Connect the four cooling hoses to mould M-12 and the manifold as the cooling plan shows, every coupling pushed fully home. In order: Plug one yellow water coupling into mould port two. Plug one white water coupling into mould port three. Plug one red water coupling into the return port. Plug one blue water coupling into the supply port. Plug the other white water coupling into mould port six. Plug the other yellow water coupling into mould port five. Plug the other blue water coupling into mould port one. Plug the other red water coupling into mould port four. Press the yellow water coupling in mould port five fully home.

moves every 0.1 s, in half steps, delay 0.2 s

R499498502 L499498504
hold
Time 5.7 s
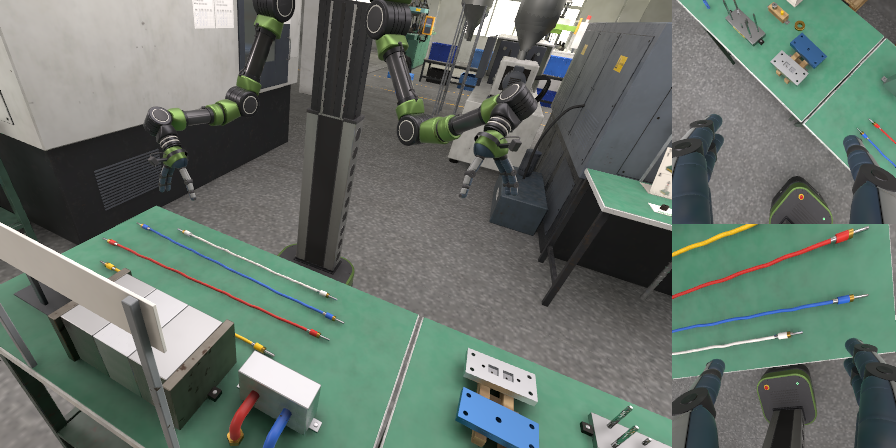C534 R384656506505598478415515551126t500425646i512574647m488574647e421599595 L613594444513591460403502474126t500575645i512426647m488426647e581586533

hold
hold
hold
R499500504
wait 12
Rt500501500i500499500m500499500 Lt500499500i500501500m500501500
R499500502499494504500t500509500i500491500m500491500 L495502503497504495500t500491500i500509500m500509500
R499500504498488508500t500512500i500488500m500488500 L491510502496510491500t500488500i500512500m500512500
R499502504498474516500t500511500i500489500m500489500 L483520502492522481500t500489500i500511500m500511500
R499504504496462522500t500510499i500490499m500490499 L479530503491532473500t500489500i500511500m500511500
R499504504496450530500t500511500i500489500m500489500 L476534504487542462500t500489500i500511500m500511500
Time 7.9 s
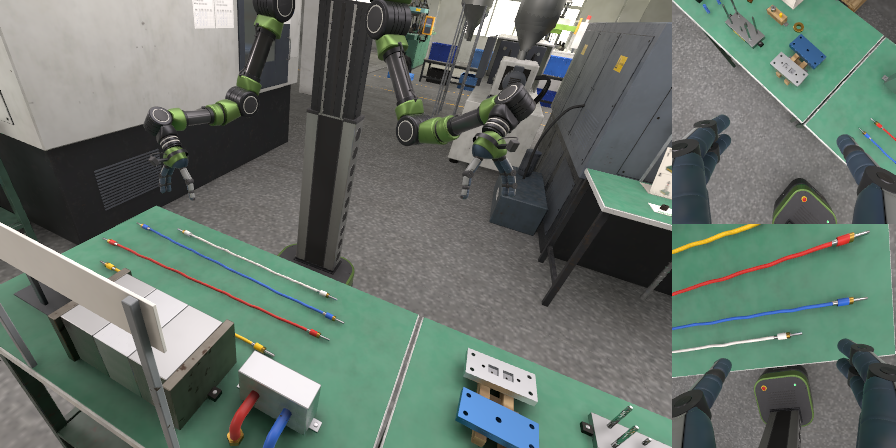C534 R384656506502598478412513546109t500436646i512562647m488562647e421599595 L612595444515589457402506479110t500564646i512437647m488437647e579587534

R501502504495440534500t500511500i500489500m500489500 L478534505487548455500t500489500i500511500m500511500
R501500504495436536500t500512500i500488500m500488500 L480530507486550451500t500489500i500511500m500511500
R503498505495432536500t500511498i500489497m500489497 L483524510486552449500t500489498i500511497m500511497
R503496505495432536500t500511493i500489492m500489492 L485518511489552448500t500489494i500511493m500511493
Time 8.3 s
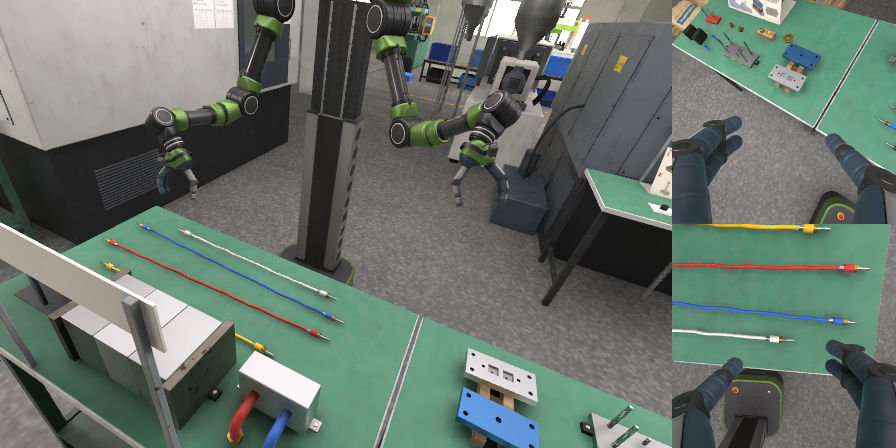C534 R384657506492596475402497518084t500449646i512550647m488550647e422599594 L609601444522582447404527501085t500552646i512450647m488450647e574592538

R503494505497430534500t500509491i500492493m500492493 L486512513491554446500t500488489i500512488m500512488
R503492505498430532500t500509499i500494499m500494499 L486508513491554446500t500488485i500512486m500512486
R502490507500430533500t500502497i500498496m500498496 L486502515493554447500t500489489i500511490m500511490
R504486509500430533500t500507499i500495499m500495499 L486500515495554449500t500489494i500511495m500511495
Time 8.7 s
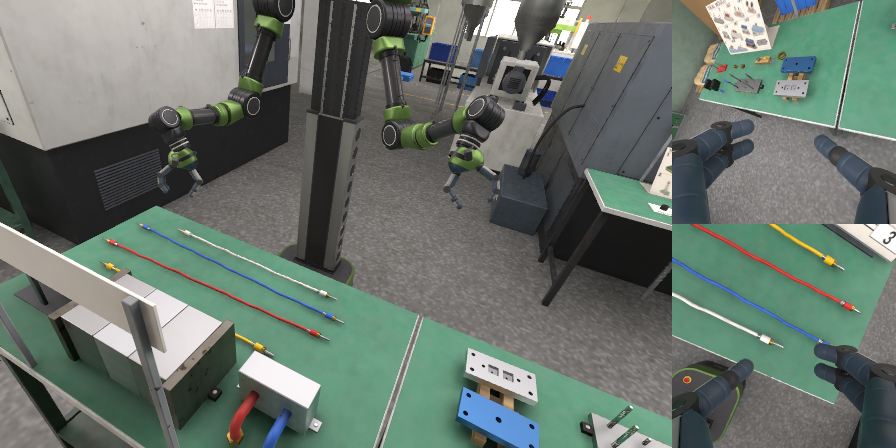C534 R384656507485593468404478481060t500461639i512538640m488538640e424599593 L607603445527571435420554525054t500537636i512465636m488465636e569596543

R503482511500430533500t500516494i500488496m500488496 L483496516497556450500t500499500i500499500m500499500
R503480513500430531500t500501499i500500499m500500499 L481494518497556450500t500490495i500507497m500507497
R503478513500430531500t500507498i500494498m500494498 L478494519499558450500t500497498i500502499m500502499
R502476515500430531500t500491498i500506498m500506498 L476494521499558450500t500489495i500509497m500509497
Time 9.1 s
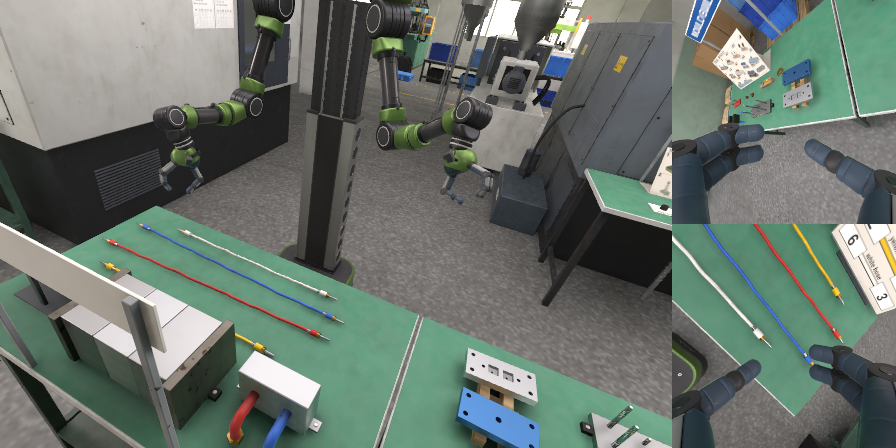C534 R385654508482590461424462447041t500472636i512530638m488530638e426600594 L604603446524561425449574544039t500529630i512472631m488472631e565599548

R502474517502430533500t500500498i500500499m500500499 L476494523500558451500t500500502i500502501m500502501
R501470519502430533500t500507496i500495498m500495498 L473496524502558451500t500495499i500504499m500504499
R501466521502430533500t500495499i500503499m500503499 L471496525504558453500t500503502i500499501m500499501
R502464525502430533500t500493500 L469496525506560454500t500502501i500499501m500499501
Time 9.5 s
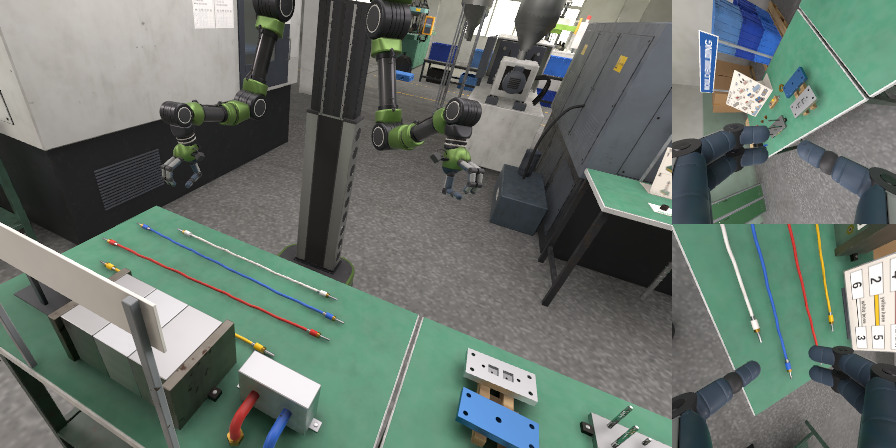C534 R385649510483587453463450422041t500472634i512530636m488530636e429601597 L600602450514556418491583555026t500521628i512478630m488478630e562601552

R501462527502430533500 L466498526506560454500
R501462529504430534500 L466500526506560454500
R501460529502430533500 L466502528508560454500
R502460532502430533500 L467502531508560454500
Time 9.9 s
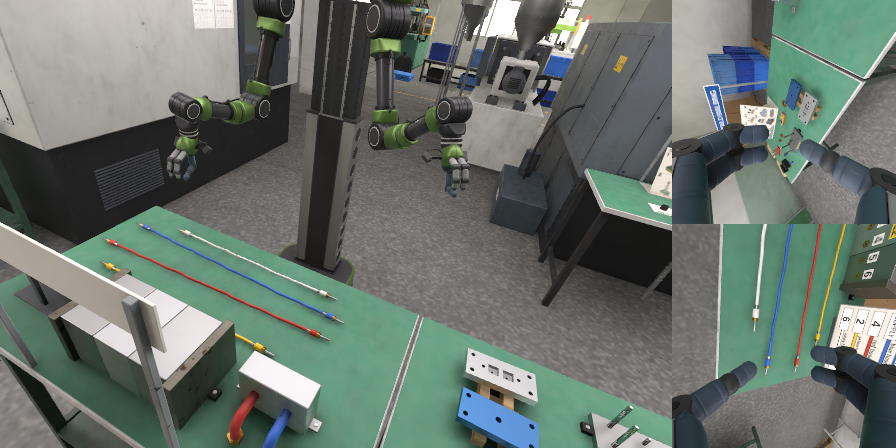C534 R385644513486585448499448415055t500463635i512535636m488535636e433603602 L595602453502556417526580555029t500524629i512477631m488477631e559603556

R504458532502430533500 L467502531510562455500
R506460534504430534500 L467506533510562455500
R507462535504430534500 L467506533509562457500
R508464533504430532500 L469508533509560457500
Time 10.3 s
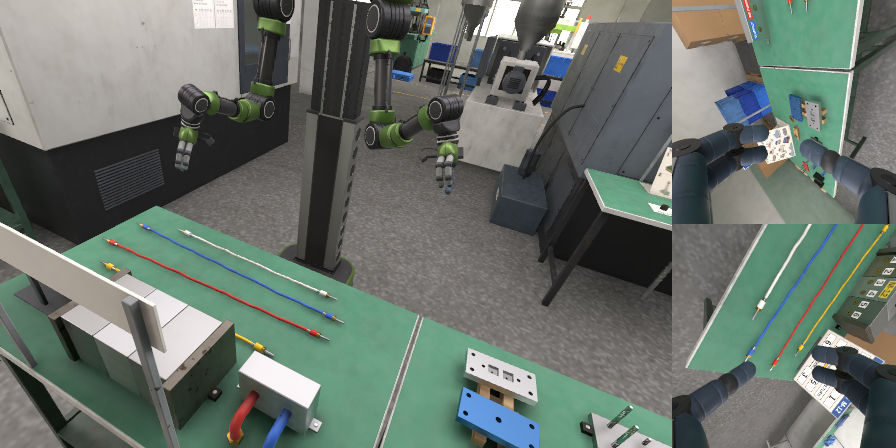C534 R386638518492583445540452422055t500463635i512536636m488536636e437605609 L590603457489561422561566543029t500524629i512477631m488477631e557604560

R510466534505430530500 L471508534509560457500
R512466534507430531500 L473510532510560455500
R512468532506430533500 L473508532510560455500
R514470533506430533500 L475508531510560455500
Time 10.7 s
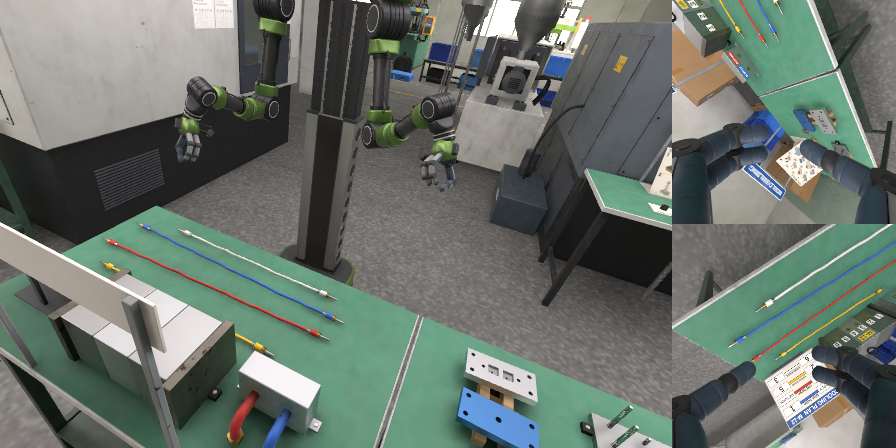C534 R388632523499584445574464444055t500463635i512536636m488536636e440606615 L585605462480569430586547521029t500524629i512477631m488477631e554605565

R515472531506430533500 L478508529510560455500
R513474528506430533500 L480508528508560454500
R514476526506430534500 L481508526508560453500
R512476524505432536500 L483506525506558452500
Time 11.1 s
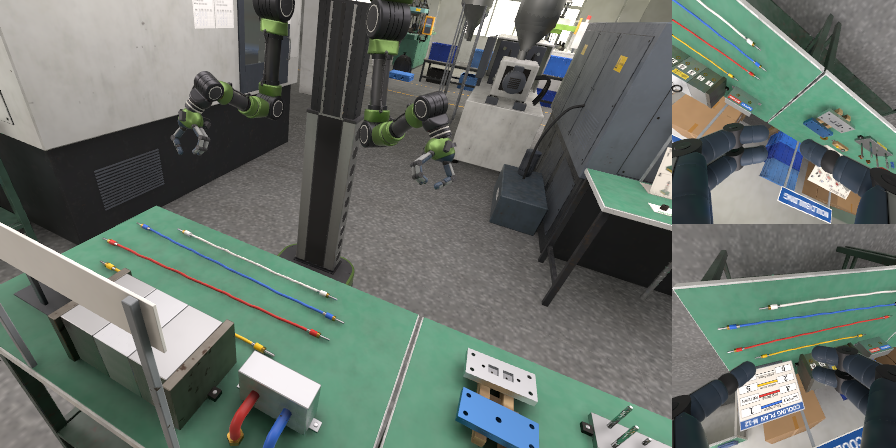C534 R390628527505586449595481476055t500463635i512536636m488536636e444607622 L581606467477578442597523493029t500524629i512477631m488477631e552606569

R511476521505432536500 L484504521504558452500
R510476519504434538500 L485502517502558451500
R508476517502434540500 L486500513500556452500
R507478512500440539500 L487498509499552454500
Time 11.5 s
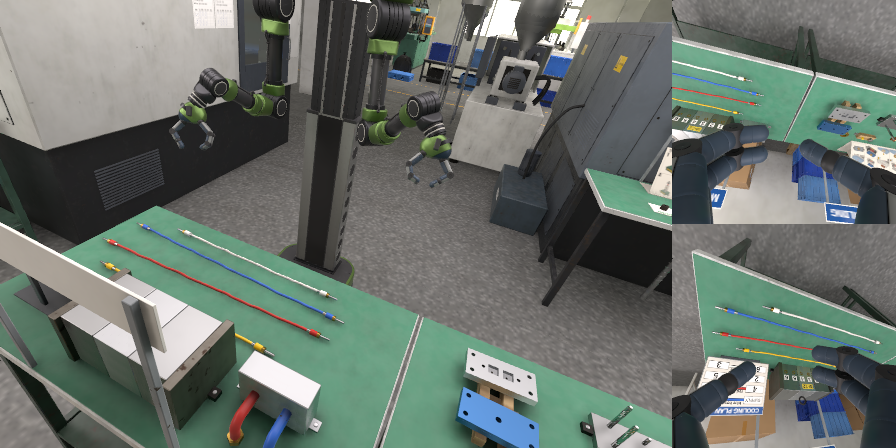C534 R392624531505589455598503518055t500463635i512536636m488536636e447607628 L578608470482586453591495458029t500524629i512477631m488477631e550607573

R504478507499448537500 L490496508498546458500
R503482505499460529500 L490494506498536467500
R501486504498472522500 L493496502498526477500
R501492502499484512500 L498496501497514487500
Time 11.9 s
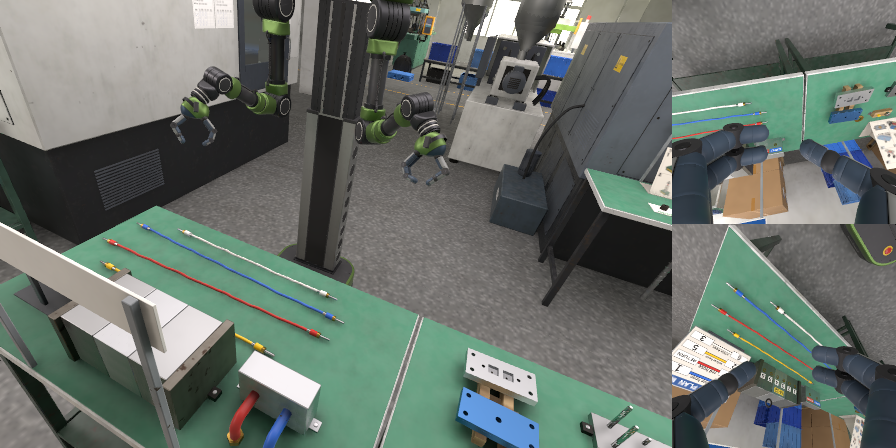C534 R393621532501590456588520542055t500463635i512536636m488536636e450607632 L576607471490589456576478439029t500524629i512477631m488477631e548607578

hold
hold
hold
hold
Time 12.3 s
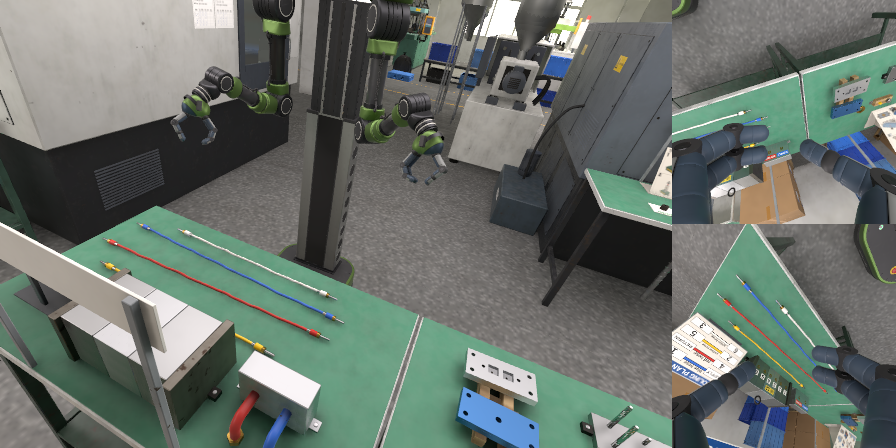C534 R393620532499589455584525548055t500463635i512536636m488536636e450607633 L576607471492589455571473435029t500524629i512477631m488477631e548607579

hold
hold
R501498504 L498498506
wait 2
R501498504
L501498502
hold
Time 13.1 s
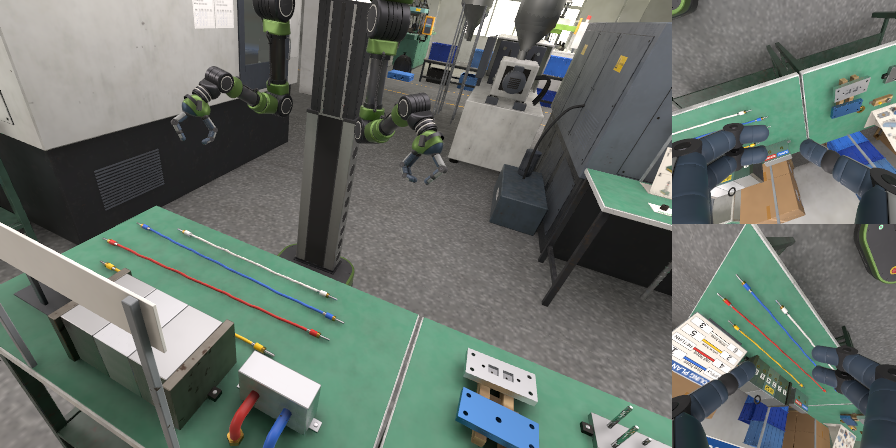C534 R393620532500589455584525548055t500463635i512536636m488536636e451607633 L576607472492589455571473435029t500524629i512477631m488477631e548607579

hold
B502501502
B508505507
B517512516
B526519524
B534525532
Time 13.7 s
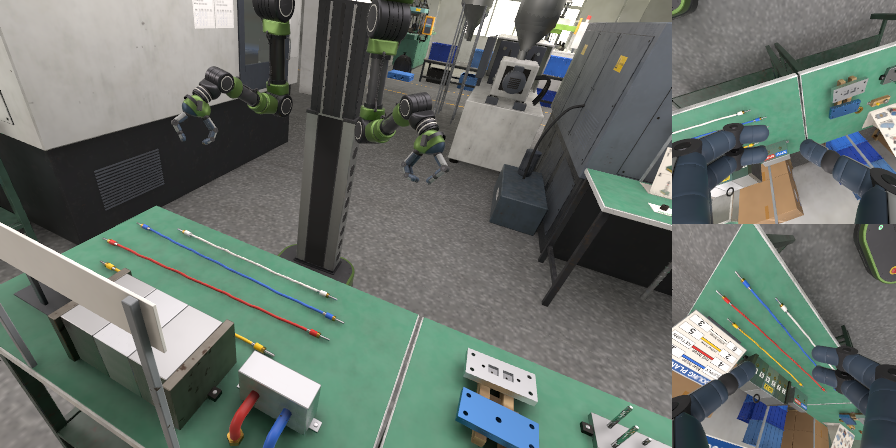C534 R395619528501589455583525550055t500463635i512536636m488536636e451607629 L579606471493589455572473436029t500524629i512477631m488477631e550607576

B541530539
B547535545
B551538549
B554541552
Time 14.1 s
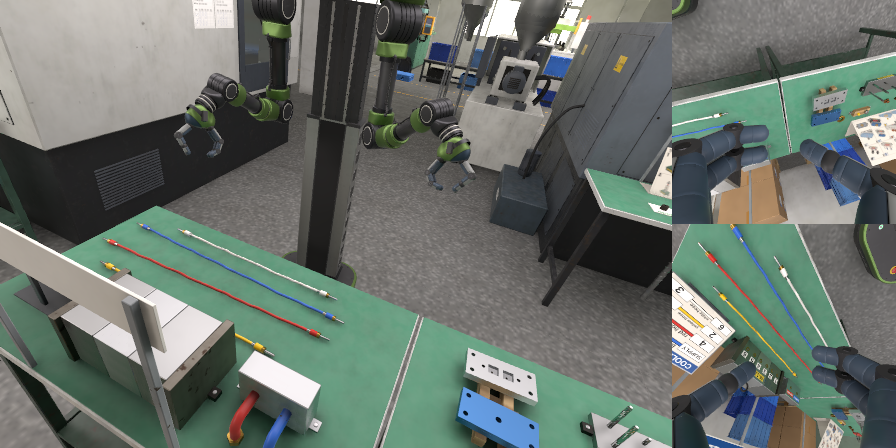C534 R411620496505589455577524559055t500463635i512536636m488536636e456607604 L601607459498589454579473444029t500524629i512477631m488477631e559607562

B555542554
B556543554
B555542553
B552540551
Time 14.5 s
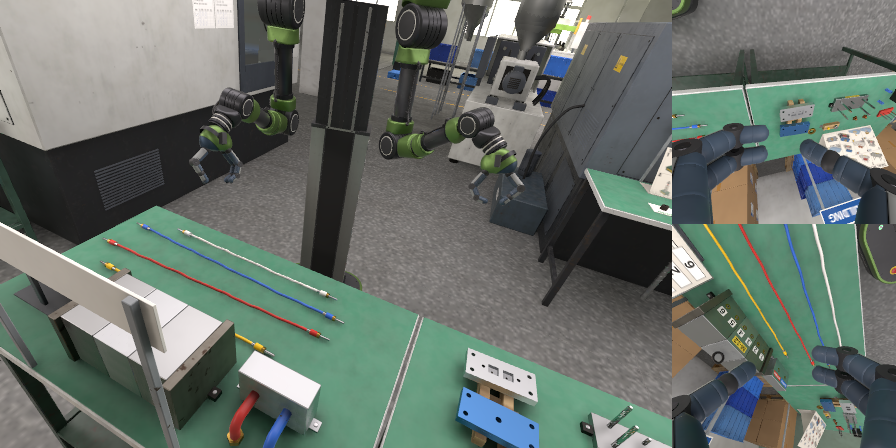C534 R439620455512589457567524570055t500463635i512536636m488536636e467607569 L632607448505589455586473457029t500524629i512477631m488477631e575607544

B548536547
B543532541
B537527535
B529521528
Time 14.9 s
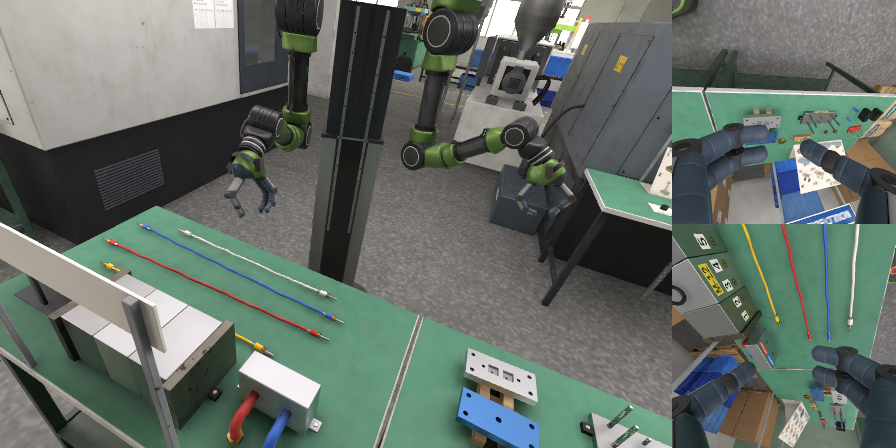C534 R470620423518590459557525578055t500463635i512536636m488536636e481606540 L662608442511589456591474469029t500524629i512477631m488477631e592607530

B521515520
B512508511
hold
hold
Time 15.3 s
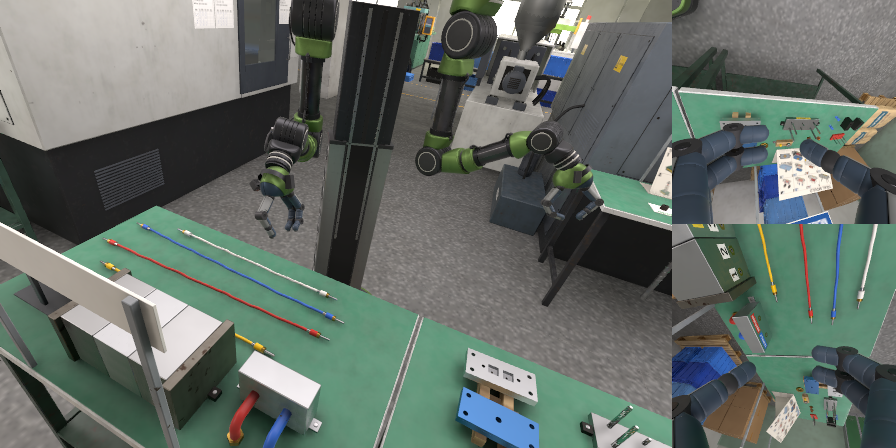C534 R486620410520590460552525582055t500463635i512536636m488536636e489606528 L676608441513589457593474475029t500524629i512477631m488477631e600607524

hold
hold
hold
hold
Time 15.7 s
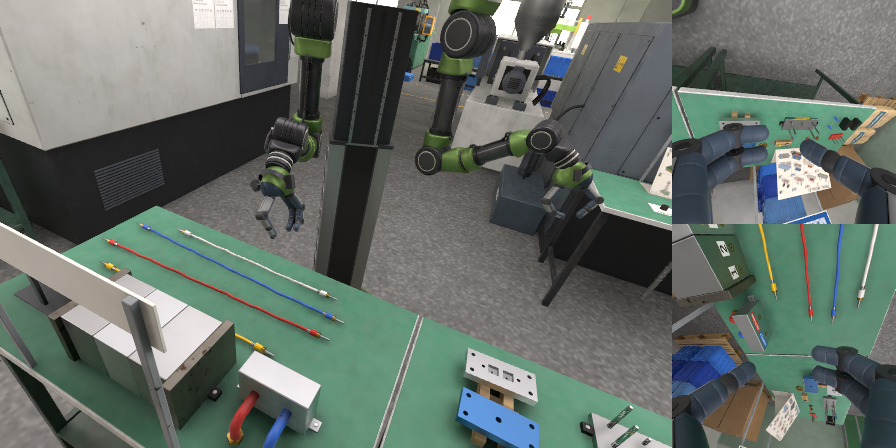C534 R484620411521589460552525582055t500463635i512536636m488536636e489606527 L675607442514589457593473475029t500524629i512477631m488477631e600607524

hold
hold
hold
hold
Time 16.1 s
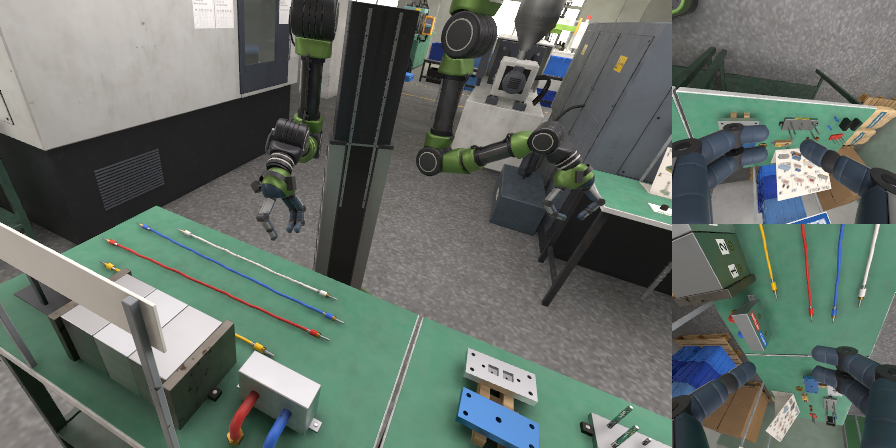C534 R485620410520589460552524582055t500463635i512536636m488536636e489607527 L676607441514589457593473475029t500524629i512477631m488477631e601607524

hold
hold
hold
R499502502 L499502502
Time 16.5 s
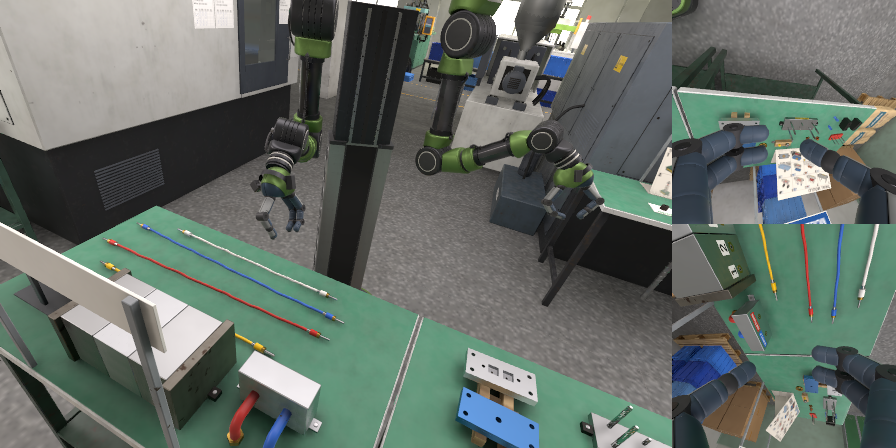C534 R485620411520589460552525582055t500463635i512536636m488536636e489607527 L675607442514589457593473475029t500524629i512477631m488477631e601607524

R499510504e500510500 L499510504e500510500
R499522504e500524500 L499522504e500524500
R499538504e500540500 L499538504e501540498
R499552502e500550500 L499552502e499550502
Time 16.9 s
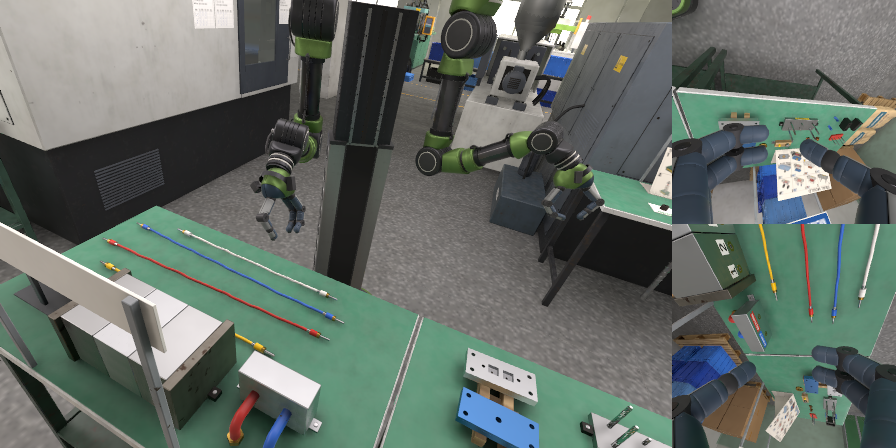C534 R485622411520589460552524582055t500463635i512536636m488536636e489608527 L675609442514589457593473475029t500524629i512477631m488477631e600608524

R499564502e499554502 L499564502e497556503
R499566502e501556504 L499566502e497558503
R499562502e499558502 L499562502e497558503
R499558502e500558500 L499556502e500558500
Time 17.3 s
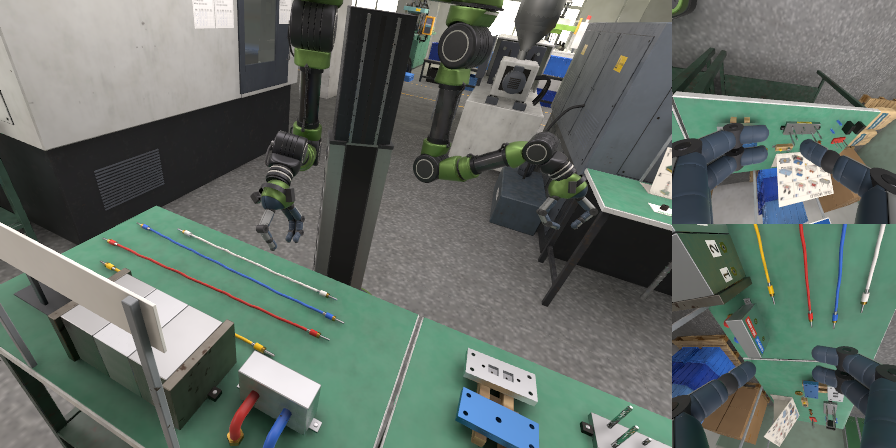C534 R485631411520589460552524582055t500463635i512536636m488536636e489616528 L675618442514589457593473475029t500524629i512477631m488477631e600616525

R499556502e500558500 L499556502e500558500
R499556502e500558500 L499556502e500558500
R499556502e500558500 L499556502e500558500
R499556502e500558500 L499556502e500558500
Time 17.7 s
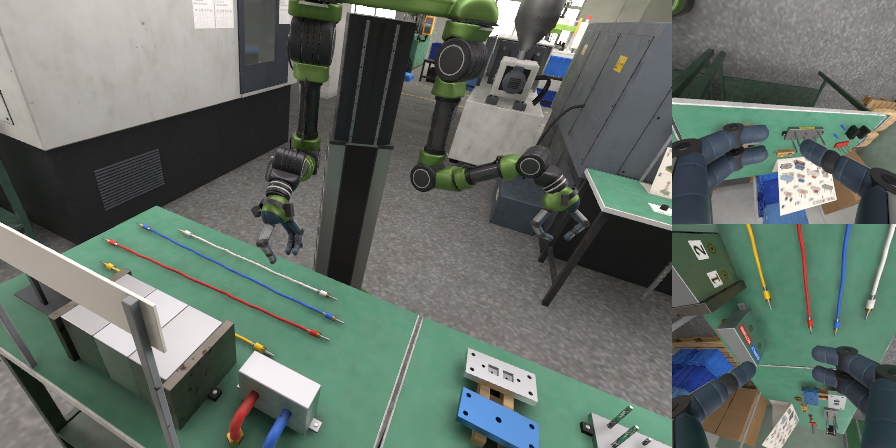C534 R485640411520589460552525582055t500463635i512536636m488536636e489625528 L675627442514589457593473475029t500524629i512477631m488477631e600626525

R499556502e500558500 L498556501e500558500
R498556501e500558500 L498556501e500558500
R498554501e501558498 L497554503e500558500
R498554501e501558498 L499554504e501558498
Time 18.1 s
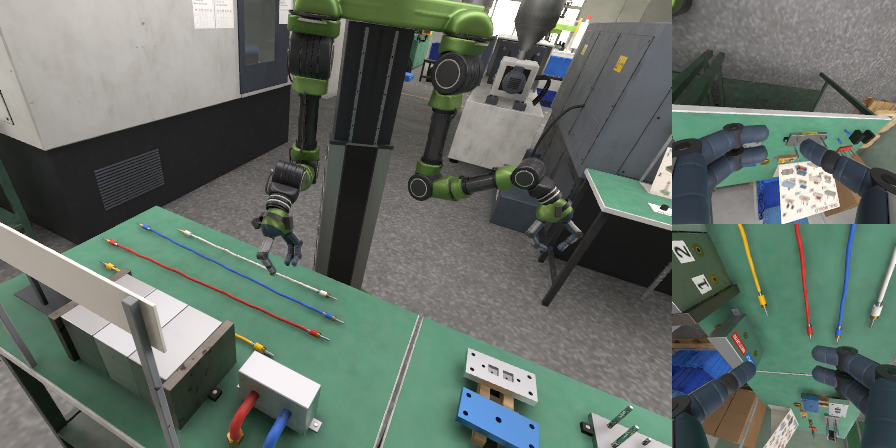C534 R485649411520589460552525582055t500463635i512536636m488536636e489634528 L675637442514589457593473475029t500524629i512477631m488477631e600635525

R499552502e501558498 L499552502e502558499
R499546502e499558496 L499544502e505558495
R499532502e499546496 L499532502e506546493
R499518502
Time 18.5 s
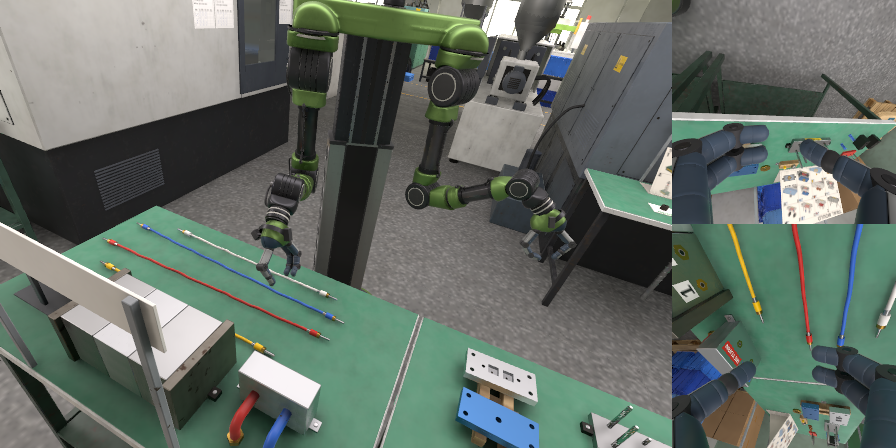C534 R485658411520589460552525582055t500463635i512536636m488536636e489643528 L675645442514589457593473475029t500524629i512477631m488477631e600644525

hold
hold
hold
R494502490t500494508i500506508m500506508
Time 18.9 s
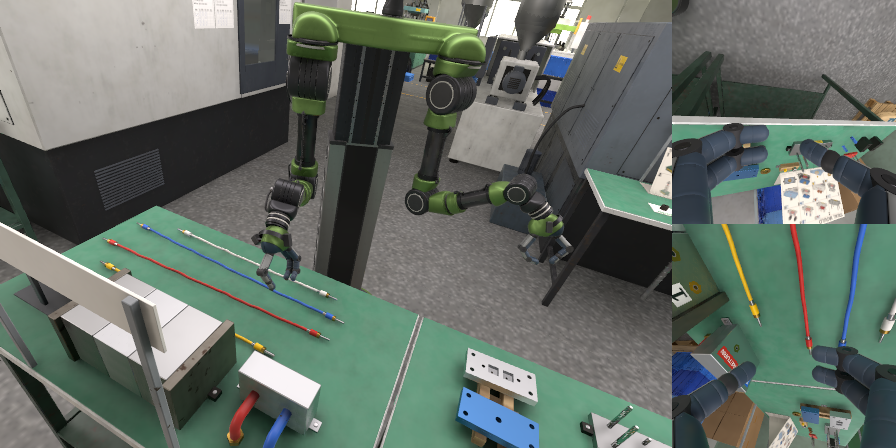C534 R485660411520589460552525582055t500463635i512536636m488536636e489647527 L675647442514589457593473475029t500524629i512477631m488477631e601647524

R488502476
R476510448501500504500i500505507m500505507
R465524427504500507500
R460554415517498506500
R460580417530494504500
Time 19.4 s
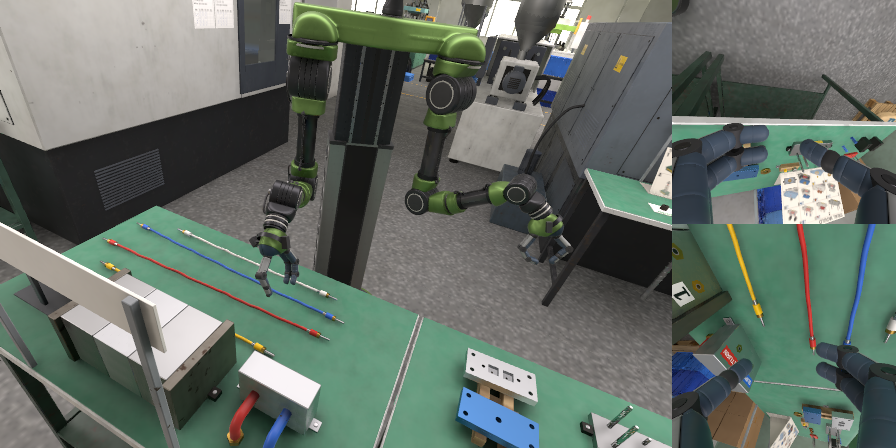C534 R482661404519590461552525582068t500457642i512542644m488542644e489647520 L675647442514589457593473475029t500524629i512477631m488477631e601647524

R469592436542490498500
R480586460545488495500
R489570480537488493500
R494550492526492494500
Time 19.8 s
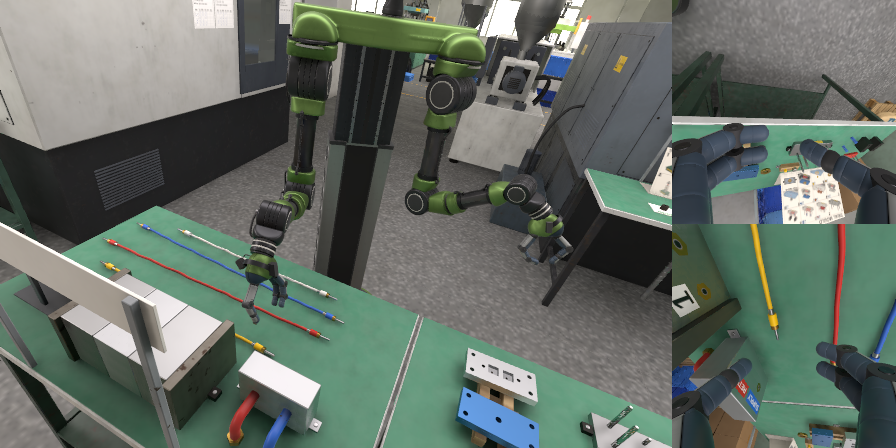C534 R477673394519595476549512587068t500457642i512542644m488542644e486646502 L675647442514589457593473475029t500524629i512477631m488477631e601647524

R496530499516496496500
hold
hold
hold
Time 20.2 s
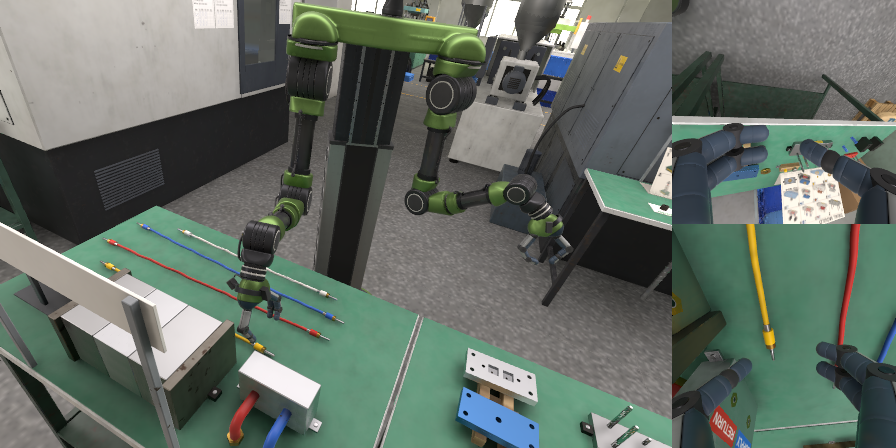C534 R476681392523597492545497589068t500457642i512542644m488542644e485645496 L675647442514589457593473475029t500524629i512477631m488477631e600647524

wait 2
R502506501
R502512501502498499500
R500522500505498497500
R500526500507498498500
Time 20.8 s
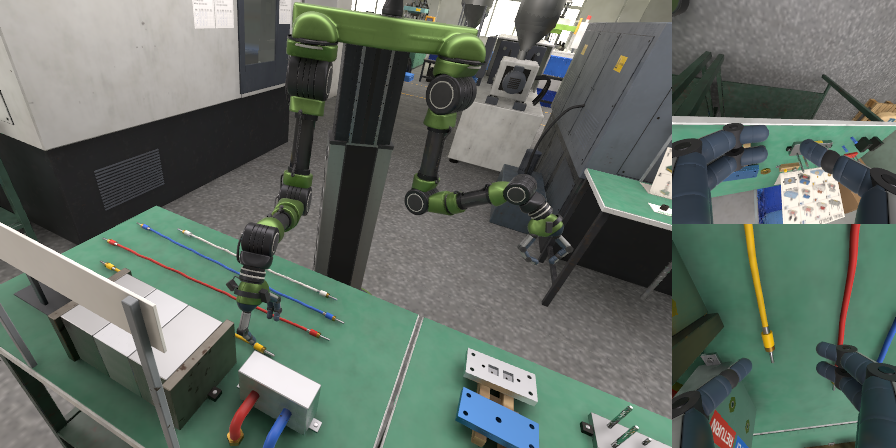C534 R476682392523597492545496589068t500457642i512542644m488542644e485645496 L675647442514589457593473475029t500524629i512477631m488477631e600647524

R499528502507500496500
R499530502507500498500
R499528502505500497500
R499528502
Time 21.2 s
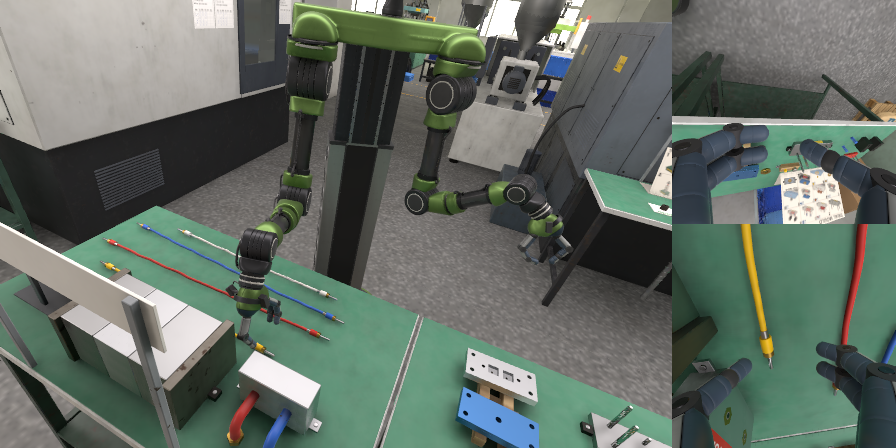C534 R477686392525597496544492589068t500457642i512542644m488542644e484644494 L675647442514589457593473475029t500524629i512477631m488477631e600647524

R499526502
R499524502t500503496i500497496m500497496
R499518502t500507499i500495499m500495499
R499514502t500503496i500497496m500497496
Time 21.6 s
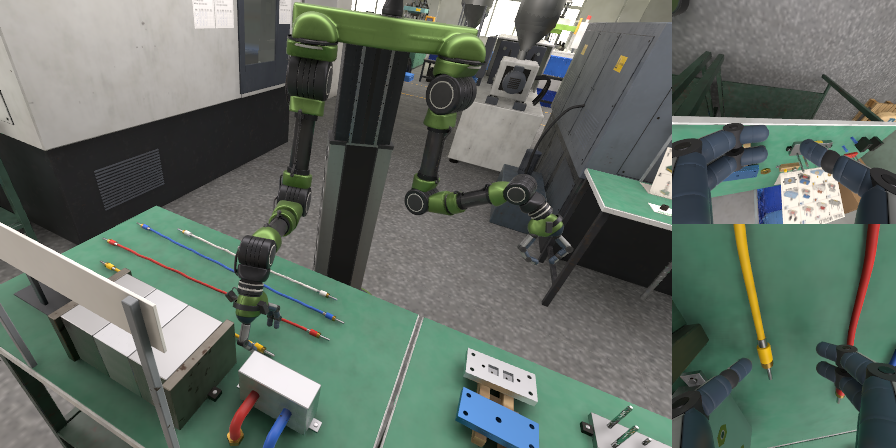C534 R476691392526597498544490589068t500457642i512542644m488542644e484644494 L675647442514589457593473475029t500524629i512477631m488477631e600647524

R499512502498500501500t500504500i500497500m500497500
R499512502495500503500t500511497i500492498m500492498
R499512502493500502500t500503493i500497493m500497493
R499512502493500502500i500499493m500499493
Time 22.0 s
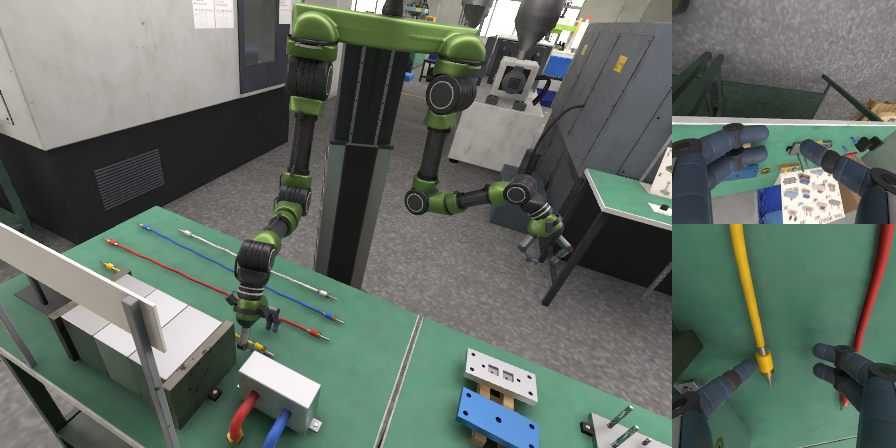C534 R476693392526597498544491589058t500462640i512537641m488537641e484644494 L675647442514589457593473475029t500524629i512477631m488477631e600647524

R499512502493500502500t500497493i500501493m500501493
R499512502495500503500t500501495i500498495m500498495
R501510502495500503500t500504497i500496496m500496496
R501508502i500496498m500496498
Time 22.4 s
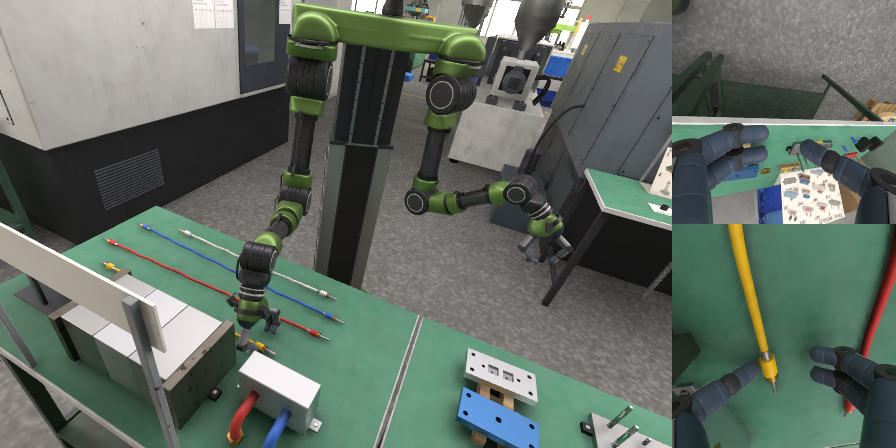C534 R476696392524597494544494590051t500466632i512534634m488534634e485645496 L675647442514589457593473475029t500524629i512477631m488477631e600647524

Rt500505498
Rt500513494i500491497m500491497
Rt500517491i500487495m500487495
Rt500500501i500497500m500497500
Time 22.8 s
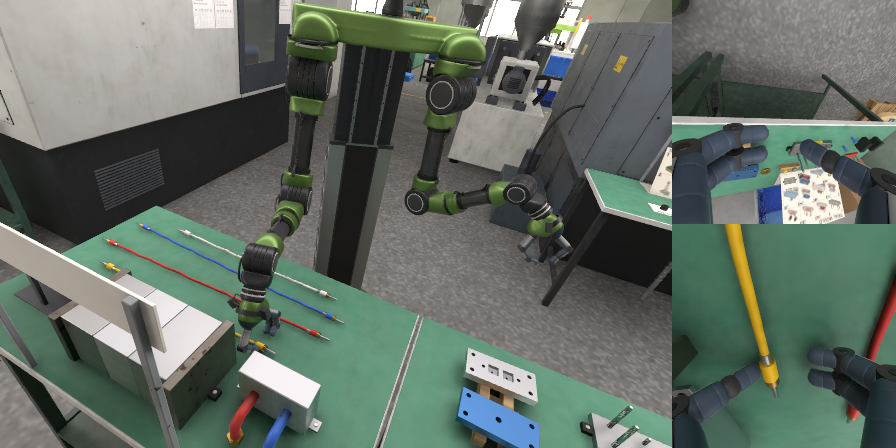C534 R477697392523597493544496590038t500473628i512528630m488528630e485645497 L675647442514589457593473475029t500524629i512477631m488477631e600647524

Ri500502502m500502502
Rt500494506i500503503m500503503
Ri500500501m500500501
hold
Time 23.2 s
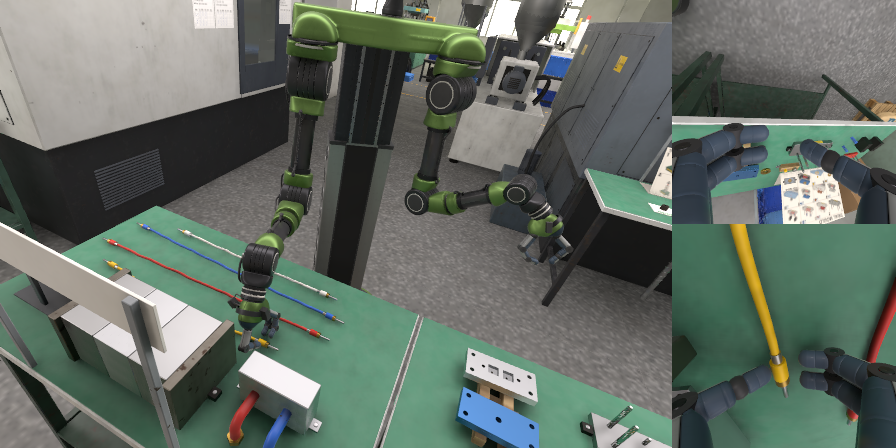C534 R477697392523597493544496590033t500474629i512524630m488524630e485645497 L675647442514589457593473475029t500524629i512477631m488477631e600647524

hold
hold
hold
R499500502
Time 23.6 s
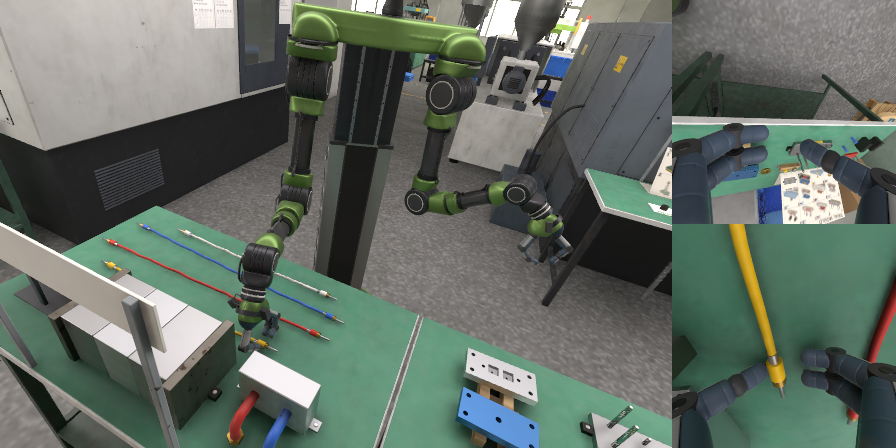C534 R477697392523597493544496590030t500476630i512523630m488523630e485645497 L675647442514589457593473475029t500524629i512477631m488477631e600647524

R498500501500498500500
R498502499500496500500
R498502499500494500500
R500504500500494500500
R499504502500494500500
R499506502500494500500
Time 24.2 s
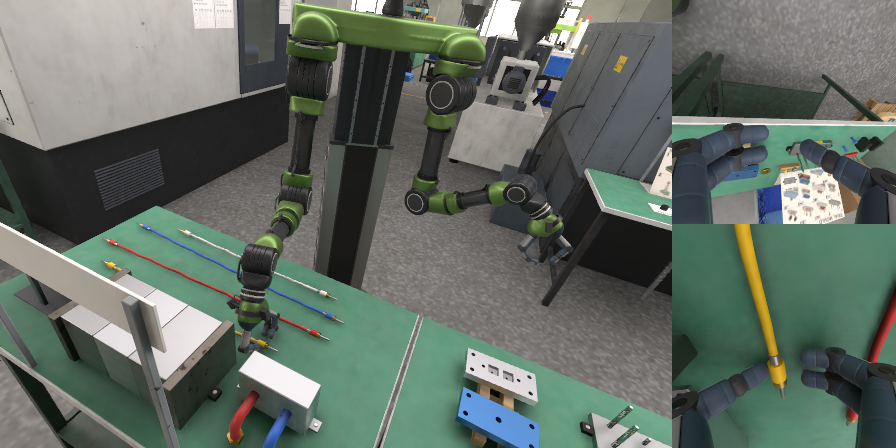C534 R476697392523597493542496591030t500477629i512523630m488523630e485645497 L675647442514589457593473475029t500524629i512477631m488477631e600647524

R499508502
hold
Rt500498501i500500501
hold
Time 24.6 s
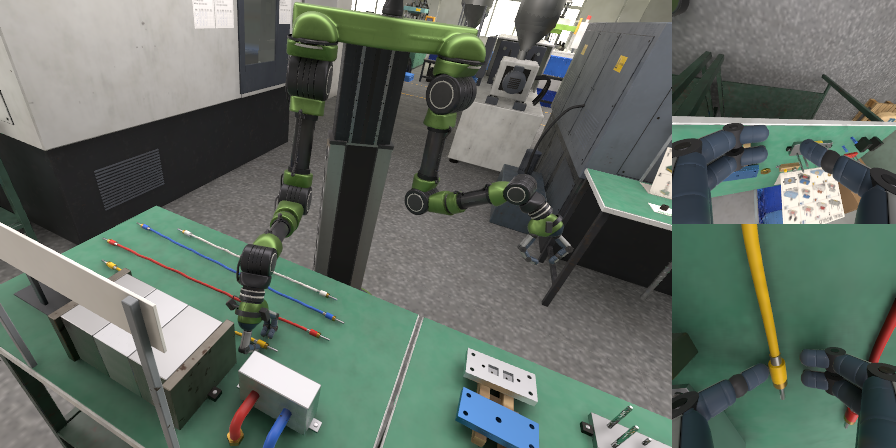C534 R476698392523597493540497592029t500477629i512523630m488523630e485645497 L675647442514589457593473475029t500524629i512477631m488477631e600647524

Rt500504501i500496501m500495500
hold
Ri500496501
Rt500504501i500496501m500495501
Rt500504501i500496501
Rt500504501i500496501m500495500
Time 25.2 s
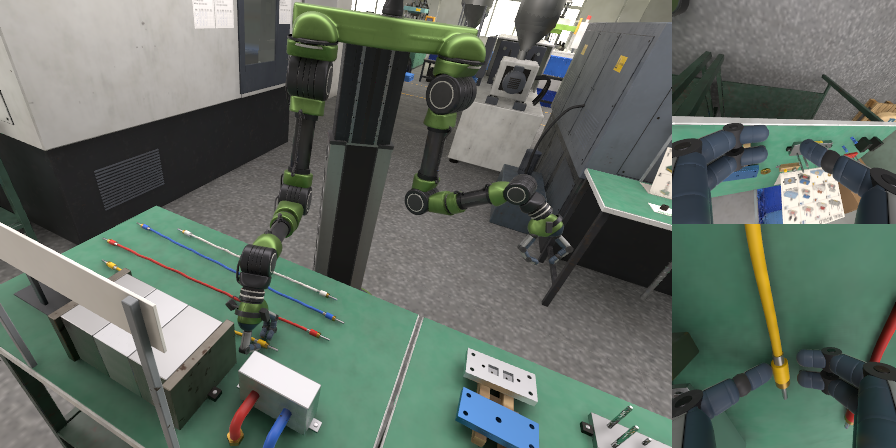C534 R476698391523597493540497592021t500481629i512519630m488519630e485645496 L675647442514589457593473475029t500524629i512477631m488477631e600647524

Rt500504501i500496501m500494500
Rt500504501i500496501m500494500
Rt500499501i500496501m500500499
Rt500503498i500498499m500497498
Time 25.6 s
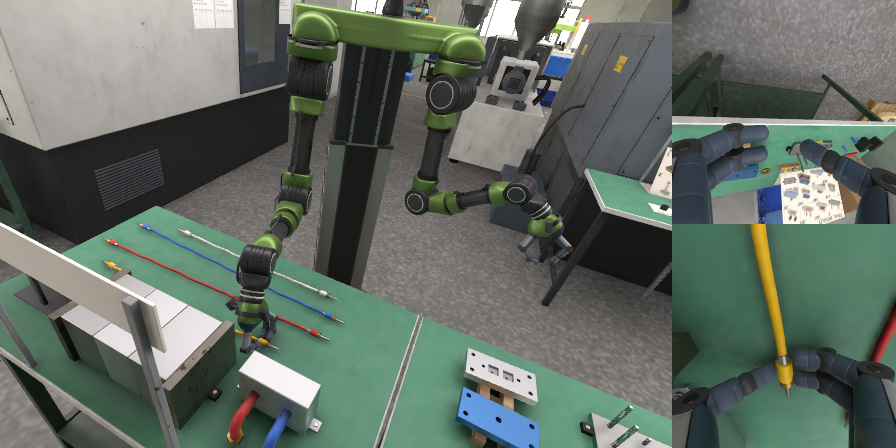C534 R476697391523597493540497592012t500485629i512515630m488514631e485645496 L675647442514589457593473475029t500524629i512477631m488477631e600647524

Rt500511493i500493496m500491494
Rt500517488i500489493m500485492
Rt500518487i500487493m500485491
hold
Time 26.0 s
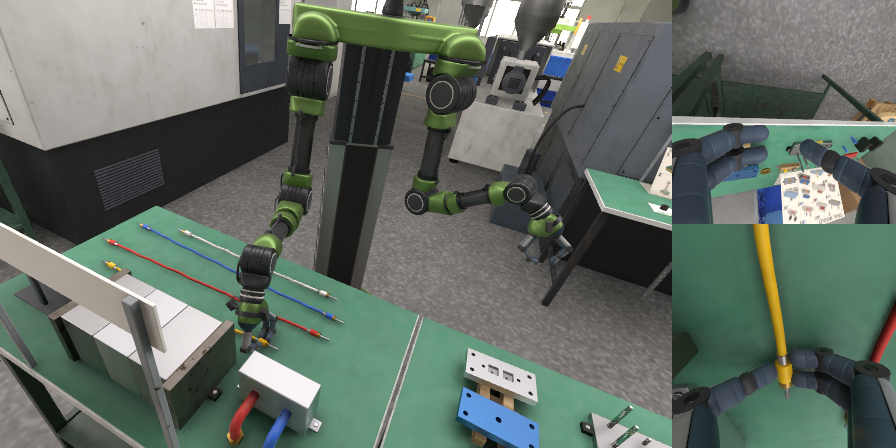C534 R476698392523597494540497592009t500487628i512513629m488513630e485645496 L675647442514589457593473475029t500524629i512477631m488477631e601647524

Rt500516489
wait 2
R500490506
R501476513498504499500
R497462518494518500500t500514491i500488495m500486493
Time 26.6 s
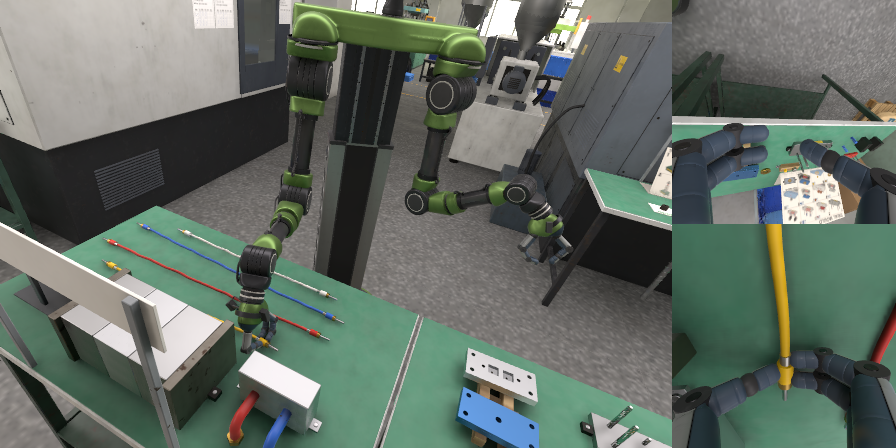C534 R476698392523597494539496592007t500488627i512513629m488513630e485645497 L675647442514589457593473475029t500524629i512477631m488477631e601647524

R494452523489534503500t500511494i500491496m500489494
R487450528484550504500t500510494
R477454531481560503500
R467460531477566500500
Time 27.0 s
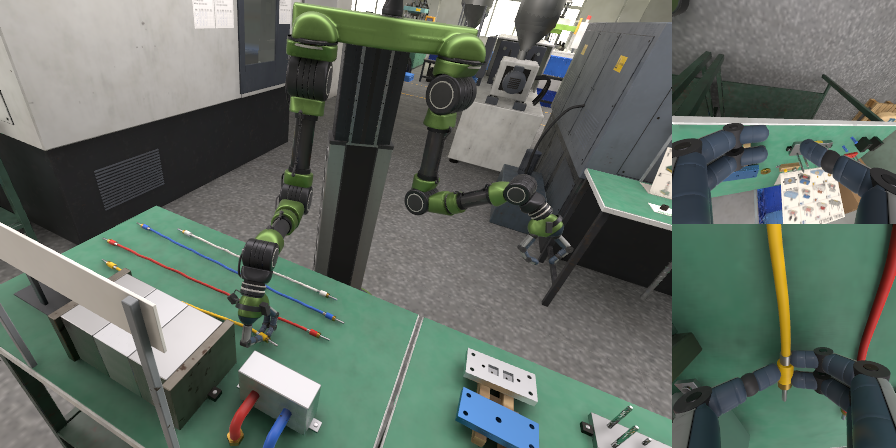C534 R476693394522597488549500587008t500488627i512513630m488513630e486646502 L675647442514589457593473475029t500524629i512477631m488477631e600647524

R459470531478570498500
R452478527480572497500t500513492i500489494m500488493
R448486526485574496500t500512493i500490495m500488494
R444492523489574493500t500513492i500489494
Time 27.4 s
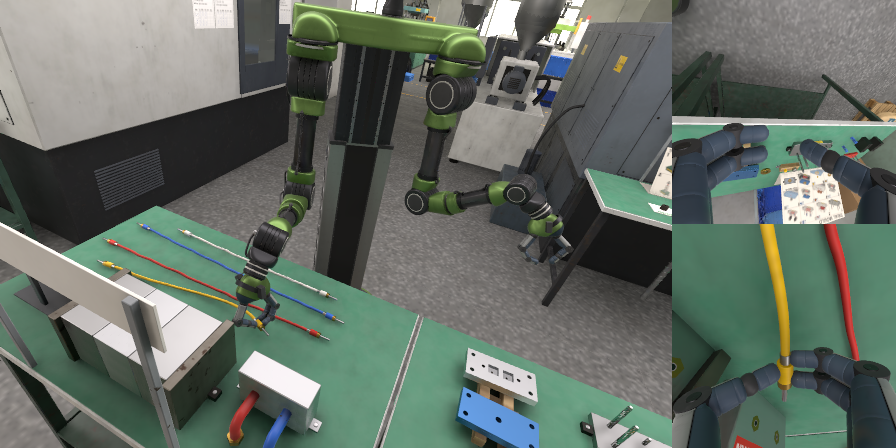C534 R471687398514595471577508564008t500488627i512513630m488513630e488647512 L675647442514589457593473475029t500524629i512477631m488477631e600647524

R443496522496574491500t500514491i500488494m500486493
R442498518503574490500t500511493i500490495m500489494
R440500515509574488500t500512493m500488494
R440502507515570489500
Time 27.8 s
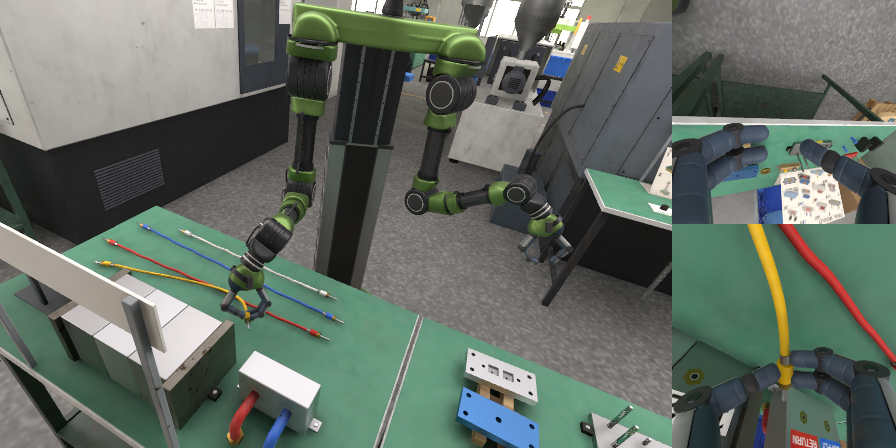C534 R462685402504592462596507528007t500488627i512513630m488513631e488647512 L675647442514589457593473475029t500524629i512477631m488477631e601647524

R442504501519566490500t500514492i500488494m500487493
R446508492519558492500t500515490i500487493m500485492
R453510484518552494500t500514491i500488493m500486492
R466508481514540495500t500512493i500489495m500488494
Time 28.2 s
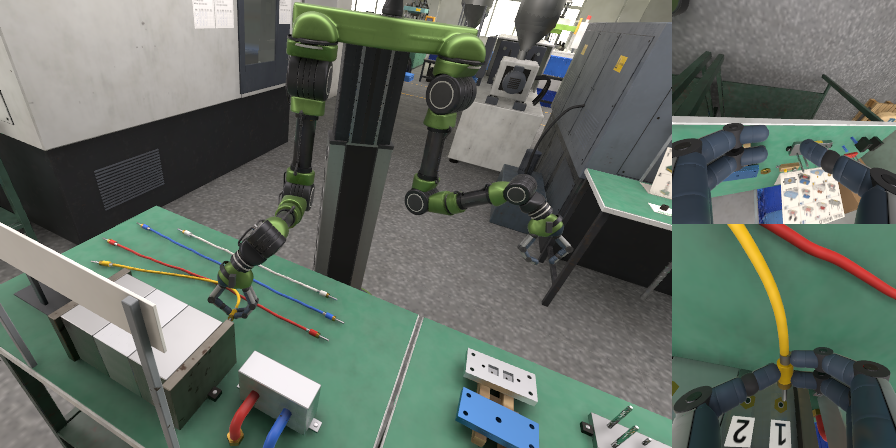C534 R452686403496595469600501490007t500489627i512513630m488513631e486646501 L675647442514589457593473475029t500524629i512477631m488477631e601647524

R476506481509530498500m500488493
R488502489504518499500t500511494i500490495
hold
Rt500511493i500489493m500487492
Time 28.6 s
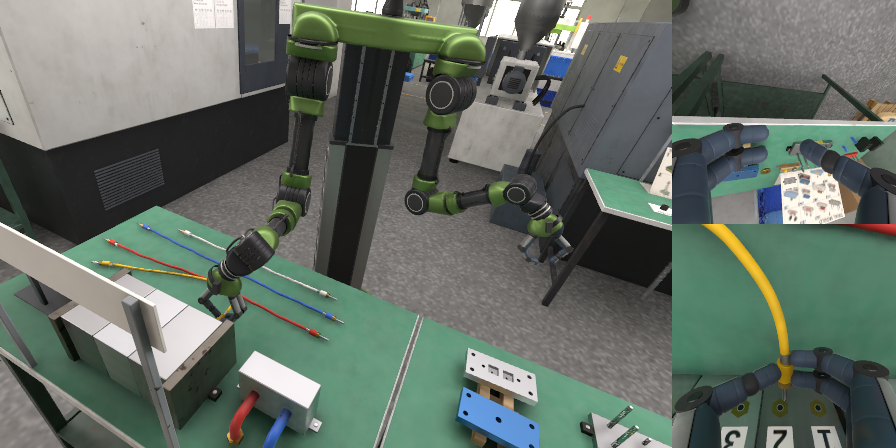C534 R446688400492597477595500469006t500490626i512513631m488513631e483643491 L675647442514589457593473475029t500524629i512477631m488477631e600647524

R499498502
hold
hold
Rt500510495i500490494m500487493
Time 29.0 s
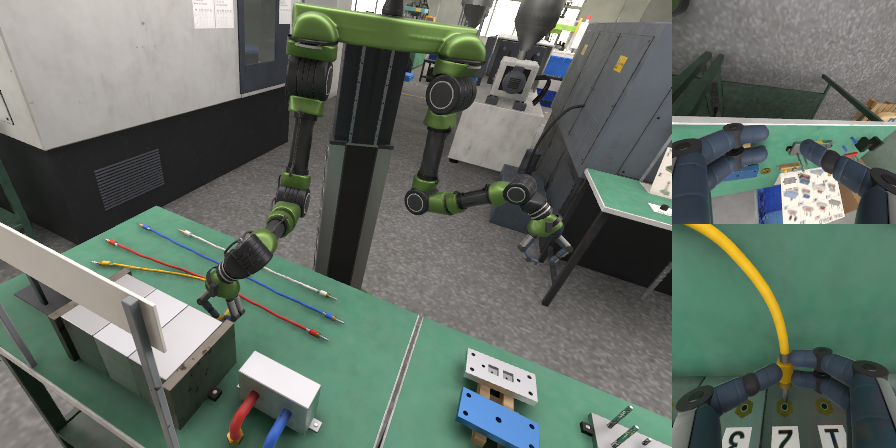C534 R446688399492597477594500467006t500490626i512513631m488513631e483643490 L675647442514589457593473475029t500524629i512477631m488477631e600647524

hold
hold
Rt500510494
Rt500511493i500489493
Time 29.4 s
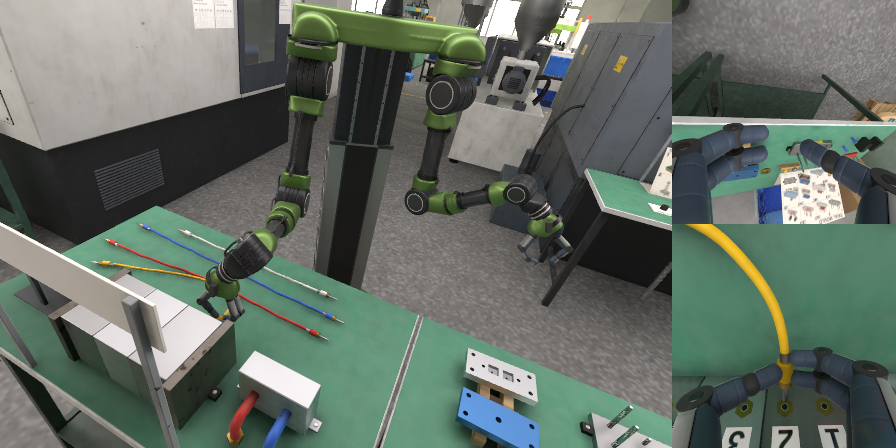C534 R446688399492597477594500467006t500490626i512513631m488513632e483643490 L675647442514589457593473475029t500524629i512477631m488477631e600647524

hold
Rt500512493i500488493m500486492
Rt500513492i500487492m500485491
Rt500514490i500486491m500484490
hold
Rt500513492i500487492m500485491
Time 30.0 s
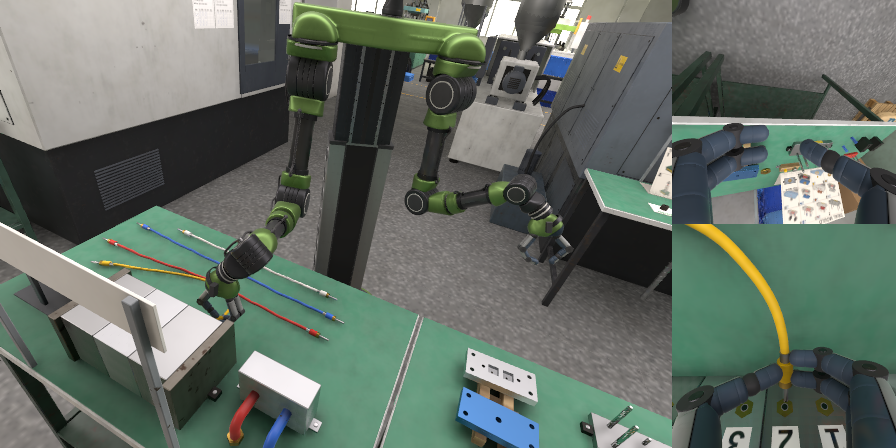C534 R446688399492597477594500467006t500490626i512513631m488513632e483643490 L675647442514589457593473475029t500524629i512477631m488477631e600647524

Rt500511494i500489493m500487492
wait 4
Rt500510494i500489494m500487493
hold
hold
Rt500511493i500489493m500487492
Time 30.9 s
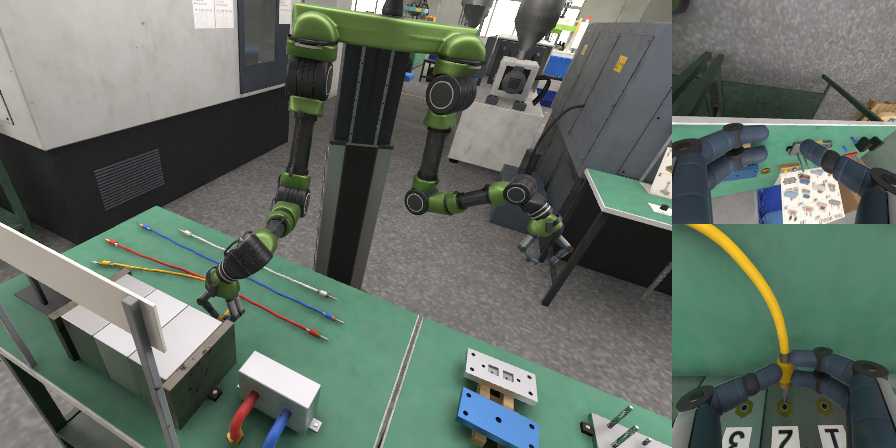C534 R446688399492597477594500467006t500490627i512513631m488513632e483643490 L675647442514589457593473475029t500524629i512477631m488477631e600647524

hold
Rt500510494
hold
Rt500512492i500488492m500486491
R498498499504502499500t500511493i500488493m500486492
R497496495509504496500
R496494493512504495500
R496492491512504493500
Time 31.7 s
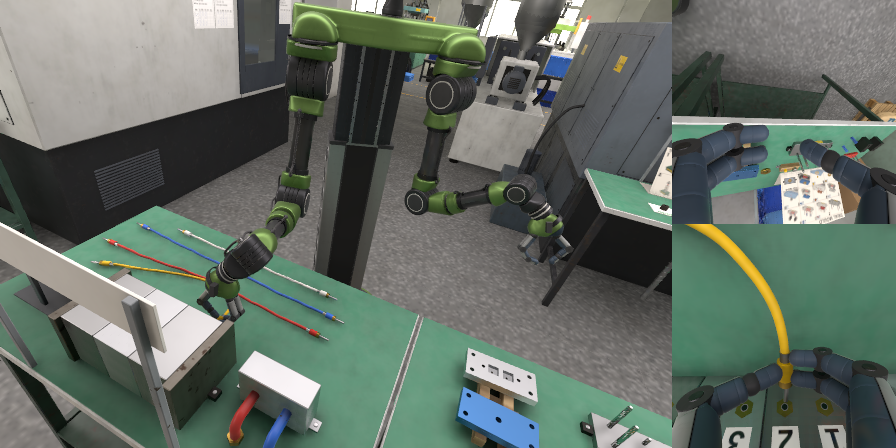C534 R446688399492597478594500466006t500490626i512513631m488513632e483643489 L675647442514589457593473475029t500524629i512477631m488477631e600647524

R494494490
R495494488
R493498488
R491498485
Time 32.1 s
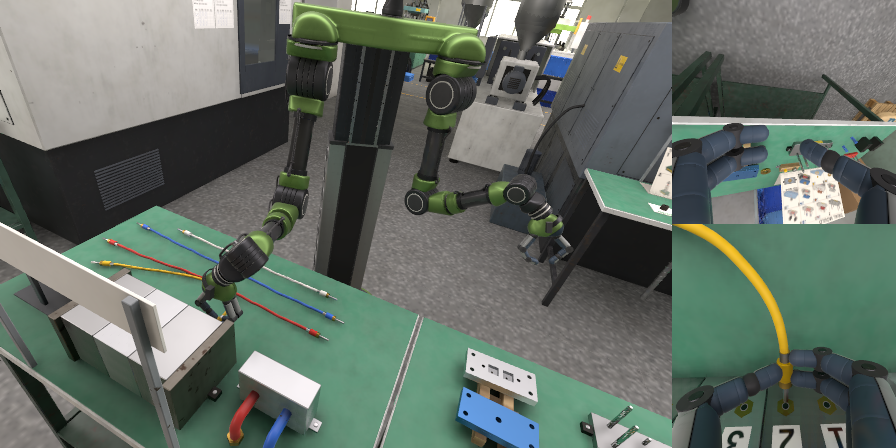C534 R445687397495599484593499465006t500490626i512513631m488513632e482641484 L675647442514589457593473475029t500524629i512477631m488477631e600647524

R490498483t500513492i500487492m500485491
R490498481t500515491i500486491m500484490
R489498479t500515489i500485490m500483489
R488498476
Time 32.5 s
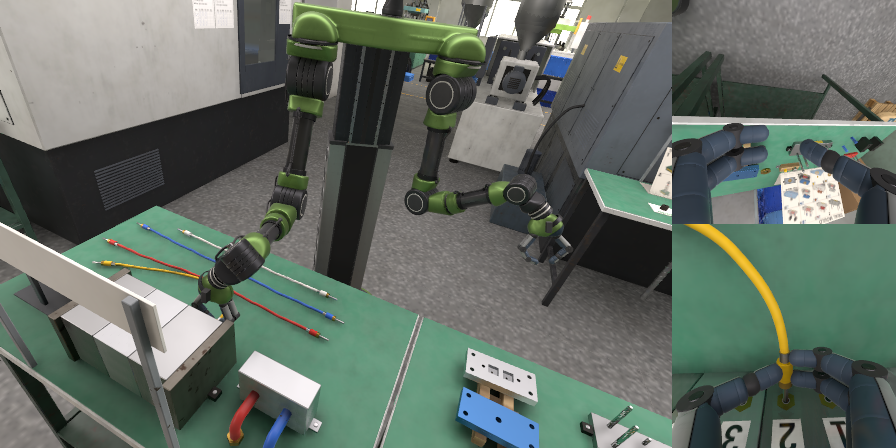C534 R444687395495599485593499464006t500490626i512513631m488513632e481640481 L675647442514589457593473475029t500524629i512477631m488477631e600647524

R486498474t500514491i500486491m500484490
R485498469t500515490i500485490m500483489
R487498472
R485500469
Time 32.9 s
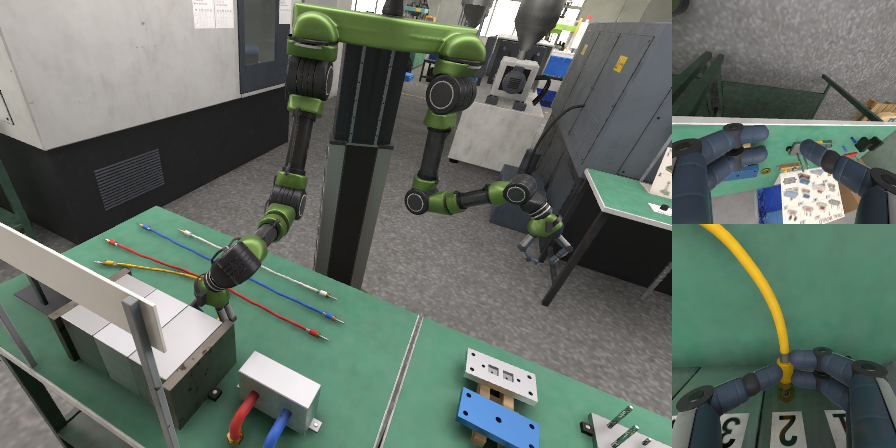C534 R443687392495599485593499464006t500490626i512513631m488513632e480638478 L675647442514589457593473475029t500524629i512477631m488477631e600647524

R485500469
R488500476
R490500483500500500500
hold
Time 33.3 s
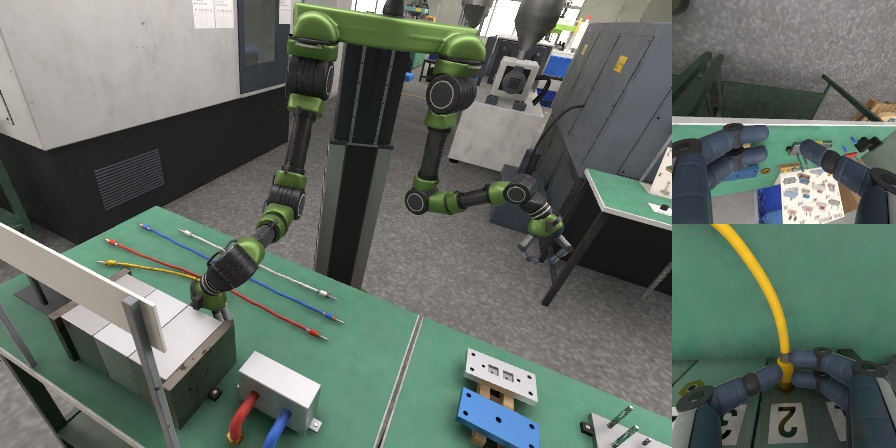C534 R441687389495599485593499464006t500490626i512513631m488513632e479637475 L675647442514589457593473475029t500524629i512477631m488477631e601647524

hold
hold
R496500493
R499500502
R503500505
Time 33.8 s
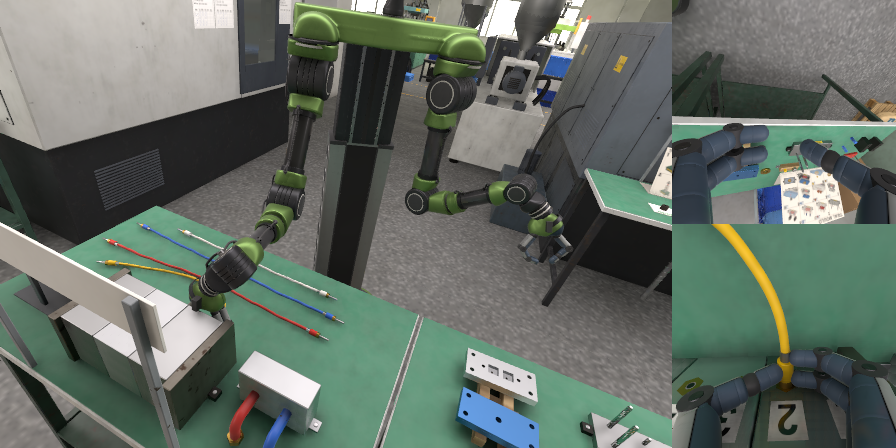C534 R441687389495599485593499464006t500490626i512513631m488513632e479637475 L676647443514589457593473475029t500524629i512477631m488477631e601647524

R502500507
hold
hold
hold
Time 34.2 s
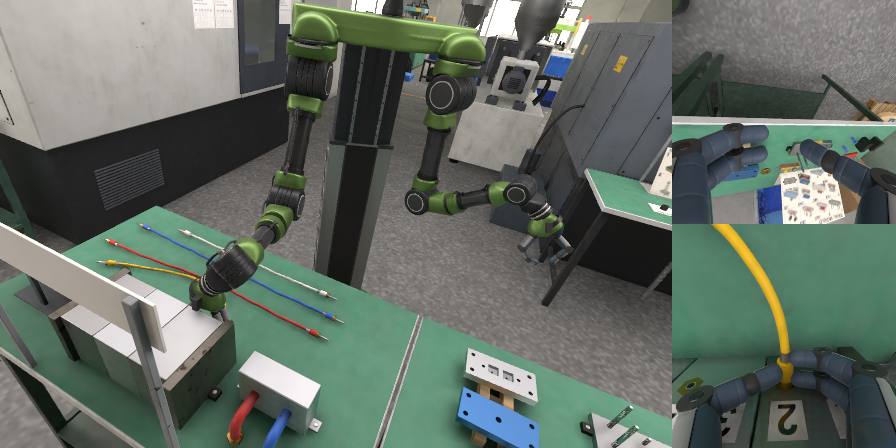C534 R441687389495599485593499464006t500490626i512513631m488513632e479637476 L675647442514589457593473475029t500524629i512477631m488477631e600647524

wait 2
R501500502
R499500502
Rt500509494i500490493m500489492
Rt500497500i500500497m500500497
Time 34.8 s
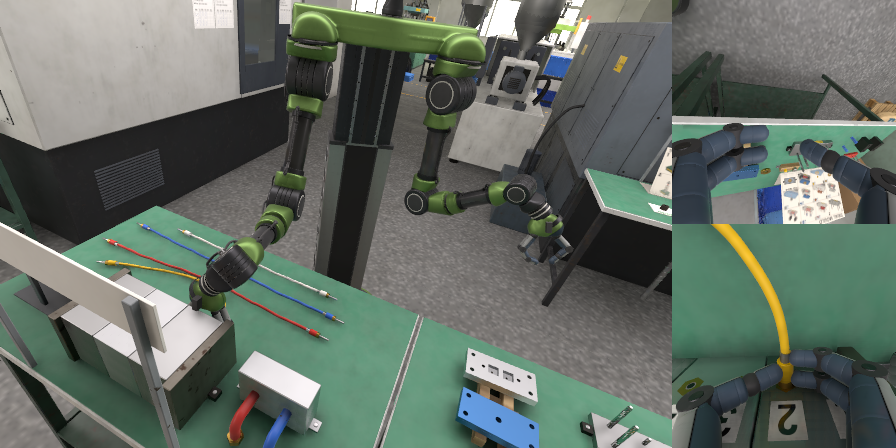C534 R441687389495599485593499464006t500490626i512513631m488513632e479637476 L675647442514589457593473475029t500524629i512477631m488477631e600647524

Rt500488503i500507499m500507499
Rt500487504i500509500m500509500
Rt500487504i500509501m500509500
Rt500495501i500504500m500504500
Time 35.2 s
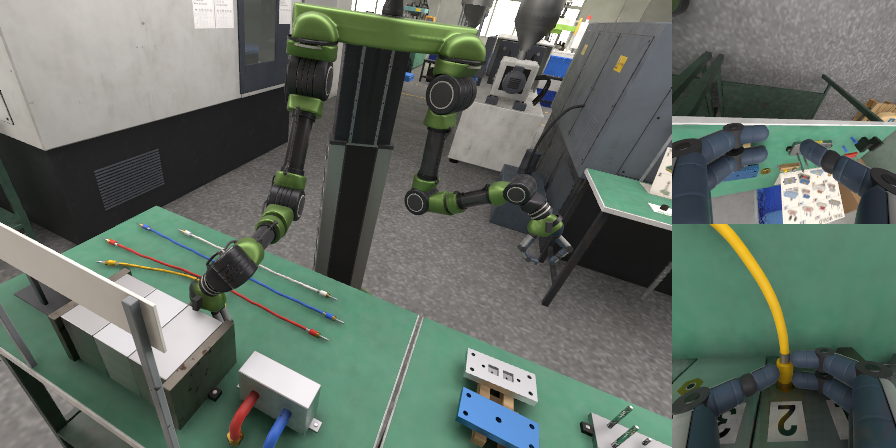C534 R442687390495599485593499464019t500482628i512518630m488518630e479637476 L675647442514589457593473475029t500524629i512477631m488477631e600647524

Rt500499500i500501500
R501496502
R503486503
R510472509498496499500
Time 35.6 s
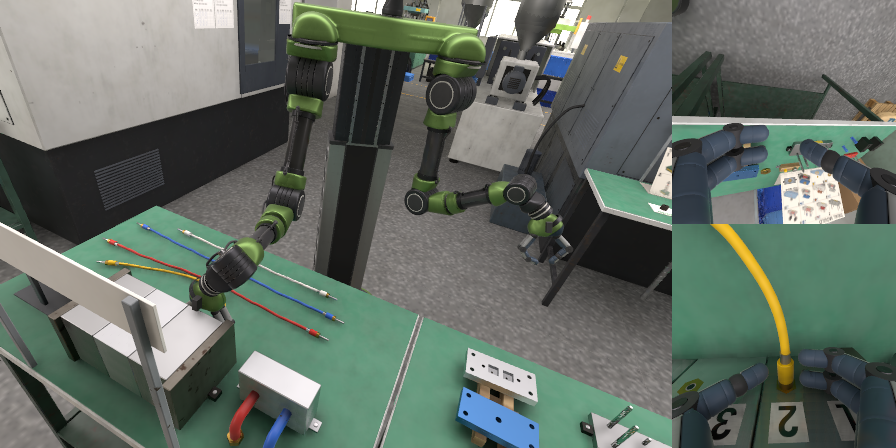C534 R442687390495599485593499464028t500477630i512522630m488522630e479637476 L675647442514589457593473475029t500524629i512477631m488477631e600647524

R533456525492484500500
R561450545485470500500
R590458567476456504500
R609470582467446506500t500499500i500501500m500501500
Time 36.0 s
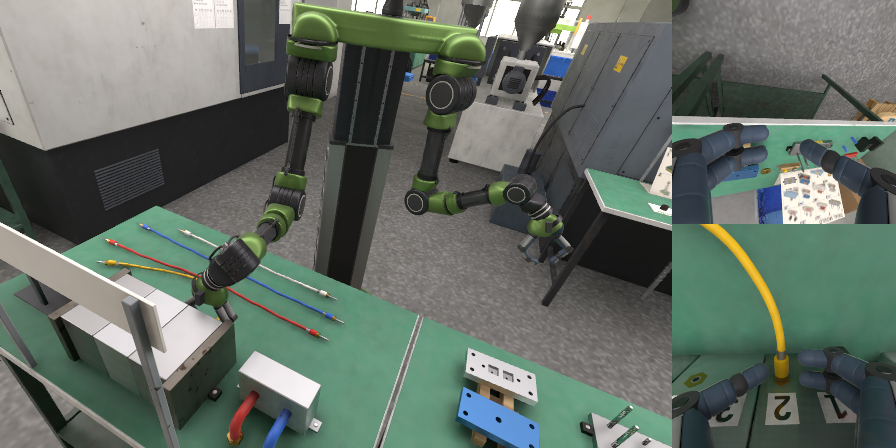C534 R445682392496598481596498470028t500477629i512522630m488522630e481640481 L675647442514589457593473475029t500524629i512477631m488477631e600647524

R619484589465440507500
R621492591466436510500
R621496589472432511500
R621498589480430513500
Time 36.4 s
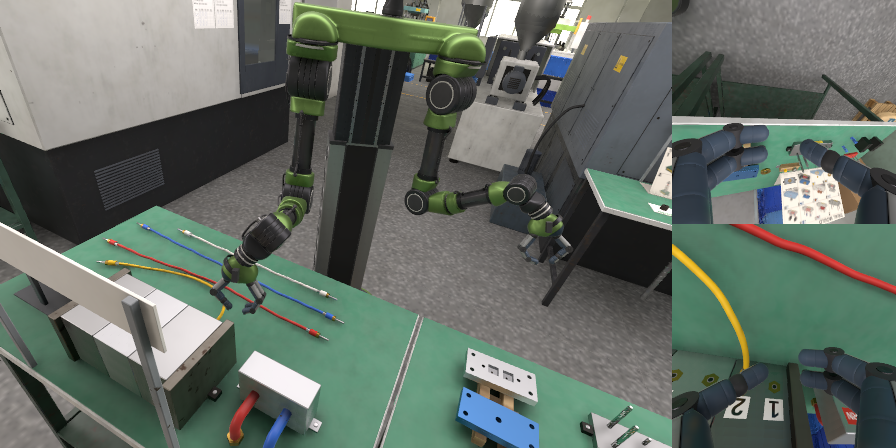C534 R463678404500593464600500501029t500476630i512522630m488523630e488647508 L675647442514589457593473475029t500524629i512477631m488477631e600647524

R620498587488428513500
R619498585498428514500
R617500582508428510500
R616500580516428508500
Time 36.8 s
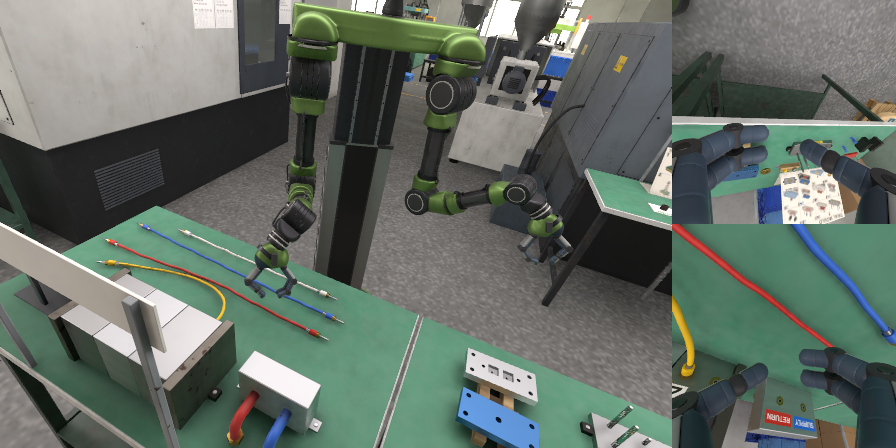C534 R485677420509591459590510543029t500476630i512523630m488523630e487646532 L675647442514589457593473475029t500524629i512477631m488477631e601647524

R614504577524428504500
R614508577528430503500
R607522573529436501500
R596534566527444499500
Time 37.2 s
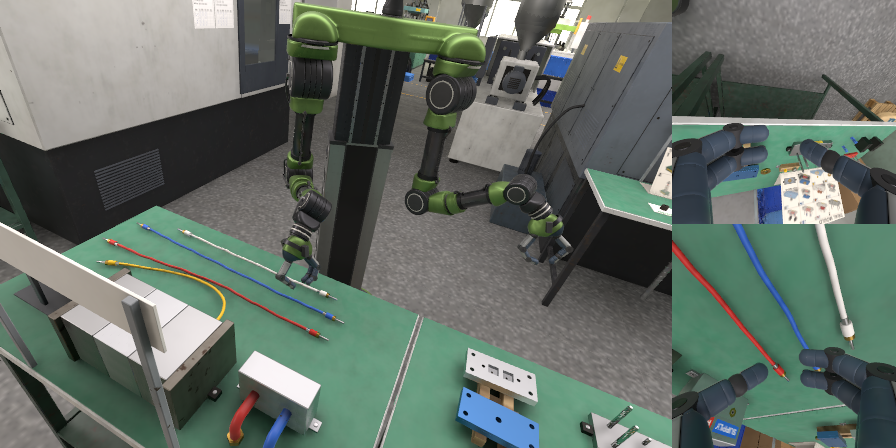C534 R501678431517595473570507571029t500476630i512523630m488523630e483644540 L675647442514589457593473475029t500524629i512477631m488477631e601647524

R568542549519456497500
R542542529513470497500
R519530515507482498500
hold
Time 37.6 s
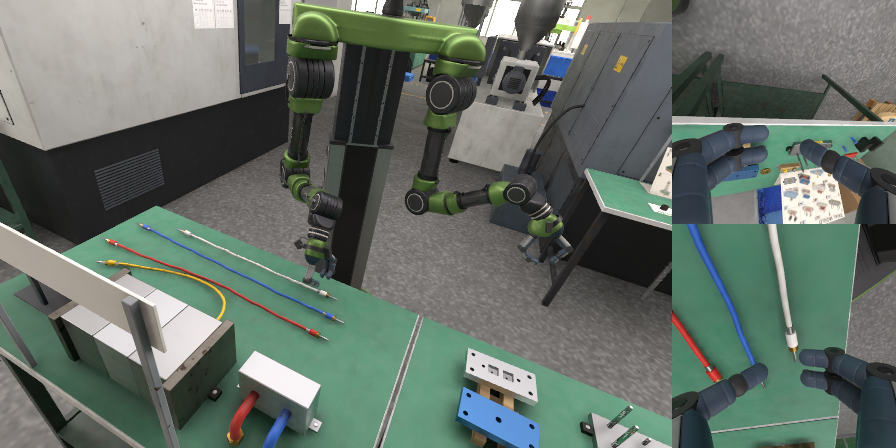C534 R514684440522597490549498587029t500476630i512523630m488523630e480644540 L675647442514589457593473475029t500524629i512477631m488477631e601647524

hold
R499502502
hold
R499500502
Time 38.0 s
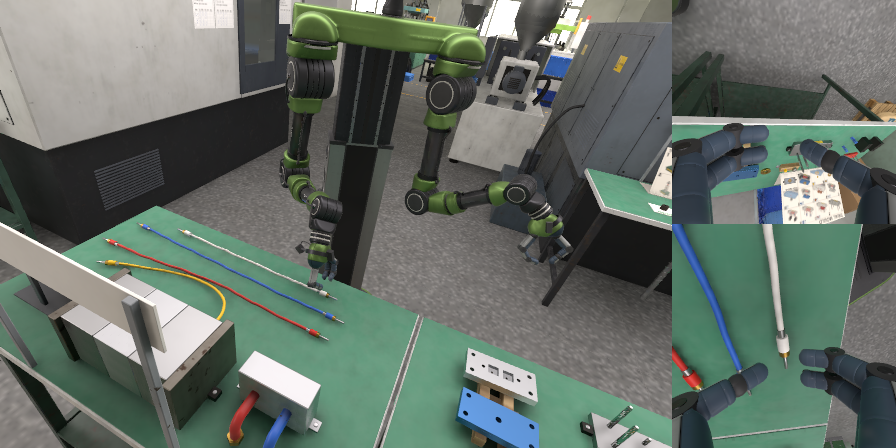C534 R515686440523597492545496589029t500476630i512523630m488523630e480644540 L675647442514589457593473475029t500524629i512477631m488477631e601647524

R499504502
R499510502
R499520502
R501528502500498500500
R501532504
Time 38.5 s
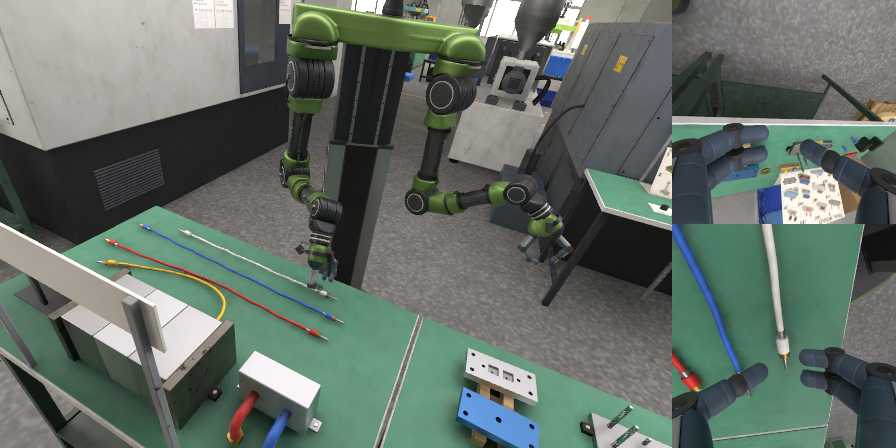C534 R515688440523597492545496589029t500476630i512523630m488523630e480644540 L675647442514589457593473475029t500524629i512477631m488477631e601647524

R501534504498496499500
R499534504
R499532502
R498532501
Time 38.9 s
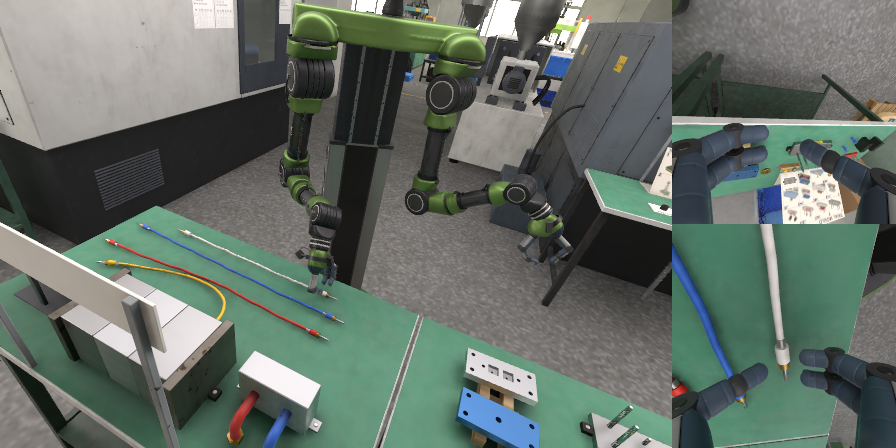C534 R515693441523597492544497590029t500476630i512523630m488523630e479644541 L675647442514589457593473475029t500524629i512477631m488477631e601647524

R499530502
R499524502
R499514502
hold
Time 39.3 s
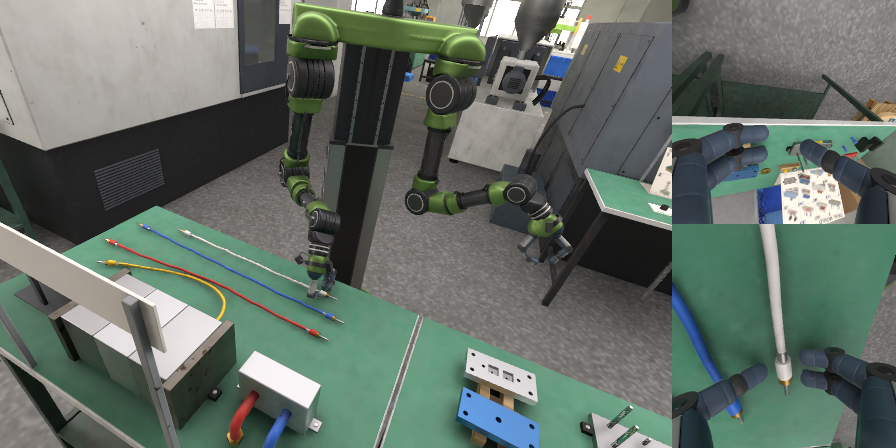C534 R515697440523597492544497590029t500477629i512523630m488523630e479644541 L675647442514589457593473475029t500524629i512477631m488477631e601647524

hold
Rt500504501i500496501m500495500
hold
Ri500496501
Rt500504501i500496501m500495500
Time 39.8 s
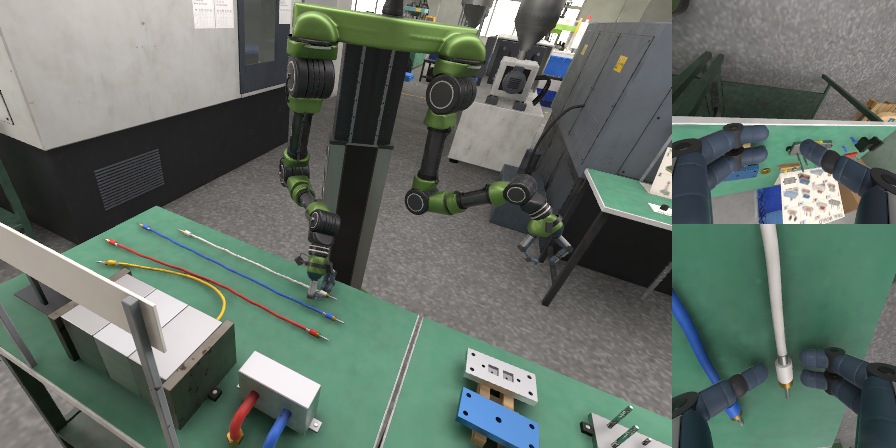C534 R515698440523597492544497590026t500478629i512521630m488521630e479644541 L675647442514589457593473475029t500524629i512477631m488477631e601647524

Rt500504501i500496501m500495500
Rt500504501i500496501m500495500
Rt500504501i500496501m500495500
Rt500504501i500496501m500495500
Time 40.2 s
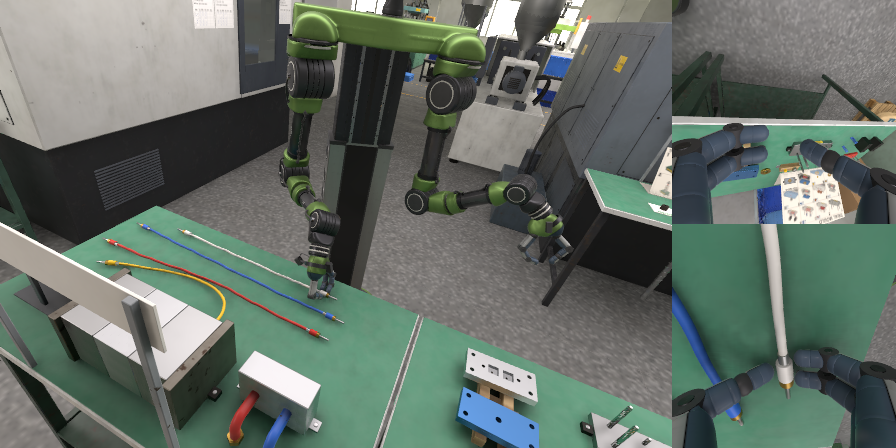C534 R515698440523597492544497590015t500483629i512516630m488515630e479644541 L675647442514589457593473475029t500524629i512477631m488477631e601647524

Rt500499501i500496501m500501500
Rt500503498i500498499m500497498
Rt500511493i500493496m500491495
Rt500517487i500489493m500486491
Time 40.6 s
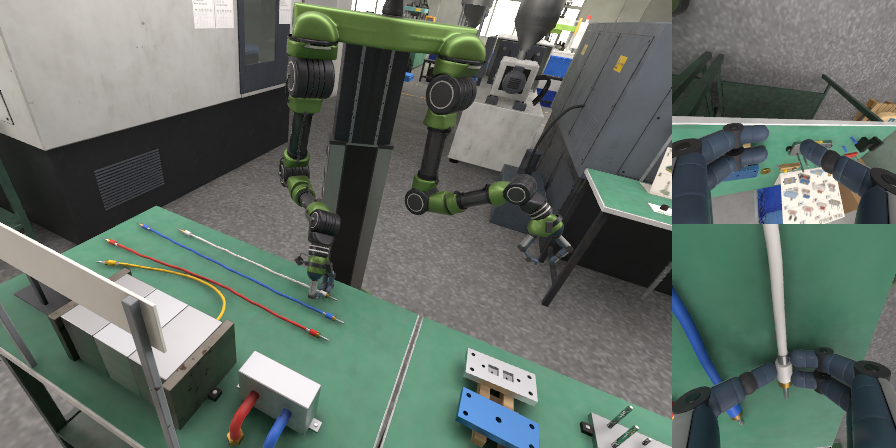C534 R515697440523597492544497590011t500485629i512513630m488514631e479644541 L675647442514589457593473475029t500524629i512477631m488477631e601647524

Rt500518487i500488493m500486491
Ri500487494m500485492
Rt500516490
Rt500515490
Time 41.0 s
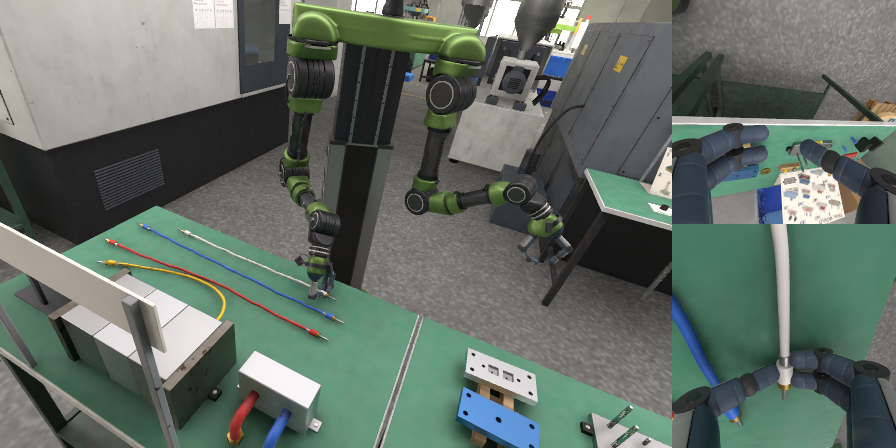C534 R515698440523597492544497590007t500488626i512513628m488513630e479644541 L675647442514589457593473475029t500524629i512477631m488477631e601647524

hold
hold
R498490501
R498472499
R494442492
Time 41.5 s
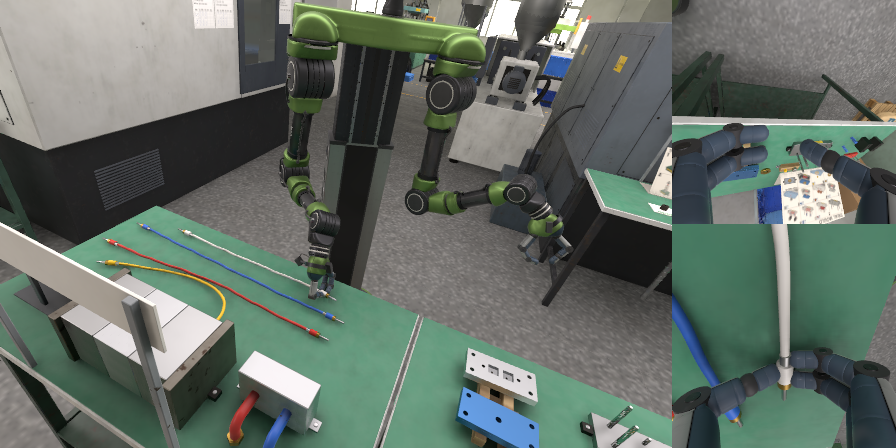C534 R515698440523597492544497590007t500488626i512513629m488512630e479644541 L675647442514589457593473475029t500524629i512477631m488477631e601647524

R487412480t500512493i500489495m500488493
R471396453t500510495i500491496m500490495 L499498502
R455396426m500490494
R440416398t500511494
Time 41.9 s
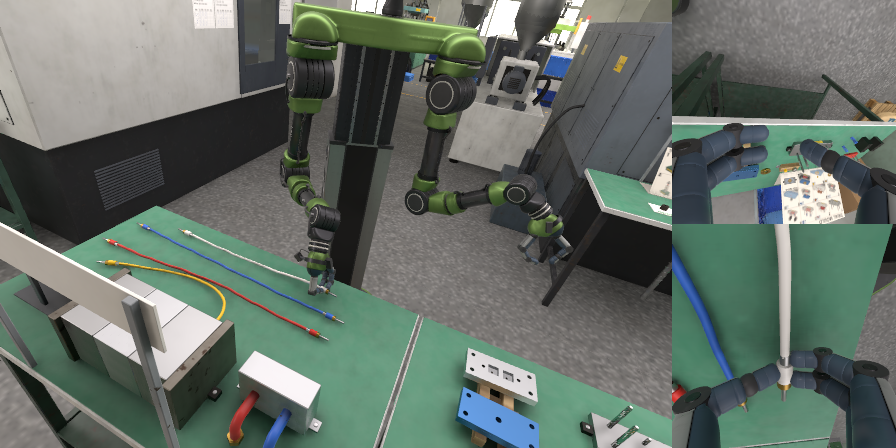C534 R514689439523597492544497590007t500488626i512513630m488512630e481645539 L675647442514589457593473475029t500524629i512477631m488477631e601647524

R428442378499502502500
R419468374495516503500
R414484378489532503500t500513492i500489494m500488493
R411492398479548503500t500515490i500488493m500486492
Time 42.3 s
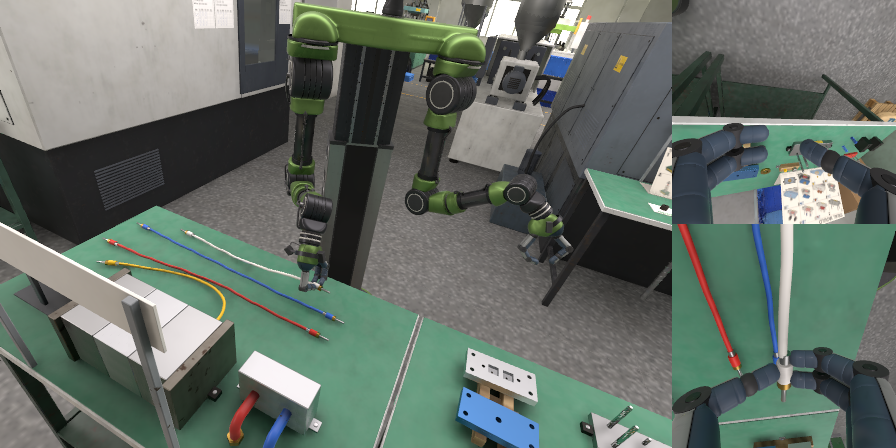C534 R504676420523597491545497589008t500488627i512513630m488512630e488647522 L675647442514589457593473475029t500524629i512477631m488477631e601647524

R410496419472558503500t500516489i500486492m500485491
R405498438468564502500
R400500453468566502500
R395500468471568499500
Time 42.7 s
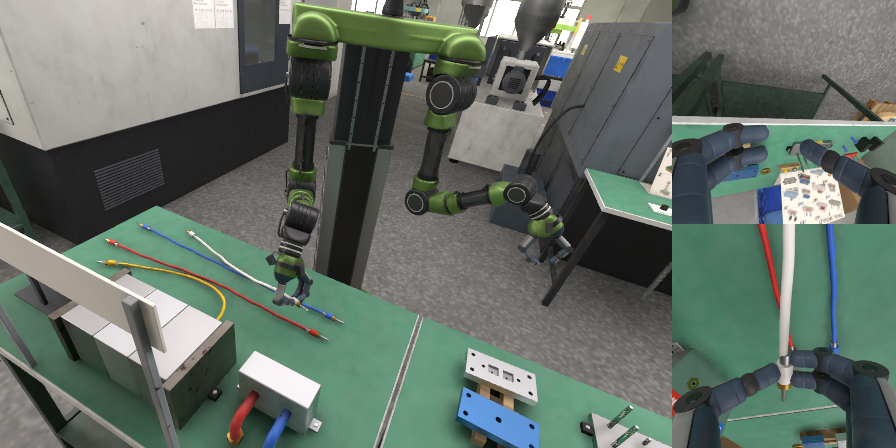C534 R491675406519596477565505576007t500488627i512513630m488512630e489647514 L675647442514589457593473475029t500524629i512477631m488477631e601647524

R391500482474570495500
R386500495482572491500
R383500507491572487500
R380502516502570486500t500514491i500487493m500486492
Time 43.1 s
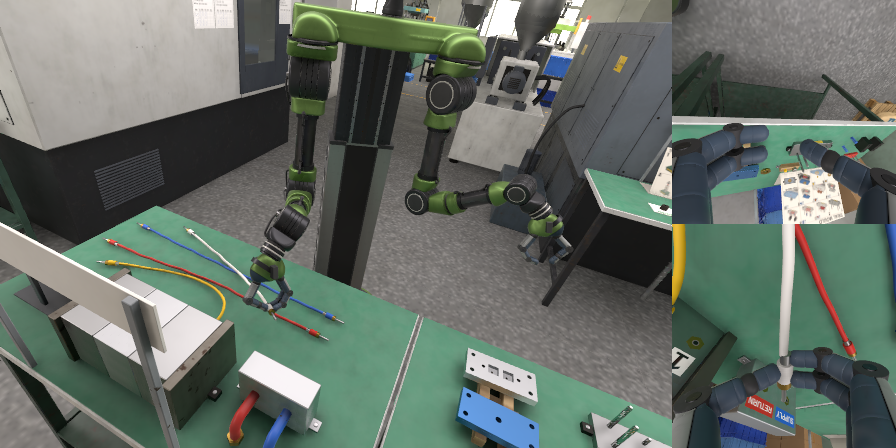C534 R474675400508590458588513546007t500488626i512513630m488512630e488647515 L675647442514589457593473475029t500524629i512477631m488477631e601647524

R379504520510570484500
R379512522521568485500t500516489i500486492m500485491
R380522523526566486500
R392540519528560489500
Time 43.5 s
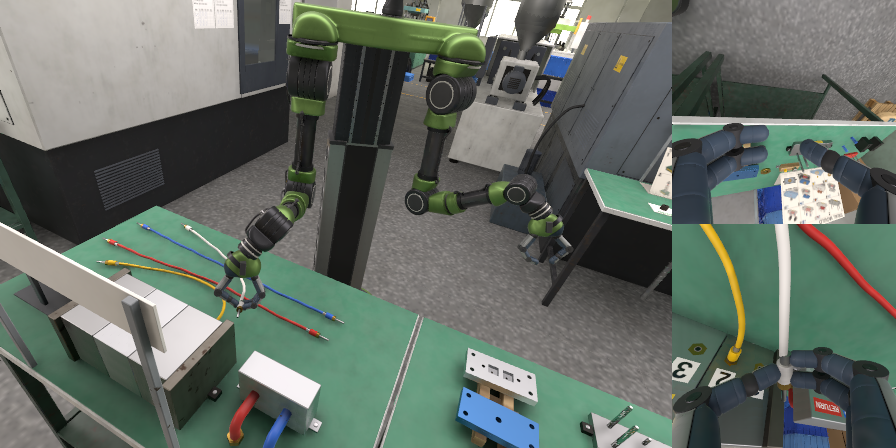C534 R455676401499590457599505509007t500488627i512513630m488512630e487647508 L675647442514589457593473475029t500524629i512477631m488477631e601647524

R409554518525554492500
R439556513520542495500
R465548509513530497500
R486532505
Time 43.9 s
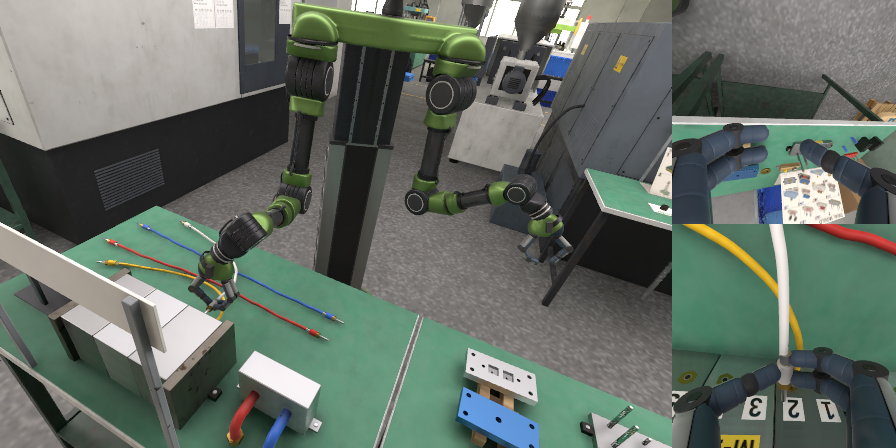C534 R438683404494596472597499477007t500489626i512513630m488512630e482645497 L675647442514589457593473475029t500524629i512477631m488477631e601647524

Rt500514491i500487493m500486492
R499504502t500511494i500490495m500489494
hold
hold
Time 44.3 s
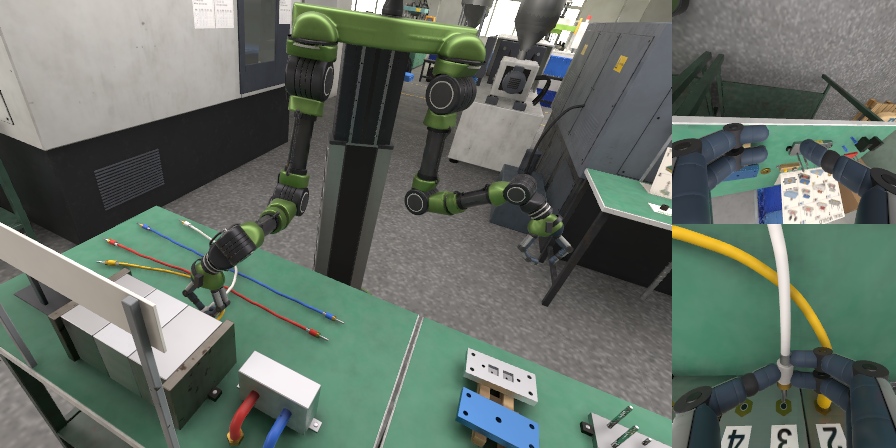C534 R435688405492597476594500467007t500488627i512513630m488512631e481644494 L675647442514589457593473475029t500524629i512477631m488477631e600647524

hold
hold
hold
hold
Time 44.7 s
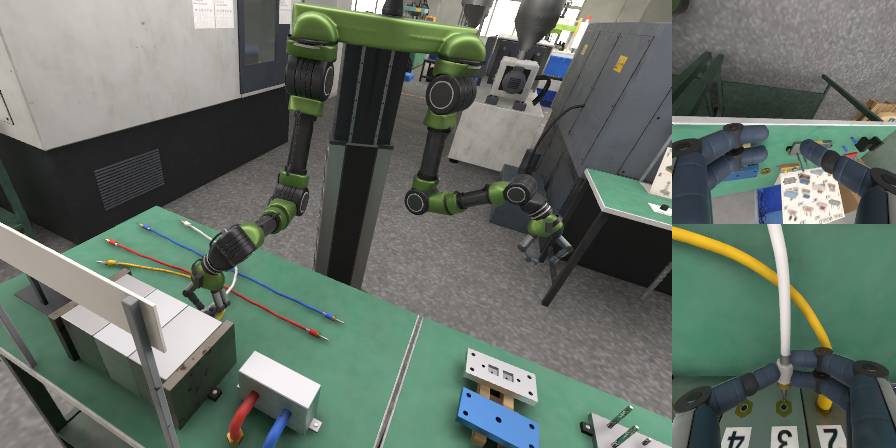C534 R435688405492597476594500467007t500488627i512513630m488512631e481644494 L675647442514589457593473475029t500524629i512477631m488477631e601647524

hold
hold
hold
hold
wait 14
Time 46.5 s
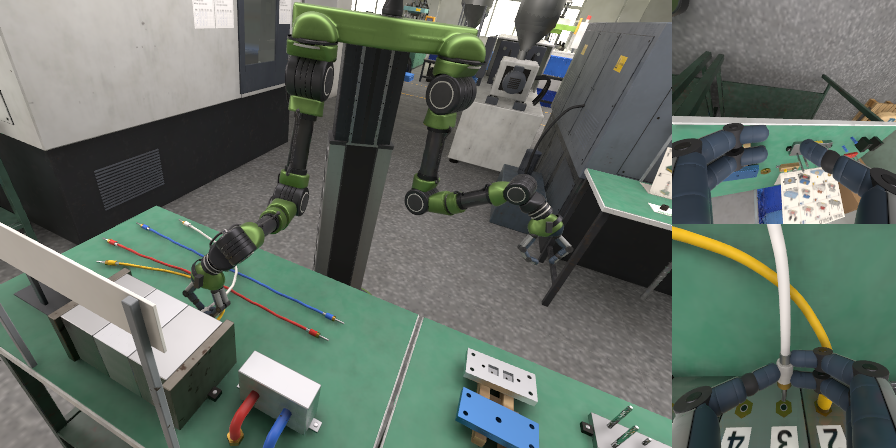C534 R435688405492597476594500467007t500488627i512513630m488512631e481644494 L675647442514589457593473475029t500524629i512477631m488477631e601647524

R495498495505500497500
R493494486509498496500
R490494481
R492494481
R491498485502500499500
R491496485
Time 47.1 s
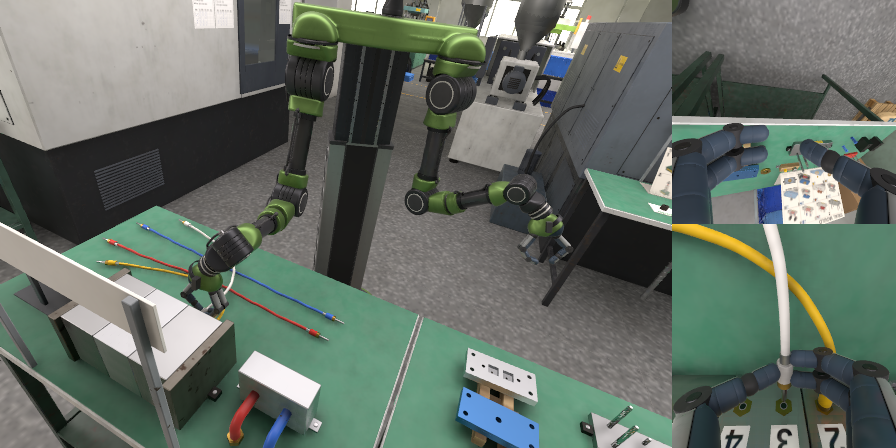C534 R434687403494598480595500468007t500488627i512513630m488512631e480643490 L675647442514589457593473475029t500524629i512477631m488477631e601647524

R490498483
R489498480
R489498479
R490498477
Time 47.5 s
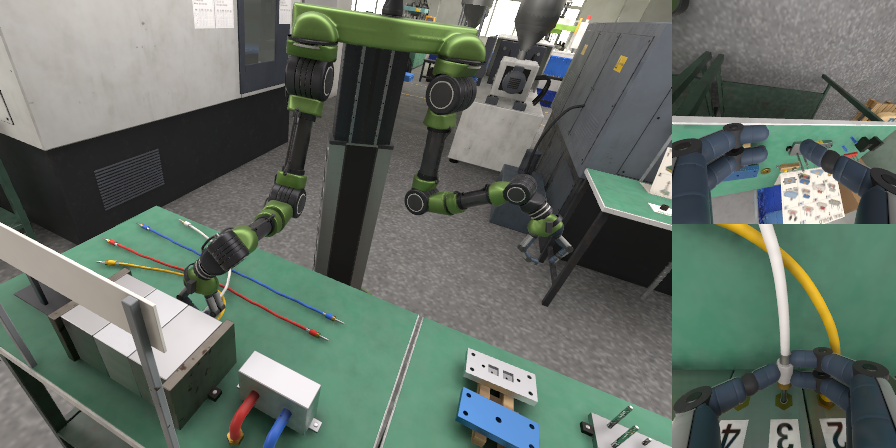C534 R433687400494598481595500468007t500488627i512513630m488512631e479642487 L675647442514589457593473475029t500524629i512477631m488477631e601647524

R488498476t500512493i500489494m500488494
R485496471t500514491i500488493m500487492
R486498474t500515489i500486492m500485491
R486498474t500516489
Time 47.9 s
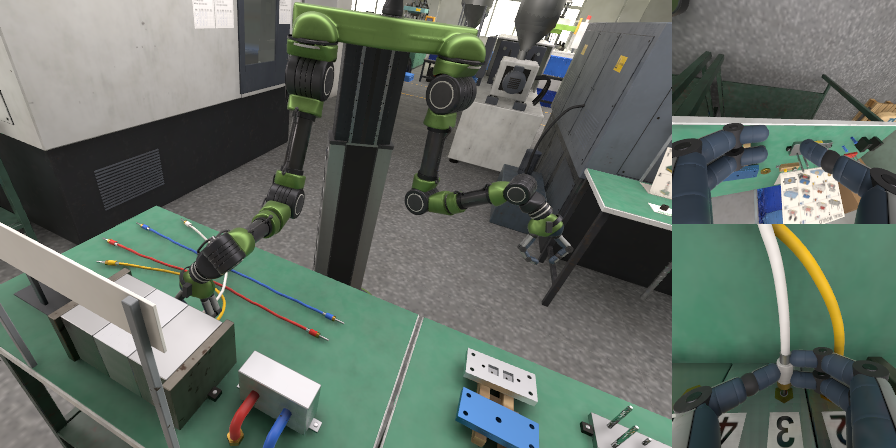C534 R431687397494598481595500468007t500488627i512513630m488512631e477640483 L675647442514589457593473475029t500524629i512477631m488477631e601647524

R485498471
R486498476
R490498481
hold
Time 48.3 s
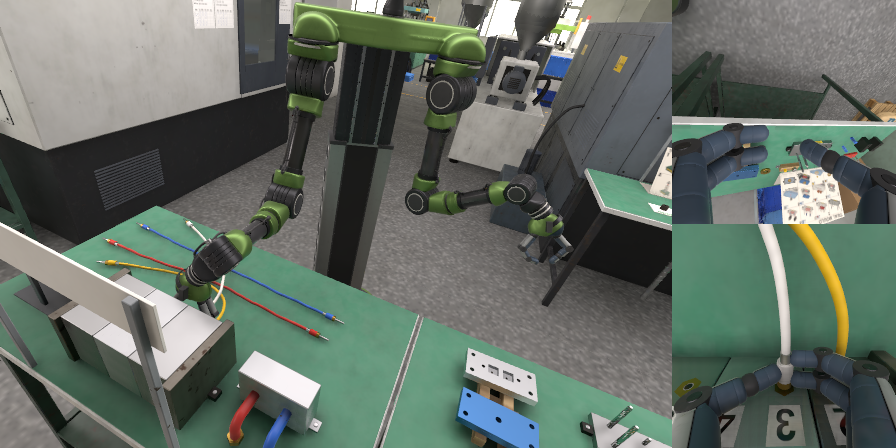C534 R430687394494598481595500468007t500489626i512513630m488513631e476639481 L675647442514589457593473475029t500524629i512477631m488477631e601647524

hold
hold
hold
R497498495
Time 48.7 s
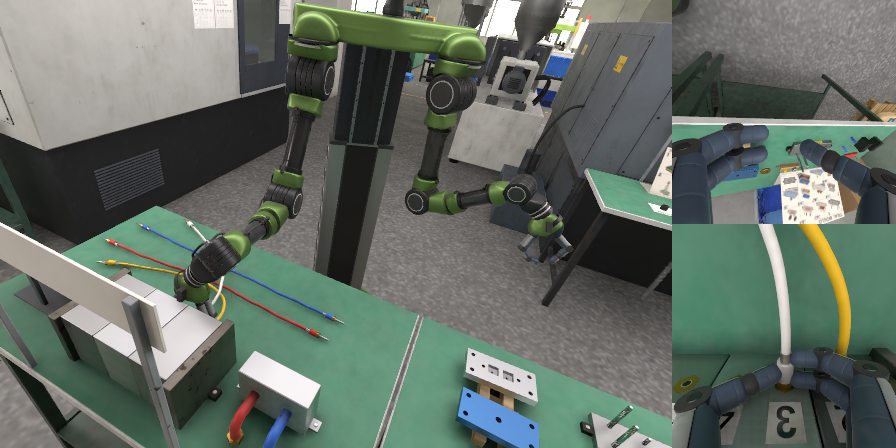C534 R430687394494598481595500468007t500489626i512513630m488513631e476639480 L676647442514589457593473475029t500524629i512477631m488477631e601647524

R499498502
R501498504
R502498507
hold
hold
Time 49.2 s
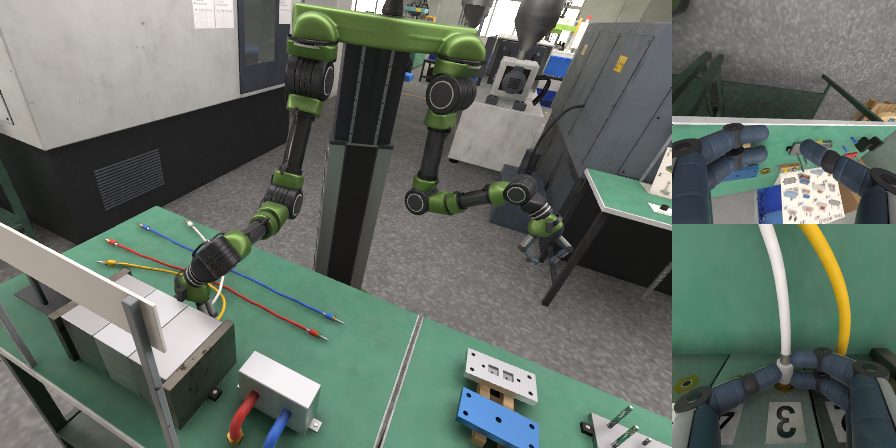C534 R430687394494598481595500468007t500489626i512513630m488513631e477640481 L675647442514589457593473475029t500524629i512477631m488477631e601647524

Rt500512493i500488494m500487493
Rt500511494i500489494m500488493
Rt500513492i500488493m500486492
Rt500514491i500486492m500485491
Rt500515490
R501500502
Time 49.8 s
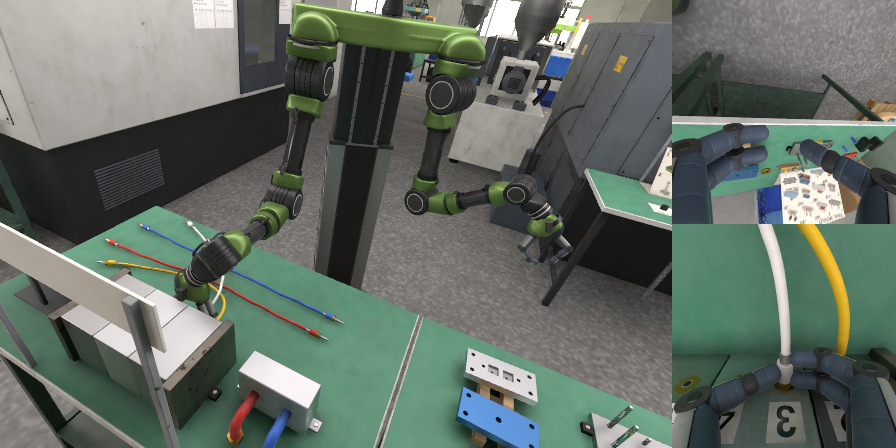C534 R430687394494598481595499468007t500489626i512513630m488512631e477640482 L675647442514589457593473475029t500524629i512477631m488477631e600647524

R499500502t500513492i500488493m500486492
Rt500504497i500496496m500495496
Rt500493502i500505499m500505499
Rt500489503i500508500m500509500
Rt500488503i500509500m500510500
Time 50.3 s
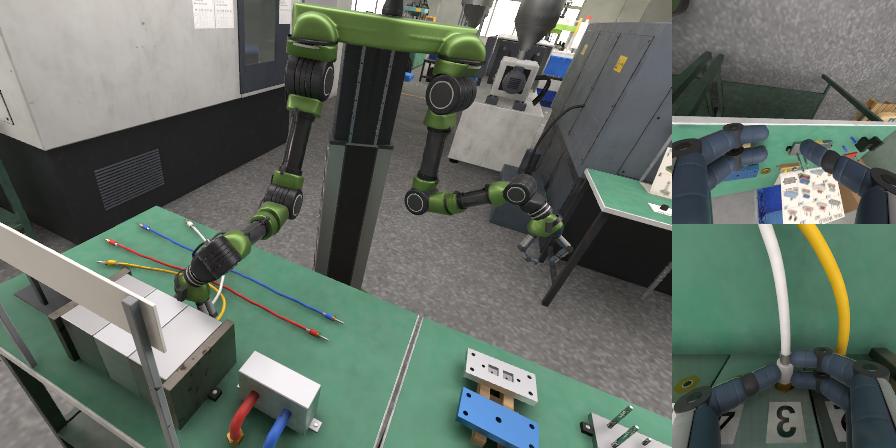C534 R430687394494598481595499468009t500488626i512514630m488513630e477639482 L675647442514589457593473475029t500524629i512477631m488477631e600647524

Ri500506501
Rt500497501i500502501
Rm500506501
R504492499t500501500
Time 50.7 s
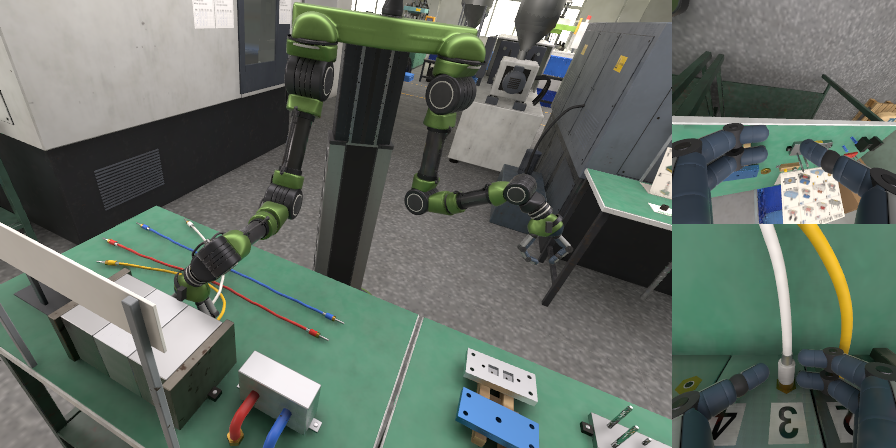C534 R430687395494598481595499468027t500476629i512522630m488520629e477639482 L675647442514589457593473475029t500524629i512477631m488477631e601647524

R508480500500498500500m500506502
R526464503496490501500
R552452507489476503500m500502502
R583450513480462505500m500498500
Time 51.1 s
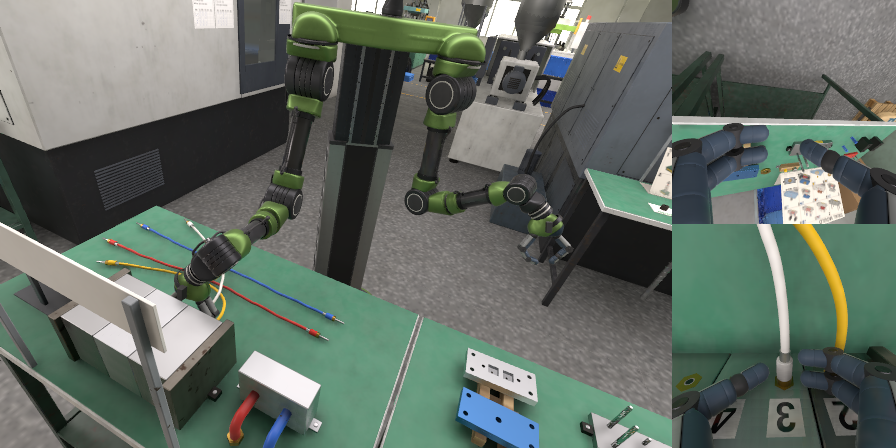C534 R431685394494598480595499469029t500477629i512522631m488525631e477640482 L675647442514589457593473475029t500524629i512477631m488477631e601647524

R609460516473450508500m500497499
R625474518468442510500t500499500i500501500m500498499
R632486518468438512500
R634494518474434514500
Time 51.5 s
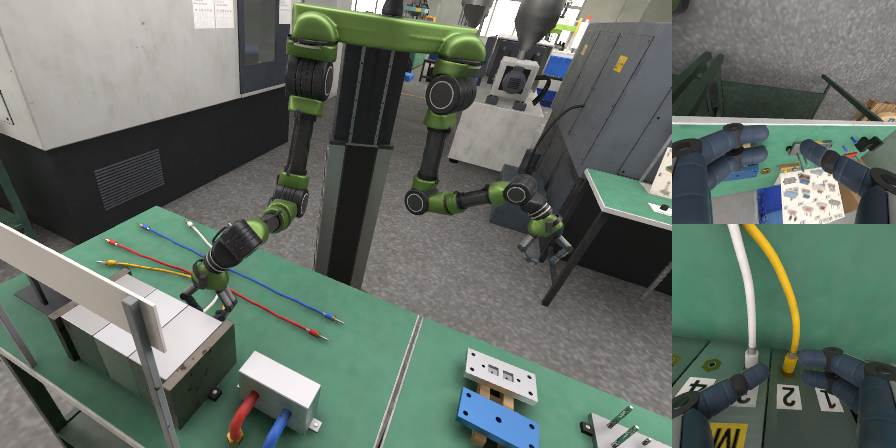C534 R446678396497594467600501492028t500477629i512522631m488523631e484645495 L675647442514589457593473475029t500524629i512477631m488477631e600647524

R632498516479432515500
R630500515490430516500
R629500513498428514500
R627500512508430510500
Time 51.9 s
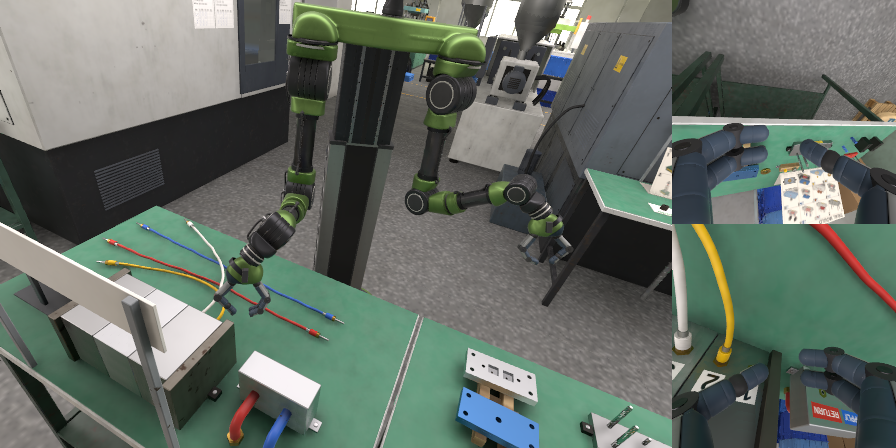C534 R467678398503590456596510528029t500476630i512523631m488523631e488647512 L675647442514589457593473475029t500524629i512477631m488477631e601647524

R623498511516430508500
R621502511523432506500
R620504508528432503500
R615514509531436500500
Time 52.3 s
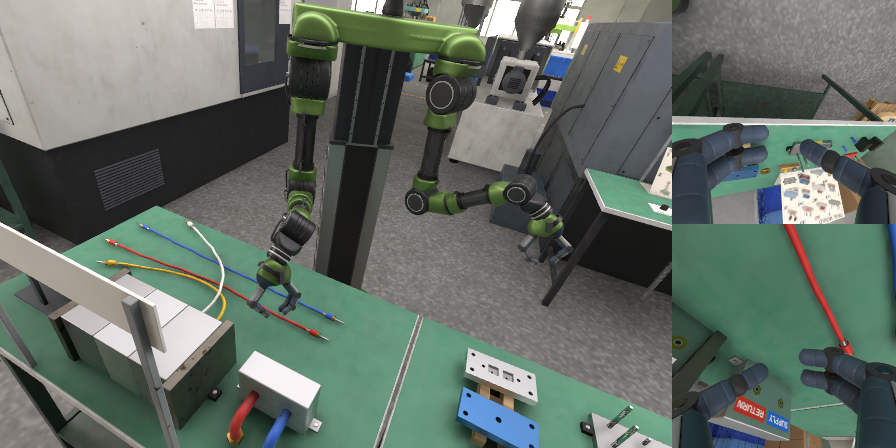C534 R488678400513593466577512562029t500476630i512523631m488523631e489647514 L675647442514589457593473475029t500524629i512477631m488477631e601647524

R606526507530440497500
R585536508524450496500
R557540504516462496500
R530534504509476496500
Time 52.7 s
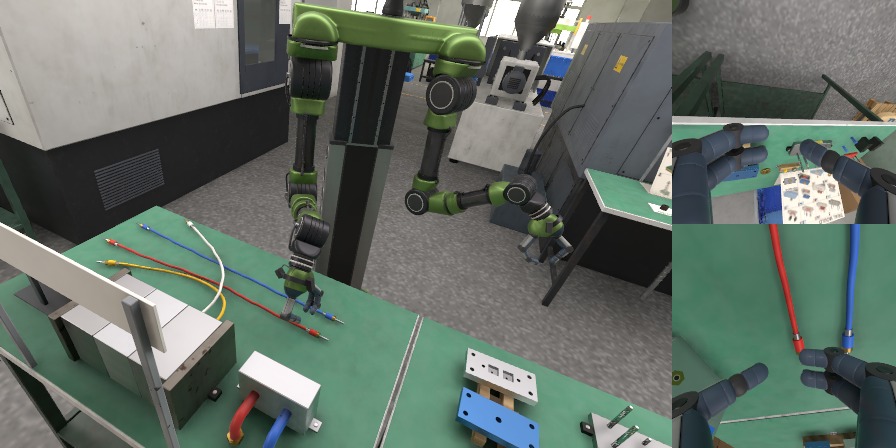C534 R507682402521597489550499587029t500476630i512523631m488523631e490647507 L675647442514589457593473475029t500524629i512477631m488477631e601647524

hold
R503508503
hold
hold
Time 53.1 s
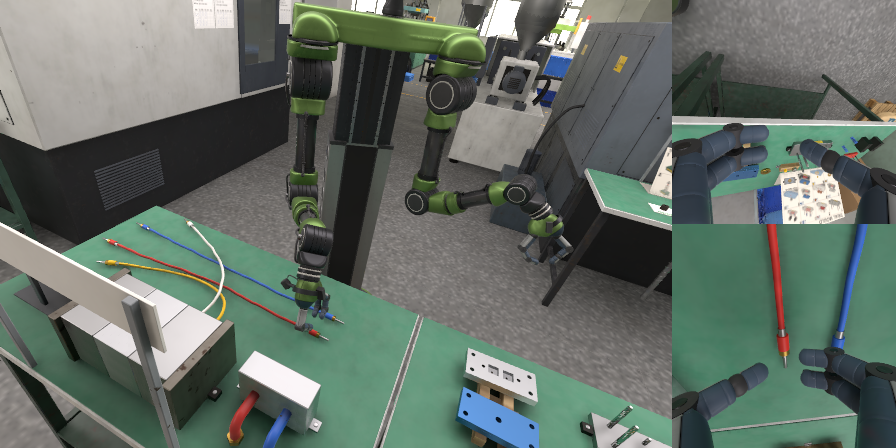C534 R509686402523597493543496590029t500476630i512523631m488523631e490647506 L675647442514589457593473475029t500524629i512477631m488477631e601647524

R499508502
R499516502
R499526504498502499500
R499530504
R499534504
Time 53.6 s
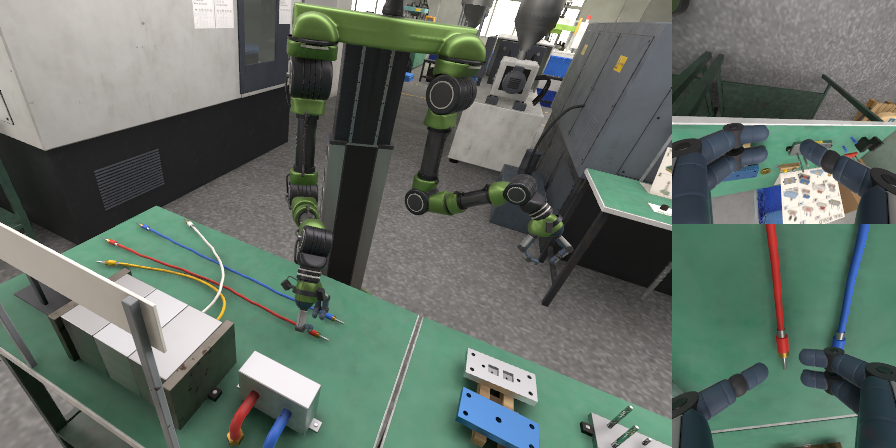C534 R509687402523597493543496590029t500476630i512523631m488523631e490647506 L675647442514589457593473475029t500524629i512477631m488477631e601647524

R499534504498502499500
R499532504
R498532501
R498530501
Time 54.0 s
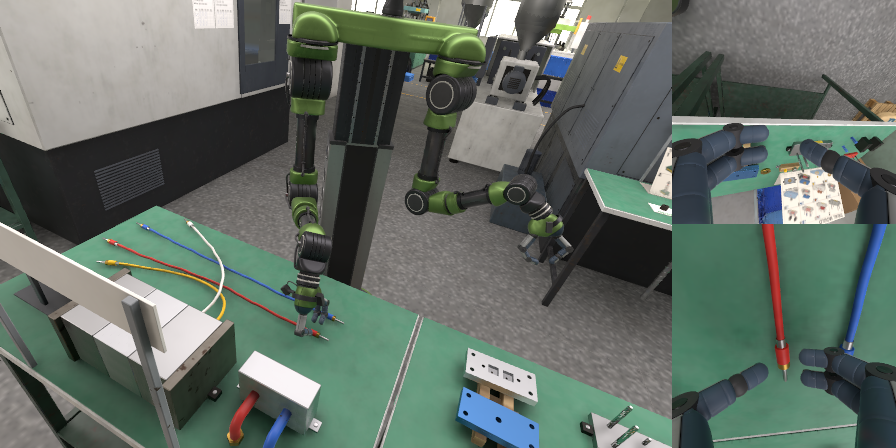C534 R509693402523597492544497590029t500476630i512523631m488523631e490647508 L675647442514589457593473475029t500524629i512477631m488477631e601647524

R498528501
hold
R499510502
hold
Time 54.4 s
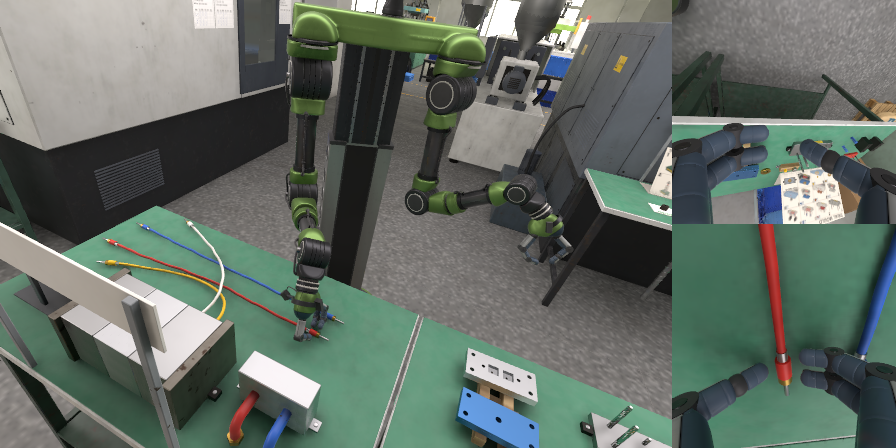C534 R509697402523597492544497590029t500477629i512522630m488523631e490647508 L675647442514589457593473475029t500524629i512477631m488477631e601647524

Rt500503501i500496501m500496500
Rt500504501m500495500
Ri500496501m500495500
Rt500504501i500496501m500495500
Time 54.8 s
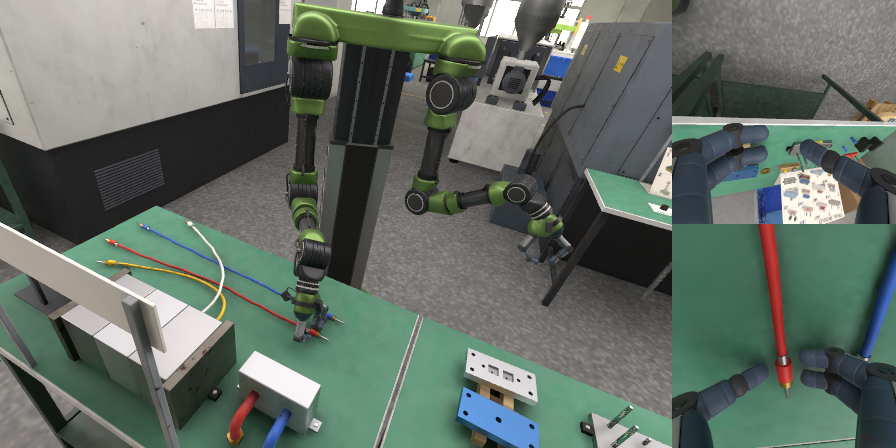C534 R509697402523597491545498590026t500478629i512521630m488521631e490647508 L675647442514589457593473475029t500524629i512477631m488477631e601647524

Rt500504501i500496501m500495500
Rt500504501i500496501m500495500
Rt500504501i500496501m500495500
Rt500504501i500496501m500495500
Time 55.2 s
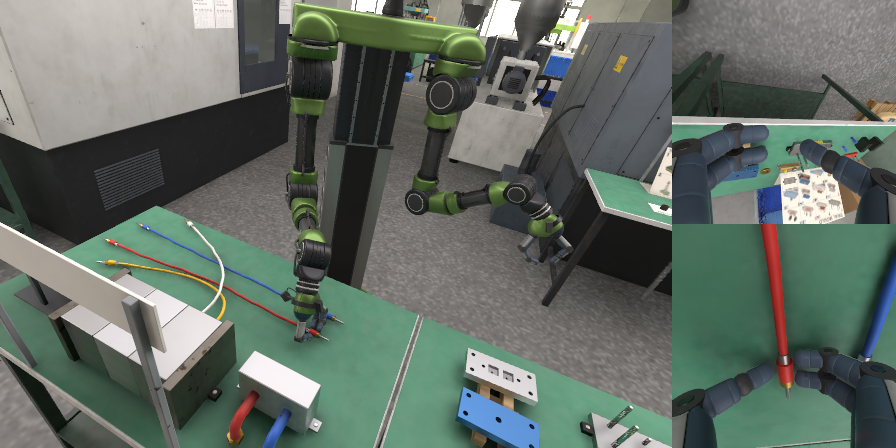C534 R509698402523597491544498590016t500483629i512516630m488516631e490647508 L675647442514589457593473475029t500524629i512477631m488477631e601647524

Rt500499501i500499501m500500499
Rt500506496i500496498m500495497
Rt500513491i500491495m500489494
Rt500519486i500487492m500485491
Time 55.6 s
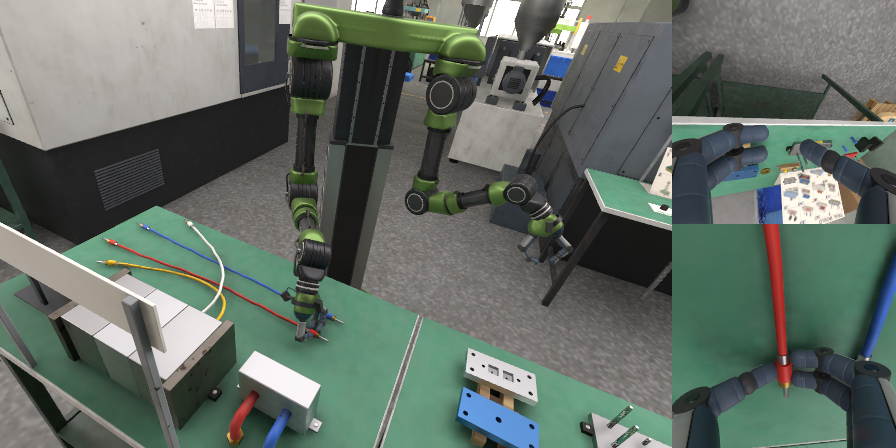C534 R509697402523597491544498590012t500485629i512514630m488513631e490647508 L675647442514589457593473475029t500524629i512477631m488477631e601647524

Rt500517488i500488494m500486492
Ri500487494
Rt500515490
hold
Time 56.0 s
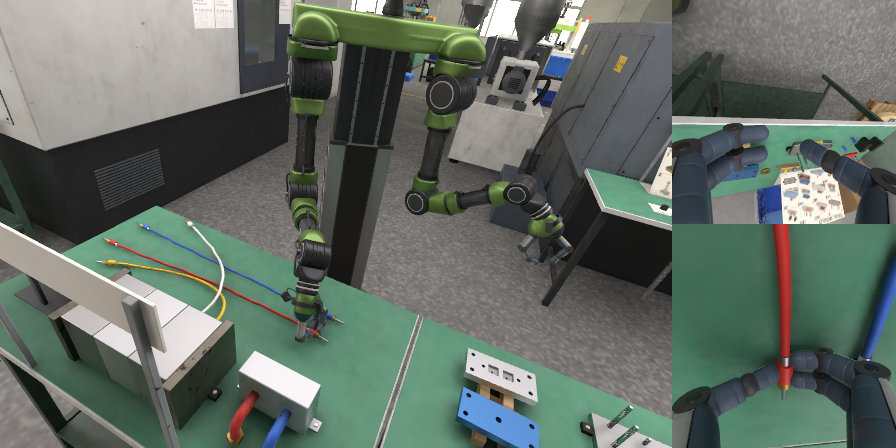C534 R509698402523597492544497590008t500488626i512513628m488512630e490647508 L675647442514589457593473475029t500524629i512477631m488477631e601647524

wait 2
R497492503500502500500
R498478501500506500500
R494464498496518499500
R493454494492532500500t500512493i500490496m500488494
R488452489486546498500t500510494i500491496m500490495
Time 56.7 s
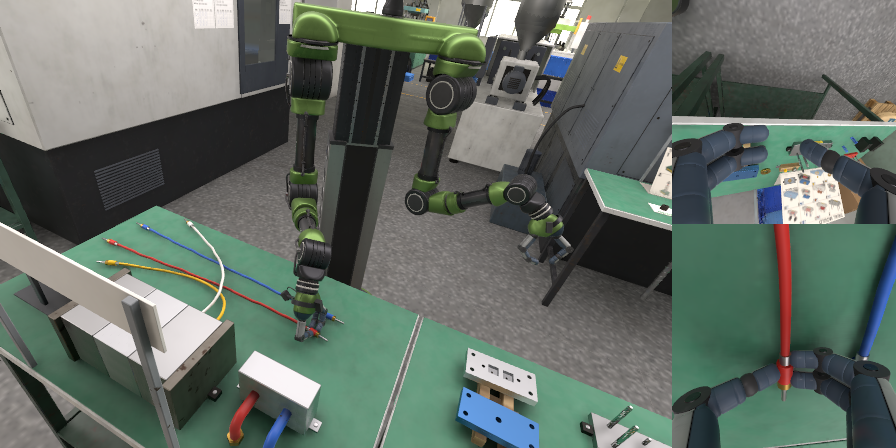C534 R509696402523597491547497588007t500488626i512513629m488512630e490647508 L675647442514589457593473475029t500524629i512477631m488477631e601647524

R486454482482556497500
R480460474483564495500
R476468467483568494500
R473476462486570492500
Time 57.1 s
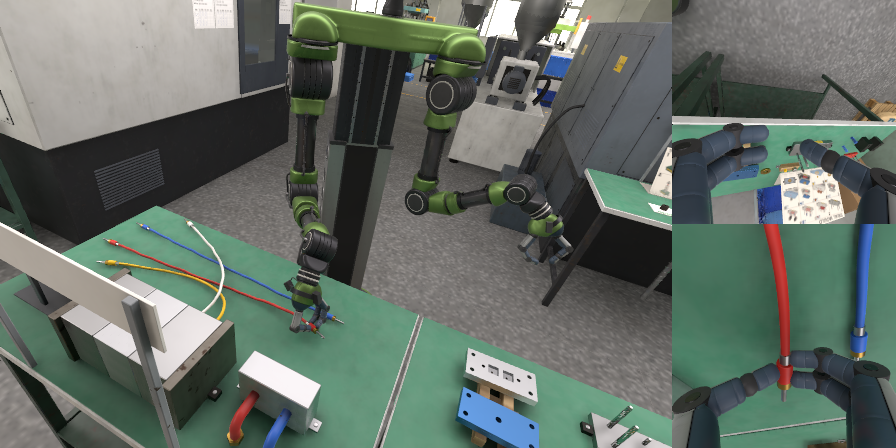C534 R507689399520595477570503572008t500488627i512513629m488512630e490647509 L675647442514589457593473475029t500524629i512477631m488477631e601647524

R471484459489572493500
R472488458496572493500
R470492455500572494500
R470496455506572493500t500512493i500490495m500489494
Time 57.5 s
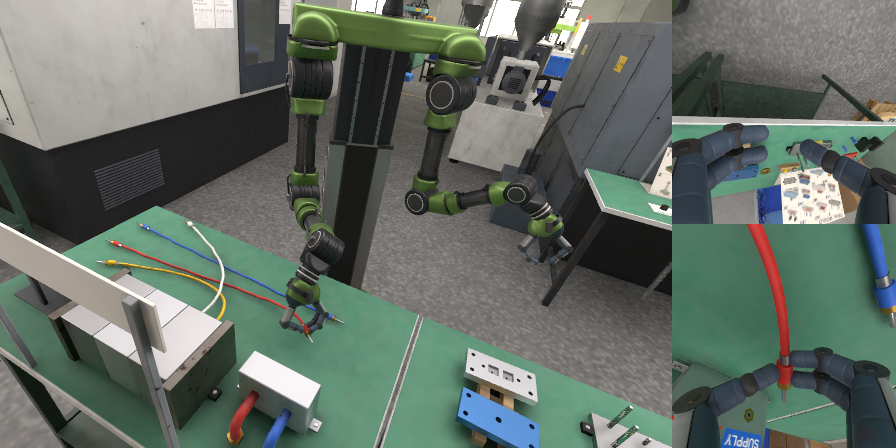C534 R503686393512593465592503540008t500488627i512513629m488512630e492646503 L675647442514589457593473475029t500524629i512477631m488477631e601647524

R468498455512570495500t500513492i500489494m500487493
R470500455516566496500t500515490i500487493m500486492
R472500458517562498500m500485492
R473504460516556500500t500516490
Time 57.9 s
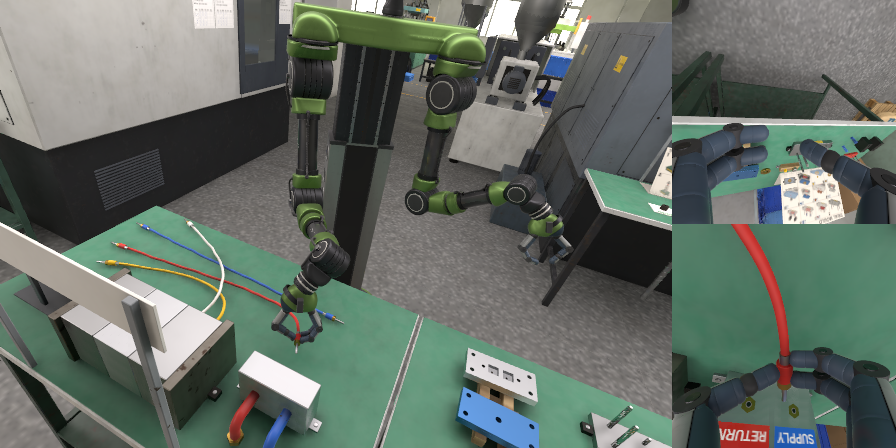C534 R498686385502594466600499502008t500488627i512513629m488512630e495642488 L675647442514589457593473475029t500524629i512477631m488477631e601647524

R476506465515548500500i500487493
R482508473510538501500t500515491i500488494m500486492
R488508482506528500500t500515490i500487493
R492506492t500516489i500486492m500485491
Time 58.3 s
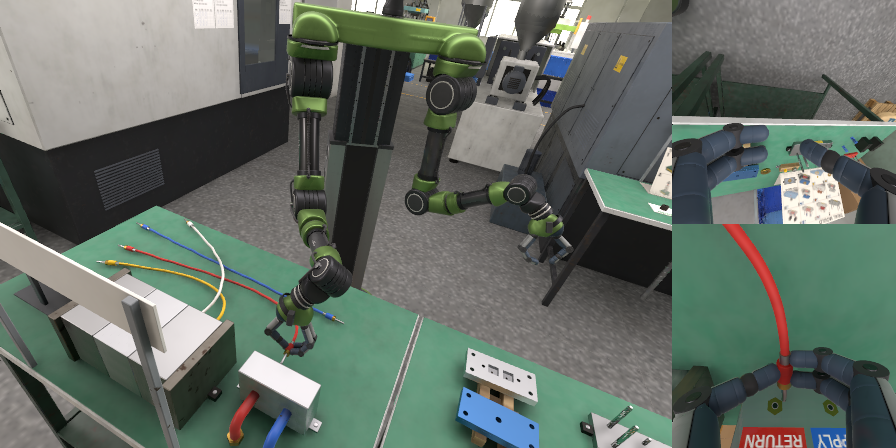C534 R494687379494596474597499474007t500488627i512513630m488512630e497636474 L675647442514589457593473475029t500524629i512477631m488477631e600647524

R494504498502508501500t500515490i500487493m500486492
Rt500513492i500489494m500487493
Rt500511494i500490495m500489494
hold
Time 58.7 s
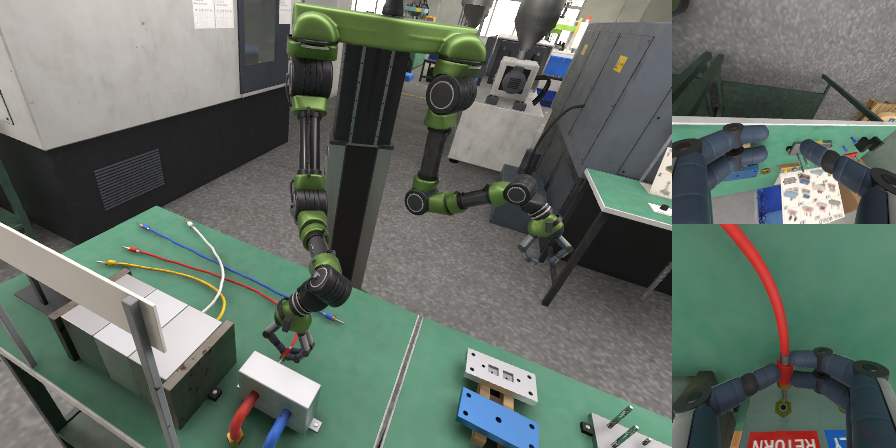C534 R493688378492597476595500467007t500488627i512513630m488512631e498634470 L675647442514589457593473475029t500524629i512477631m488477631e600647524

hold
Rt500512492m500488493
hold
hold
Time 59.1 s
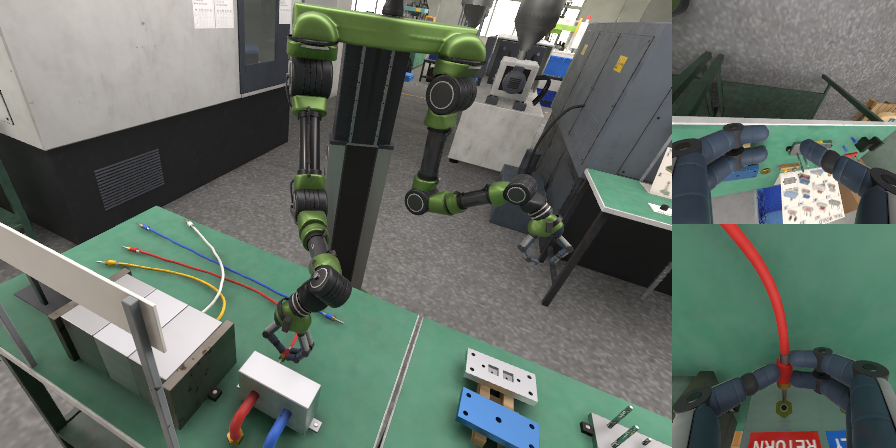C534 R493688378492597476595500467007t500488627i512513630m488512631e498634470 L675647442514589457593473475029t500524629i512477631m488477631e600647524

Rt500512493
R499498502
Rm500488494
hold
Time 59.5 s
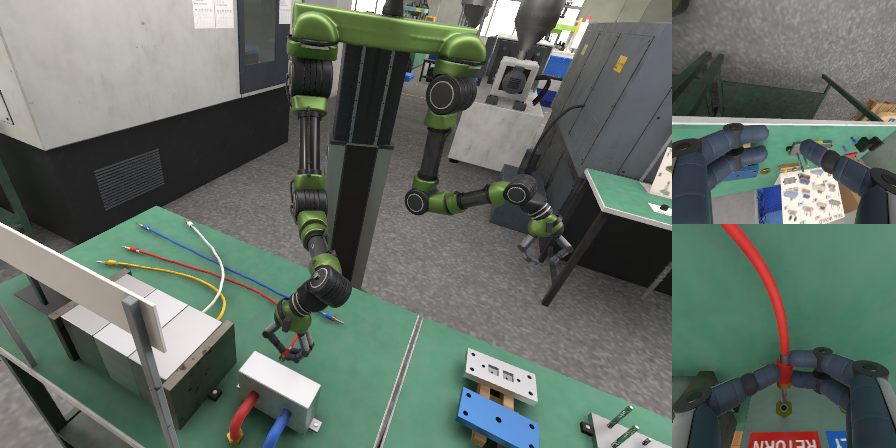C534 R493688378492597476595500468007t500488627i512513630m488512631e498634470 L675647442514589457593473475029t500524629i512477631m488477631e600647524

hold
Rt500512492i500488493m500487492
Rt500512493i500489494m500488493
hold
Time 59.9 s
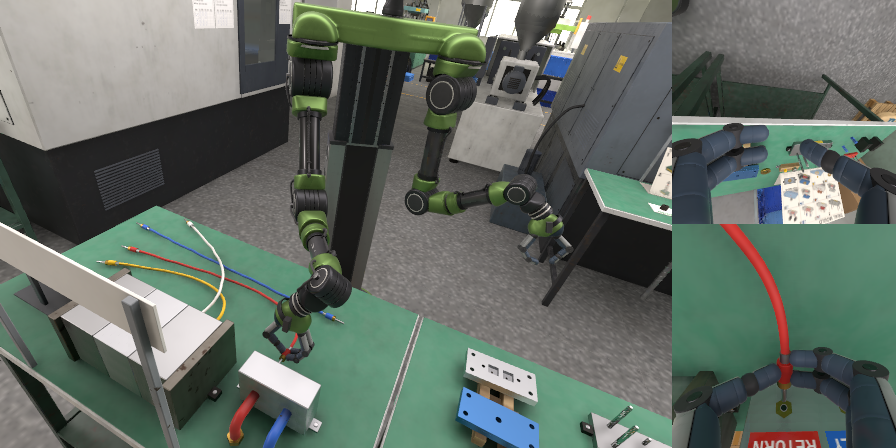C534 R493688378492597476595500468007t500489627i512513630m488512631e498634470 L675647442514589457593473475029t500524629i512477631m488477631e600647524

Rt500511494
hold
Ri500490494
hold
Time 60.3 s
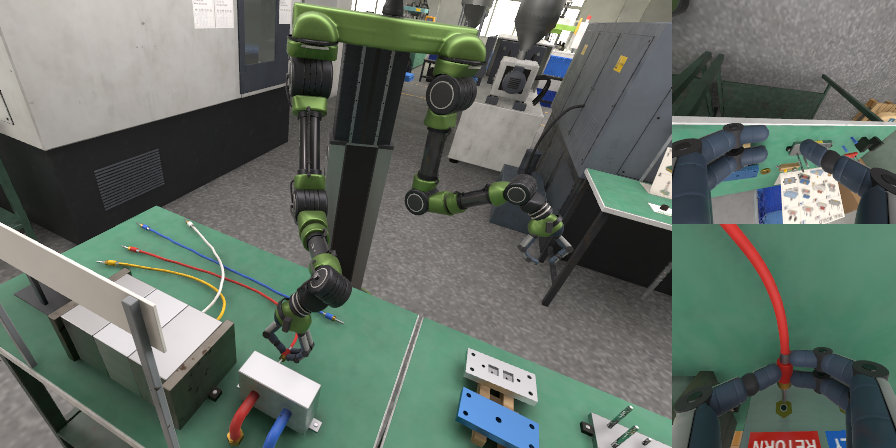C534 R493688378492597476595500468007t500489627i512513631m488512631e498634470 L675647442514589457593473475029t500524629i512477631m488477631e600647524

hold
R499496498505500497500
R497494495507500496500
R494492490512500495500
R494492490512500493500
R495494488t500512492i500488493m500487492
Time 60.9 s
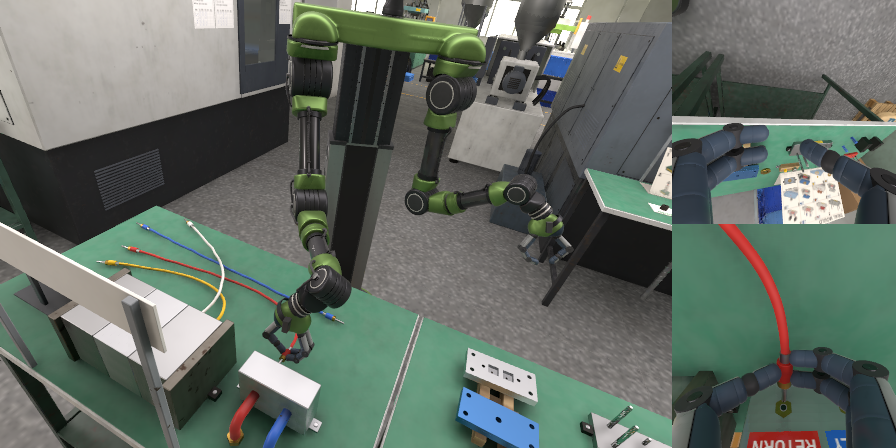C534 R493688377493597479595500468007t500489627i512513631m488512631e497633468 L675647442514589457593473475029t500524629i512477631m488477631e600647524

R495496488t500512493
R493498486t500511494i500490494m500488493
R491498485
R490498483
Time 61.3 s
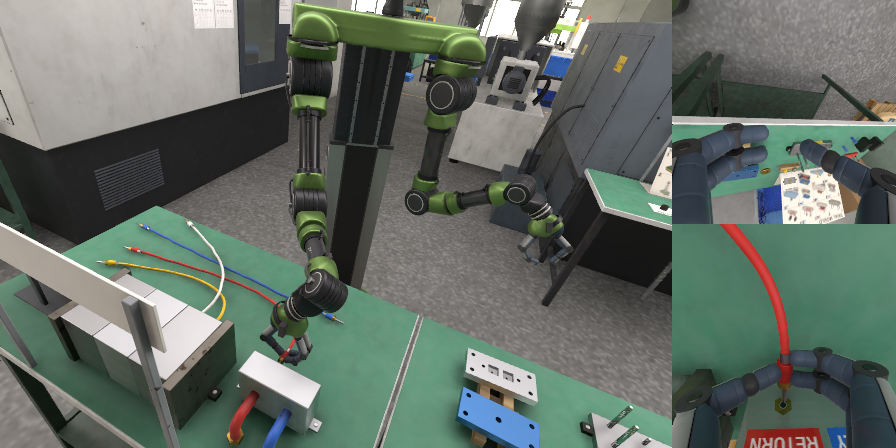C534 R492687375496599483595499468006t500489627i512513631m488512631e497630464 L675647442514589457593473475029t500524629i512477631m488477631e600647524

R489498480
R487498478
R488498476
R486496474t500511493i500489494
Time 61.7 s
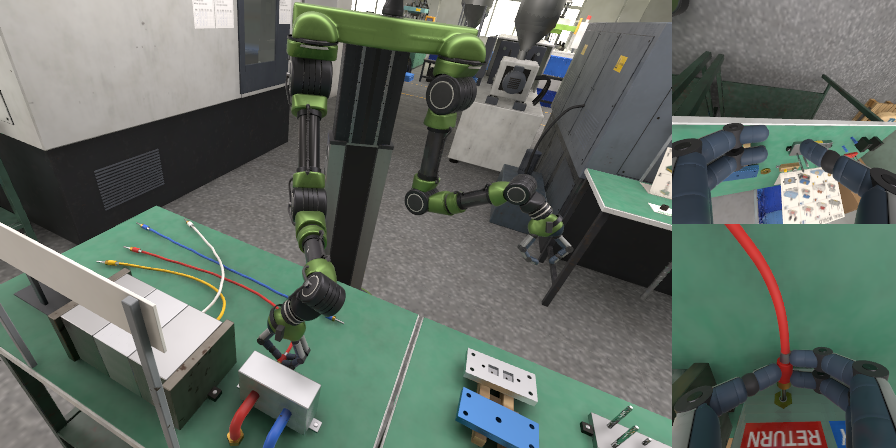C534 R490687372496599484595499468007t500489627i512513631m488512631e497628461 L675647442514589457593473475029t500524629i512477631m488477631e600647524

R485498471t500513492i500487493m500486492
R486500474t500515490i500486492m500485491
R485498471t500515490i500485491m500484490
R485498469
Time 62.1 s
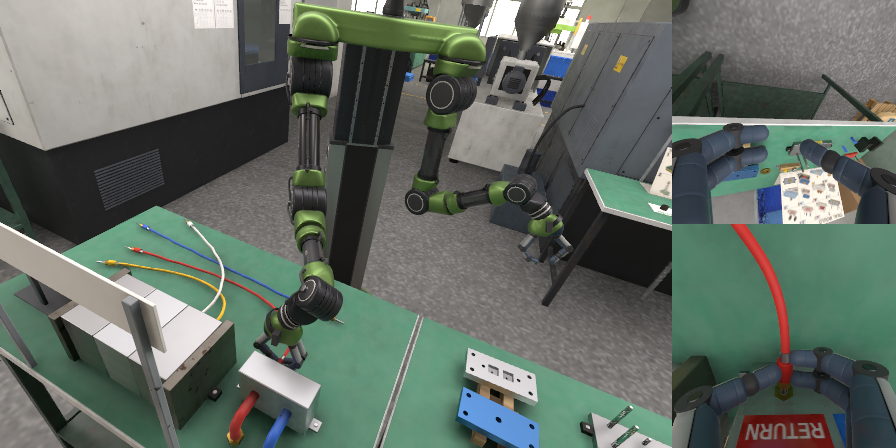C534 R489687370496599484595499468006t500489626i512513631m488512631e496626458 L676647442514589457593473475029t500524629i512477631m488477631e601647524

R486500474
R490498481
hold
hold
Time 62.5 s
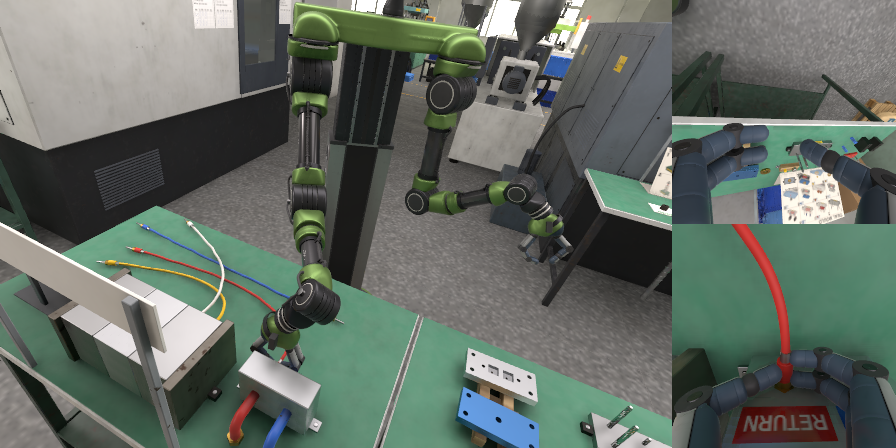C534 R488687367496599484595499468006t500490626i512513630m488512631e496624455 L676647442514589457593473475029t500524629i512477631m488477631e601647524

hold
hold
R497498495
R501498502
R503498505
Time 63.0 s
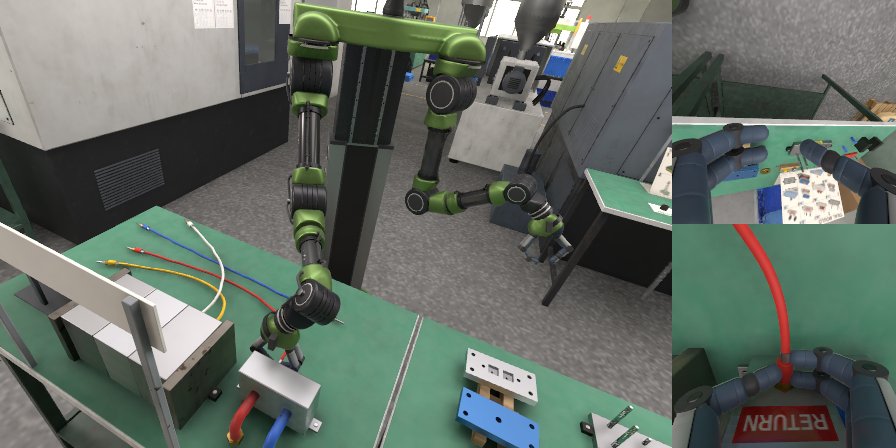C534 R488687367496599484595499468006t500490626i512513630m488512631e496624455 L676647442514589457593473475029t500524629i512477631m488477631e601647524

R502500507
hold
hold
hold
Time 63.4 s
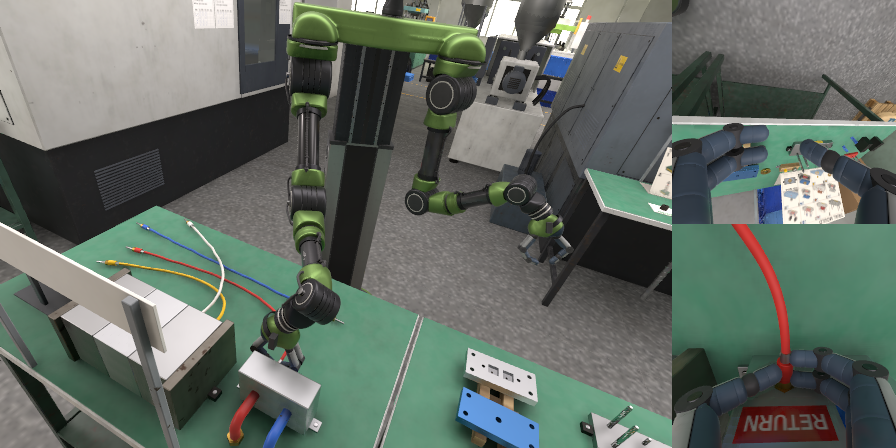C534 R488687367496598483595499468006t500490626i512513630m488512631e496625457 L675647442514589457593473475029t500524629i512477631m488477631e600647524

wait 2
R501498502
R501500502
Rt500509494i500491494m500490493
R499500502t500497500i500500498m500501497
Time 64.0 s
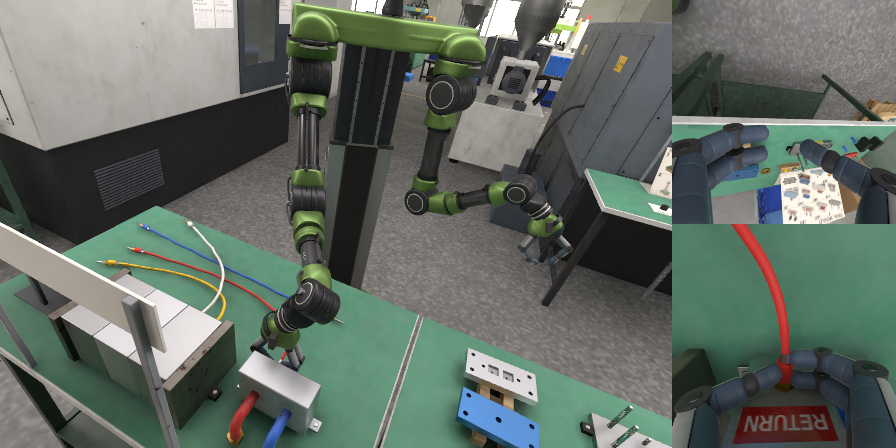C534 R488687367496599483595499468006t500489626i512513630m488512631e496625457 L675647442514589457593473475029t500524629i512477631m488477631e600647524

Rt500489503i500507500m500508499
Rt500488504i500509501m500510500
Rt500488504i500509501m500509501
R499498502t500495502i500505501m500504501
Rt500499500i500501500
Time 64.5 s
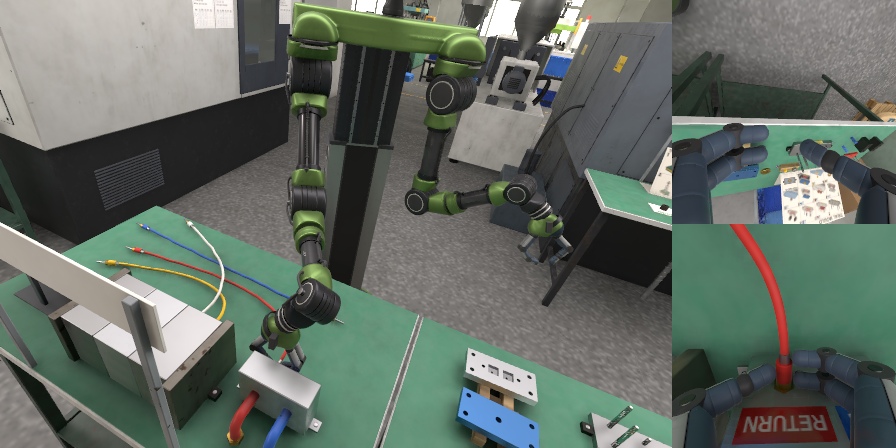C534 R488687367496599483595499468022t500480629i512519630m488519630e496625457 L675647442514589457593473475029t500524629i512477631m488477631e600647524

R499496502
R501486504
R504472509498496499500
R514460526492484500500
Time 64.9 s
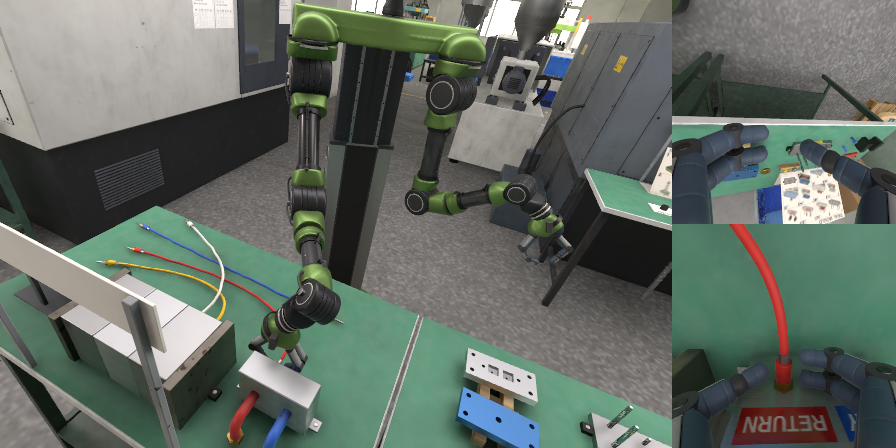C534 R488687367496599483595499468028t500477630i512522631m488522631e496625457 L675647442514589457593473475029t500524629i512477631m488477631e600647524

R525454546484470498500
R538460568475456500500
R545468582467446500500t500499500i500501500m500501500
R549478589465440501500
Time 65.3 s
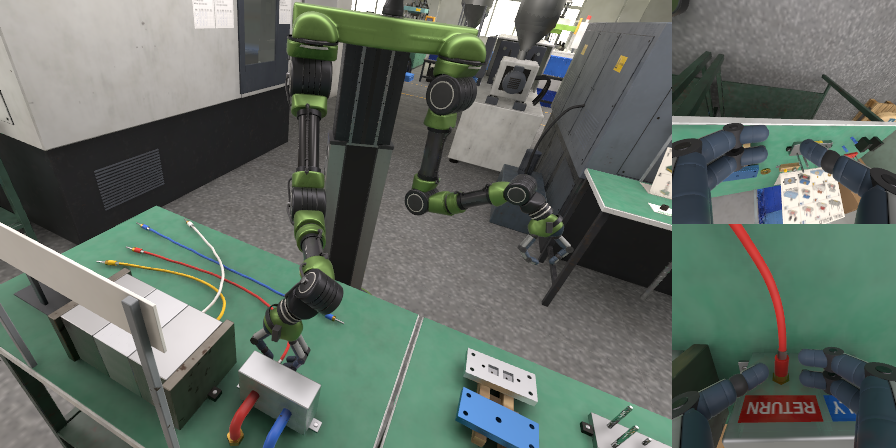C534 R491681371498598478597497477028t500477629i512522631m488522631e496633468 L675647442514589457593473475029t500524629i512477631m488477631e600647524

R549486589466438504500
R551492590469436507500
R552496588477432510500
R552498588484430512500
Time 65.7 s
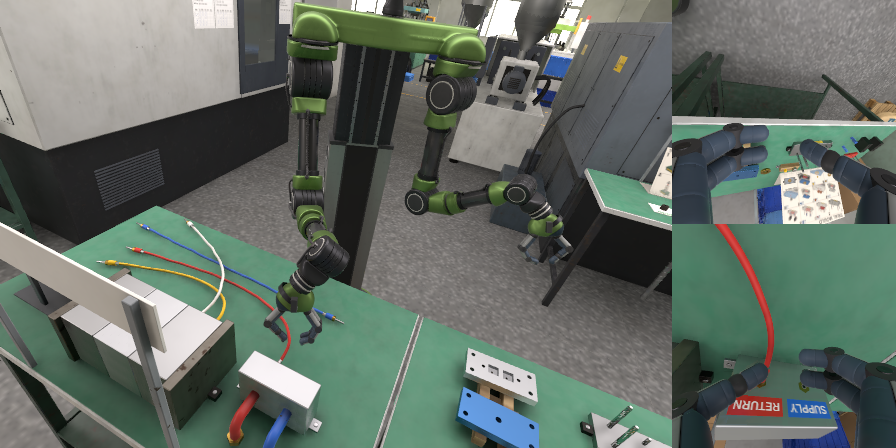C534 R499678384507592462600496509029t500476629i512523631m488523631e494644493 L675647442514589457593473475029t500524629i512477631m488477631e600647524

R552498586494430515500
R550500585505430514500
R551502581513432514500
R550506579522432512500
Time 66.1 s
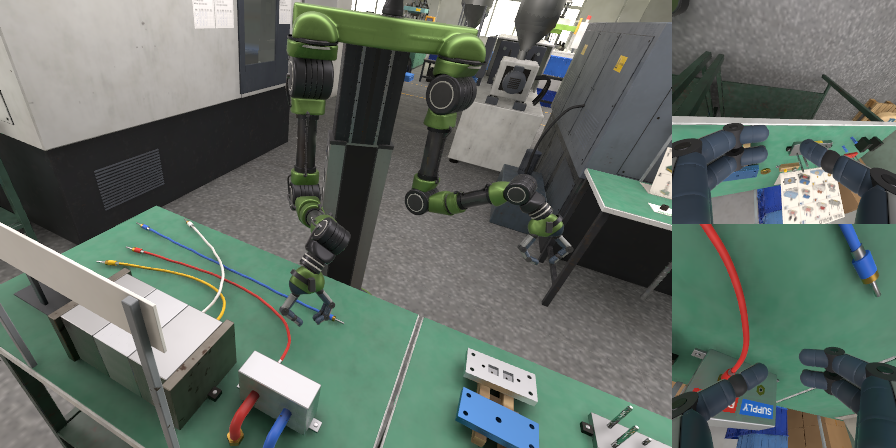C534 R507677398516590459589505545030t500476629i512523631m488523631e490647511 L675647442514589457593473475029t500524629i512477631m488477631e601647524

R550512577526434511500
R545522572527440509500
R540532562524446504500
R528536544518458503500
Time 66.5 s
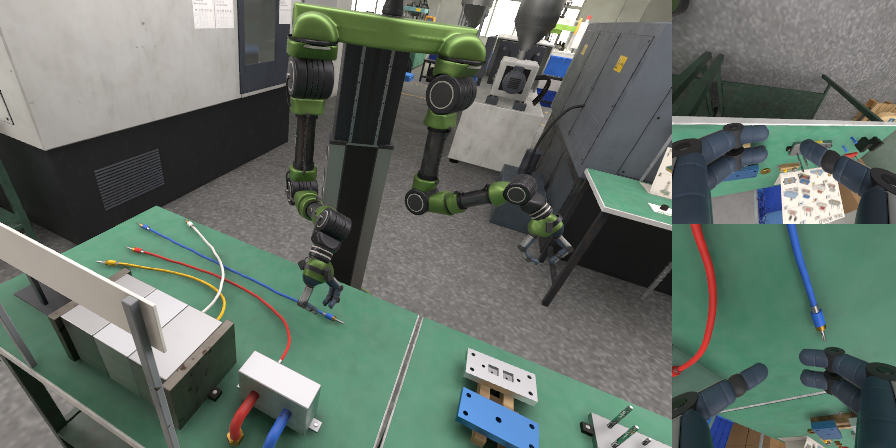C534 R516679411521595477566504575030t500476629i512523631m488523631e489647517 L675647442514589457593473475029t500524629i512477631m488477631e601647524

R515536529512470501500
R507524514506482500500
hold
hold
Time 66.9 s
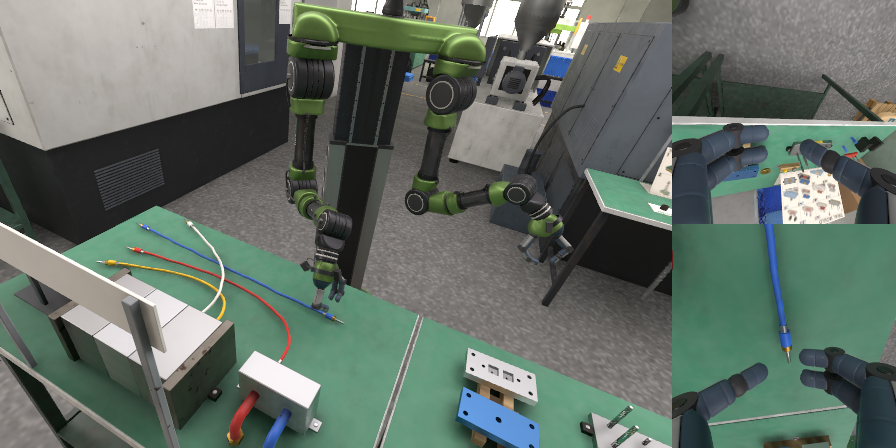C534 R520685418523597491547497588030t500476629i512523631m488523631e488647518 L675647442514589457593473475029t500524629i512477631m488477631e601647524

hold
hold
R498506501
R498516501
R498526501
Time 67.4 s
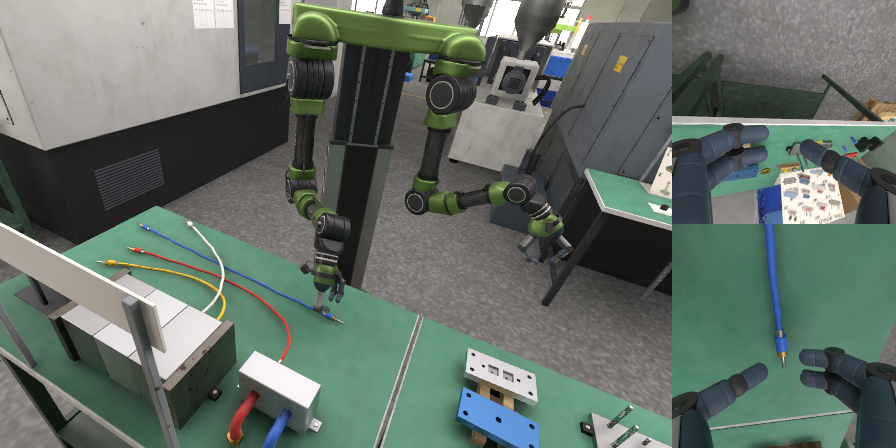C534 R520686418523597493545496589030t500476629i512523631m488523631e488647519 L675647442514589457593473475029t500524629i512477631m488477631e601647524

R498532501
R498534501
R498534499498502501500
R499534502
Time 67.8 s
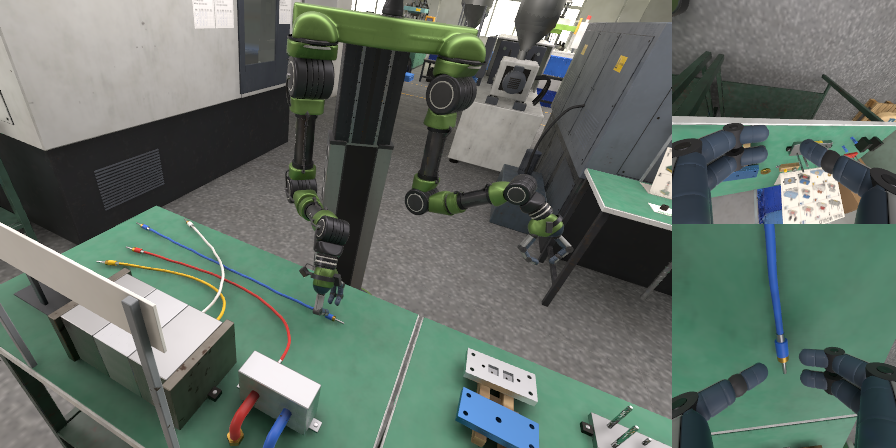C534 R520690418523597493545496589030t500476629i512523631m488523631e488647519 L675647442514589457593473475029t500524629i512477631m488477631e601647524

R499532502
R499530502
R499528502
R499520502
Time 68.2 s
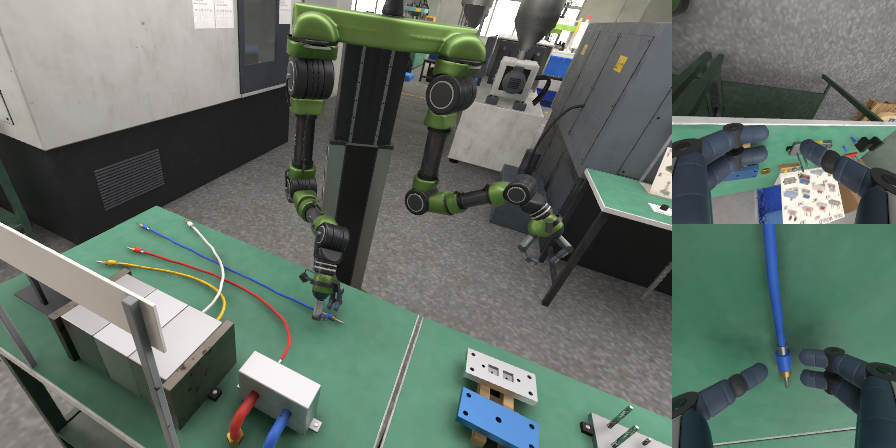C534 R520695418523597492546497589030t500476629i512523631m488523631e488647520 L675647442514589457593473475029t500524629i512477631m488477631e601647524

hold
hold
Rt500504501i500496501m500496500
Rm500495500
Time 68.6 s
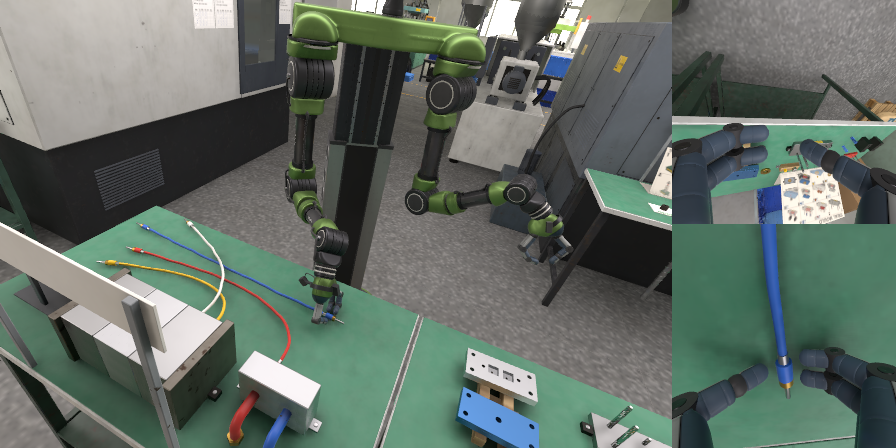C534 R520697418523597491546498589029t500476629i512523630m488523631e488647520 L675647442514589457593473475029t500524629i512477631m488477631e601647524

Rt500504501i500496501m500495500
Rt500504501i500496501m500495500
Rt500504501i500496501m500495500
Rt500504501i500496501m500495500
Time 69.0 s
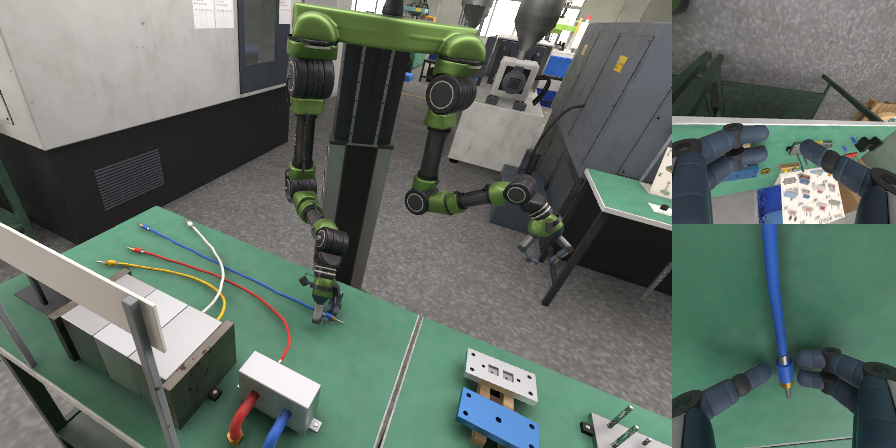C534 R520697418522597491546498589021t500480629i512519630m488518631e488647520 L675647442514589457593473475029t500524629i512477631m488477631e601647524

Rt500504501i500496501m500495500
Rt500504501i500496501m500495500
Rt500499501i500496501m500500499
Rt500503498i500498499m500497498
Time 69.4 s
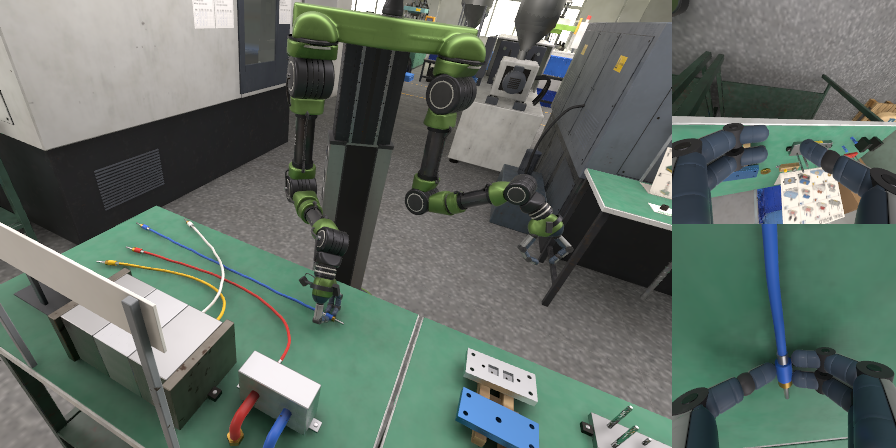C534 R520697418522597491546498589012t500485629i512515630m488514631e488647520 L675647442514589457593473475029t500524629i512477631m488477631e601647524

Rt500511493i500493496m500491495
Rt500518487i500489493m500486492
Rt500518487i500487493m500485491
Rt500516489
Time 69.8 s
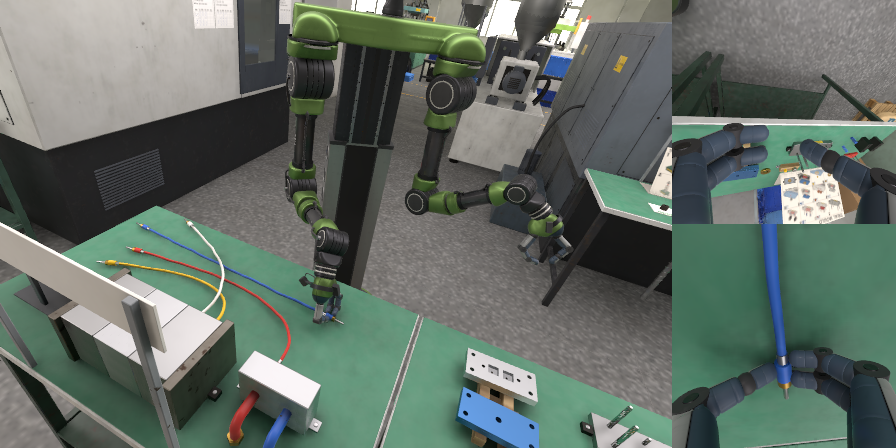C534 R520698418523597491546498589009t500486628i512513629m488512630e488647520 L675647442514589457593473475029t500524629i512477631m488477631e601647524

hold
hold
hold
R498490501
R496474499
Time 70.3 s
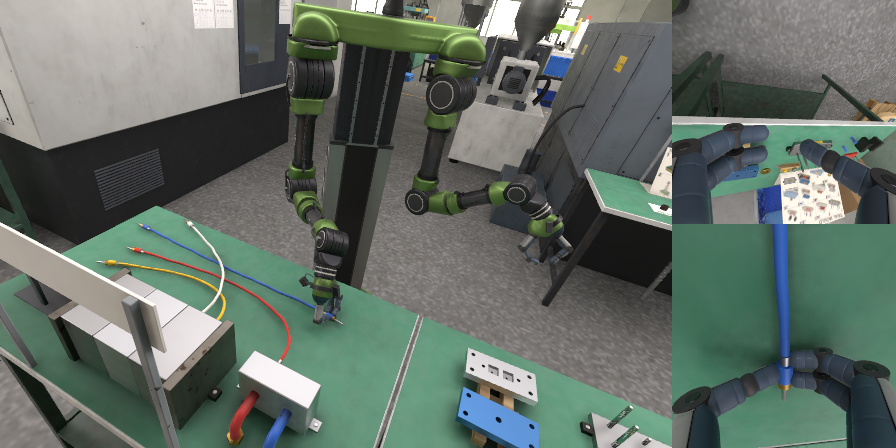C534 R520698418523597491546497589007t500488626i512513628m488512630e488647520 L675647442514589457593473475029t500524629i512477631m488477631e601647524

R496450493496512499500
R494430482490526497500t500512493i500489495m500488493
R492424467483544495500t500510495i500491496m500489495
R489430454475554492500
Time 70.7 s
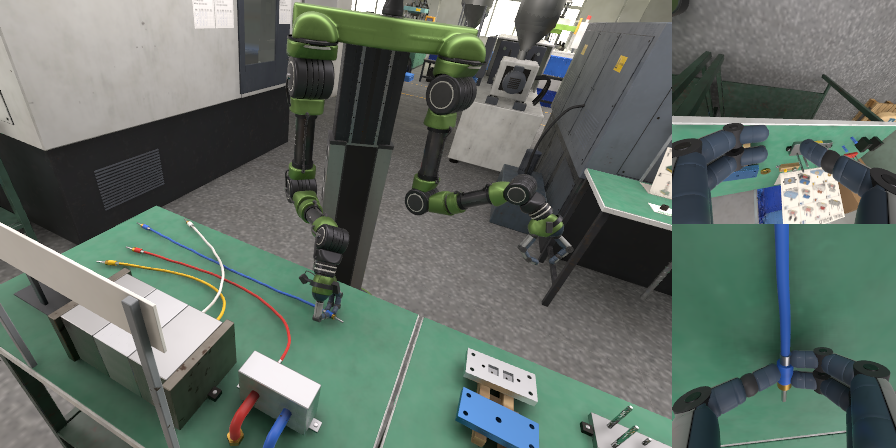C534 R520691416522597487552499585007t500488626i512513630m488512630e488647519 L675647442514589457593473475029t500524629i512477631m488477631e601647524

R487444439474562489500
R485456430474566487500t500512493i500490494m500488493
R485472424479568486500t500511494i500490495m500489494
R484482419483570487500
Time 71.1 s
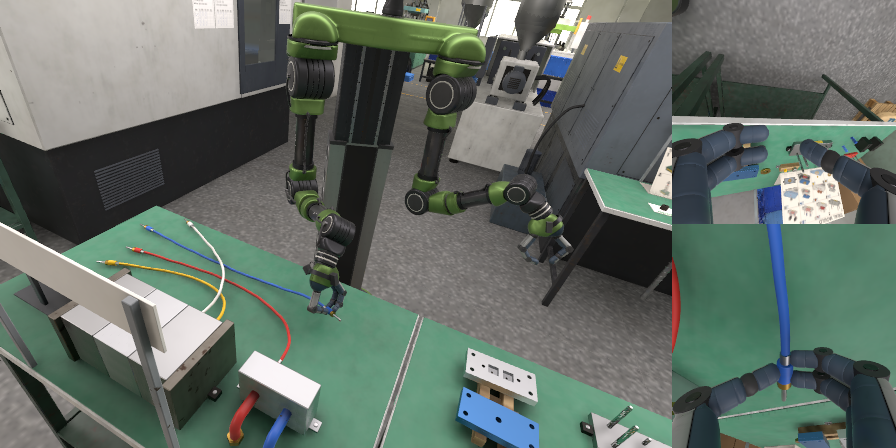C534 R518682408521593470575505566008t500488627i512513630m488512631e489647515 L675647442514589457593473475029t500524629i512477631m488477631e601647524

R483490415491570487500
R483494413499572487500t500512493m500488493
R482498411509570490500
R484500409517570492500t500513491i500488493m500486492
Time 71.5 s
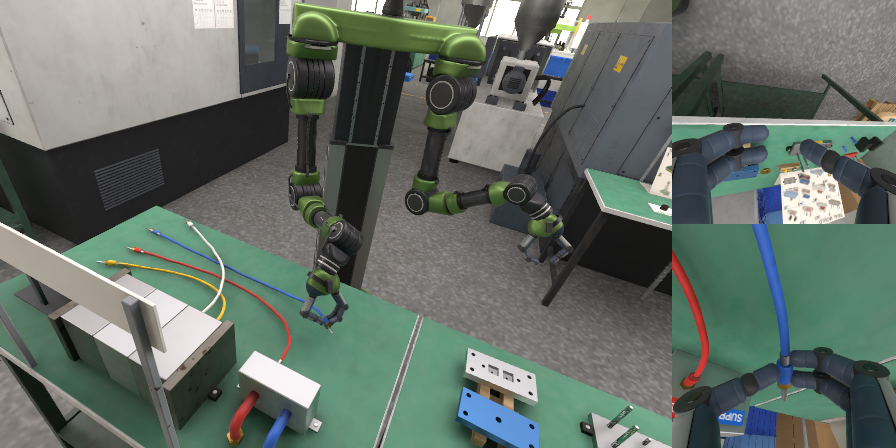C534 R516680394514589457594502533008t500488627i512513630m488512631e494646503 L675647442514589457593473475029t500524629i512477631m488477631e601647524

R484504409522568493500t500515490i500487493m500485491
R484510409528566497500t500516489i500486492m500484491
R484518417527560499500
R486526428526554503500
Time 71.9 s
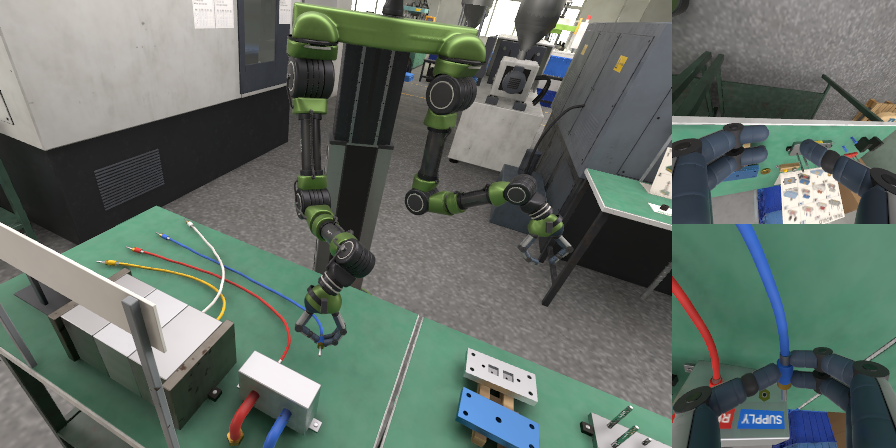C534 R513682377501594465600496492007t500489626i512513630m488512631e501639480 L675647442514589457593473475029t500524629i512477631m488477631e601647524

R490530452518542503500
R492528473512530503500
R496520491506518502500
hold
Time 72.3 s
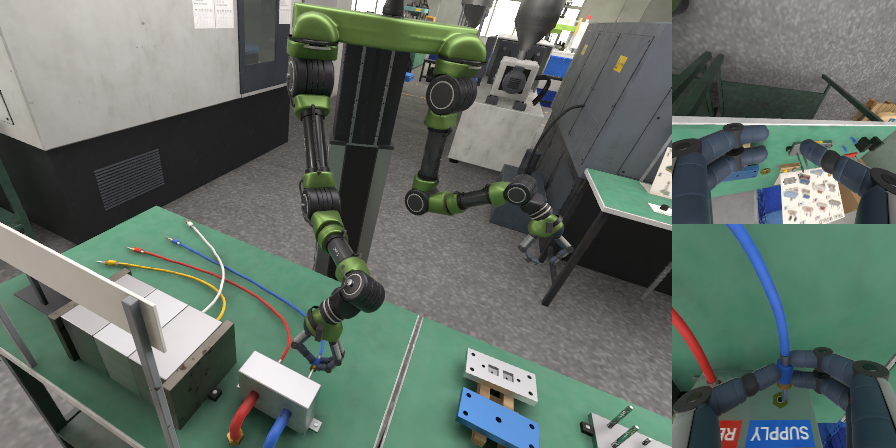C534 R511687369493597475595499470007t500489626i512513630m488512631e506626461 L675647442514589457593473475029t500524629i512477631m488477631e600647524

R498502501
Rt500513491i500487493m500486491
Rt500512493i500489494m500487493
Rt500511494m500488493
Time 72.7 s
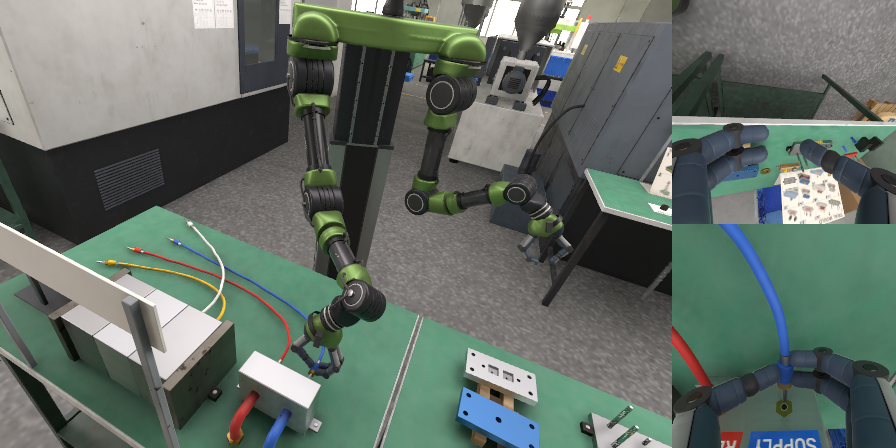C534 R511688369491597477594500467007t500489626i512513630m488512631e507624459 L675647442514589457593473475029t500524629i512477631m488477631e600647524

Rt500510495i500490495m500488494
hold
Rt500511494
hold
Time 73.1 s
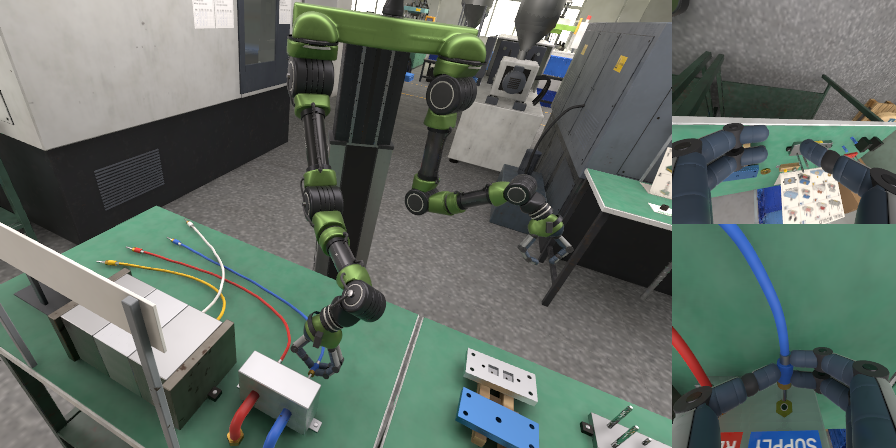C534 R511688369492597477594500467007t500488627i512513630m488512631e507624459 L675647442514589457593473475029t500524629i512477631m488477631e600647524

Rt500512493i500489494m500488493
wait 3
Rm500487493
Rt500511493i500490494m500488493
hold
R497496497505500497500t500512493i500489494
R494492492507500496500
R491492487509500496500t500512492m500487492
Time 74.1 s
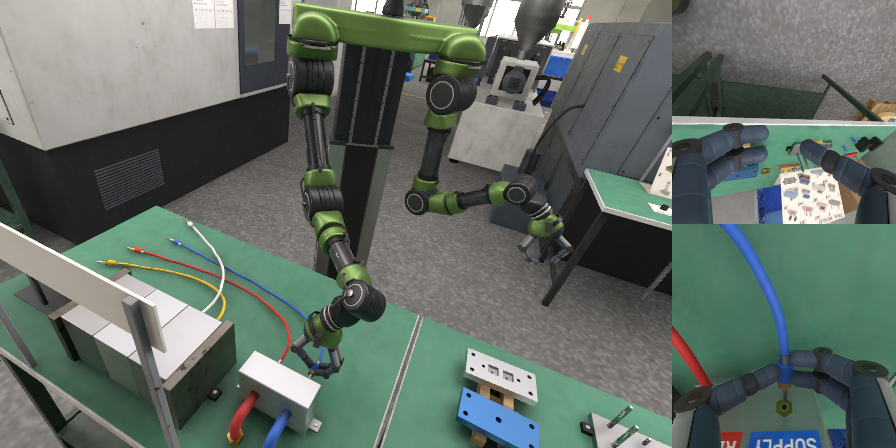C534 R511688369492597477594500467007t500488627i512513630m488512631e507624458 L675647442514589457593473475029t500524629i512477631m488477631e600647524

R491494487t500514491i500487493m500485492
R491496485t500515490i500486492m500485491
R491496485t500513492i500488493m500486492
R490496483t500511493i500489494m500488493
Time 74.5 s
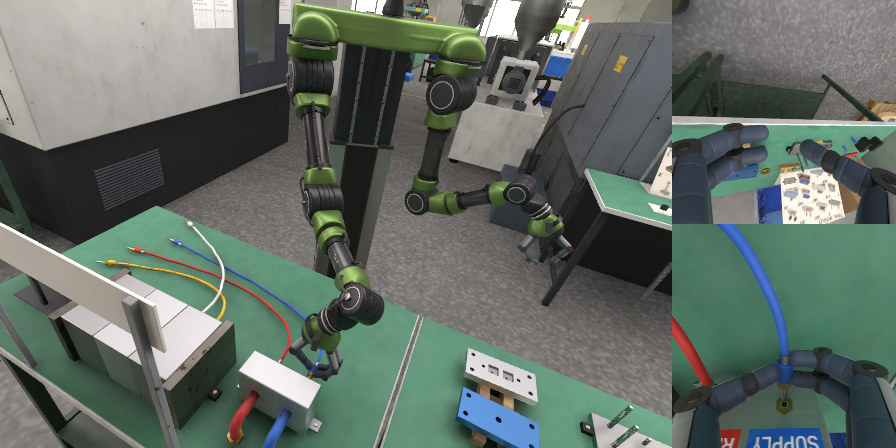C534 R510687367493598481594500467007t500489627i512513631m488512631e507621454 L675647442514589457593473475029t500524629i512477631m488477631e600647524

R489498480
R487498480
R487498478t500511494i500490494
R488498476t500512492i500489493m500487492
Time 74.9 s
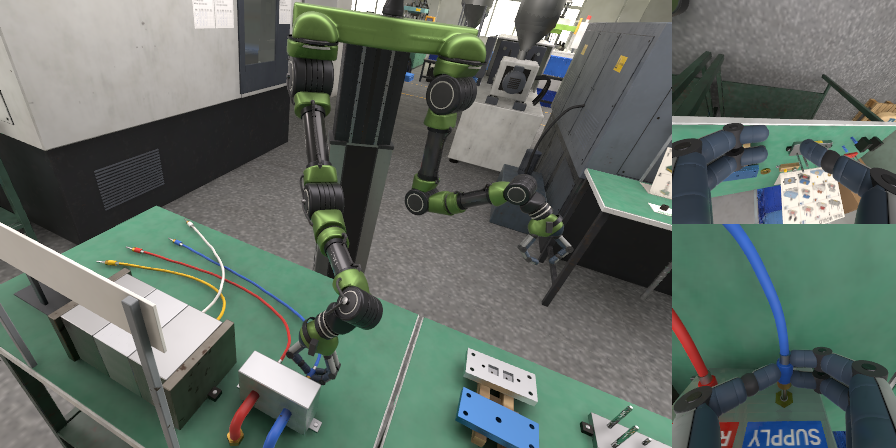C534 R508687363493598481594500467007t500489627i512513631m488512631e506617451 L675647442514589457593473475029t500524629i512477631m488477631e600647524

R484496473t500514491i500487492m500485491
R484498473t500516489i500486491m500484490
R484496473i500485491
R484496473
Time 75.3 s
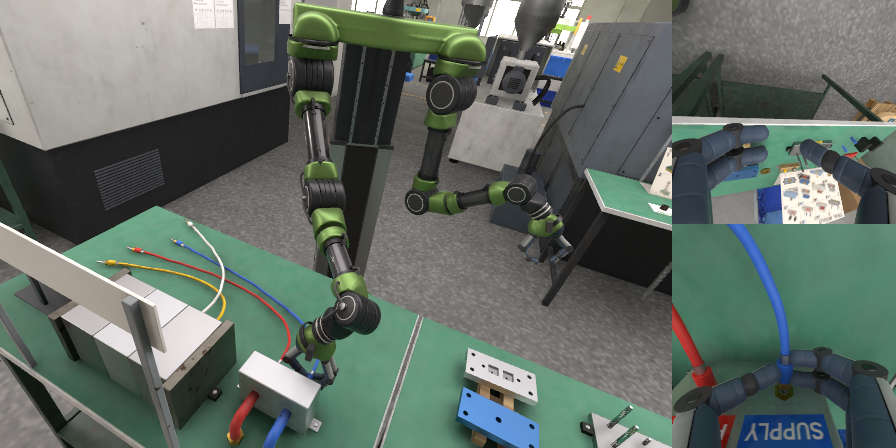C534 R507687361493598482594500467007t500489626i512513631m488512631e507613447 L676647442514589457593473475029t500524629i512477631m488477631e600647524

R484498473499502498500
hold
R491496485
hold
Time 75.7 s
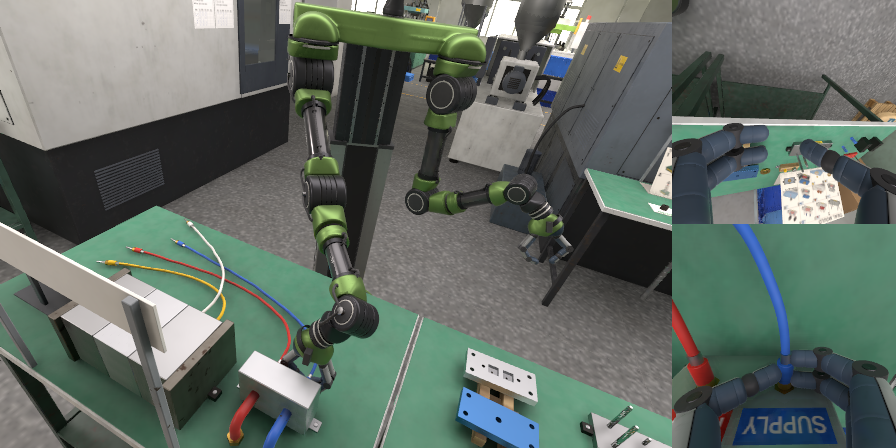C534 R506687359494598482594500467006t500489626i512513630m488512631e506609443 L676647442514589457593473475029t500524629i512477631m488477631e601647524

hold
hold
R495496495
R499496502
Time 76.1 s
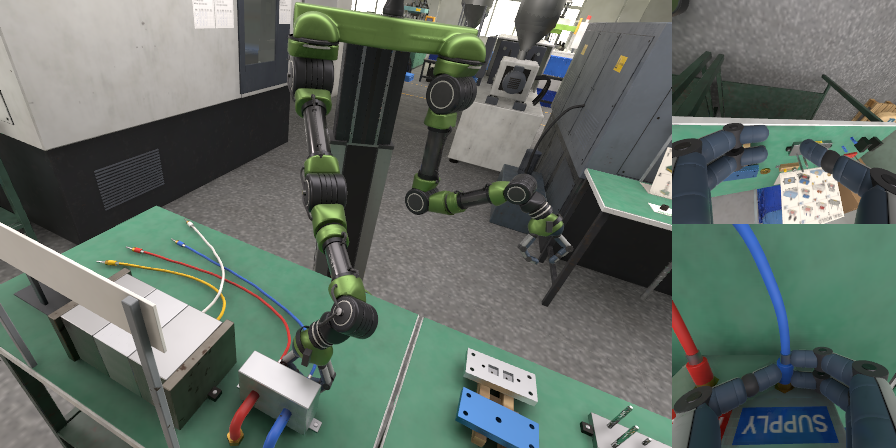C534 R506687359494598482594500467006t500489626i512513630m488512631e506608443 L676647443514589457593473475029t500524629i512477631m488477631e601647524

R500496506
R500498506
R500498506500500500500
R500496506
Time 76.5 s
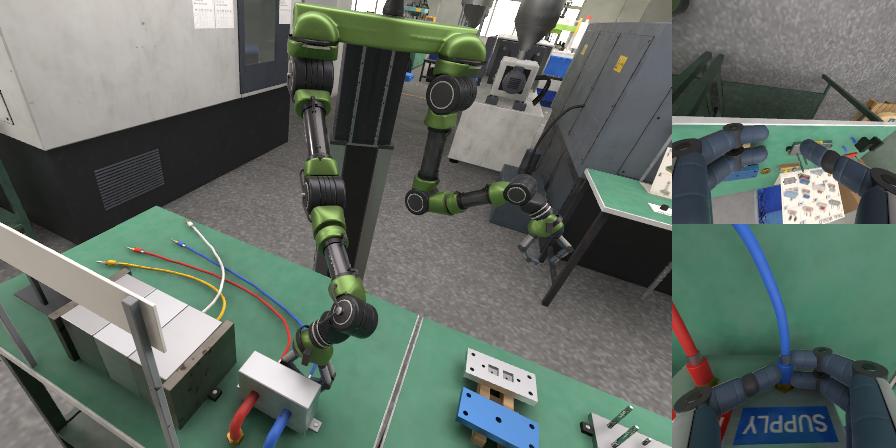C534 R506687359494598481594499467006t500489626i512513630m488512631e506611445 L675647442514589457593473475029t500524629i512477631m488477631e601647524

hold
hold
hold
R499498504 L485498502
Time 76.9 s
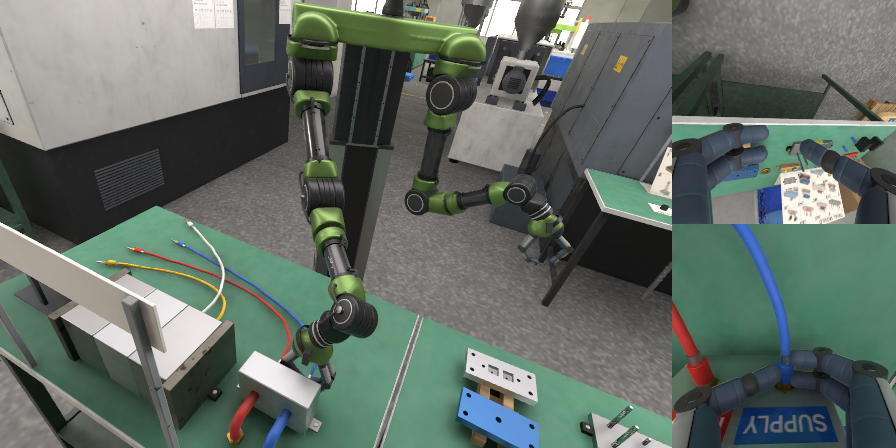C534 R506687359494598481594499467006t500489626i512513630m488512631e506612446 L675647442514589457593473475029t500524629i512477631m488477631e600647524

R499498502t500515491 L467498500
Rt500509495i500491494m500490493 L433498497500506500500
R499496502t500498500i500501498m500500497 L403498491500512500500
R499484502t500489503i500508500m500508499 L373500490500520500500
R498466501t500488504i500509500m500509500 L351498486501524498500
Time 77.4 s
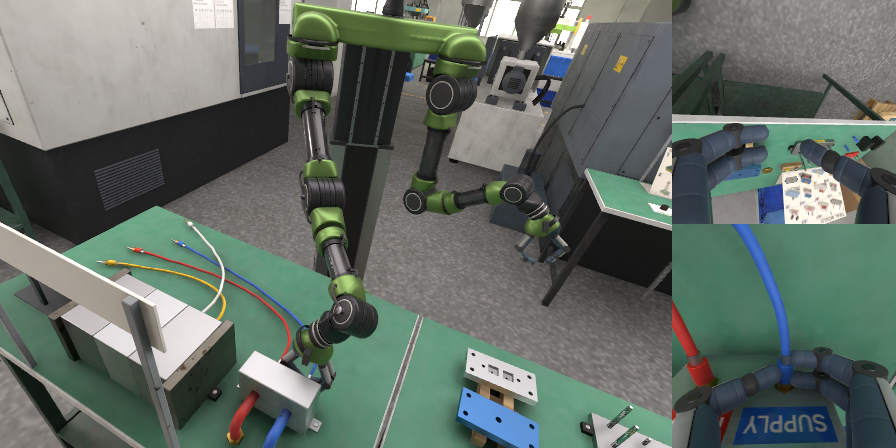C534 R506687359494598481594500467007t500489626i512513631m488513631e506611445 L669647441513589457593473474029t500524629i512477631m488477631e597647528

R497436503496494501500t500488503i500508501m500509501 L338498487501528498500
R497406505493488504500t500495502i500504501m500505501 L334498488501530498500
R494376509488482505500t500499500i500501500m500501500 L332498487501532498500
R488356513483478508500t500500499i500501500m500501500 L332498487501534498500
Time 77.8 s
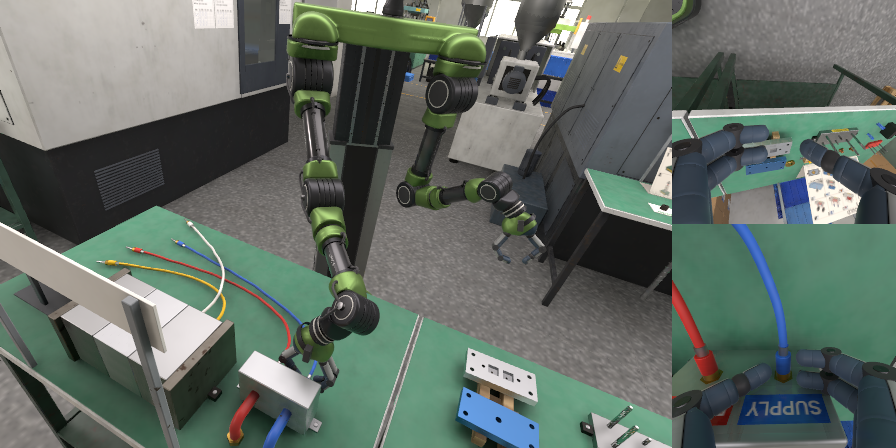C534 R506681359494598480595499468028t500477630i512522631m488521630e506615449 L646647439509589456588472462029t500524629i512477631m488477631e593646539

R468354529479474509500t500500499m500501500 L332498485500536500500
R444364548479470511500 L332500485502538501500
R413394571478470513500 L332500485502540501500
R392426590478470513500 L330500485503540503500
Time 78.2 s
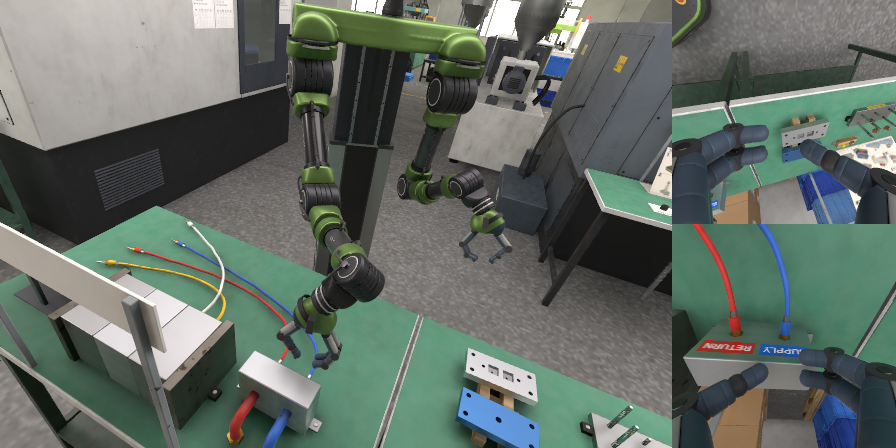C534 R502657362493595469598501482029t500476629i512523631m488523631e503624458 L617647436501589455578471445029t500524629i512477631m488477631e597645546

R377460600479470515500 L330498485503540503500
R369482606483468516500 L328498484503540505500
R367494606487468517500 L330498485503542505500
R367498608492468516500 L331500483504542507500
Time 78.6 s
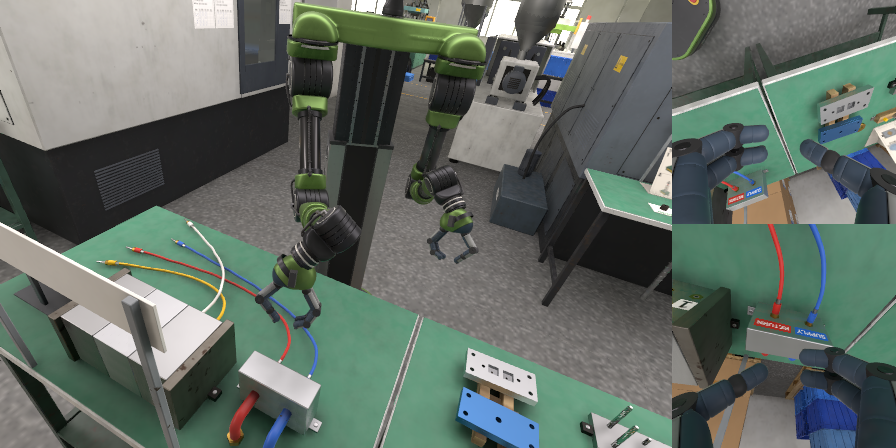C534 R487648373493591458600506496030t500476629i512523631m488523631e495637476 L593647433493590457567472431029t500524629i512477631m488477631e603646541

R369498606495470517500 L333500483504542509500
R369500606498472516500 L331500483504542509500
R370500605502472517500 L331504483504542509500
R370500605504472516500 L335512484504542509500
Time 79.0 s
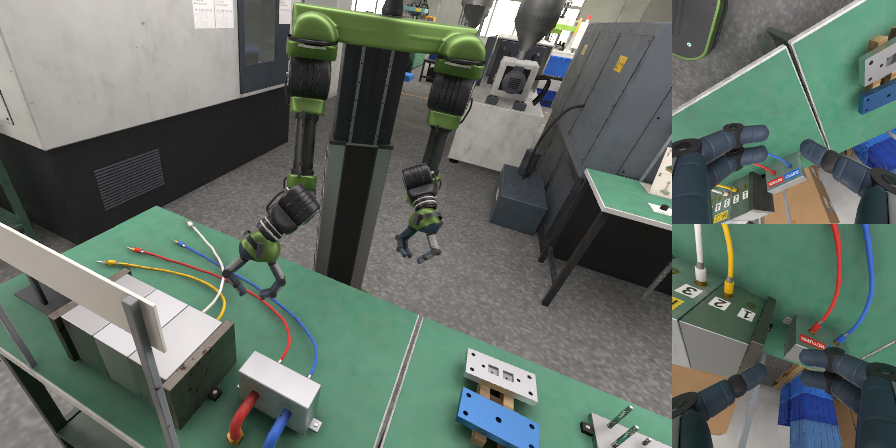C534 R466648390493588453598515514030t500476629i512523631m488523631e488645495 L566647431481590462550475417029t500524629i512477631m488477631e601647530

R370498605507474514500 L345538485503540511500
R372498603507476514500 L361568487503538511500
R382498597505478512500 L395596489504534509500
R397498587504480509500 L432606493502528509500
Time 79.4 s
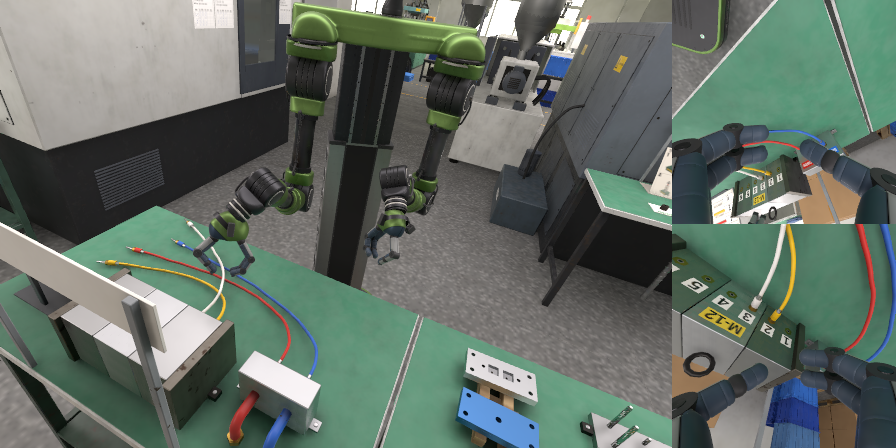C534 R445648406494589454593521529030t500476629i512523631m488523631e486647509 L540650428470590469532479408029t500524629i512477631m488477631e595647522

R420496568502486507500 L464596497500520506500
R444496548500490506500 L486574498501514504500
R468498529 L496544499
hold
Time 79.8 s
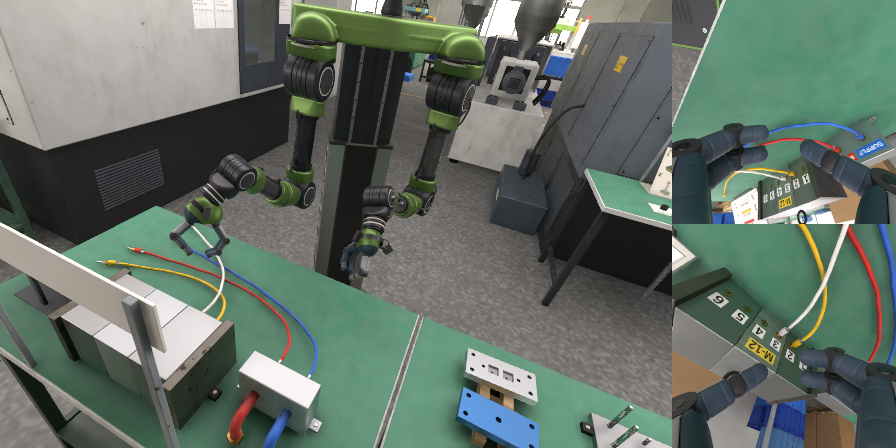C534 R429648419495589455589525539030t500476629i512523631m488523631e486647514 L529666427463589475519481404029t500524629i512477631m488477631e596647523

L502508501499502502500
hold
R501498502 L501500502
hold
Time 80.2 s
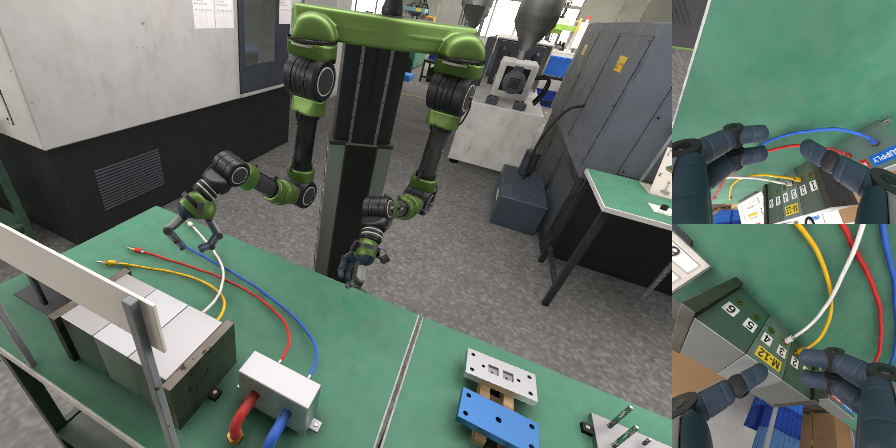C534 R426648421494589455588526540030t500476629i512523631m488523631e486647514 L528670427461589476516481403029t500524629i512477631m488477631e597647524

hold
L501498502
R504496501 L504498501
hold
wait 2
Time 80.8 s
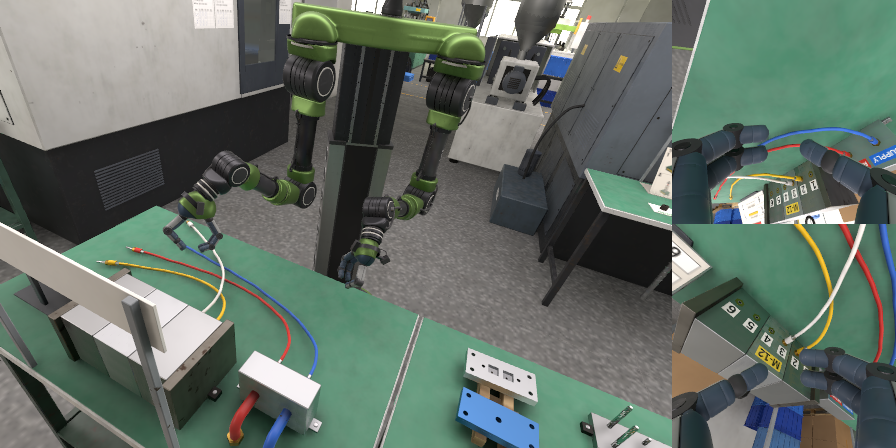C534 R426648421494589455588526540030t500476629i512523631m488523631e486647514 L528670427461589476516481403029t500524629i512477631m488477631e597647524

hold
B499498498
B498492493
B495483486
B492473479
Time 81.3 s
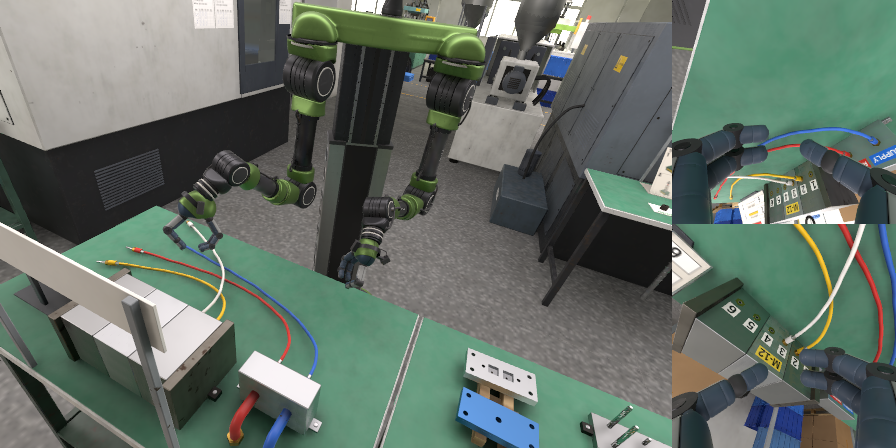C534 R425647422493589455588526540030t500476629i512523631m488523631e485647515 L527670427460589477515481403029t500524629i512477631m488477631e595647524

B488464472
B486456465
B484449460
B482444455
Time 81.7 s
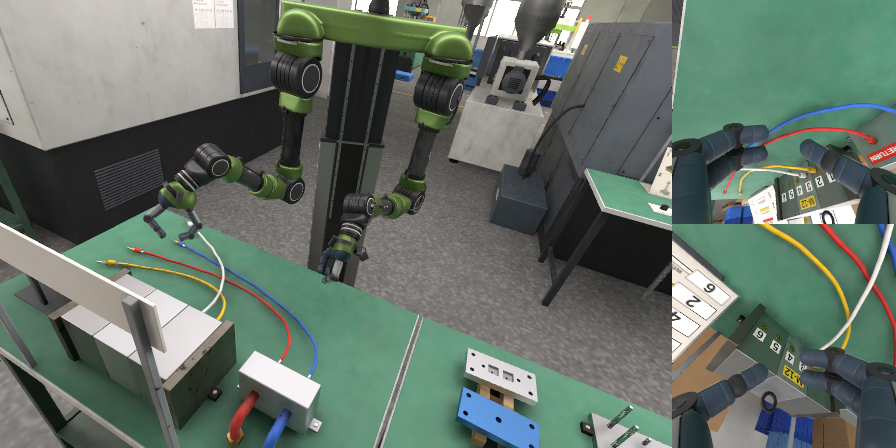C534 R402647435490589456591526533030t500476629i512523631m488523631e469647523 L504670432459589480508481402029t500524629i512477631m488477631e580647523

B479440452
B478437449
B478435447
B478434446
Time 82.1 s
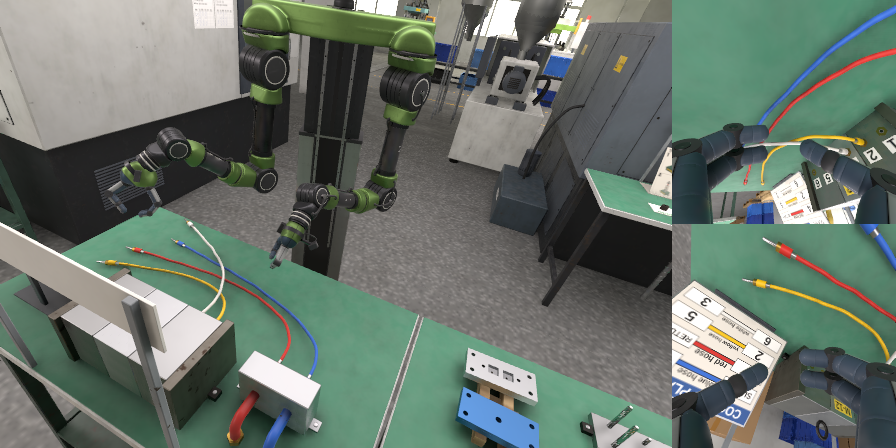C534 R363648461484589458594526520030t500476629i512523631m488523631e442647540 L464670445457589486494481402029t500524629i512477631m488477631e552647525

B478435448
B479438450
B480442453
B482447457
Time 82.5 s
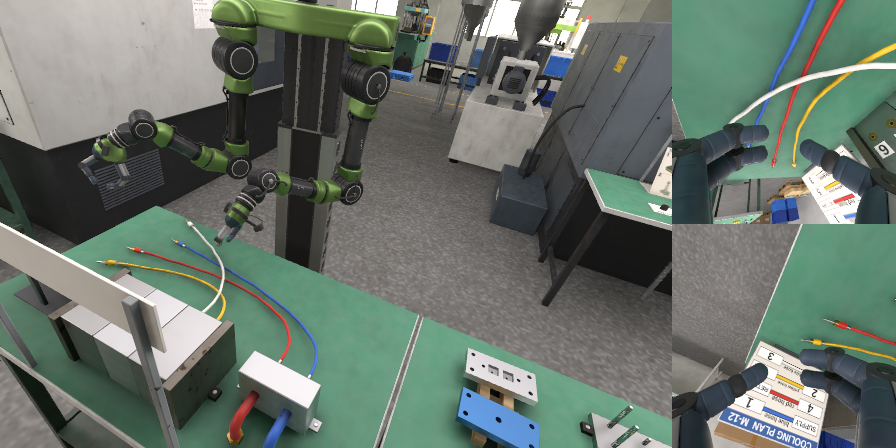C534 R325648497478589460596526506030t500476629i512523631m488523631e416647562 L423670465455589492480481404029t500524629i512477631m488477631e522647531

B484453462
B487461468
B490469475
B494477482
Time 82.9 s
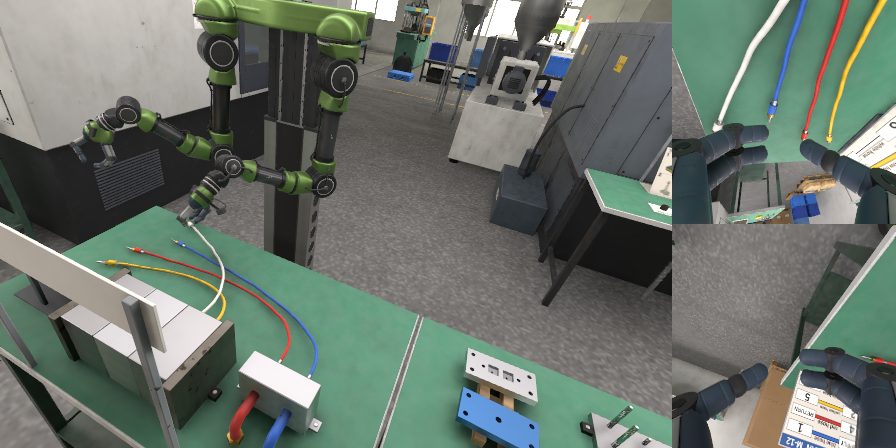C534 R301648528474589463596526495030t500476629i512523631m488523631e398647582 L395670485455589497469481407029t500524629i512477631m488477631e501647539

B496486489
hold
hold
hold
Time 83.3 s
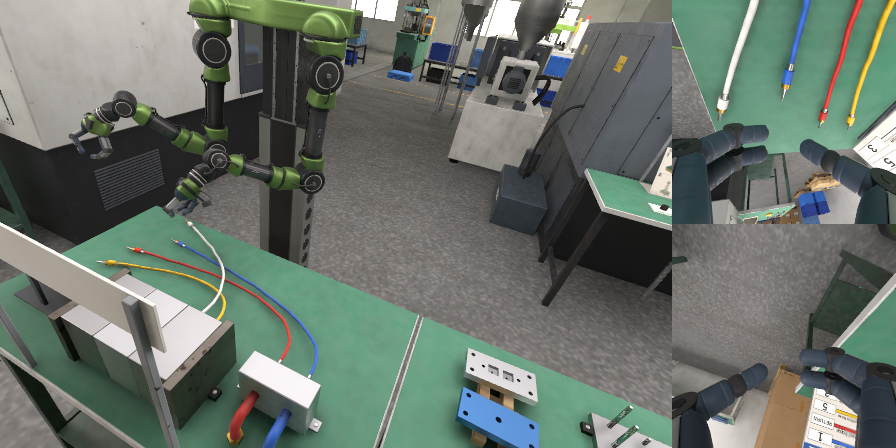C534 R294648538473589464596526491030t500476629i512523631m488523631e393647589 L386670492454589499466481408029t500524629i512477631m488477631e494647542

hold
hold
hold
hold
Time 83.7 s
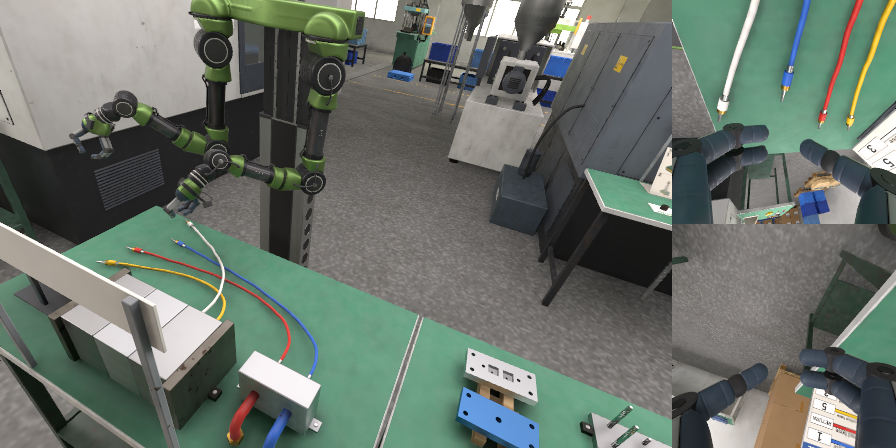C534 R295648537472589464596526491030t500476629i512523631m488523631e393647588 L387670491454589499466481408029t500524629i512477631m488477631e494647542

hold
hold
L505498514
L504500532500504500500
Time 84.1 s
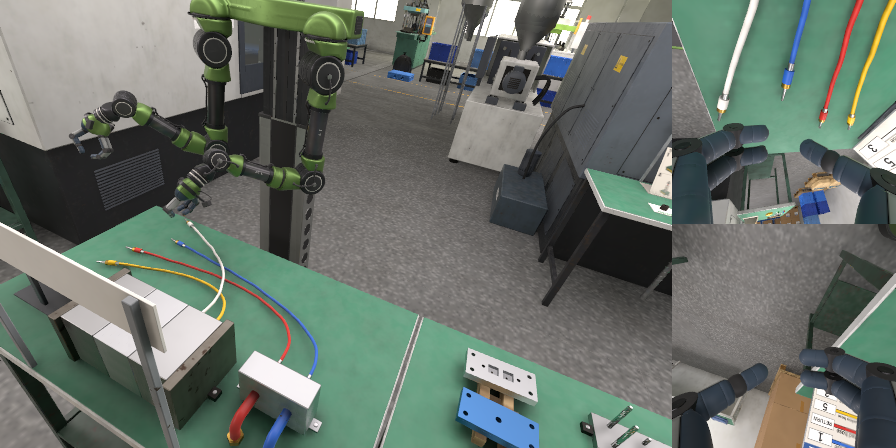C534 R295648537473589464596526491030t500476629i512523631m488523631e393647588 L386670491454589499466481408029t500524629i512477631m488477631e494647542

L506506564497514495500
L508514589494524490500
L509532601499538479500
L507548599506546470500
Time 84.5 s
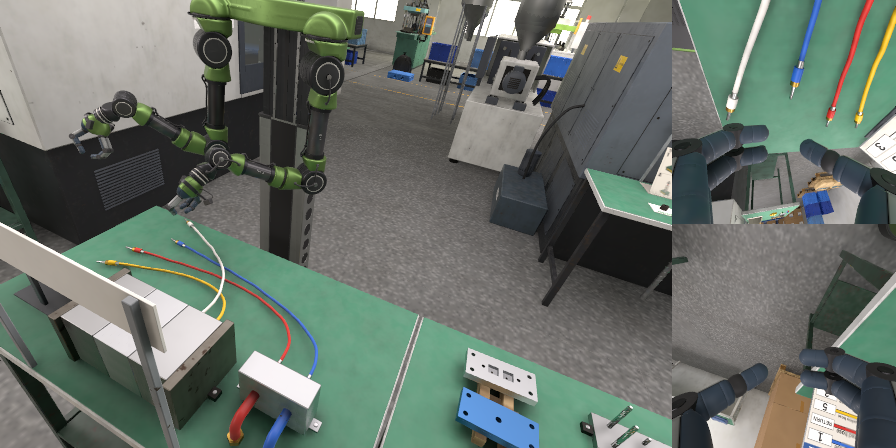C534 R295648537473589464596526491030t500476629i512523631m488523631e393647588 L387671499456590500460481410029t500524629i512477631m488477631e497647543

L503560575511546464500
L501562552515542465500
L501556527514532471500
L500544515512524478500
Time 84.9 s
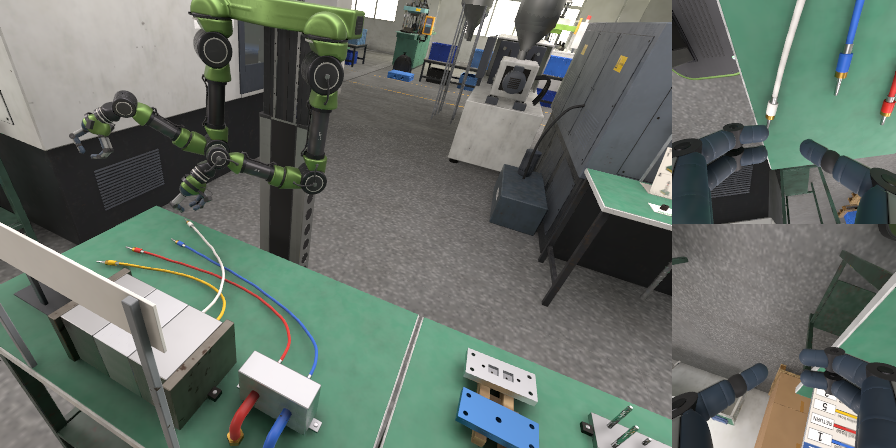C534 R295648537473589464596526491030t500476629i512523631m488523631e393647588 L388680513474596512438493422029t500524629i512477631m488477631e494647542

L502528507
hold
hold
hold
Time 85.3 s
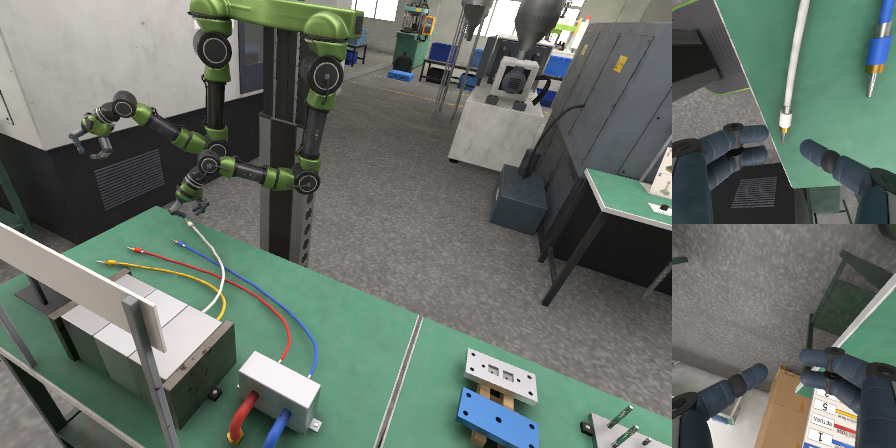C534 R295648537473589464596526491030t500476629i512523631m488523631e393647588 L388686515485597520430503429029t500524629i512477631m488477631e490647541

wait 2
L502506501
L502516501
L502526501
L502532501498500499500
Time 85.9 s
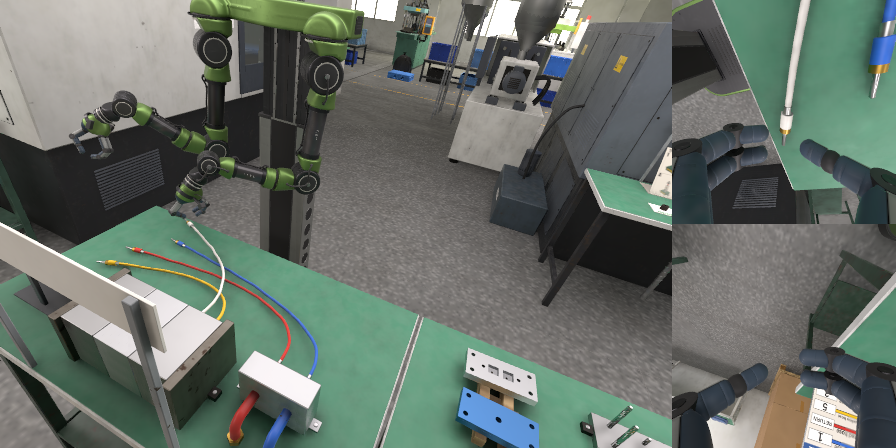C534 R295648537473589464596526491030t500476629i512523631m488523631e393647588 L388687514485597520430504429029t500524629i512477631m488477631e490647541

L502534501
L502534501
L501532502
L501532502
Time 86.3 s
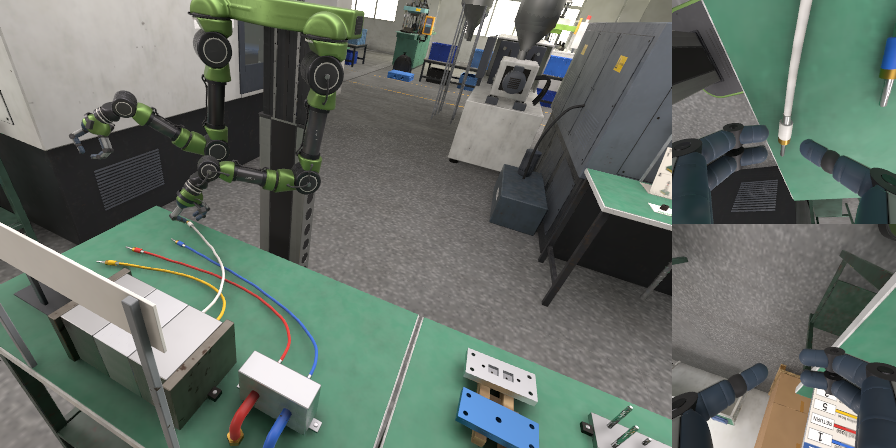C534 R295648537473589464596526491030t500476629i512523631m488523631e393647588 L388692514485597519430503429029t500524629i512477631m488477631e491647541

L501530502
L502528501
L502518501
hold
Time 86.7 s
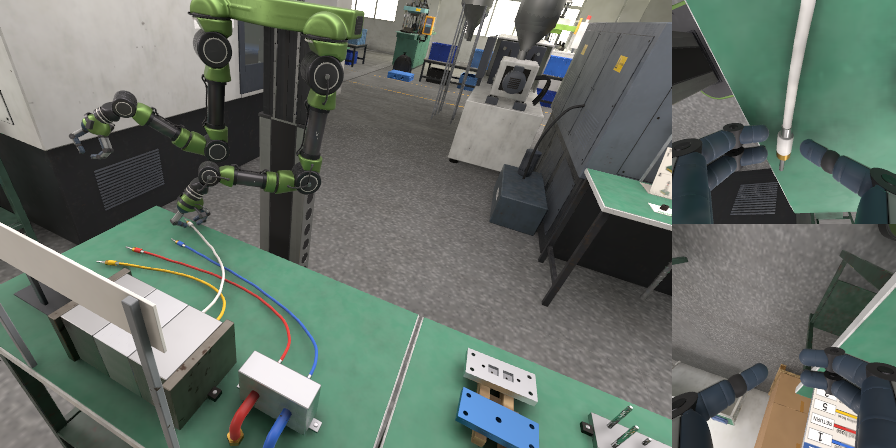C534 R295648537473589464596526491030t500476629i512523631m488523631e393647588 L388697515485597519430503429029t500524629i512477631m488477631e491647541

hold
Lt500497501i500504501m500504500
Lt500496501m500505500
Li500504501m500505500
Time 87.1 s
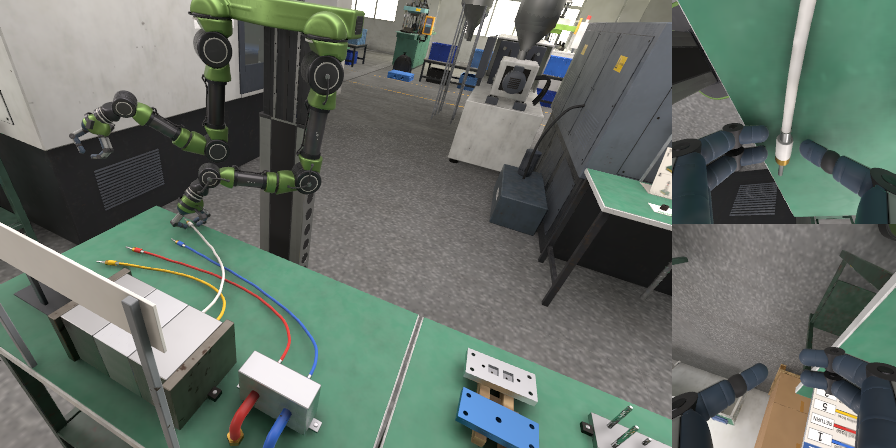C534 R295648537473589464596526491030t500476629i512523631m488523631e393647588 L388698514485597519430503429028t500523629i512477630m488478631e491647541

Lt500496501i500504501m500505500
Lt500496501i500504501m500505500
Lt500496501i500504501m500505500
Lt500496501i500504501m500505500
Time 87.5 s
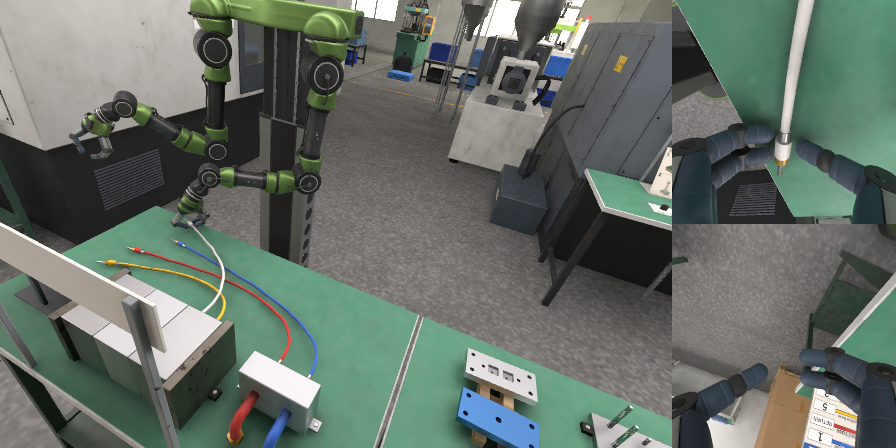C534 R295648537473589464596526491030t500476629i512523631m488523631e393647588 L388698514485597519430503429016t500517629i512483630m488485631e491647541

Lt500496501i500504501m500505500
Lt500501501i500504501m500500499
Li500504500m500499499
Lt500496498i500502499m500504498
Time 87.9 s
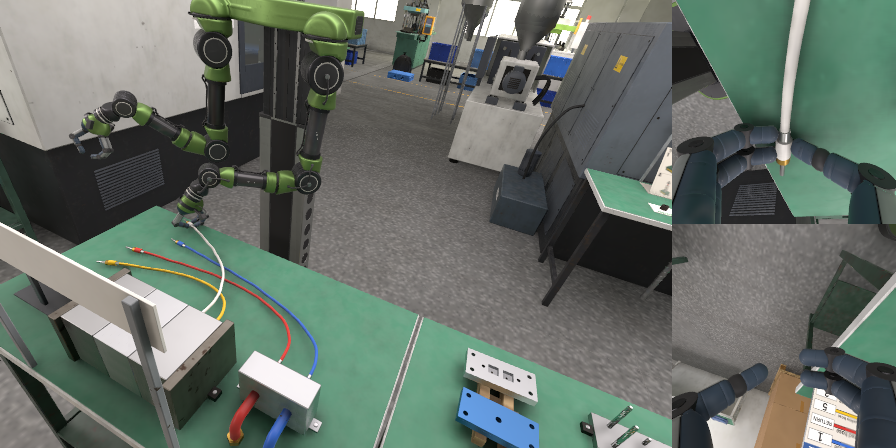C534 R295648537473589464596526491030t500476629i512523631m488523631e393647588 L388697514485597519430503429011t500515629i512487630m488487631e491647541

Lt500488493i500506496m500510495
Lt500482488i500511494m500515493
Lt500482487i500513493m500515492
hold
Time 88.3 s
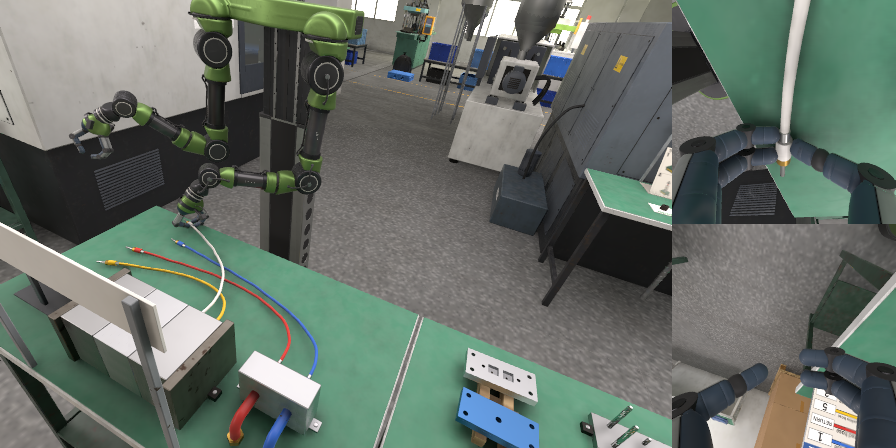C534 R295648537473589464596526491030t500476629i512523631m488523631e393647588 L388698514485597519430503429008t500513628i512488629m488487630e491647541

Lt500484489
hold
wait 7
L502488499
L504472493500496500500
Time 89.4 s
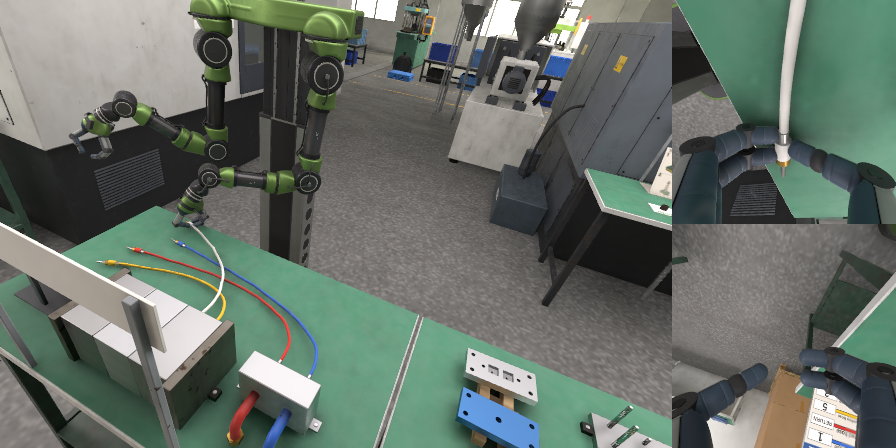C534 R295648537473589464596526491030t500476629i512523631m488523631e393647588 L388698514485597519430503429007t500512626i512488629m488488630e491647541

L506450477497482505500
L509434457494464509500t500487493i500511495m500513493
L514436429492448514500t500490494i500509495m500511494
L517448409491436518500t500489494i500510495m500512494
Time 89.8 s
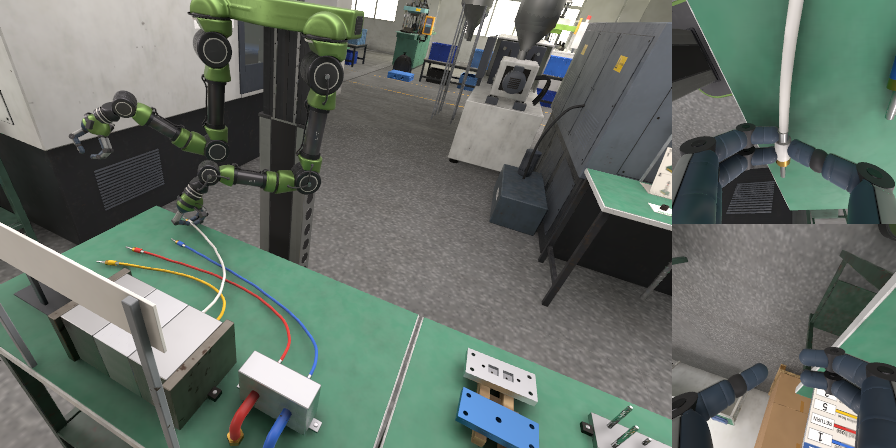C534 R295648537473589464596526491030t500476629i512523631m488523631e393647588 L388692511482597517435501424007t500512626i512487630m488487631e492647541

L518466397490430522500t500487491i500512493m500514492
L519482393490428524500t500485490i500513492m500515491
L519490393492428525500t500484489i500514492m500516491
L519496393496428524500
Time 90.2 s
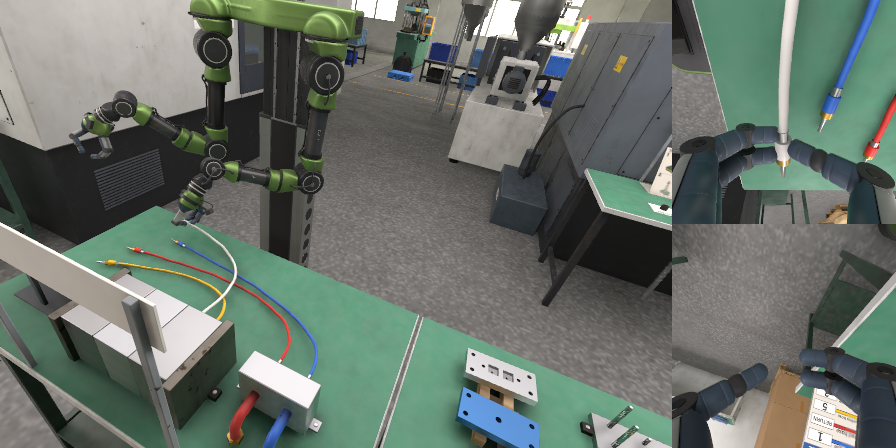C534 R295648537473589464596526491030t500476629i512523631m488523631e393647588 L390685496468595503467492406007t500512627i512487630m488487631e493647542

L517498395498428522500
L517498395501428519500
L517498393506426516500
L516498391509426513500
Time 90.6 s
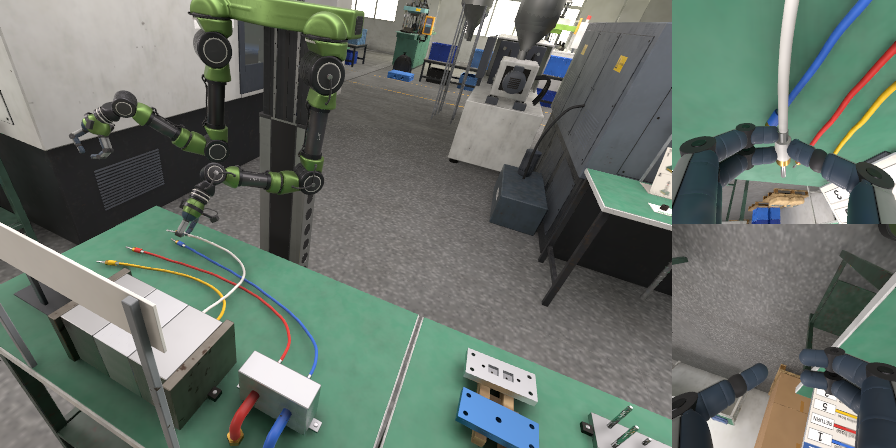C534 R295648537473589464596526491030t500476629i512523631m488523631e393647588 L393685479458590488507489401007t500511627i512487630m488487631e492647541

L517498387513426507500
L515498386515426504500
L514496382517426498500
L515496380520426493500
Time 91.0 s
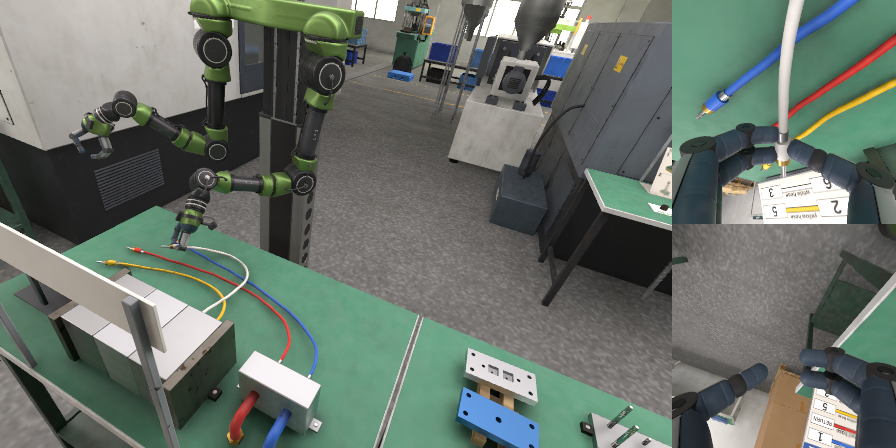C534 R295648537473589464596526491030t500476629i512523631m488523631e393647588 L395685461461589477546497411007t500511627i512487630m488487631e482646534

L515496372522428487500
L516496368521432483500
L516498368519446482500
L518502375515462481500
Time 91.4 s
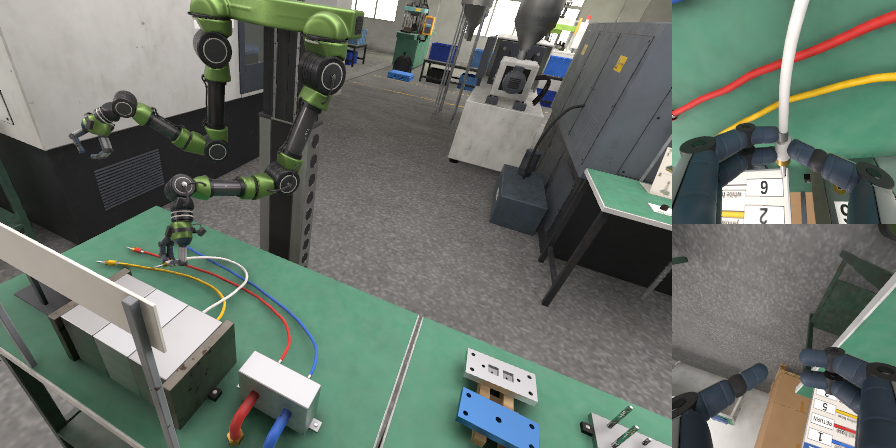C534 R295648537473589464596526491030t500476629i512523631m488523631e393647588 L397685441475593474577503436007t500511627i512487630m488487631e466639519

L515506401510478486500
L514510429506490491500
L510508461
L506504483501500498500
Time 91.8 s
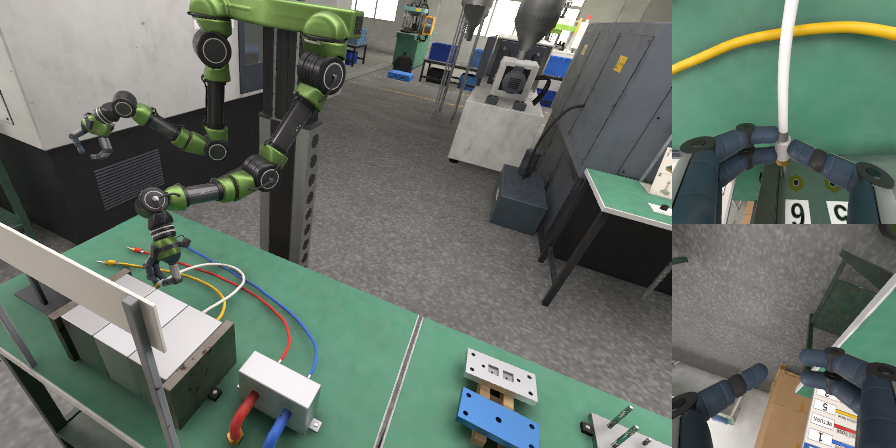C534 R295648537473589464596526491030t500476629i512523631m488523631e393647588 L399687423487597478587500450007t500511626i512487630m488487631e455628504

hold
hold
hold
L504496493502502499500
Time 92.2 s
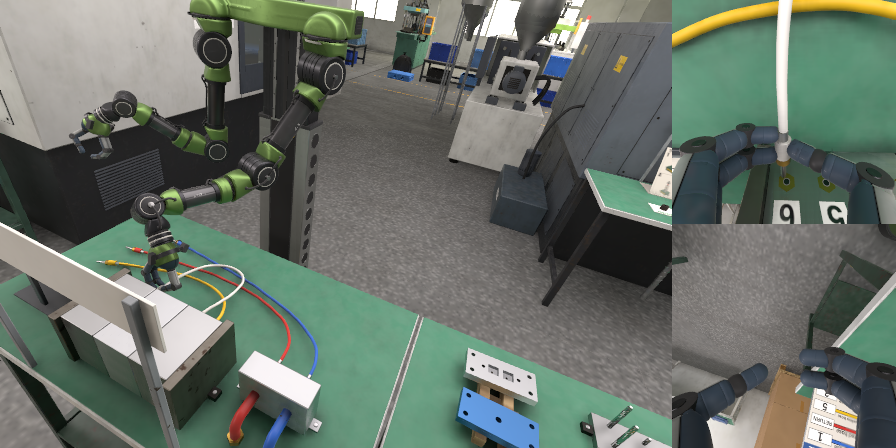C534 R295648537473589464596526491030t500476629i512523631m488523631e393647588 L400687421488597478587500450007t500511626i512487630m488487631e454626502

L505496487507504498500
L505496483
L500498484505502497500
L496498483
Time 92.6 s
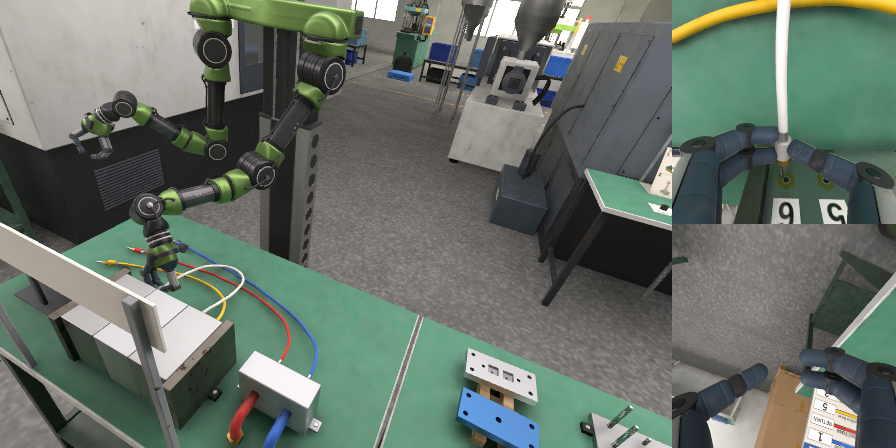C534 R295648537473589464596526491030t500476629i512523631m488523631e393647588 L400687419489597481586500449007t500511626i512487630m488488631e453624500

L494498482
L493498480
L491498477
L491498477
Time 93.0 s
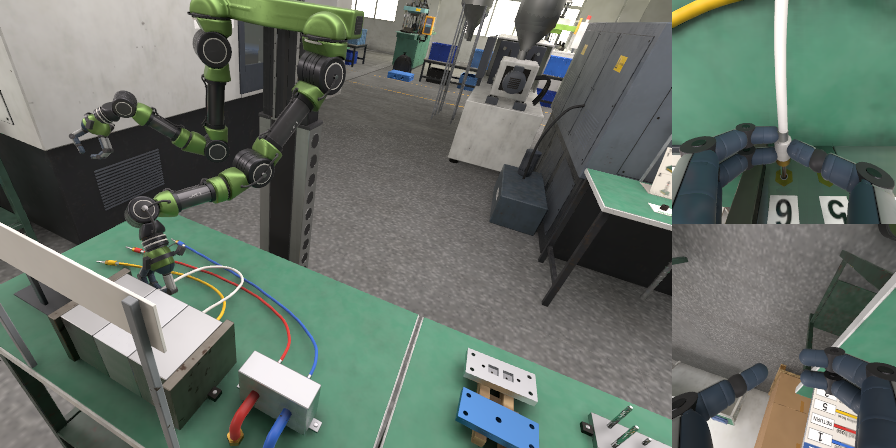C534 R295648537473589464596526491030t500476629i512523631m488523631e393647588 L399687416490598482586500449007t500511626i512487630m488488631e450621496

L491496477
L491496479
L492496481
L495496486
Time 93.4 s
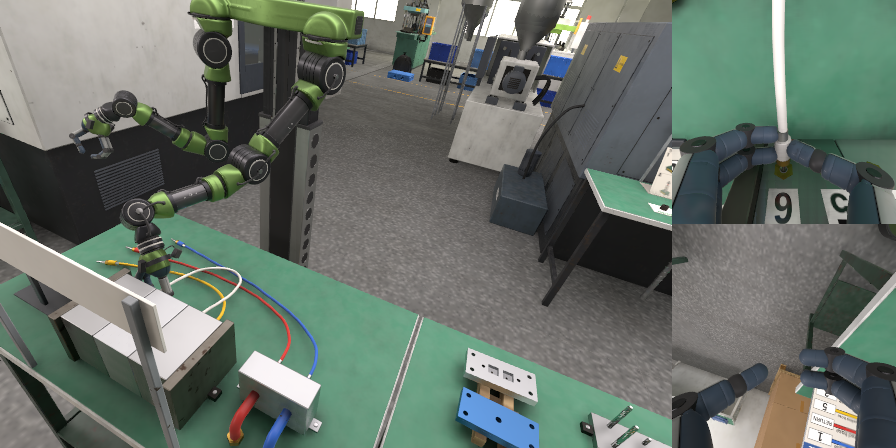C534 R295648537473589464596526491030t500476629i512523631m488523631e393647588 L398687413490598482586499449006t500511626i512487630m488487631e448616493

hold
hold
hold
L501496496
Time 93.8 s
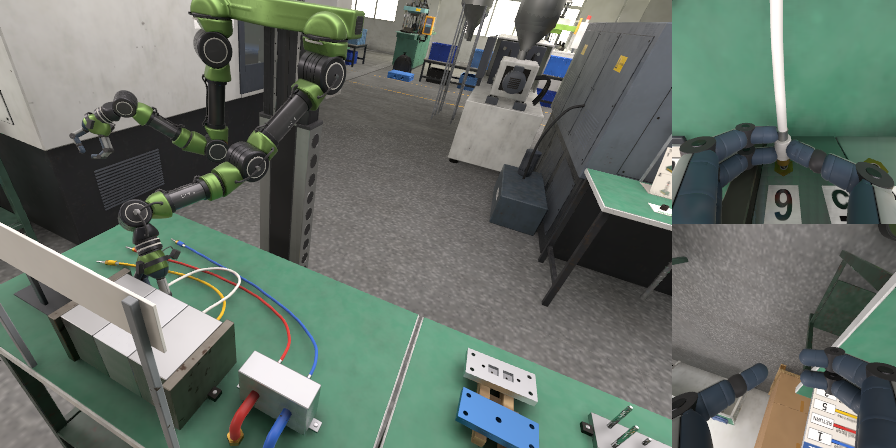C534 R295648538472589464596526491030t500476629i512523631m488523631e393647588 L398687413490598482586499449006t500511625i512487630m488487631e447615492

L502496501499500502500t500486492
L503498503t500491495i500510494m500511493
Lt500501501i500501498m500501497
Lt500508503i500495500m500494499
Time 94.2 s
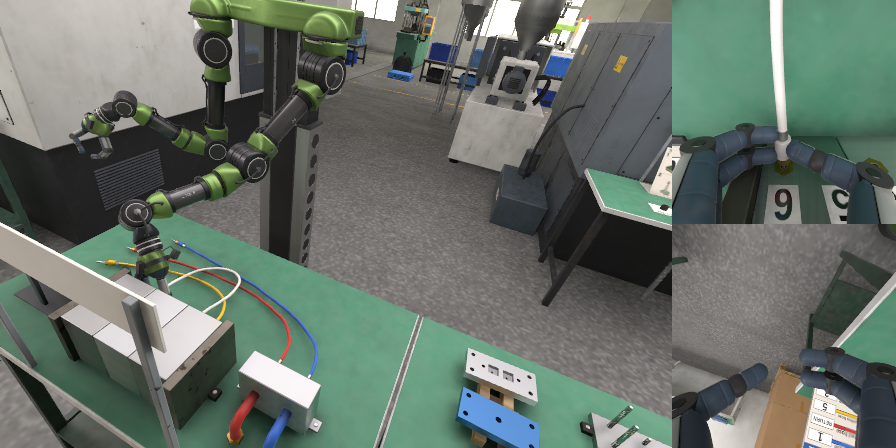C534 R295648537473589464596526491030t500476629i512523631m488523631e393647588 L398687413489598482586500449006t500511626i512487630m488487631e448616493

Lt500510504i500494500m500493500
Lt500510504i500494501m500493501
Lt500505502m500497501
Lt500501500i500499500
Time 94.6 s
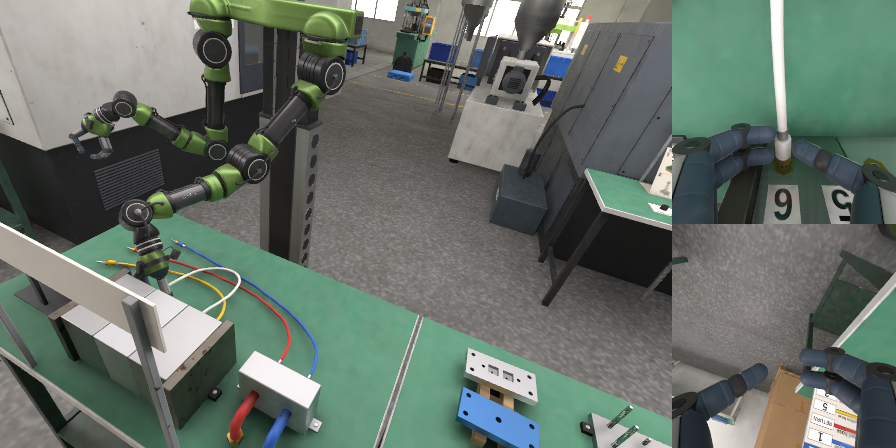C534 R295648537473589464596526491030t500476629i512523631m488523631e393647588 L398687413489598482586500449021t500520629i512482630m488481630e448616493

L503496505
L508496517
L516496527t500499500
L516498527
hold
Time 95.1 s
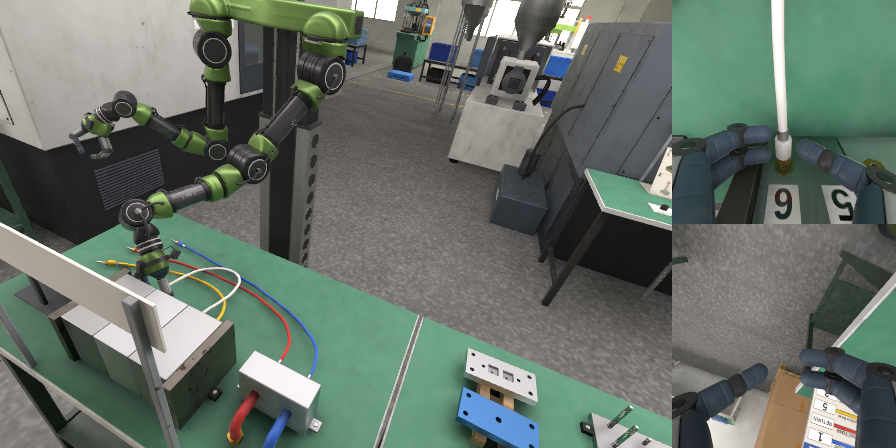C534 R295648537473589464596526491030t500476629i512523631m488523631e393647588 L398687414489598482586500449023t500521629i512480631m488480631e449619495

hold
Lt500496500i500504500m500504500
Lt500495500i500505500m500505500
Lt500495500i500505500m500505500
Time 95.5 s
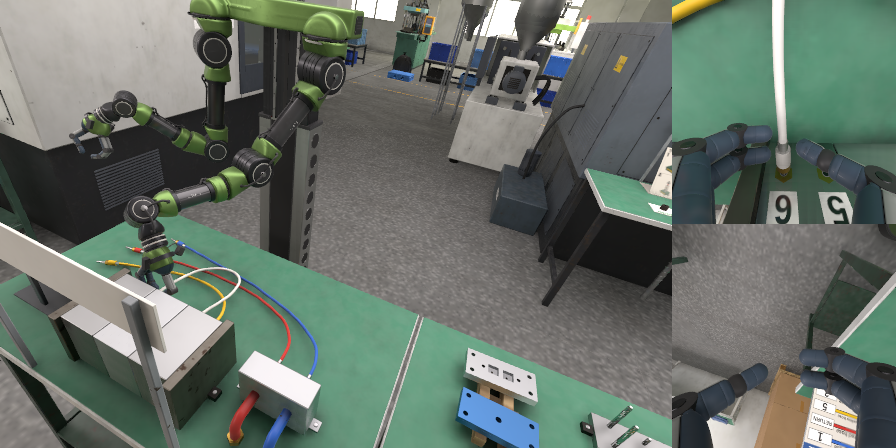C534 R295648537473589464596526491030t500476629i512523631m488523631e393647588 L399687416489598482586500449022t500520630i512481631m488481631e451621497

Lt500495500i500505500m500505500
Lt500495500i500505500m500505500
Lt500495500i500505500m500505500
Lt500495500i500505500m500500499
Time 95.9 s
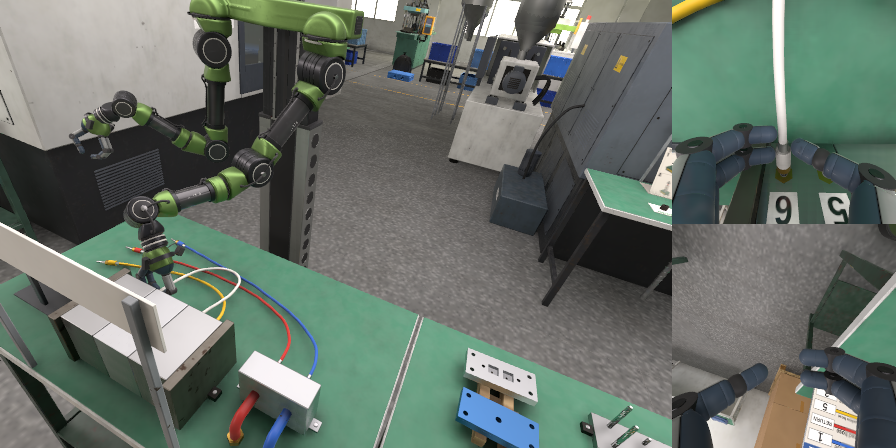C534 R295648537473589464596526491030t500476629i512523631m488523631e393647588 L399687416489598482586500449011t500514630i512486631m488486631e451621497

Lt500500499i500506500
Lt500500499i500506499
Lt500495496i500504497m500505498
Lt500487492i500509494m500510496
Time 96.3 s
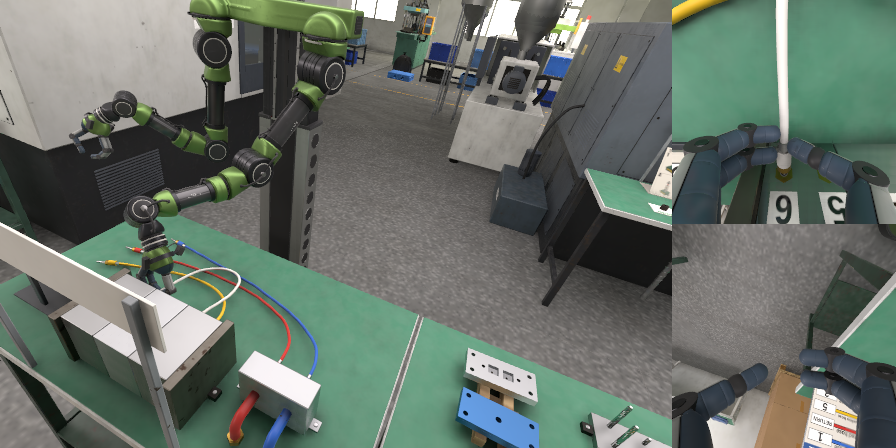C534 R295648537473589464596526491030t500476629i512523631m488523631e393647588 L399687416489598482586500449007t500513630i512490632m488487630e451621497

L504500501t500483489i500512492m500513494
Li500511493m500512494
L501500496t500485489i500511493
L498500491t500485489i500512493m500513493
L497498487t500484489
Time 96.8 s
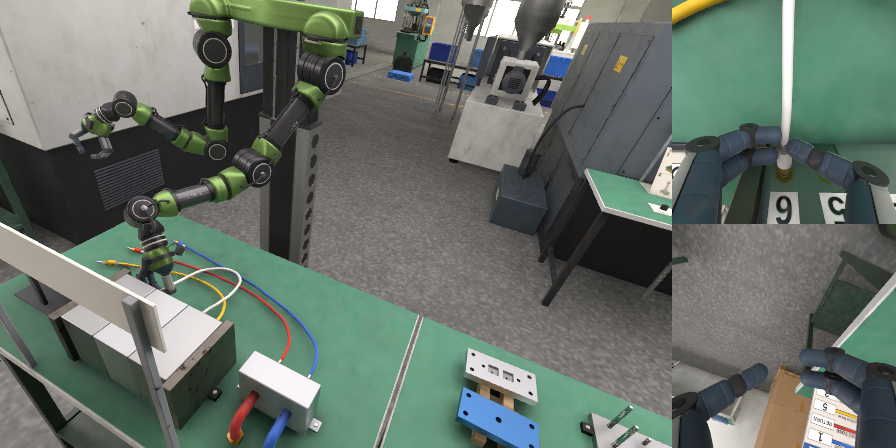C534 R295648537473589464596526491030t500476629i512523631m488523631e393647588 L399687416489598482586500449004t500510629i512490631m488488630e451621497

L494498484t500484489m500514493
L493496480t500484488i500513492m500514492
L490496477m500515492
L489496472
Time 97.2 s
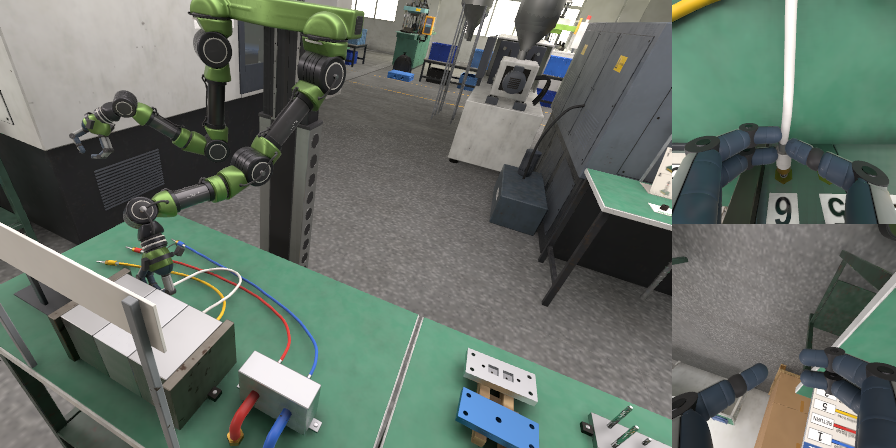C534 R295647538472589464596526491030t500476629i512523631m488523631e393647588 L399687416490598482586500449004t500510628i512490630m488488631e450619495

L487496472t500483487i500514492m500516491
hold
hold
hold
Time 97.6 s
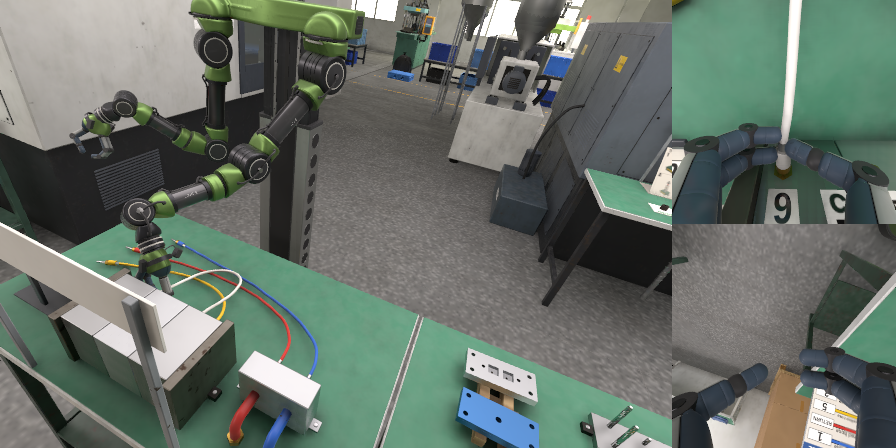C534 R295648537473589464596526491030t500476629i512523631m488523631e393647588 L398687413490598482586500449003t500509628i512490630m488488631e448616493

hold
hold
L500496494
L502496501
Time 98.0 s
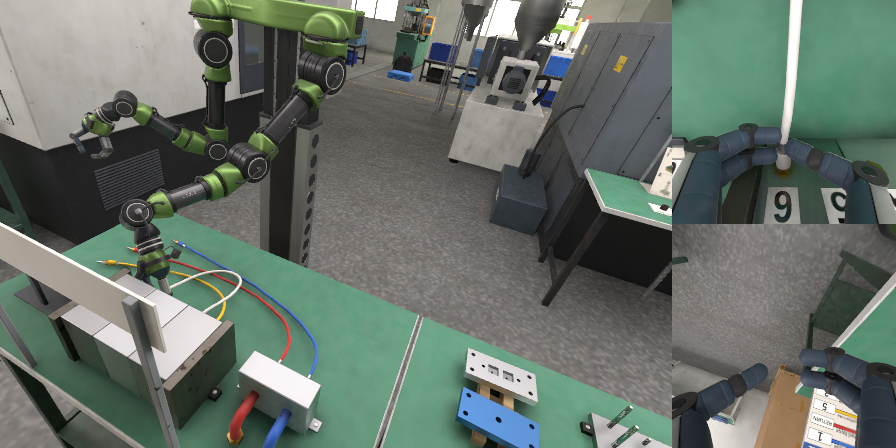C534 R295648538472589464596526491030t500476629i512523631m488523631e393647588 L398687413490598482586500449003t500509628i512490629m488488631e448616493

L503496503
L503496505
hold
hold
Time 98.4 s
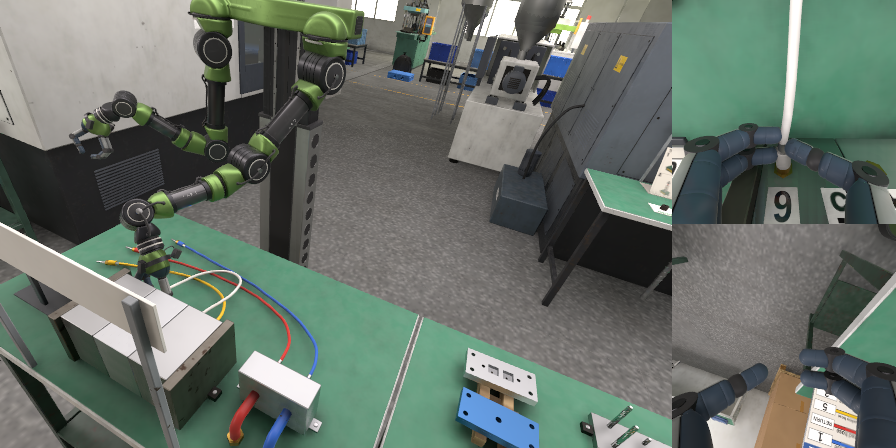C534 R295648537473589464596526491030t500476629i512523631m488523631e393647588 L398687413489598482586500449003t500509628i512490629m488488631e449618494

hold
hold
hold
hold
hold
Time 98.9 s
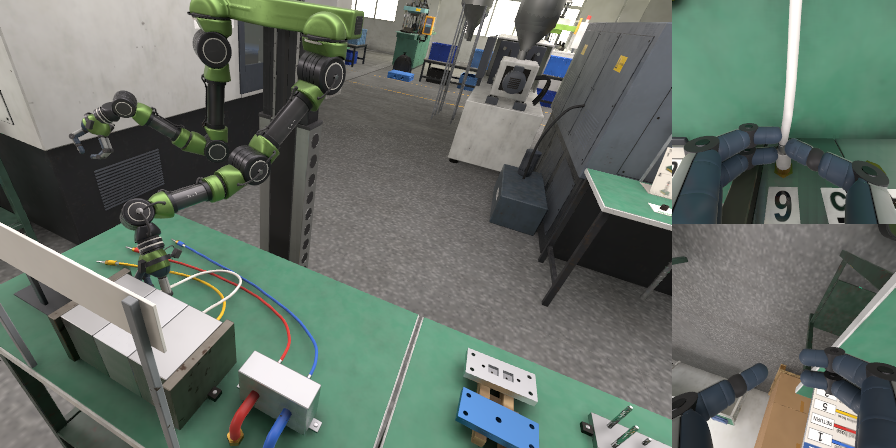C534 R295648537473589464596526491030t500476629i512523631m488523631e393647588 L398687414489598482586500449003t500509628i512490629m488488631e449618494

hold
L503496503
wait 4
L502498501
Lt500489492i500508495m500510493
Lt500502498i500497499m500499497
Lt500512501i500490501m500492499
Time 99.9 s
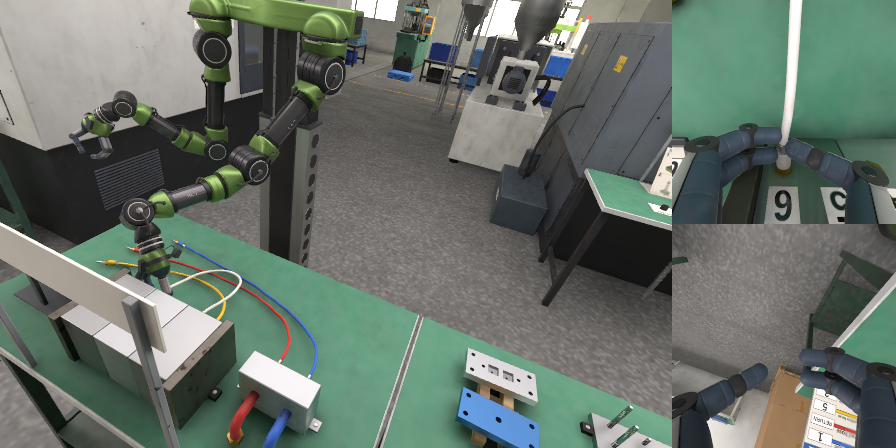C534 R295648537473589464596526491030t500476629i512523631m488523631e393647588 L398687414489598482586500449003t500510628i512490629m488488631e449618494

Lt500513502i500489501m500490500
Lt500512502i500490501m500490501
L502498501t500505501i500495501m500495501
Li500499500m500499500
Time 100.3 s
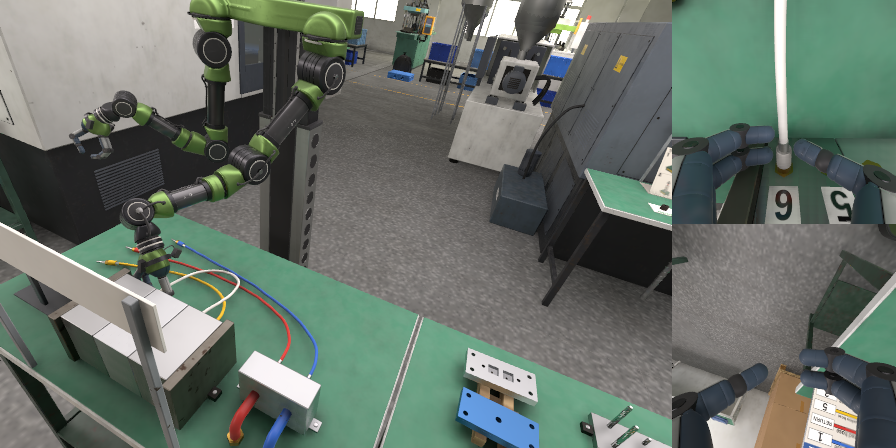C534 R295648537473589464596526491030t500476629i512523631m488523631e393647588 L398687414489598482586500449025t500522629i512480630m488480630e449618494

L502496501
L499484504m500501500
L494470509498504501500
L472456528494516509500
L451450547486528515500
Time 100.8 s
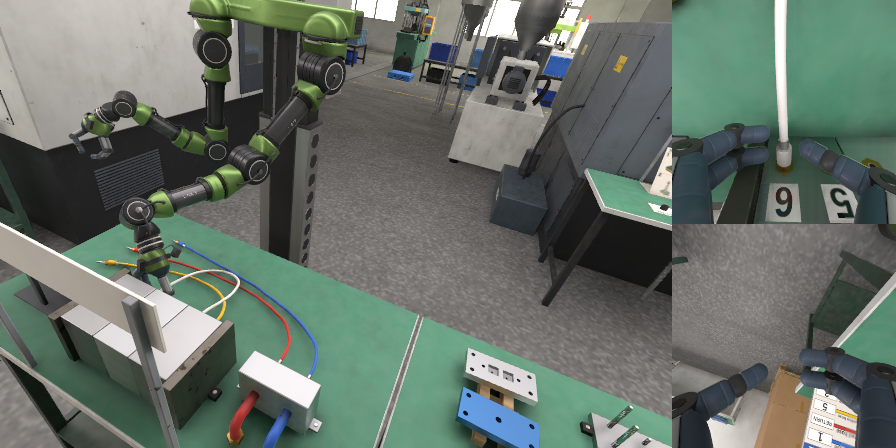C534 R295648537473589464596526491030t500476629i512523631m488523631e393647588 L397684414489598481586500448027t500523629i512478630m488479630e449618494

L426458570477542523500
L412470583470552527500t500501500i500499500m500498500
L400484592469560525500
L393492594470564519500
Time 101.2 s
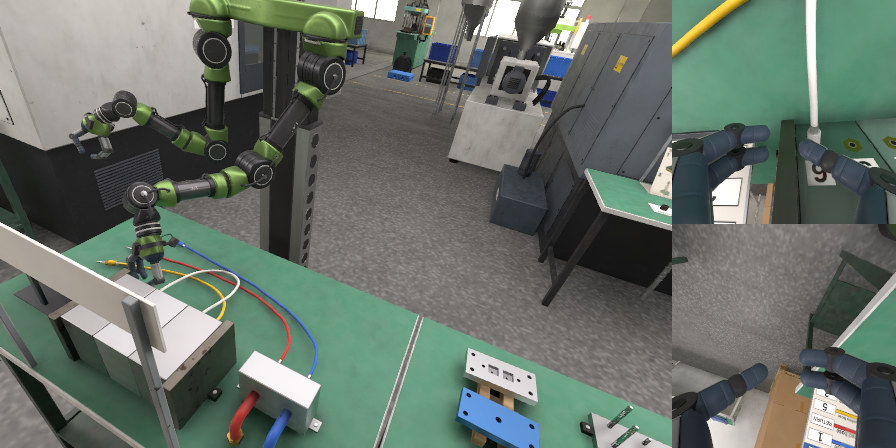C534 R295648537473589464596526491030t500476629i512523631m488523631e393647588 L387679422475594475574502433027t500523629i512478630m488478630e453627505

L389496595480568505500
L387498595489570493500
L390502591503568480500
L393508586513566472500
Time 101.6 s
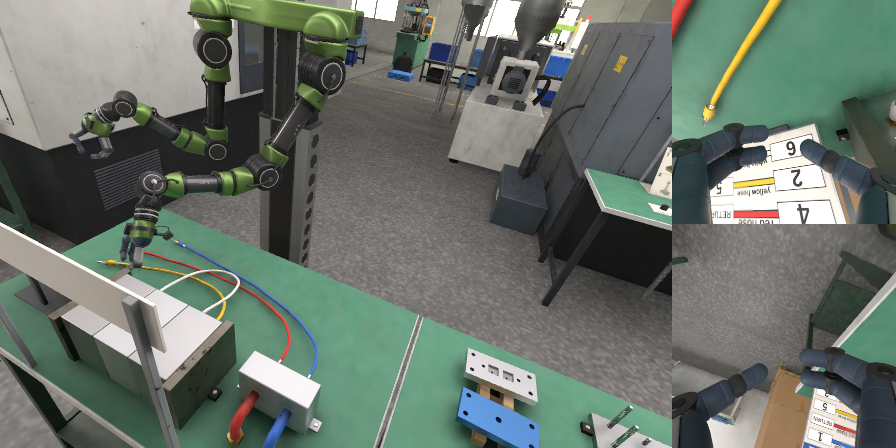C534 R295648537473589464596526491030t500476629i512523631m488523631e393647588 L369678437461589476546496411030t500524629i512477630m488477630e454632515

L401518578518560470500
L414530569520552472500
L439536550516540479500
L465536532511528488500
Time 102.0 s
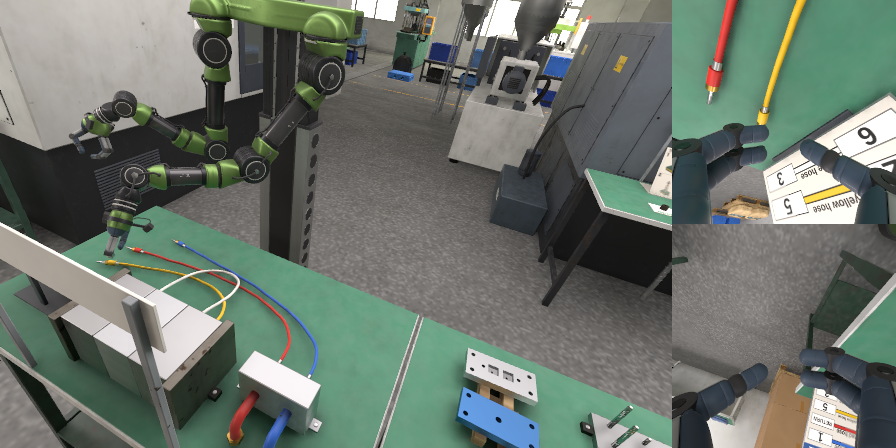C534 R295648537473589464596526491030t500476629i512523631m488523631e393647588 L351681451472596497510500400030t500524629i512477630m488477630e442624513

L486526515507516496500
hold
L501504502
hold
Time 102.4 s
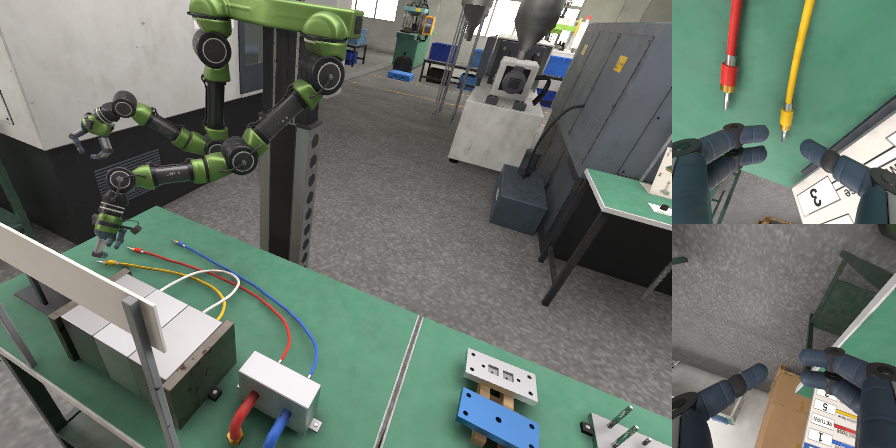C534 R295648537473589464596526491030t500476629i512523631m488523631e393647588 L348686454476597503501503400030t500524629i512477630m488477630e437618511

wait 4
L502498499
hold
hold
hold
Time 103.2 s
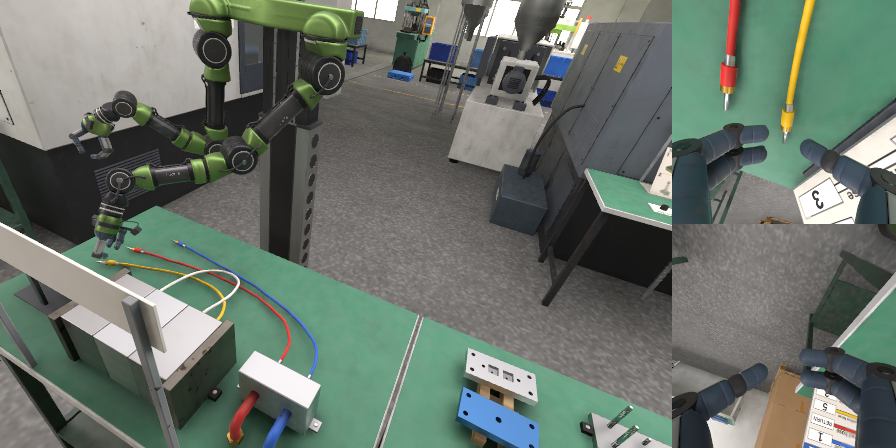C534 R295648537473589464596526491030t500476629i512523631m488523631e393647588 L348686454476597504500504400030t500524629i512477630m488477630e436618511

hold
L506506502
L506514502
L508524502
L508530502
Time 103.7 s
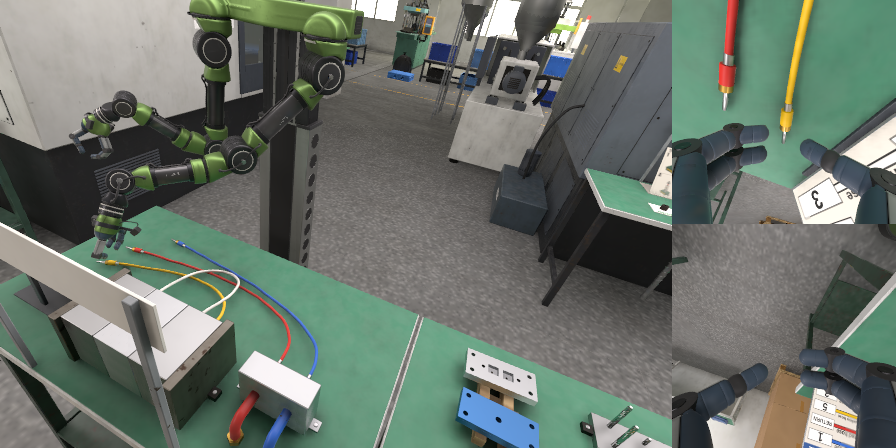C534 R295648537473589464596526491030t500476629i512523631m488523631e393647588 L348687454476597503500504400030t500524629i512477630m488477630e437618511

L506532502
L506532502
L506530502498502499500
L506530502
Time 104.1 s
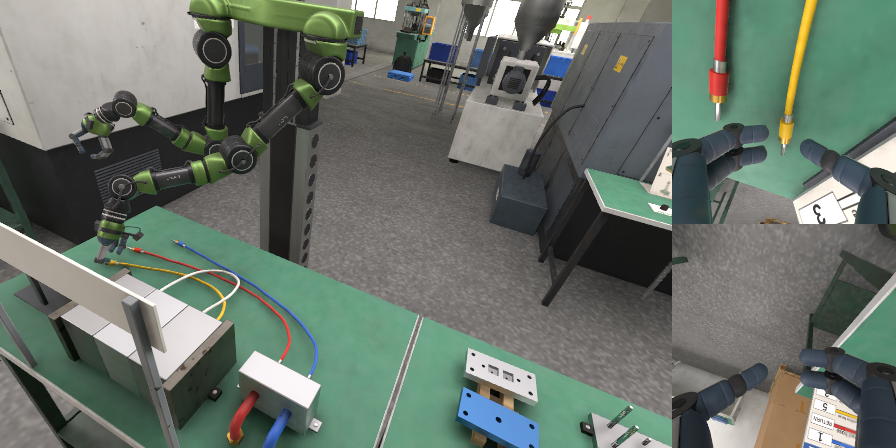C534 R295648537473589464596526491030t500476629i512523631m488523631e393647588 L348693454476597504500504400030t500524629i512477630m488477630e436617510

L504530501
L504526501
L502518501
hold
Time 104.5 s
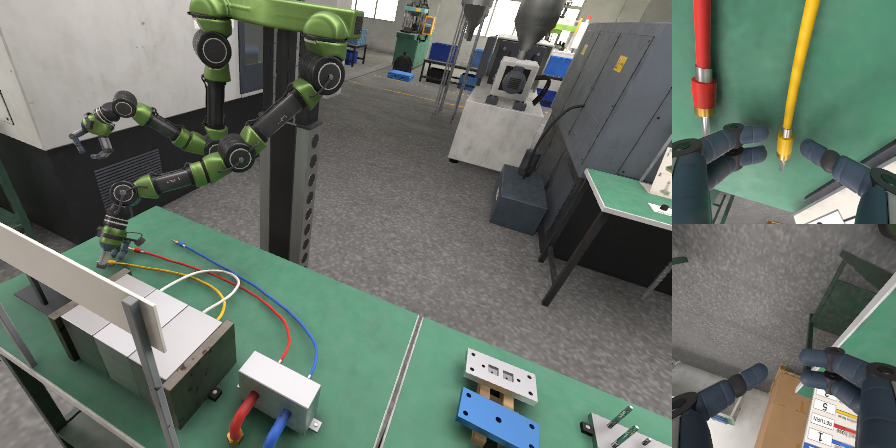C534 R295648537473589464596526491030t500476629i512523631m488523631e393647588 L348697454476597503499503400029t500524629i512477630m488477630e434615509

hold
Lt500497501i500503501m500504500
Lt500496501i500504501m500505500
hold
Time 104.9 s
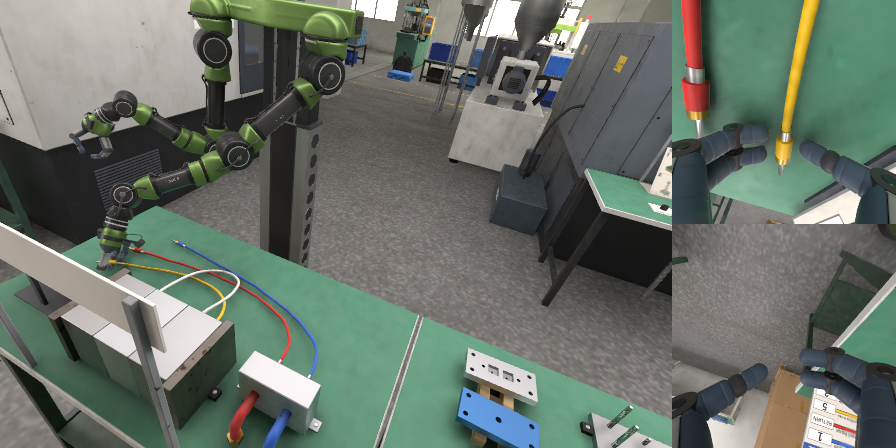C534 R295648537473589464596526491030t500476629i512523631m488523631e393647588 L348697454476597503499502400028t500523629i512478630m488477630e433614509

Lt500496501i500504501m500505500
Lt500496501i500504501m500505500
Lt500496501i500504501m500505500
Lt500496501i500504501m500505500
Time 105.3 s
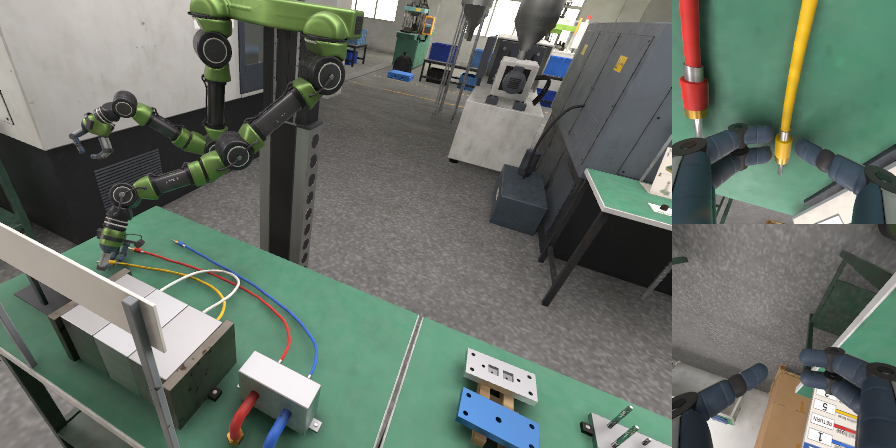C534 R295648537473589464596526491030t500476629i512523631m488523631e393647588 L348697454476597502499502400018t500518629i512483630m488483630e433614509

Lt500496501i500504501m500505500
Lt500501501i500504501m500500501
Lt500494496i500504498m500505497
Lt500487491i500509495m500510494
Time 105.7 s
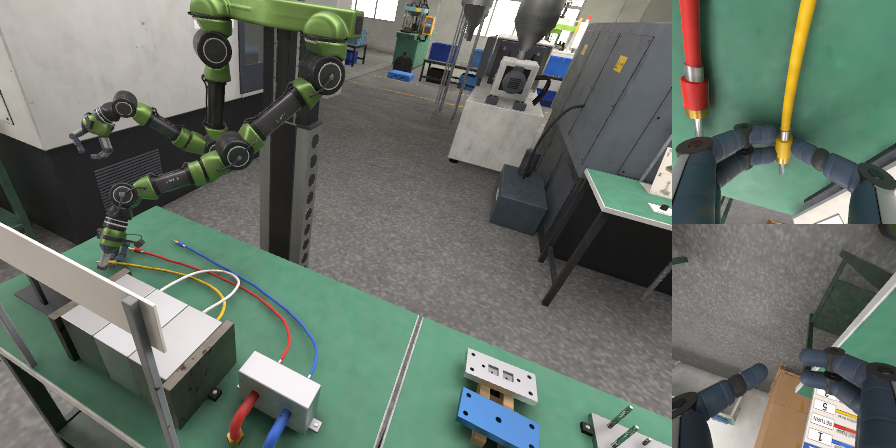C534 R295648537473589464596526491030t500476629i512523631m488523631e393647588 L348697454476597502499502400011t500515630i512486630m488487631e433614509

Lt500481486i500513493m500515491
Lt500483488i500512494m500514492
Li500513494
hold
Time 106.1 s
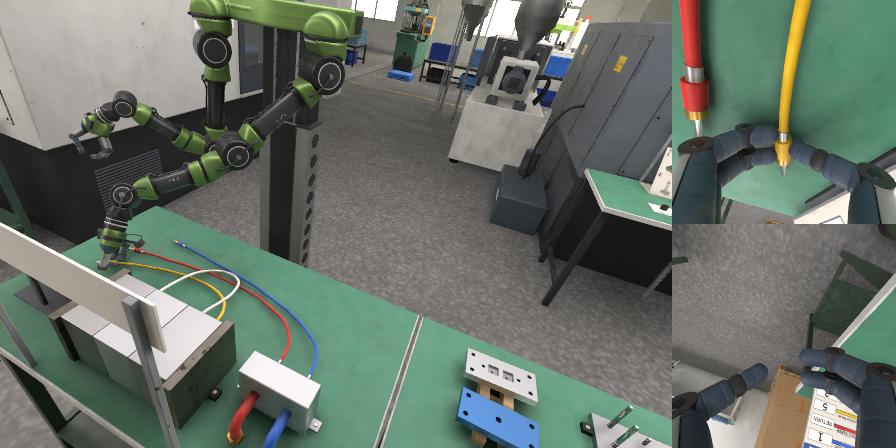C534 R295648537473589464596526491030t500476629i512523631m488523631e393647588 L348698454476597503499503400007t500512626i512487629m488487630e433614509

hold
L508488502
L508470502499496502500
L513434497496486507500
L525404490491472512500t500487493i500511495m500512494
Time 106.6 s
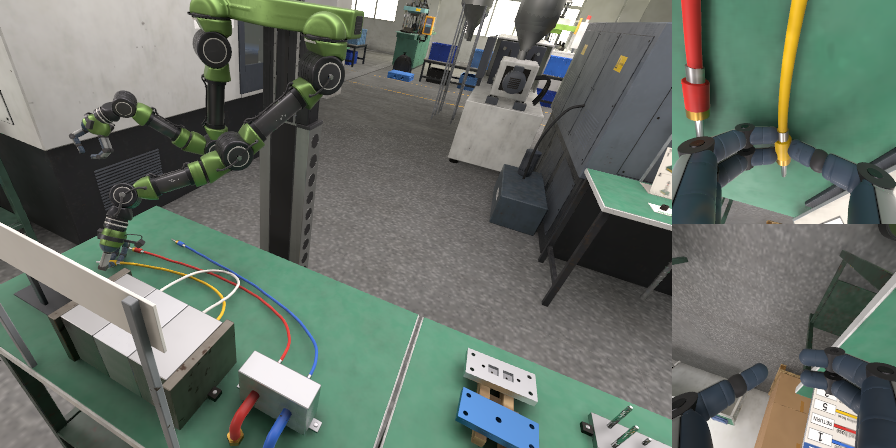C534 R295648537473589464596526491030t500476629i512523631m488523631e393647588 L349696454476597503500503400007t500512626i512487629m488488630e435615509

L556390475485458519500t500489494i500510496m500511495
L585394460483446527500t500487492i500511494m500512493
L615420441482438530500t500485490i500513493m500514492
L635448428486434531500t500484489i500514492m500515491
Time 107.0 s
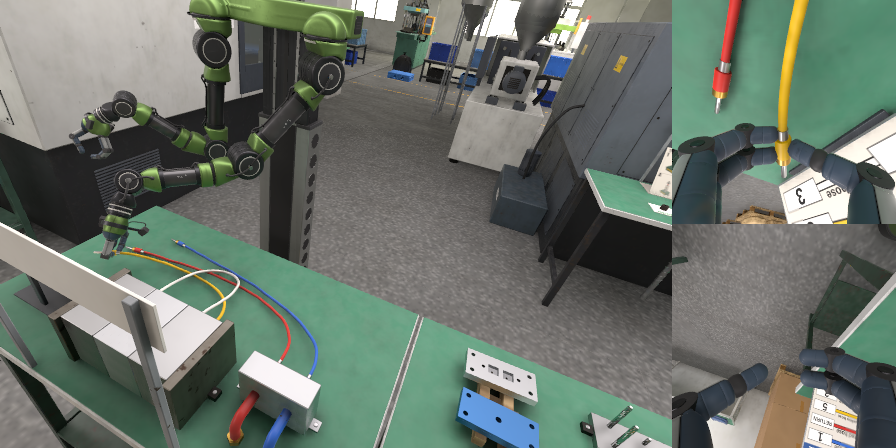C534 R295648537473589464596526491030t500476629i512523631m488523631e393647588 L355682450468594491518497402008t500512627i512487630m488488630e445627515

L645474418493432525500
L648488415501432519500
L647494412509434506500
L647498412517436496500
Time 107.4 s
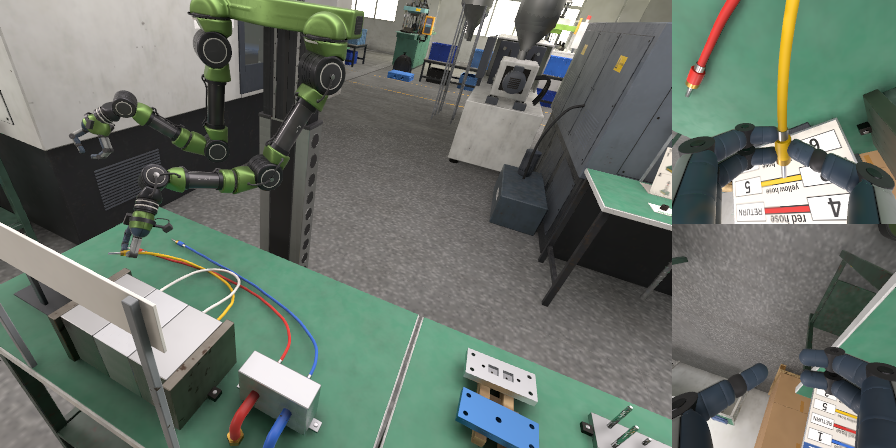C534 R295648537473589464596526491030t500476629i512523631m488523631e393647588 L376675438461588473553498415007t500512627i512487630m488488630e459635517

L645504412522440485500
L640516414526444480500
L623538424525456475500
L601556437522470479500
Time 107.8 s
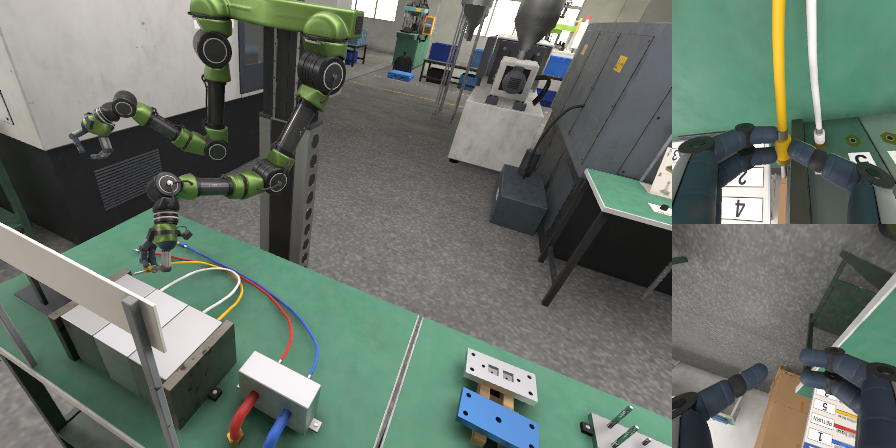C534 R295648537473589464596526491030t500476629i512523631m488523631e393647588 L399676424474592472578503437007t500512627i512487630m488488630e462634510

L568562460515484483500
L540554480509492488500
L519534492
Lt500486490i500513493m500514492
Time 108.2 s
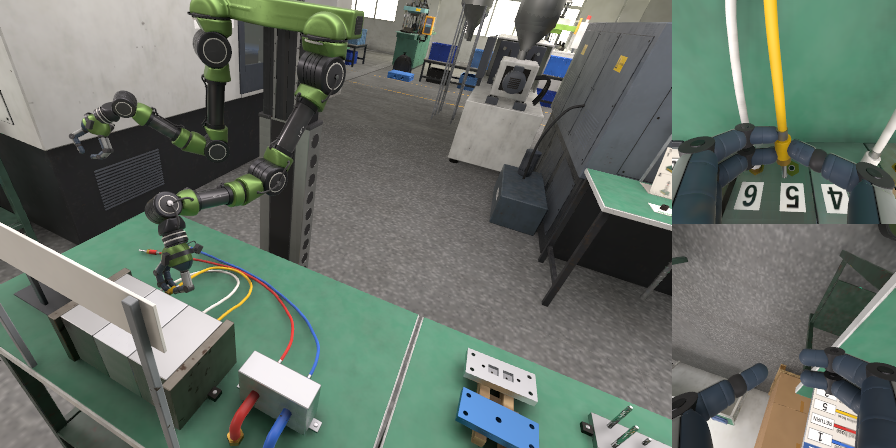C534 R295648537473589464596526491030t500476629i512523631m488523631e393647588 L412685416487597479586500449007t500512627i512487630m488488630e461630502

Lt500489493i500510495m500511494
Lt500489494
hold
hold
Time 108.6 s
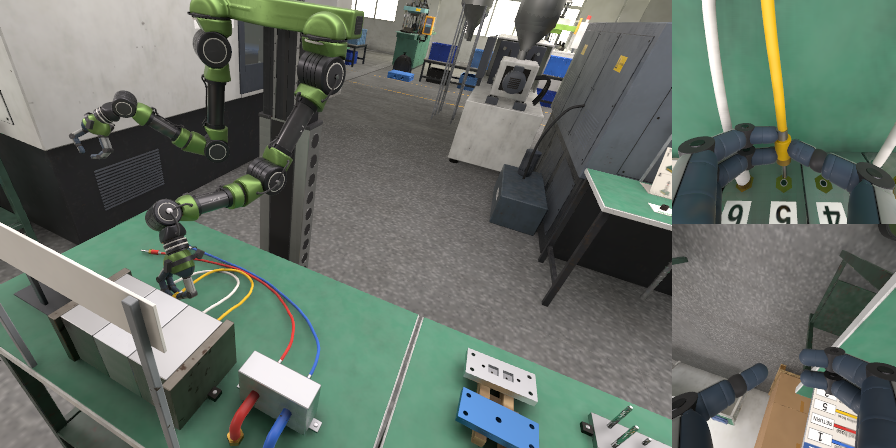C534 R295648537473589464596526491030t500476629i512523631m488523631e393647588 L413687415488597479586499449007t500512627i512487630m488488630e461630502

L498498493507504498500
L495496486511506497500
L494496482511506497500
L494498484
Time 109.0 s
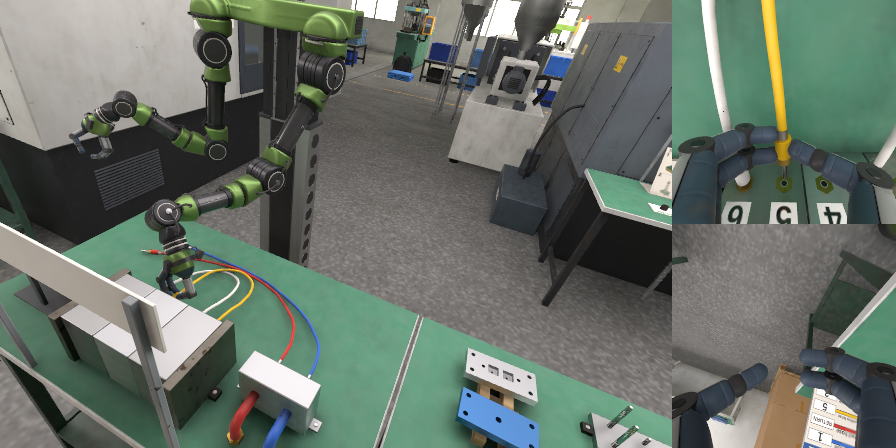C534 R295648537473589464596526491030t500476629i512523631m488523631e393647588 L412687415489598482585500448008t500512627i512487630m488488630e460628500

L496498484502502499500
L494496484
L494496482
L493498480
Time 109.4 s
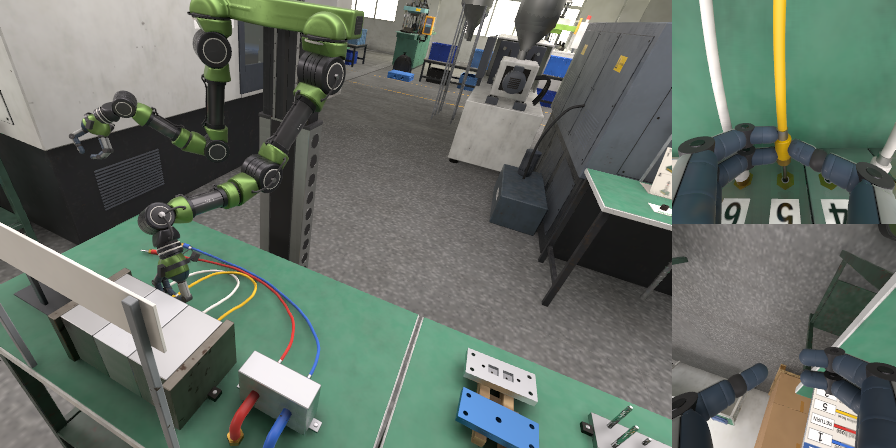C534 R295648537473589464596526491030t500476629i512523631m488523631e393647588 L411687412490598485584500446008t500512627i512487630m488488630e457624496

L491498477
L490498477t500487492i500511494m500512494
L488496474t500489493i500510494m500511494
L489496472t500487492i500512494m500512494
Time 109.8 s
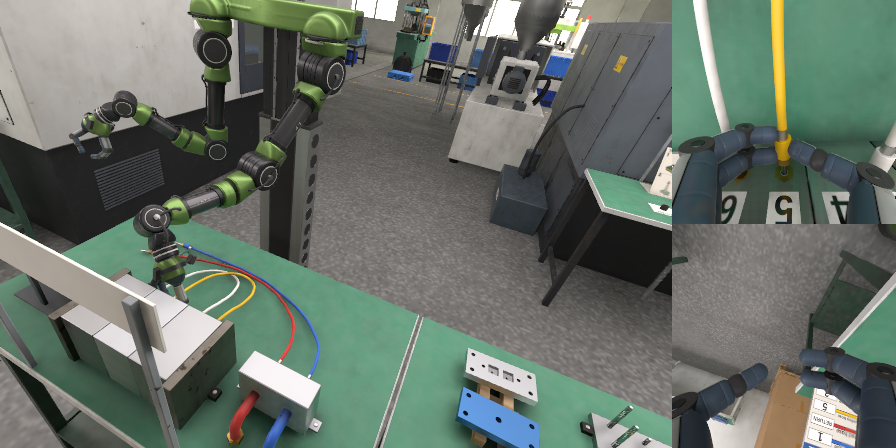C534 R295648537473589464596526491030t500476629i512523631m488523631e393647588 L409687408490598485584500446008t500512627i512486630m488488630e455621493

L488498474t500485490i500513493m500513492
L488496474t500484489i500515492m500515492
L489496472
L490498475m500515491
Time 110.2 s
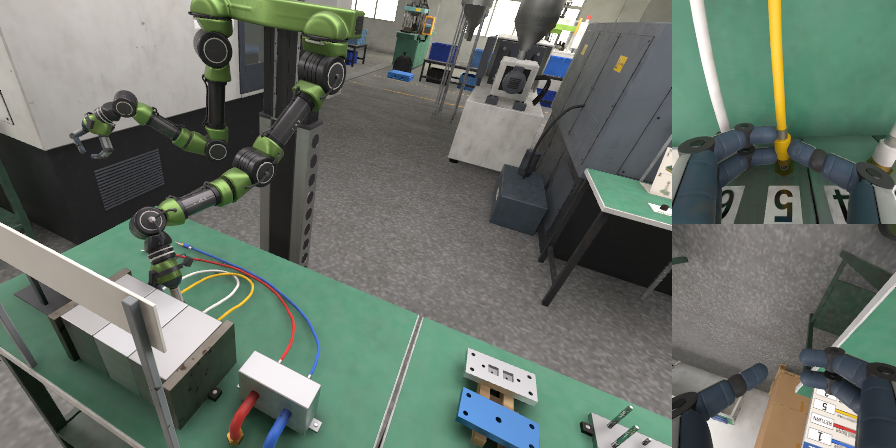C534 R295647538472589464596526491030t500476629i512523631m488523631e393647588 L408687406490598485584500446007t500511627i512486630m488488630e453616489

hold
hold
hold
hold
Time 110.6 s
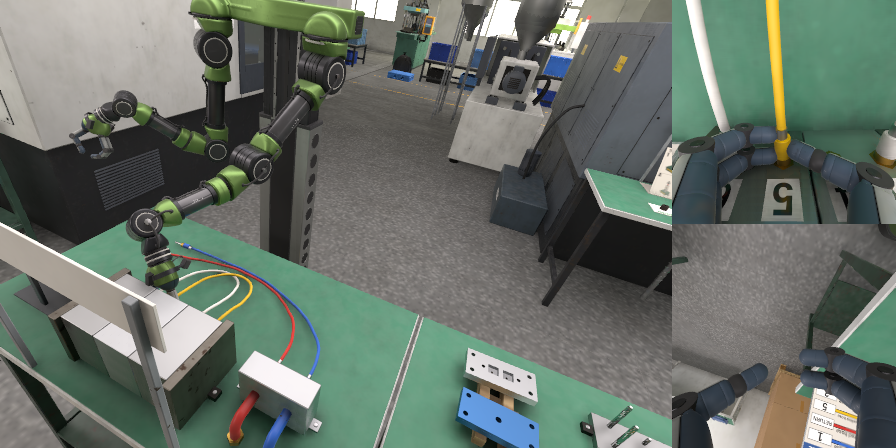C534 R295647538472589464596526491030t500476629i512523631m488523631e393647588 L408687405490598485584500446007t500511626i512486630m488487630e451614487

hold
L497496495
L501496502
L503496505
L504498507
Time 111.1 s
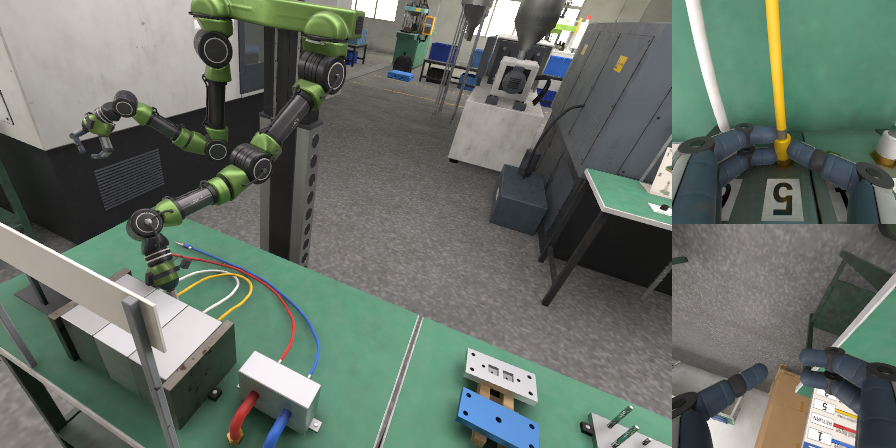C534 R295648538472589464596526491030t500476629i512523631m488523631e393647588 L408687405490598485584500446007t500511626i512486630m488488630e452615488

hold
hold
Lt500486491i500513493m500514492
Lt500489494i500510495m500511494
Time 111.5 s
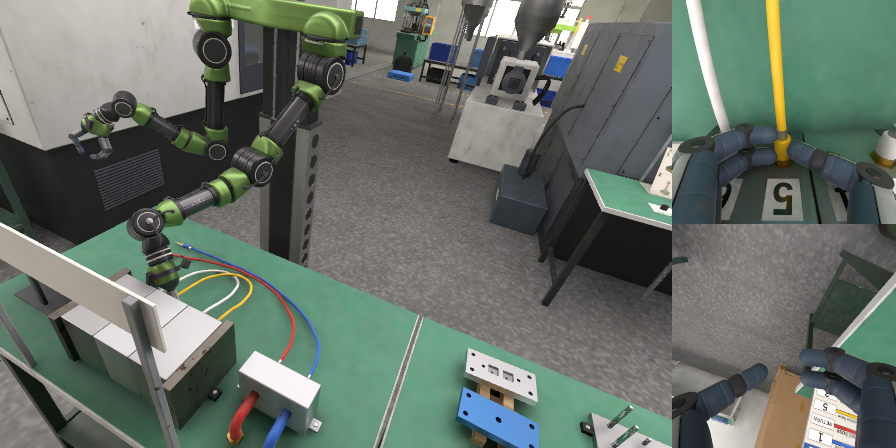C534 R295648537473589464596526491030t500476629i512523631m488523631e393647588 L408687405490598485584500446007t500511626i512486630m488488630e453617489

L503498505t500488493i500512494m500512493
Lt500486491i500513493m500514492
Lt500484489i500515491m500515491
L501498502
L502498501t500486491i500513493m500513493
Lt500496496i500505496m500504496
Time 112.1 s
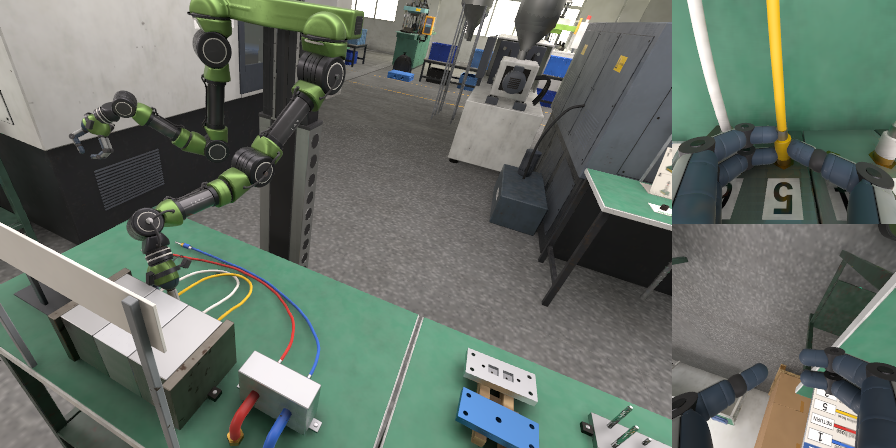C534 R295648537473589464596526491030t500476629i512523631m488523631e393647588 L408687405490598485584500447007t500511627i512487630m488488630e453616489

Lt500507501i500495499m500495499
Lt500511503i500492500m500491500
Lt500512504i500492501m500490501
Lt500508502i500494501
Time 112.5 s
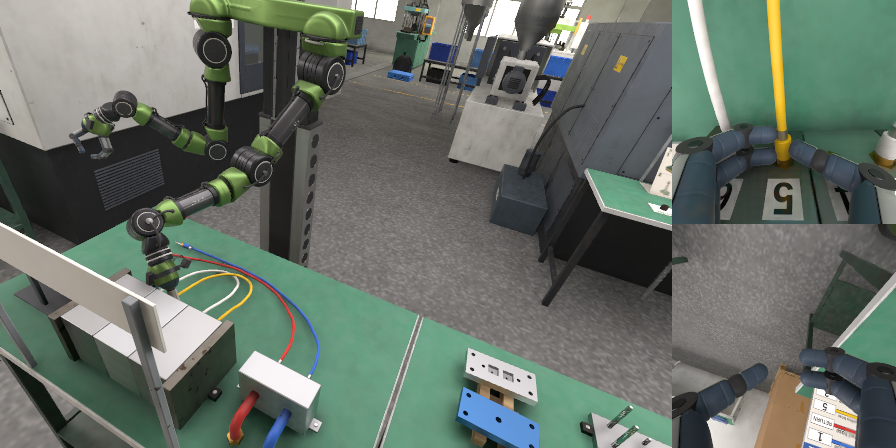C534 R295648537473589464596526491030t500476629i512523631m488523631e393647588 L408687405490598485584500446015t500516627i512483630m488484629e452616489

Lt500502500i500498500m500493501
hold
L498492506t500499500m500494502
L498482508
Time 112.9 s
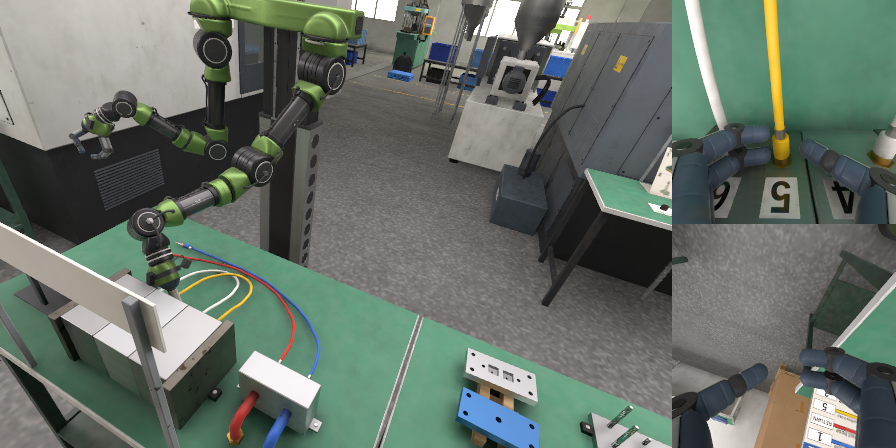C534 R295648537472589464596526491030t500476629i512523631m488523631e393647588 L408687404490598485585501447027t500523629i512478630m488480630e453616489

L496468524497508503500
L494456548492518506500m500498501
L492454579486532513500m500502499
L491460607478544519500m500503499
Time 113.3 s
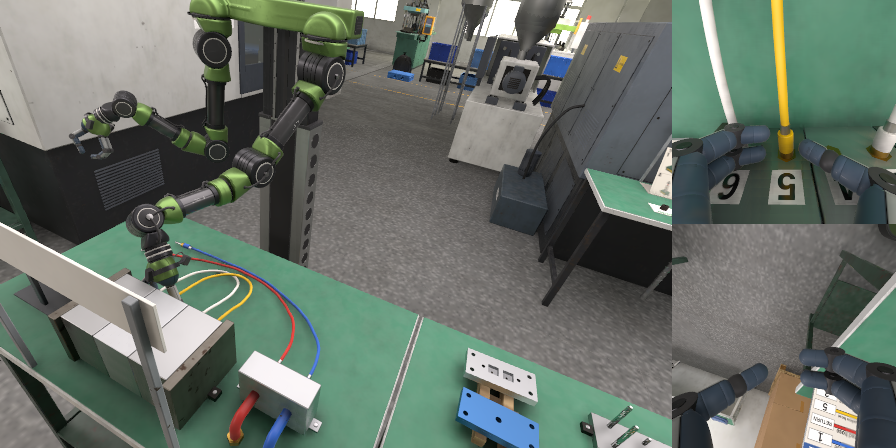C534 R295648537473589464596526491030t500476629i512523631m488523631e393647588 L407683407488598484583501444029t500523629i512478630m488475631e455621493

L490472626474552522500t500501500i500499500m500502499
L488484635469558523500
L485492637470562519500
L485498637472564511500
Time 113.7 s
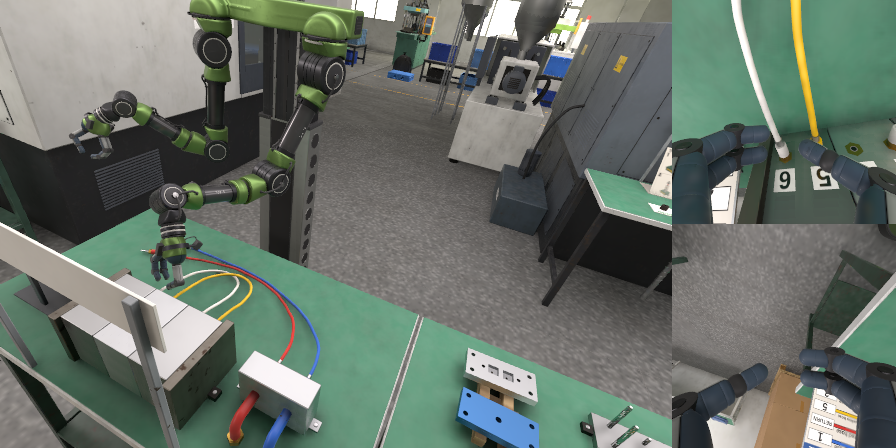C534 R295648537473589464596526491030t500476629i512523631m488523631e393647588 L404678427471592476562499422029t500524630i512478630m488477631e467637513

L481498636478566505500
L482498634485568496500
L480498631493568488500
L479498627501568482500
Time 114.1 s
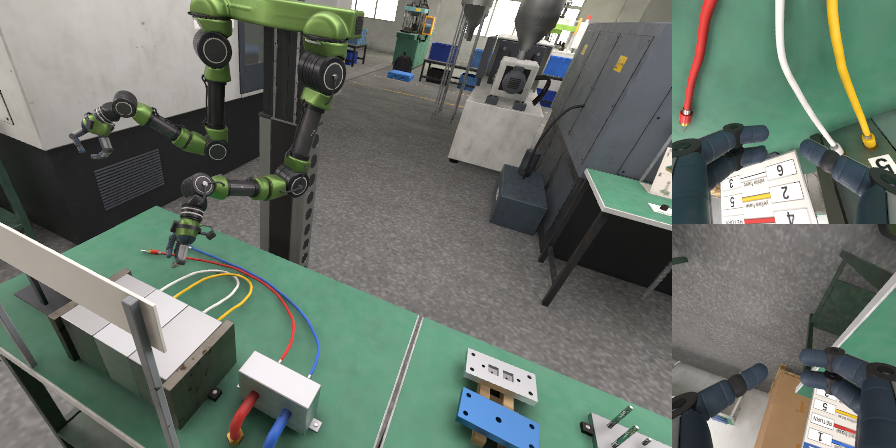C534 R295648537473589464596526491030t500476629i512523631m488523631e393647588 L401678446461589477535491407029t500524630i512477630m488477631e482645530

L480502623508566477500
L479506621513566474500
L480514617517562475500
L483526607518556478500
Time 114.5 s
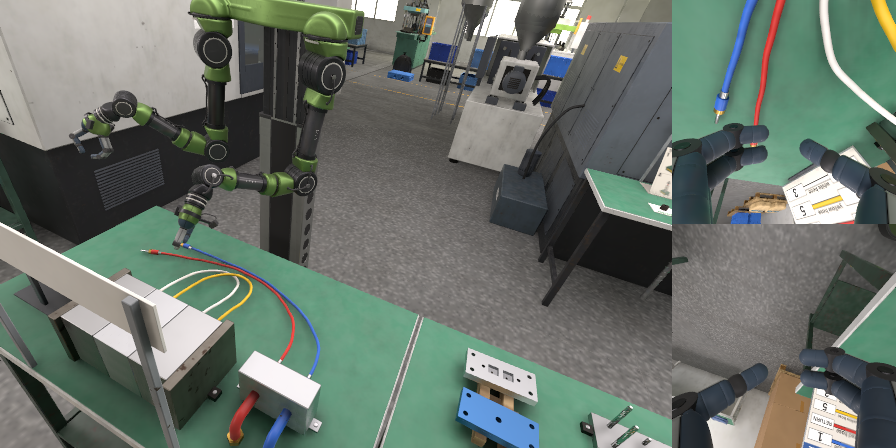C534 R295648537473589464596526491030t500476629i512523631m488523631e393647588 L397678466466594492499491400029t500524630i512477630m488477631e486646536

L486536587517546482500
L491540560513534489500
L495534534508524494500
L500522515
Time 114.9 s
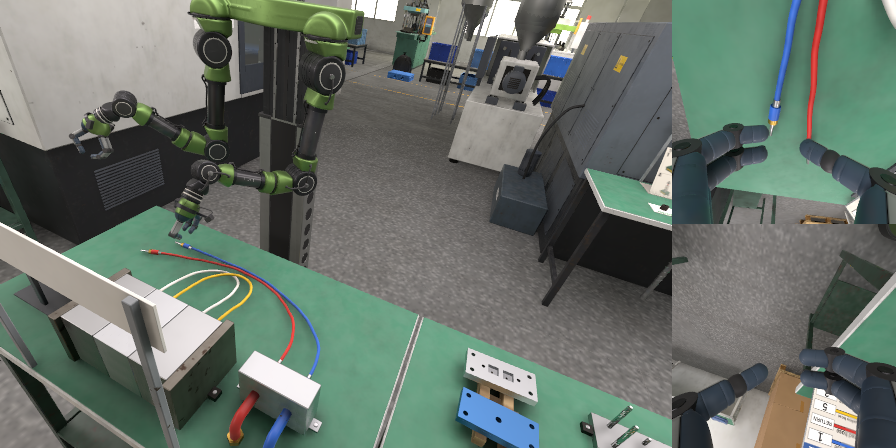C534 R295648537473589464596526491030t500476629i512523631m488523631e393647588 L394684482477597509469502405029t500524630i512477630m488477631e486646537

hold
hold
hold
hold
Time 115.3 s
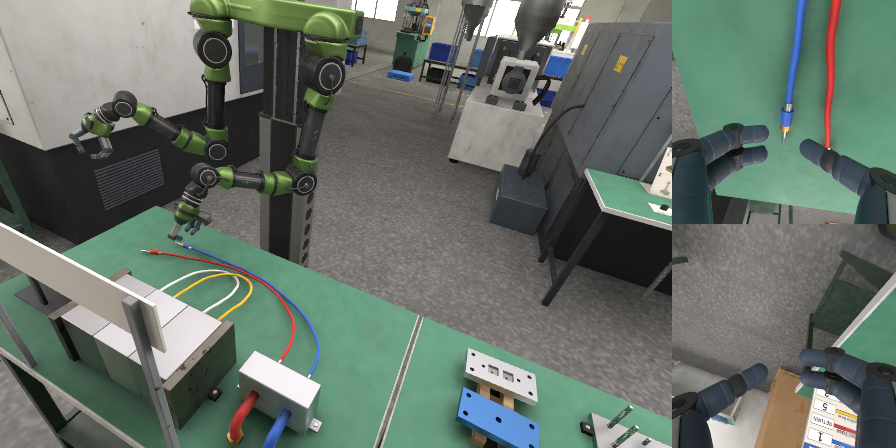C534 R295648537473589464596526491030t500476629i512523631m488523631e393647588 L394686483478597511465503406029t500524630i512477630m488477631e486647537

L502506501
L504514501
L506524500
L506530500
L506534500
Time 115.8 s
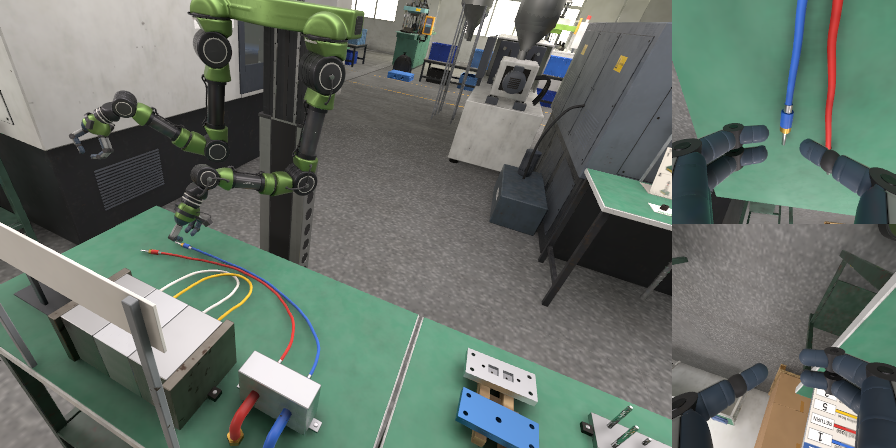C534 R295648537473589464596526491030t500476629i512523631m488523631e393647588 L395688483478597511466503406029t500524630i512477630m488477631e487647537

L504532501500502500500
L504532501
L504530501
L502530501
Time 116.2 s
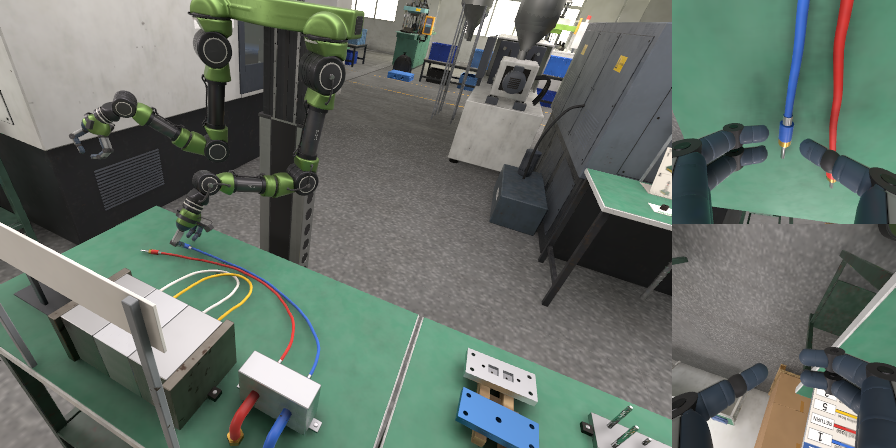C534 R295648537473589464596526491030t500476629i512523631m488523631e393647588 L395694483478597512465503406029t500524630i512477630m488477631e487647537

L502528501
L502518501
hold
L503506503
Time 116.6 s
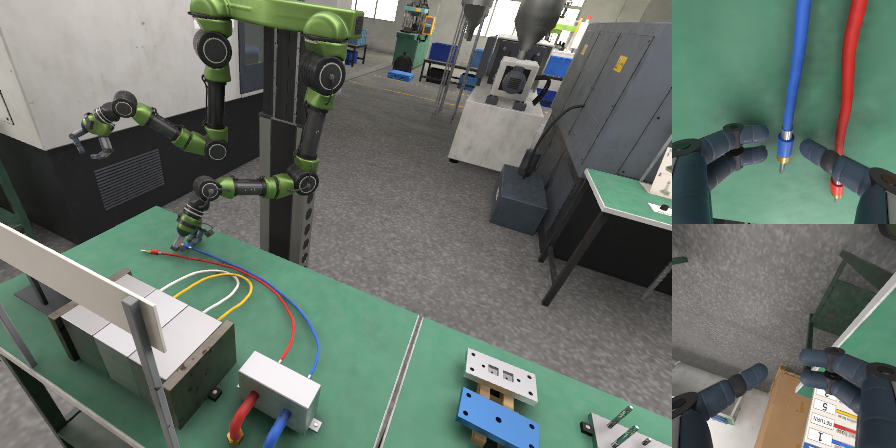C534 R295648537473589464596526491030t500476629i512523631m488523631e393647588 L395697483478597511465503406029t500523629i512477630m488477631e488647538

Lt500497501i500503501m500504500
Lt500496501i500504501m500505500
hold
Lt500496501i500504501m500505500
Lt500496500i500504500m500505500
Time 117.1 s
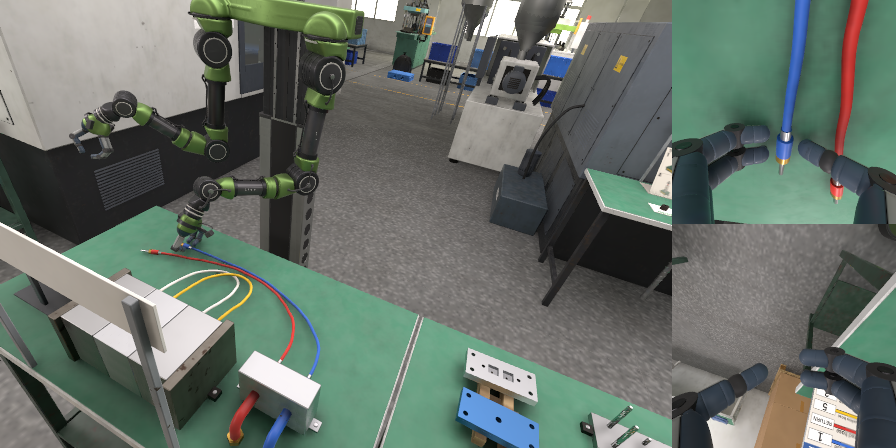C534 R295648537473589464596526491030t500476629i512523631m488523631e393647588 L395697483478597511465503406023t500520629i512480630m488481631e488647538

Lt500496500i500504500m500505500
Lt500496501i500504501m500505500
Lt500496501i500504501m500505500
Lt500501501i500504501m500500499
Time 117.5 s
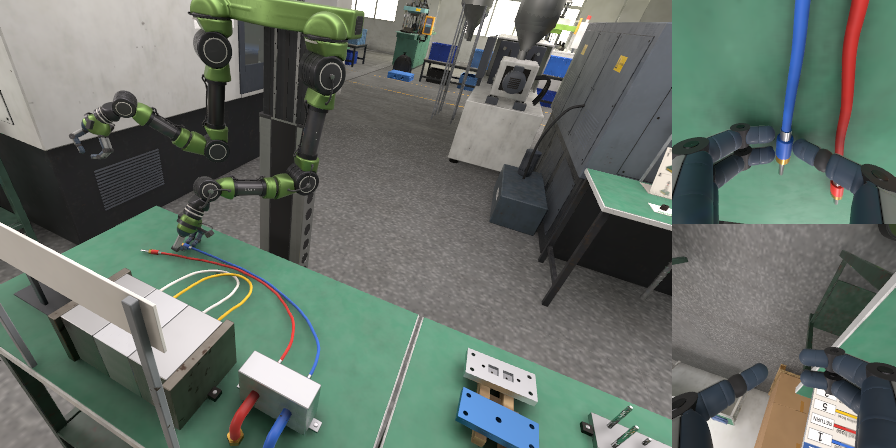C534 R295648537473589464596526491030t500476629i512523631m488523631e393647588 L395698483478597511465503406013t500515629i512485630m488486631e488647538

Lt500497498i500501499m500503498
Lt500490493i500506496m500508495
Lt500483488i500511494m500514493
Lt500482487i500513493m500514492
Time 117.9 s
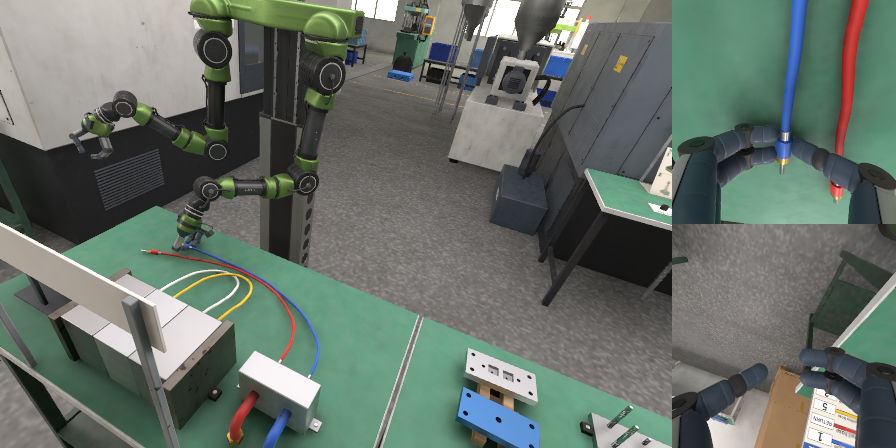C534 R295648537473589464596526491030t500476629i512523631m488523631e393647588 L395698483478597511465503406011t500515629i512486630m488487630e488647538

Lt500484489m500515492
hold
hold
L502490501
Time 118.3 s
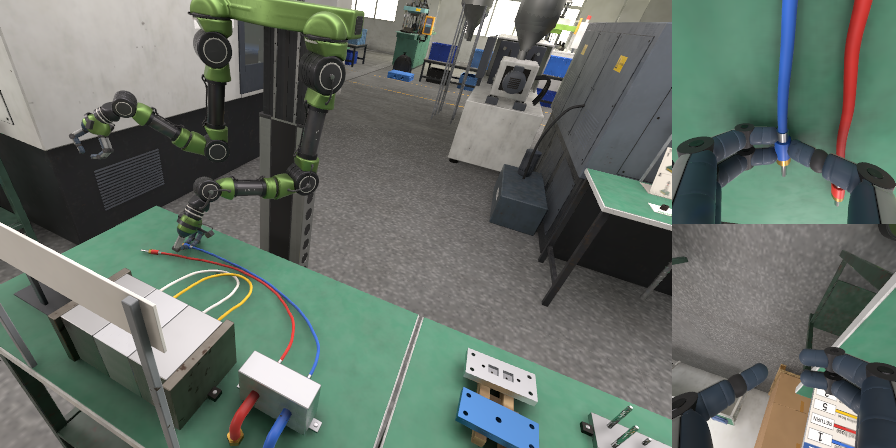C534 R295648537473589464596526491030t500476629i512523631m488523631e393647588 L395698483478597511465503406007t500512626i512487628m488488630e488647538

L504472499500498500500
L508440494498488501500t500486492i500512495m500514493
L514412485495478505500t500490494i500509496m500511494
L530394462489464510500i500509496
L551394439484454512500t500488493i500510495
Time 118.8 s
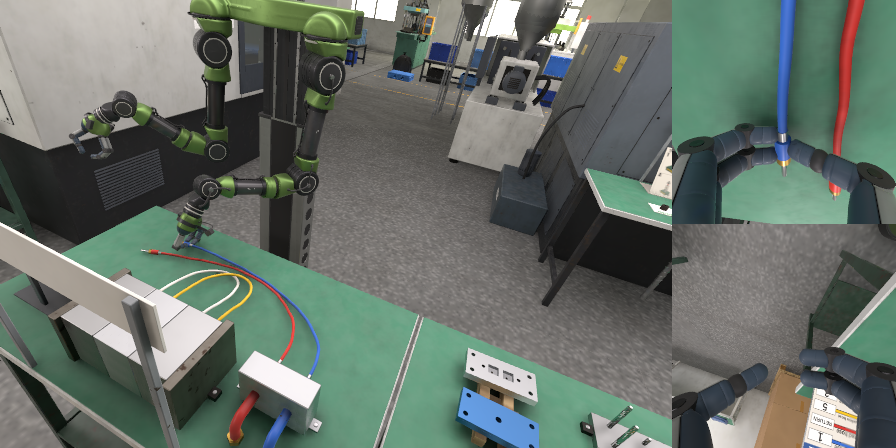C534 R295648537473589464596526491030t500476629i512523631m488523631e393647588 L396693482478597510468503405007t500512626i512487629m488488630e488647538

L571416411481444516500t500487492i500511494m500513493
L584444390480438520500t500485490i500513493m500514492
L592470377482436520500t500484489m500515491
L597488372484434521500
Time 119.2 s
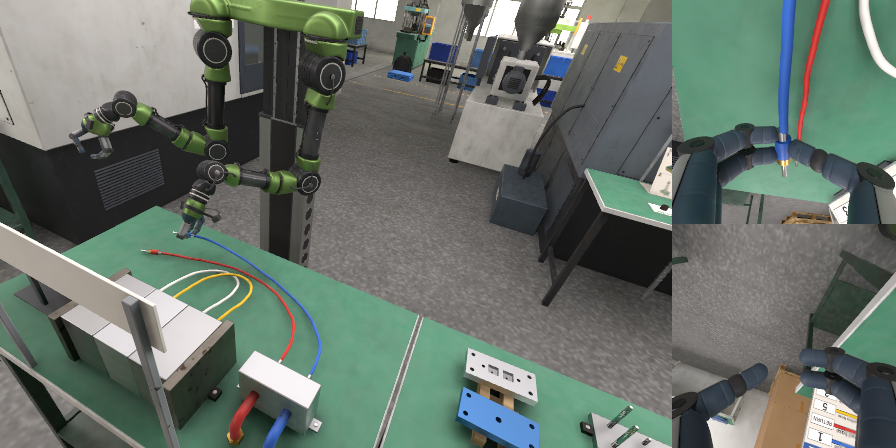C534 R295648537473589464596526491030t500476629i512523631m488523631e393647588 L403678472470595496492493401007t500512627i512487630m488488630e491647539

L598496370489434520500
L598500370493434519500
L596500370500436516500
L594500367505436512500
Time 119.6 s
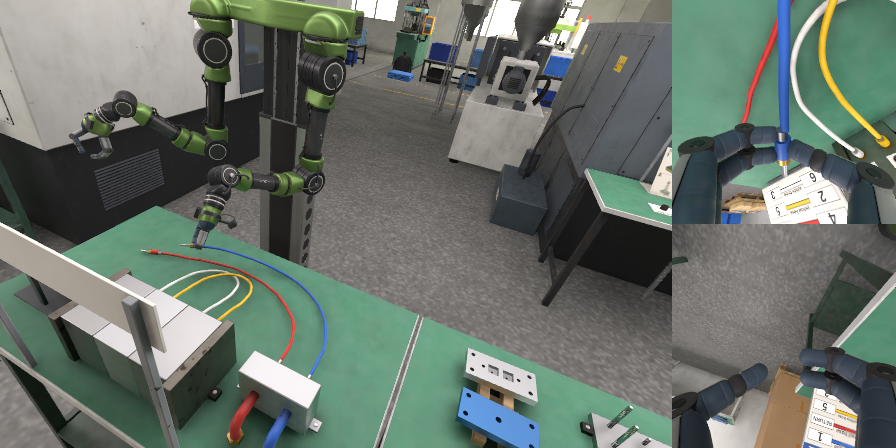C534 R295648537473589464596526491030t500476629i512523631m488523631e393647588 L418675451464591477529488405007t500511626i512487630m488488630e493647539

L594500367511438507500
L592498367516440502500
L594498367519444497500
L595498366522446493500
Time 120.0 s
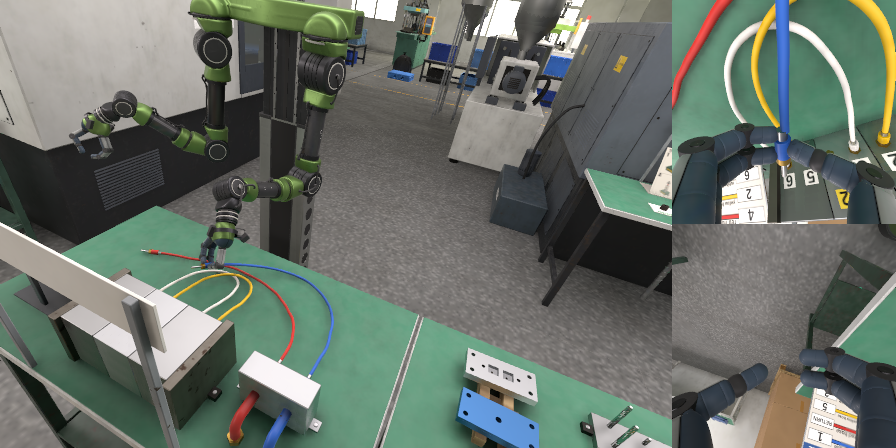C534 R295648537473589464596526491030t500476629i512523631m488523631e393647588 L433675430467589468560494420007t500511626i512487630m488488630e488646529

L592506367523450490500
L589518370524454488500
L578540390520468487500
L563556415515484489500
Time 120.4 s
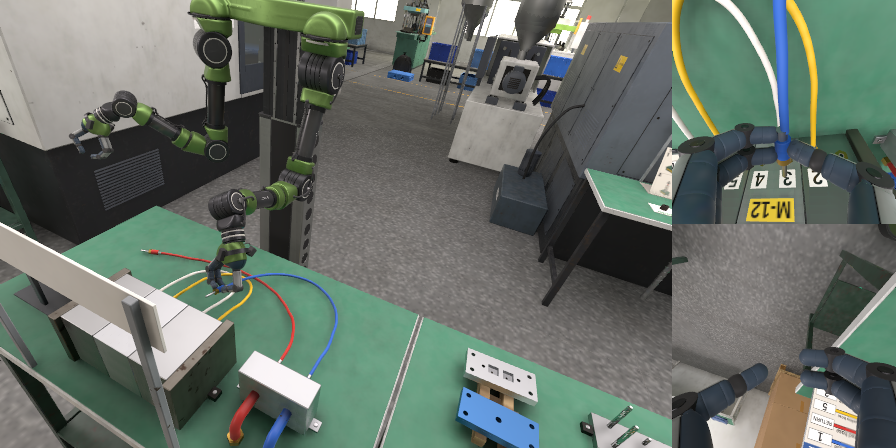C534 R295648537473589464596526491030t500476629i512523631m488523631e393647588 L447676409479594472580500440007t500511626i512487630m488488630e481640509

L541560447510494492500
L524552473
L509532490
L504516499
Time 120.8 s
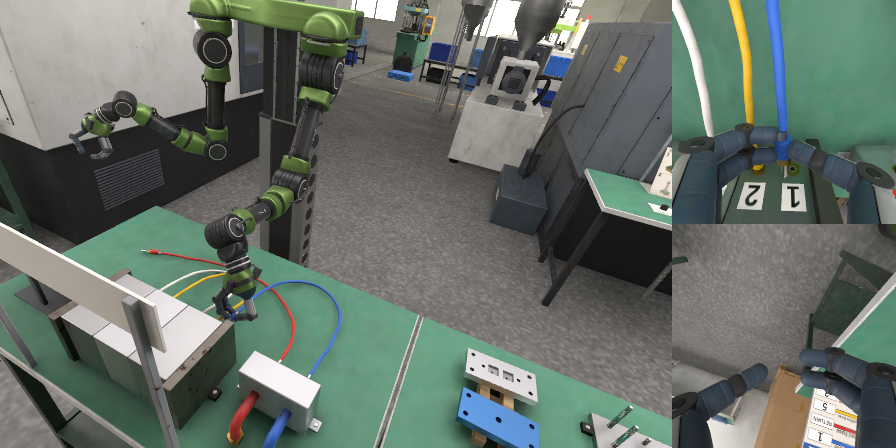C534 R295648537472589464596526491030t500476629i512523631m488523631e393647588 L457685395487597479586501449007t500511626i512487630m488488630e480633497

Lt500488493i500511494m500513493
Lt500490494i500510495m500511494
hold
hold
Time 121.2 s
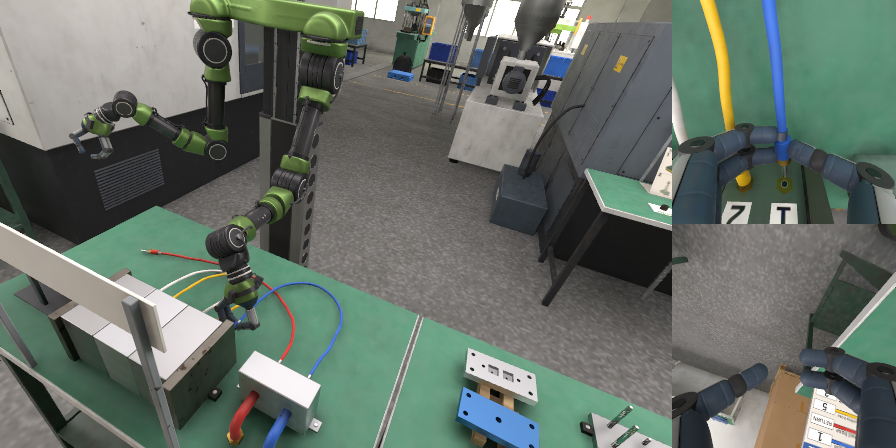C534 R295648537472589464596526491030t500476629i512523631m488523631e393647588 L458688394487597479586500449007t500512627i512486630m488488631e480633497

hold
hold
L499500502
hold
hold
L501498502
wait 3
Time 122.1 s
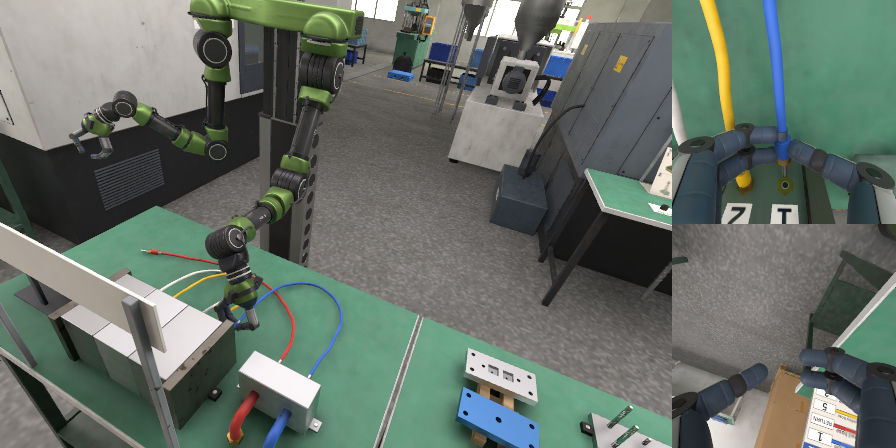C534 R295648537472589464596526491030t500476629i512523631m488523631e393647588 L458688395487597479586500449007t500512627i512486630m488488631e480633497

L499496498502502499500
L498494491503504497500
L497492487505506497500
L497492487
L497494487504504499500
L497496489
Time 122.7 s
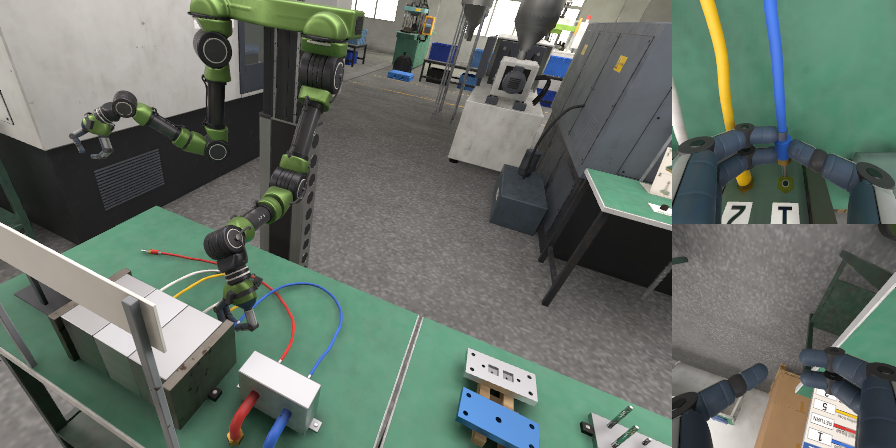C534 R295648537472589464596526491030t500476629i512523631m488523631e393647588 L457687393488597481585500447007t500512627i512486630m488488631e479632494

L495496486
L493498486500500500500
L492498481
L491498479
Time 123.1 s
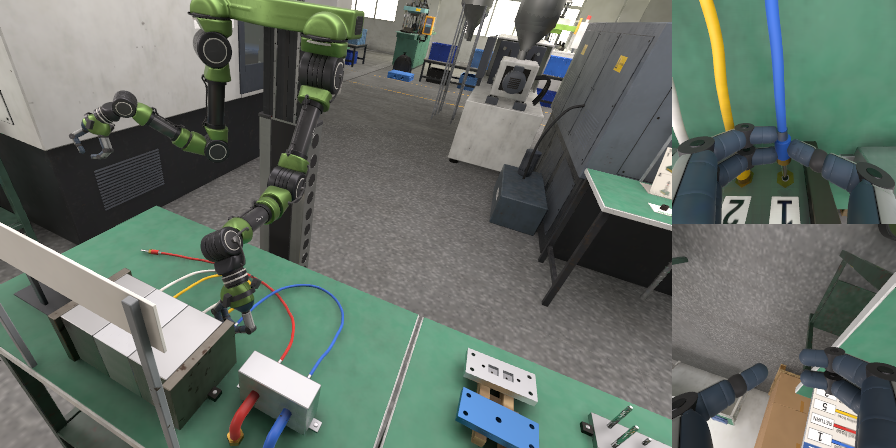C534 R295648537472589464596526491030t500476629i512523631m488523631e393647588 L456687391488598483584501446007t500512627i512486630m488488631e478629491

L489498479496498501500
L490498477493496502500
L488496476493496504500
L487496472493496504500t500488493i500511494m500513493
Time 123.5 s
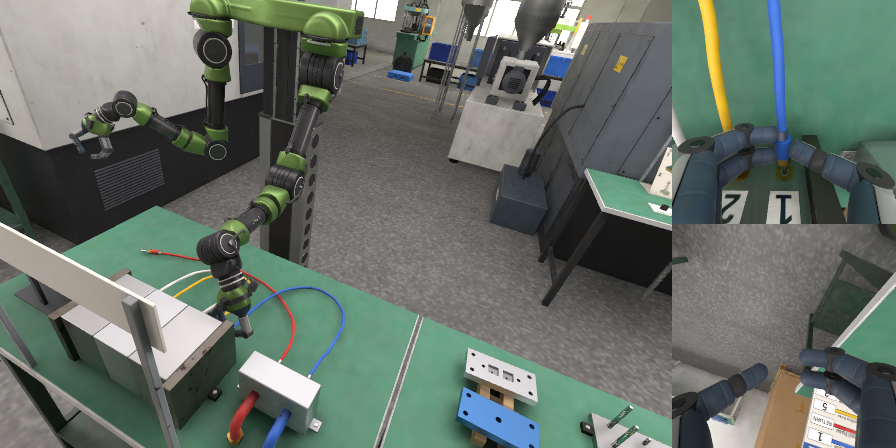C534 R295648537472589464596526491030t500476629i512523631m488523631e393647588 L455687388488598482585500447007t500512627i512486630m488488631e477627488

L488498474493496502500t500486491i500513493m500514492
L489496472t500485489i500514492m500516491
L487496472
L489496472498498501500t500485490
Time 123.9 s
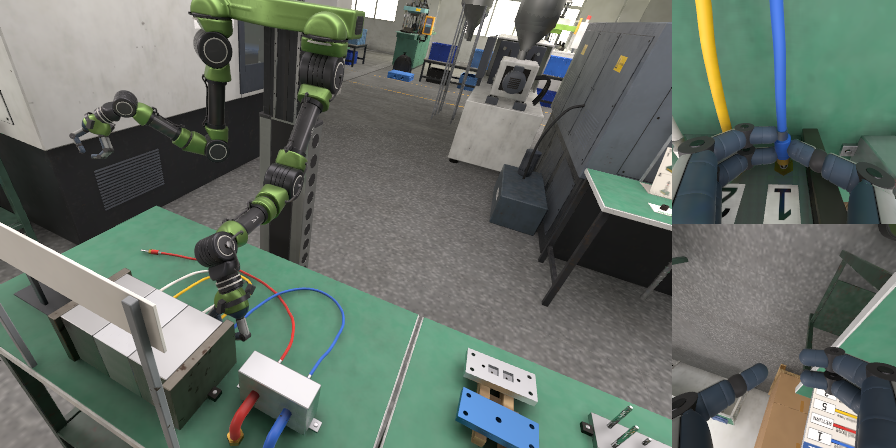C534 R295647538472589464596526491030t500476629i512523631m488523631e393647588 L454687385487597478586500449007t500511626i512487630m488487631e476625487

Li500514493
hold
hold
hold
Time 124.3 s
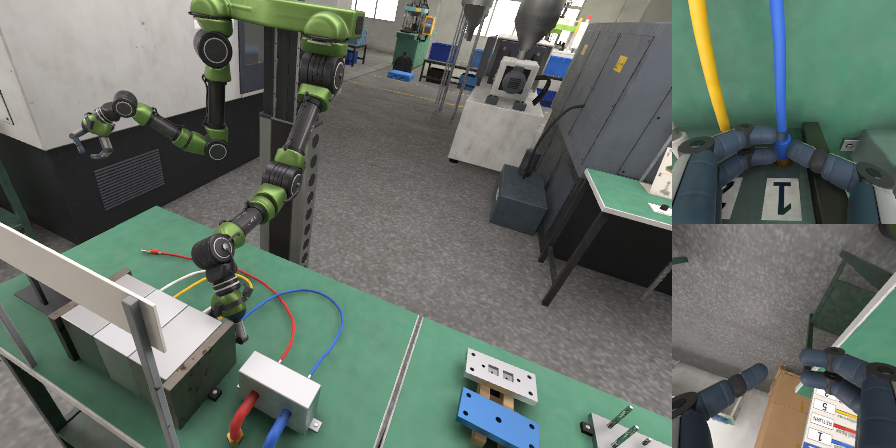C534 R295648537472589464596526491030t500476629i512523631m488523631e393647588 L453687383487597478586500449007t500511626i512487629m488487631e475624485

hold
L497496495
L501496502
L502496507
L504496507
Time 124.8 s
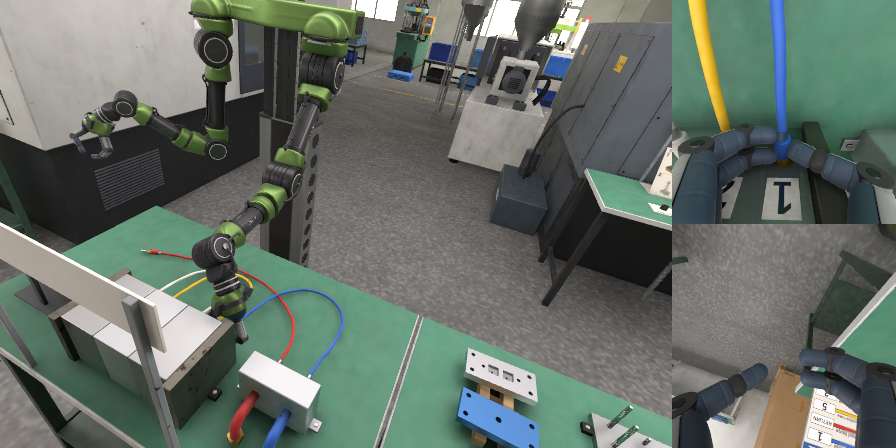C534 R295647537472589464596526491030t500476629i512523631m488523631e393647588 L453687383487596477586500449007t500511626i512487629m488487631e475625486

hold
hold
hold
hold
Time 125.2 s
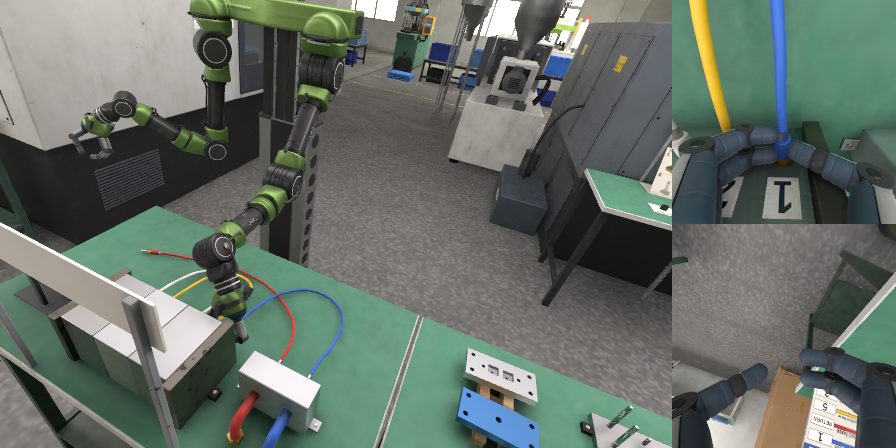C534 R295648537472589464596526491030t500476629i512523631m488523631e393647588 L453687384486596477586500449007t500511626i512487630m488488631e476626487

hold
L501498502
hold
L501498502t500491494i500509495m500510493
Lt500502500i500499498m500499497
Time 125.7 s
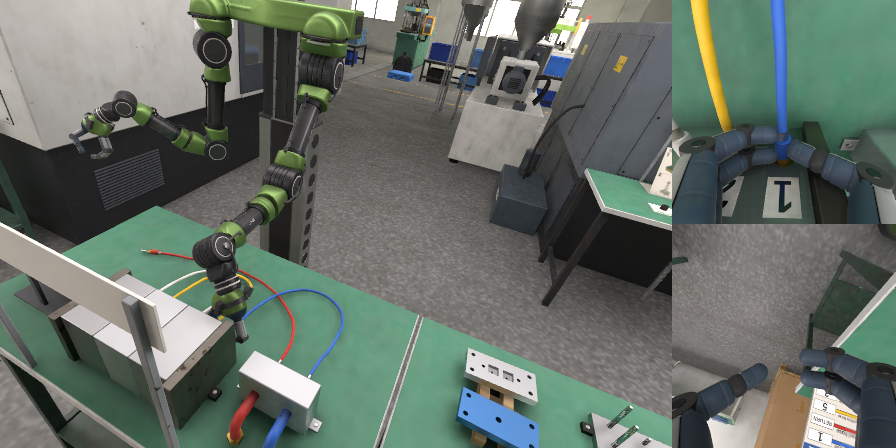C534 R295648537472589464596526491030t500476629i512523631m488523631e393647588 L453687384487596477586500449007t500511626i512487630m488488631e476625486

Lt500510503i500492500m500492499
Lt500512504i500491501m500491500
L502500501t500512503i500491501m500491501
L500500500t500505501i500496501m500495501
Lt500501500i500497501m500496501
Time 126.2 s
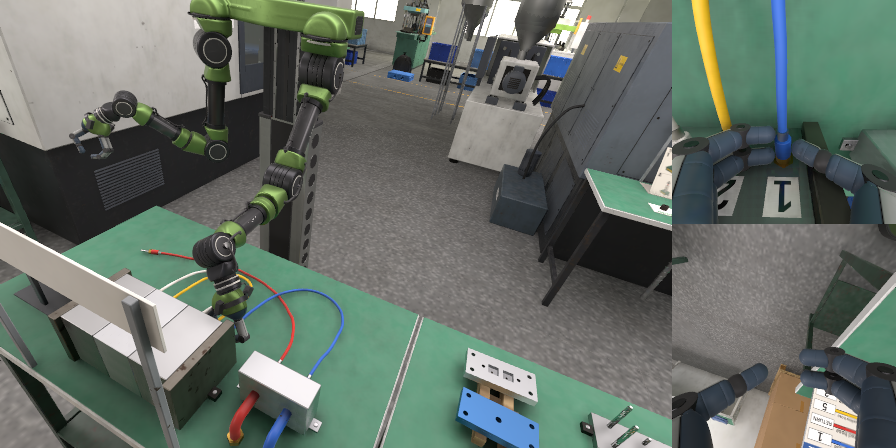C534 R295648537472589464596526491030t500476629i512523631m488523631e393647588 L453687384487596477586500449022t500520629i512481630m488482630e476625486

L499498504
L499486510
L496472522500502500500t500499500m500497501
L481458549498508501500
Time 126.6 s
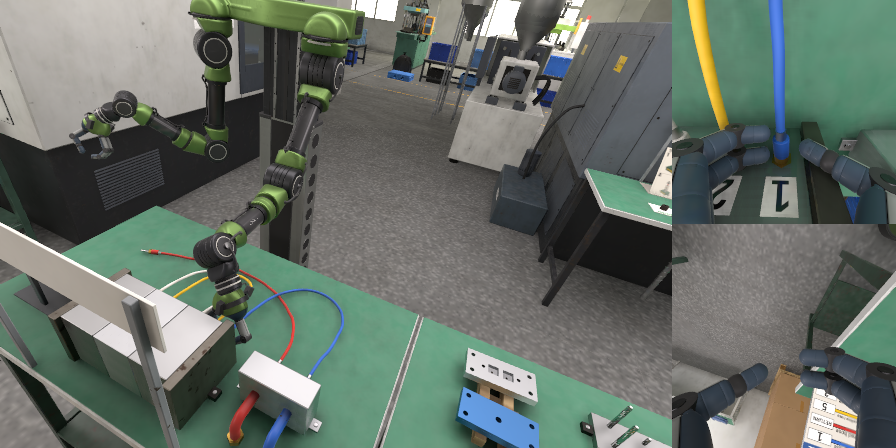C534 R295648537472589464596526491030t500476629i512523631m488523631e393647588 L453686384486596477586500450028t500523629i512478631m488478631e476626487

L462448575493518504500i500499500m500501500
L434456603486526507500i500501500
L411466619481534510500t500502500i500500499m500500499
L394482630479538511500m500499500
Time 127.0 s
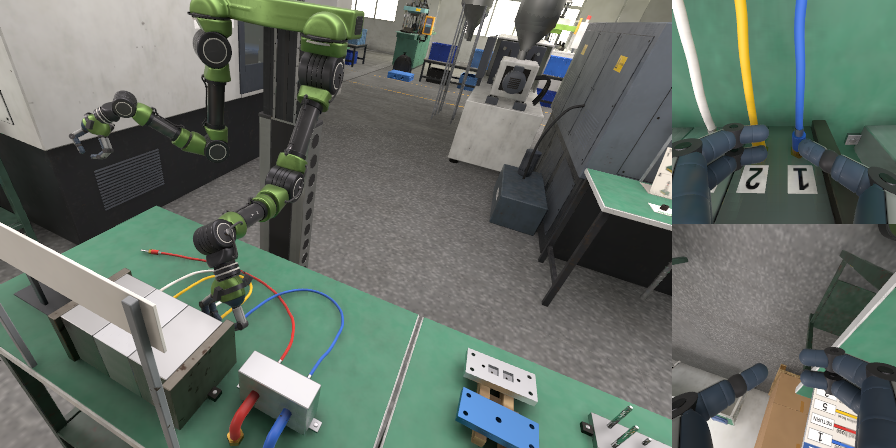C534 R295648537472589464596526491030t500476629i512523631m488523631e393647588 L448680393483595475582500443028t500522629i512477631m488478631e477633497

L385492631477542510500m500499500
L383498631479544509500
L382500628480546505500
L382498628485548500500i500500501
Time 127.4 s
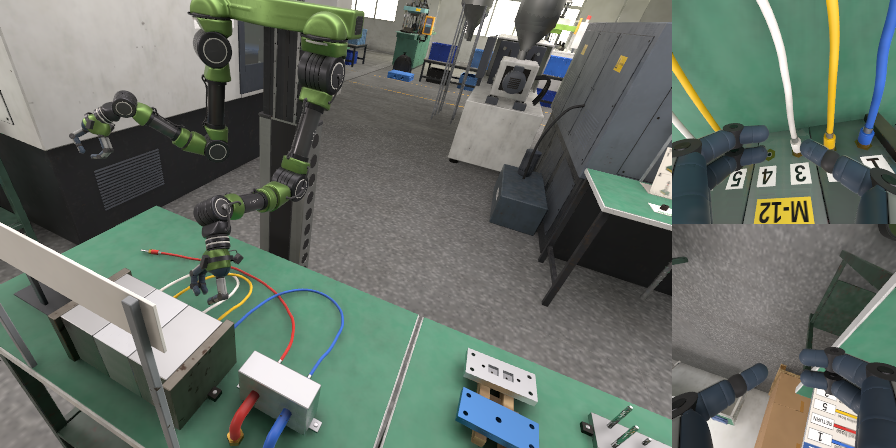C534 R295648537473589464596526491030t500476629i512523631m488523631e393647588 L430678413473591468569495427030t500524629i512477630m488477631e479642516

L382500628490548497500
L380498628496550491500
L380500626503552488500
L379498624510552484500
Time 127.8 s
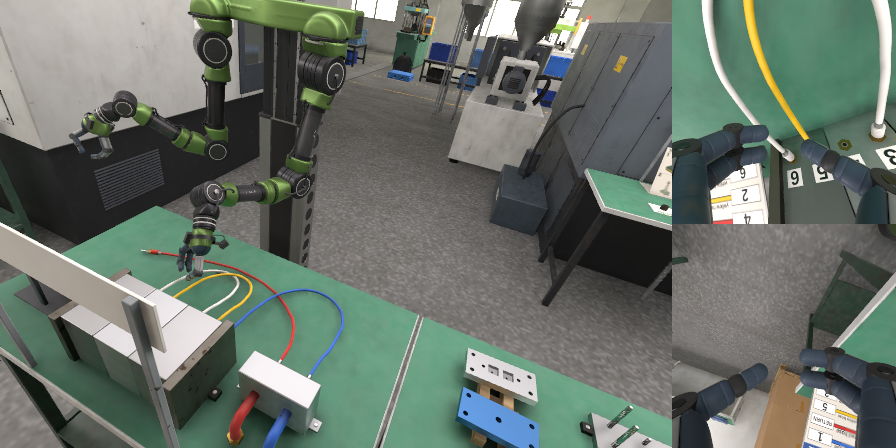C534 R295648537472589464596526491030t500476629i512523631m488523631e393647588 L409678436466589471544488411030t500524629i512477631m488477631e481645527

L379500624515552481500
L379500624520550480500
L381506622523548481500
L390516612523544483500
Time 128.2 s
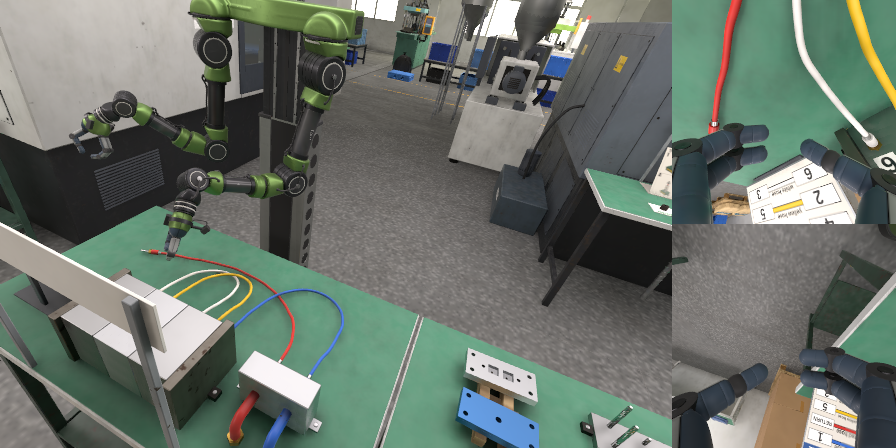C534 R295648537472589464596526491030t500476629i512523631m488523631e393647588 L391678453469594485520491402030t500524629i512477631m488477631e475643528

L406530600520538487500
L434540572515530491500
L462542544509520496500
L484530521
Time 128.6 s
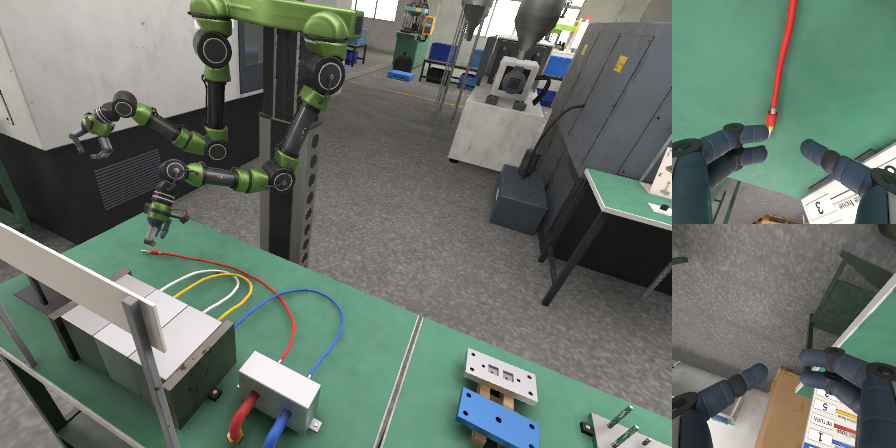C534 R295648537473589464596526491030t500476629i512523631m488523631e393647588 L374683471476597503496502400030t500524629i512477631m488477631e465640526

hold
L499504504500502500500
hold
L502498501
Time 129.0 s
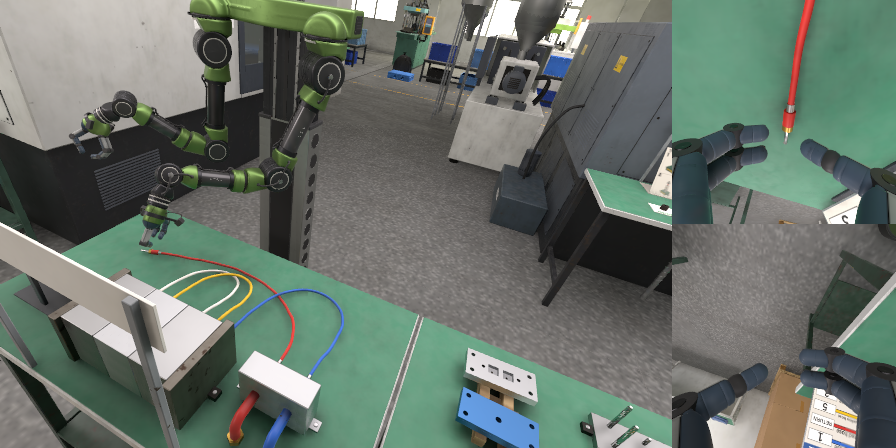C534 R295648537473589464596526491030t500476629i512523631m488523631e393647588 L373686472476597505493504400030t500524629i512477631m488477631e464640526

hold
L504502499
L504510499
L505520497
L505528497
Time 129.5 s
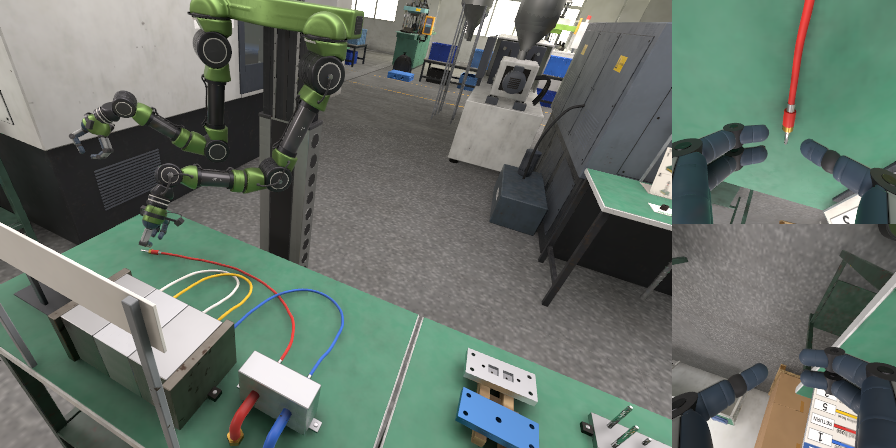C534 R295648537473589464596526491030t500476629i512523631m488523631e393647588 L373686472477597505493503400030t500524629i512477631m488477631e464640526

L505532497
L504532499499502502500
L504532499
L504532499
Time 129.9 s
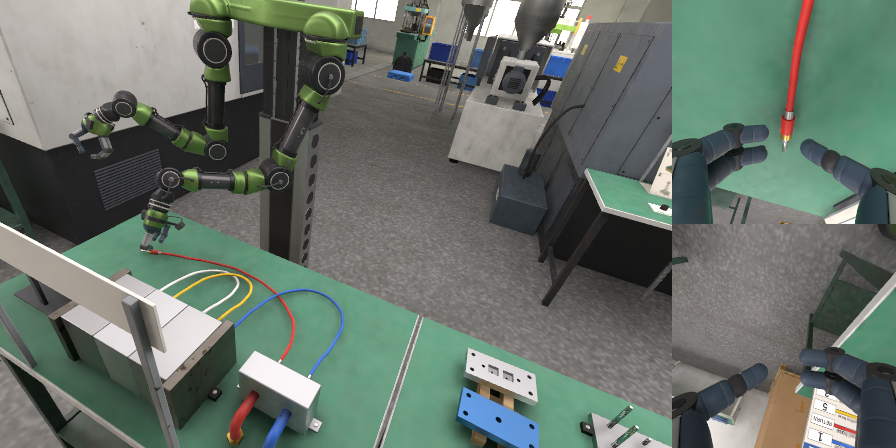C534 R295648537473589464596526491030t500476629i512523631m488523631e393647588 L373691472477597505493503400030t500524629i512477631m488477631e465640526

L504530499
L504528501
L502522501
hold
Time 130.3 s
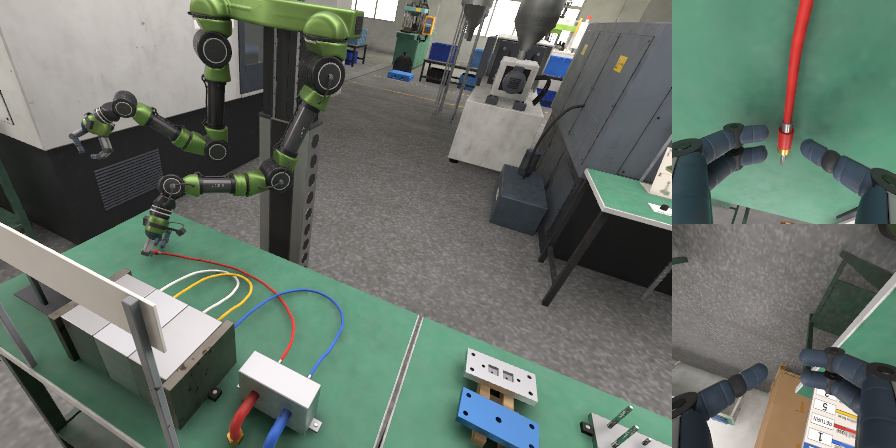C534 R295648537473589464596526491030t500476629i512523631m488523631e393647588 L374696471476597505492503400030t500524629i512477631m488477631e465640526

hold
hold
L504506501t500496501i500505501m500505500
hold
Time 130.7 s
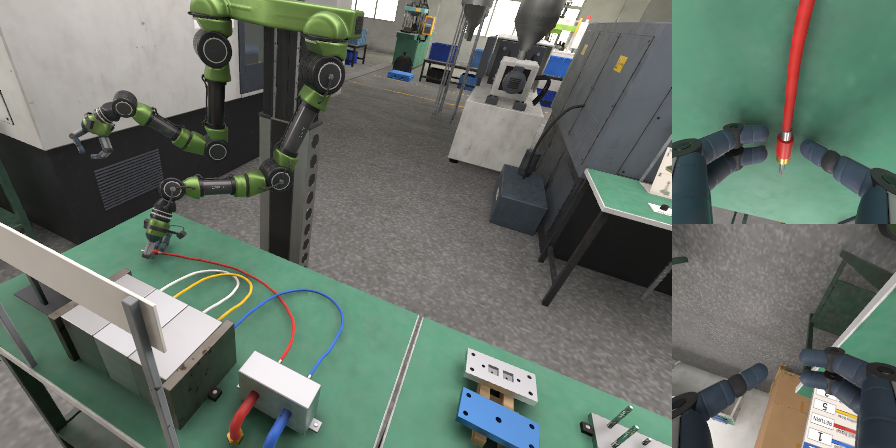C534 R295648537473589464596526491030t500476629i512523631m488523631e393647588 L373697471476597505492503400030t500524629i512477630m488477631e465640526

Lt500496501m500505500
L503506503t500495500i500505500m500505500
Lt500495500i500505500m500505500
Lm500505500
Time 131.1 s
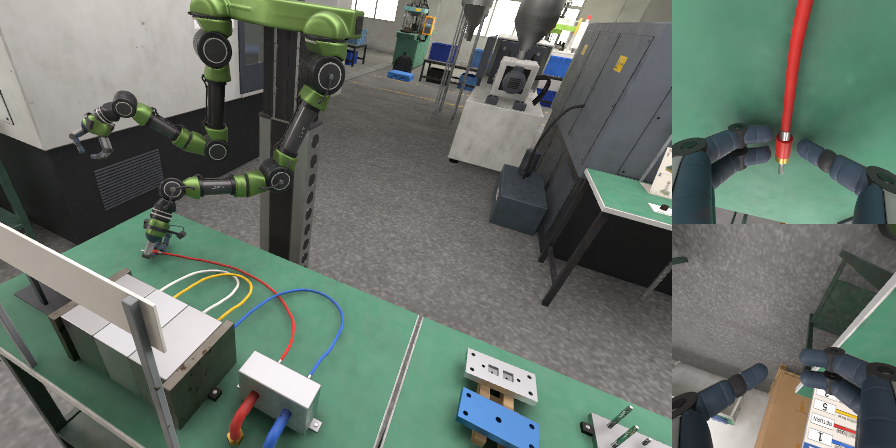C534 R295648537473589464596526491030t500476629i512523631m488523631e393647588 L373697471476597505492503400021t500520629i512482630m488482631e465640526

Lt500496501i500504501m500505500
Lt500501501i500501501m500505500
Lt500498499i500501500m500502499
Lt500490493i500507496m500507495
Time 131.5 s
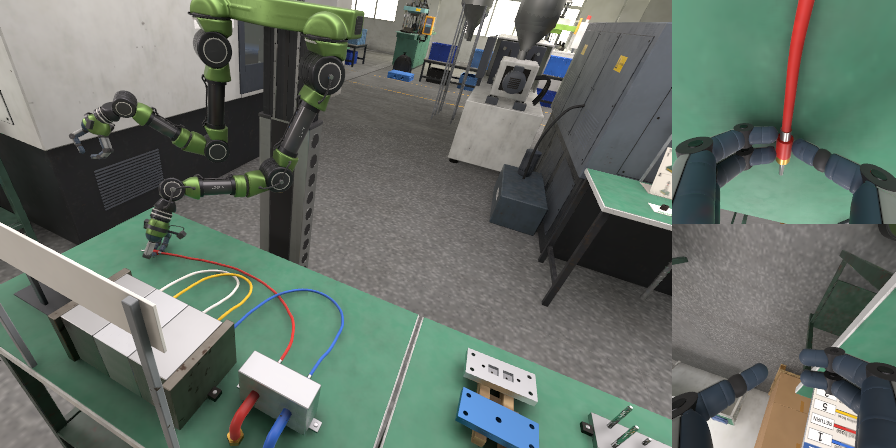C534 R295648537473589464596526491030t500476629i512523631m488523631e393647588 L373697471476597505492503400012t500516629i512486630m488487631e465640526

Lt500483489i500511494m500512492
Lt500483488i500513494m500513492
Li500513494m500514492
Lt500485490
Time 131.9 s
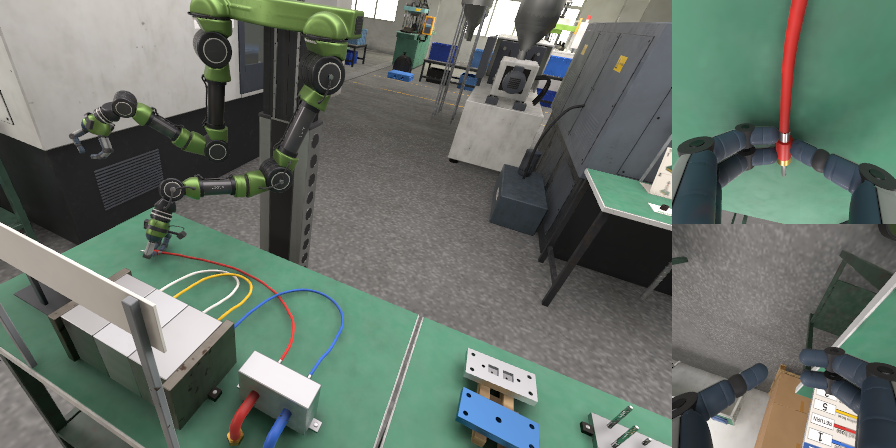C534 R295648537473589464596526491030t500476629i512523631m488523631e393647588 L373698471476597505492503400008t500513626i512487628m488488630e465640526

hold
hold
hold
L504490501
L504472499500498500500
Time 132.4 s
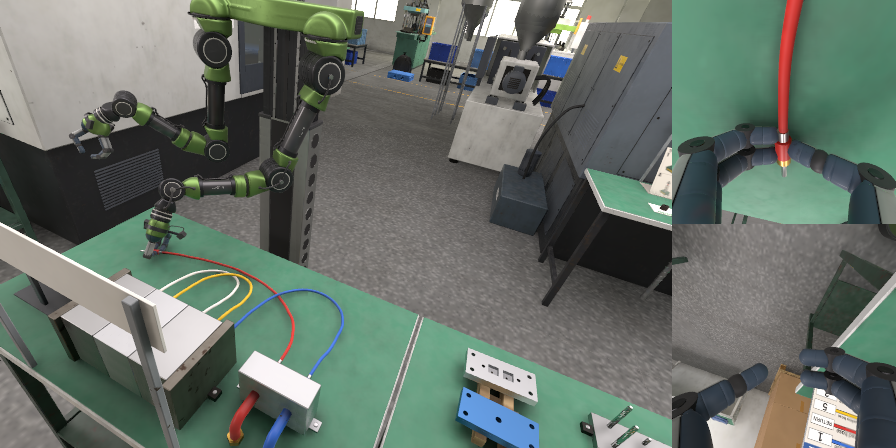C534 R295648537473589464596526491030t500476629i512523631m488523631e393647588 L373698471476597505492503400007t500512626i512487628m488488630e465640526

L507442496497488503500t500487492i500512495m500513493
L516414488494476509500t500490495i500510496m500510495
L533398467488462515500i500509496
L553396446484452521500i500510495m500511494
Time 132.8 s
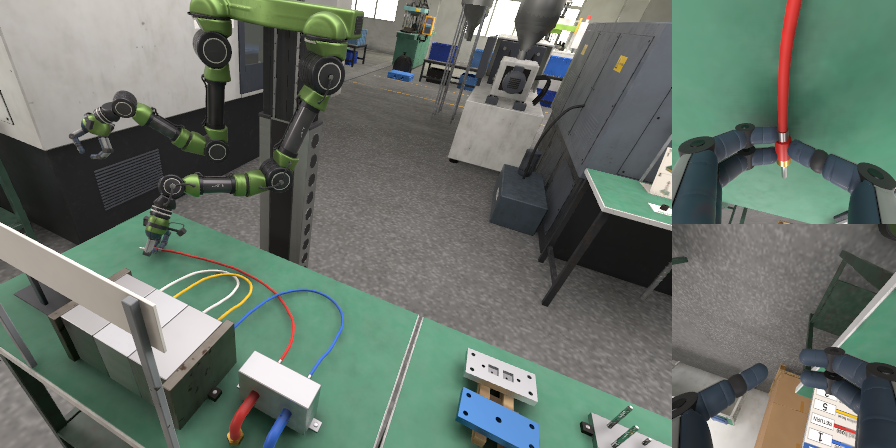C534 R295648537473589464596526491030t500476629i512523631m488523631e393647588 L375689470474596501499501400007t500512626i512487630m488488630e466641527

L573414420481444524500t500487493i500512494m500513493
L587442403483438527500t500485491i500514493m500514492
L597468389488436524500t500485490i500514492m500515491
L602486384494436521500t500485490i500515492
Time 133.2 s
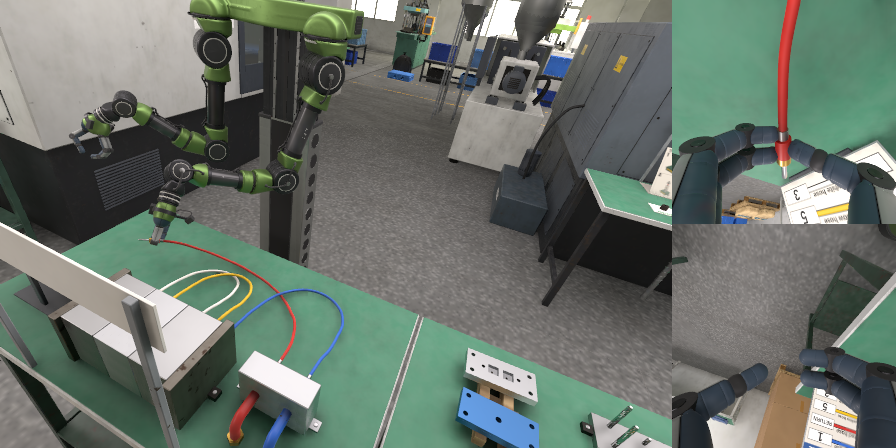C534 R295648537473589464596526491030t500476629i512523631m488523631e393647588 L383677459464592485525495403007t500512626i512487630m488488630e472643528

L603494380500436515500
L603498380508436508500t500488493i500512494m500513493
L600498377515438500500t500490494i500510494m500511494
L600500377520442493500t500488493i500512494m500513493
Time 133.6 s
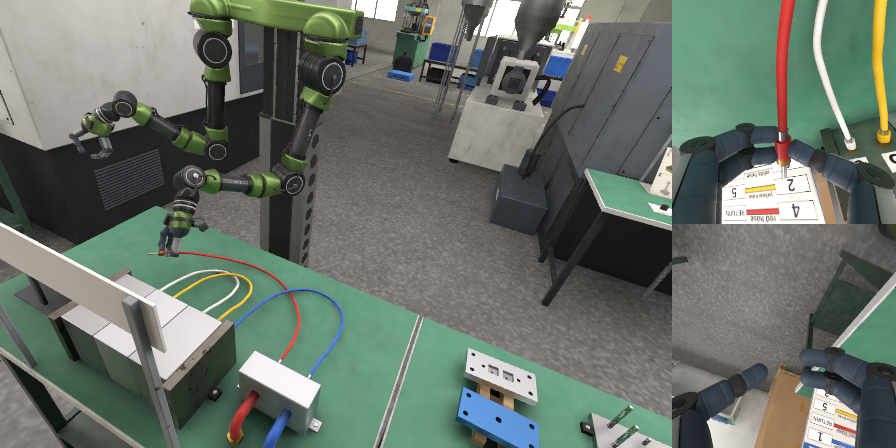C534 R295648537473589464596526491030t500476629i512523631m488523631e393647588 L399675440463589472558498418007t500512626i512487630m488488630e475643525

L598508377524446486500t500486491i500513492m500514492
L595520382525450482500t500485490i500515492m500515491
L582540399522464481500
L566556422517476482500
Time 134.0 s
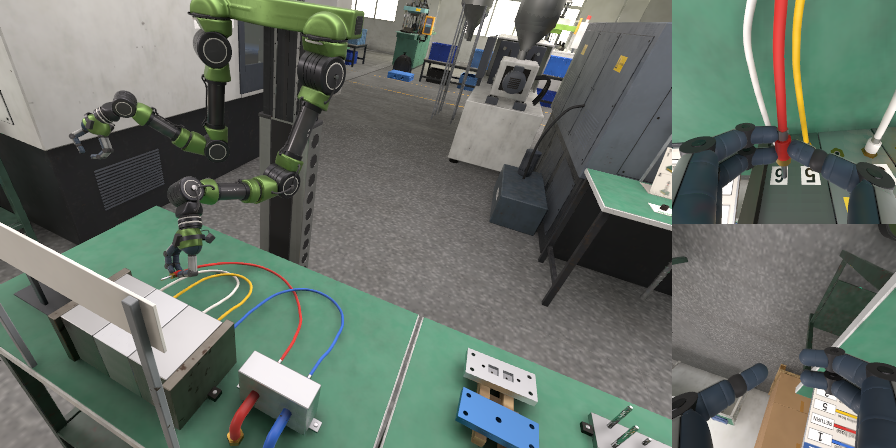C534 R295648537473589464596526491030t500476629i512523631m488523631e393647588 L415677421476594473580503440007t500512626i512487630m488488631e470637511

L544560451512490487500
L525550475506496491500
L513532491
hold
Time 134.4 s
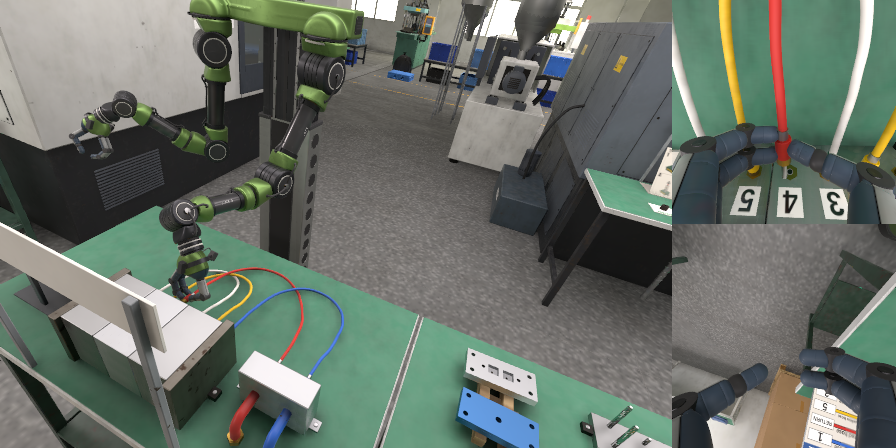C534 R295648537473589464596526491030t500476629i512523631m488523631e393647588 L424687410487597480586501448007t500512626i512487630m488488631e467632501

L502504501t500488492i500512493m500513493
Lt500490494i500511494m500511494
hold
hold
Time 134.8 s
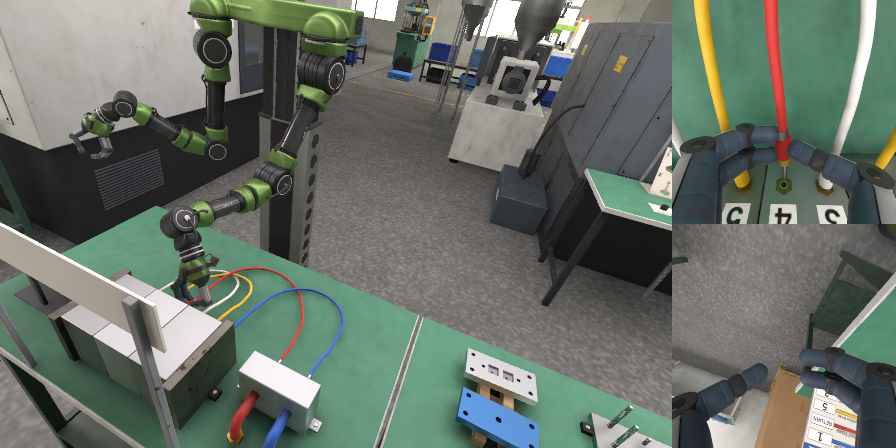C534 R295648537473589464596526491030t500476629i512523631m488523631e393647588 L424688410488597480586500448007t500512627i512487630m488488631e466632501

L498496493505502497500
L493492488510504494500
L492490483
L494494484507502498500
L494496484
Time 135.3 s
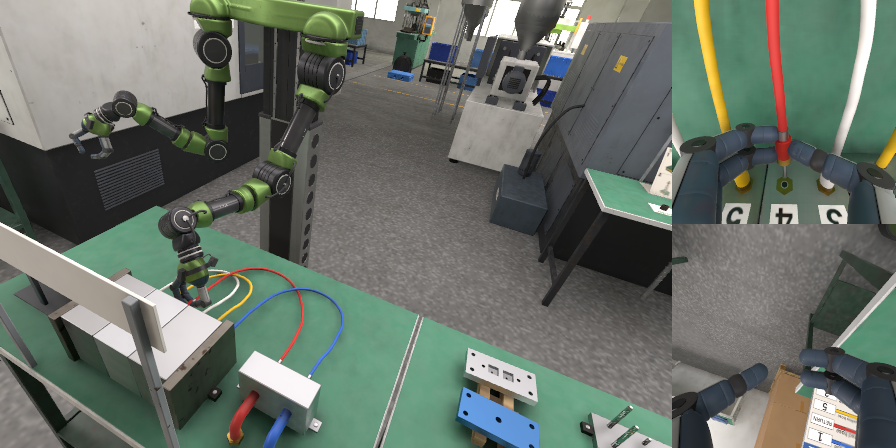C534 R295648537472589464596526491030t500476629i512523631m488523631e393647588 L423688409489598483585500447007t500512627i512487630m488488631e464629498

L494498484
L492496481
L492498481
L491498477
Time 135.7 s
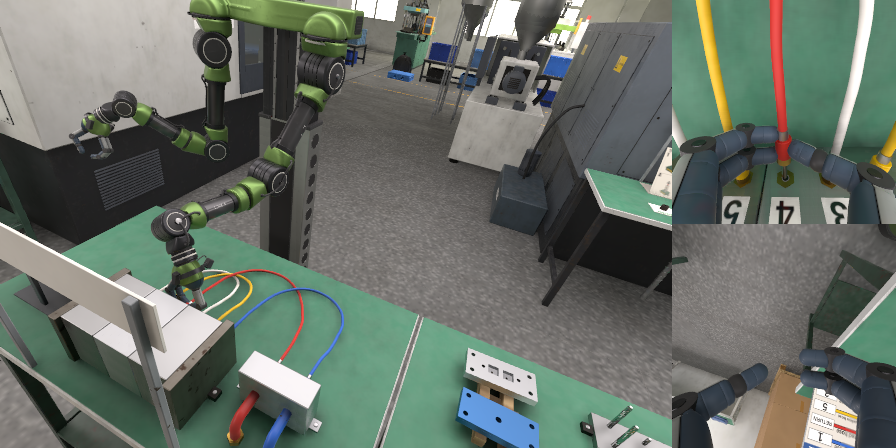C534 R295648537473589464596526491030t500476629i512523631m488523631e393647588 L422687406489598485585501447007t500512627i512487631m488488631e462626494

L490498477t500487493i500512493m500513493
L490498475t500486491i500514492m500514492
L487496472t500484490i500515491m500515491
L490498475
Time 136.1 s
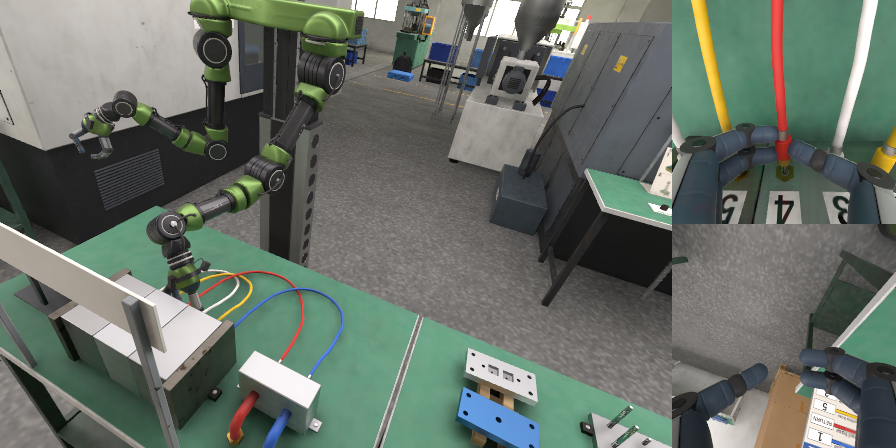C534 R295648537472589464596526491030t500476629i512523631m488523631e393647588 L420687403490598485585501447007t500512627i512487631m488488631e460622491

L489496472
L487496470
L488498474
L492496481
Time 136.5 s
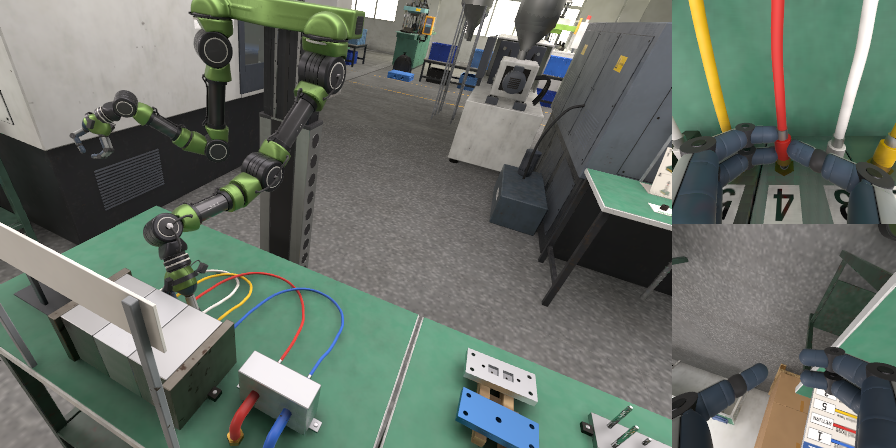C534 R295647538472589464596526491030t500476629i512523631m488523631e393647588 L419687401490598485585501447007t500511626i512487631m488488631e458619487

L493496486
hold
hold
hold
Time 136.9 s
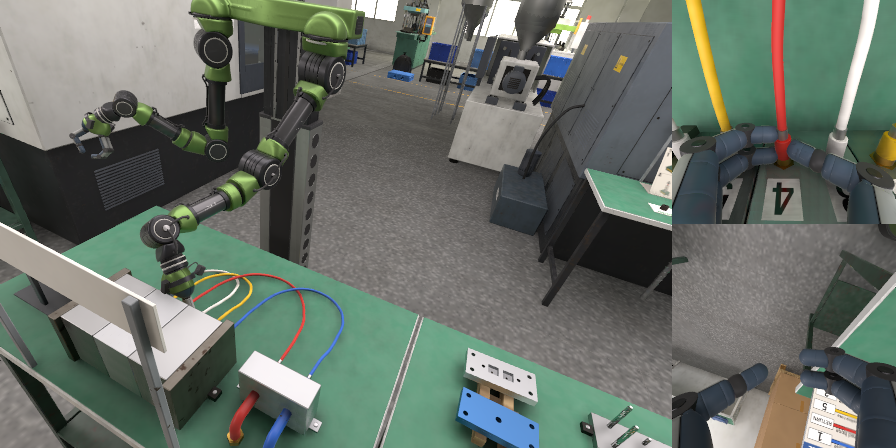C534 R295647538472589464596526491030t500476629i512523631m488523631e393647588 L419687399490598485585501447007t500511626i512487630m488488631e458618487

L498496493
L501496502
L503496505
L502498507
hold
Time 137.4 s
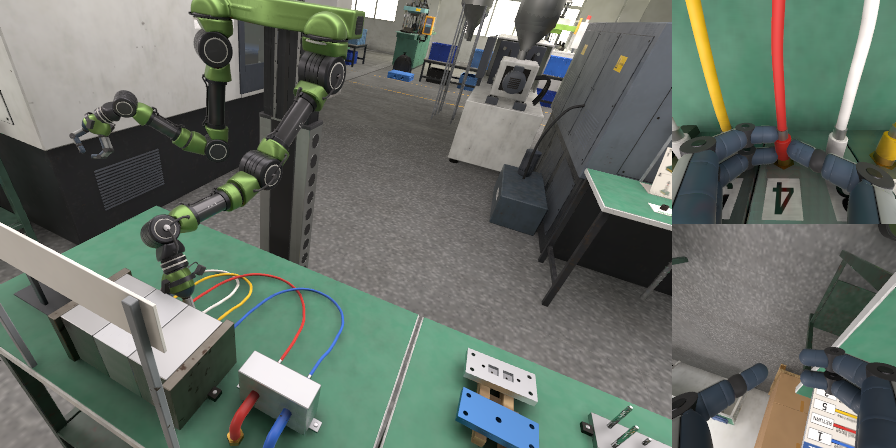C534 R295648537472589464596526491030t500476629i512523631m488523631e393647588 L419687400489598485585501447006t500511626i512487630m488488631e459619488

hold
hold
hold
hold
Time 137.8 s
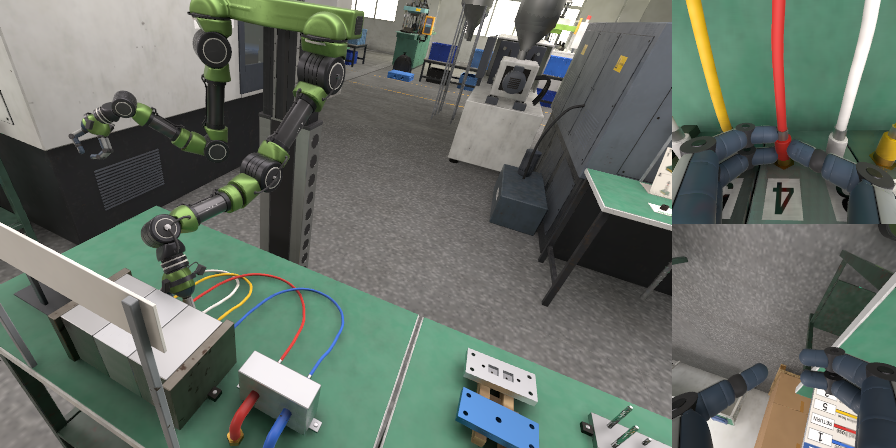C534 R295648537473589464596526491030t500476629i512523631m488523631e393647588 L419687400489598485585501447006t500511626i512487631m488488631e459620488

L501498502
Lt500485490
L500498500t500491494i500510494m500510494
Lt500502500i500500498m500499498
Lt500510503i500492500m500491500
Lt500511503i500491500m500490500
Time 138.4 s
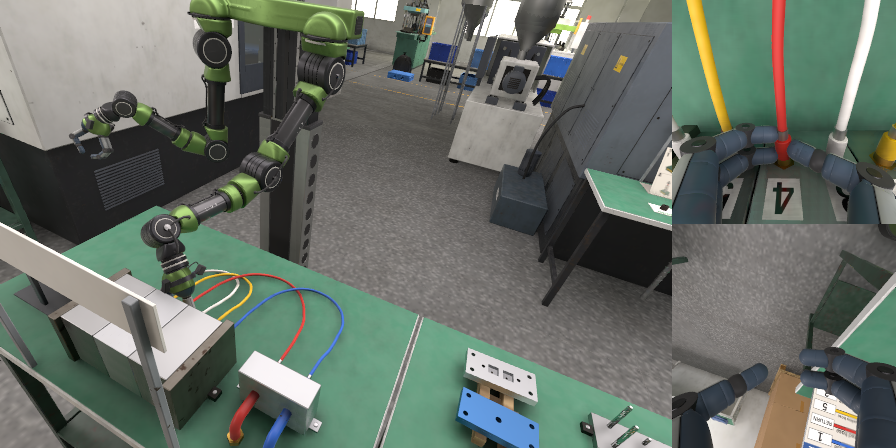C534 R295648537472589464596526491030t500476629i512523631m488523631e393647588 L419687400489598485585501447007t500512626i512487631m488488631e459619488

Lt500511503i500491500m500491500
Lt500505501i500496500
Lt500501500i500499500m500494501
L501498504t500499500m500494502
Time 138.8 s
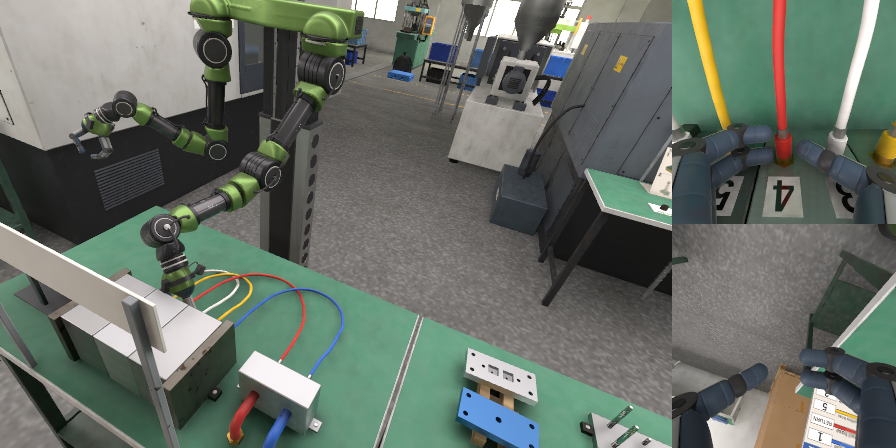C534 R295648537473589464596526491030t500476629i512523631m488523631e393647588 L419687399489598485585501447026t500523629i512479630m488482629e459619488

L501486504m500494502
L501470504498500499500m500494502
L501440504491500502500m500496502
L503408503483500508500m500501500
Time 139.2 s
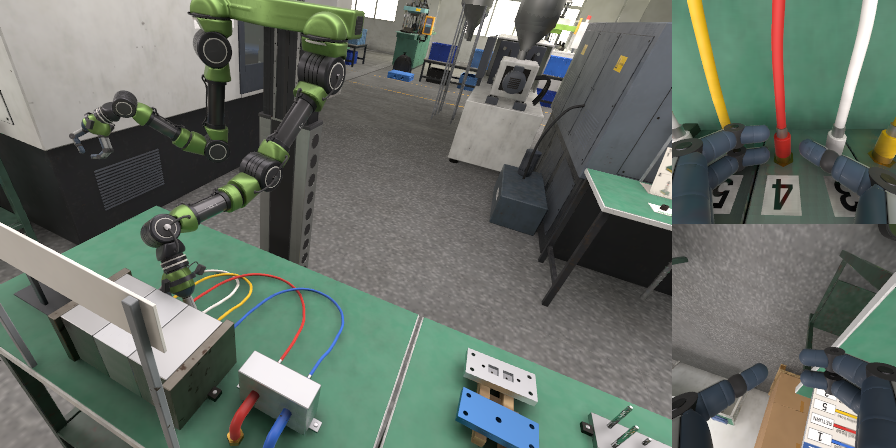C534 R295648537472589464596526491030t500476629i512523631m488523631e393647588 L419686399489598485585501447028t500523629i512478630m488477630e459620488

L505376505474498514500m500503499
L506356508466498518500t500505500i500495500m500498499
L512344516462498519500t500513504i500487504m500489503
L522344528464500518500t500516508i500486507m500487507
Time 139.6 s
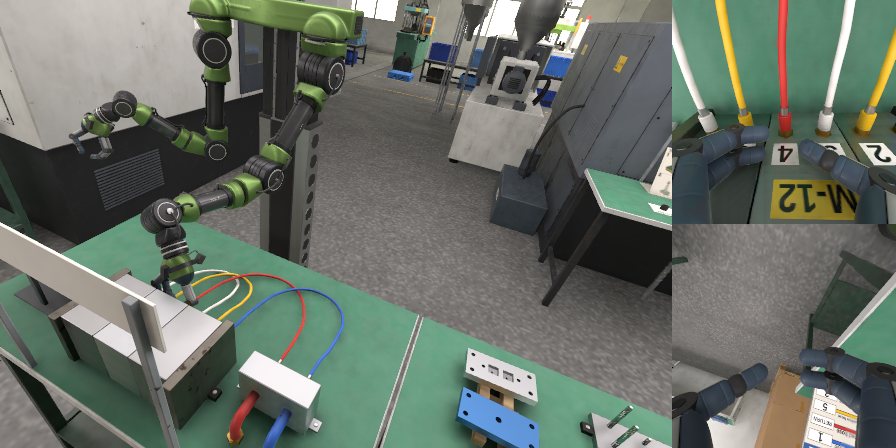C534 R295648537473589464596526491030t500476629i512523631m488523631e393647588 L419672399485596475585500447028t500523629i512478630m488477631e462626494

L542360552472500513500i500488507m500489507
L565384577481500508500m500494505
L586422599493500502500i500497502
L597454612502500499500
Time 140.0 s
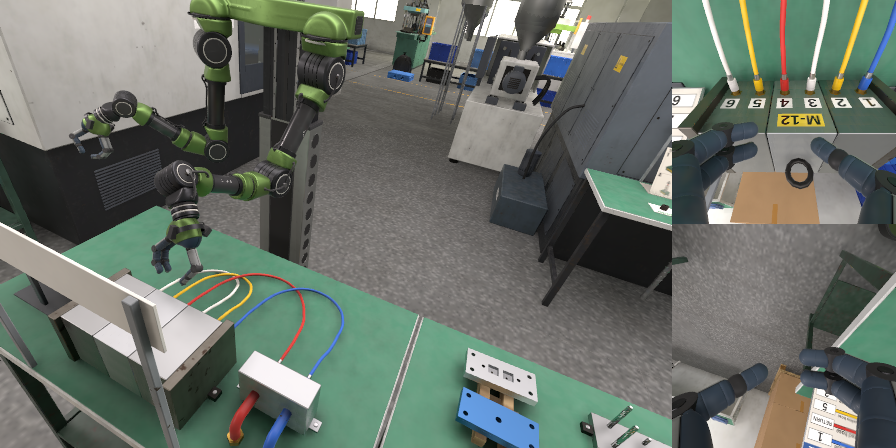C534 R295648537473589464596526491030t500476629i512523631m488523631e393647588 L424646405476587457585498448059t500539637i512463638m488463638e468633503

L597480612507500498500
L589492602507500496500
L570498580
L551500557
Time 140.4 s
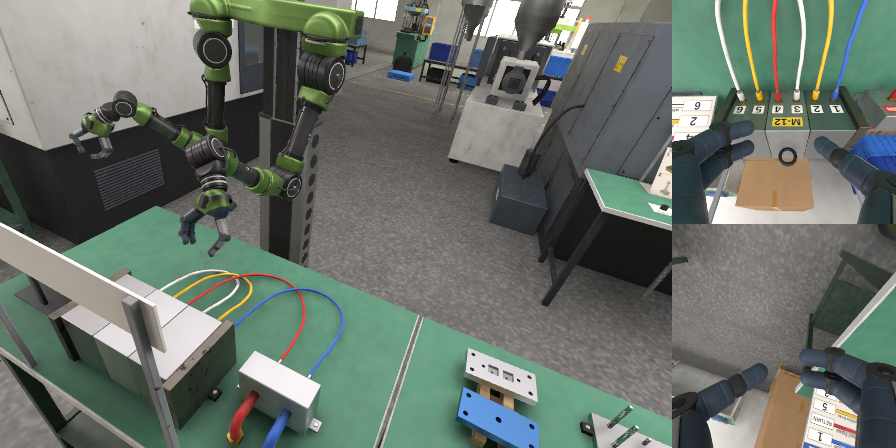C534 R295648537473589464596526491030t500476629i512523631m488523631e393647588 L436640421477588458585498448060t500540637i512462638m488462639e477640514

L530500535
hold
hold
hold
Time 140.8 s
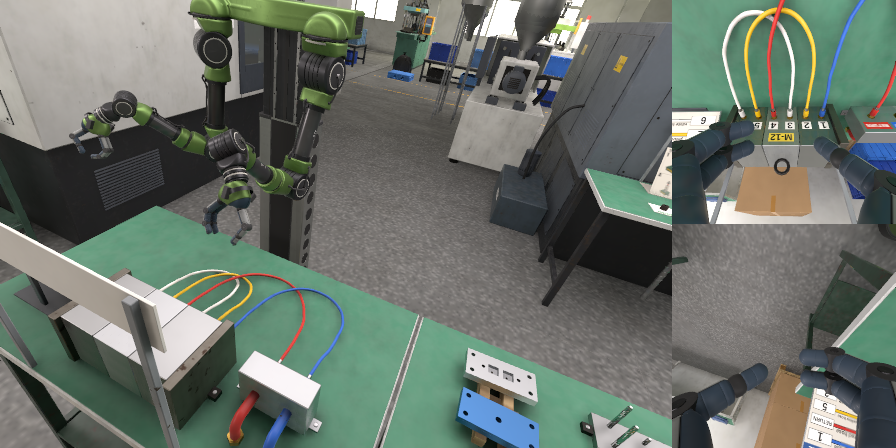C534 R295648537473589464596526491030t500476629i512523631m488523631e393647588 L444640430478589459585497448060t500540637i512462638m488462639e481643519

hold
hold
hold
hold
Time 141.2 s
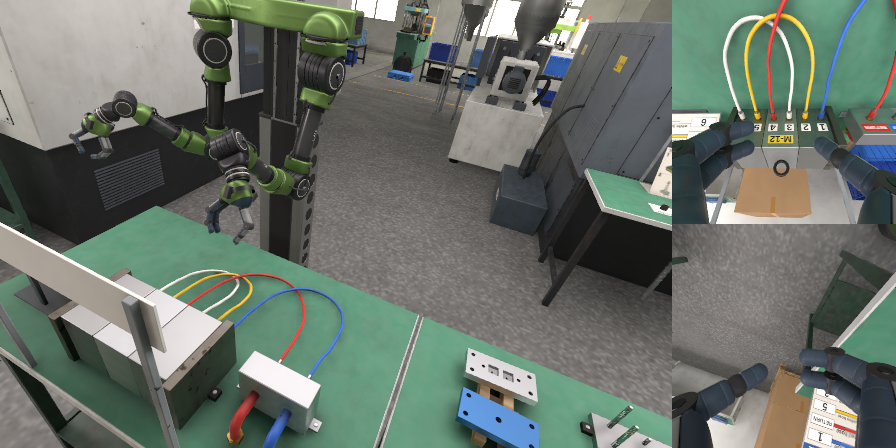C534 R295648537473589464596526491030t500476629i512523631m488523631e393647588 L445640430478589459585497448060t500540637i512462638m488462639e481643519

hold
hold
hold
hold
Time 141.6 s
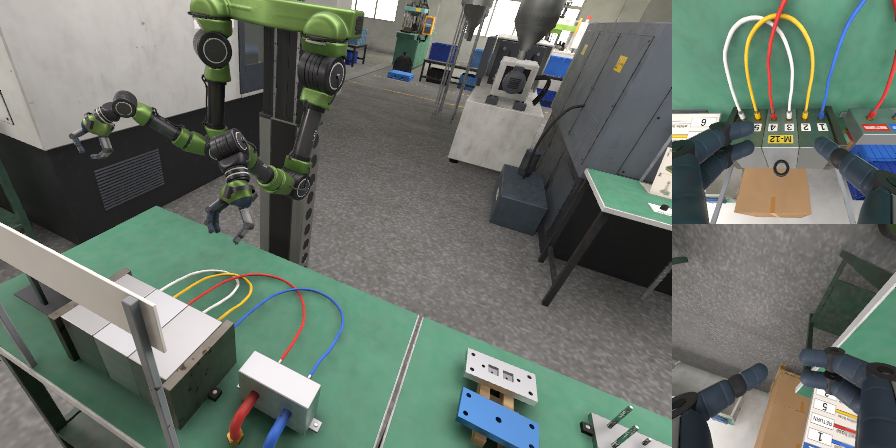C534 R295648537473589464596526491030t500476629i512523631m488523631e393647588 L445640430478589459585497448060t500540637i512462638m488462639e481643519

done
